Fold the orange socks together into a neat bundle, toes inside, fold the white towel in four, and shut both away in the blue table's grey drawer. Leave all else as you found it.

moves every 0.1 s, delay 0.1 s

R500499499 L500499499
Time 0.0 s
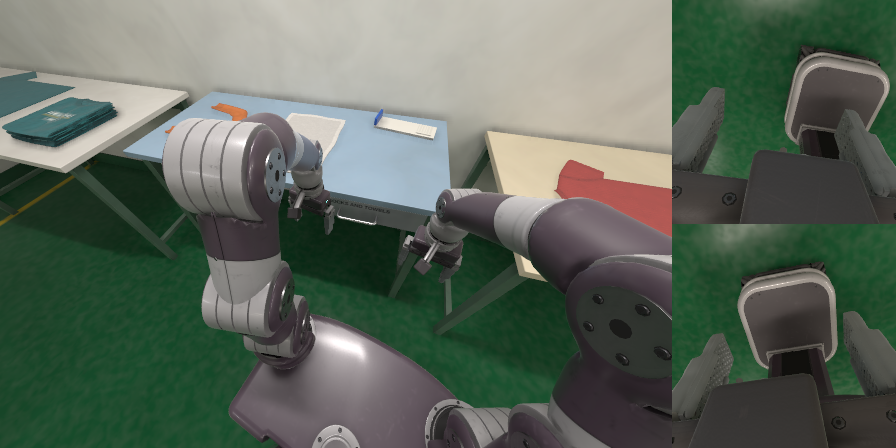C551 R557634321500600500588500453094e559540263 L486632356500600499589500454094e478537298 E528551

R500498499 L500498499
R500494499e500495500 L500494499e500495500
R500488499e500488500 L500488499e500488500
R500483499e500482501 L500482499e500482501
R500478499e500479500 L500478499e500479500
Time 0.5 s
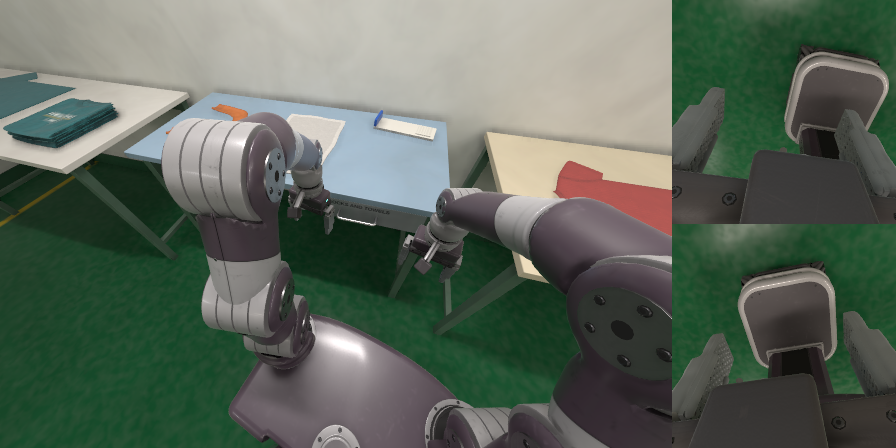C551 R557634321500600499588500453094e559540263 L486631356500600499589500454094e478537298 E528551

R500474499e500478498 L500474499e500478498
R500473500e500478498 L500473499e500478498
R500475500e500478499 L501475500e500478499
R500478499e500479500 L501478500e500479500
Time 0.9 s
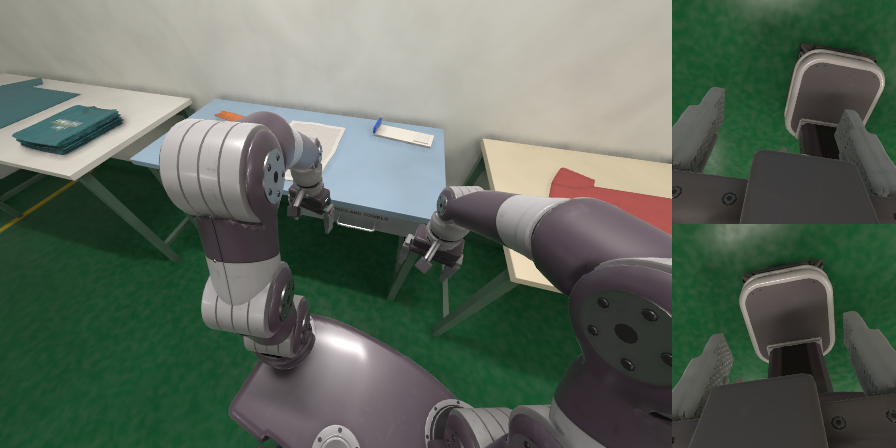C551 R557633321500600499588500453094e559538263 L486630356500600499589499454094e478536297 E528551

R500479499e500479500 L500478499e500479500
R501479499e500479500 L500479499e500479500
R501478499e500479500 L500479499e500479500
R500479499e500479500 L500479499e500479500
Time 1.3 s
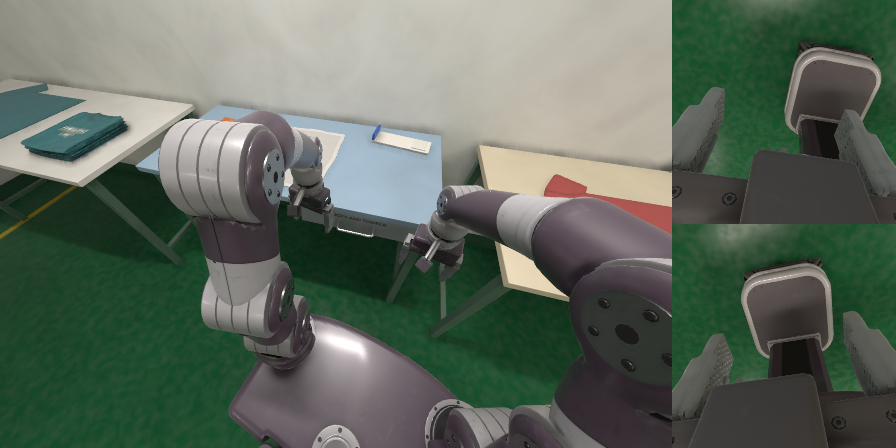C551 R557633321500600499588500453094e559539263 L486630356500600499589499454094e478537297 E528551

R500479500e500479500 L500478499e500479500
R500479499e500479501 L500479499e500479500
R500479499e500479500 L500479499e500479500
R500479499e500479500 L500478499e500479500
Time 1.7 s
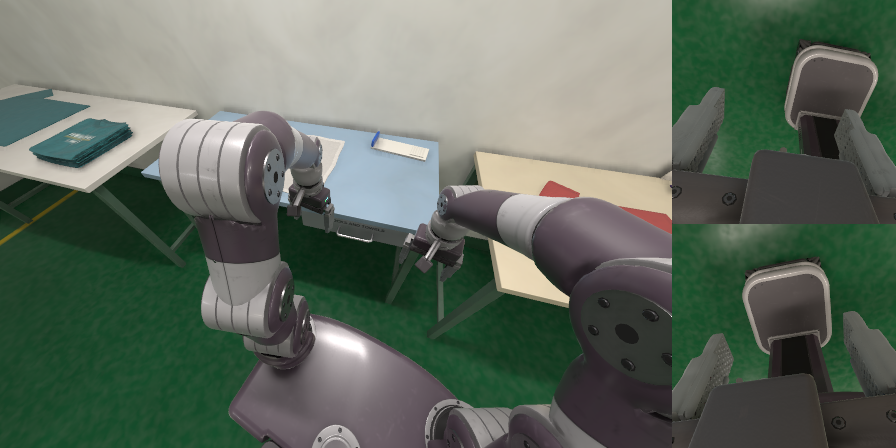C551 R557633321500600499588500453094e559539263 L486630356500600499589499454094e478537297 E528551

R500478499e500479500 L500478499e500479500
R500479499e500479500 L500479499e500479501
R500477499e500478500 L500478499e500478500
R500477499e500478500 L500477499e500478500
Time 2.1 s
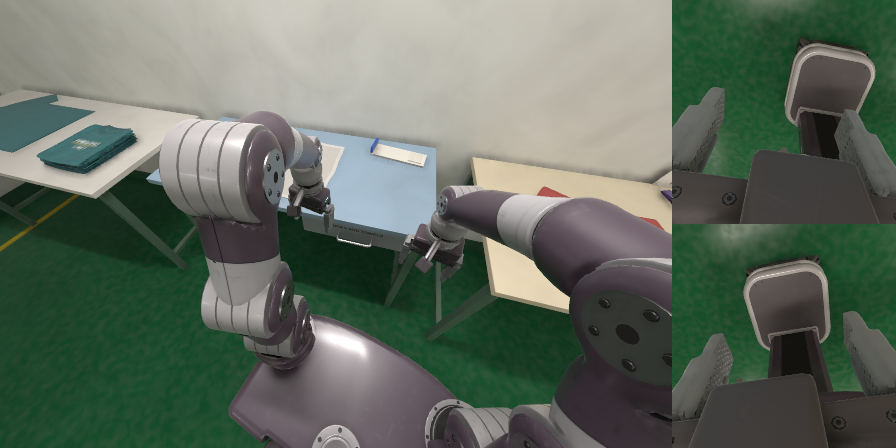C551 R557633321500600499588500453094e559539263 L486630356500600499589499454094e478537297 E528551

R500478499e500478500 L501477500e500478500
R500480499e500479501 L501479499e500479501
R500483499e500480502 L500483499e500480502
R501487499e500483503 L500487499e500483503
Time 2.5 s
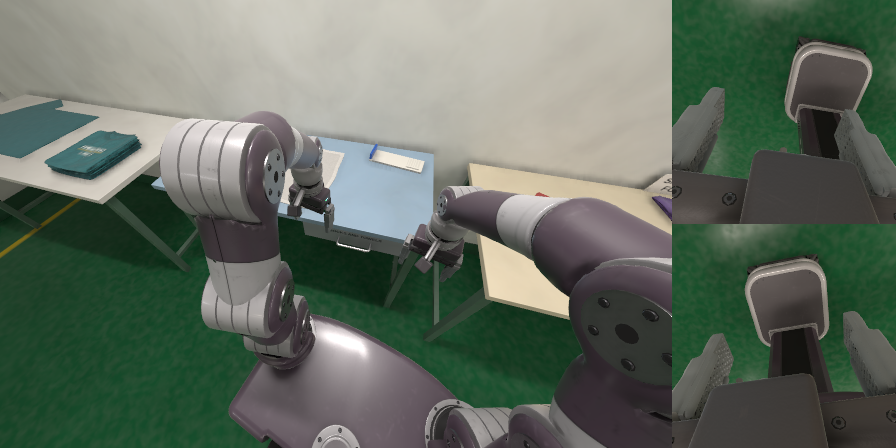C551 R557633321500600499588500453094e559538263 L486630356500600499589500454094e478536297 E528551

R501494499 Le500491502
R500498499
hold
hold
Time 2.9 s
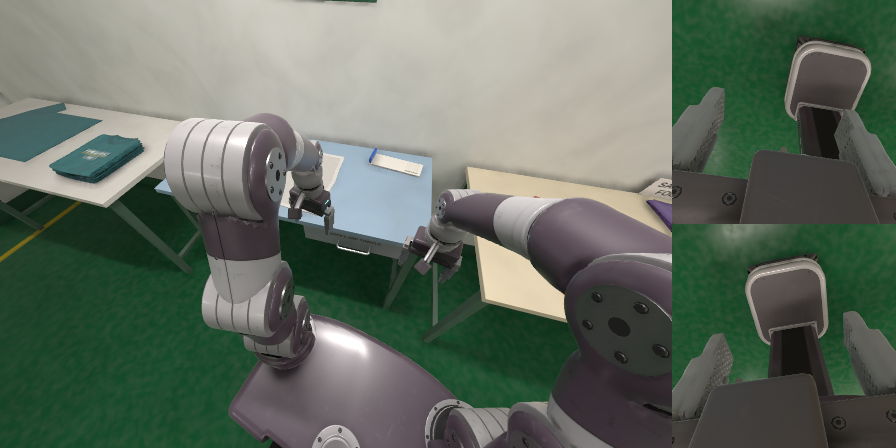C551 R557635321500600499588500453094e559540264 L486632356500600499589499454094e478537298 E528551

hold
R512503491500503500495 L494503499500500500495
R524508483500506500488 L487508500500501500488
R533511477500508500500 L482512500
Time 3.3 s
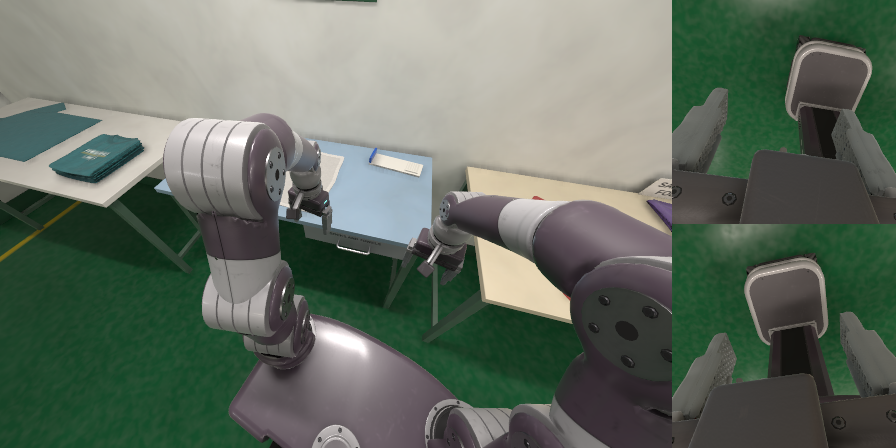C551 R560636319500600499587500451082e559539263 L485633356500600499589499454082e478537298 E528551

R538513473500509500493 L479515499501502500493
R540514471500510499500 L478516500
R540515471500510499492 L478515500500502501492
R541515471500510499500 L478515500500502501500
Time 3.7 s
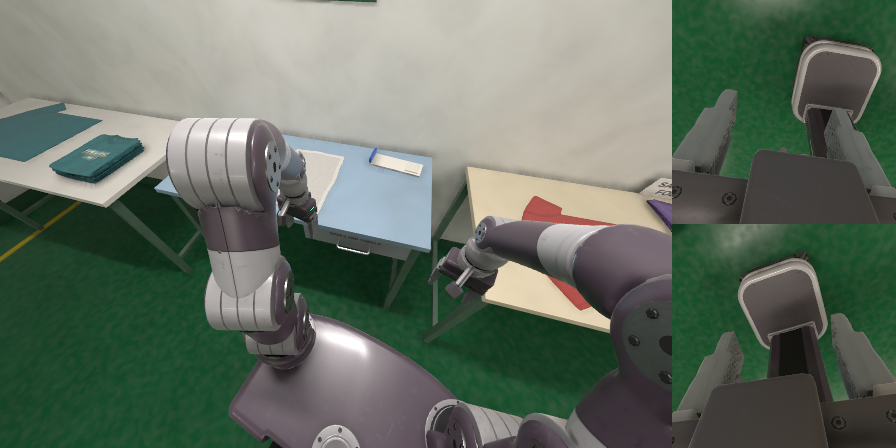C551 R573641310499600500581500441075e563539258 L477639356501600500588499452075e476538302 E528551

R542515471500510499493 L478516500500502501493
R541514471500510499500 L478516501501502501500
R541515470500511499493 L477516501501502501493
R540514471499510499500 L478516501
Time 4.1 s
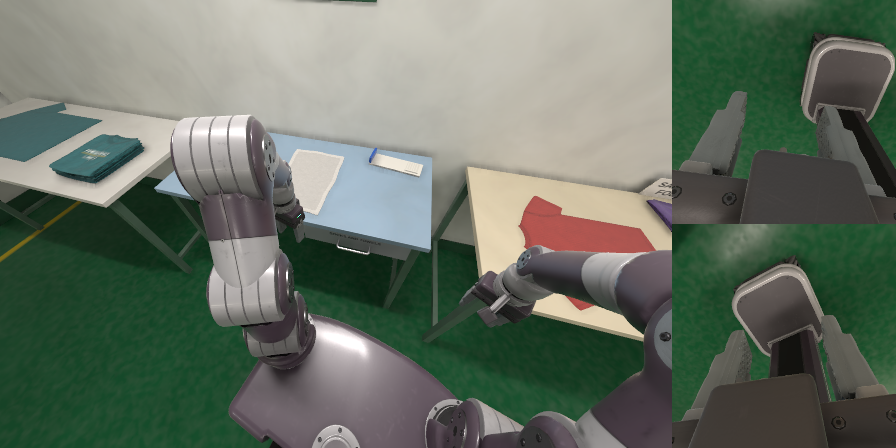C551 R590647299499600500571501430060e568540256 L468646357501600499586499450060e473540307 E528551

R541514471499510498493 L478515501500501500493
R541515471499510498500 L478516500500502500500
R541515471500510499492 L477516500501502501492
R541515470500510499500 L477516500501502501500
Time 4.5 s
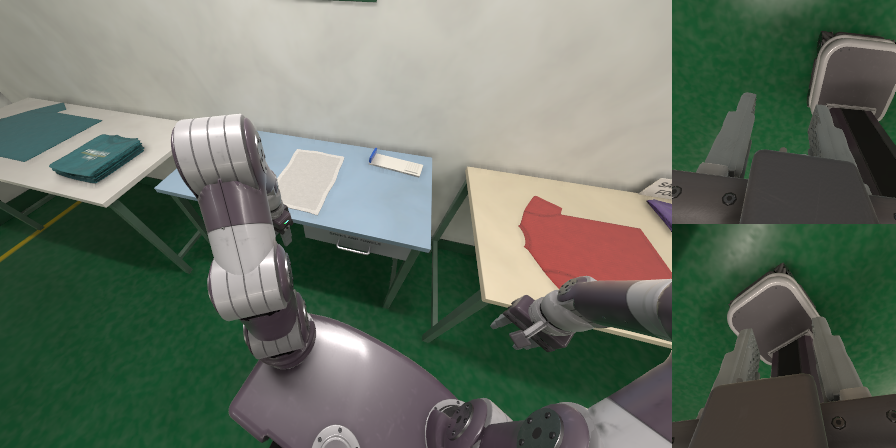C551 R609654286499600500559501419038e577542257 L457654357501600500585499447038e469543312 E528551

R540514471499510499496 L478515501500502501496
R534512475499509499500 L481512501
R527510480499507498500 L485510500500501501500
R515505488499504498500 L492505500
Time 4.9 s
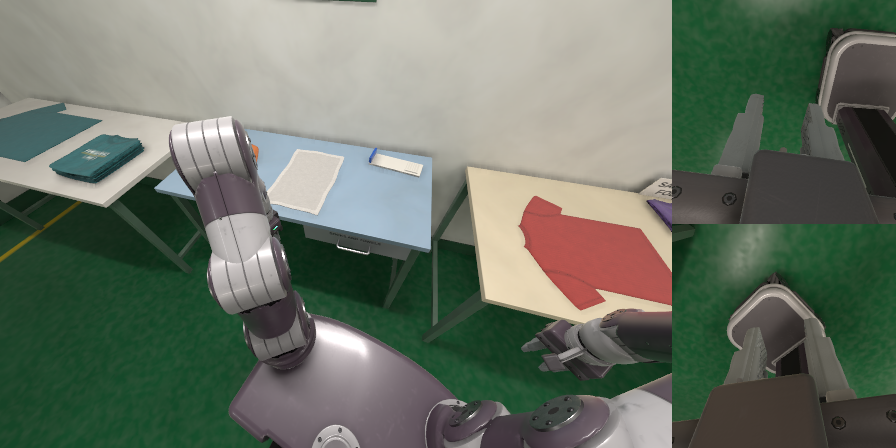C551 R622659277499600501549501413034e588546256 L450659358501600500584499446034e463547317 E528551

hold
hold
hold
hold
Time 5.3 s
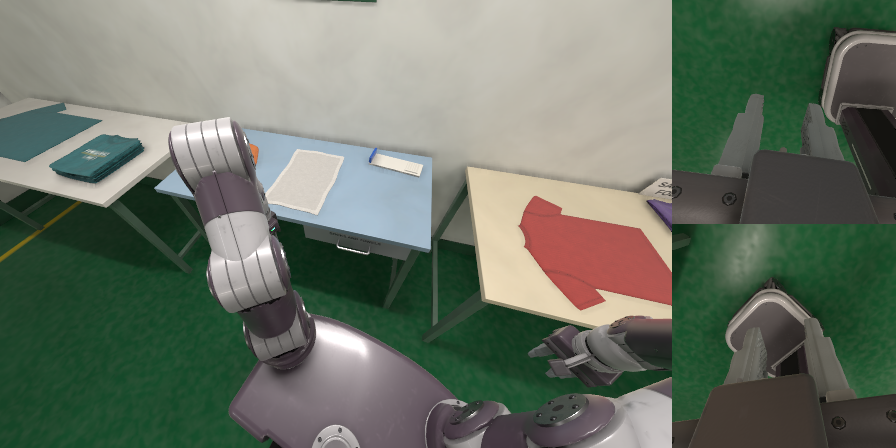C551 R626661274500600500546500411034e591547256 L448661358500600500584500445034e462548318 E528551

hold
hold
R500499499
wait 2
L500499499 B501501500
B503505502
B506510503
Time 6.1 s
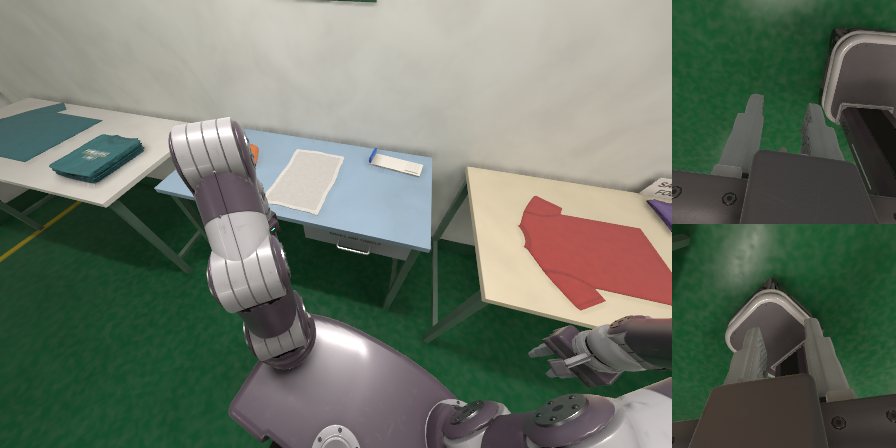C551 R626661274500600500546500411034e591547256 L448661358500600500584500445034e462547318 E528551

B509516505
R499499501500500500500 B512522507
B515527509
B518533511
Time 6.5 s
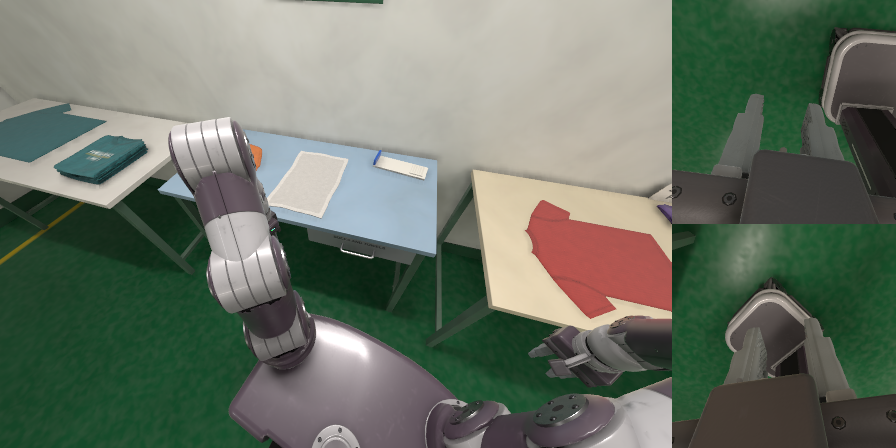C551 R626661274500600500546500411034e590547256 L448660358500600500584500445034e462547319 E528551

B520538512
B523541513
B525546515
B528550516
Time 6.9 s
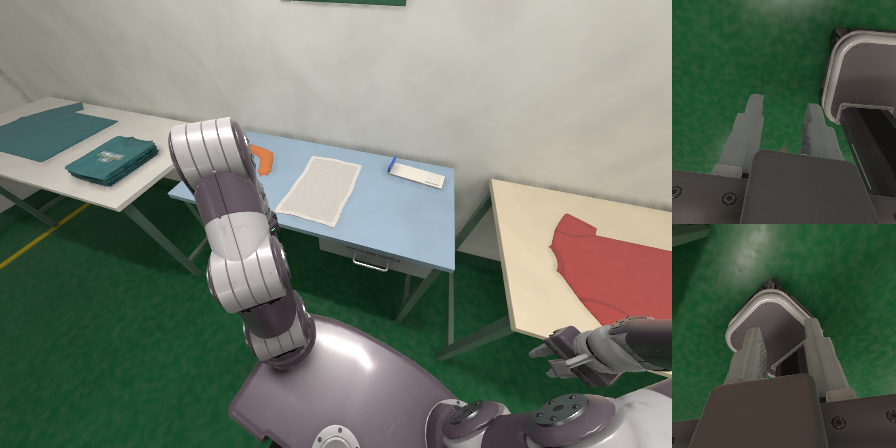C551 R626661274500600500546500411034e591547256 L448660358500600500584500445034e462547319 E528551

L499500500 B529554517
R498499501 B531558518
B532560520
B534563520
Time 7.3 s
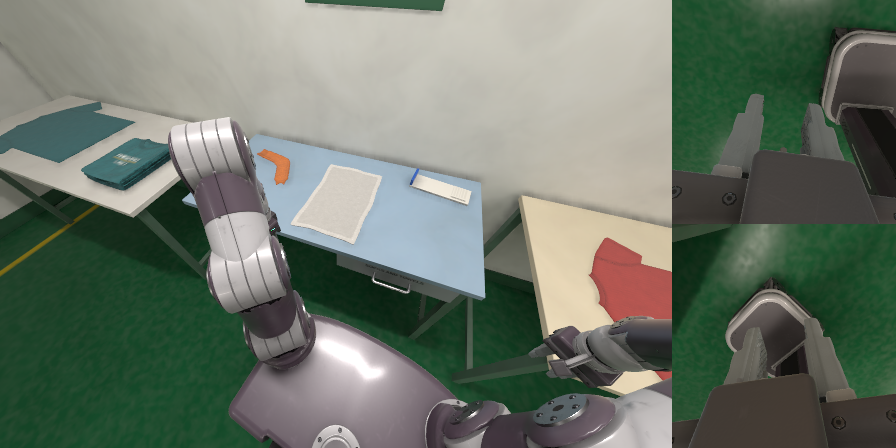C551 R626661274500600500546500411034e590547256 L447660358500600500584500445034e462547318 E528551

B535564520
R500499499 B536566521
B536566522
B536567522
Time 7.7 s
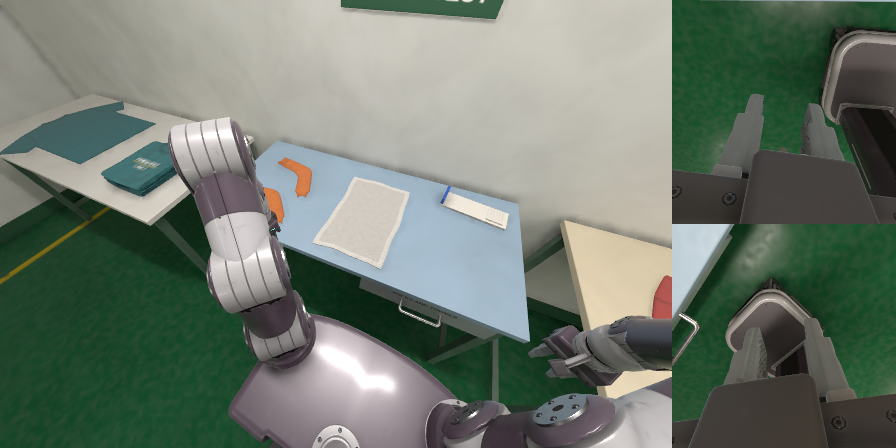C551 R626661274500600500546500411034e591547256 L448661358500600500584500445034e462547318 E528551

B536567521
B536567521
B536567522
B535565521
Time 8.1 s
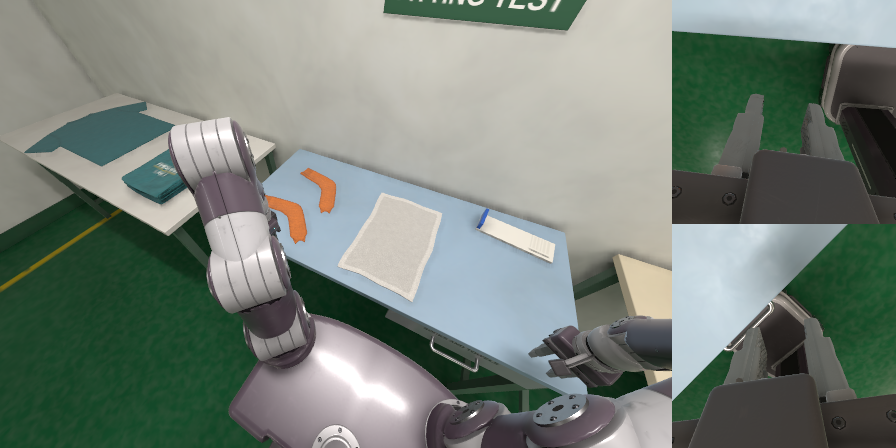C551 R626661274500600500546500411034e588547259 L448661358500600500584500445034e460547321 E528551

B534563520
B533560519
B532558519
B530555518
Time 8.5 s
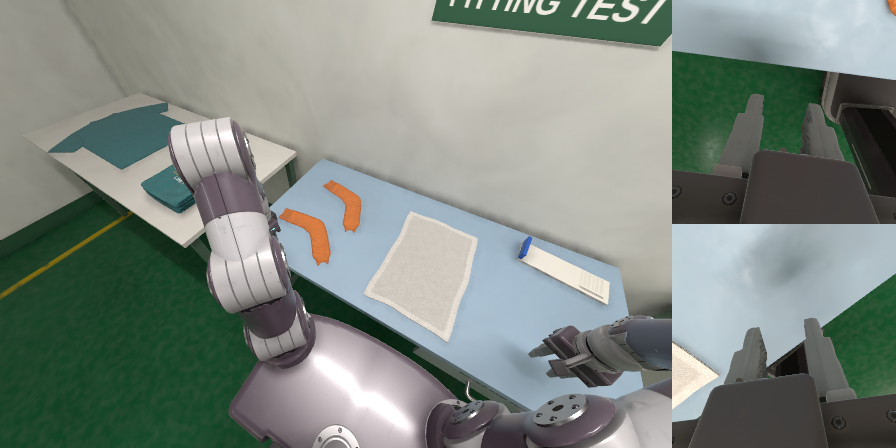C551 R626661274500600500546500411034e589547258 L448661357500600500584500445034e460547320 E528551

B527550516
B525546515
B523542513
B521538512
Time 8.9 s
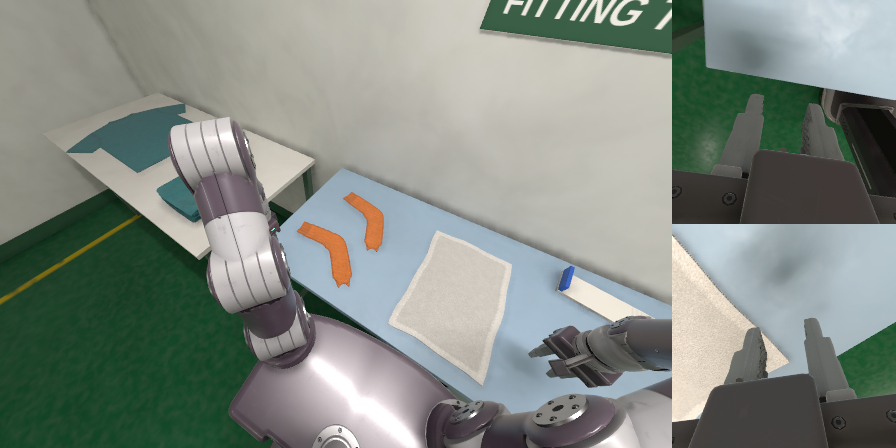C551 R627661274500600500546500411034e591547255 L448661357500600500584500445034e463547317 E528551

B518533511
B515527509
B512522507
B510516505
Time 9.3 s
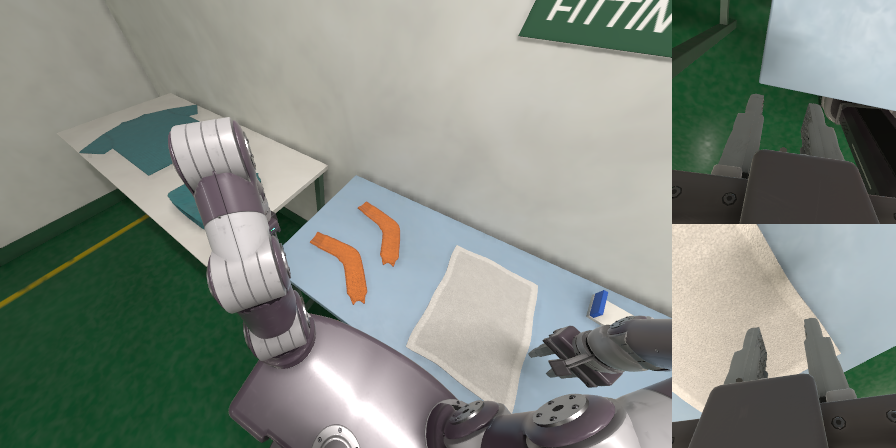C551 R627661274500600500546499411034e591547254 L448661357500600500584500445034e463547317 E528551

B506510503
B503505502
hold
hold
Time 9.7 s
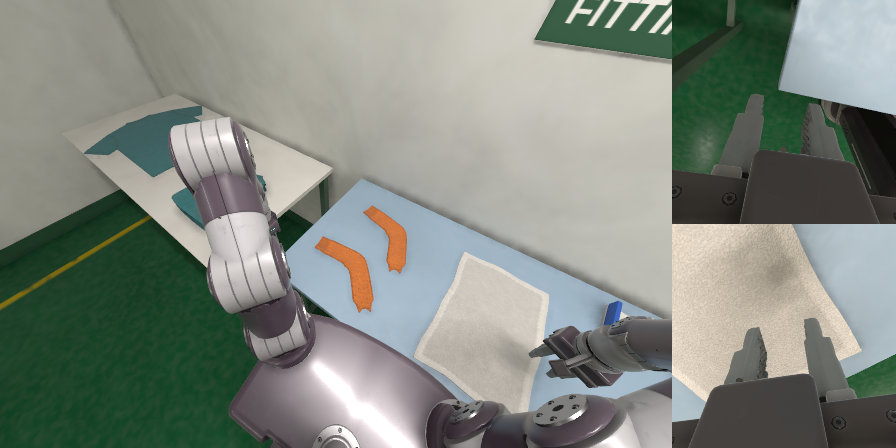C551 R626661274500600500546500411034e591547255 L448661357500600500584500445034e463547317 E528551

hold
hold
hold
E496501
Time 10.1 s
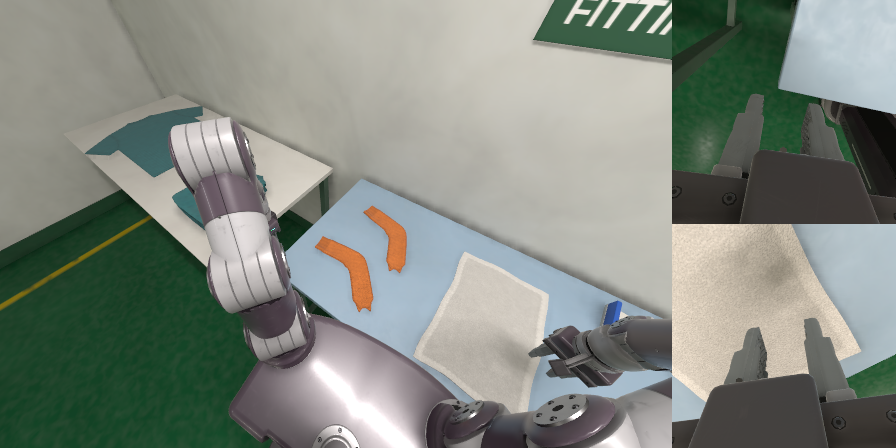C551 R626661274500600500546500411034e591547256 L448660358500600500584500445034e462547318 E528551

E476504
E446509
E416513
E403516
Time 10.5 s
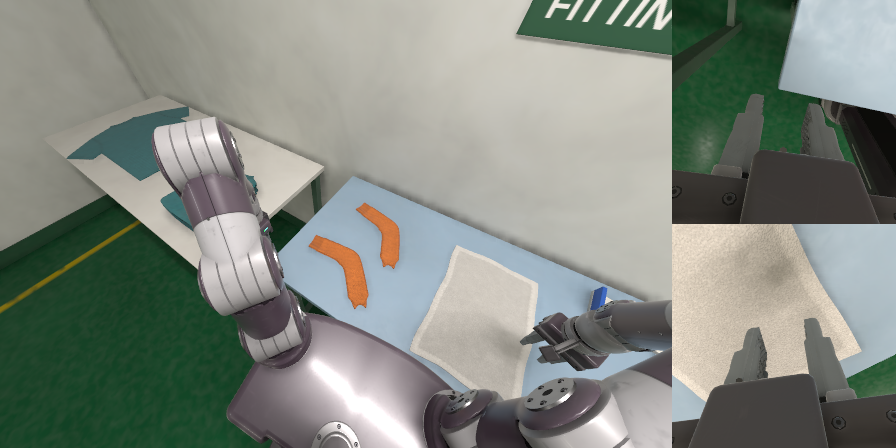C552 R623660284500600500553500415034e589547262 L438660353500600500588500452034e456547315 E524552

E410515
E439510
hold
hold
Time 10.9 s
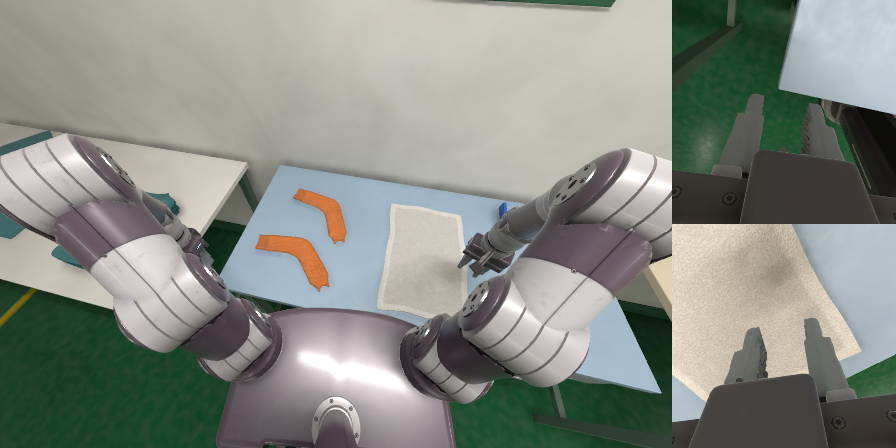C555 R597660324500600500580500440034e573546292 L400659322500600500599500487034e431546293 E503556

hold
hold
hold
hold
R488500503500502500500 L506500510501501500500
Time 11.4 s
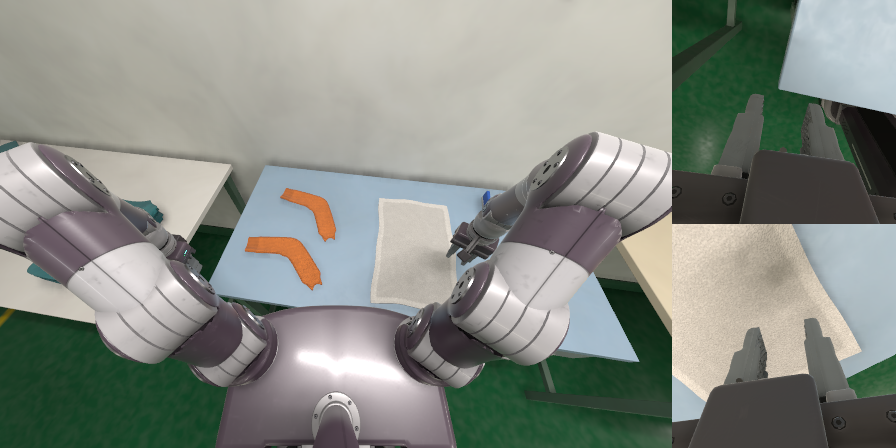C556 R593660328500600500582500443034e571546295 L397659318500600500600500491034e428546290 E500556

R475502508500505500500 L513501523502502499500
R463503513501507501500 L519503534502503499500
R456503515501509501500 L522504541503503498500
R452503516501510501500 L524504545503504498500
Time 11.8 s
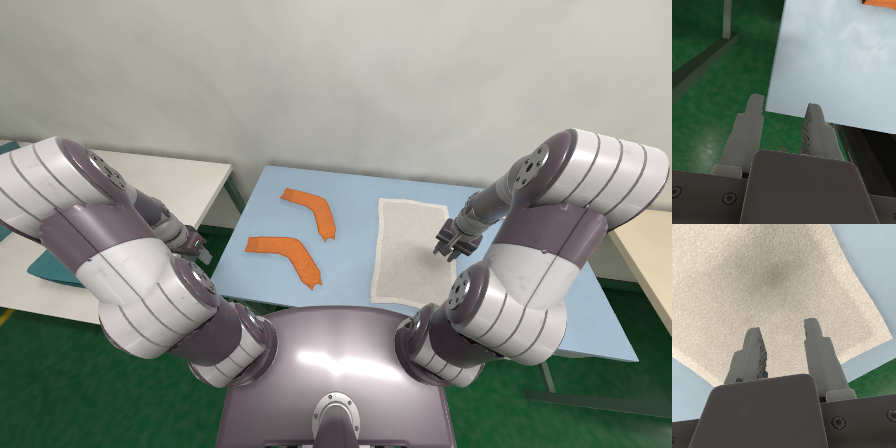C556 R582661332500600500578500437034e567545297 L402660328501600502599500488034e429547294 E500556

R451503516501510501500 L524503545504504498500
R450504516501510502500 L525502545504504498500
R450504516501510502500 L525502545504504498500
R450503516501510502500 L526503546504504498500
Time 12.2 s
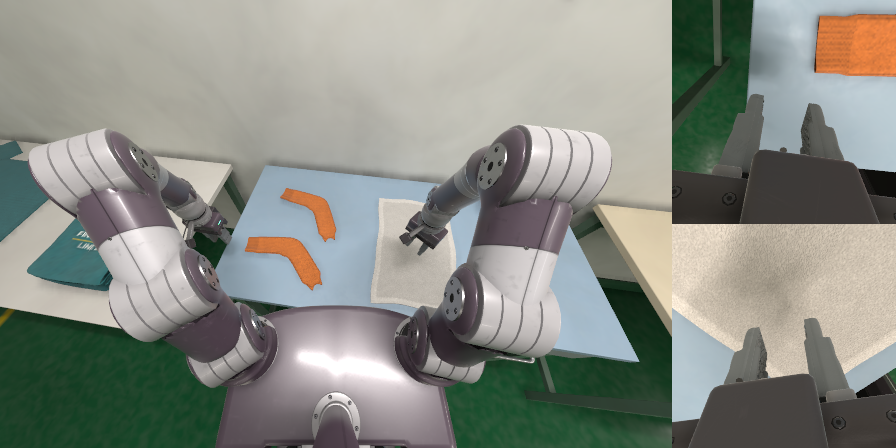C556 R562662339500600501568501426034e558546301 L412662347503600505598498482034e433551304 E500556

R451503516501509502500 L525503545504503498500
R451503515501509502500 L525503545504503498500
R451503515502510502500 L525502544504504498500
R451503516502510502500 L526503544504504498500
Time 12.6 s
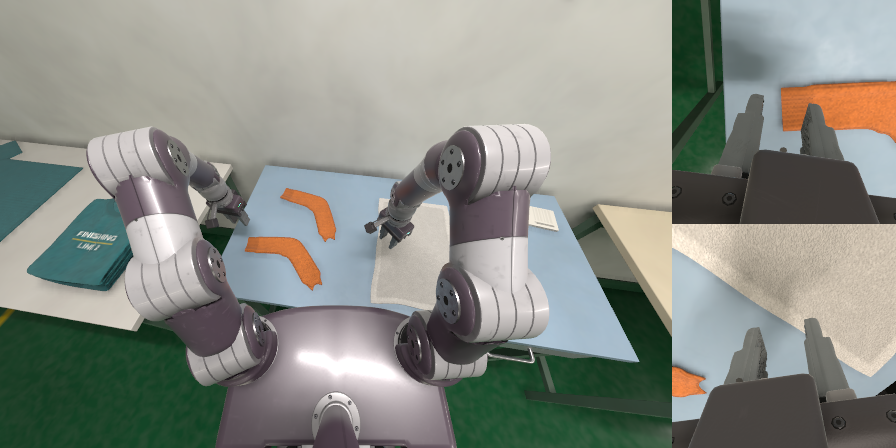C556 R542664345500600502557502418034e548548305 L422664366506599509597496478034e436556313 E500556

R451503516501510502500 L525503545504504498500
R450504516501510501500 L525503546504504498500
R451504516501510501500 L525502545504504499500
R451503515501510502500 L526502545504503499500
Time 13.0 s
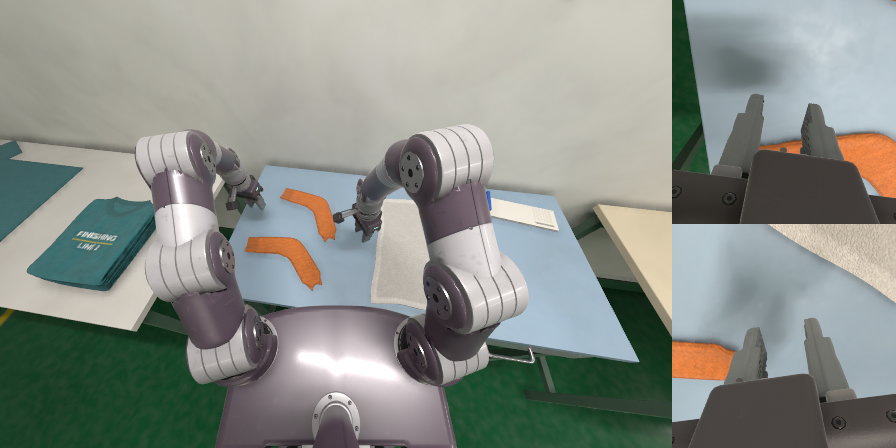C556 R524665351500600503546503411034e537552310 L431665382508599512596495473034e440564323 E500556

R451503515501510502500 L526502545504503498500
R452503515501509502500 L525503545504504498500
R453503516501509502500 L524503544504504498500
R462502512501508501500 L520502534504503499500
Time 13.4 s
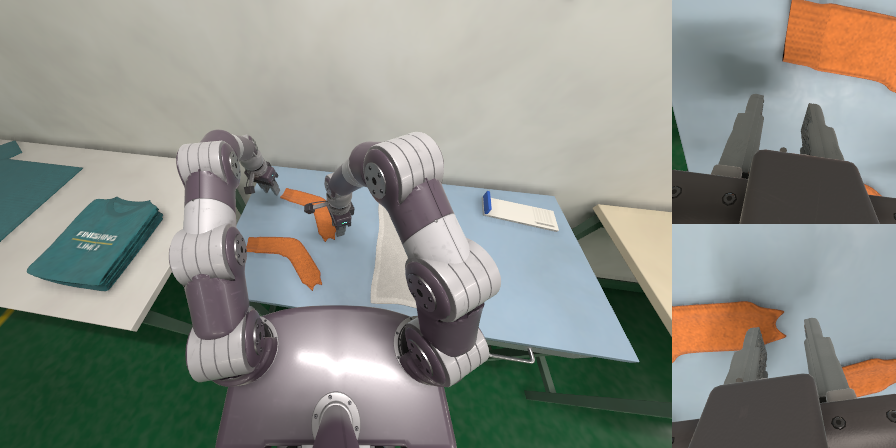C556 R504667357500600504533504406034e526558314 L441667401511598516594495468034e445575333 E500556

R473501508501506501500 L515500524503502499500
R486500503 L508499512
hold
hold
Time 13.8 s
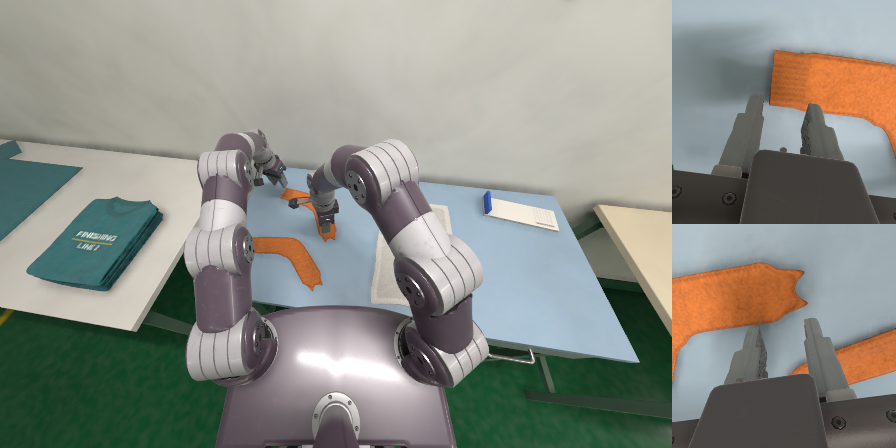C556 R492668361499600505525505403034e520563315 L447668412513597518593494464034e447583338 E500556

L501499499501500500500
hold
hold
R503509500 L502509501
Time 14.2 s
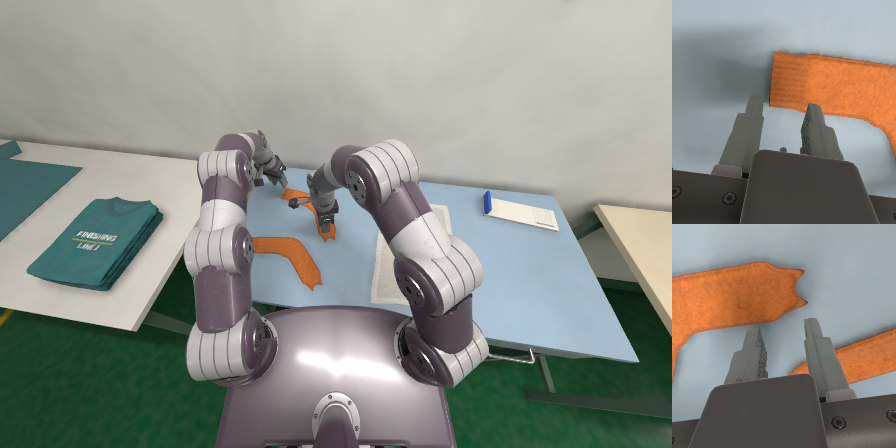C556 R492668361499600505525505403034e520563316 L447668412513597519593495464034e447583338 E500556

R505520500 L503519502
R507529501 L505529504
R508532501500501500500 L505531505
R506526500 L504526503
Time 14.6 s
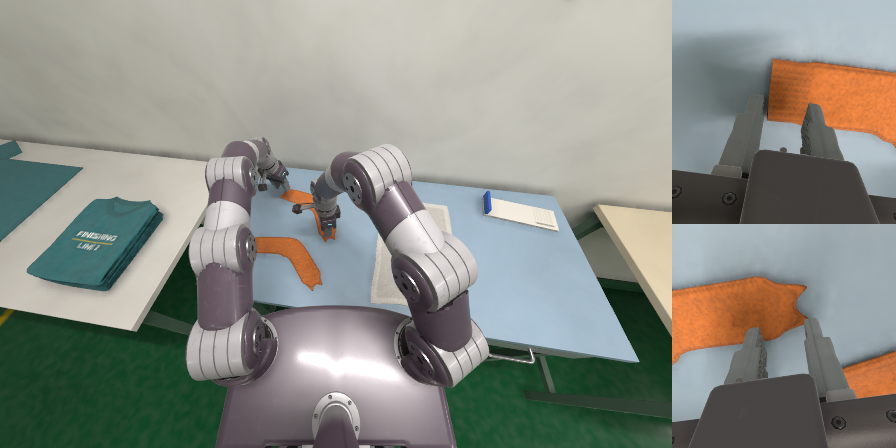C556 R494677362499600505525505403034e519567319 L448677414513597519593494464034e448589340 E500556

R504518499 L503517501
R502511498 L502509499
R501506499 L501506498
L501503499500501500500
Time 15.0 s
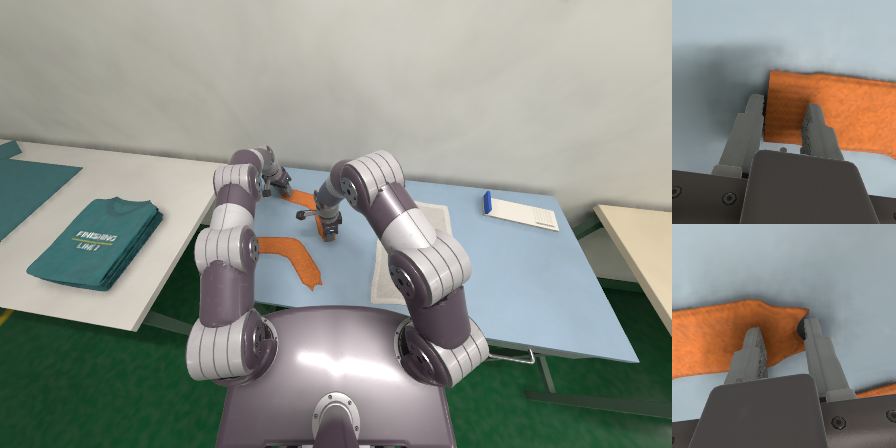C556 R495685362499600505524505403034e518572322 L449684415513597519593495464034e448596342 E500556

hold
hold
R501499499
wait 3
L501499498
R501499498
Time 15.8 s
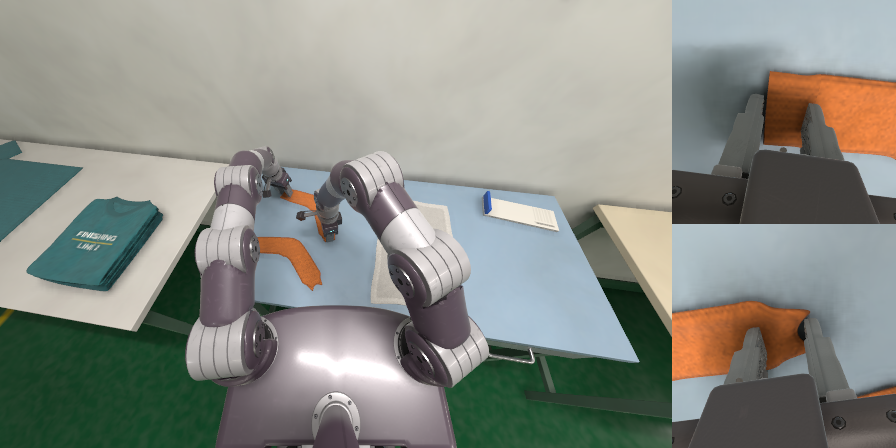C556 R495685362499600505524505403034e518573322 L449685415513597519593494464034e448597342 E500556

hold
hold
hold
R501500500
R501501500 L501500499
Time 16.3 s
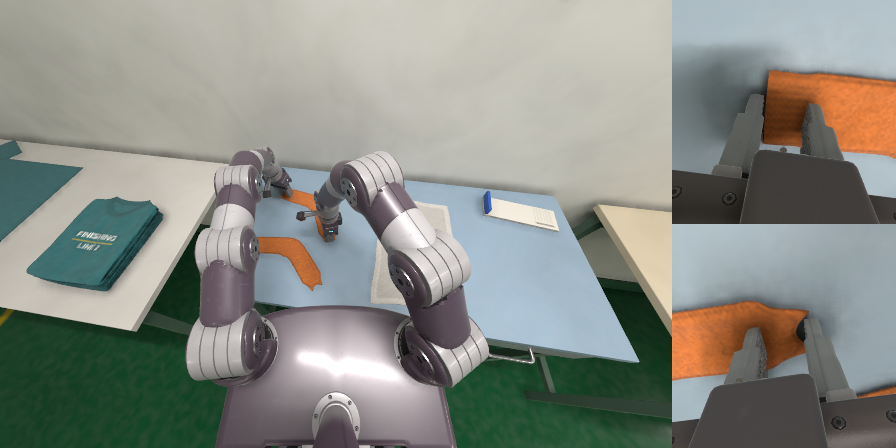C556 R495685362499600505524505403034e518573322 L449685414513597519593494464034e448596342 E500556

R501502499 L501502500
R500503499 L501503500
R500503499 L501503499
R501503499 L501503499
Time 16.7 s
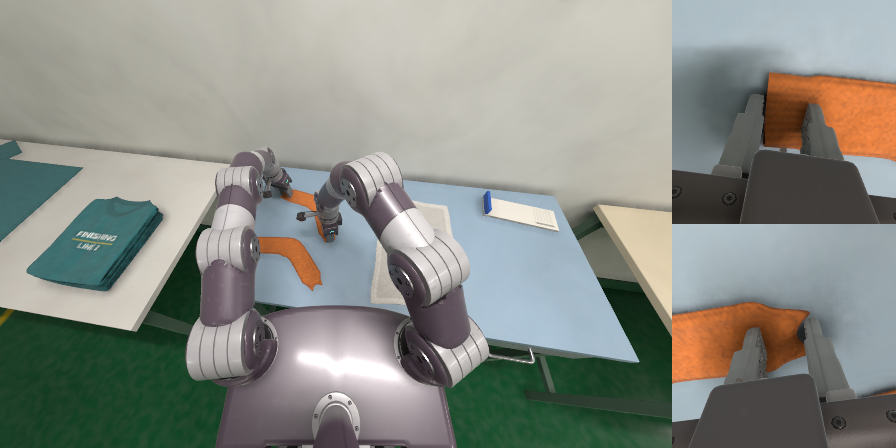C556 R495686362499600505524505403034e518574322 L449686415513597519593495464034e448598342 E500556

hold
L501503499
hold
hold
R500503501501500500490 L503503499500500500490
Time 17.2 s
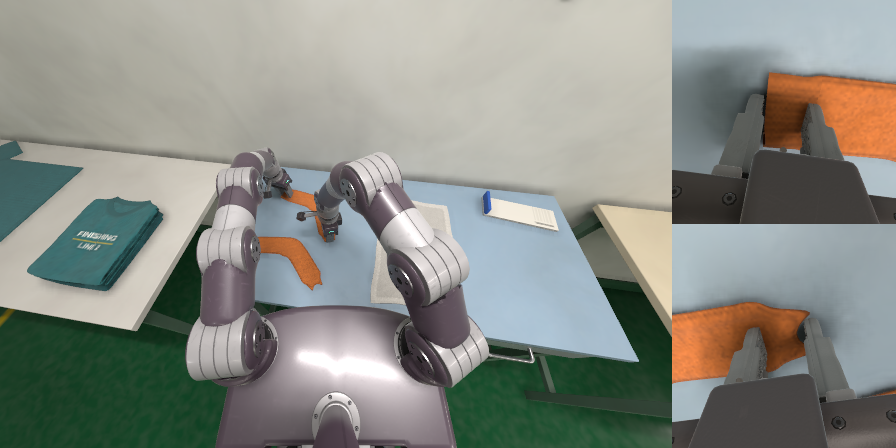C556 R495686362499600505524505403034e518574323 L449686415513597519593495464034e448598343 E500556

R500503502501500501490 L504503498500499500490
R500503504500500501490 L506503497500499500490
R500503505500500500490 L506503497499500500490
R500503505500500500490 L506503497499500500490
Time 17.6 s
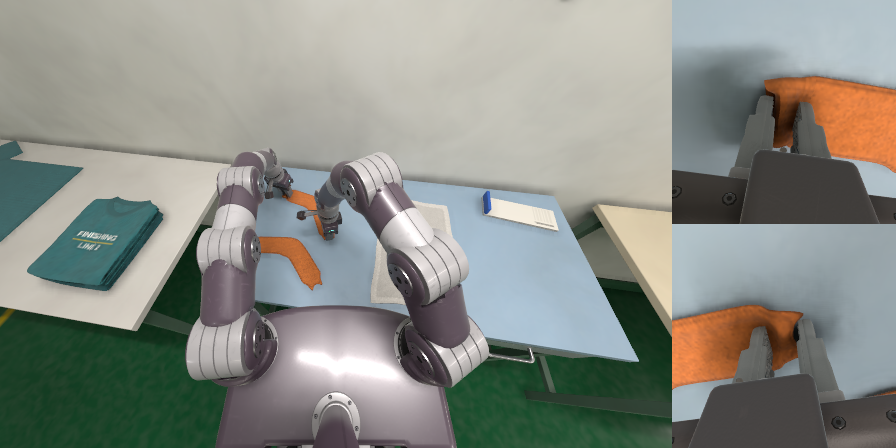C556 R495686364498600505524505403025e518574324 L451686415513597519593495464014e449598343 E500556

R499503504501500500490 L505504497500500500493
R500503503501500500493 L504504497
R500503502500500500494 L503504497500500500495
R500503501 L503504498
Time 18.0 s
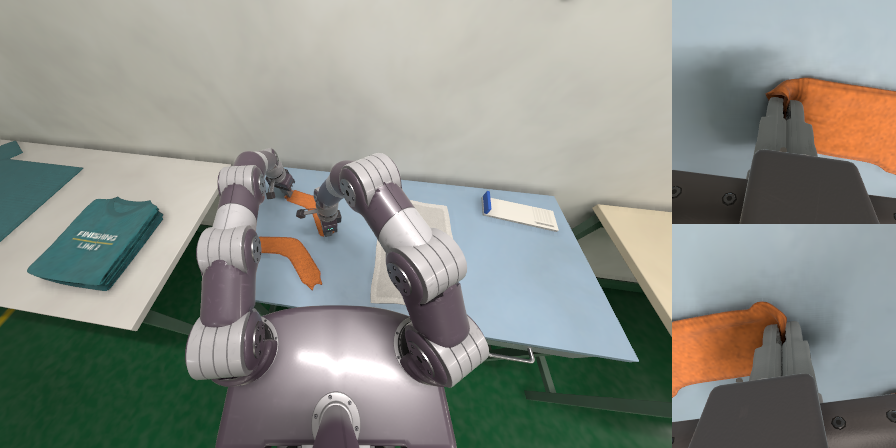C556 R494686365498600506524506403005e518575324 L452686415513597520593495464003e450597343 E500556

R500502501500500500495 L503503498
R500498499500499500500 L502499496499500500500
R500492497 L501493495
R499482494500499500500 L499483493498499500500
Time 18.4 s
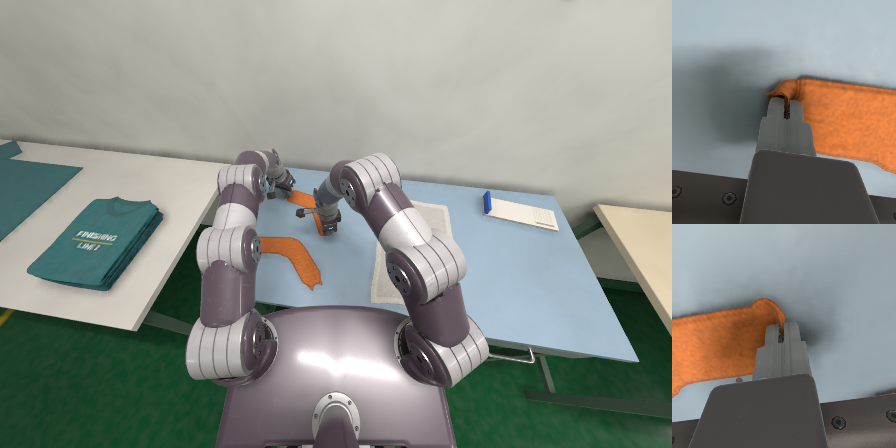C556 R494686365498600505524505403003e518575324 L453686413512597519593495464003e450596342 E500556

R498473491500498500500 L498473490498498501500
R497470488 L496470486498498501500
R497473485500498500500 L494473481497498501500
R496479480499495500500 L490478474496496501500
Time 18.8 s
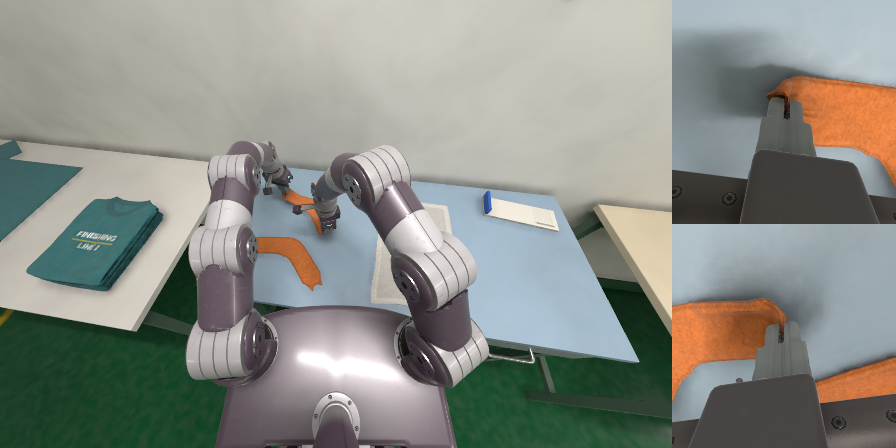C556 R493675361498600506526506404003e519568319 L451676409511598517594495467003e450587339 E500556

R495485476499493500500 L487484466495493502500
R495489473498492499500 L485489461495492503500
R496493473498493499500 L485493459495493503500
R496495473498493499500 L485495459495493502500
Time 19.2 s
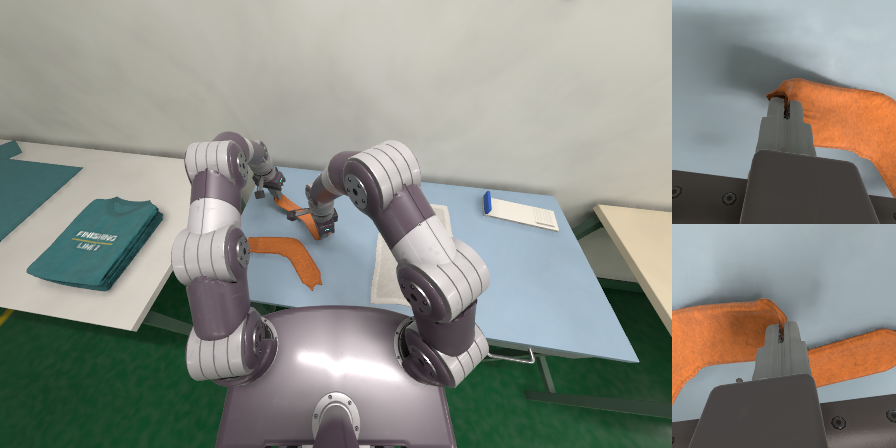C556 R491669352499600504535504407003e519561312 L446670396507599512597496475003e449574333 E500556

R496495473499493500500 L485495458495492502500
R496495473499492500500 L485495458495492502500
R497495473498493500500 L485495459495493502500
R496495473498493499500 L485495459495493502500
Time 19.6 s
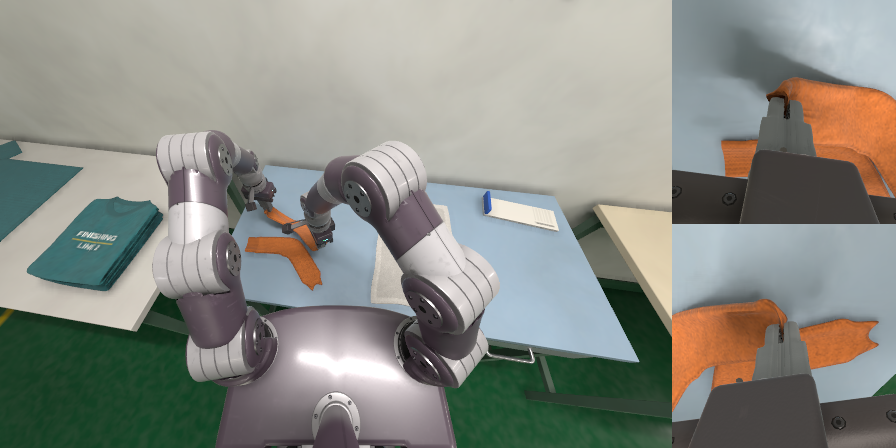C556 R490668341499600503545503411003e519557306 L440668379503600507599498486003e447565325 E500556

R496495474498493499500 L486495460495493502500
R497496478499494500500 L488496467496494502500
R498497484499496500500 L492497476497496502500
R500498491499498500500 L496498487
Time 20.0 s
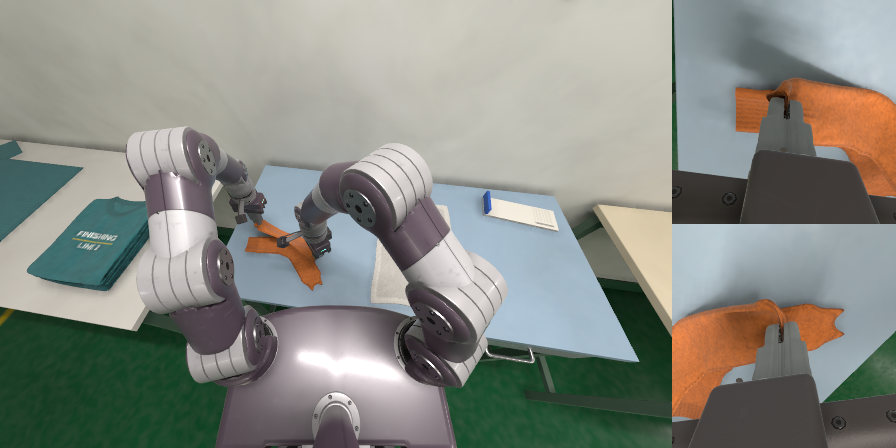C556 R488666332499600501553501415003e518554301 L434666365501600502600499495003e445558318 E500556

L499499495499499501500
hold
hold
hold
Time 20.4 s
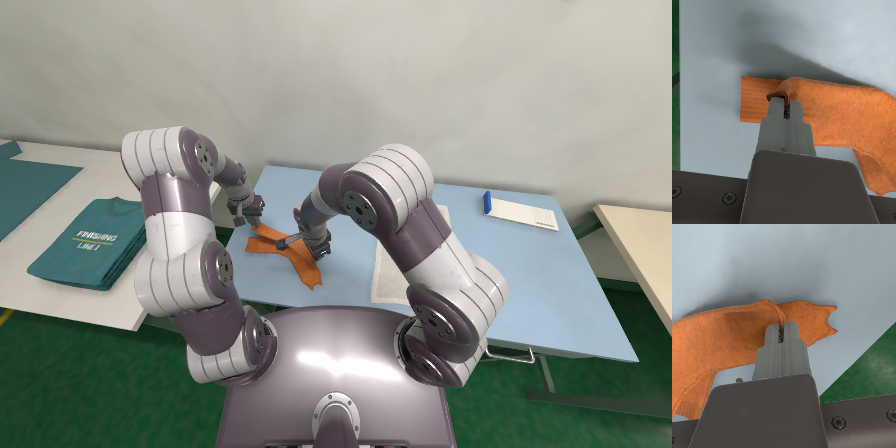C556 R488666330500600500553500415003e518553300 L433666362500600500600500496003e444557316 E500556

hold
hold
R498506496501500501500 L498506496500499499500
R496513491502500501500 L496513492500499497500
R494520487503500502500 L493520488500500496500
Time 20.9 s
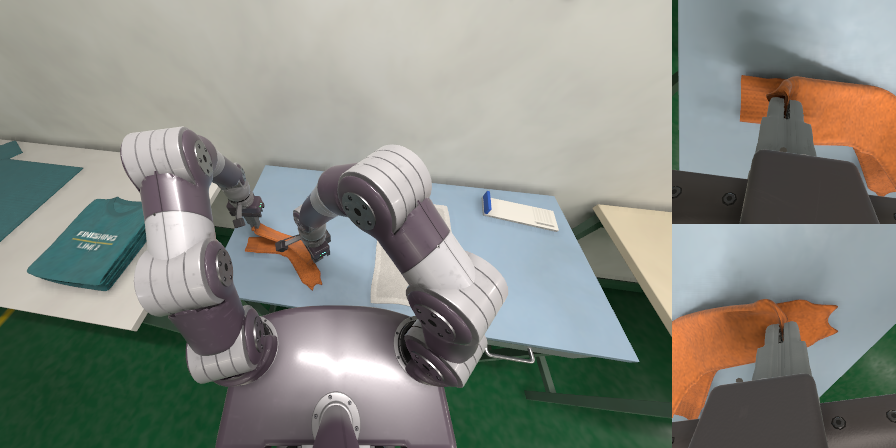C556 R487668329499600501553501415003e517554300 L433668361501600500600499496003e444557317 E500556

R493524485504499502500 L491524485500500496500
R493527484504499502500 L491526484500500495500
R493526484504500503500 L492524486500500495500
R495519488503500503500 L493519489500500497500
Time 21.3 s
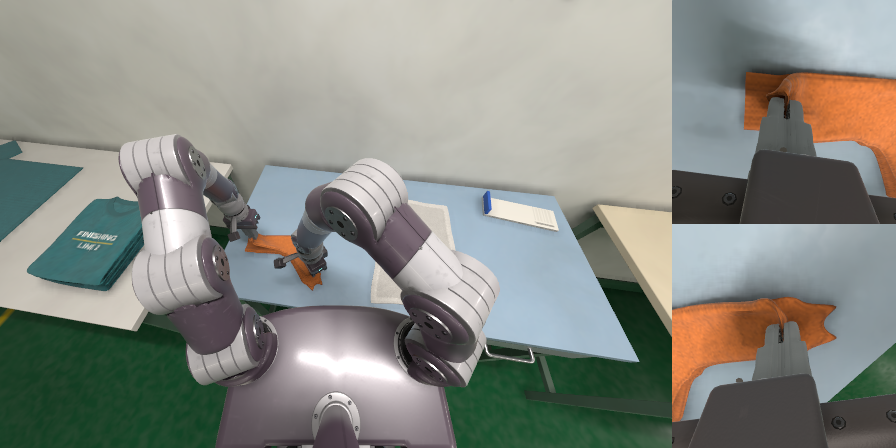C556 R484678324497600506554507416003e512558300 L429678356508600500600492496003e438562319 E500556

R497513491502500502500 L496513492500500498500
R499506495 L499506495
hold
hold
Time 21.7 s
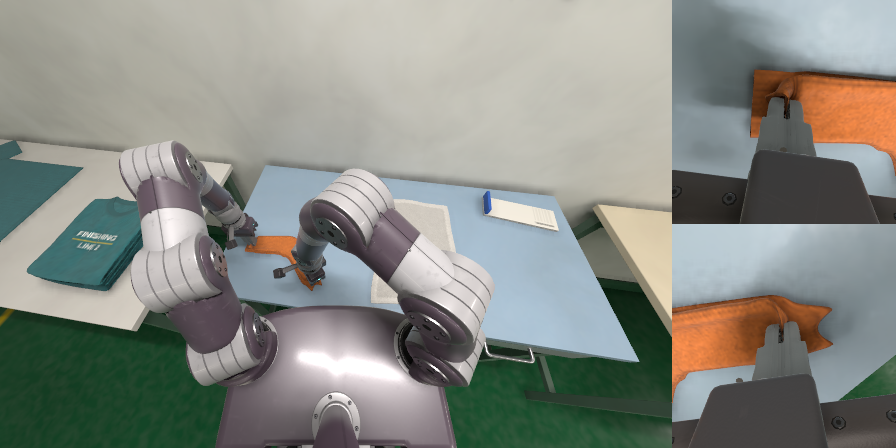C556 R483683321495600508553510416003e509562299 L427683353511599499599489496003e435566320 E500556

hold
R503499496500500500518 L497498499500500500517
R505499493500500499538 L493498499500500500537
R506498491 L490498499
R505496491 L489495500
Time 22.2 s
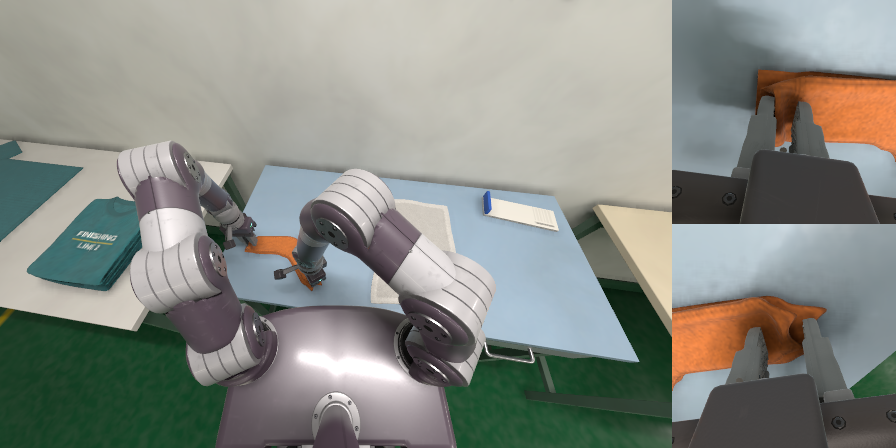C556 R484683320495600508553510416032e509562298 L426683353511599499599489496017e434566320 E500556

R503491493 L486489500
R500487497500500501500 L482483499
R498483499 L477477498500500501500
R497481499500500500497 L473474497
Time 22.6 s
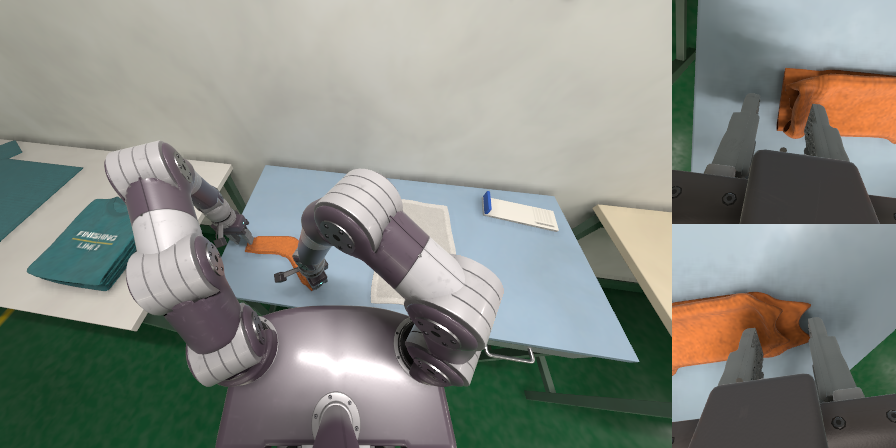C556 R485681317495600508554510416041e511559296 L421680353511599499599489496040e431565318 E500556

R497480499 L471473497500500501497
R497480499 L472473497
R498484499 L477478498500500502500
R499488499 L484484499
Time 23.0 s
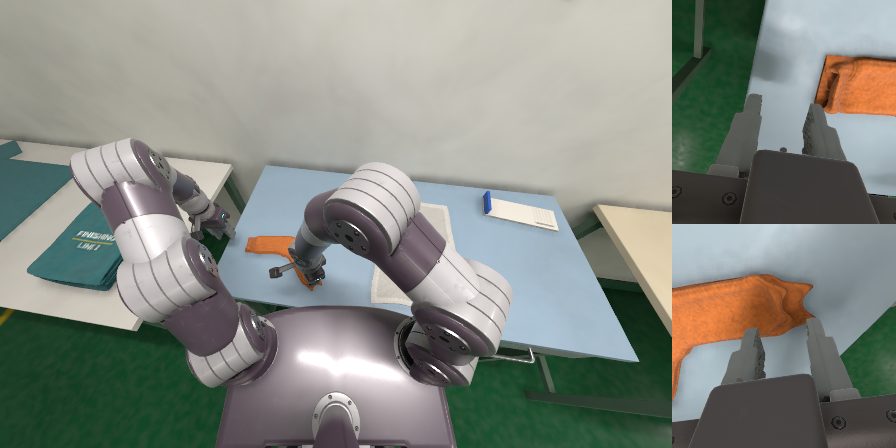C556 R483672317495599509554510416038e514554293 L408669353510599500599490496037e427560312 E500556

R500494499 L492491499
hold
R501499499
hold
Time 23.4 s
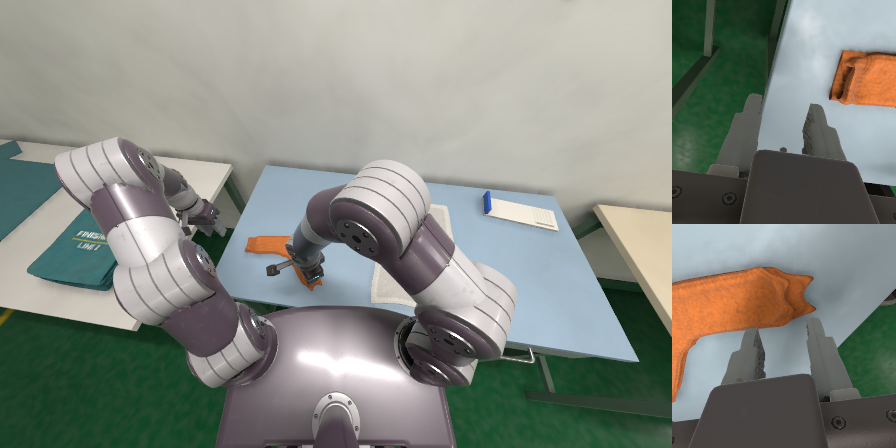C556 R483669317495600508554510416038e515552292 L403665352509600500600491496037e426559311 E500556

hold
hold
R502510500499501500500
R504522500
R505531500
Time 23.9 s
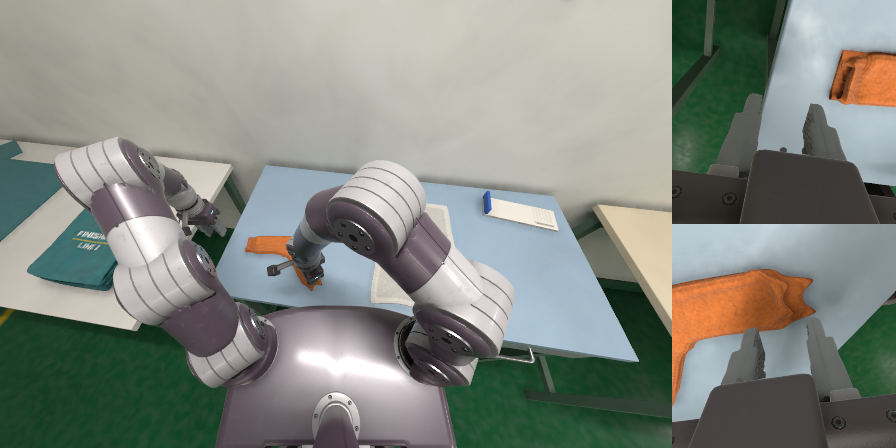C556 R483672317495600507553509416038e515553293 L403665352509600500600491496037e426559311 E500556

R504532500500501499500
R504527499500501500500
R502517499
R502509499501500501500
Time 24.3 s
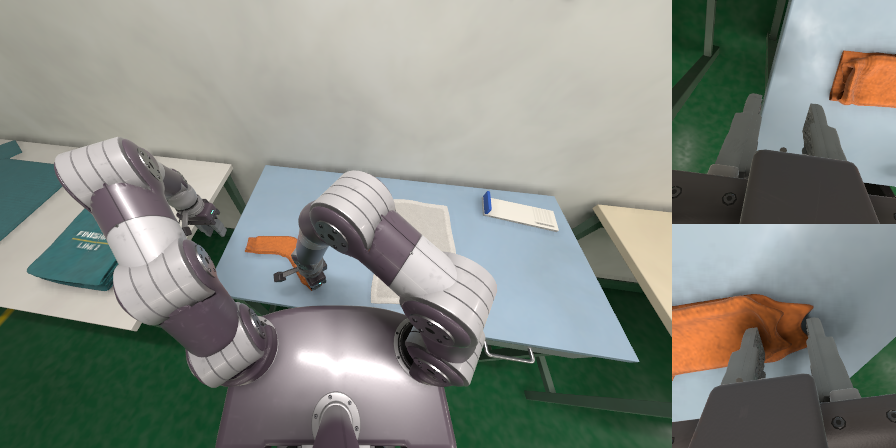C556 R484684317496600507552508415038e509562297 L403665352509600500600491496037e426559311 E500556

R501506499
R501503499
hold
hold
R500502501501500501489
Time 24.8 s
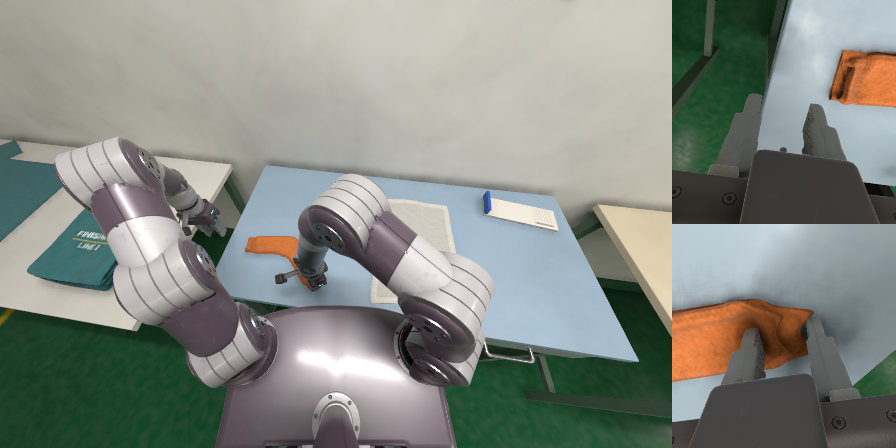C556 R484686317495600508552509415037e508564298 L403665352509600500600491496037e426559311 E500556

R499502502503499502479
R498501504504499502500
R499501504504500502492
R498501505504501502500
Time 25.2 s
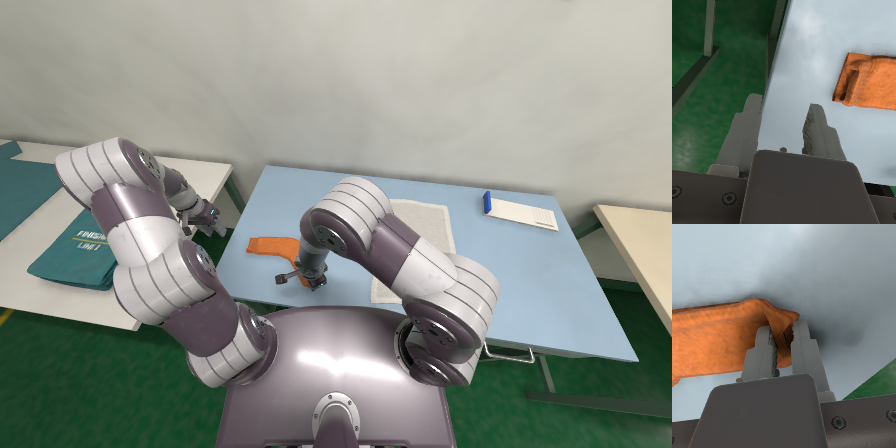C556 R483686319493599511553513416007e508564298 L403665352509600500600491496037e426559311 E500556

R499501504504500502495
R499501504503500502500
R499501503
hold
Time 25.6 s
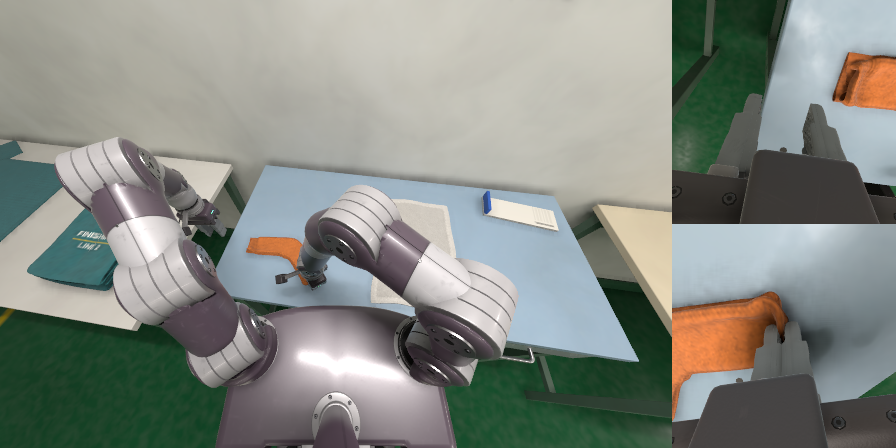C556 R483686320490598516552518416004e511566295 L403665353509600500600491496037e426559311 E500556

R500501502
R499497502499500499500
R498493504498500499500
R497487506497500498500e491487511 Le500501500
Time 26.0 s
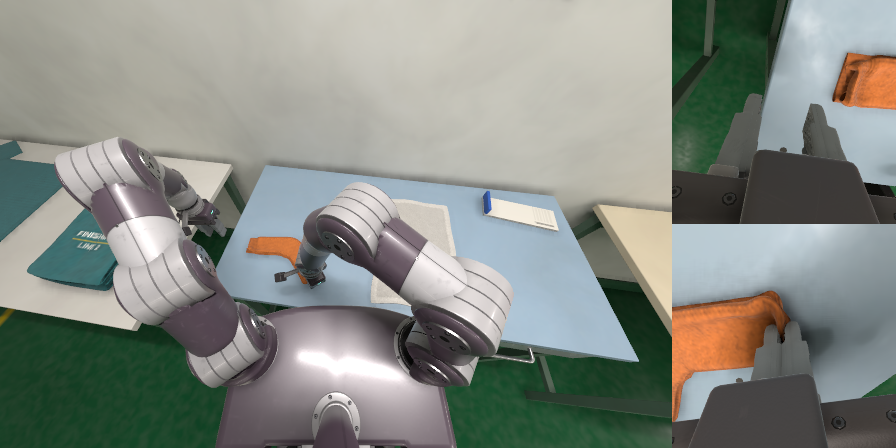C556 R482685321491598515552517416004e511565296 L403665352509600500600491496037e426559311 E500556

R497483507496500497500
R496482507496500497500
R497485505496499498500
R498490502
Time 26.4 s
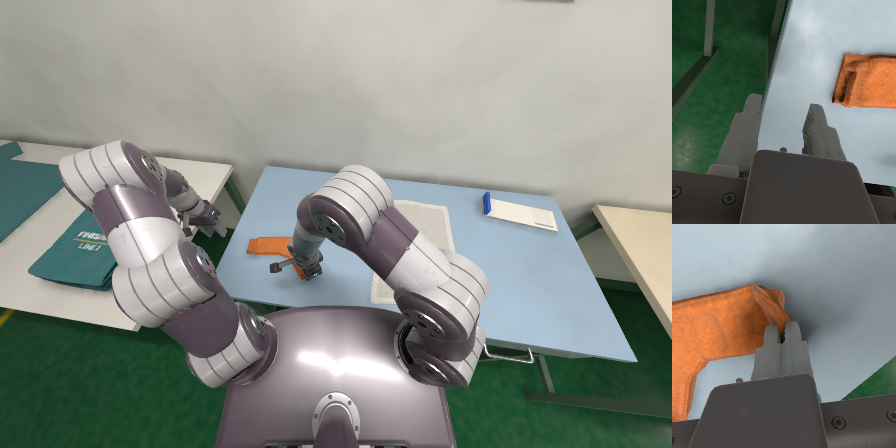C556 R480680324495599510552511415004e509561299 L403666352509600500600491496037e426560310 E500556

hold
hold
hold
R497496507499498499500
R492493514498495499500
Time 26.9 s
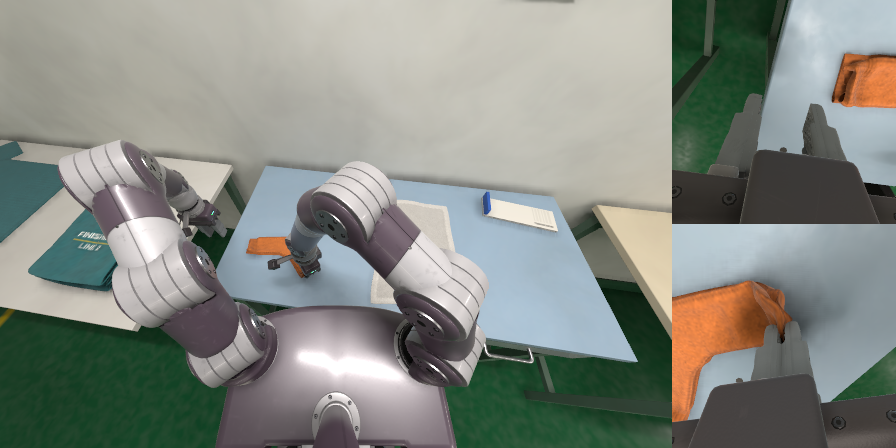C556 R480678325495600508553510416004e509560300 L403665352509600500600491496037e426560310 E500556

R489491519497493498500
R487490522497492497500
R485491523496492497500
R484496522496492497500
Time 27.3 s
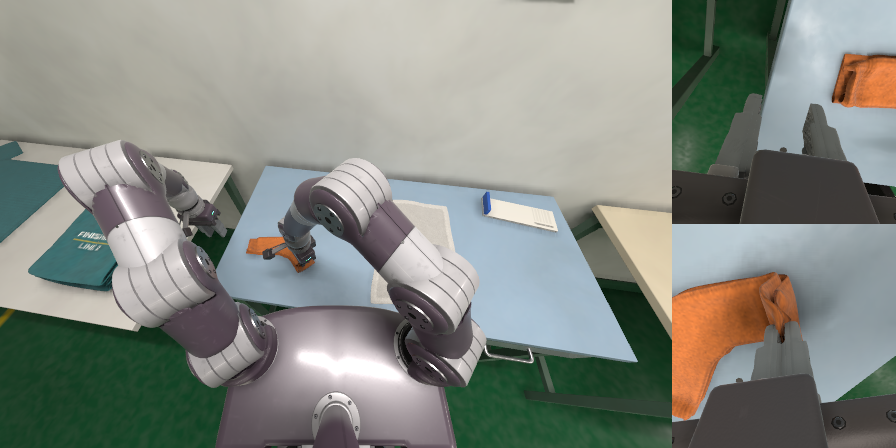C556 R475675332498600504560504420004e508562303 L403666352509600500600491496037e426560310 E500556

R484504521496492496500
R484511519495492495500
R484517516495493495500
R486519514495494496500
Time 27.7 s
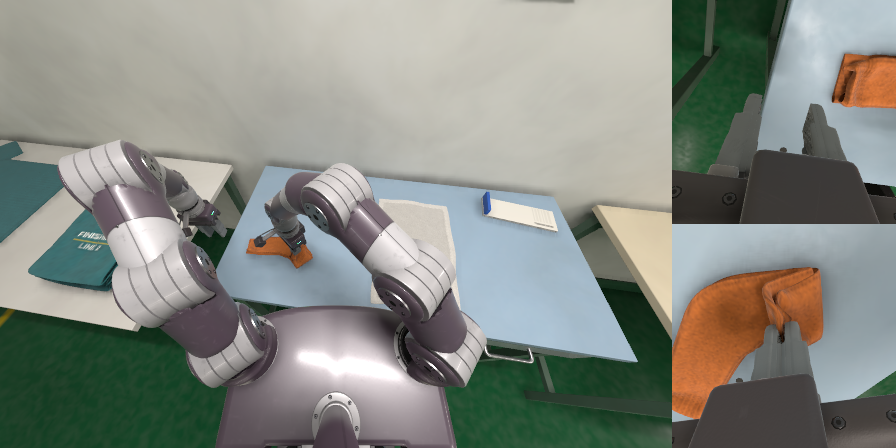C556 R469675340503600498568496427004e503571310 L403665352508600500600492496037e426560310 E500556

R489516510496495497500
R493511507498497498510
R495505504500498500500
R495502504501499501524
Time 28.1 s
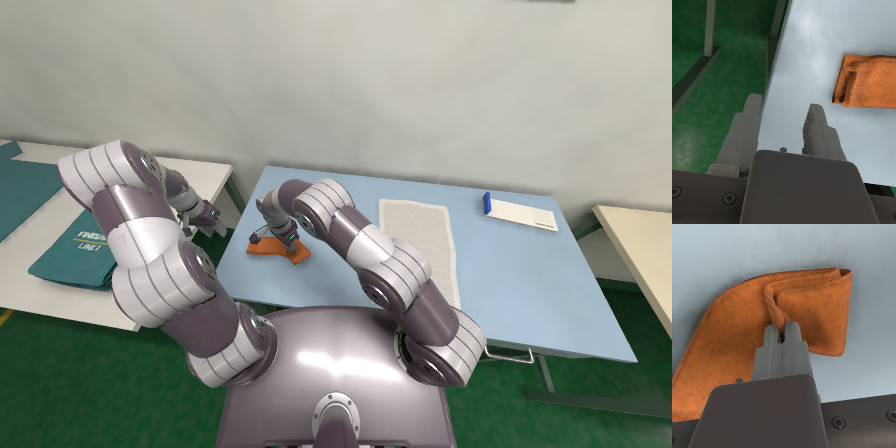C556 R463683346510599491573486433004e498583315 L403666352509600500600491496037e427560310 E500556

R495500504502500502500
R495499505
R493497506502500503500
R491496508504500504500
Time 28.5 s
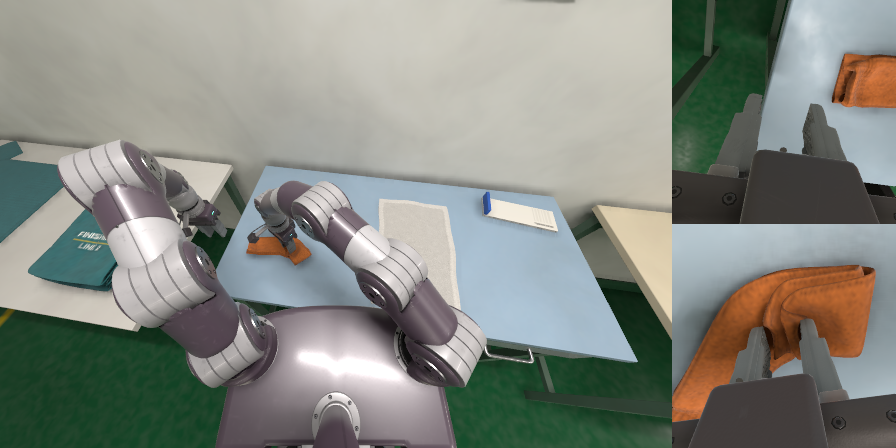C556 R460684348509599492574489434028e497585316 L403666352509600500600491496037e427560310 E500556

R490494509506500506500
R491492508506500506500
R494487506505500505500
R497484503503500503500
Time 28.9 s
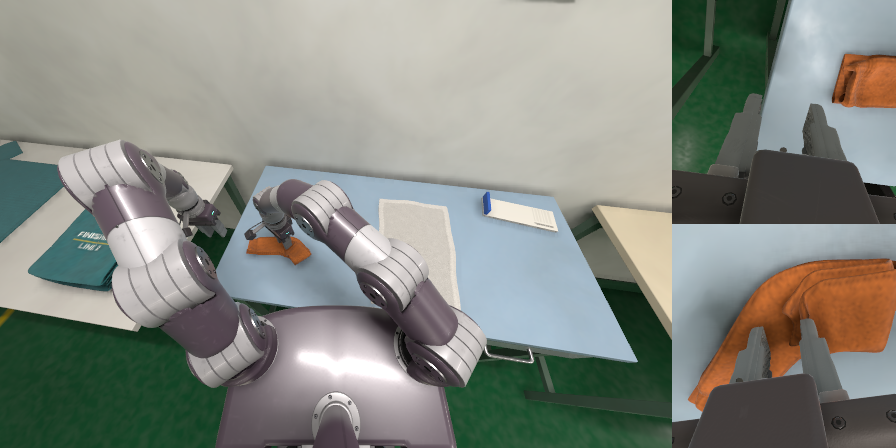C556 R456682352502600499574498433028e497584315 L403666352509600500600491496037e427560310 E500556

R499488501
hold
hold
hold
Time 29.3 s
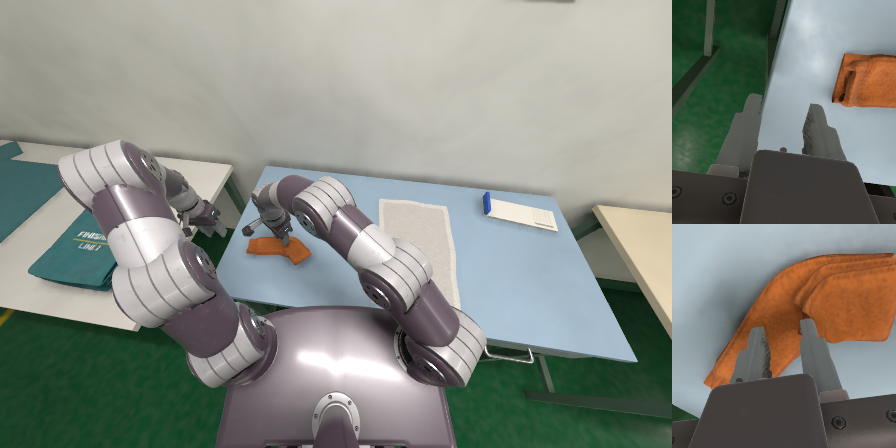C556 R455678353499600501574502433028e498581314 L403666352509600500600491496037e427560310 E500556

hold
R509486497
R518474495
R531471492500498500500 L505499499
R542476489500496500500 L509500498
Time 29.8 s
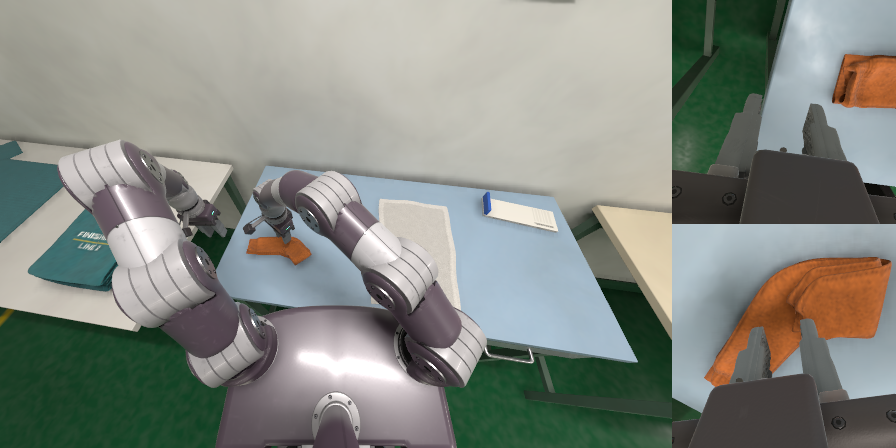C556 R458673352499600502574502433028e501575313 L404666352509600500600491496037e427560310 E500556

R549484487499494500500 L512501498
R553491486499493499503 L514502498
R555496486499493499500 L515502498
R554497486500493499500 L515502498500501499500
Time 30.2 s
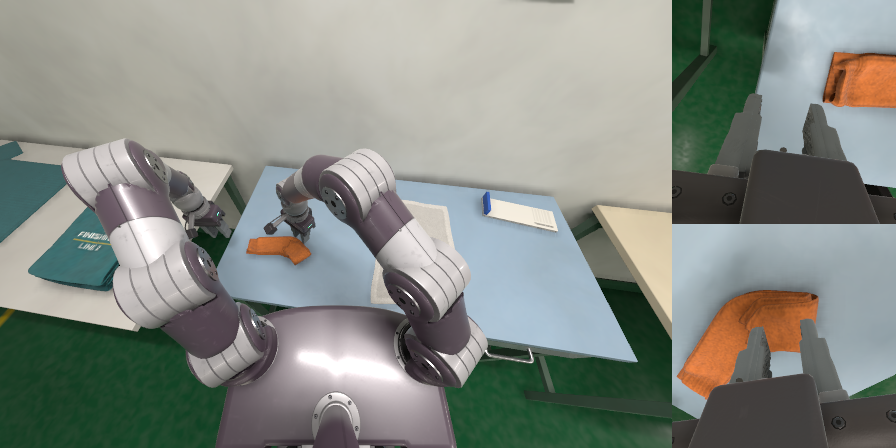C556 R476666348498600501579502439028e512561310 L407666352509600500600491496037e428559311 E500556

R554497486500492499500 L515501498
R554496486499492498500 L514501498
R555497486499492498500 L515502498
R555497486499493499500 L515502499
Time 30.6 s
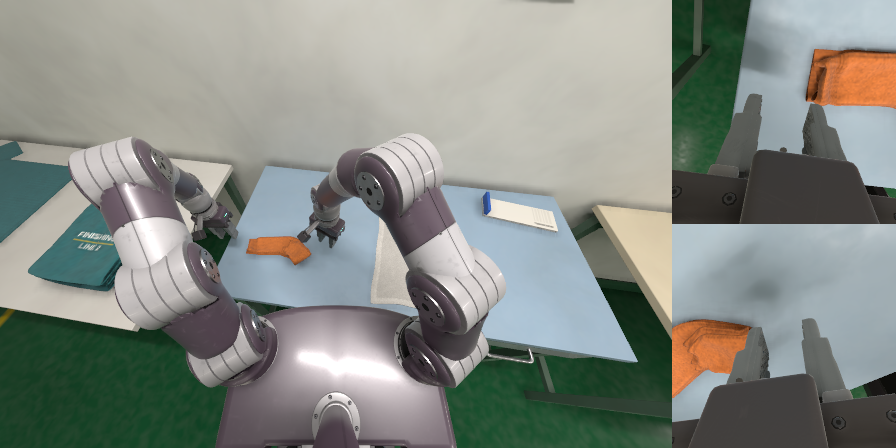C556 R498664343498600501585502448031e524553306 L413667351509600499599491495037e431558311 E500556

R555497486500493499503 L515502498
R554497486500493499500 L515501498500500500503
R554497486500492498500 L515501498
R553497486499492498500 L514501498
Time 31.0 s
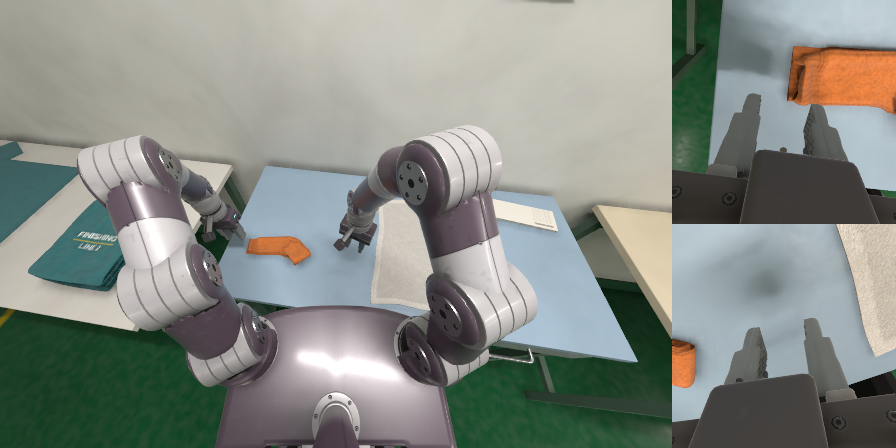C556 R520663338498600501590502457034e536548302 L419669351509600499599491495040e434558311 E500556

R546498488499494499500 L512502498
R536498490500496499500 L509501499500500499500
R521499494500497498500 L506500499
R508499497
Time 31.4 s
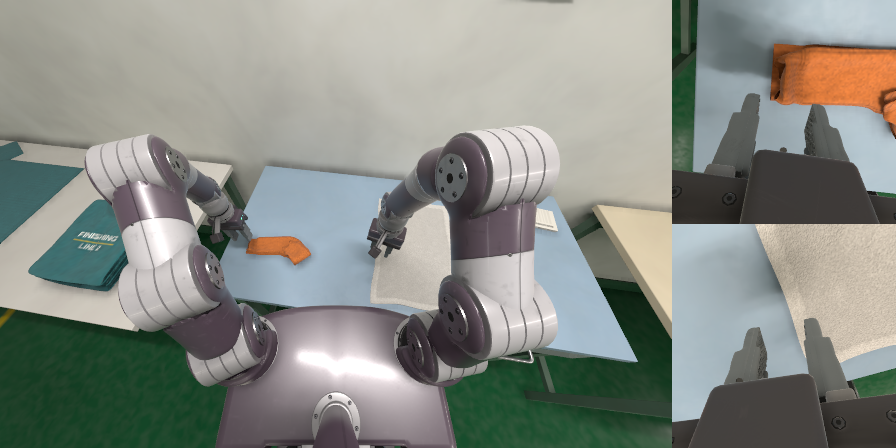C556 R538663334498600500594502465034e545545299 L424670351510600499599490495040e435558312 E500556

hold
R500499499500500500500
hold
hold
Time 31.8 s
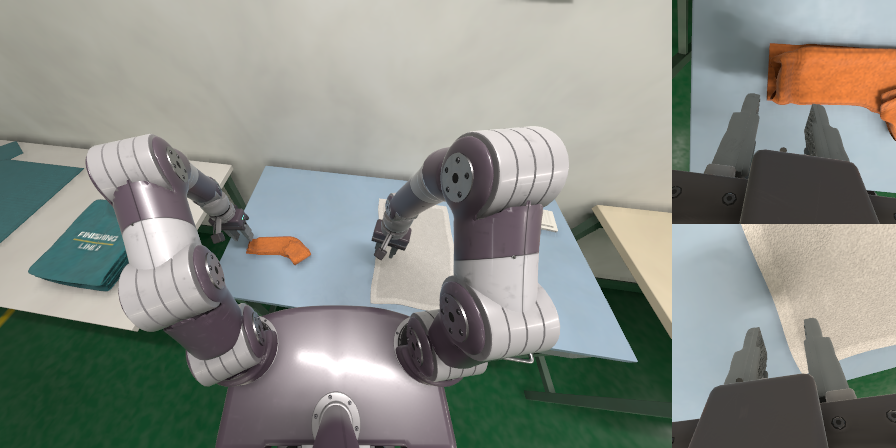C556 R540662333500600500594500466034e546545299 L424670351510599499599490495040e436558311 E500556

L501510501500499500500
L502522502500498500500
L503531502501497501500
L504533502501496501500
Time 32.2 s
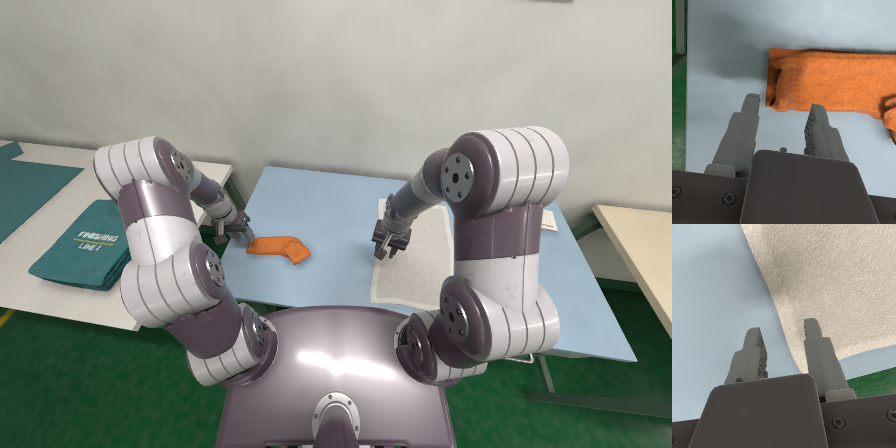C556 R540662333500600500594500466034e546545299 L424673351510599499599490496040e435561314 E500556

L503527501
L502518500
L501510499
L500506500
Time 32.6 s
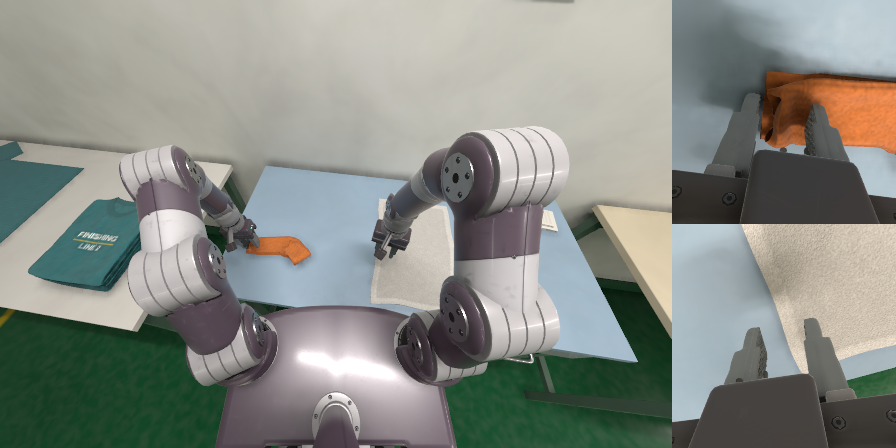C556 R540663333500600500594500466034e546545298 L426685352509600500600491500040e434568319 E500556

L500503499
R501500500
hold
hold
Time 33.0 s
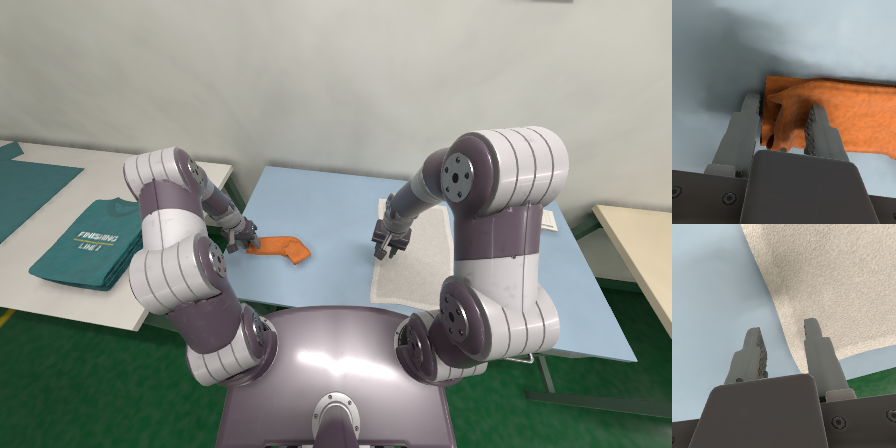C556 R540663334500600500594500466034e546545299 L425687353509600500600491500040e433569320 E500556

hold
L502502499500499498488
L504502499500499497478
L506501499500499496500
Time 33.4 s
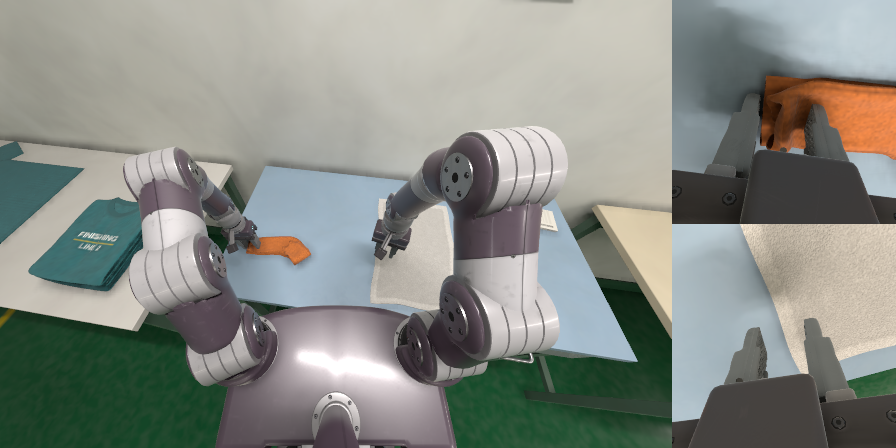C556 R540663334500600500594500466034e546545299 L426687353510600500600490500028e433569321 E500556

L507501499500500495491
L507501499500500495500
R500499499 L506502499500500495495
L505502498
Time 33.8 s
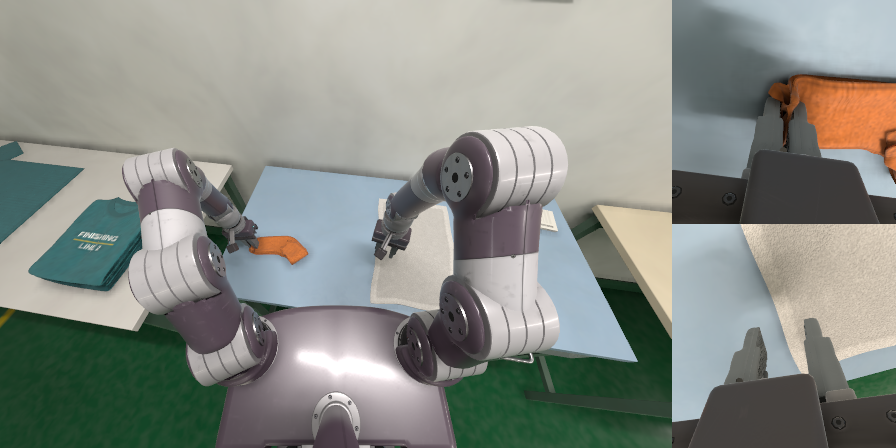C556 R540663334500600500594500466034e546545299 L428687353515599500599485501008e432570320 E500556

L505502498
hold
L504502498
L505497498500500501500
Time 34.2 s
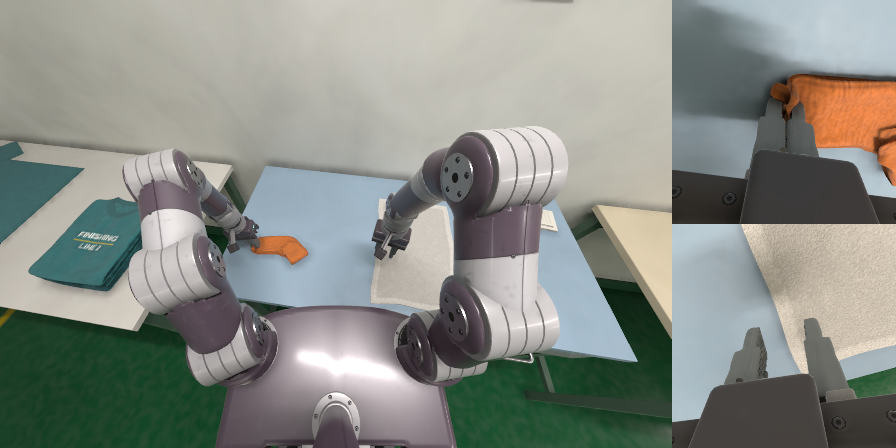C556 R540663334500600500594500466034e546545299 L429687353518598500598482501005e432570320 E500556

L507491498500500502500
L510483498500500504500
L513477498500500505500
L513476499500500505500
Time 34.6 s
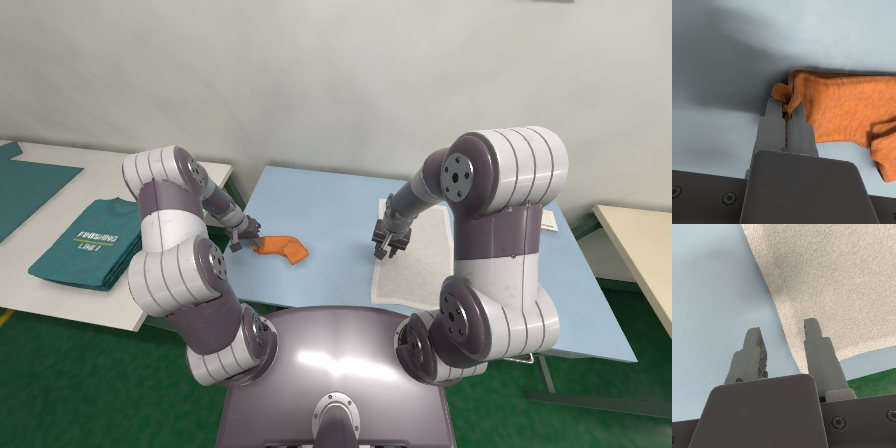C556 R540663333500600500594500466034e546545299 L432684352515599501599485501005e436567319 E500556

L510480499500500503500
L506488499
L502496499
hold
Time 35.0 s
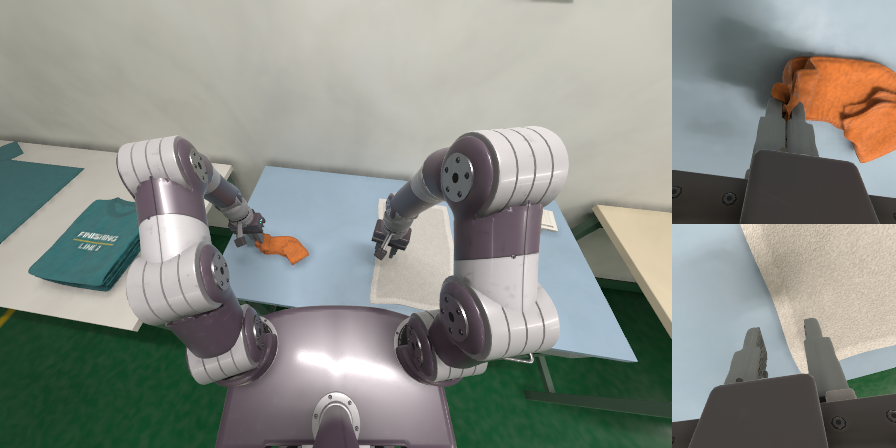C556 R540663334500600500594500466034e546545299 L436676352510599501599490501005e441560315 E500556

L500500500500500501500
L500499499
hold
L502498499500501500500
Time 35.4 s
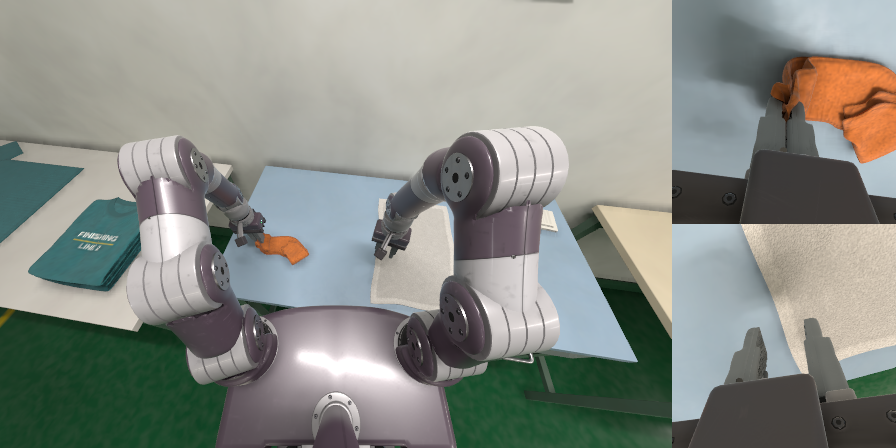C556 R540663333500600500594500466034e546545299 L436676352510600500600490501005e441560315 E500556

L509495498500505501500
L518491498500509502500
L526488497500513503500
L530486496501516504500
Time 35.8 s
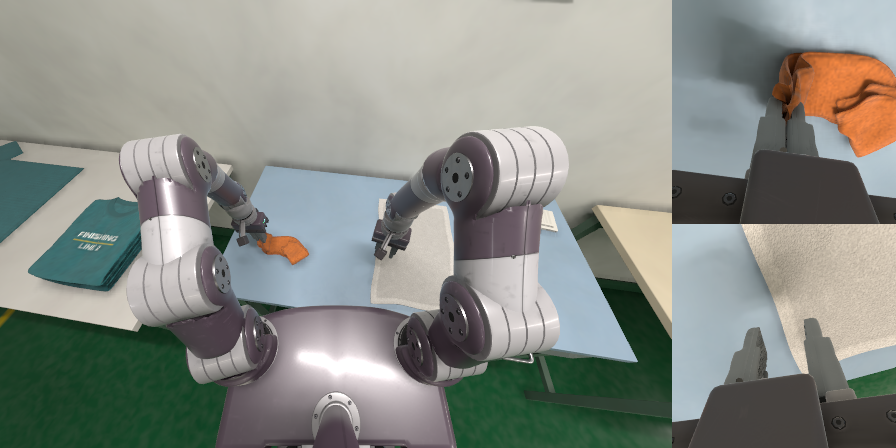C556 R540663333500600500594500466034e546545299 L438675352509600500600491496005e444559314 E500556

L531486496501518504500
L531487496501518504500
L530494493501517504500
L528501490502516504500
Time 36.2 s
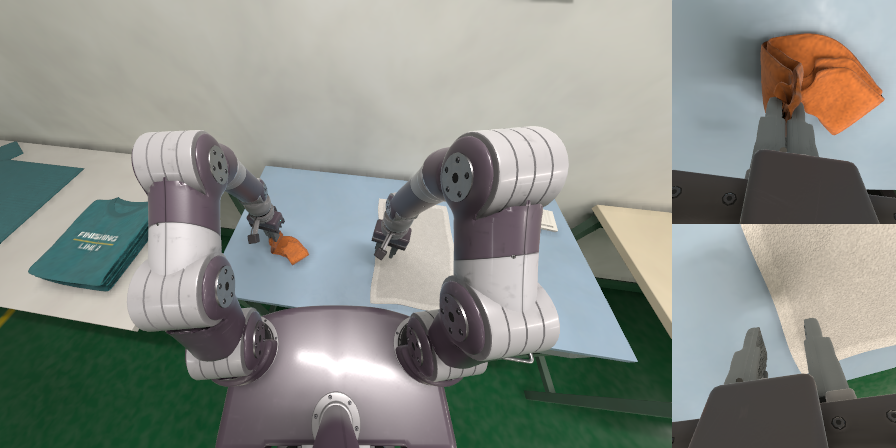C556 R540663334500600500594500466034e546545299 L452669351502600500595498470005e453554311 E500556

L526511487502514505500
L523517485503513505500
L521520484503512505500
Re500500499 L520520484503512505500e520509503
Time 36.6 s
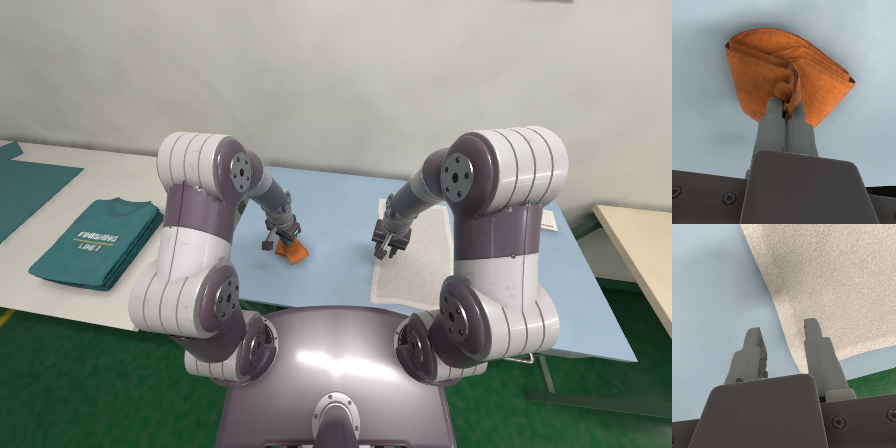C556 R540663334500600500594500466034e546545299 L463673346494600503587506451005e461555310 E500556

L516516486503509504500
L512511490502507502510
L507505493501504501509
L505502494500501500520
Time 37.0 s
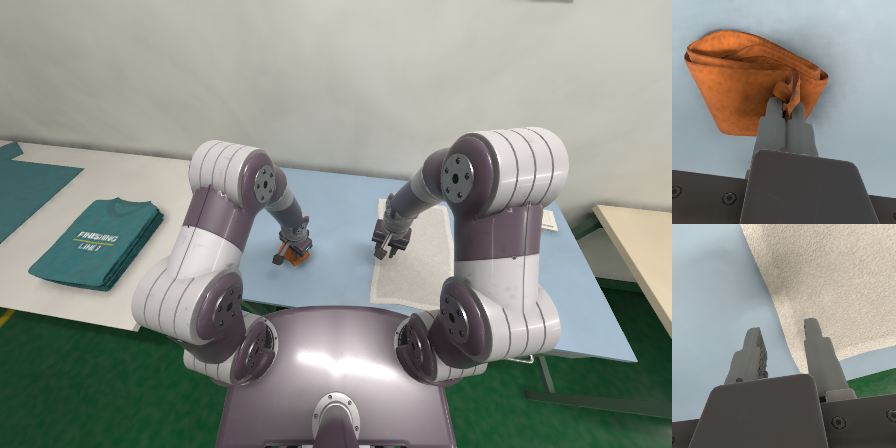C556 R540663334500600500594500466034e546545299 L469680341489599508579514440008e468559310 E500556

L505500495499500499500
L507499494499500498500
L509498492497500496500
L510496490496500495500
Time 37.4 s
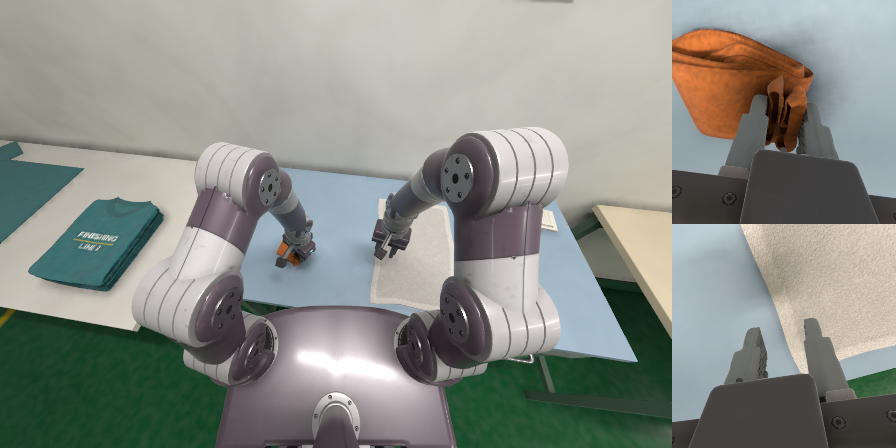C556 R540663334500600500594500466034e546545299 L472681339490599507578512439028e470559309 E500556

L510495490495500494500
L510493491495500493500
L508488493496500494500
L506485495497500496500
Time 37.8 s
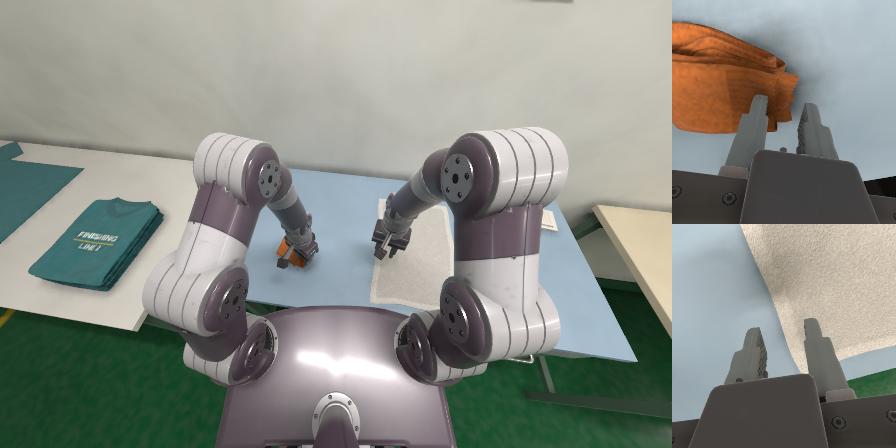C556 R540663334500600500594500466034e546545299 L476679336497600502579504439028e470556311 E500556

L503489497
hold
L500499499
hold
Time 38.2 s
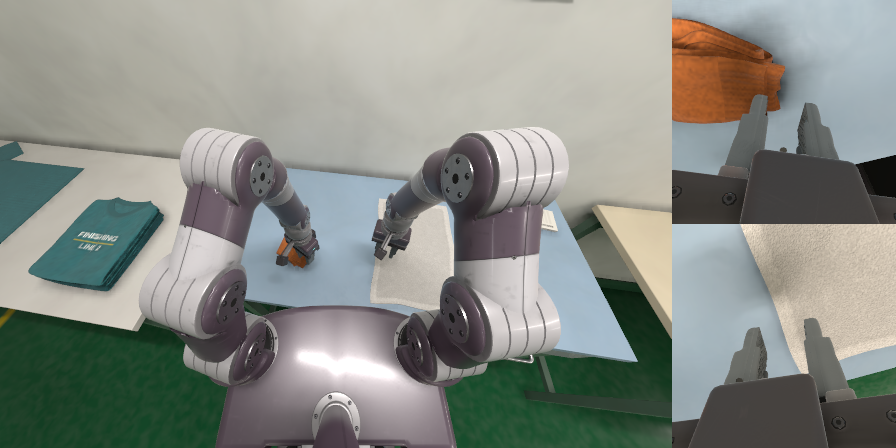C556 R540663334500600500594500466034e546545299 L478675335502600499579498439028e469553309 E500556

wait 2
L499500499
hold
L499500499
hold
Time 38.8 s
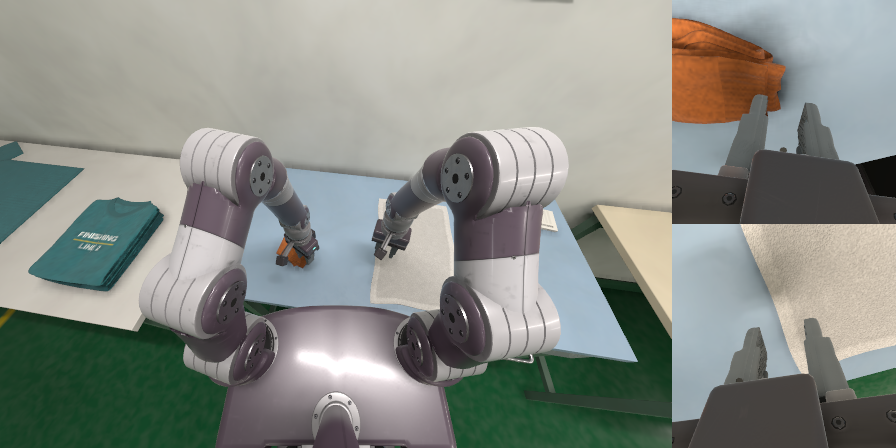C556 R540663334500600500594500466034e546545299 L478675334502600498579498439028e469553309 E500556

hold
R503499499 L496487499
R507499498500499500500 L491476498
R516499497500491500500 L480477497501501500500
R525499496500482499500 L468486496500502501500
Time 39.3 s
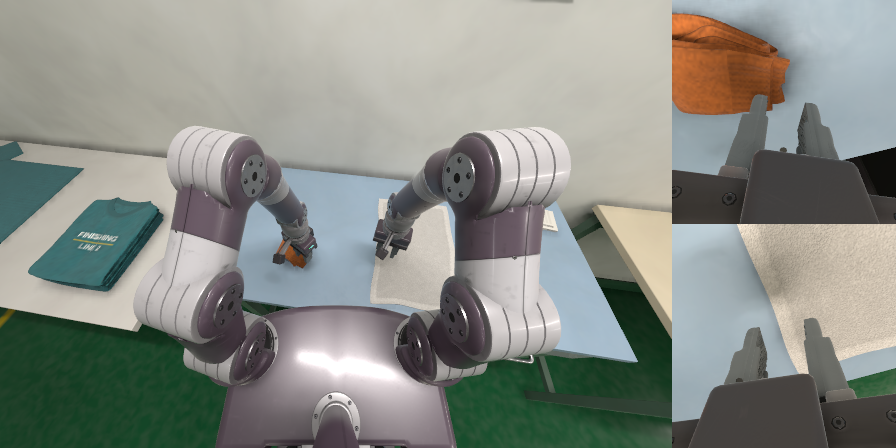C556 R541663334499600500594500466034e546545298 L477672334502600498579498439028e467550305 E500556

R533499496500477499500 L459492496500503501500
R537500495500476499500 L454495495500503501503
R539500495501476500500 L452497494500502501500
R539500494501476499500 L451497494500502501500
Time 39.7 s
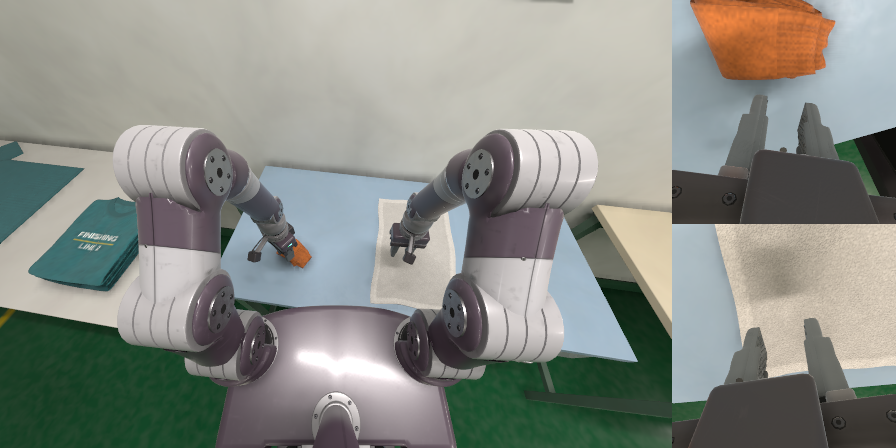C556 R552662333499600500600501491034e553545298 L463666333502600499577498436028e458546301 E500556

R539499494500476499500 L451496494501503502500
R539499494500476499500 L452496494501503502500
R539499495500476499500 L452496494500503502500
R540500495500476498500 L451496494500502502503
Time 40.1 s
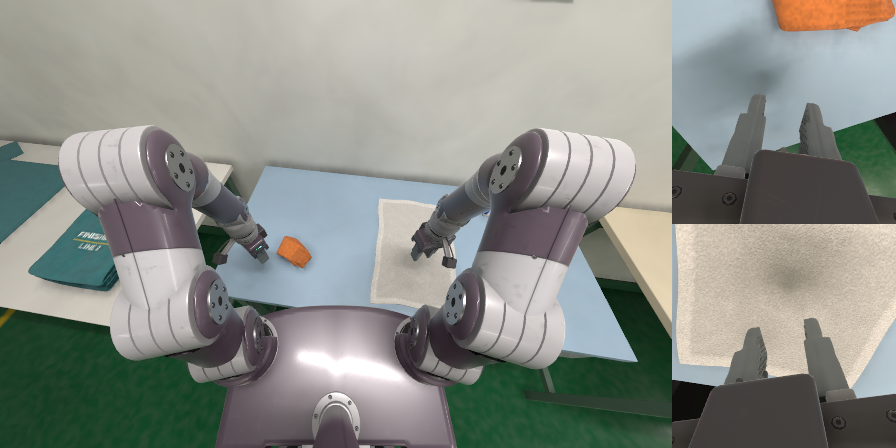C556 R570662331498600500596501529034e560545297 L441664331502600500575499433031e448546299 E500556

R540500495500476498500 L450496494500502502500
R538499495500477498500 L452496494500503502500
R533499495500480499500 L459496495
R526499496500484499500 L468497496500502501500
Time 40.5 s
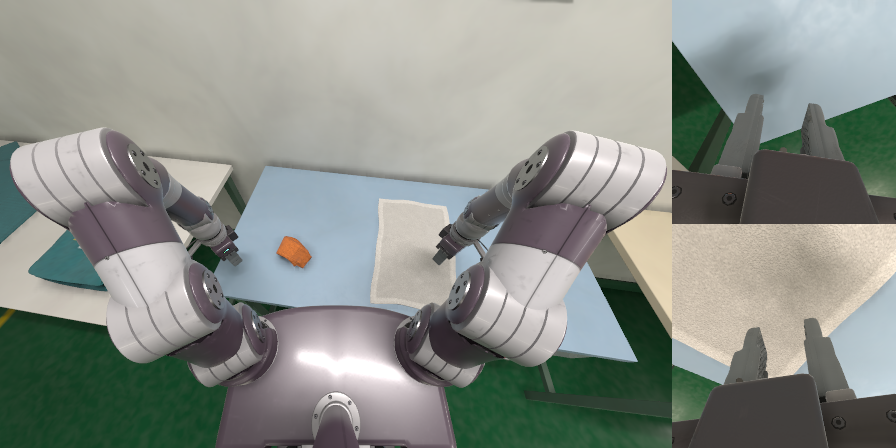C556 R586663330499600500580501560034e568546297 L421663329501600500572500431034e438546296 E500556

R515500497500491499500 L482499498
L492500499
hold
L500499499
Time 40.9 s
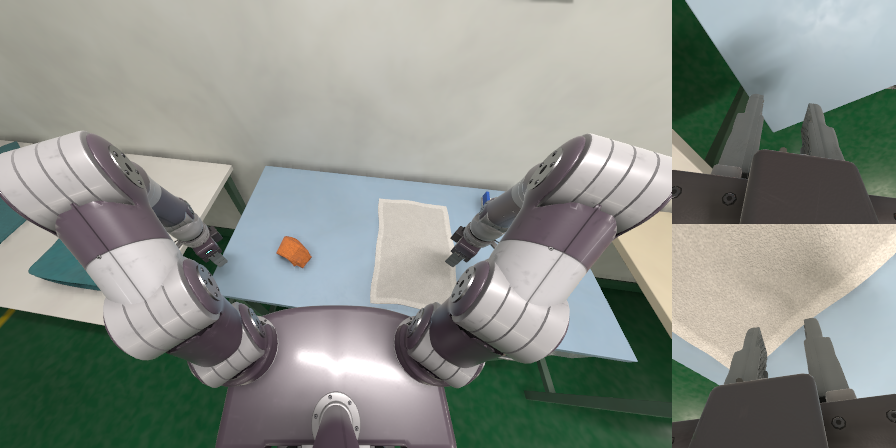C556 R593663329499600501570500571034e572547297 L413663328501600501571500429034e434547296 E500556

hold
hold
hold
R499499500 L501499500
hold
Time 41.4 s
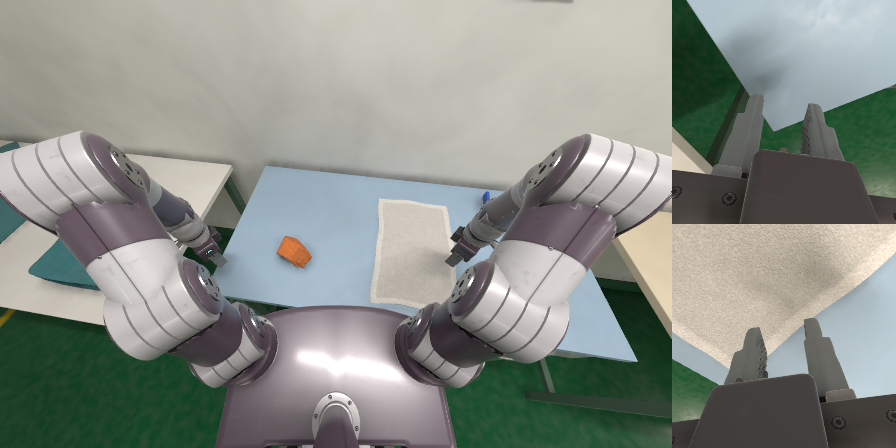C556 R593663329500600500571500571034e572547297 L413662328500600500571500429034e434547296 E500556

hold
hold
B501496498
B505486491
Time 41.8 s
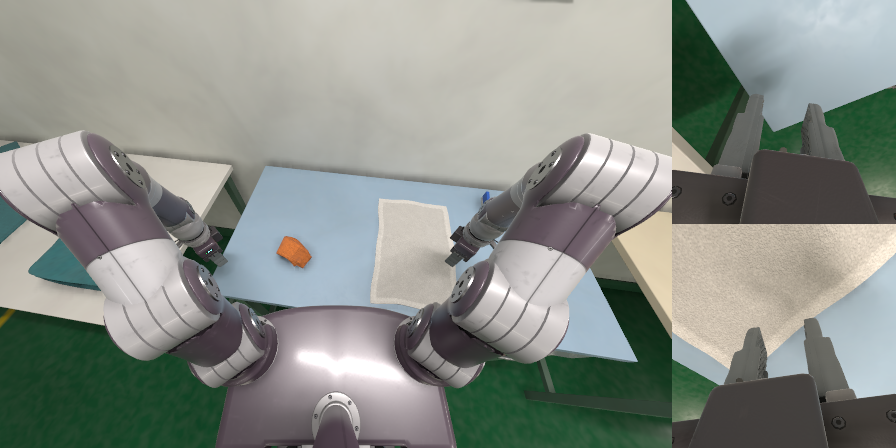C556 R593662329500600500571500571034e571547297 L413662328500600500571500429034e435547296 E500556

L501499500 B510472482
B515458473
B517448467
B519443463
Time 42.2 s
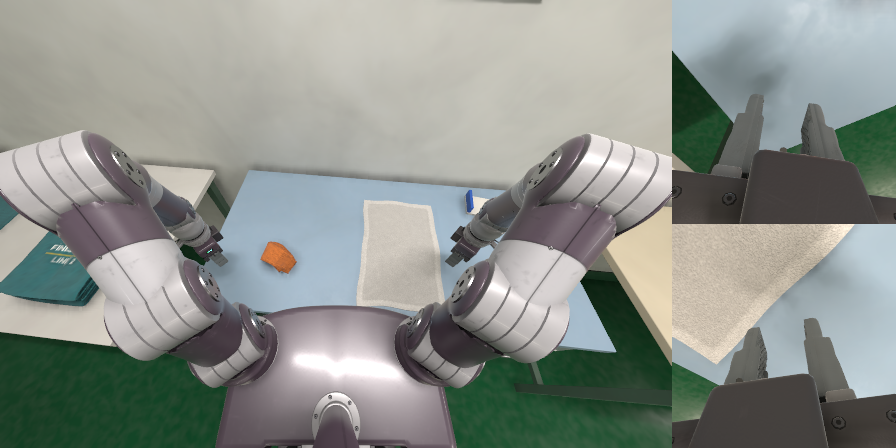C555 R594662329500600501571499571034e570547297 L414662328501600501571500429034e433546295 E500556

B518444463
R499499498500499500500 B517451468
B513461474
B509474483
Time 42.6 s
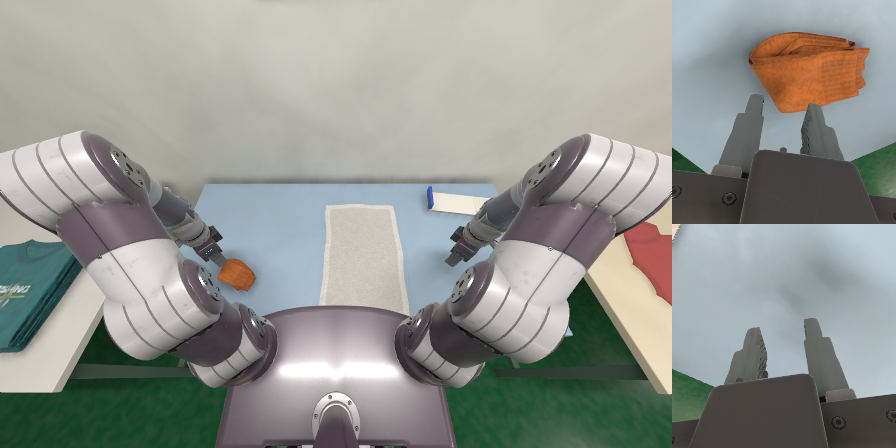C556 R592663329499600500570500571034e570547296 L412662328500600500571500430034e433547295 E500556

R496497498 B504488492
hold
hold
hold
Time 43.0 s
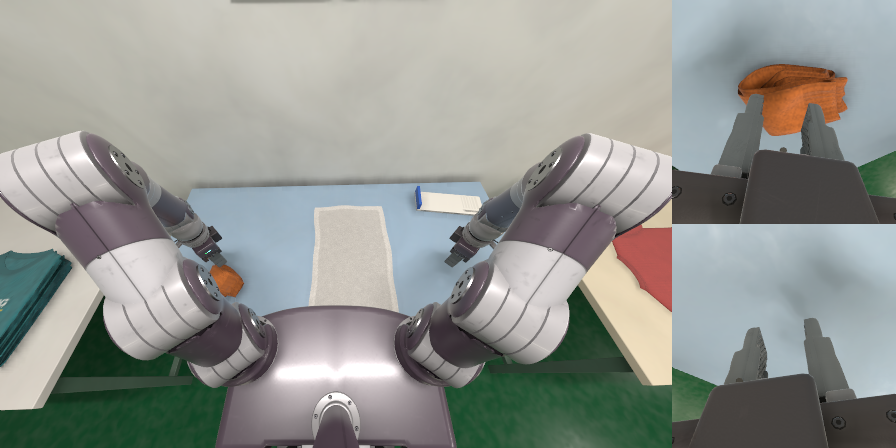C556 R592662329500600500570500571034e571547296 L412662328500600500571500430034e434547296 E500556

L502499500
hold
hold
hold
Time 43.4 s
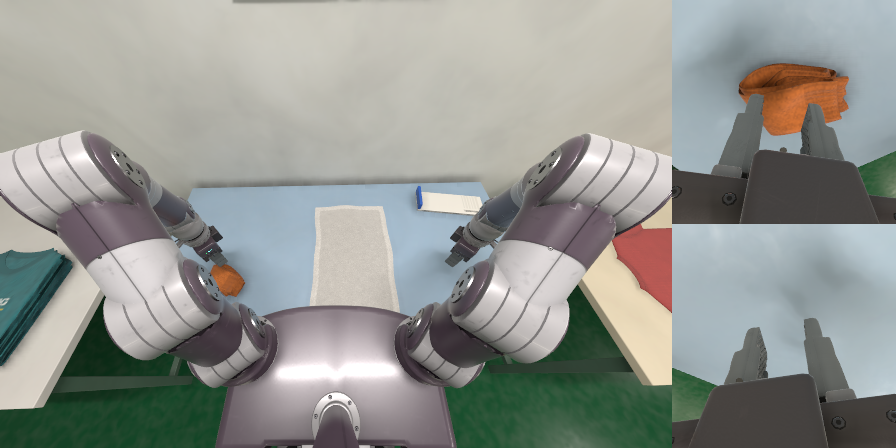C556 R592663329500600500570500571034e571547297 L413662328500600500571500429034e434547296 E500556

R499499499
hold
hold
R494500508500497500500 L510500508500503500500
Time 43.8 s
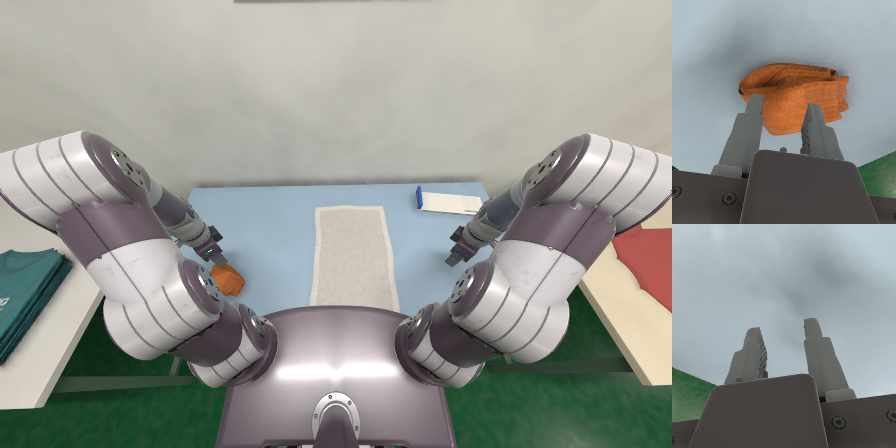C556 R593663329500600500570500571034e572547297 L413662328500600500571500429034e435547296 E500556

R488501517500494500500 L520501517500506500500
R481503526500491500500 L529503526500509500500
R478504532500489500500 L535503532500511500500
R476504535500488501500 L538504534500512499500
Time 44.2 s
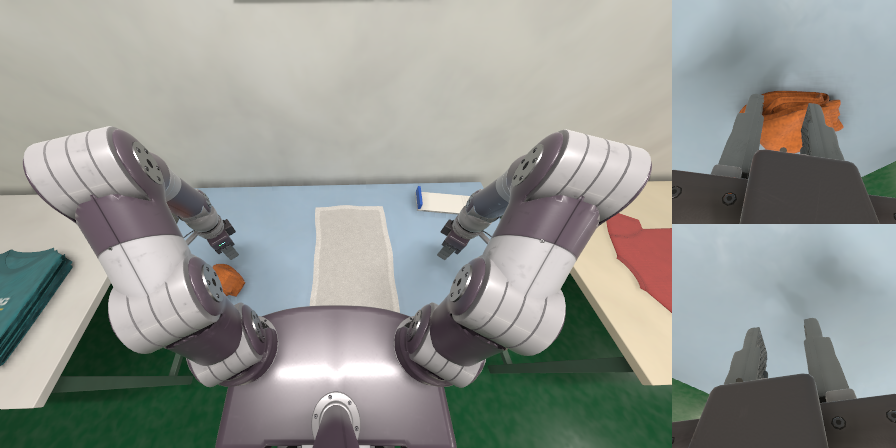C556 R587663337500600500563500578034e570549301 L422663336500600500564500423034e438548300 E500556

R476503535500488501500 L538503534500512499500
R475503534500488501500 L539503534500512499500
R475503534500488501500 L540503534500512499500
R475503534500488501500 L539503534500512499500
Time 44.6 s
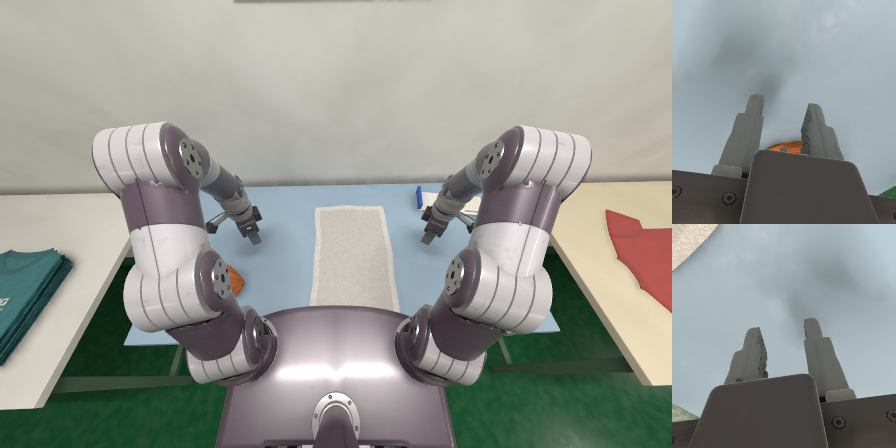C556 R577665351500600498549502587034e565553310 L437665350500600499550499413034e445551309 E500556

R475503535500488500500 L539503535500512499500
R475503535501488500500 L539503534500512499500
R475503535501488501500 L539503534500512499500
R476503534500488501500 L538503534500512499500
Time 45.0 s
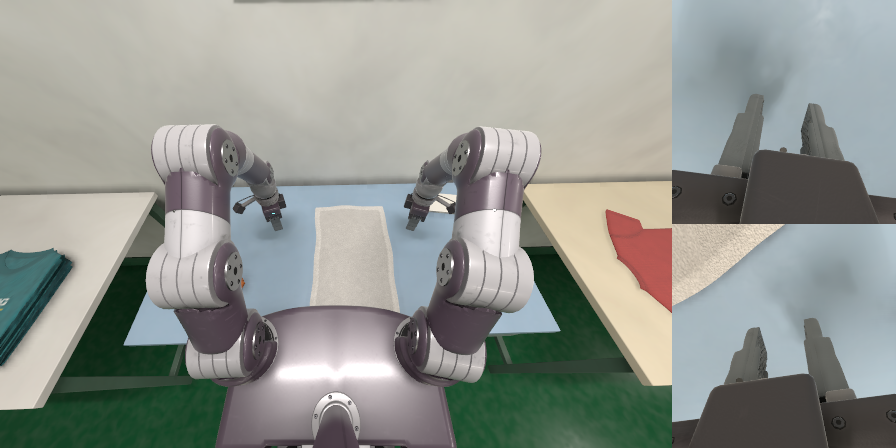C556 R566667366500600498533502594034e560558319 L453667365500600497534498406034e453557318 E500556

R476503534500488501500 L538503534500512499500
R476503534500488501500 L538504534501512499500
R476503534501488501500 L539503534501512499500
R476503534501488500500 L539503534501512499500
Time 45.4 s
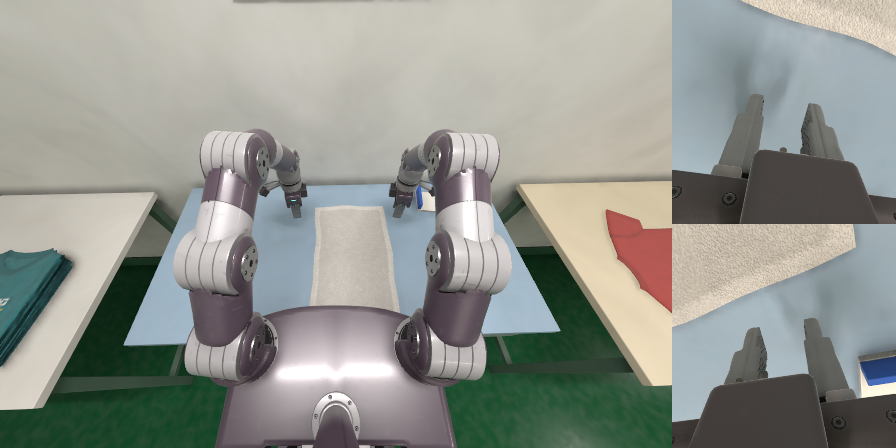C556 R557668378500600496518503598034e555566327 L467668377500600497520497402034e462565326 E500556

R476503532500488500500 L537503532502511499500
R481502526501490501500 L530503526503509499500
R487501518502494501500 L521501518504507499500
R493500509503497500500 L511499509
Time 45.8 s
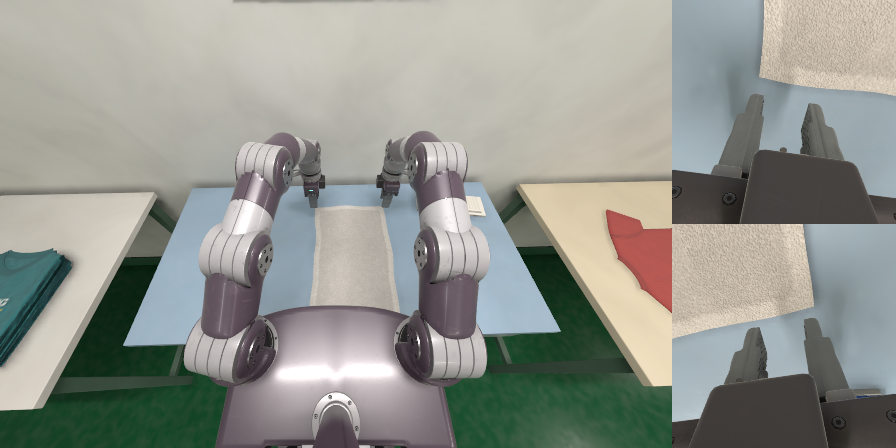C556 R547670392500600497500503600034e549575334 L483670391500600498503498400034e470576332 E500556

L504499502502501499500
hold
hold
hold
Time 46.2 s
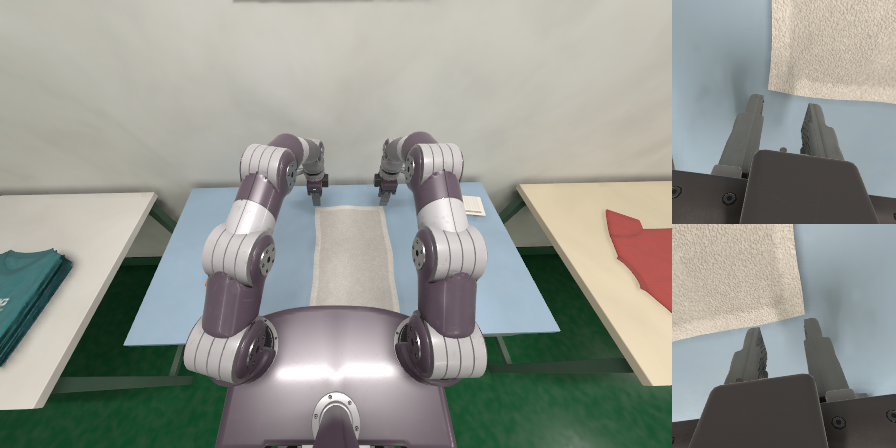C556 R546670394500600499499501600034e548577335 L485670393501600501501501400034e471577334 E500556

hold
L499499499
L498499499
hold
hold
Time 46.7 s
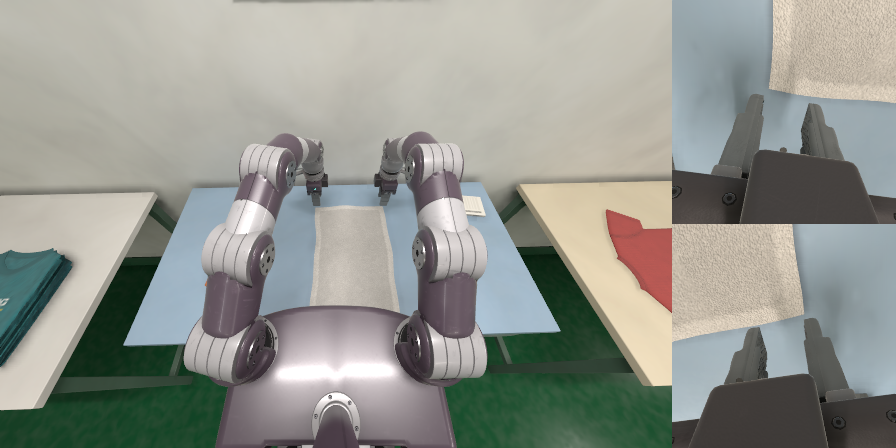C556 R546671394500600499499501600034e548577335 L484670393501600501501501400034e471577333 E500556

hold
R499509500499500500500 L502510499499500500500
R497520502 L503521500498500500500
R496530504499500500500 L504531501497500501500
R496532505499500500500 L505533501497500501500
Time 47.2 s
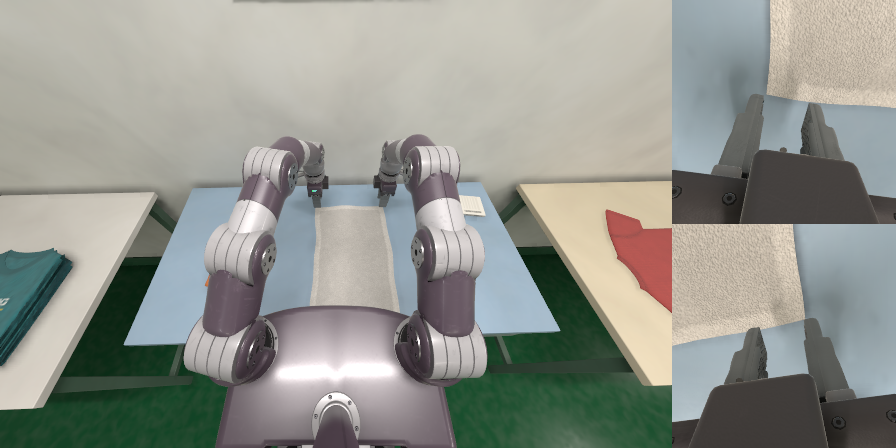C556 R546674394500600498499502600034e548580337 L485675393501600499501499400034e471581336 E500556

R497525503 L504527500
R498516500 L502517499
R499509499 L500509499
R499507498 L500506499
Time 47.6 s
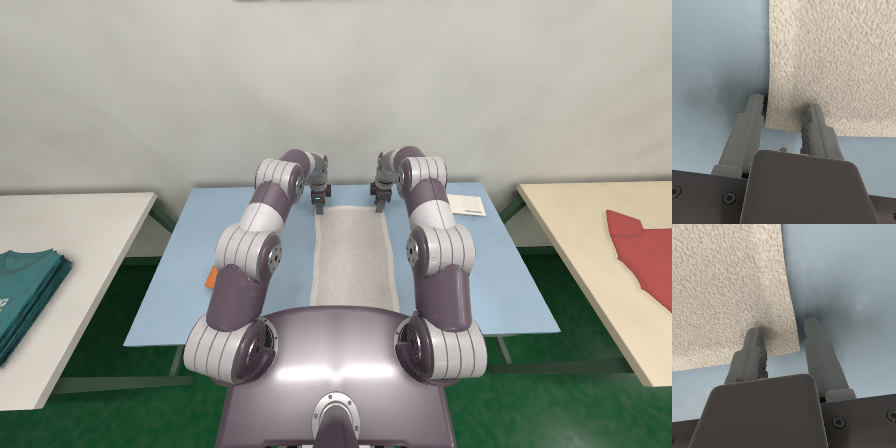C556 R545685395500600496499504600034e547589340 L486686393500600496501496400034e473590338 E500556

L500503499
L500502499
hold
hold
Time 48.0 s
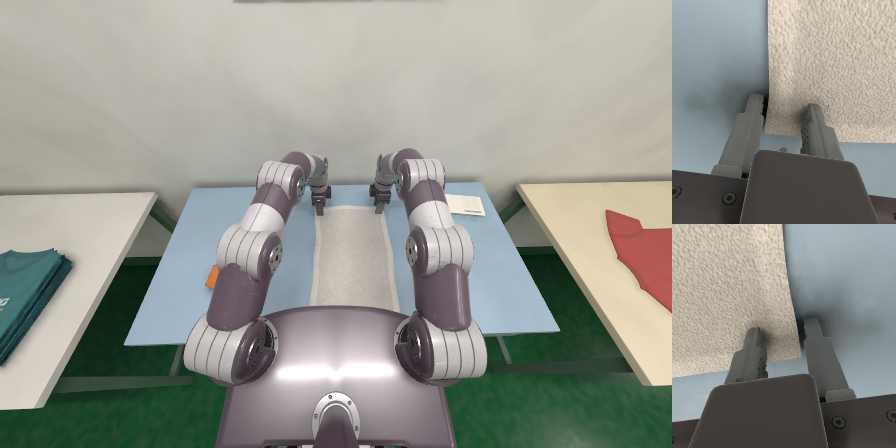C556 R544687396500600497499503600034e547590341 L487688394500600496501496400034e473592339 E500556

R500502498500500501491 L500502498500500500490
R500502496500500501482 L500502496500500500490
R500502495 L499502495500500500490
R500503494500500500492 L499502493500500500490
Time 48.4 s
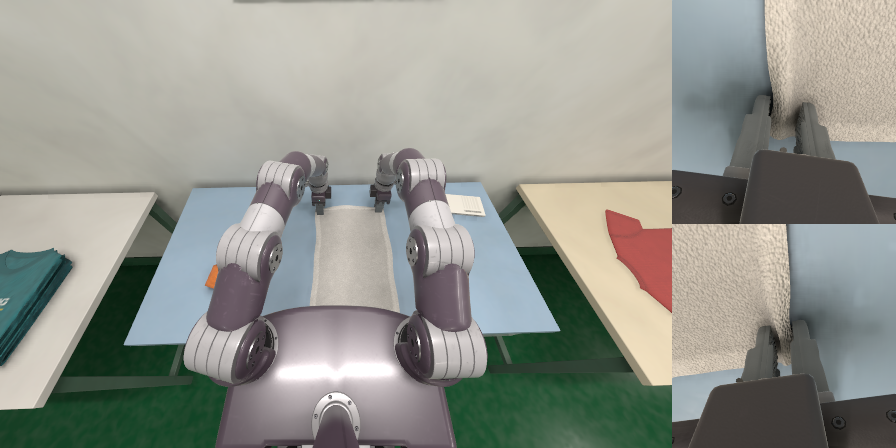C556 R545687396499600497499503600016e548590341 L487688393500600496501496400014e473591339 E500556

R500502493 L500503493500500500494
R500503493499500500495 L500503493500500500493
R500503494 L500503494
R500503495 L500503495
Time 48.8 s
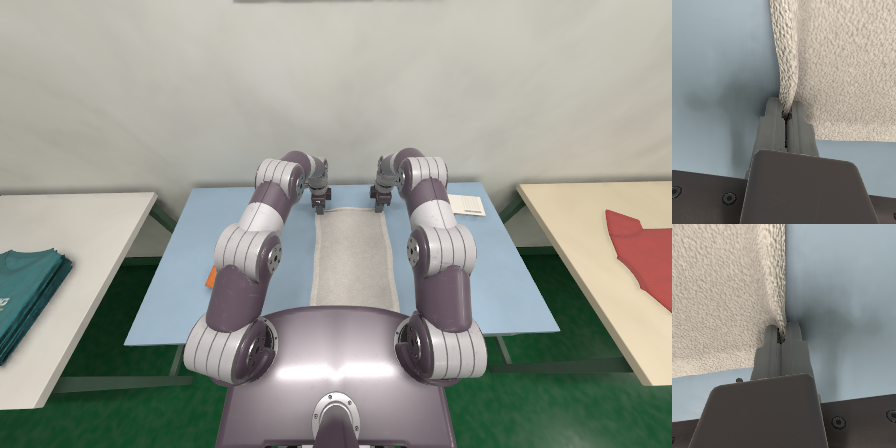C556 R545687394499600497499503600004e548588340 L487687392500600497501497400006e473589338 E500556

R500503495 L499503495
R500502495 L499502495
R500498494500500500500 L500498495
R500492494 L500492494500500500500
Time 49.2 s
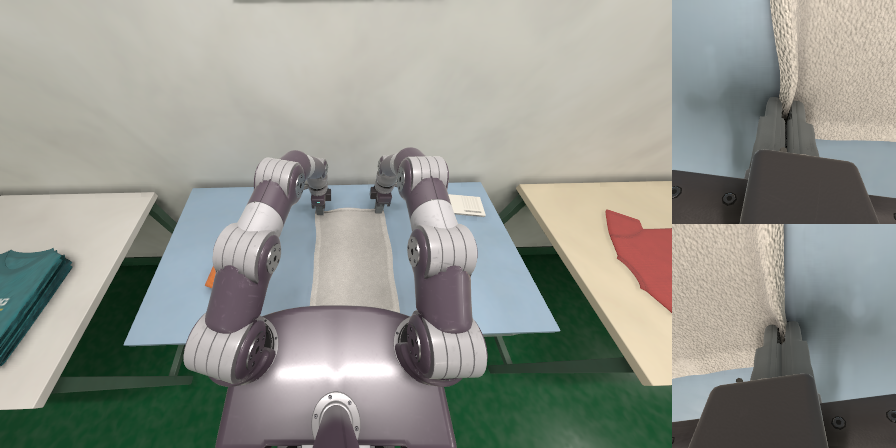C556 R544687393499600496499504600004e548588340 L487687390500600497501497400006e473588338 E500556

R500482492501500500500 L500483492501500500500
R500474490502500500500 L499474489502500500500
R500469486502500500500 L499470485502500500500
R499470482501500500500 L500470482502500500500
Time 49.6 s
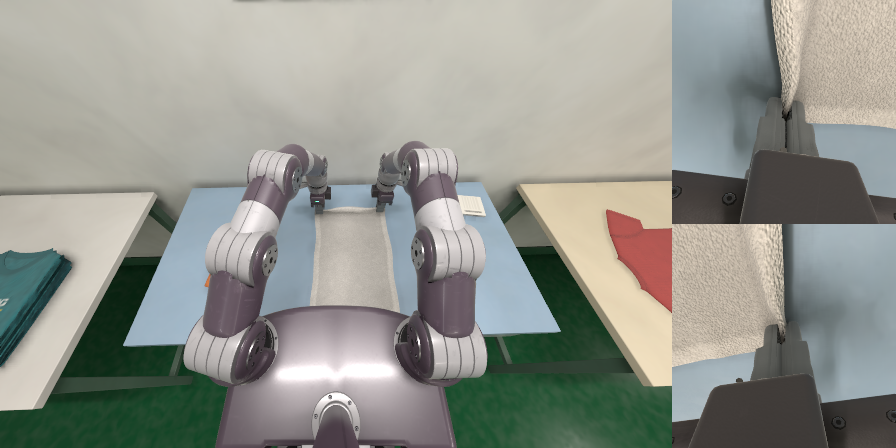C556 R545679389499600499499501600004e548580336 L486680387500600499501499400006e473581334 E500556

R499470477 L500471477
R500471472500499499500 L500471473
R500471470 L499471470
R500471469500500500500 L500471469
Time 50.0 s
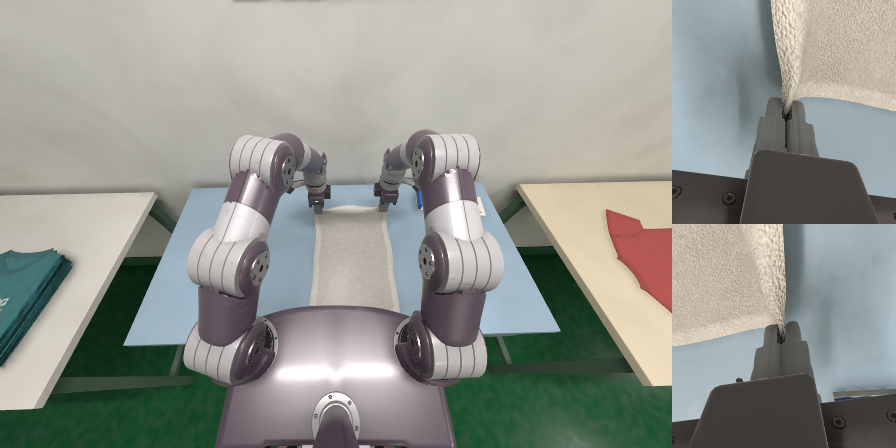C556 R545667380500600500499500600004e548567328 L487668377500600500501500400006e472568326 E500556

R499471469 L500472468
R500472470 L500473469
R500476473 L499476473
R500482479 L499482479
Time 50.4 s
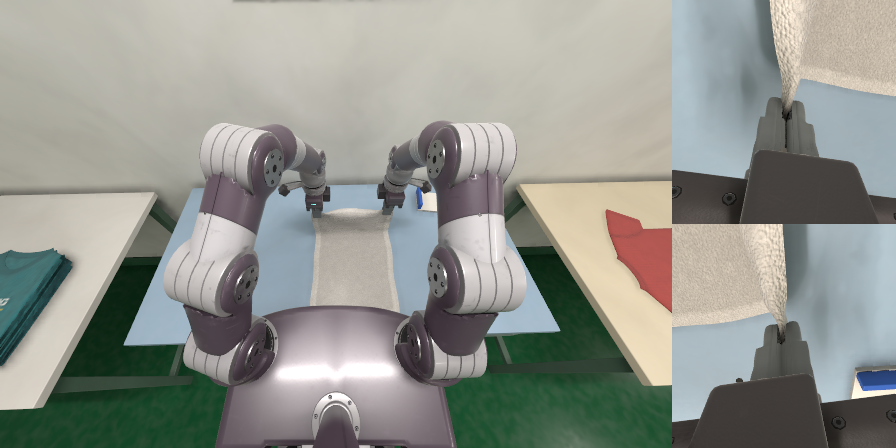C556 R545656368499600501499499600004e548555316 L487657365500600501501501400006e471555315 E500556

R499489488 L500489488
hold
hold
hold
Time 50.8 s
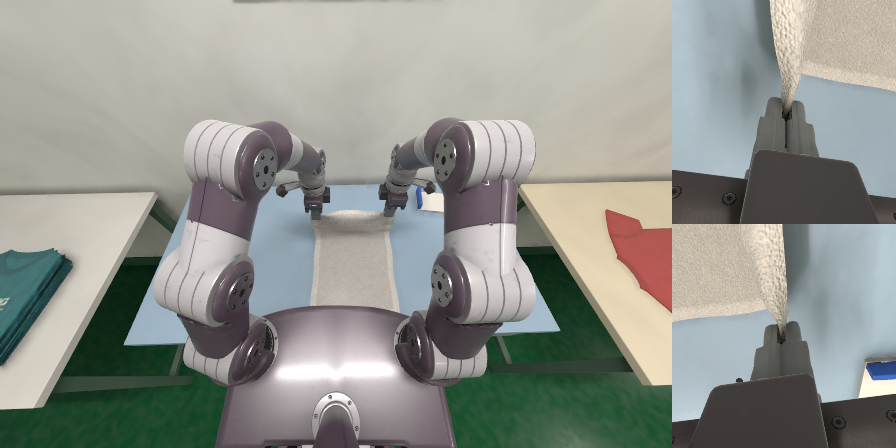C556 R545652364499600500499500600004e548550311 L487653361500600500501500400006e470551310 E500556

hold
R500499498
B495500500
B482500500
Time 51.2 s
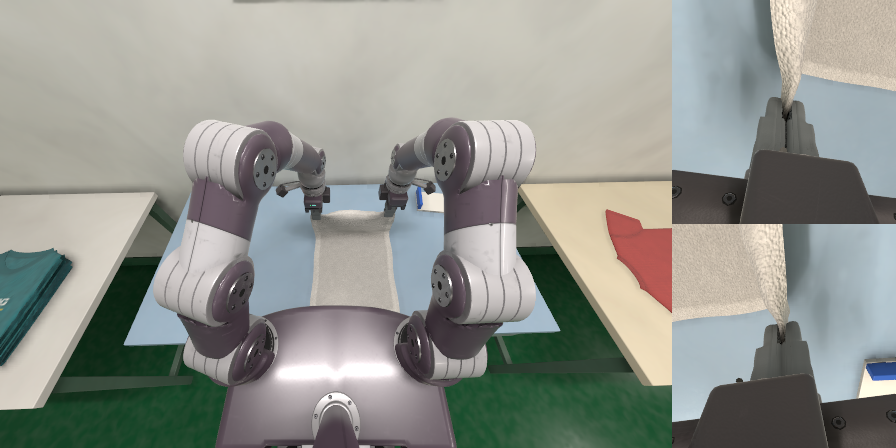C556 R545652364499600500499500600004e548550311 L487653361500600500501500400006e470551310 E500556

B466500500
B453500500
B444500500
B441500500
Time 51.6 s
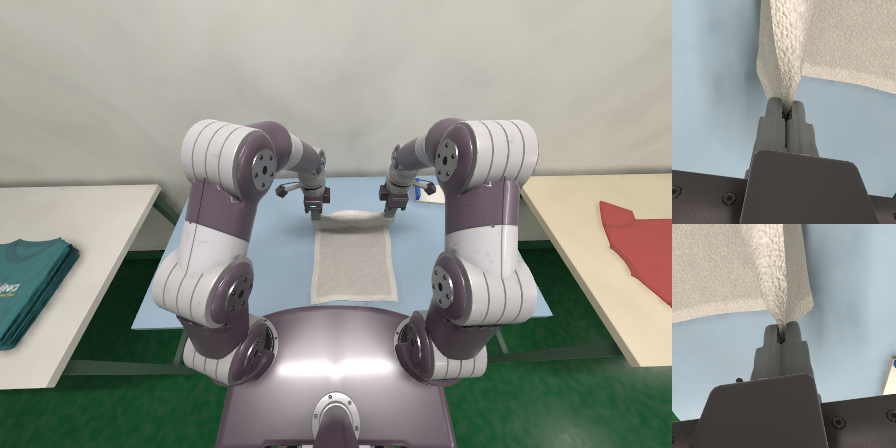C556 R545652362499600500499500600004e548550312 L487653360500600500501500400006e470551311 E500556

B442499500
R500501503 B450499500
B464500500
B478500500
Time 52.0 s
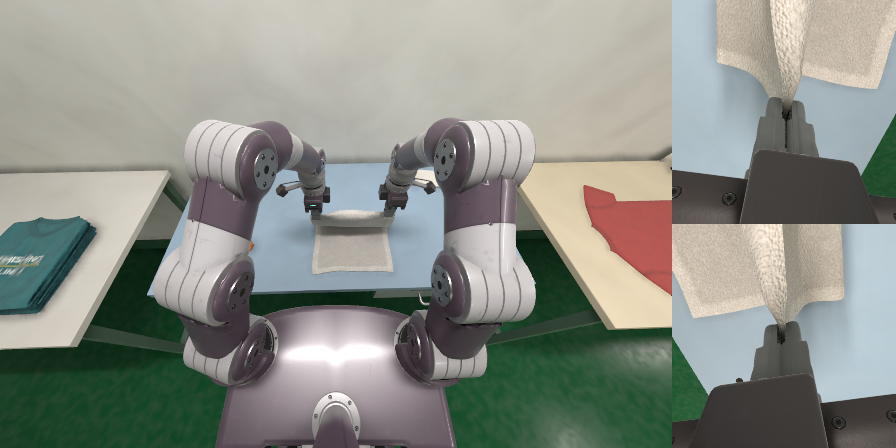C555 R545652365499600500499500600004e548550315 L487653362500600500501500400006e470551314 E500556

hold
hold
hold
hold
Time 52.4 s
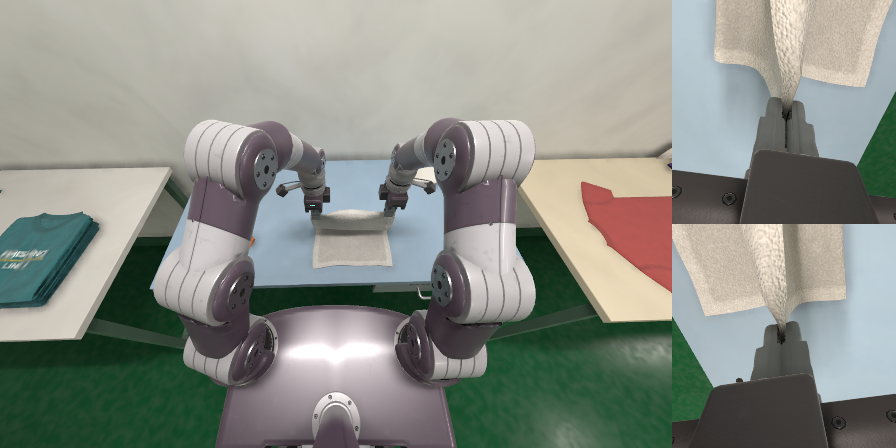C556 R545653364499600500499500600004e548550311 L487653362500600500501500400006e470551310 E500556

hold
hold
hold
hold
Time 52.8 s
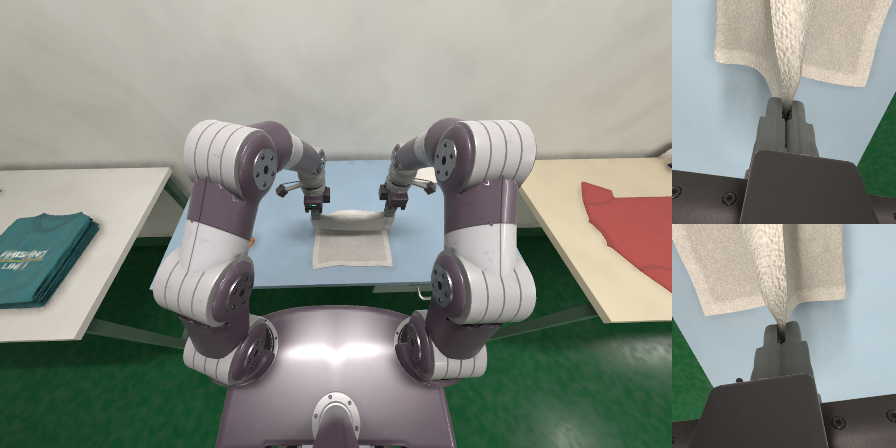C556 R545652364499600500499500600004e548550311 L487653361500600500501500400006e470551310 E500556

hold
hold
hold
R500507492 L500507492
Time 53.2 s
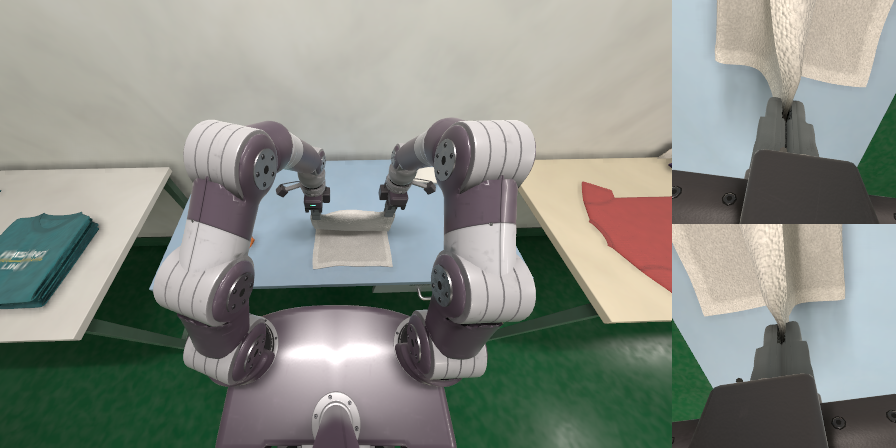C556 R545653364499600500499500600004e548550311 L487653361500600500501500400006e470551310 E500556

R500516485501500500500 L500516486501500500500
R500524479502500500500 L500524479
R500528475 L501528475502500500500
R501531472502499499500 L501532473
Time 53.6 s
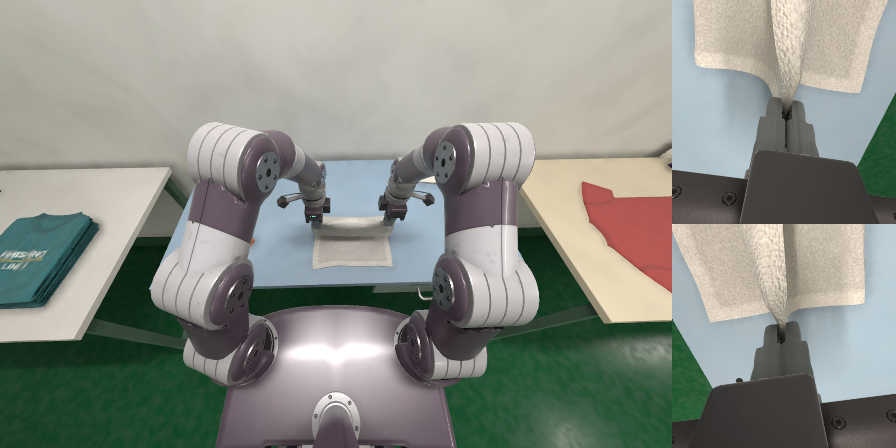C556 R545660357499600501499499600004e548551310 L487661355500600501501501400006e471552309 E500556

R501530473 L501531474502500500500
R500529475502500500500 L500529475
R500526477 L500526477502500499500
R500523479 L500523479502500499500
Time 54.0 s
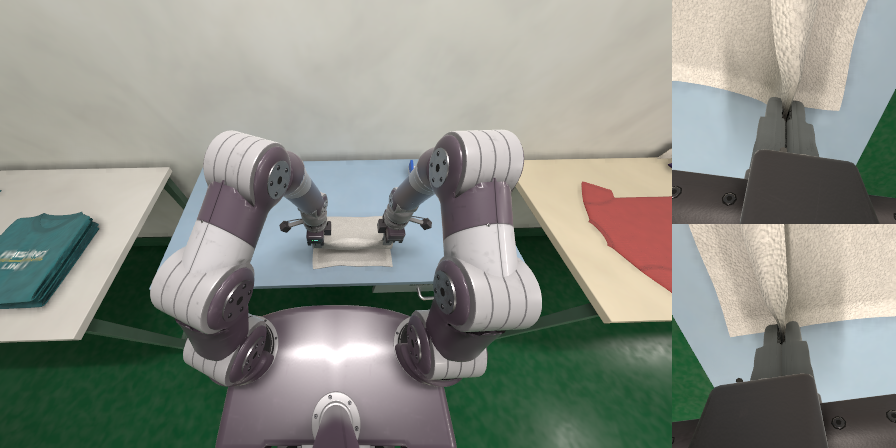C556 R545673347500600503499497600004e548554312 L487674345500600503501503400006e474555310 E500556

R500521481499500500500 L500520481502500500500
R499516485498500499500 L500516485
R499511489497500499510 L500512489499500501508
R500506491497500500500 L500506491
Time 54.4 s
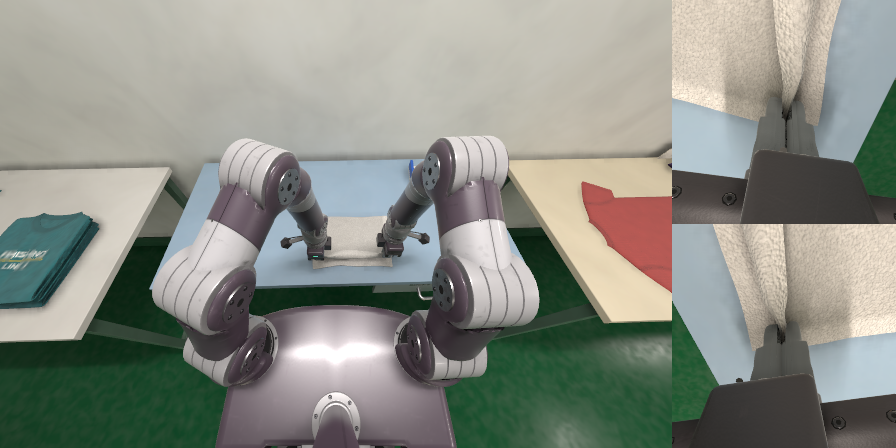C556 R545681340501600501499499600006e547558315 L487682338500600505501505400006e477559311 E500556

R500502492498500500513 L500501492499500501514
R500499492 L500499492499500501500
R499498491499500500500 L500499491498500500500
R499497488498500500500 L500498488497500499500
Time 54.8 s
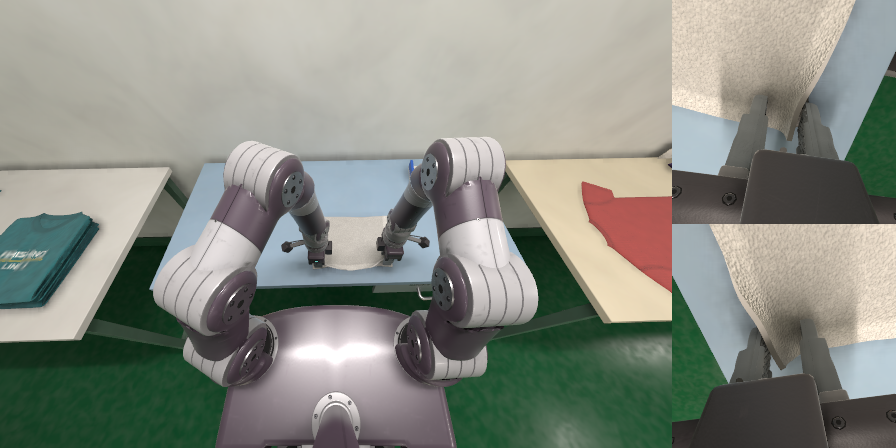C556 R546682337501600499499501600028e547559315 L488683335498600503501503400028e478560311 E500556

R500496486498500500500 L499496486497500498500
R500494485497500500500 L499494485494500499500
R499492486496500501500 L500492486492500499500
R499488489496500501500 L500488489493500500500
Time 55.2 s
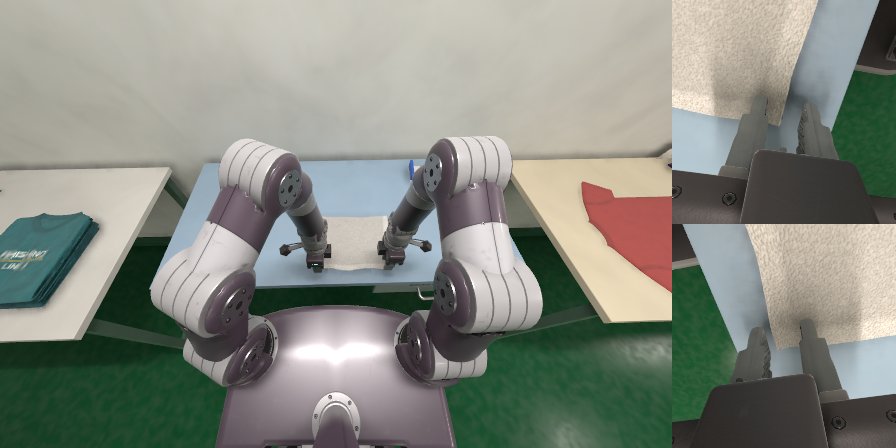C556 R546681332500600495499505600028e547557313 L488681330500600496501496400028e477558310 E500556

R500485493497500500500 L500486493496500500500
R500489496 L500489496
hold
hold
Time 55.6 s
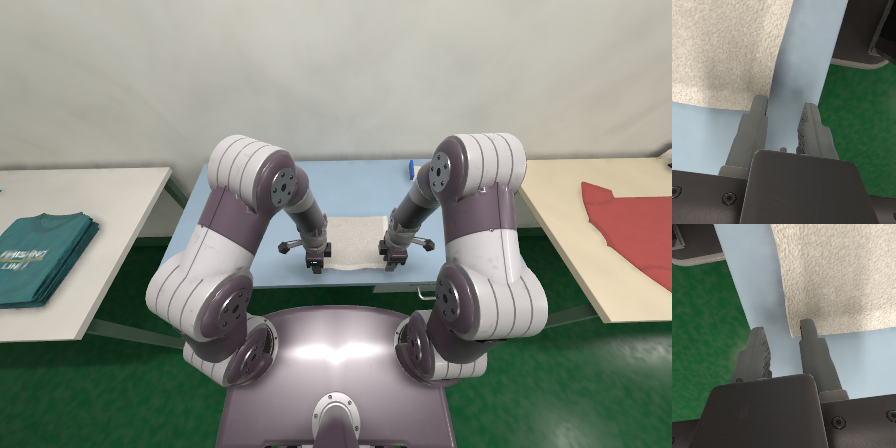C556 R546676329500600492499508600028e548554310 L488677327500600491501491400028e476555308 E500556

hold
hold
hold
R500496511501507500500 L499497499501493500500
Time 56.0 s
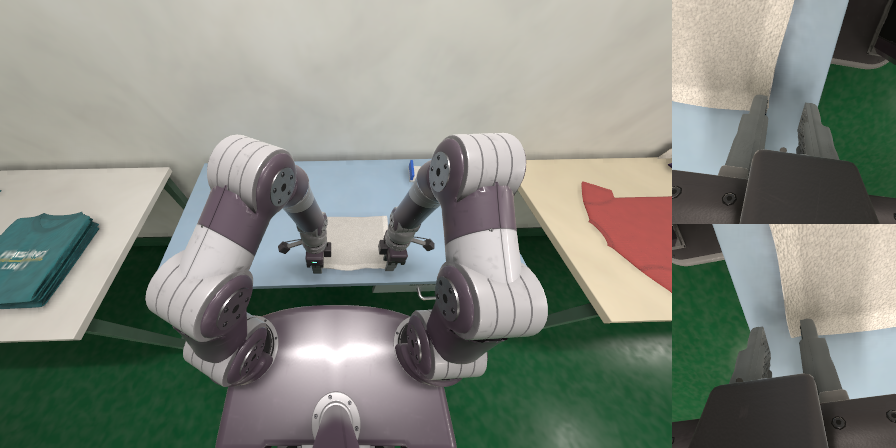C556 R546676329500600491499509600028e548554310 L488677327500600491501491400028e476555308 E500556

R500494524502515499500 L500494499502484500500
R499492536503523499500 L500491500503476501500
R498490542504528499500 L499489500504472501500
R494490544504530499500 L499489501504471501500
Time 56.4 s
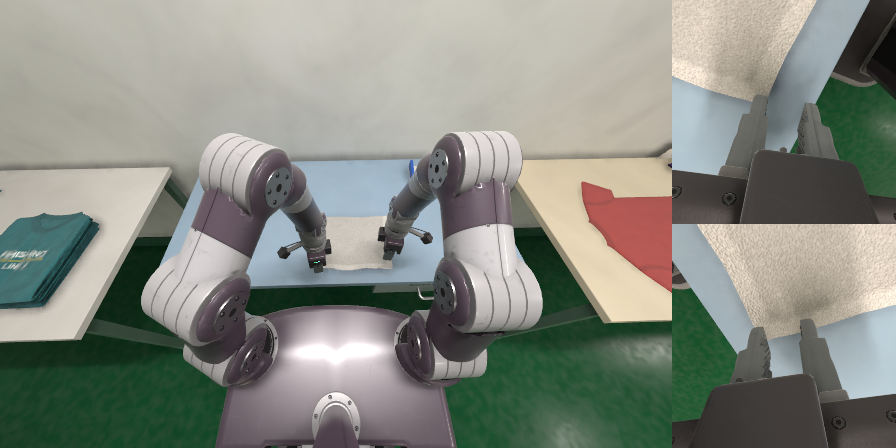C556 R545674341499600495523505597028e548555312 L488674328501600495526495404028e475553306 E500556

R487491542504530499503 L499491501504470501503
R474493537504530498500 L499493502502469500500
R464494532504529498500 L498494503500470499500
R455496525504527499500 L497496504499473498500
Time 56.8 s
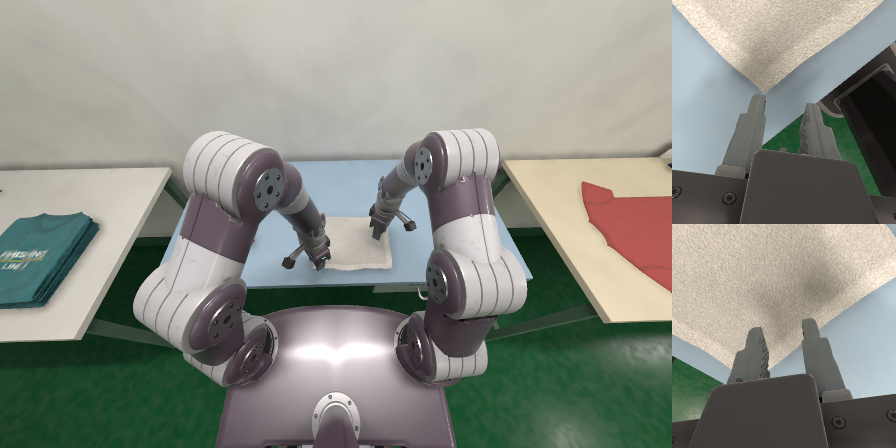C556 R540671356500600499558501581031e544557317 L487671328501600500561499421031e474550302 E500556

R450497520504526499503 L497498504499475498500
R448498516503525499500 L498499504499476497500
R448498515503524499500 L498499504499476497504
R448499515503523499500 L498498505499476498500
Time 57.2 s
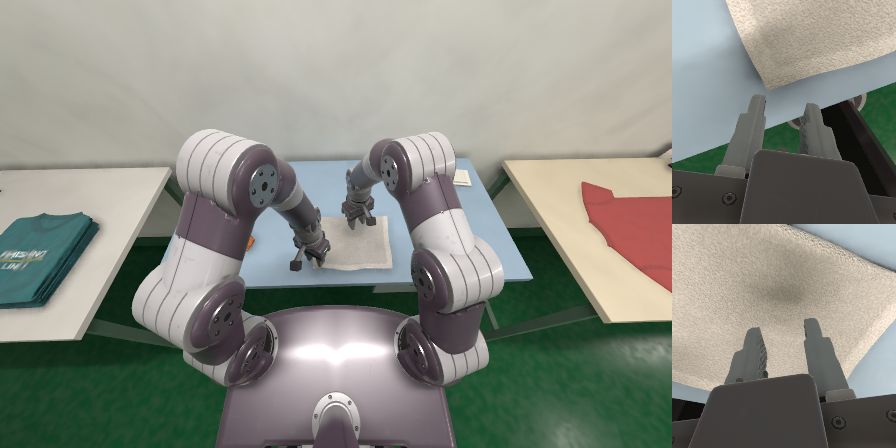C556 R518670366504600503587495550034e533561319 L487670331505600499588495452032e472550303 E500556

R447499515503523499504 L498498505499476498500
R448499515503523499500 L498499505499477498500
R450499514503523500500 L498499504499478498503
R459499511502519500500 L499499503499482498500
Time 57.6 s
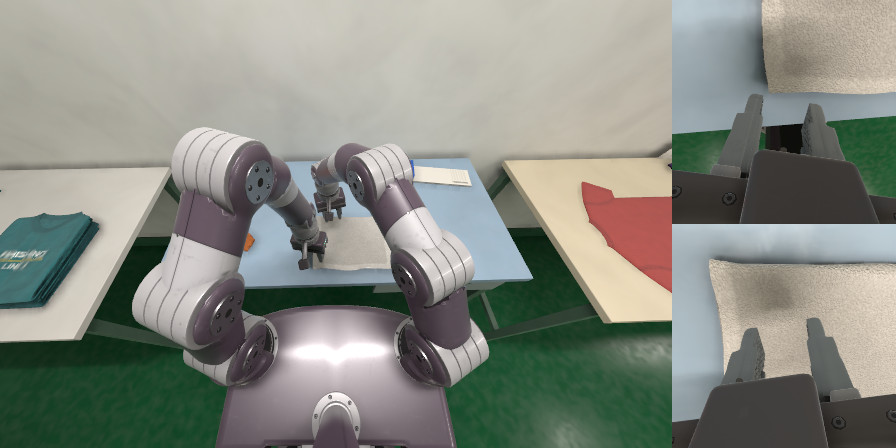C556 R496670373508600505598491518038e520569322 L486670333508600500599492485038e471550304 E500556

R473499507501512500500 L499499502500487498500
R486499503501506500500 L500499501500493499500
R495500500501502501500
hold
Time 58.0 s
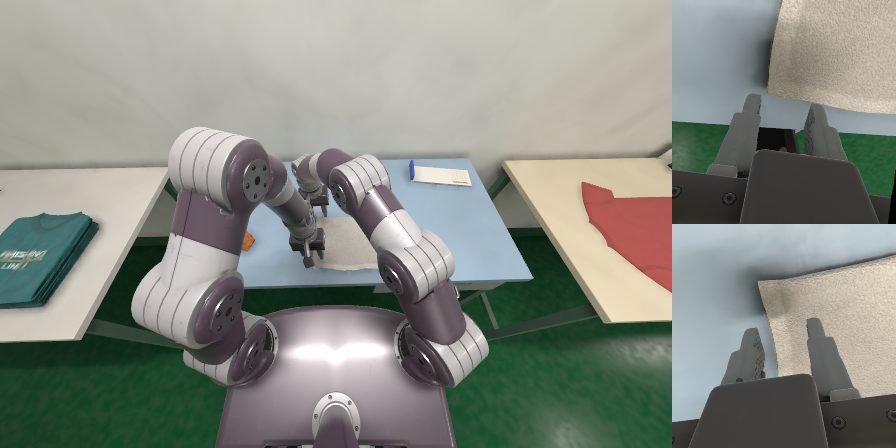C556 R486670375510599505599490502038e513576324 L485670334510599500599490502038e470550304 E500556

hold
hold
hold
L501499499
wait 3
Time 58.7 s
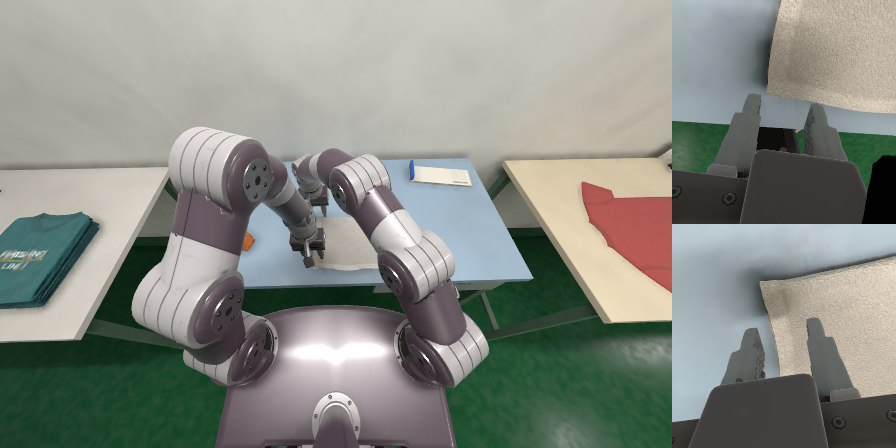C556 R486670375509599505600491502038e513576324 L485670334510600500599490501038e470550304 E500556

R501509501500501500500 L501510500
R500520503 L502522502500501500500
R500530504500502500500 L502531504500502501500
R500532505500502500500 L502533505500502501500
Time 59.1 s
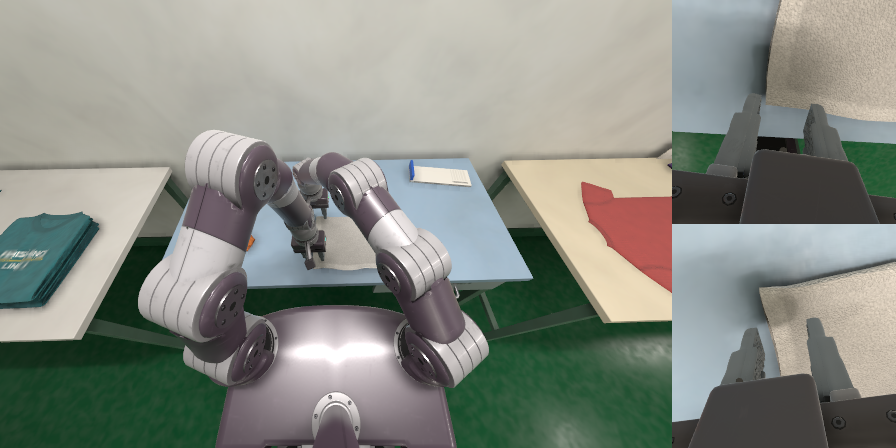C556 R486675377509599505600491501038e513579325 L486676335510600500600490500038e471553308 E500556

R501527503 L501527503
R501517501501501500500 L500517500
R500509499 L500510499
R500506498 L501507499
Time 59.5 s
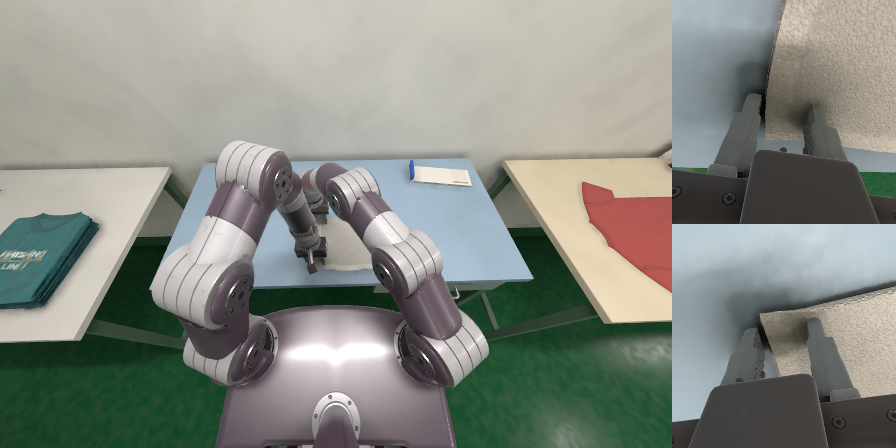C556 R486686378510599505600490498038e511587328 L486686336509600500600491499038e473562314 E500556

R500504499 L501504499
L500503499500501500500
hold
hold
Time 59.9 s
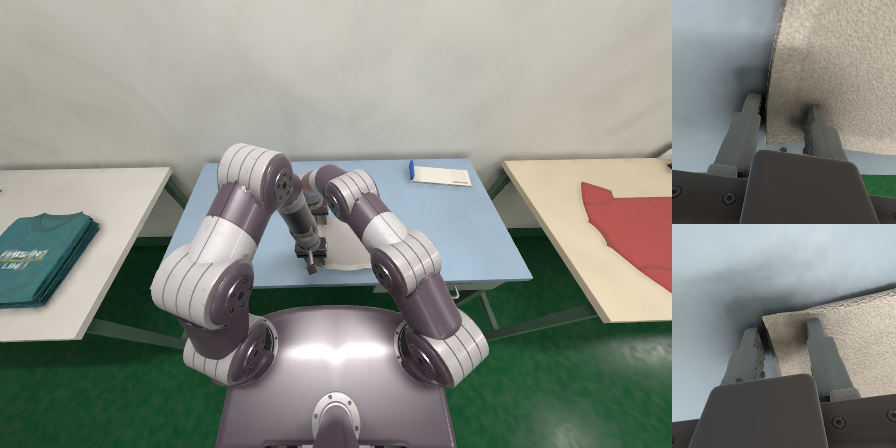C556 R486686378510599506599490498038e511588329 L486687337510600500600490498038e473564316 E500556

R503502498499500499490 L502502499500499500490
R505502498499500499479 L504502499500499499490
R505501499499500498500 L506502499500500498490
R506502499499500496491 L506502498500500496490
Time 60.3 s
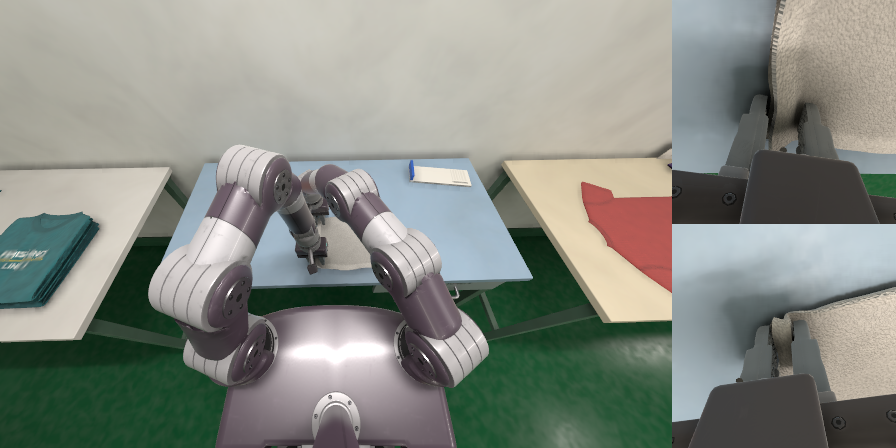C556 R487686378511599505599489499017e511588329 L487687337511599500599489499026e473564315 E500556

R507502499500500495500 L506502498499500495490
R507503499500500495494 L505502498499500496491
R506503498499500497494 L505502498500500498492
R505503498499500499495 L504503498500500499495
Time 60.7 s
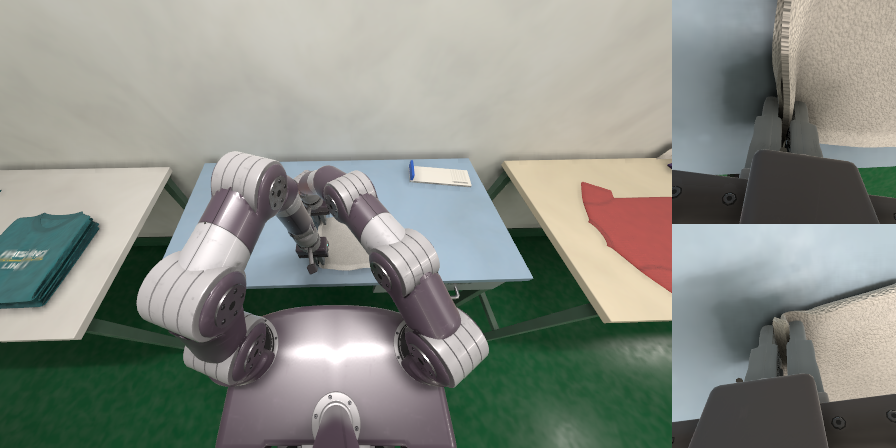C556 R489686378517598505599483499011e510590329 L489687337517599500599483499010e471565313 E500556

R505503499500500500495 L504503499500500500495
R505502499500500500495 L503502499
R506499499499500501500 L504499498500500502500
R507495499499500503500 L506495498500500503500
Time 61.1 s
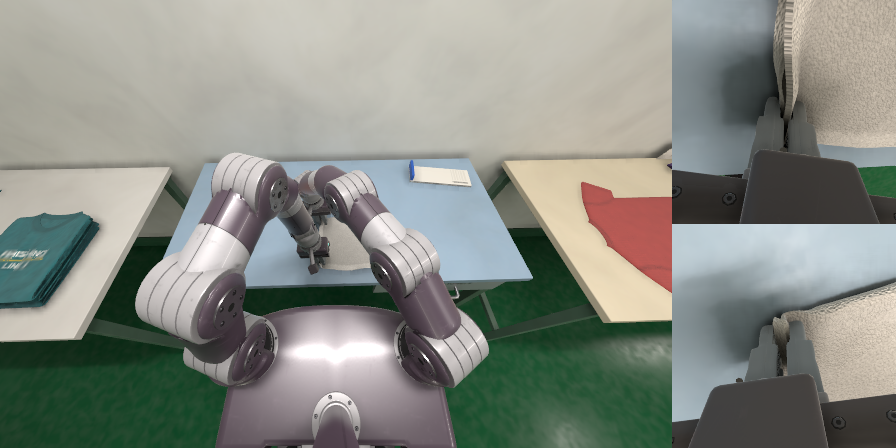C556 R490686378518598505598482499011e510589329 L490687337518598500598482499007e472565312 E500556

R508489499500500505500 L508490498500500505500
R509484498501500506500 L509485498500500507500
R509483498500500506500 L509483498500500507500
R507485499500500505500 L507486499500500505500
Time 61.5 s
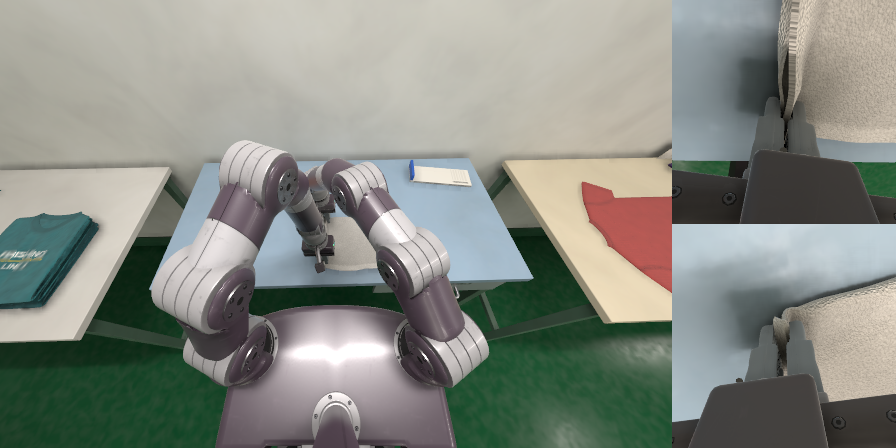C556 R493682377511599505599489499011e514583328 L493682336510599500599490499007e476561312 E500556

R504491499500500503500 L504492499500500503500
hold
hold
hold
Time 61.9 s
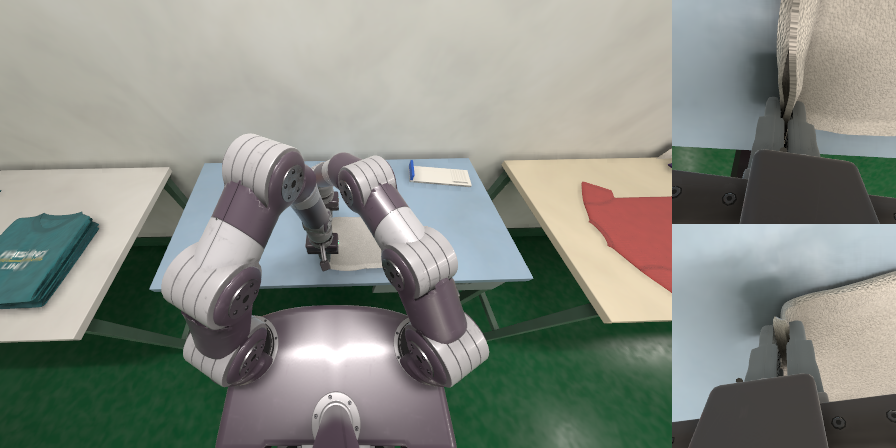C556 R494679378507600505600493499011e517579327 L494679336506600500600494499007e479557311 E500556

R509491499500501501500 L508491499
R518482499500501502500 L518482499500500501500
R525474499500500502500 L526475498500500502500
R529472499499500502500 L529473498500500502500
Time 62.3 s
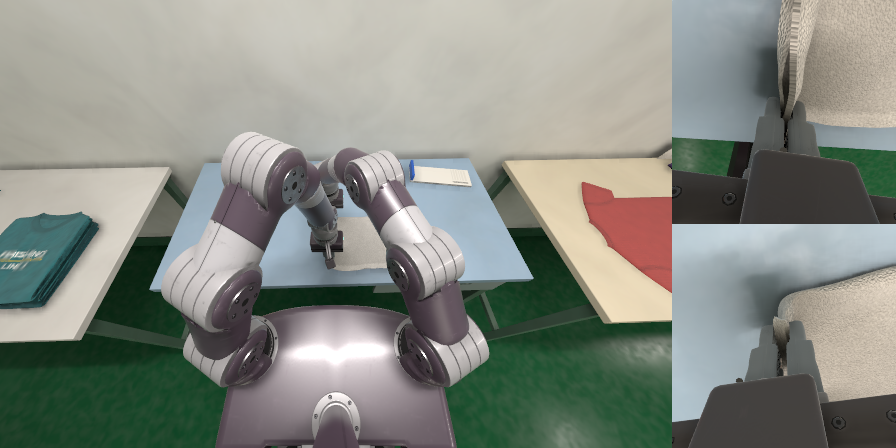C556 R499674378505600505600495498011e520576326 L499675336506600500600494499007e480555309 E500556

R532471499499500502500 L531471499500500502500
R533473499499500502500 L532473499499501502500
R536480499499500502500 L535481498499501502500
R539488499499500502500 L538490498500500502500
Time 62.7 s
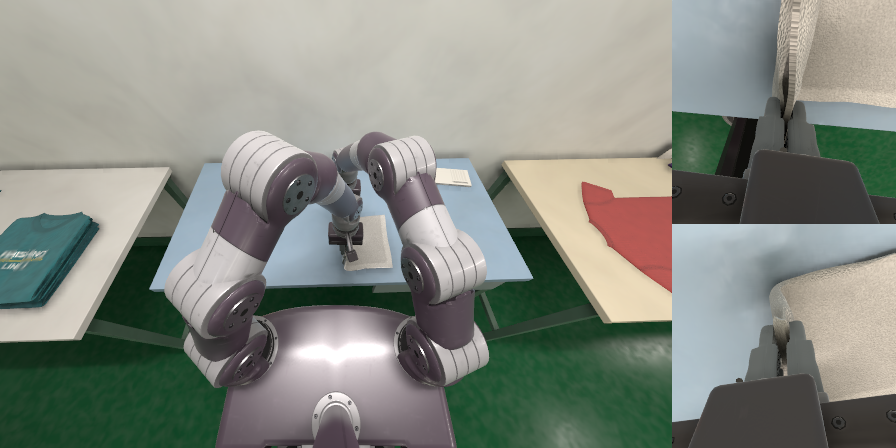C556 R512663378502600504600498499011e529566323 L512663336503600500600497498007e484551302 E500556

R540501498499501502500 L540501499500500502500
R538511499499501502500 L538511499500500503500
R536520499499500502500 L535520499500500503500
R532524498499500503500 L531525499500500502500
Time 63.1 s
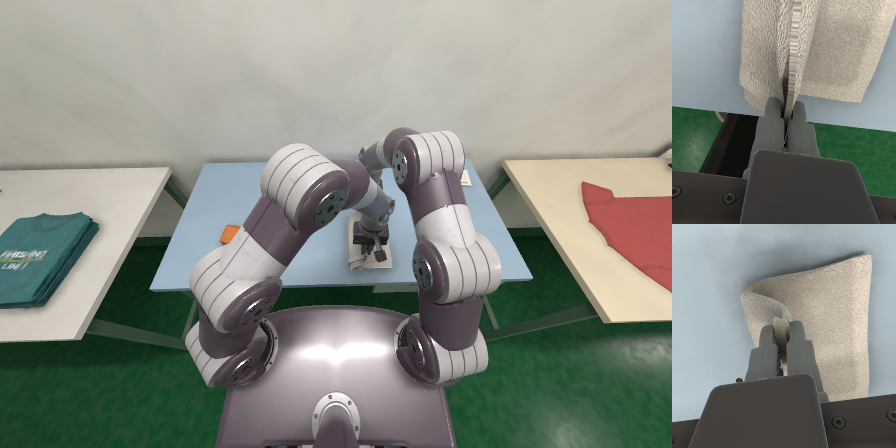C556 R528665378498600502600502498011e538563324 L528665336498600500600502499007e493555302 E500556

R524523498499500503500 L524524498500500502500
R516519499499500502500 L516521498500500502500
R508512499 L507513499
hold
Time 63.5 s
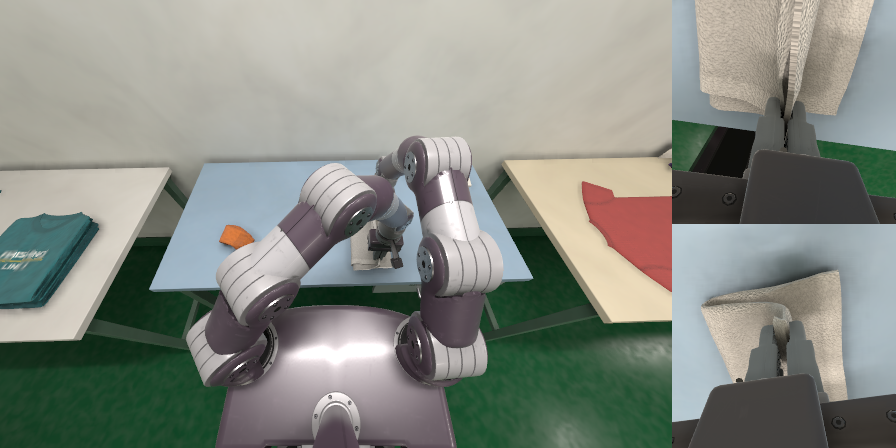C556 R537674377494600500600506498011e544568327 L537675335494600499600506498007e503565305 E500556

hold
hold
hold
hold
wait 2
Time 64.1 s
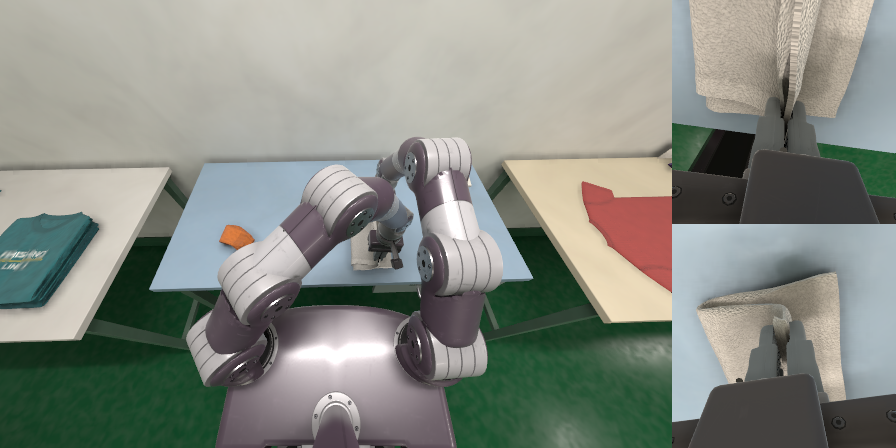C556 R537675377494600500600506498011e545569328 L537675335495600499600505499007e504566305 E500556

L498499499
hold
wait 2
R500502500500500501500 L501502500500500501500
R500506501500500502500 L502506501501500502500
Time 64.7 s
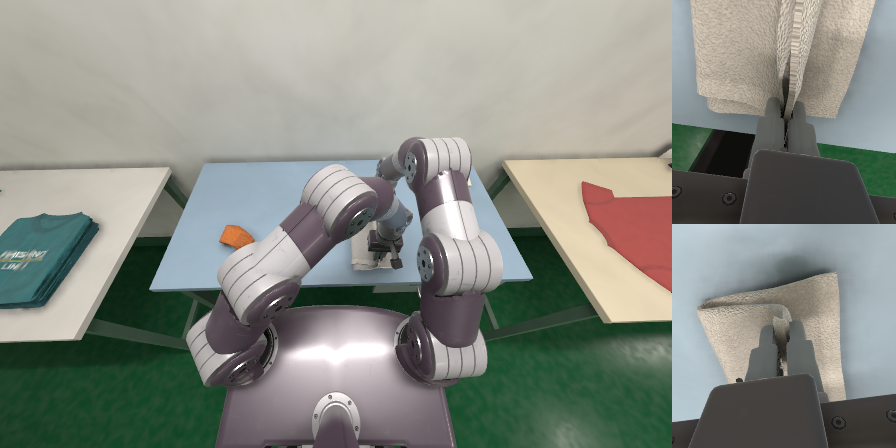C556 R537675377495600500600505498011e545569328 L537675336495600499600505499007e504566305 E500556

R501510501500500503500 L503510502501500503500
R501511502501499503500 L503511502501500504500
R501509501 L502509501
R501507500500500501510 L502506501500500502509
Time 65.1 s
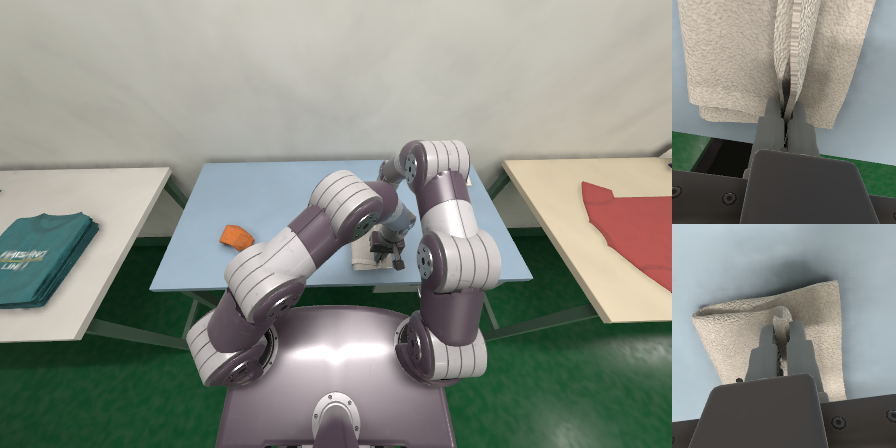C556 R538679378491600500600509499011e546571330 L538679337491600500600509498007e507570306 E500556

R503503500500500501505 L503504500500500501500
R505500500500500501511 L506501499500500500516
R508499499500500499500 L508500498500500499500
R509499498500500498500 L510498499500500498500
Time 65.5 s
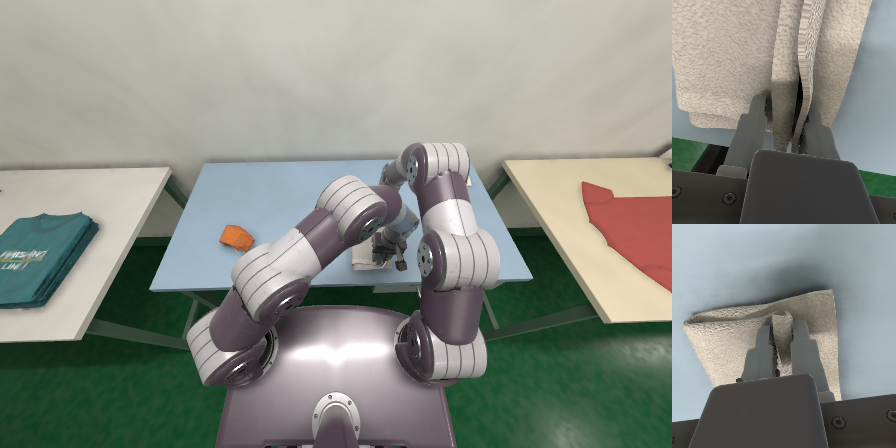C556 R539681379489599500599511499021e548573331 L540681337489599500599511499032e509573307 E500556

R512498498500500495500 L512497499501500495500
R514496499500500493500 L514496499500500493500
R515494499500500492500 L514494499500500492500
R514491499500500491500 L514492499500500491500
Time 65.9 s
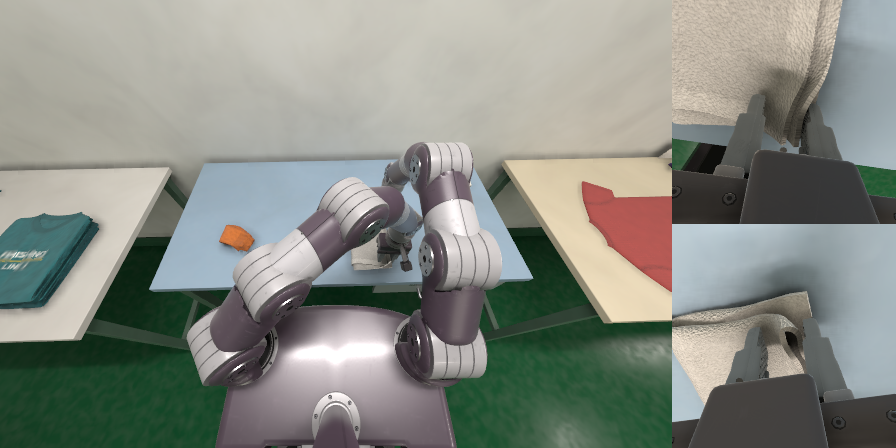C556 R544680378494600500600506499032e549572330 L545681337494600501600506499032e509574306 E500556

R511487499500500493500 L510488499500500493500
R506484498500500496500 L506485499500500496500
R503489498500500498500 L503488499500500498500
hold
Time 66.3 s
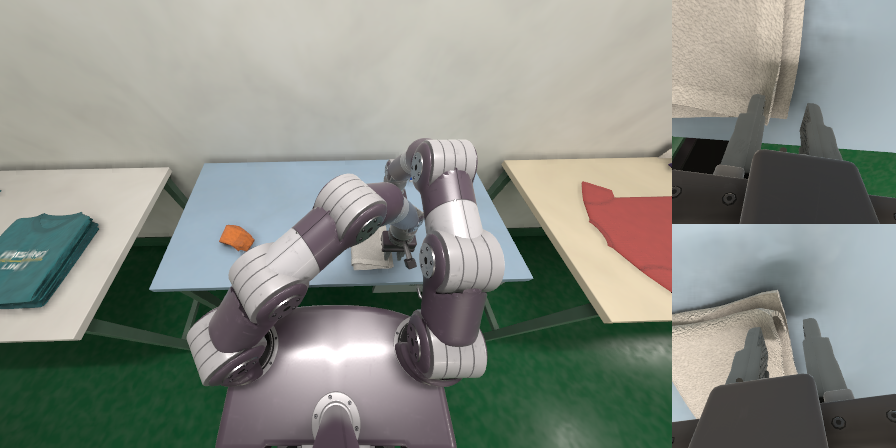C556 R549676378504600500600496499032e549570329 L550676337504600500600496499032e508571306 E500556

R499499500
R499499500
hold
hold
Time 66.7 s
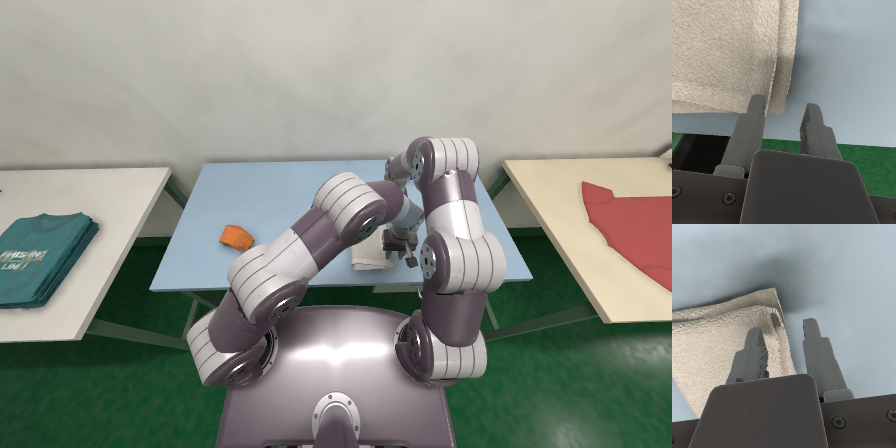C556 R550675379505600500600495499032e548569328 L551675337505600500600495499032e507570305 E500556

hold
R498498499
L499499499
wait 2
R502487498 L494487499
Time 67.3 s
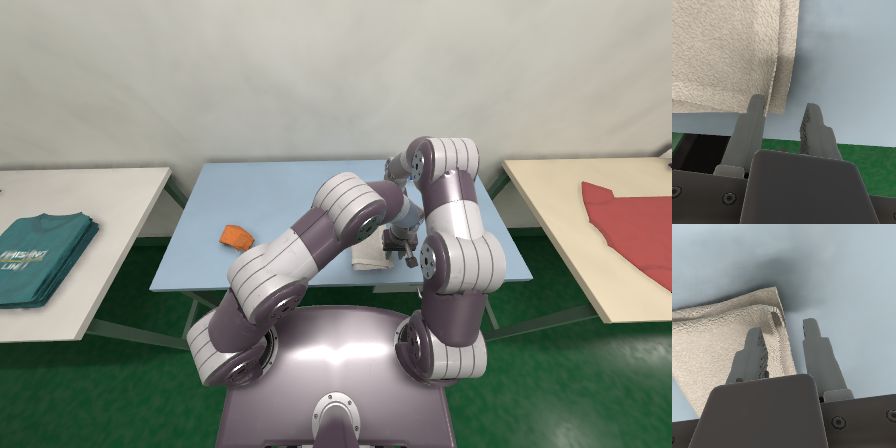C556 R549674378505600500600495499032e548569328 L551675337505600500600495499032e507570305 E500556

R505476497 L486476498500499500503
R511478494500502500500 L471477498500495500500
R517487491500505500500 L457486497500492501503
R521493490500506500500 L449493498499491501500
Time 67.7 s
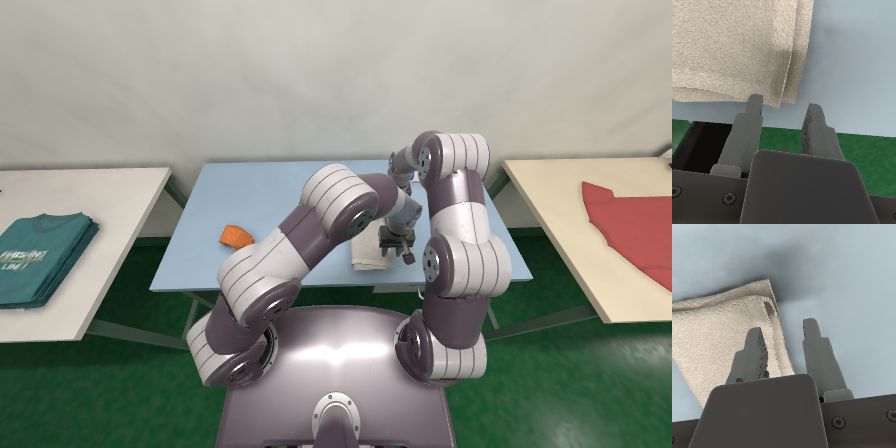C556 R552668378505600500600495498032e550565325 L545669337505600501600495501035e502563304 E500556

R522495491500505501500 L447496498499491501500
R521496491500504501500 L447497498500491501500
R521496490500505500500 L447496498500491501503
R521496489500505500500e506499497 L447496498500491502500e475484501
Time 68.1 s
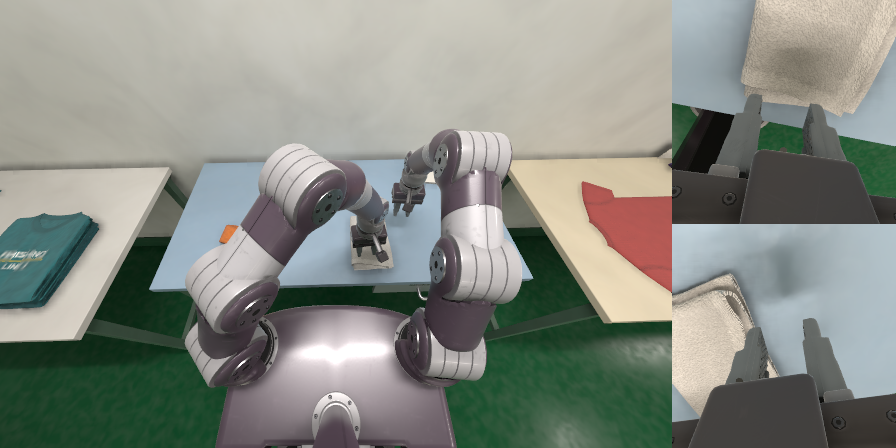C556 R561666374503600500599497490032e555562323 L524666336505600501599495514036e491555303 E500556

R521496490500505500500 L447497497500491502500
R522496491500504500500 L447497497500491502500
R522496490500504500500 L447497498499491501504
R522496490500505501500 L447496498499491501500
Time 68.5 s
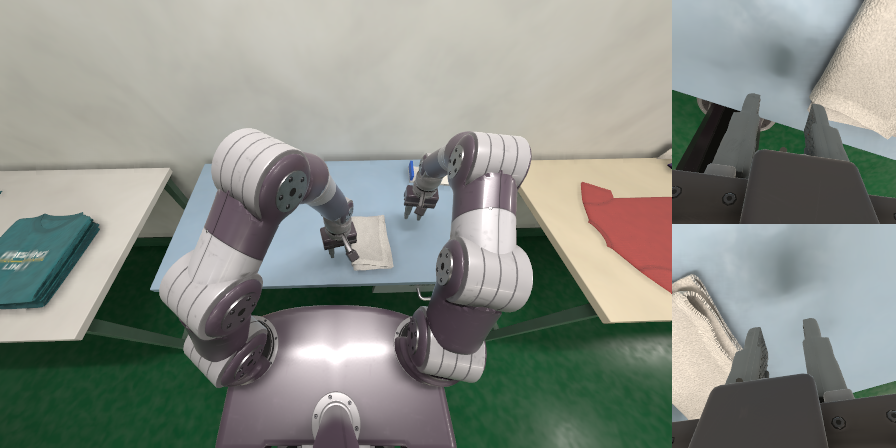C556 R569666371503600500599497484032e560561320 L505666335504600501597496525039e480550302 E500556

R521496490500505501500 L447496498500491502500
R521496491500505500500 L447496497500491502500
R522496491500505500500 L447496498500491502504
R522496490500505500500 L447496498500491502500
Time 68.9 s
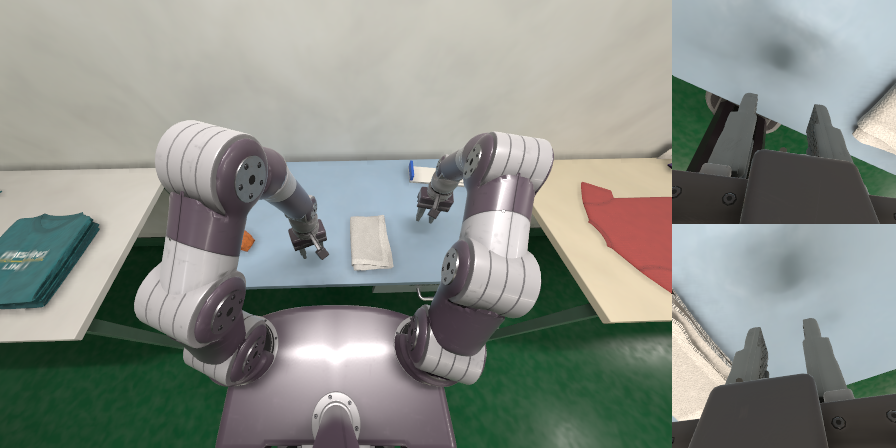C556 R580664367501600500597499477032e565560318 L481664335503600501592497539043e468546301 E500556

R522496490500504500500 L447497498500491502500
R522496490500504500500 L446497497499491502500
R521496491500505500500 L448496497499491502500
R518496493500504500500 L456497498500493502500
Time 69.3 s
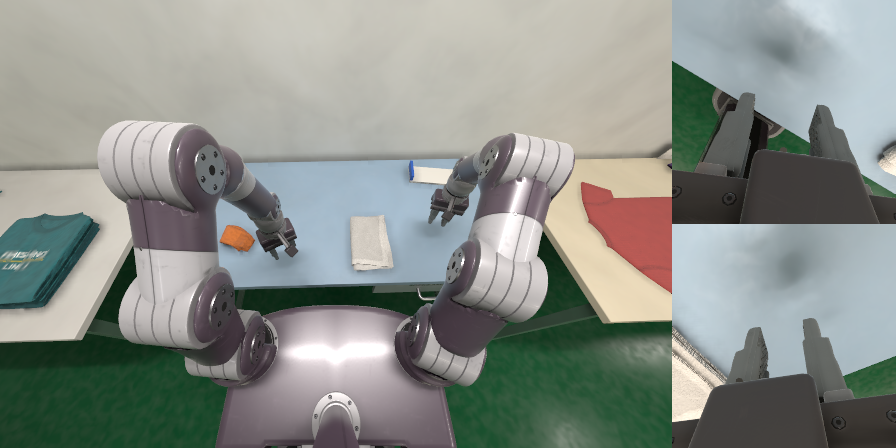C556 R589663363500600500596499470032e570559315 L460663334502600500586498550047e457544299 E500556

R514497494500503500500 L465498498500494502503
R508498496 L479499499
hold
hold
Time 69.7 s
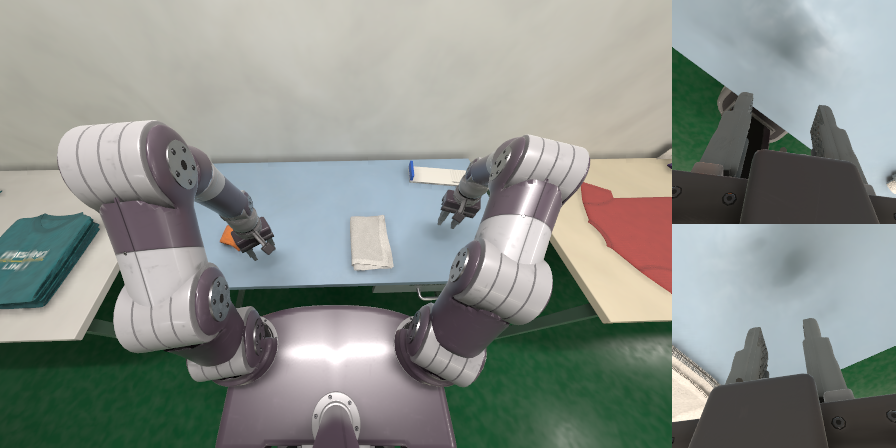C556 R595662361500600500594500466032e574559314 L446662333501600500582499558050e450544299 E500556

L500499499
hold
hold
hold
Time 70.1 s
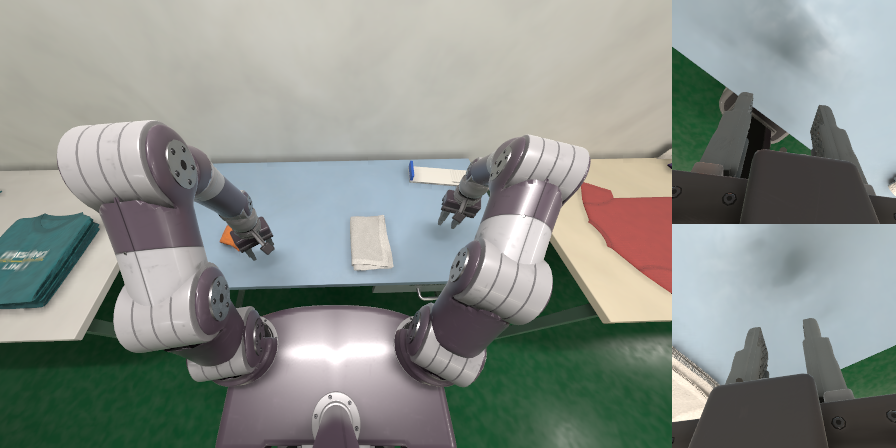C556 R595662361500600500594500466032e573559314 L445662333500600500582500557050e450544298 E500556

hold
hold
L500500500
R500499499
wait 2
B500500498
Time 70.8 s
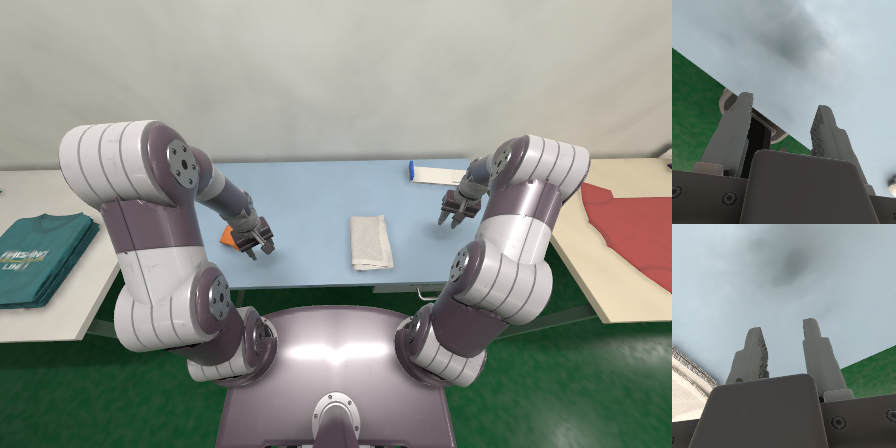C556 R596662361500600500594500466032e573559314 L445662334500600500582500557050e451544299 E500556

B499501493
B498503485
B497504476
B496505468
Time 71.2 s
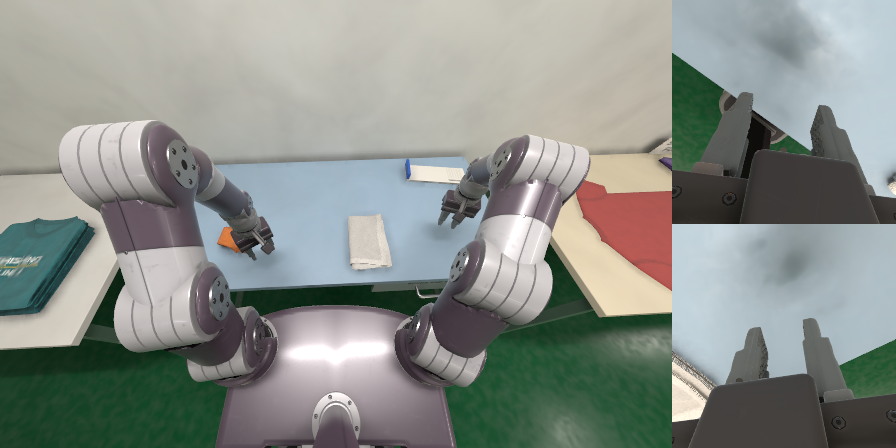C556 R595662361500600499594500466032e573559315 L445662334500600500582500557050e450544298 E500556

B495507460
B494508453
B493509445
B492510439
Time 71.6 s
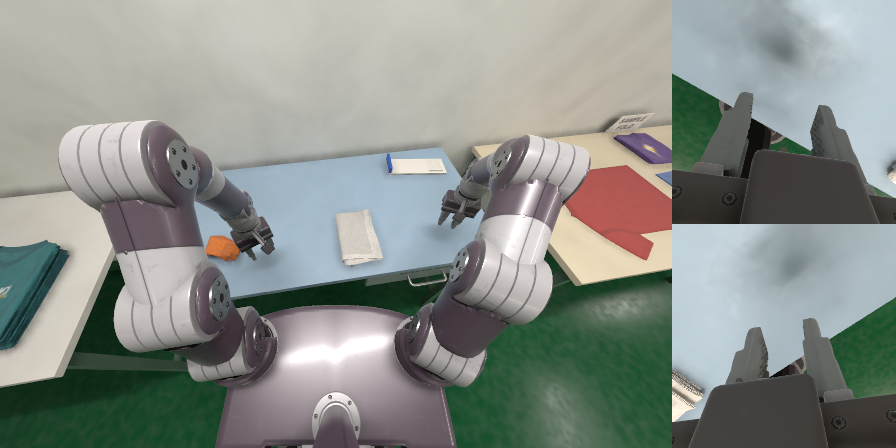C556 R596662361500600499594500466032e573559316 L445662334500600500582500557050e450544298 E500556

B491512433
B491513428
B491513424
B490513420
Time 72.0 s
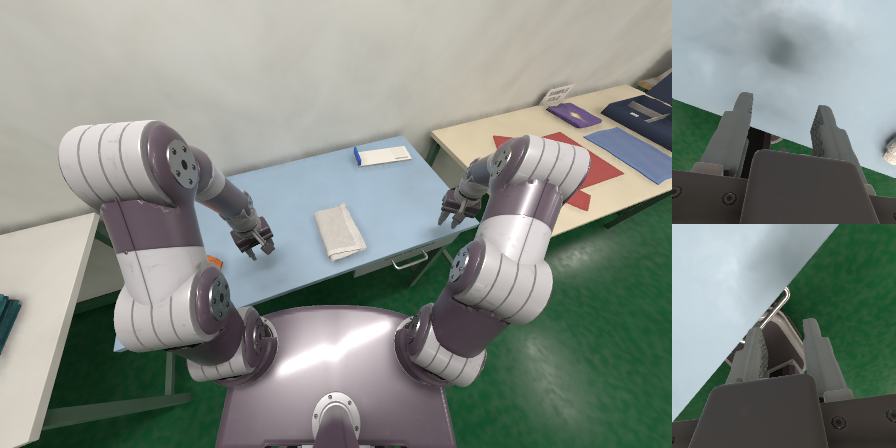C556 R596662361500600500594500466032e572559317 L445662334500600500582500557050e450544298 E500556

B490514418
B489515416
B489515414
B489515413
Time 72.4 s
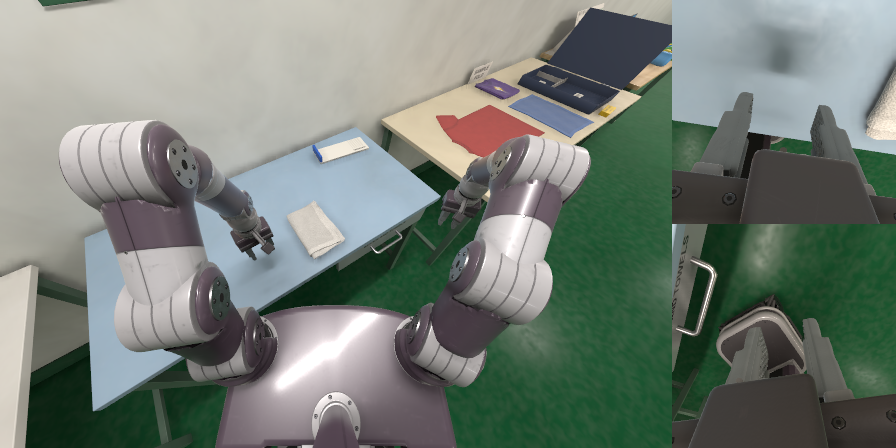C556 R595662361500600499594500466032e572559317 L445662334500600500582500557050e449544298 E500556

B490515414
B490515415
B490514416
B490513419
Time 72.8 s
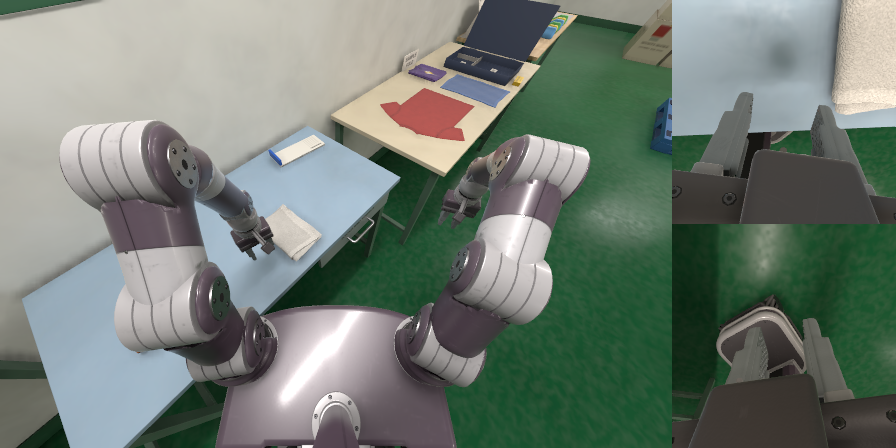C556 R596662361500600500594500466032e572559317 L445662334500600500582500557050e450544298 E500556

B490513424
B491513428
B492512433
B492510439
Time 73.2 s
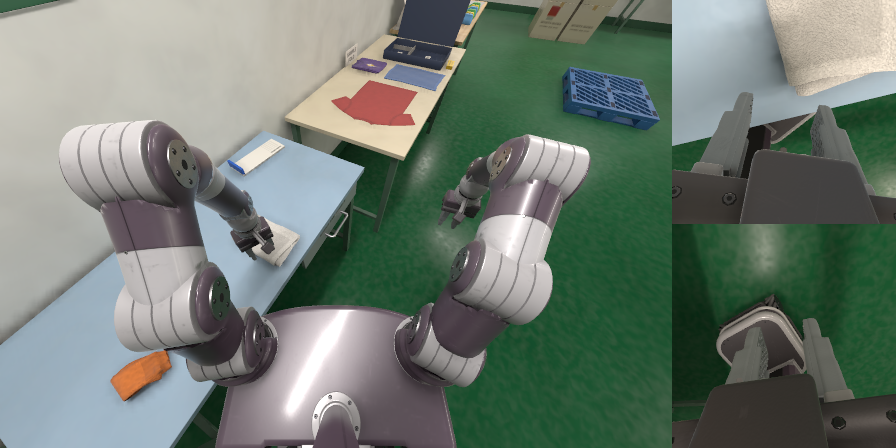C556 R595662361500600500594500466032e573559314 L445662334500600500582500557050e450544299 E500556

B493509447
B494508453
B495507459
B496505467
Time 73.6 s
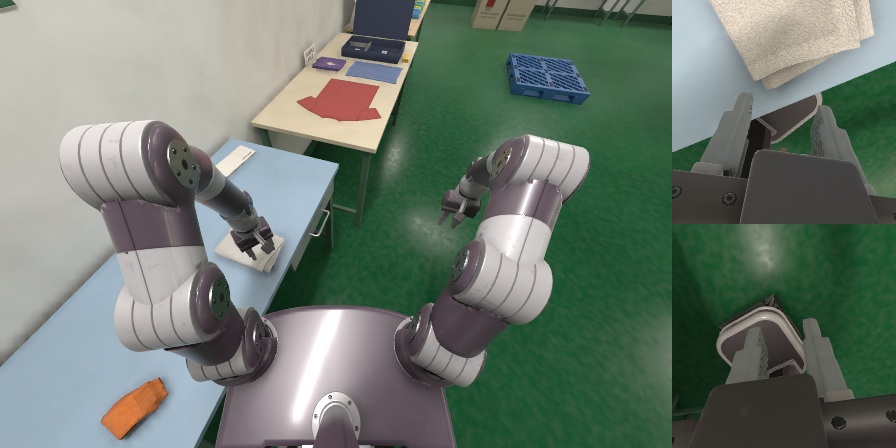C556 R595662361500600500594500466032e573559314 L445662334500600500582500557050e450544299 E500556

B497504476
B498502484
hold
hold
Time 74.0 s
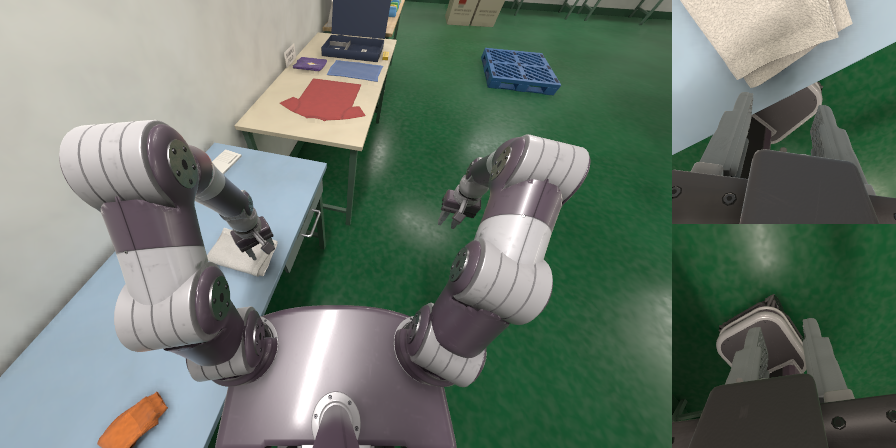C556 R596662361500600500594500466032e573559315 L445662334500600500582500557050e451544299 E500556

hold
hold
hold
R487501503501500502500 L490500490500495500503
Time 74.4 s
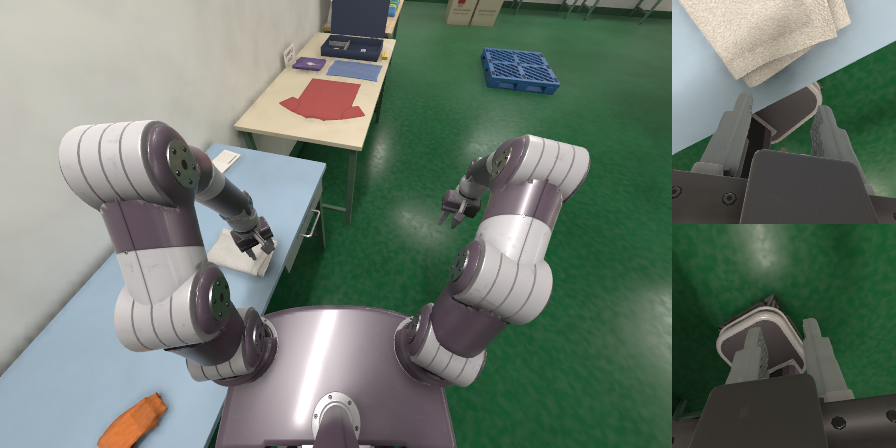C556 R596662361500600499594500466032e573559314 L445662334500600500582500557050e450544299 E500556

R472504507501499503500 L480501481500490500506
R458507511502499505500 L470501471500485500500
R451508513502499506500 L463502466500481500504
R447508514502498506500 L460502463500479500500
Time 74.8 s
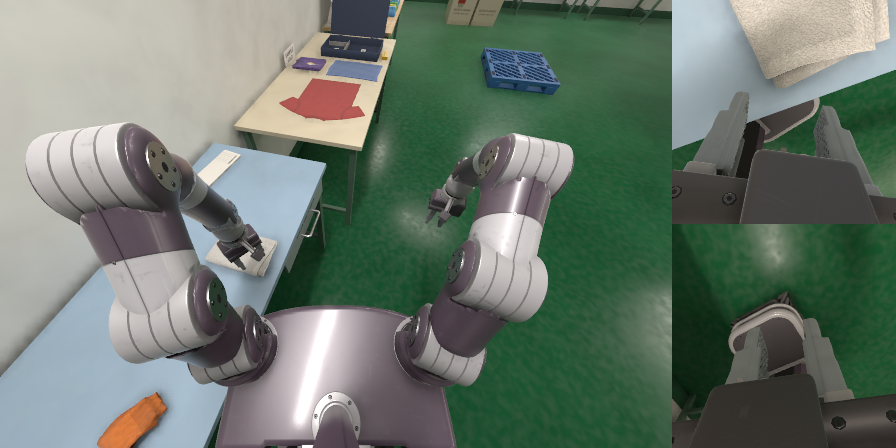C556 R586664364496600501594504467032e570560316 L438662327500600500574500567056e447543295 E500556

R445509514503498507500 L460502462500479501504
R446509514503498507500 L461502462499480501500
R447509514503498507500 L461502462499480501504
R446509515503498507500 L460502462499479501500
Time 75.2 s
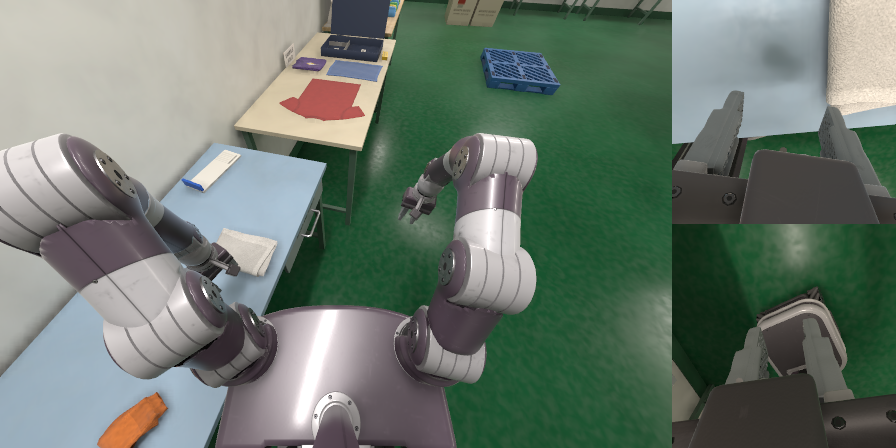C556 R561668371487599504594514470032e562562320 L421663310501600501548499588069e439542288 E500556

R447509515503499508500 L460501462499479501504
R447509514502499508500 L460501462499480501500
R446509515503498508500 L461501461499480501504
R447509515503498507500 L462502461499479501500
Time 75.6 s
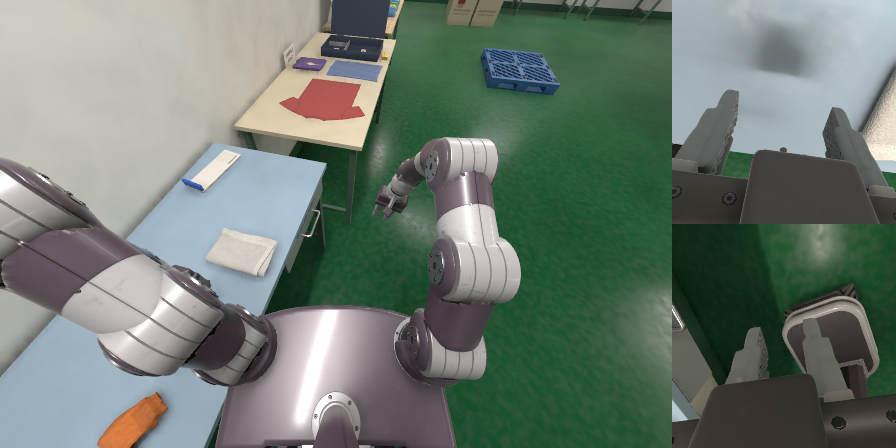C556 R539673377477597506593523472032e553566325 L404664295501600501521499598077e430543281 E500556

R447511515503498508500 L463502458499478501505
R448513514503498508500 L467502456499477501500
R450516513503499509500 L471501454498476501504
R451519513503499509500 L476501450498477501500
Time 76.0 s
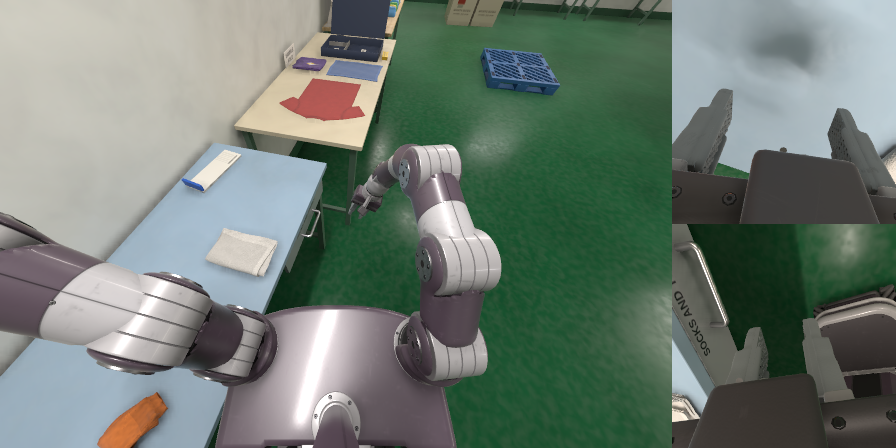C556 R517678383468594508591533475032e544573329 L390665279501600501489499599086e422545273 E500556

R454522513504500510500 L482501448499480501503
R458526512504500510500 L490501445499481501500
R464529510503500510500 L497501444499482500504
R467531509503500510500 L502501444499481500500
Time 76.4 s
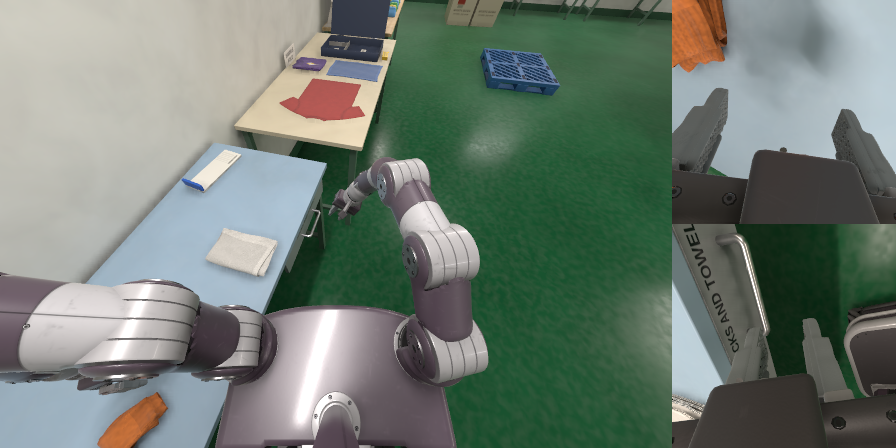C556 R499688388456589511586545477032e537585334 L384666257500600501461499592093e418547262 E500556

R470530508504500510500 L505501447499482500500
R477524507503500508500 L505501456498486500500
R484517505502500506500 L504500468498490500500
R491508503 L502500483499494500500
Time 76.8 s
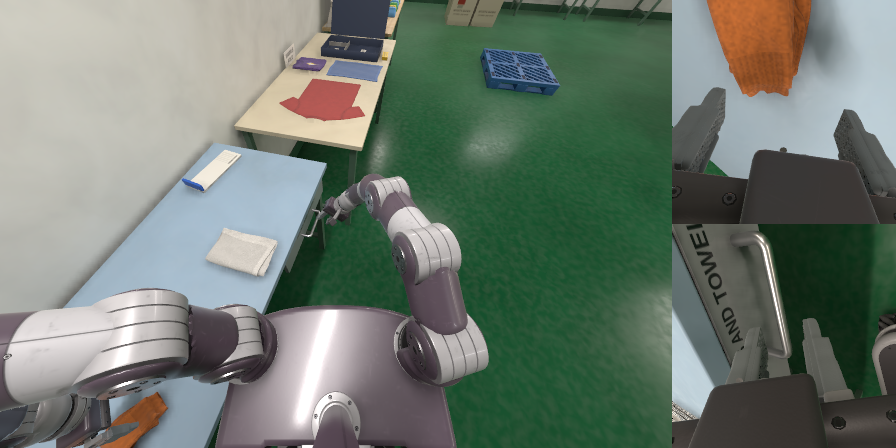C556 R487700391446583513580556479032e532600337 L385667238500600501441500581092e418549251 E500556

hold
L501499498
hold
hold
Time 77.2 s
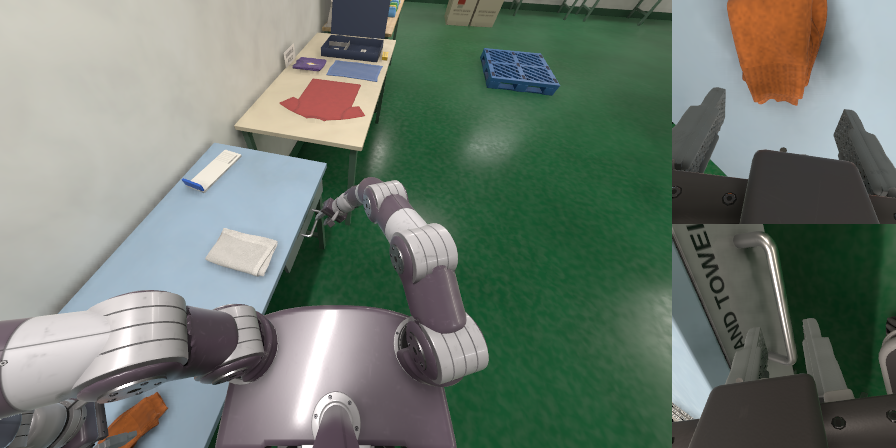C556 R486701391445582514579557479032e532604338 L385667236500600500438500579092e418549249 E500556

hold
R502499500 L502499500
hold
hold
hold
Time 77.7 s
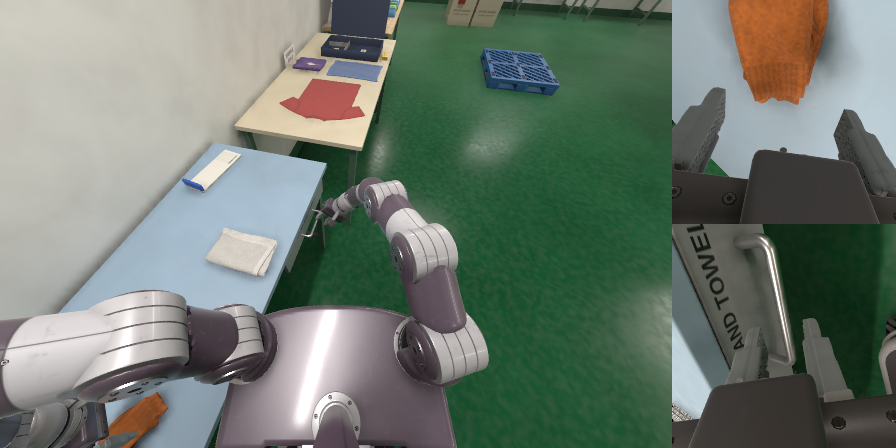C556 R486701391445582514579557479032e532604338 L386667236500600500438500579092e418549249 E500556

R495507501501500500500
R490515502
R487519503
R488518504
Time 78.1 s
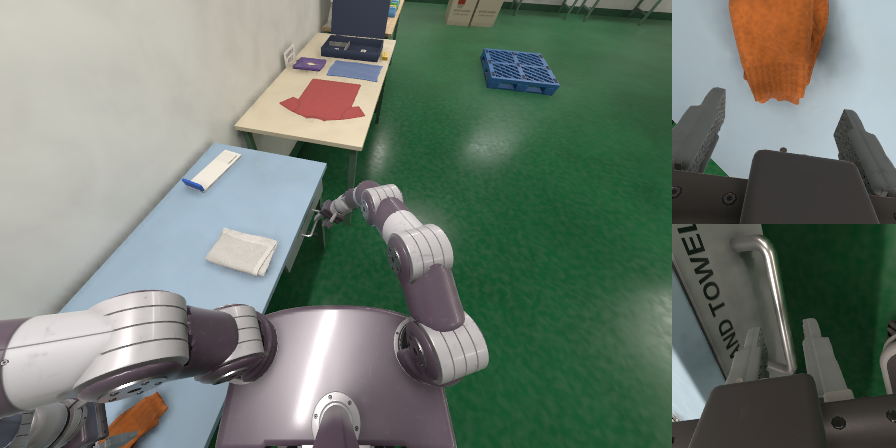C556 R484704392445582515579557479032e530607338 L386667236500600500438500579092e418549249 E500556

R489517503
R490515502
R492511502
R495508501501501500482
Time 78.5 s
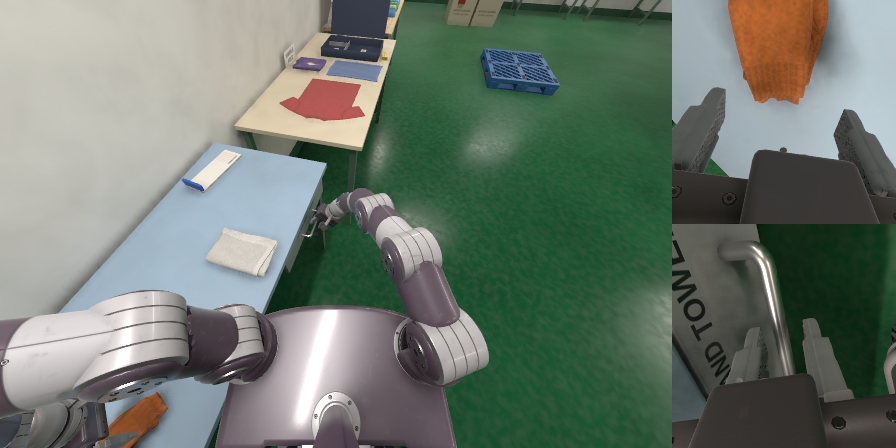C556 R478712393445582514579557479032e528616338 L386667236500600500438500579092e418549249 E500556

hold
R500501500500500500482
R502501499
R504501499500500500500
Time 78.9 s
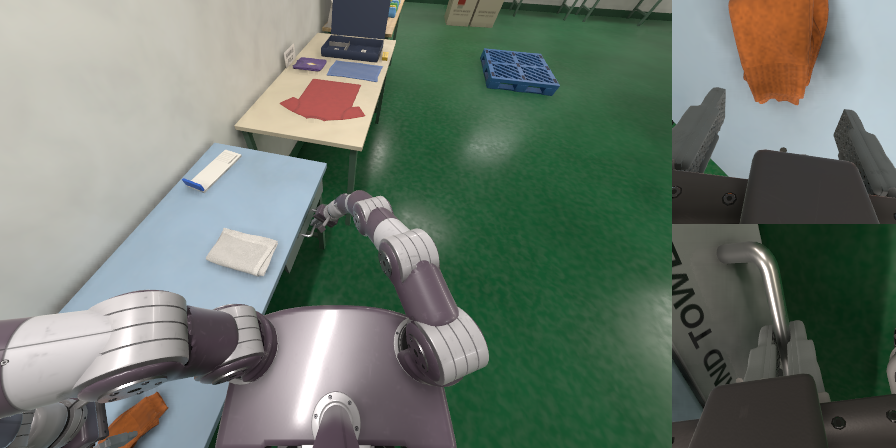C555 R477714394445582515579557479012e527619339 L386667236500600500438500579092e418549249 E500556

hold
R505501498
hold
hold
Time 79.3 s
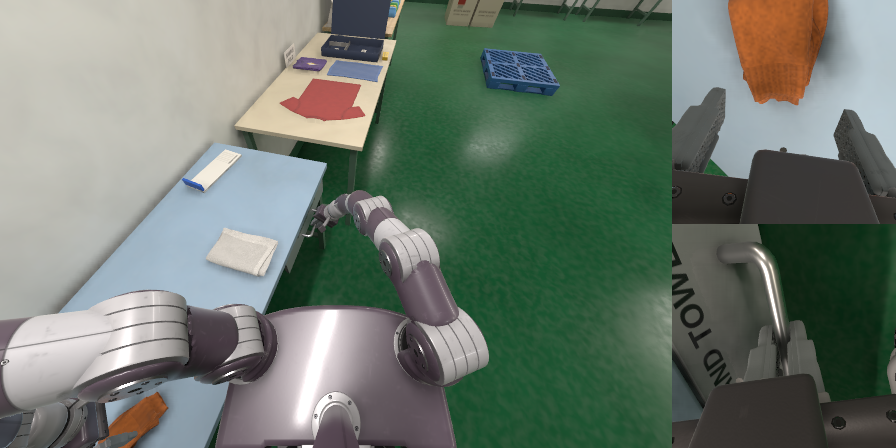C556 R478714394445582515579558479012e527618338 L386667236501600500438500579092e418549249 E500556

R506501498
R511501497
R520502494
R537502490
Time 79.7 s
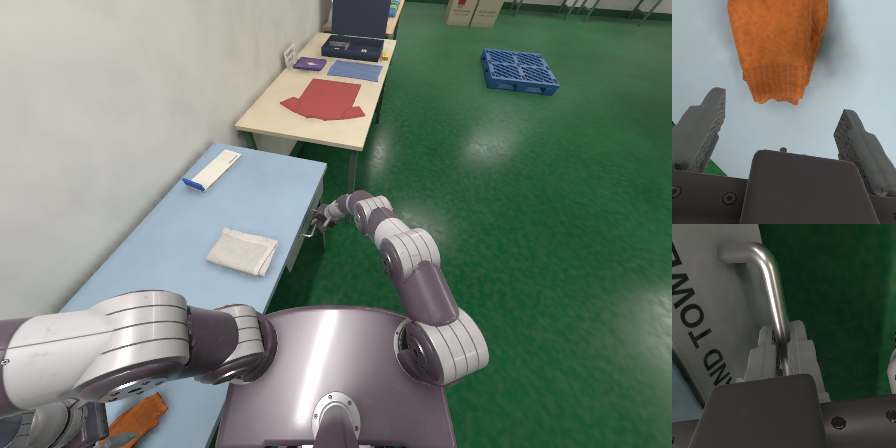C556 R479713393444581516579558479012e528618338 L386667236501600500438500579092e419549249 E500556

R551502486 L503498499500500501500
R557502484
R557502484
R555502485 L501499499
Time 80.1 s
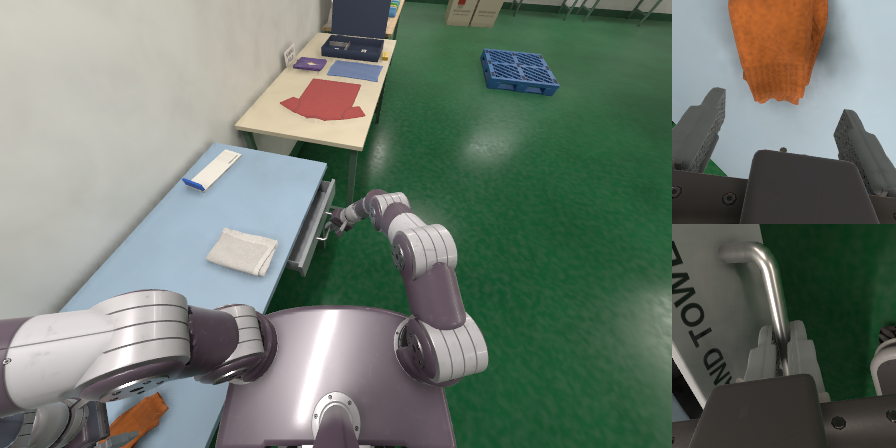C556 R496713389444581517578559480012e537613338 L387667236500600500438500579092e419549249 E500556

R555503485
R555503485
R557503484
R556503484
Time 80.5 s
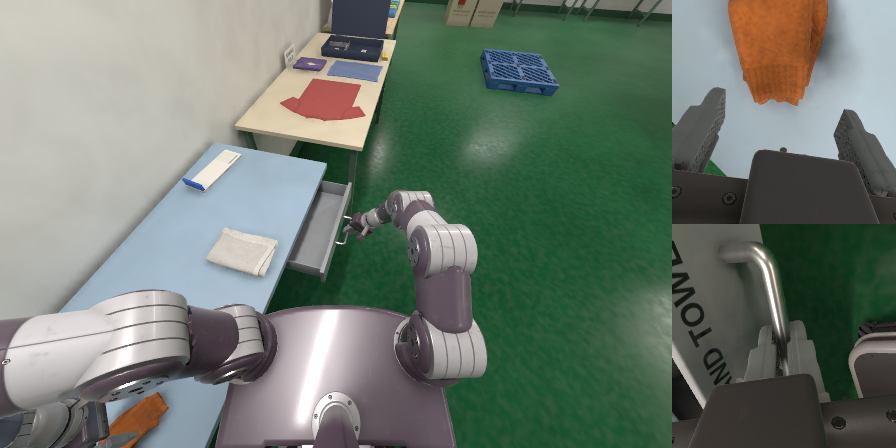C556 R516713384444581516578559480012e550610336 L386667236500600500438500579092e419549249 E500556

R556503484
R555503484
R555504484
R555504484
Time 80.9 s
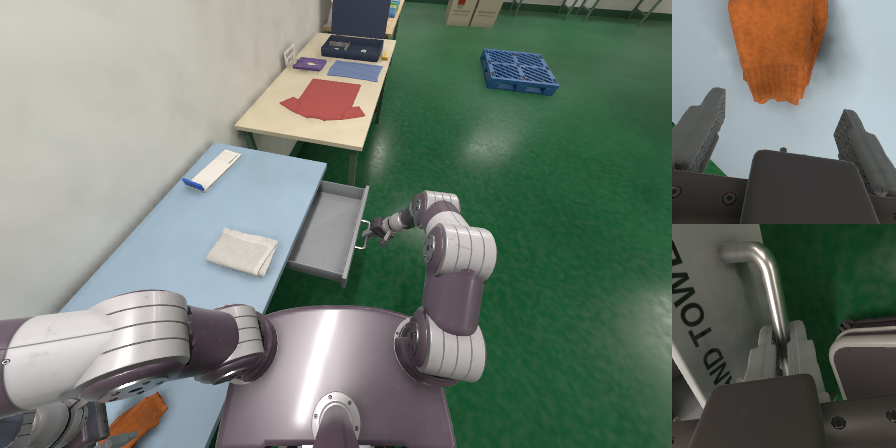C556 R536713379443581516578559480012e563608334 L386667236500600500438500579092e419549249 E500556

R553504484
R544504487
R531504490
R518504494499500498500
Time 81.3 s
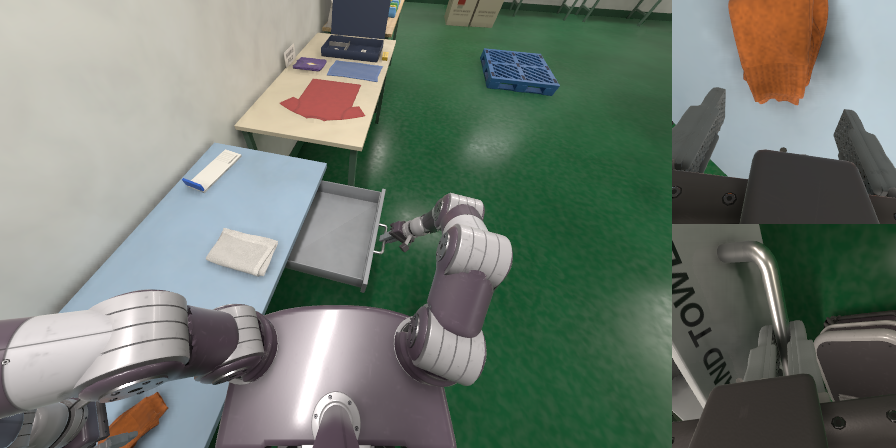C556 R553713374443581515578559479012e575608332 L386667236500600500438500579092e419549249 E500556

R510504496
hold
hold
L498507494500498500500
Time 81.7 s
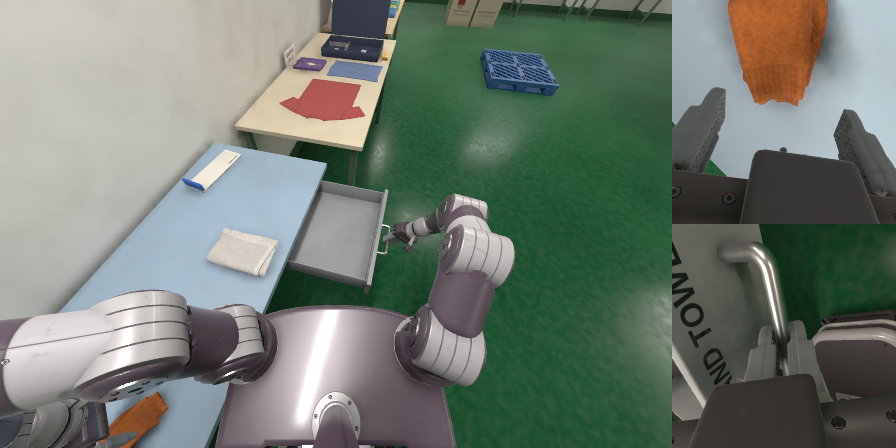C556 R555713374443581515578559479012e577608331 L386667236500600500438500579092e419549249 E500556

L493515487500495500500
L489522483500493500500
L489523484499493501500
L494522489499495501500
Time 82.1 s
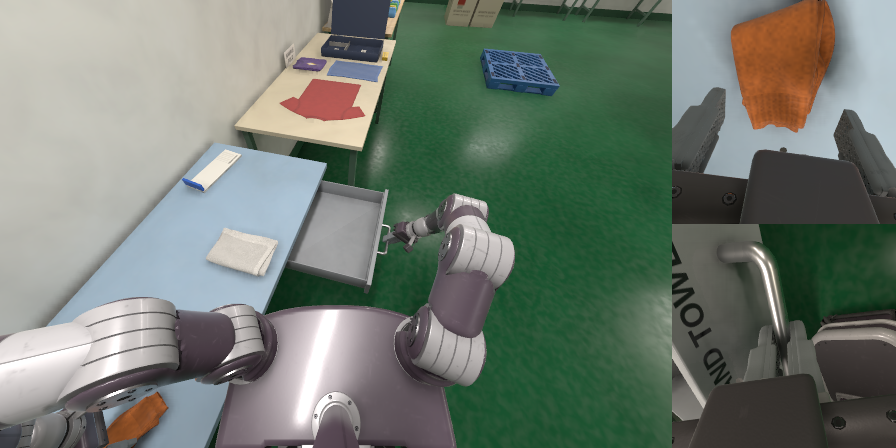C555 R555713374443581515578559479012e577608331 L382674231500600500433500574092e413554245 E500556

L498520494
L500519498
L501518499
L502515500500500500500
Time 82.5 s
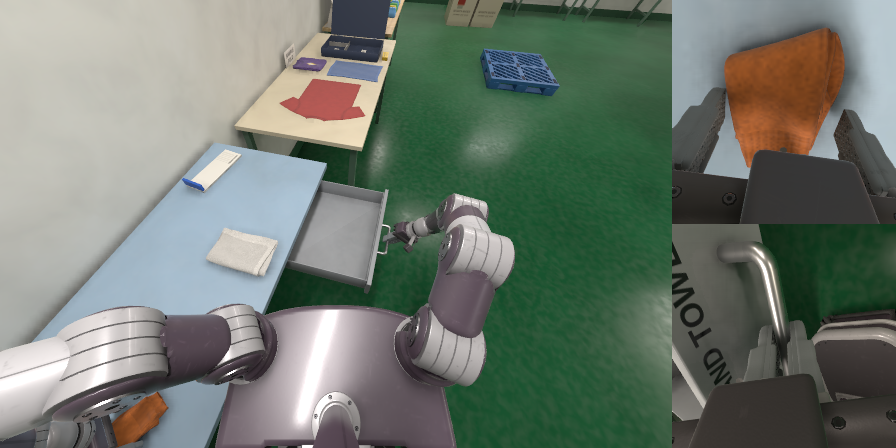C555 R555713374443581515578559479012e577608331 L381682228500600500430500572092e407561241 E500556

L501510500
L501505500
hold
hold
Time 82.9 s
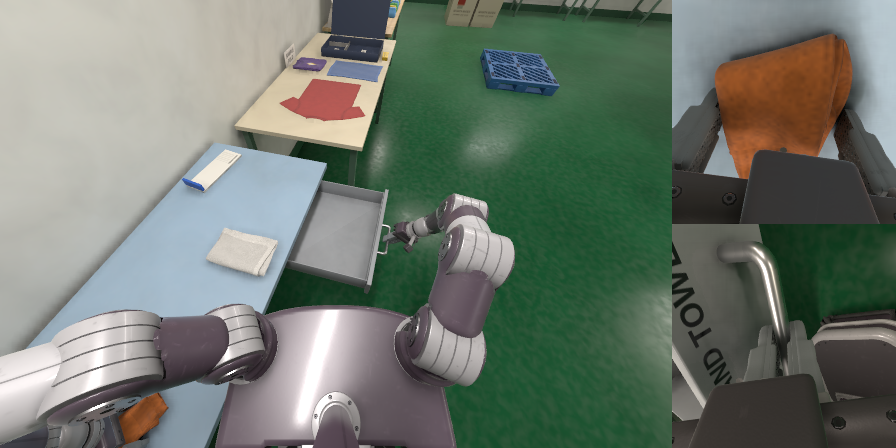C555 R555713374443581515578559479012e577608331 L381688228500600500430500572092e405565240 E500556

L502498500
hold
hold
L502498500
hold
L502498501
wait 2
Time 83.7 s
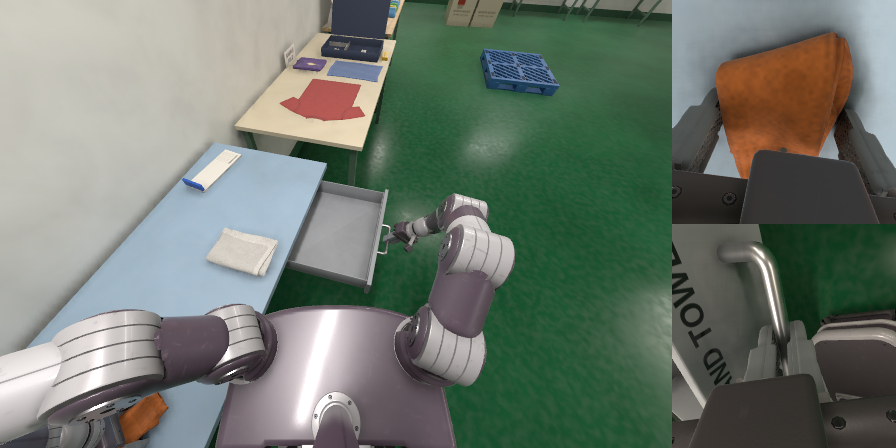C555 R555713374443581515578559479012e577608331 L381688228500600500430500572092e405565240 E500556

hold
L501500499500500501478
L501501499500500501460
L501500499500500500460
L501498500500500500490
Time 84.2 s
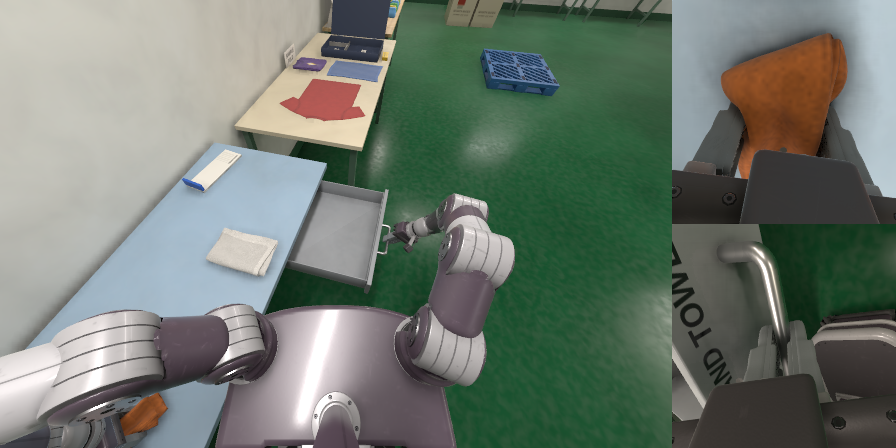C555 R555713374443581515578559479012e577608331 L381688228500600500430500572048e405565240 E500556

L501499500500500500490
L502499500500500500490
L502499500500500500490
L502498500500500500490
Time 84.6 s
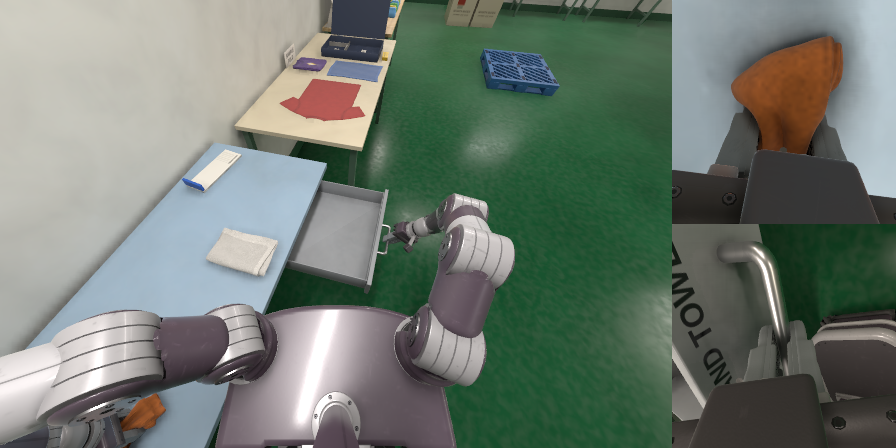C555 R555713374443581515578559479012e577608331 L381688228500600500430500572037e405565240 E500556

L501498500500500500490
L501496500500500500490
L501492500500500501496
L502487500
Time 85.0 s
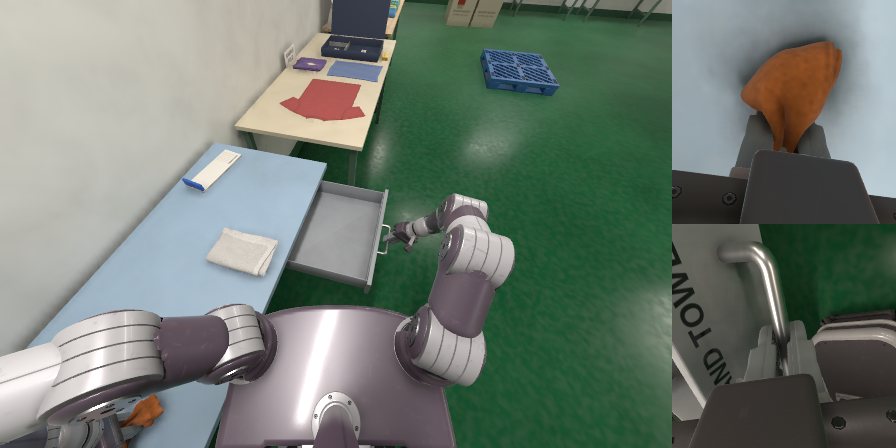C555 R555713374443581515578559479012e577608331 L381687228500600500430500572018e405565240 E500556

L502480500
L502474500
L502471500
L502472500
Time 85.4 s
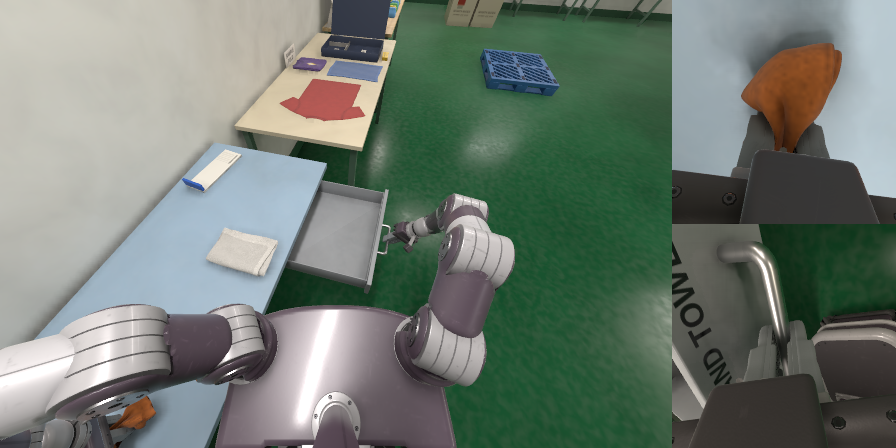C555 R555713374443581515578559479012e577608331 L381680228499600500430500572018e409559242 E500556

L501474500
L502479500
L502487500
hold
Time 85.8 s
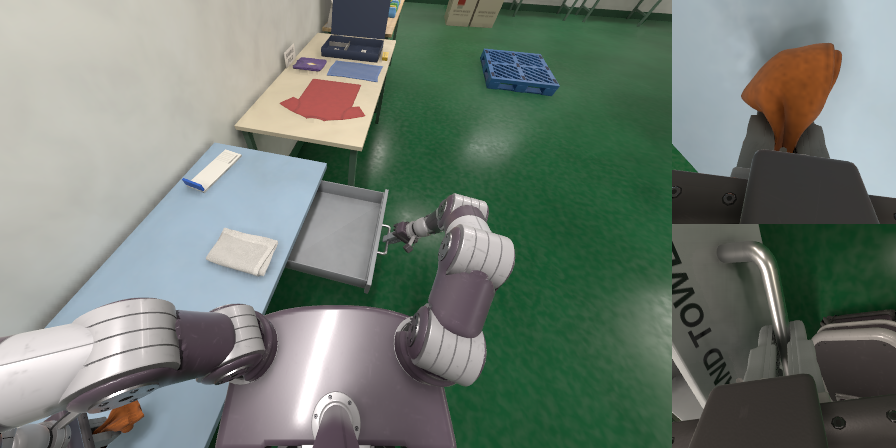C555 R555713374444581515578559479012e577608331 L380669228499600500430500572018e415553245 E500556

hold
hold
hold
L499499515500502500500
L497499532500504500500
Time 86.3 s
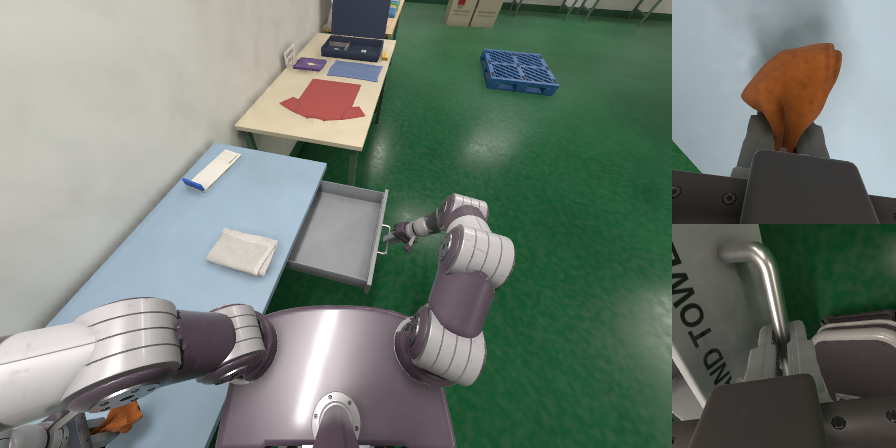C555 R555713374443581515578559479012e577608331 L380669229500600500431500572018e415552245 E500556

L495498545500506500500
L495498551501507500500
L494498555501507500500
L495498555501507500500
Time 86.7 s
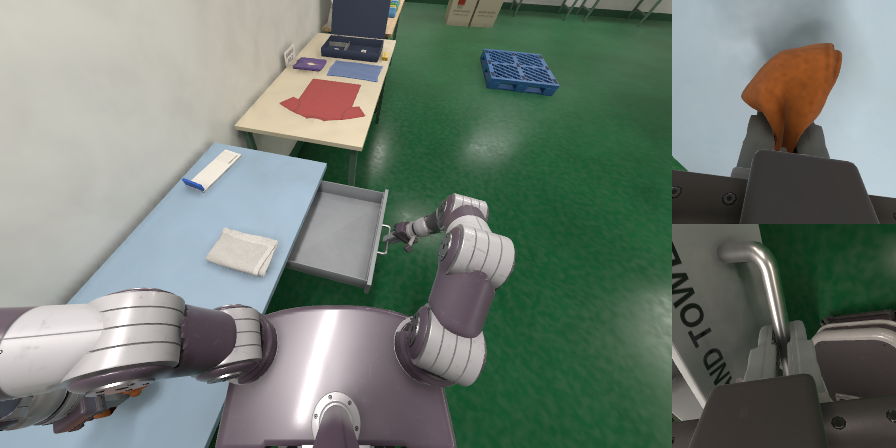C555 R555713374444581515578558479012e577608331 L378669247500600500437500578018e413551254 E500556

L496498555501508500500
L498498555501508501500
L501498556501508501500
L505498555501508500500
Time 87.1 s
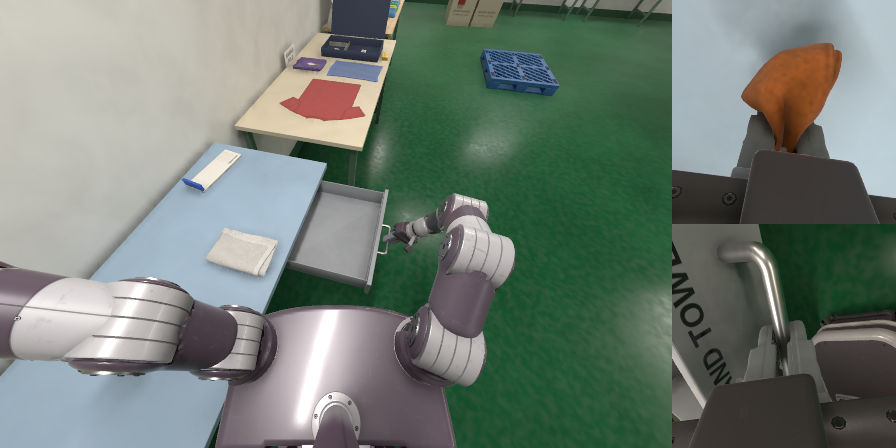C556 R555713374444581516578559479012e577608331 L375669270500600499446501584017e412551266 E500556

L509499555501508500500
L513499554501508500500
L517498553501508500500
L520497551502508500500
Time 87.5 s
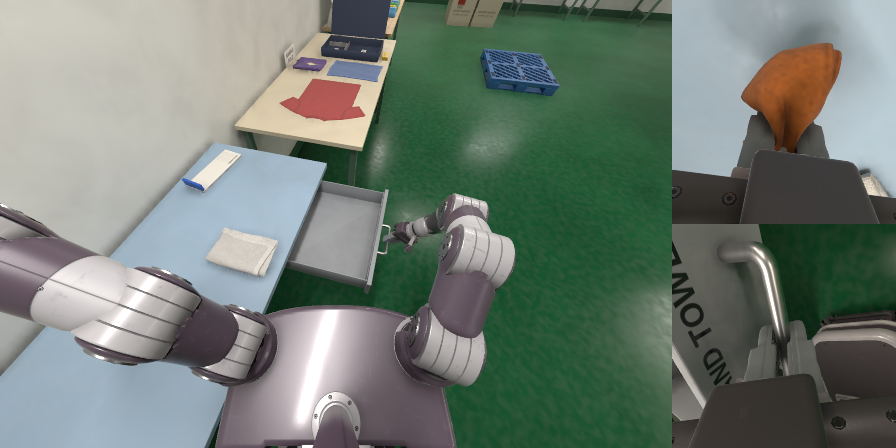C556 R555713374444581516578559479012e577608331 L379669292500600499455501589017e414551279 E500556

L524498550502508500500
L528498548501507500500
L531498546501507500500
L534498546501508500500
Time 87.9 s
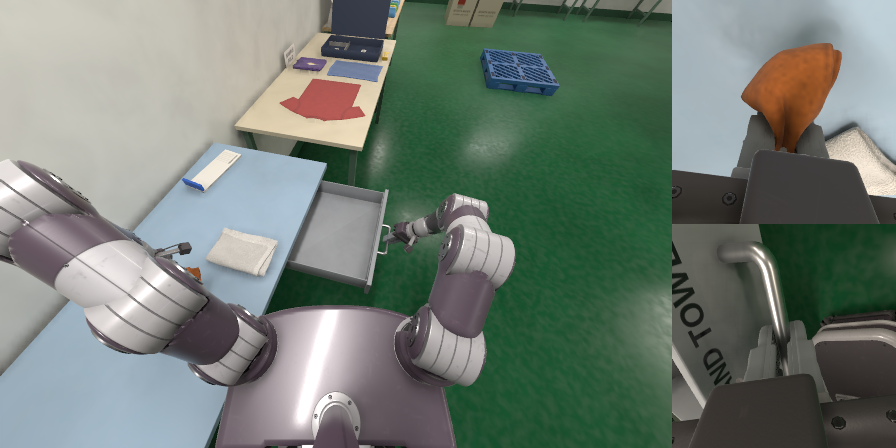C556 R555713374444581516578559479012e577608331 L387668310500600499464501593017e419551290 E500556

L536498544501508499500
L538498541501507499500
L541498537501507499500
L544498534501508500500
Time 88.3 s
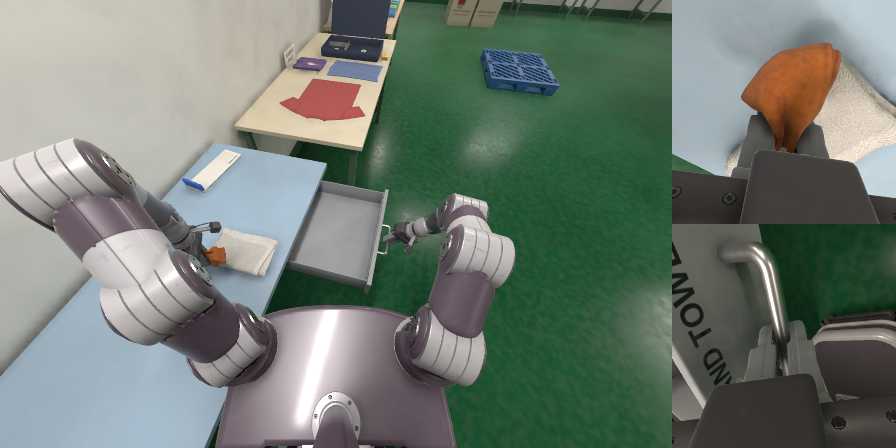C556 R555713374444581515578559479012e577608331 L400668328500600499474501597017e427552300 E500556

L548498531501508500500
L550498527501508499500
L552499522501508499500
L554499518501508499500
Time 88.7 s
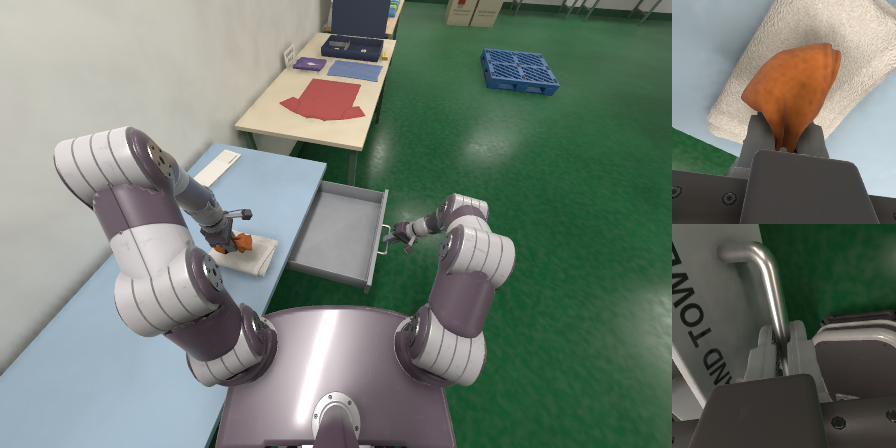C556 R555713374443581515578559479012e577608331 L419668341499600499485501599017e437552307 E500556

L555498514501508499500
L556498511501507499500
L557498508500507499500
L556499506500507499500
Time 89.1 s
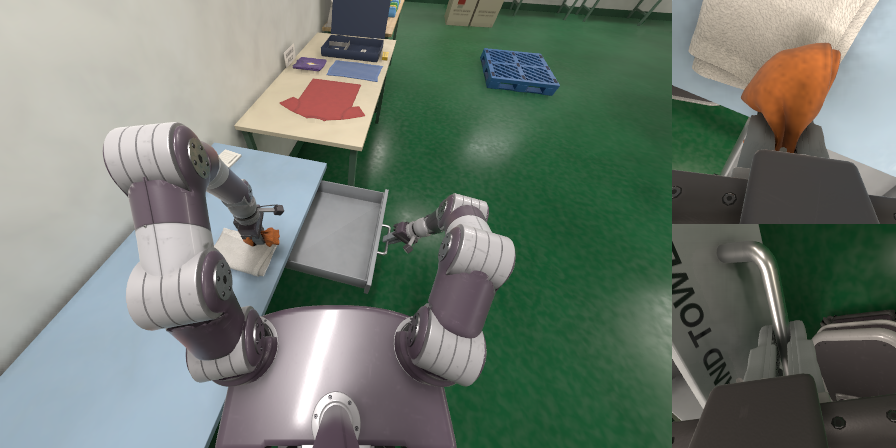C556 R555713374443581515578559479012e577608331 L443667348499600500496500600017e448551310 E500556

L557499506500507499500
L557499505500508499500
L557500505500508499500
L557503505501508499500
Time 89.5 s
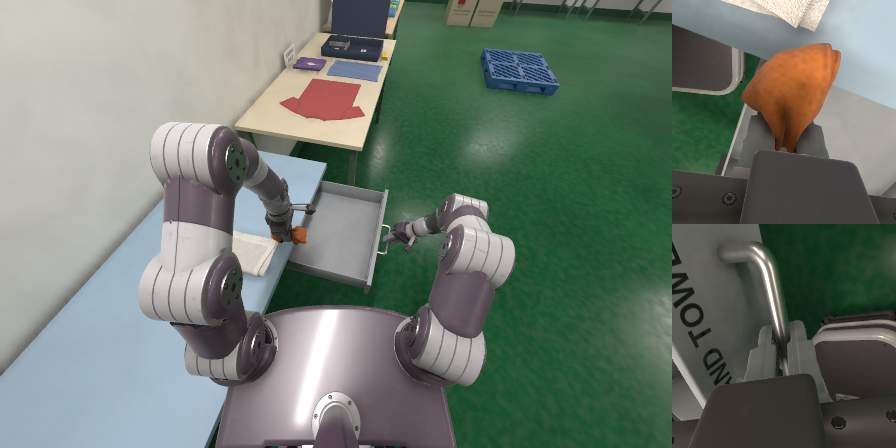C556 R555713374443581515578559479012e576608331 L465667351499600499507501600017e460552311 E500556

L556507505501508499500
L555511505500509499500
L551519504500507499500
L546528503500505498500
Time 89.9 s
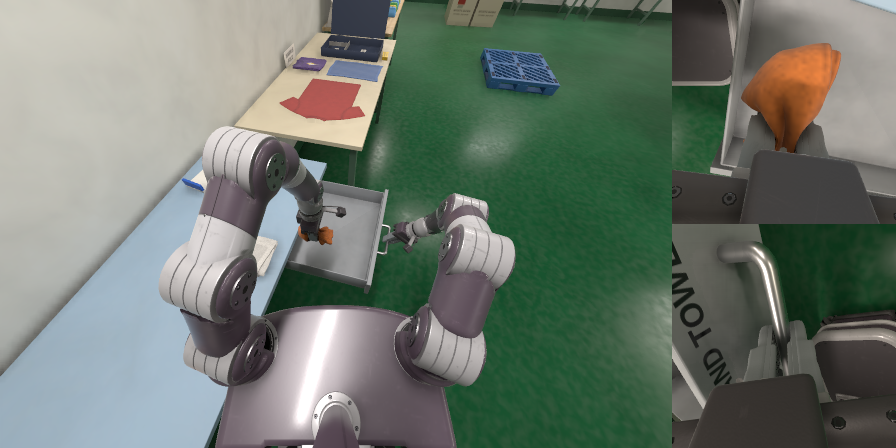C556 R555713374443581515578559479012e576608331 L487671353499600500519500598017e473556314 E500556

L536538501500504498500
L526546500500505499500
L517546500
L510544499
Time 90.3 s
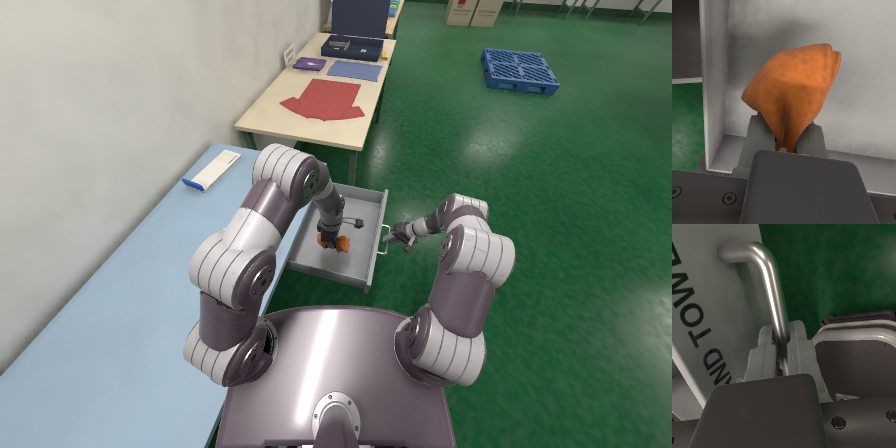C556 R555713373443581515578559479012e576608331 L499685354500600499524501597017e484568321 E500556

L505542499
L503542500
L502534500
L501526500
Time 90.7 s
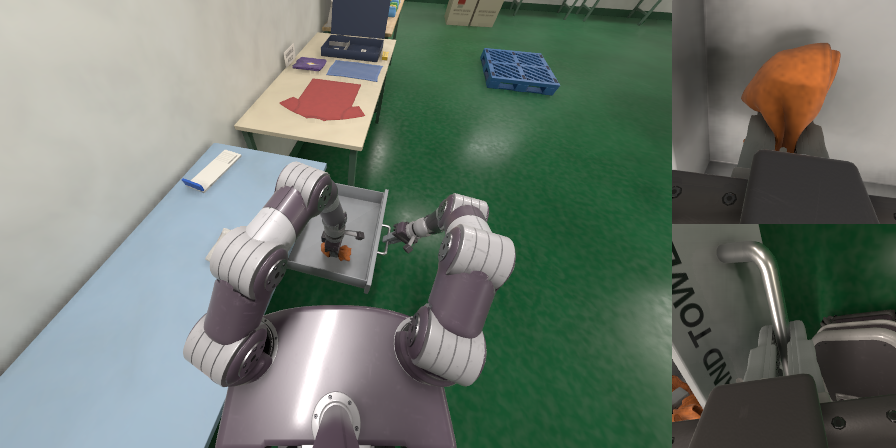C556 R555713373443581515578559479012e576608331 L502705353500600499525501597017e488583327 E500556

L501520500
L500518499
L501514499
L501510499501500500523
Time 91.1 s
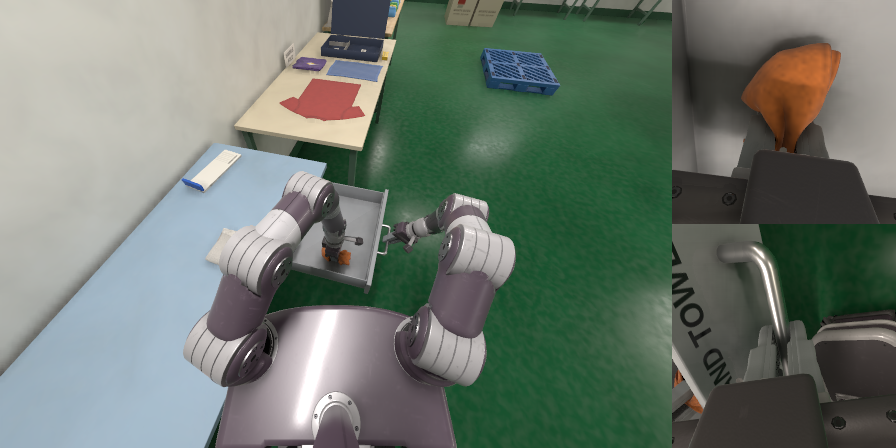C556 R555713373443581515578559479012e576608331 L502714353500600499525500597017e489591330 E500556

L501506500
L501502500500500500532
hold
L501499499500500500517
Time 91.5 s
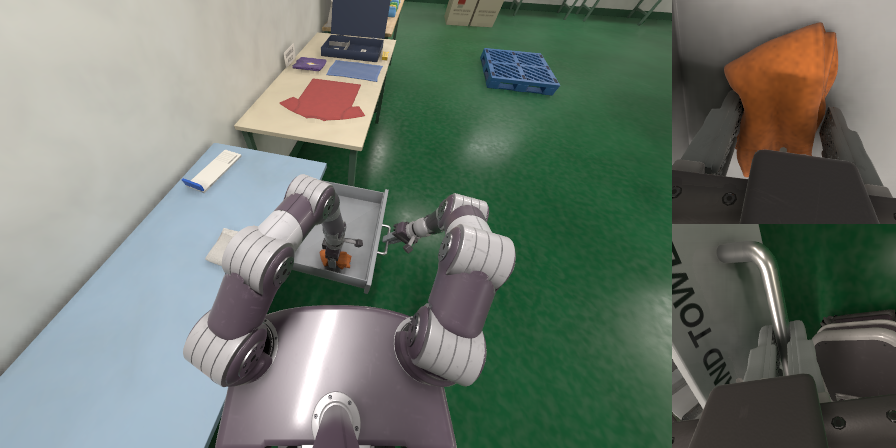C556 R555713373443581515578559479012e576608331 L502716354500600500525500597066e490594330 E500556

L501498500
L501496500
L500491500
L500488499
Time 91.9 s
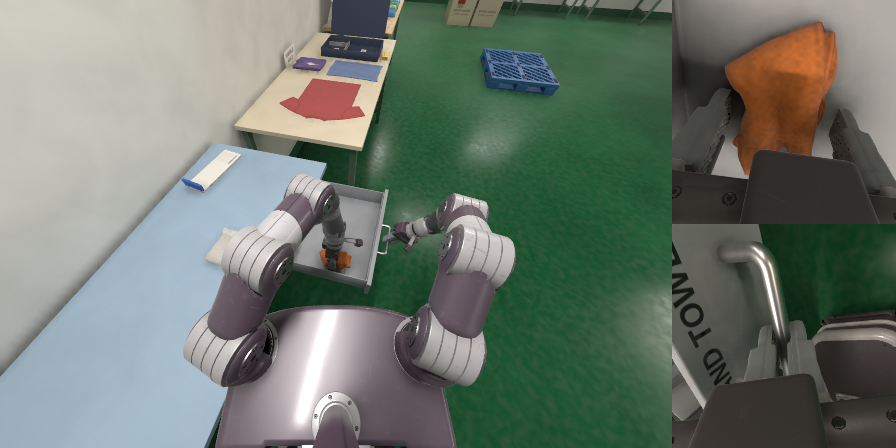C556 R555713373443581515578559479012e576608331 L502715354501600500525500597084e490593330 E500556

L501491499
L501496499
hold
hold
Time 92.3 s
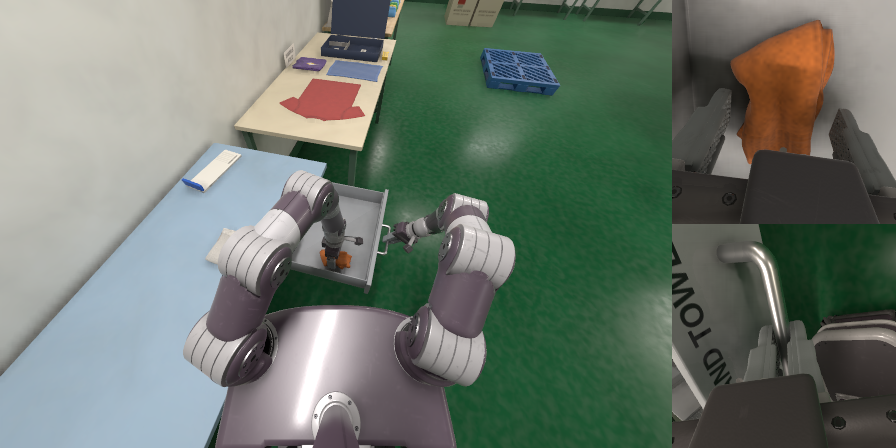C556 R555713373443581515578559479012e576608331 L502712353501600500525500597084e489590329 E500556

hold
hold
L501500499
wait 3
R504503497499499498512 L500489499500501501500
R504503497499499499522 L500478499501501501500
R502499499 L500467499
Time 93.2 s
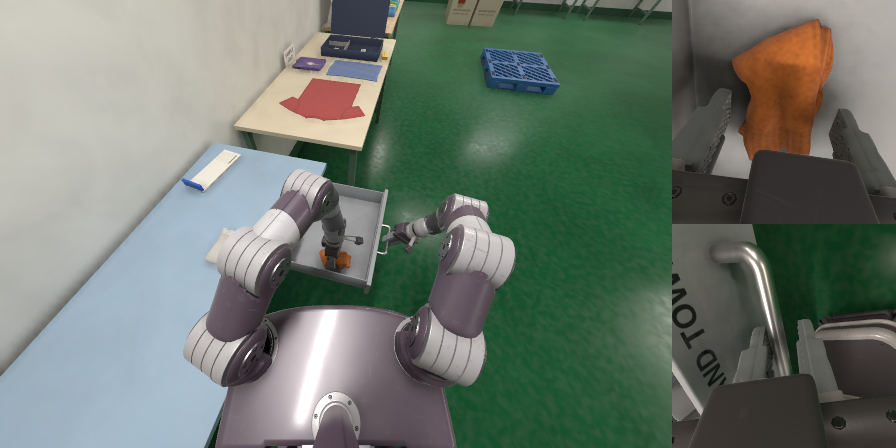C556 R555714373444582515579558479034e576608330 L501709353500600500526500597084e488589329 E500556

R501496498 L499461499
R503492497 L499457499
R506487497 L498456499499500500491
R512480496 L492457498
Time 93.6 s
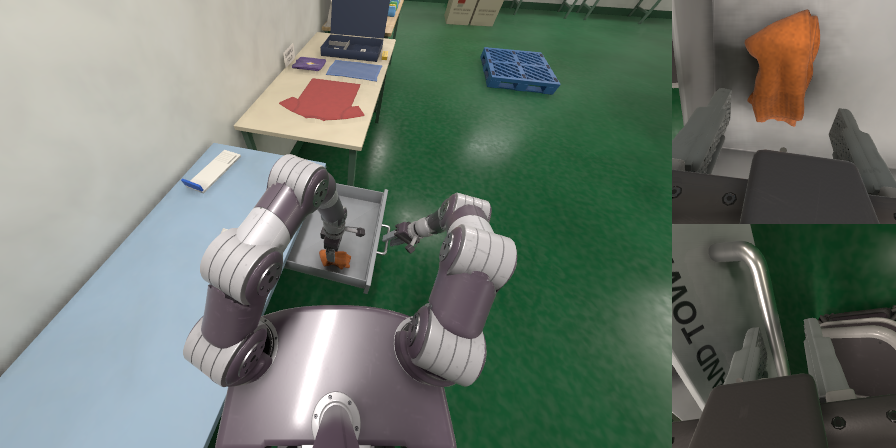C556 R556713372444581514579558479034e576607330 L501696353500600501526499597084e486576324 E500556

R514474494500500499500 L484460496499500500493
R504467493501497497500 L472464494
R490463493502493494503 L461469493500500501493
R477462494504487490500 L453476492
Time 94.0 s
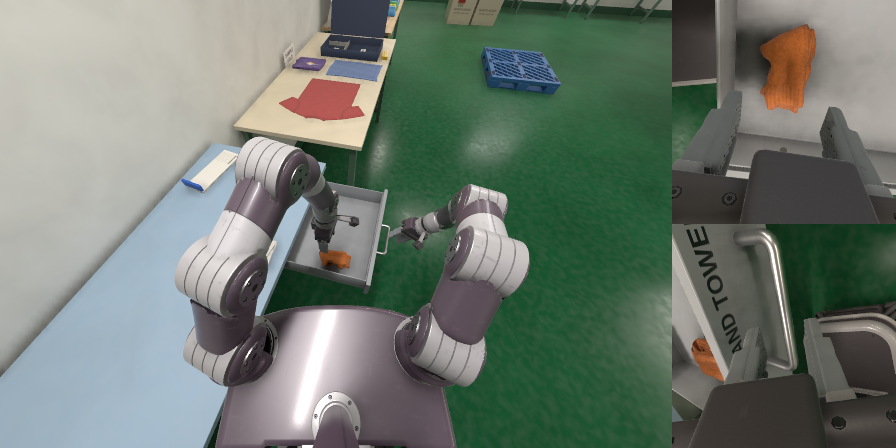C556 R559701370446583514581556482034e577597327 L493677352500600500526500597060e478562317 E500556

R469462494505482487505 L449481492500500500495
R463463494506481486500 L448485491
R460465493506481487500 L448487491499500501495
R458469491505482488500 L450489492
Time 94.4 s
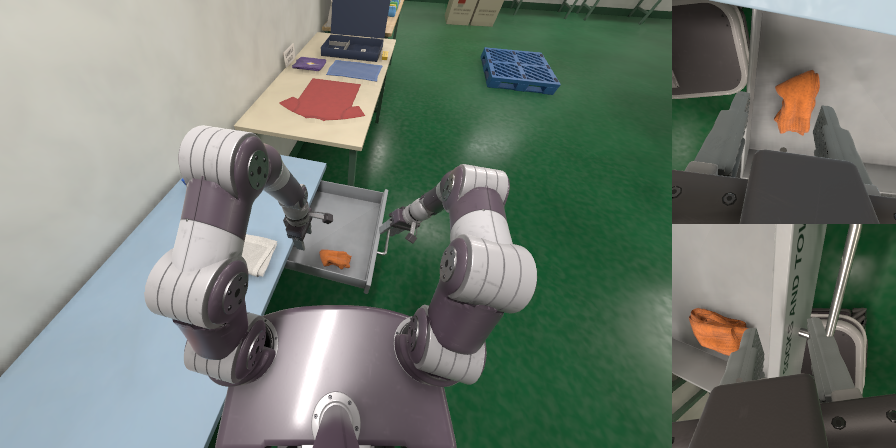C556 R548686368459591510591541506039e565580323 L473670349501600501526499597050e467554312 E500556

R456473490505482488500 L453490493500500501500
R453479487505483489500 L456493493502500500500
R451484483504484492500 L460496493503500500500
R451490481503485493500 L464498494503500501500
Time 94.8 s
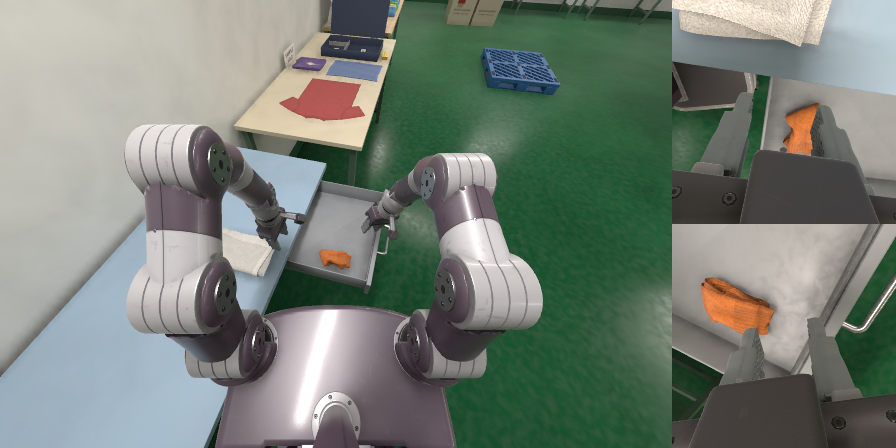C556 R530676363472596509592524532039e550567317 L455666346501600502526498597050e456550307 E500556

R451494480503485493503 L467500495503500501497
R451496479503485494500 L469501495503500500500
R451496479503485494500e483497493 L469501495e482498501
R451496480503486494500e484500492 L469500495502500500500e482498501
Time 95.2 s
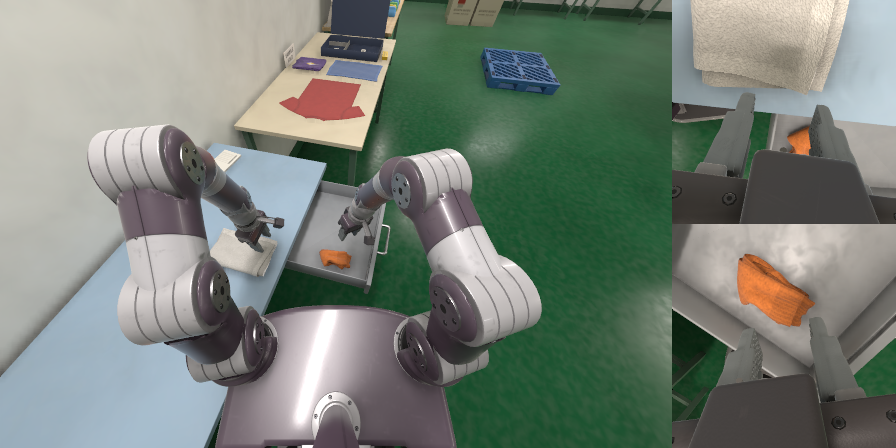C556 R510674355480598508585513552042e537562311 L441667344502600506526493596047e448549305 E500556

R451497480503486493500 L470501495503500500500
R451497479503486493500 L470501495503500500500
R450496479503485493500 L470500495503500500500
R451496479503486494500e467501491 L470500495503500500500e491501496
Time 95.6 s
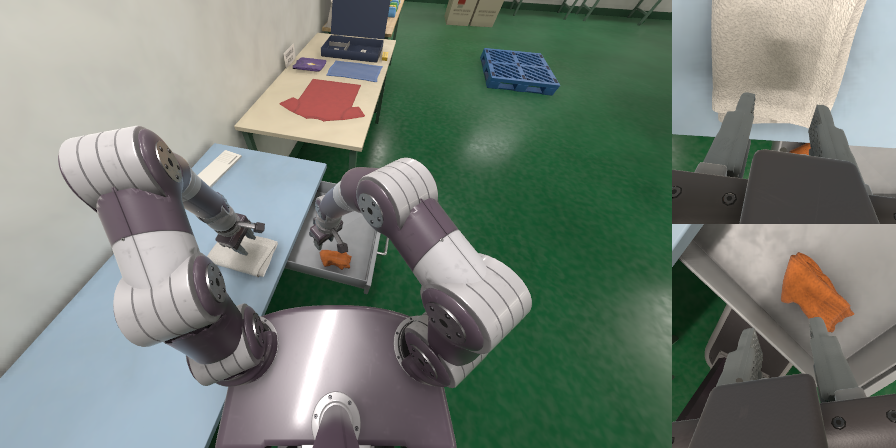C556 R490673347489599510573501568042e524563306 L428668342503599510526490596047e441550304 E500556

R451496479503486494500e480501496 L470500495503500500500e483503495
R452496480503485494500e469508488 L470500495503500500500
R452496480504485493500e469511488 L471500495503500500497
R452496480504486493500e468512487 L471500495503500500500
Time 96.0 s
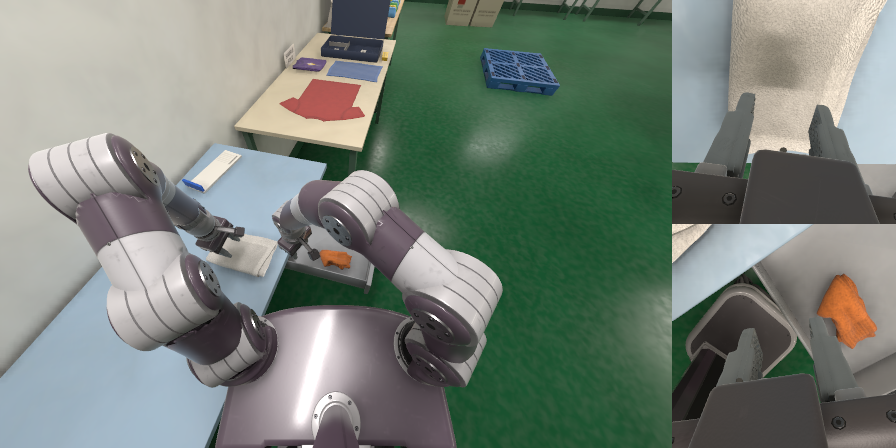C556 R469672338497599513556491582042e511565301 L416668340504599514526485595047e434551302 E500556

R453496480503486494500 L472500494502500500500
R452496480503486494500 L471500494502500500500
R454496480503486494503 L472499495503500500500
R461496483503488495500 L476499496
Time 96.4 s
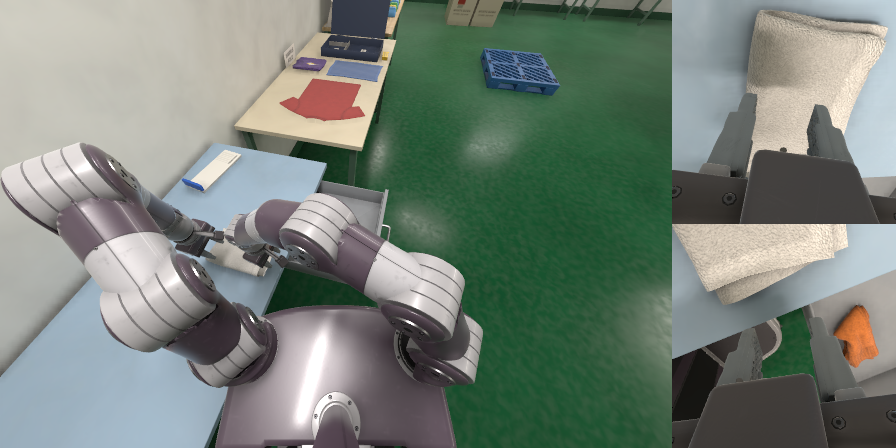C556 R451670331503598517539483590042e498570295 L405668339505598518526482595044e427553299 E500556

R470497487502491496500 L482499496502500500500
R483498492501495498500 L490499498
hold
hold
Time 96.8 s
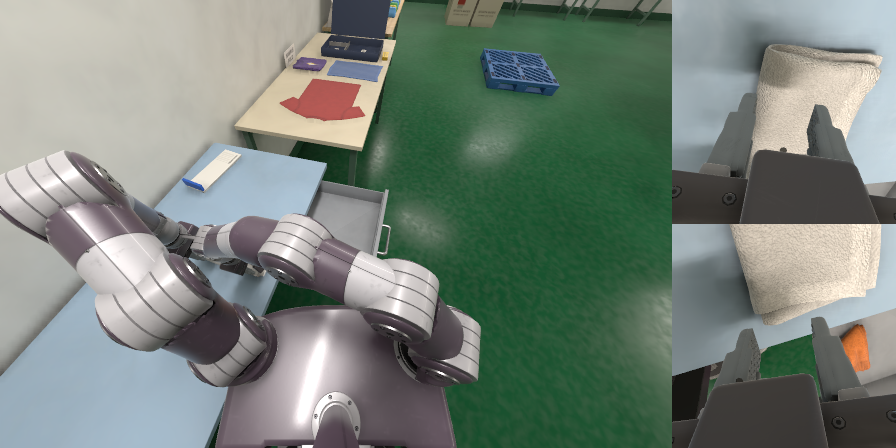C556 R438669326507597521526478594045e490577292 L397668338505598521526479594044e423554298 E500556

hold
hold
hold
R499508500 L500508500
R496516501 L499517502
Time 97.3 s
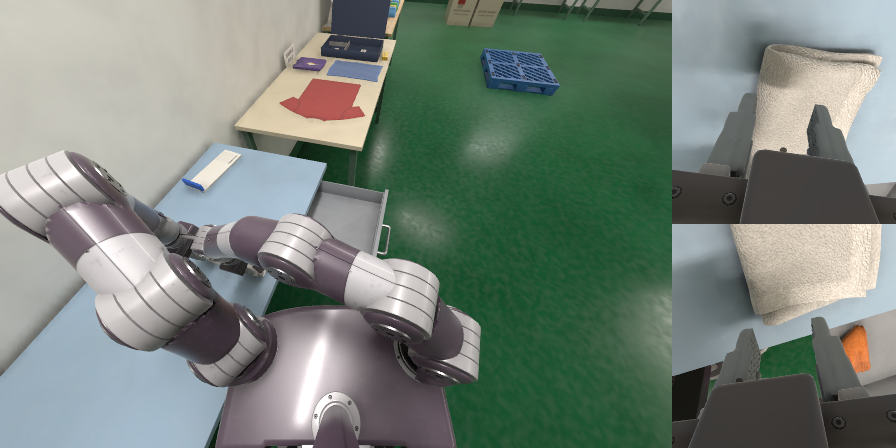C556 R438669326507597521526478594045e490577292 L397668338505598520526479594044e423554298 E500556

R494523502500499501500 L497525503
R493526502499499501500 L497528503
R494526502 L497528502500499500500
R495523501 L498525502
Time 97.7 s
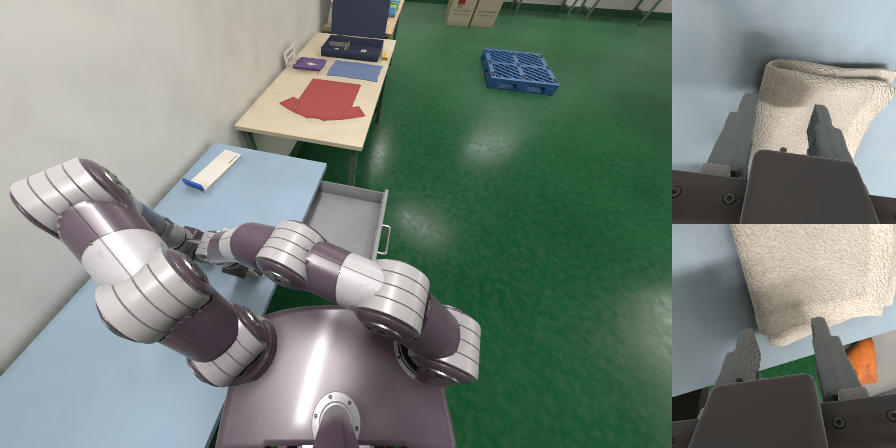C556 R436676326506598521525478594045e486584293 L396676339505598520526479594044e419561302 E500556

R497516500500500501500 L499517501500500500500
R499510499 L500510500
R501506499 L501506499
R501505499 L501505499
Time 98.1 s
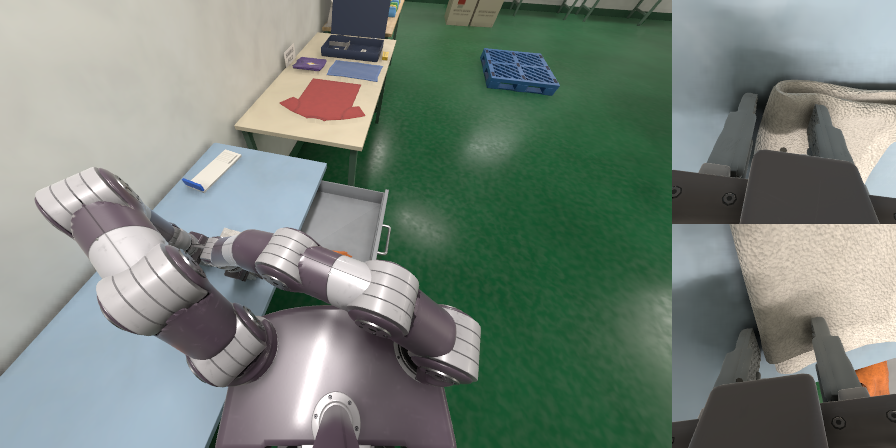C556 R434685327506598520525479594045e484590294 L395685340506598520526479594044e416568305 E500556

hold
hold
hold
R502502501502500500487 L501502501501500499487
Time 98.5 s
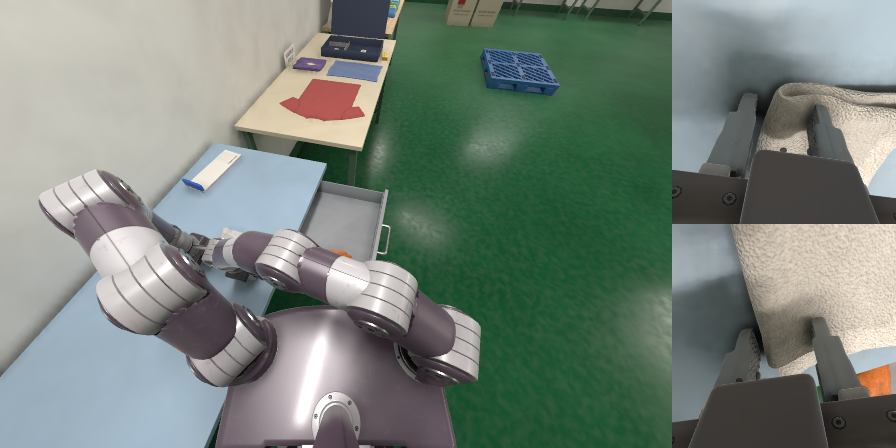C556 R434686327505598520525479594045e484591294 L394687340505598520526479594044e415569305 E500556

R502502503504500499475 L502502503503500499475
R503502505506500498500 L503502505506500498500
R503503506506500498490 L503503505507500498490
R503503506505500498500 L503503506505500498490
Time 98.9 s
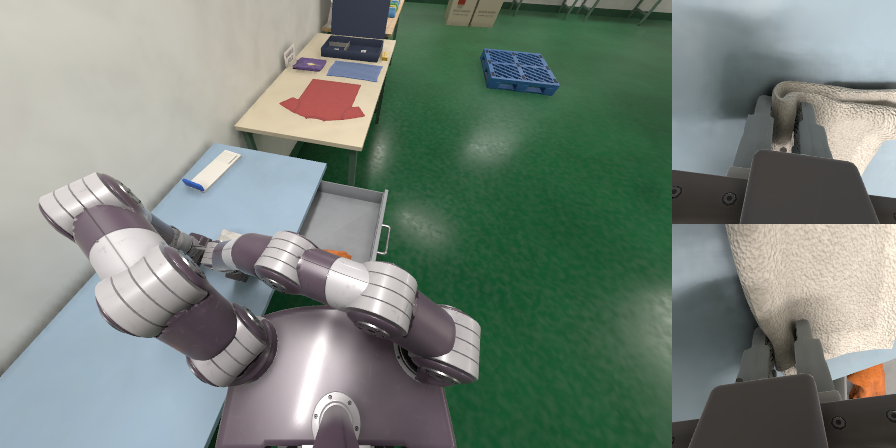C555 R434686329506596526525474593021e483591294 L394687341507597525525474593021e415570304 E500556

R504504506502500499493 L503504507502500499493
R504504505500500499493 L502505506500500500493
R504506504499500499495 L502506504499500500494
R504506503499500499494 L502506503499500500494
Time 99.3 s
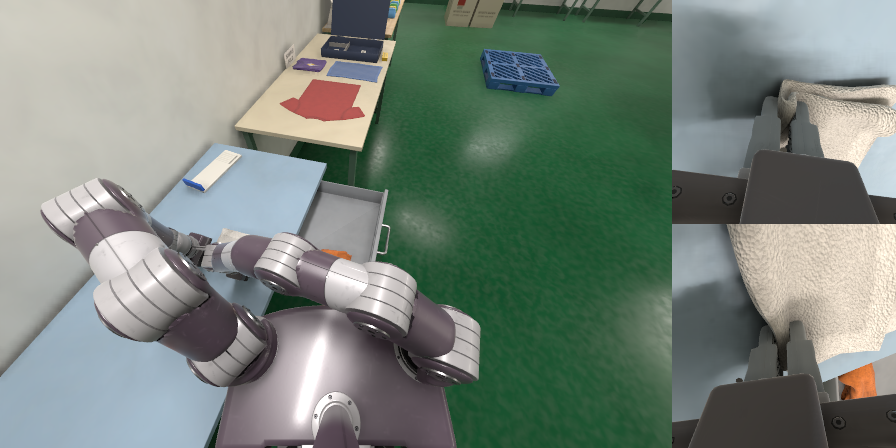C555 R434686331507595530525469592011e483592294 L395686343508595530525469592012e415571304 E500556

R504505503499500499495 L502506504499500500495
R504501504497500500500 L502502504497500500495
R504496505494500500500 L502497506494500501495
R505489507491500501500 L503489507491500503500
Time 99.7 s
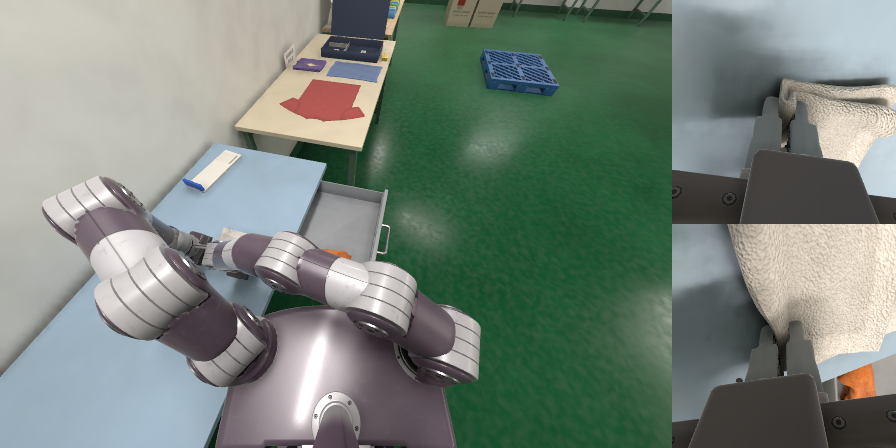C555 R434686332507595529525470592010e483591295 L395686344508595529525470592010e415570305 E500556

R505482507489500502500 L503482508489500504500
R504479505489500503500 L503479506489500504500
R503481503491500503500 L502481503491500503500
R502488501494500502500 L501488501494500502500
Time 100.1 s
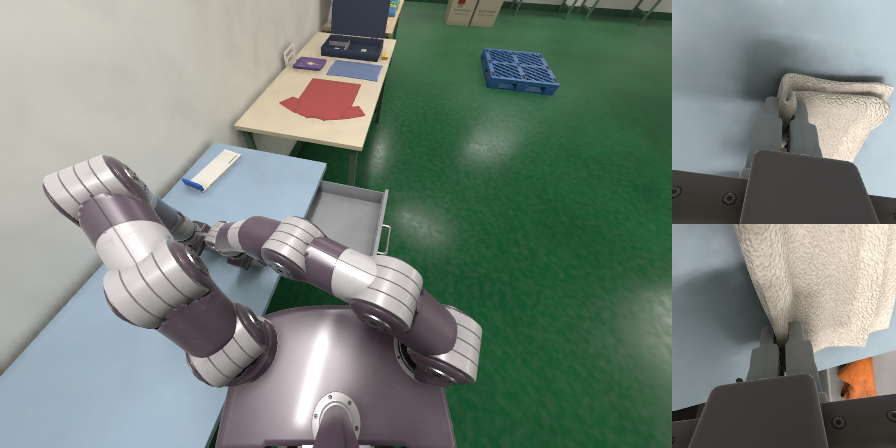C556 R436679333504599515526485595009e487587298 L396680346505599515526485595010e419564308 E500556

hold
R501499499
hold
hold
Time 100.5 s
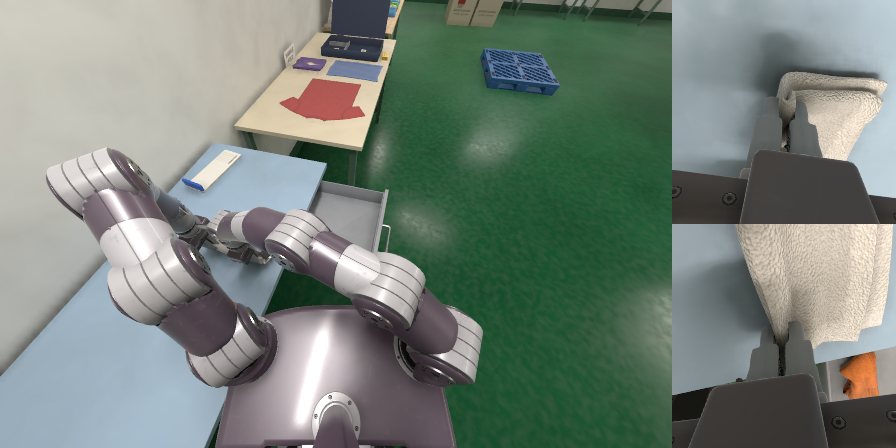C556 R436677334502600510526490596009e488585300 L396677347503599510526490596010e420563310 E500556

hold
L501498499
hold
hold
hold
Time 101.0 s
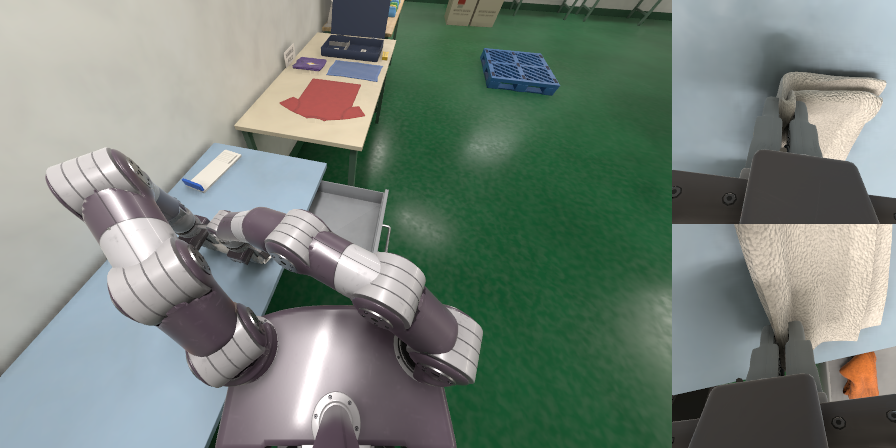C556 R436677334502599510526490596009e488585300 L397677347503599510526490596010e420562310 E500556

R509489506499500500500 L508488506498499501500
R517477514497500501500 L515477513497499501500
R524468521496500502500 L523468520496500502500
R528466524496500503500 L527465523495500502500
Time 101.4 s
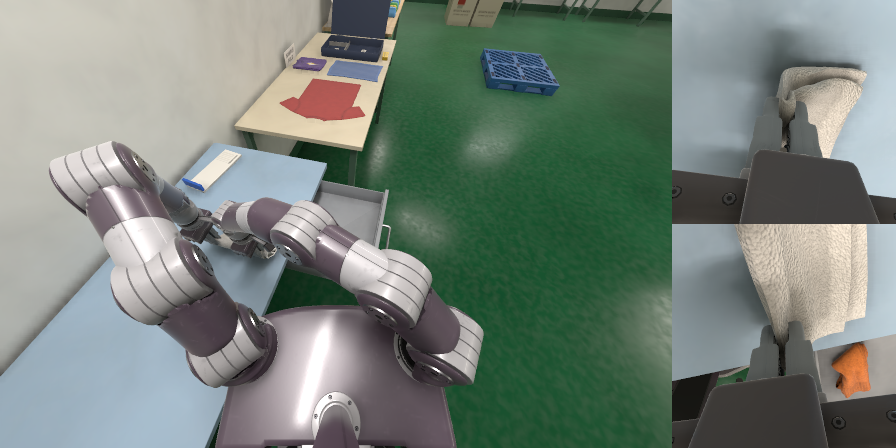C556 R439672337501600508526492596009e491582302 L400673350502600508525492596010e424560310 E500556

R531467525497500503500 L530466526494500502500
R535472525497500502500 L533471527495500501500
R540479526e523480514 L539478527e513500507
R543486527e512490509 L542485527499500500500e522499513
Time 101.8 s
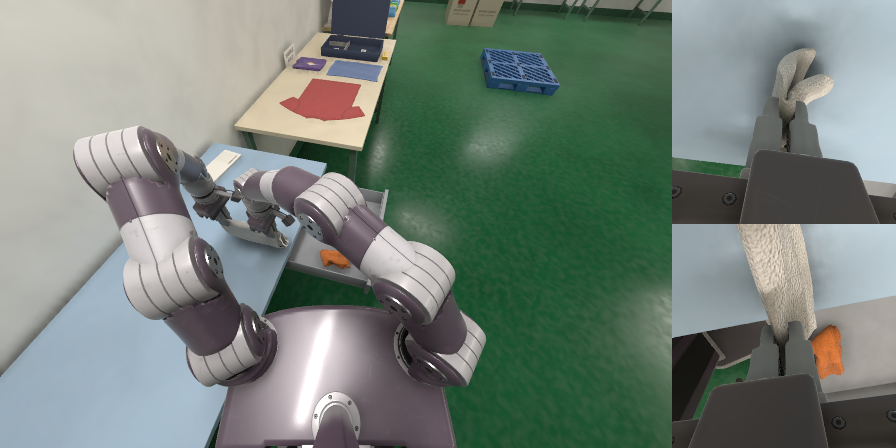C556 R453658349496600503526498596009e501571307 L413659361500600500525500597010e434555313 E500556

R545492526499500498500e522490513 L545491527e512500509
R547496526e512496509 L547496527e522505516
R549498525499500498500e522495515 L548498526e513506510
R548498525 L547498526e523511516
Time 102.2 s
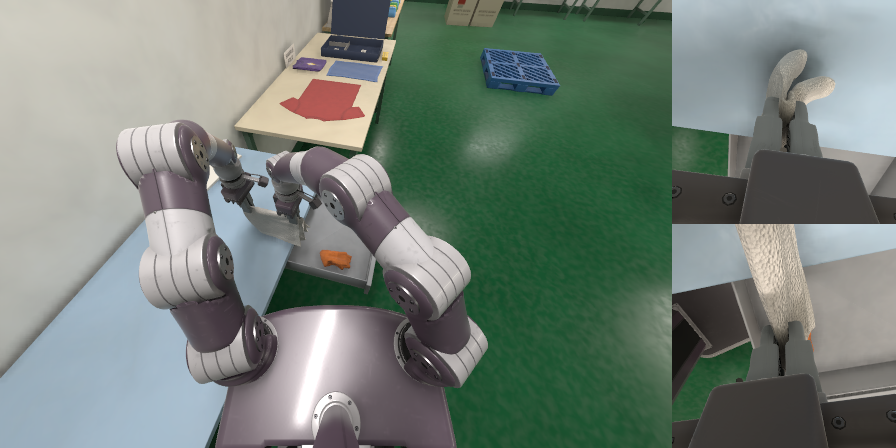C556 R470656361498600502526499597009e511567312 L431657373500600500525500597010e443557318 E500556

R548498525499500498500e513500508 L547498526e523512517
R548499525 L547498527
R548498525 L547498527502500500500
R547498525 L546498526503500500500
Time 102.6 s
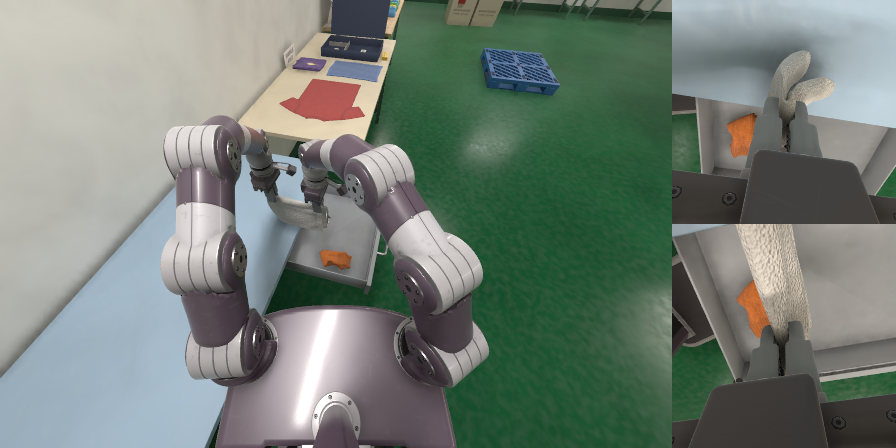C556 R487656371499600501526499597009e520566318 L448656383500600500525501597010e452561324 E500556

R548498525502500500500 L547498526505500500500
R548499525503500500500 L546499526506500499500
R547501524 L546500526507500499500
R546504525501500499500 L545503526507500498500
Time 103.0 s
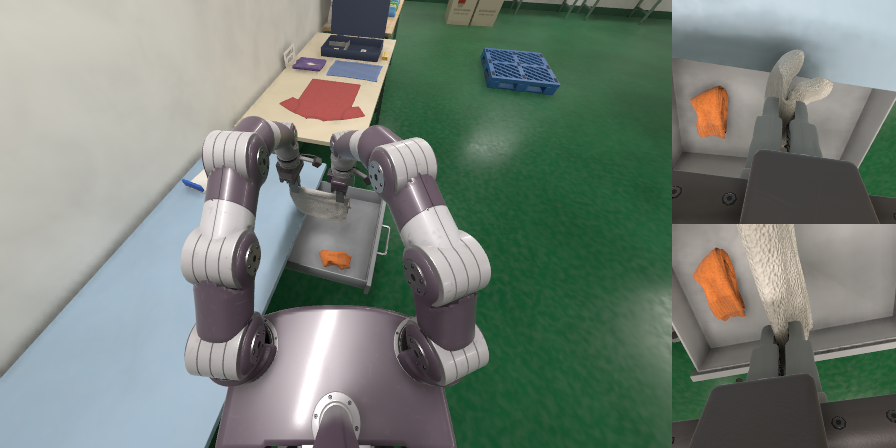C556 R506656382498600503526498597009e529566322 L466656394500600505525495597010e461566329 E500556

R543512523 L541512524506500498500
R539521521501500498500 L537522522504500498500
R531531516499500498500 L530531517503500499500
R524537511497500498500 L522536513
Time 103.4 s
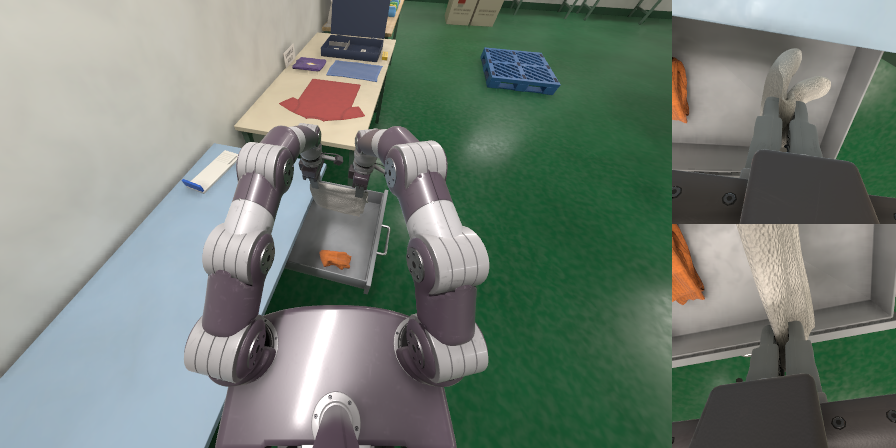C556 R525662393499600504526497597009e537572329 L485663405503599512525488596010e470576334 E500556

R518541507497500498500 L516540509501500500500
R515543504 L513542505500500500500
R511542498 L509542499499500500500
R507539492501500499500 L505540493497500501500
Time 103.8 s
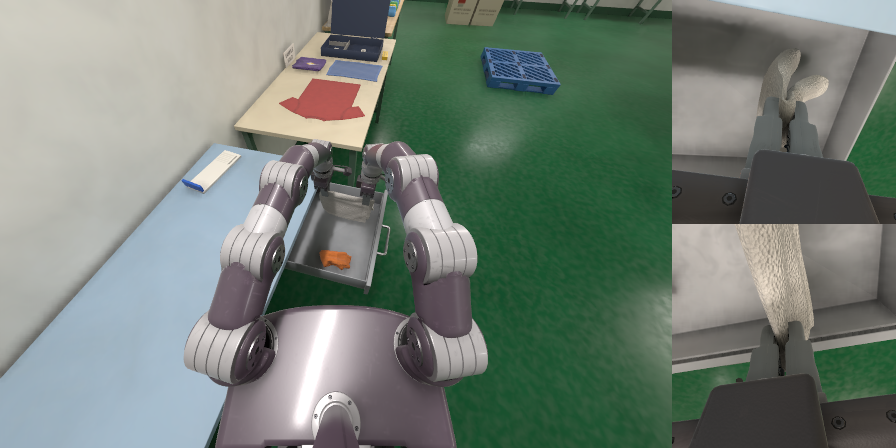C556 R532679396500600500526500597009e541584336 L493680408503599511525488596010e475592339 E500556

R501535485502500499500 L500535486495500502500
R497531479502500499500 L496530481495500502500
R494527476503500498500 L493527477497500501500
R493525475 L492526475
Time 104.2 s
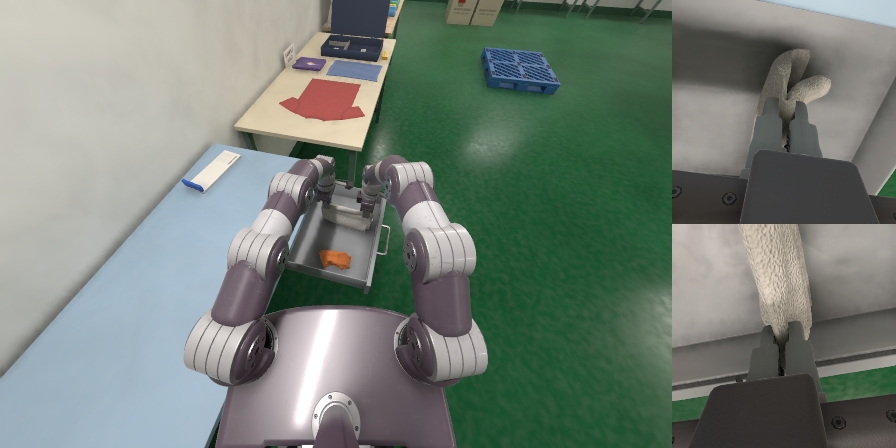C556 R532694390500600503526497597009e540590337 L493694402501600505525495597010e476601340 E500556

R494522477502500499500 L492523477501500500500
R494521479502500499500 L493521479502500500500
R495519481503500499500 L494519482503500500500
R495518482503500499500 L494518483503500500500
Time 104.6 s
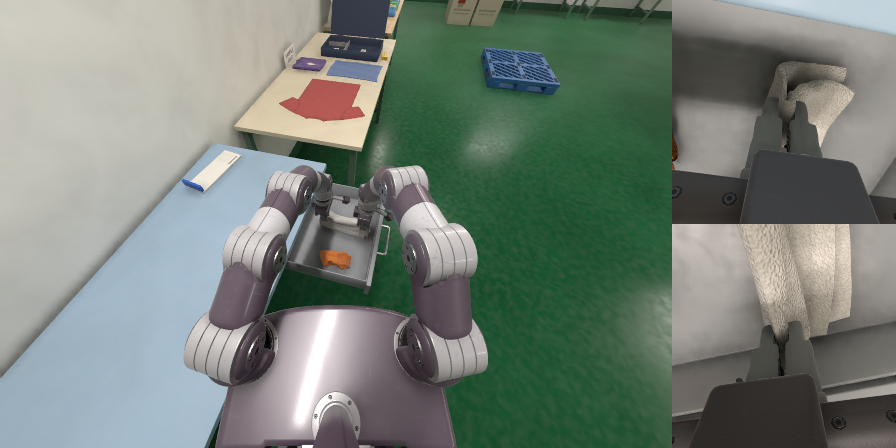C556 R530703381502600506526493596009e538591335 L491703393502600507525493597010e476599339 E500556

R495518483503500499500 L494518483503500500500
R495518484503500498500 L494517483502500499500
R496515485 L495514486502500499500
R496510489502500499515 L496510490502500500514
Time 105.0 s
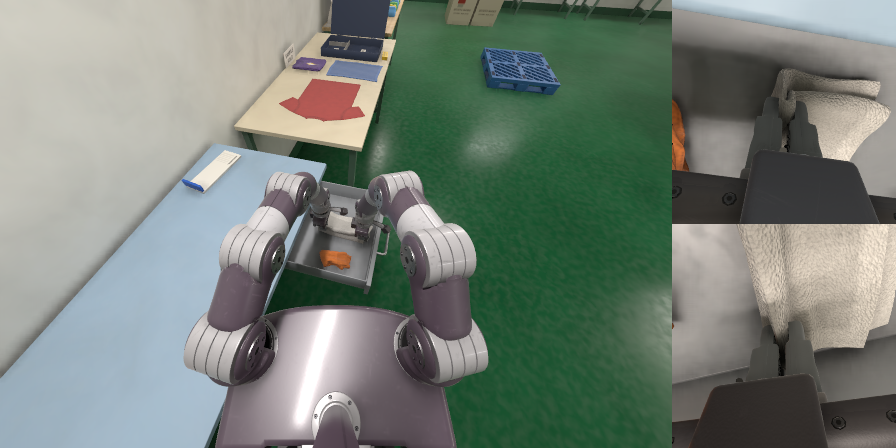C556 R529711375503599510526489596009e536593334 L489711387503599510525490596010e476599338 E500556

R497506491 L497506492
R498503493501500500522 L497503493500500500518
R497499494499500500500 L498499493498500501500
R497495493496500501500 L498495493497500501500
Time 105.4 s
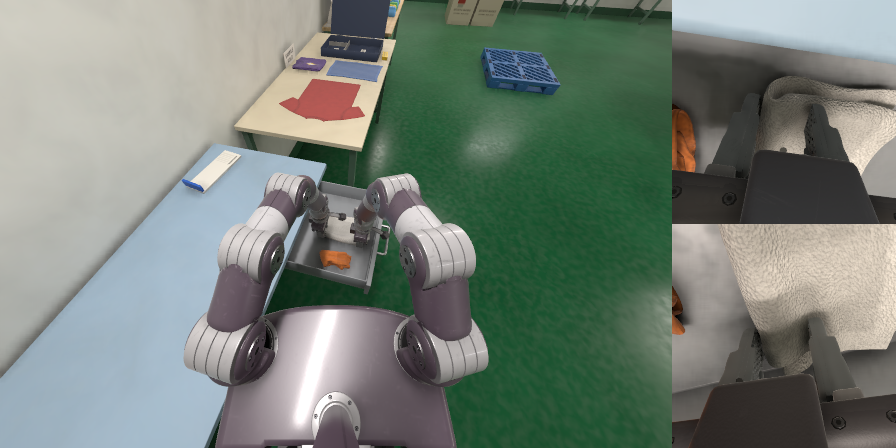C556 R528713372503599511526488596040e534595333 L488713384503599511525489596040e476599338 E500556

R498489494495500501500 L499489494496500501500
R499485496496500501500 L499485496496500501500
R499488497498500501500 L500488497497500501500
R499495498499500501503 L500495498499500501503
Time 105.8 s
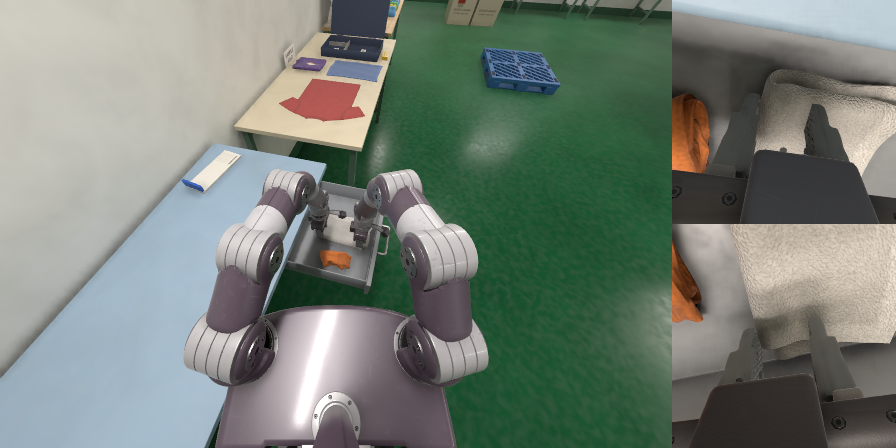C556 R527709370502600506526494596040e535591333 L488709382501600506525494597040e475596337 E500556

hold
hold
R500499500
hold
hold
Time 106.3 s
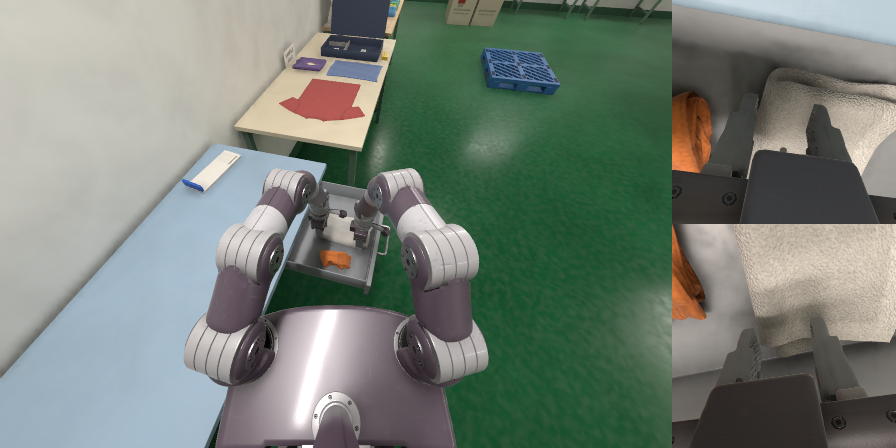C556 R527708370501600505526495596043e535591333 L488709382501600505525495597043e476596337 E500556

hold
hold
hold
R499499499 L499500499
L498500499
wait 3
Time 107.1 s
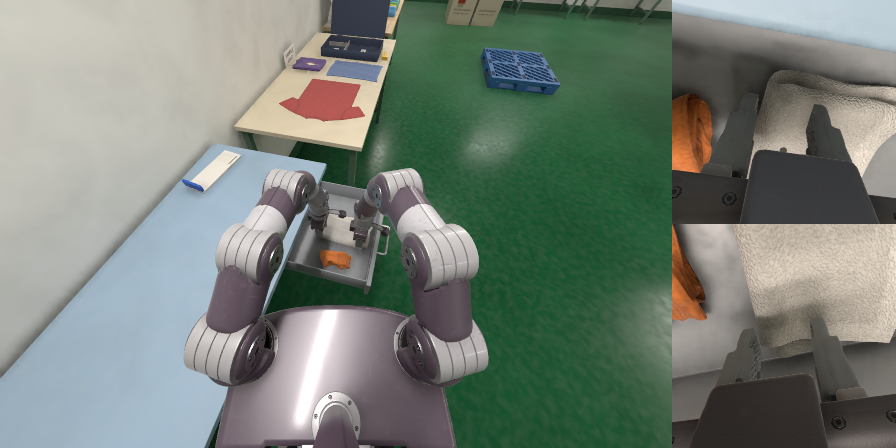C556 R527708370501600505526495596043e535591333 L487709382501600505525495597043e476596337 E500556

R501488498499503501500 L500484498499500500500
R502475498499507502500 L499469496498500500500
R504465497499511504500 L499456495498500500500
R505462497498513505500 L498452493498500500500
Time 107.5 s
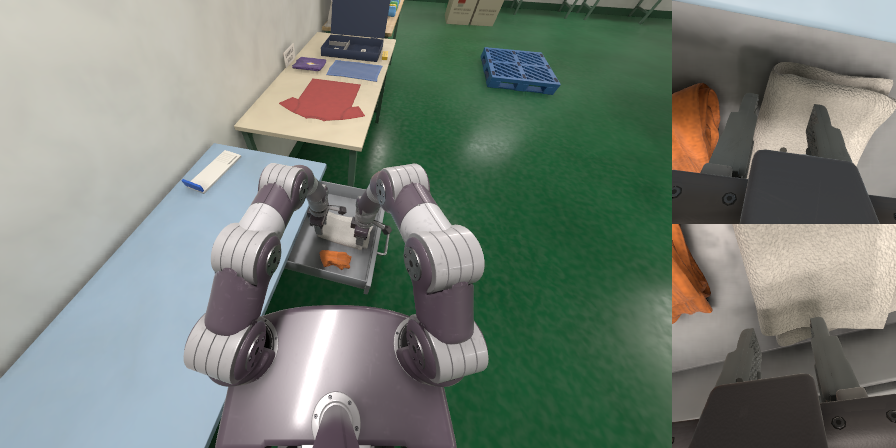C556 R527704369500600504530496595043e536587331 L487703381501600504525496597043e475591336 E500556

R510463497497514505500 L494452491497501500500
R515468498497515506496 L488455488497501501500
R520478498497519508500 L483464486498503501500
R523486499497522510500 L480473484499505500500
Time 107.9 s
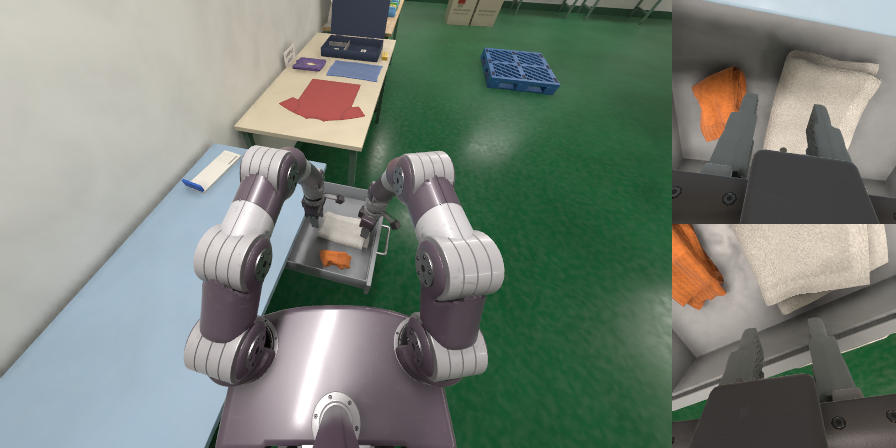C556 R532688369492600502552503586039e542575327 L484682378500600501526499597043e472576331 E500556

R526493498497523511500 L476480482499506500500
R529496499497523512496 L473484481499507500500
R532498499497524512500 L471485480499507501500
R532500499497524511500 L471486479499507501500
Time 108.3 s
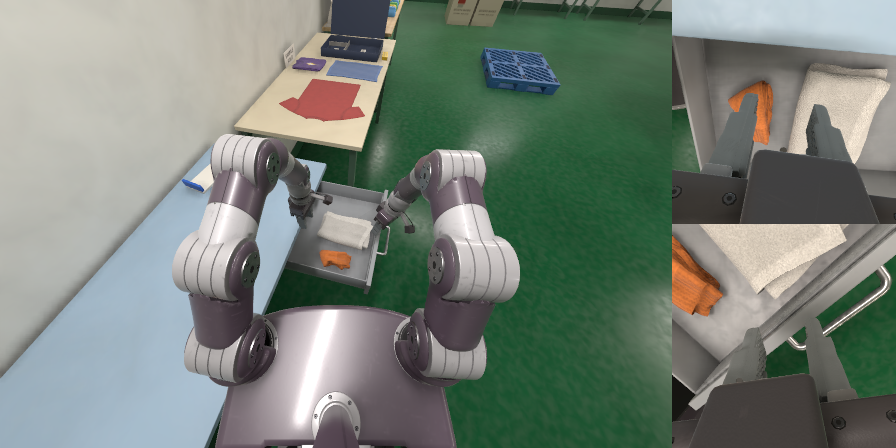C556 R544685369476597502575517563035e553573326 L474674370501600500535500594043e466566325 E500556

R530501499497524511500 L470487478500506500500
R526503500497523511497 L470487477500506500500
R523507500496522511500 L468488474500507501500
R520511500494521511500 L467489470499508501500
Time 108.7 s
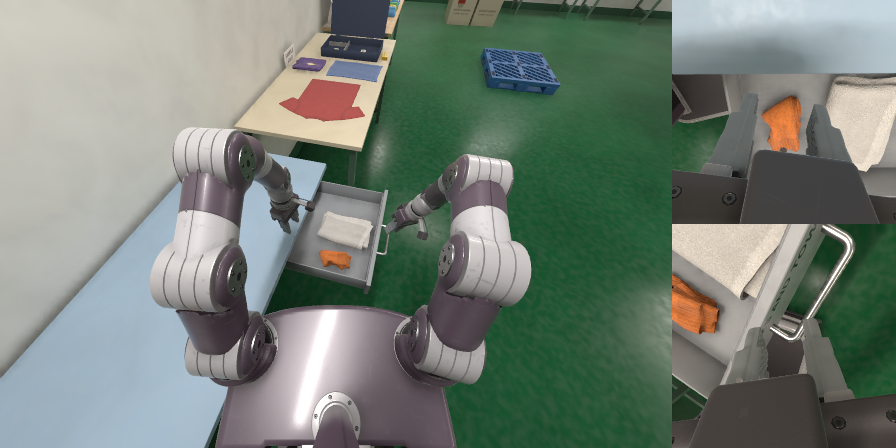C556 R555686369463592508588533534032e566576326 L462669362501600500543499590043e459558318 E500556

R515516500493520511500 L465490467499509501500
R510520501493520511500 L465491464499510500500
R506522501492519511500 L464491463499510500500
R505522501492518511500 L465492463500509501500
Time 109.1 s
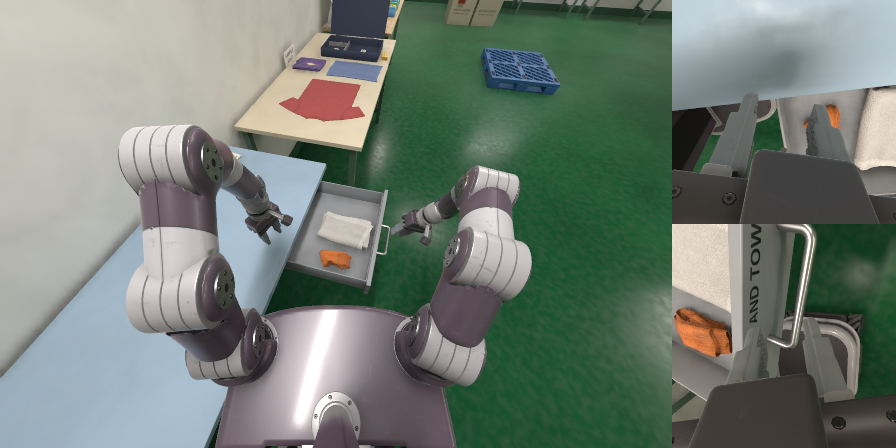C556 R561693370452587511588548507032e575585327 L449665350501600500554499584043e452551309 E500556

R504519501494516509500 L470494468500508501500
R504515501495513507500 L477495475499507501500
R502507500498507503500 L487497486
R500502500 L494499494
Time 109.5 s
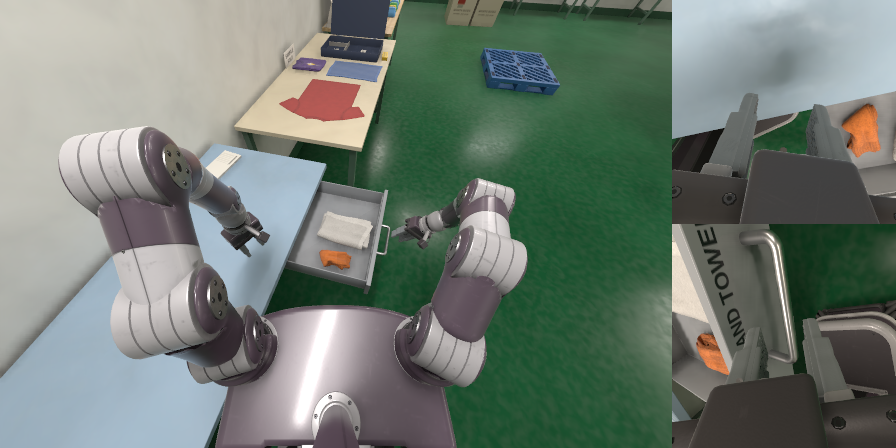C556 R563701371443581514578559480032e581595330 L437663337501600500564499577043e447547300 E500556

R499499499500500500500
R500499499500500500500 L499499499
R499500499
R494507501
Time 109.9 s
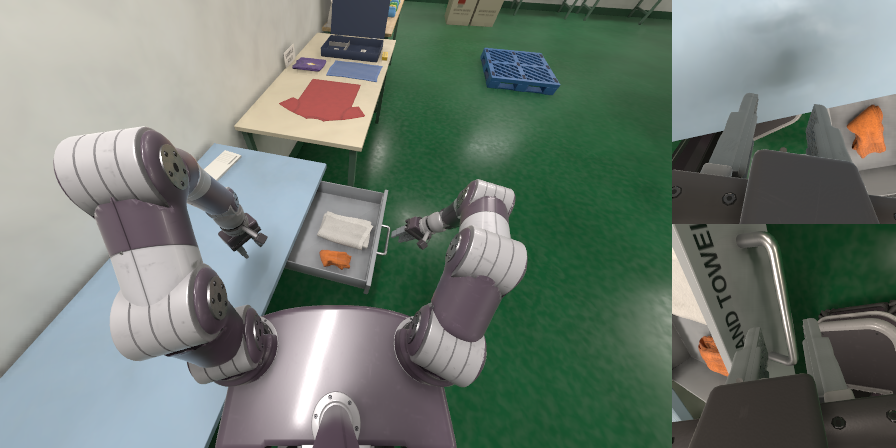C556 R563702371443581515578559480032e581596329 L436663336500600499564500577043e446547299 E500556

R488514503
R486517503
R486516503
R488515503501501500500
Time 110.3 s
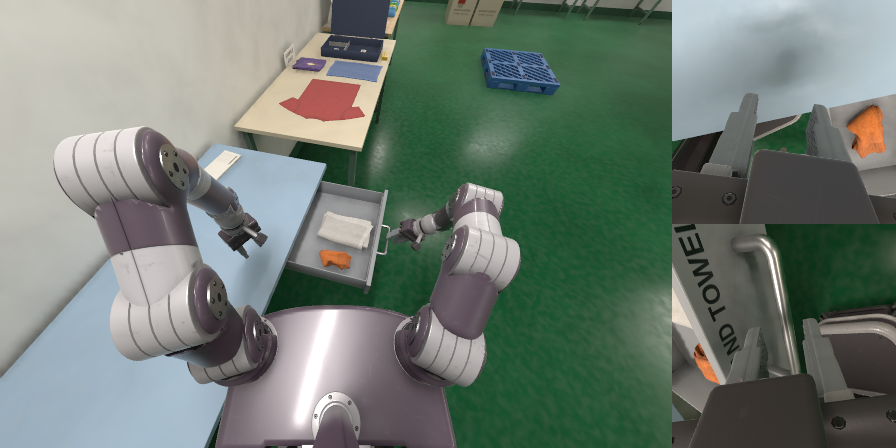C556 R558708372443581515578559480032e579600331 L436663336500600499564500577043e446547299 E500556

R489514502
R491511501
R493508501500500500482
R495504500
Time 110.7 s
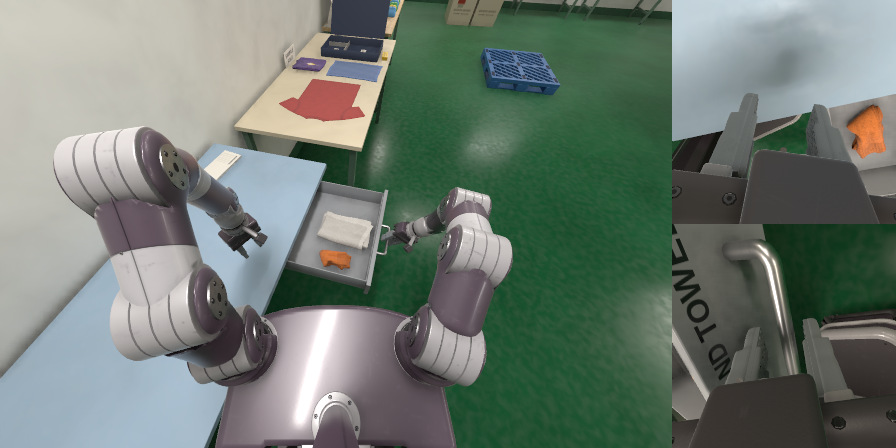C556 R554713373443581515578559479030e577605333 L436663336500600499564500577043e446547299 E500556

R497501500500500500484
R496499501
R493498501
R490498502
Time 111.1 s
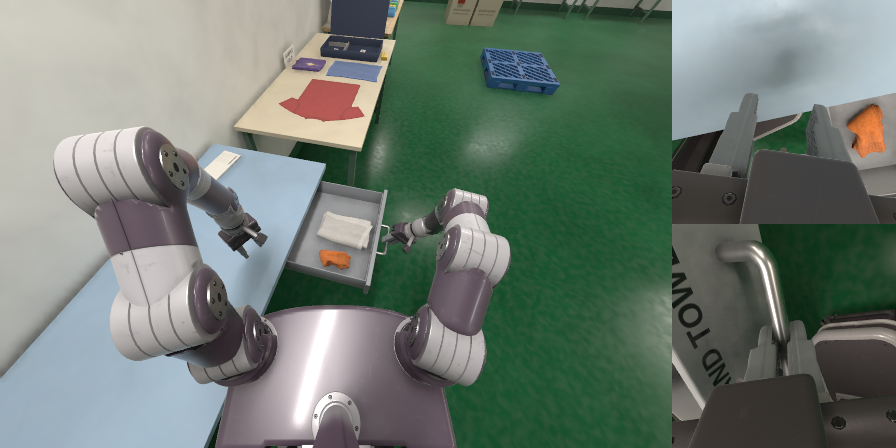C556 R553714373443581515578559479012e575607334 L436662336500600499564500577043e446547299 E500556

R486498503
R479498505
R471498508
R460498511
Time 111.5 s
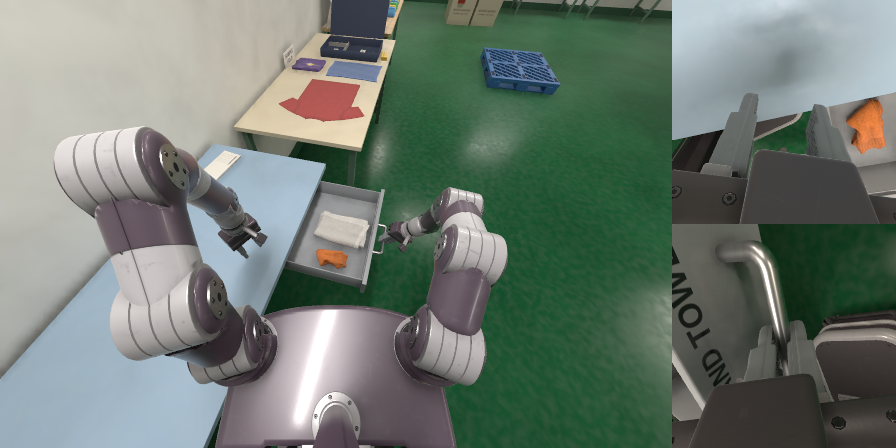C556 R549714375444581515579558479012e573606334 L436662336500600499564501577043e445547300 E500556

R451498513
R447498514
R447498514
R447498514
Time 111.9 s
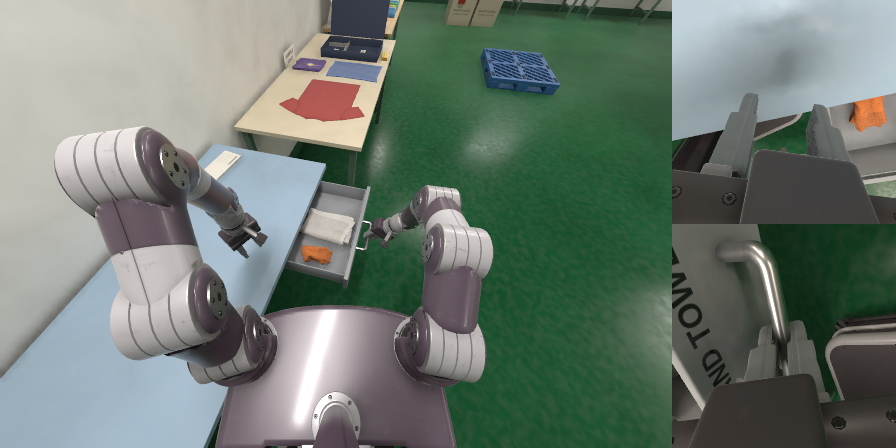C556 R531715379444582515579558479012e562607337 L436662336500600499564500577043e446547300 E500556

R448499514
R446499515
R447499515
R446499515501500502500
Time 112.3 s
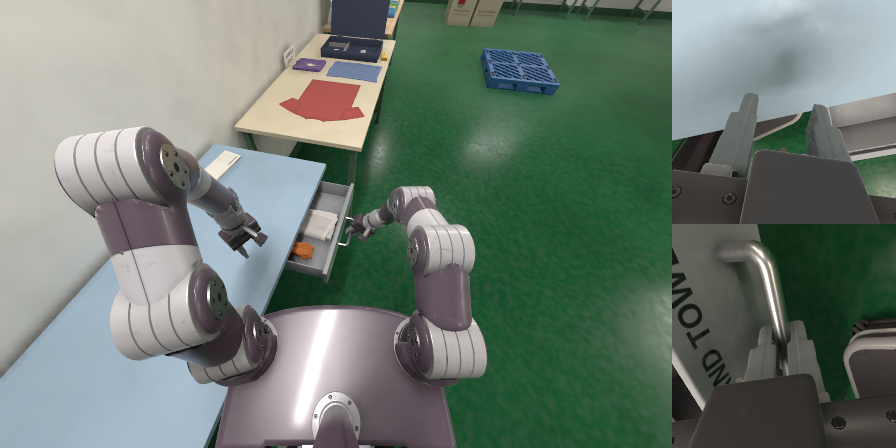C555 R512715384444582515579558479012e548608339 L436662336500600500564500577043e446547300 E500556

R447499515
R447499515
R448499514
R454499513
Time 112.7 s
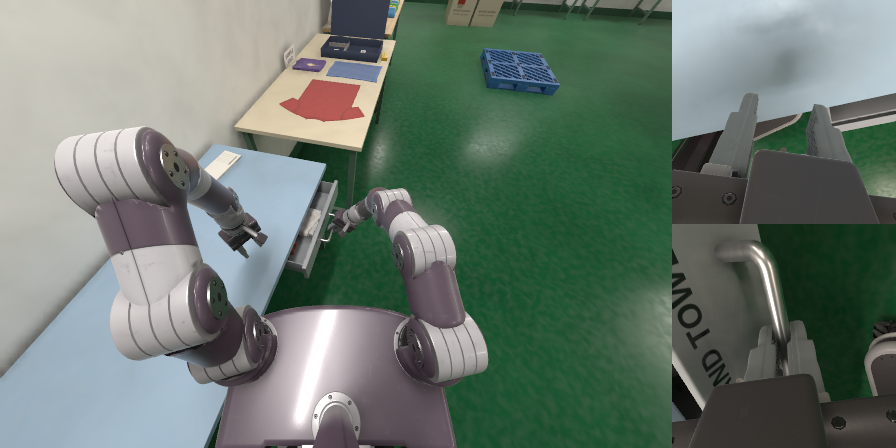C555 R493715389444582514579558479012e536612340 L436662336500600500564500577043e446547300 E500556

R461499511
R469499509
R475499507
R479499506
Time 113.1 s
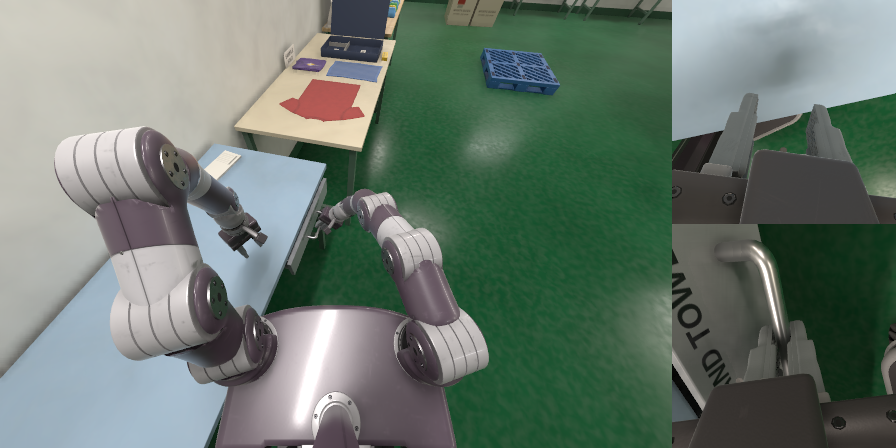C556 R480715392444582514579558479012e528616340 L436662336500600499564500577043e446547300 E500556

R482499505
R484499505
R486499504
R488499504
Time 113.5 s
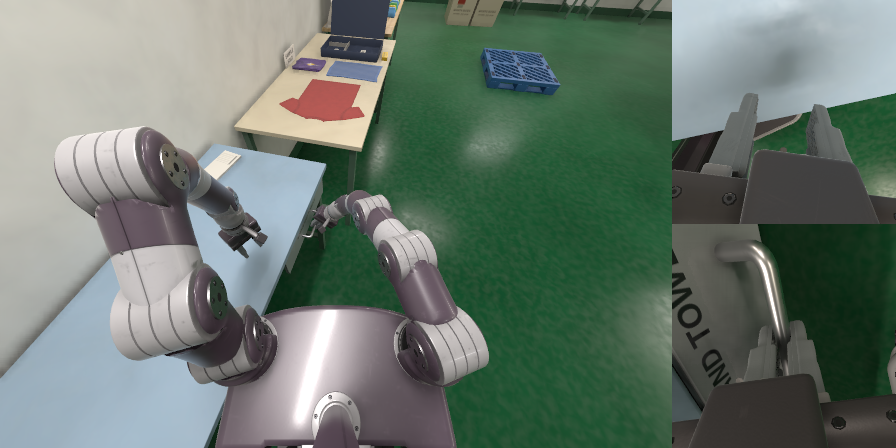C556 R476715393444581514579558479012e525619339 L436662336500600499564500577043e446547300 E500556

R489499503
hold
hold
hold
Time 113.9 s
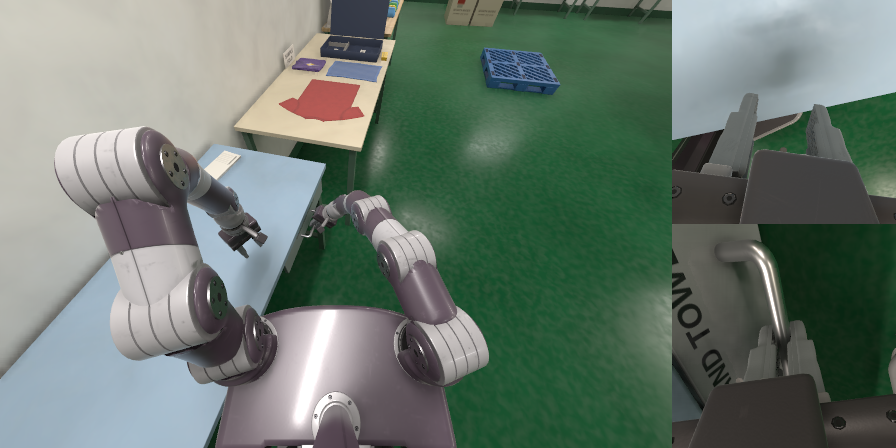C556 R475715394444582514579558479012e524619339 L436662336500600499564501577043e445547300 E500556

R493499502501500501510
R497499502501500501522
R503500499
R507497498
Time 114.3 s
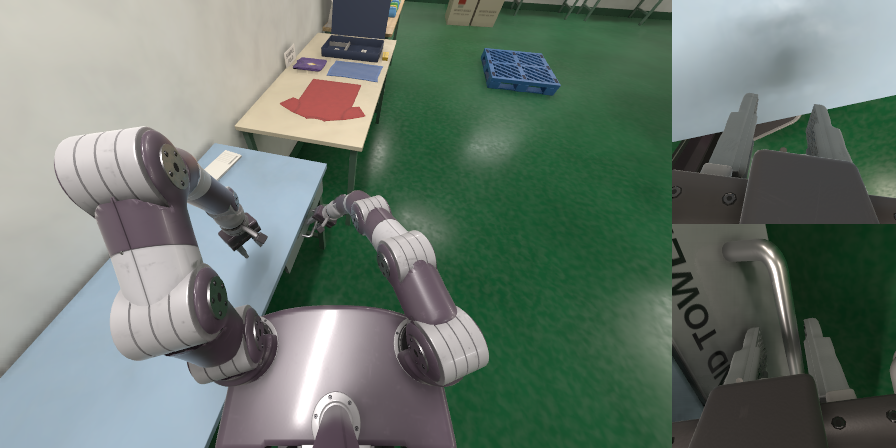C556 R475715394443581515579558480034e526619339 L437663336500600499564500577043e447547299 E500556

R509492497
R510488497
R513481496
R517476495
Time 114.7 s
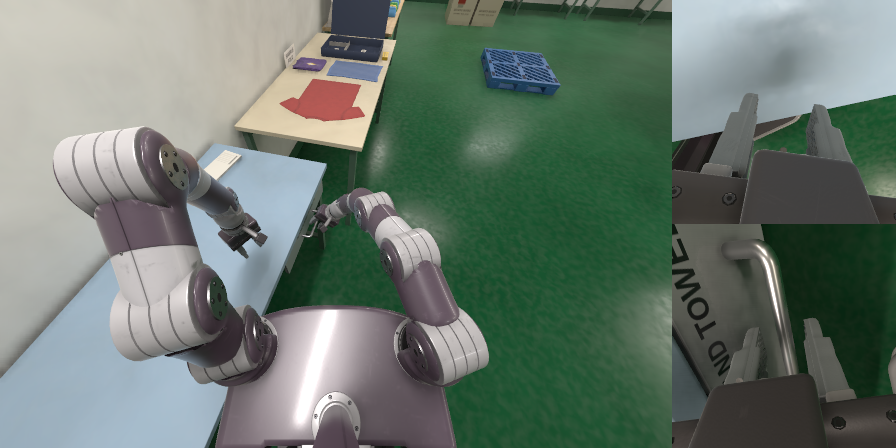C556 R478711393443581515578559480034e527616339 L436663336500600499564500577043e447546299 E500556

R524473494500500499500
R531473493499500498500
R537476492498500496500
R540479492498500495500
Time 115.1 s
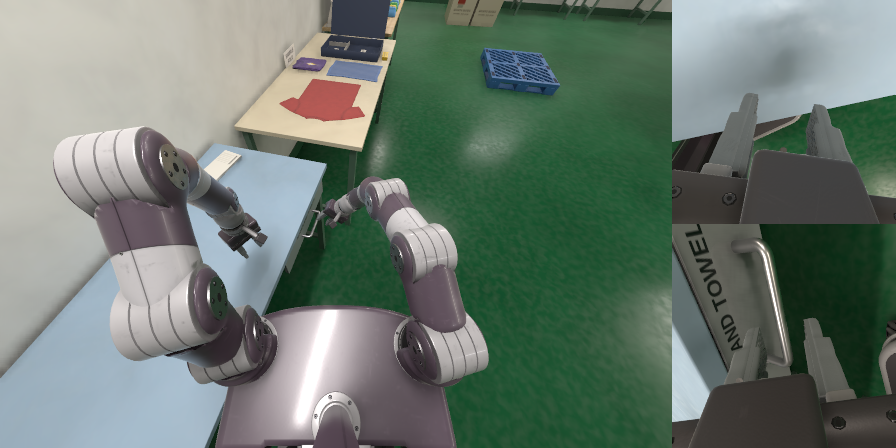C556 R489701391445582515579557479034e532603338 L436663336500600499564500577043e447547299 E500556

R541481492498500494500
R540483492498500494500
R534486494498499495500
R525490495499499496500
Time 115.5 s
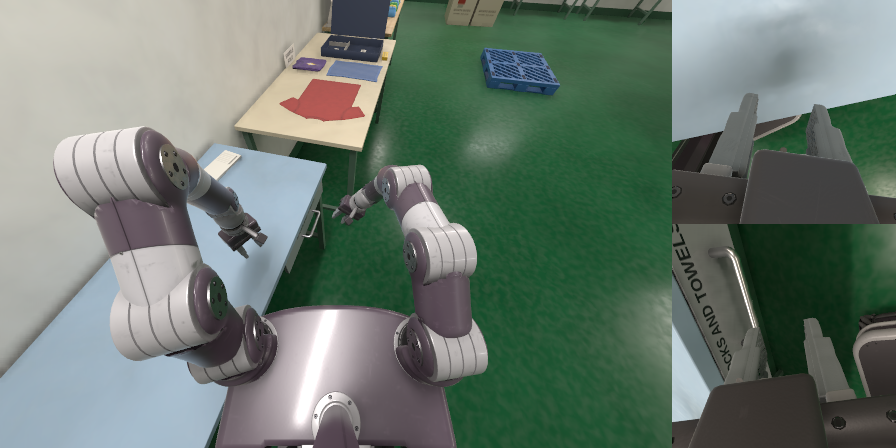C556 R505693388451586514583551478034e540591337 L436663336500600499564500577043e447547299 E500556

R514494497
hold
hold
hold
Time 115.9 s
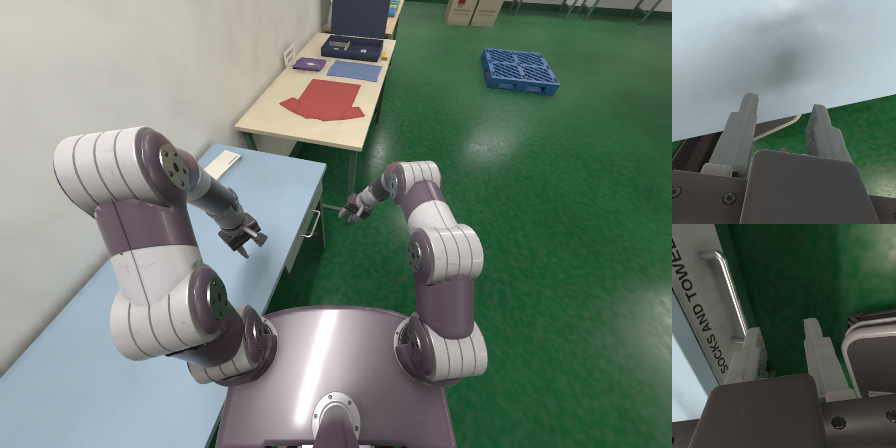C556 R510691387453587513585549478034e543588336 L436663336500600499564500577043e447547299 E500556

hold
hold
hold
hold
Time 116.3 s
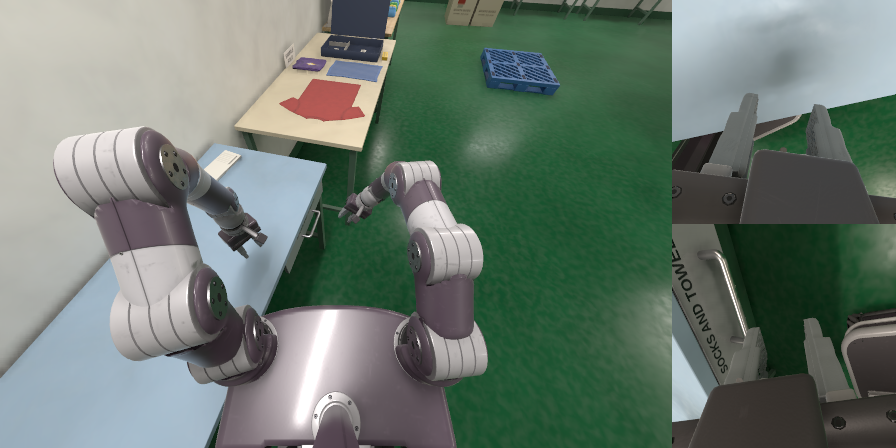C556 R510692387453587513585548478034e543588336 L436663336500600499564500577043e447547299 E500556

hold
hold
hold
hold
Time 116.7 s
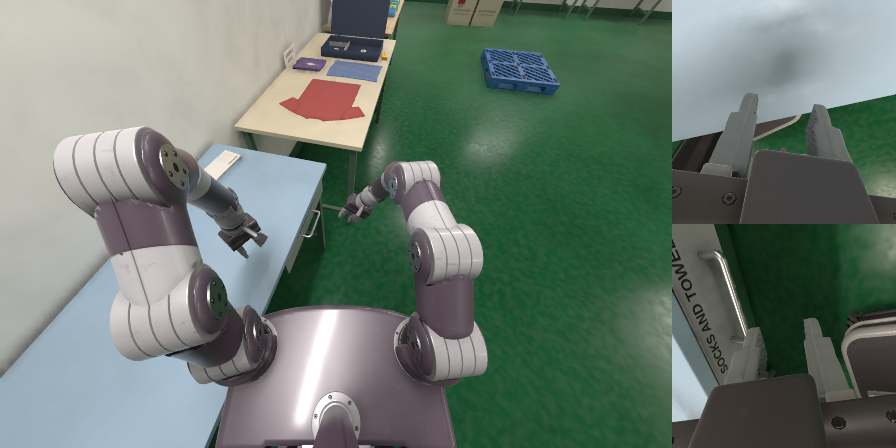C556 R510692387453587513585548478034e543588336 L436663336500600499564500577043e447547299 E500556

done
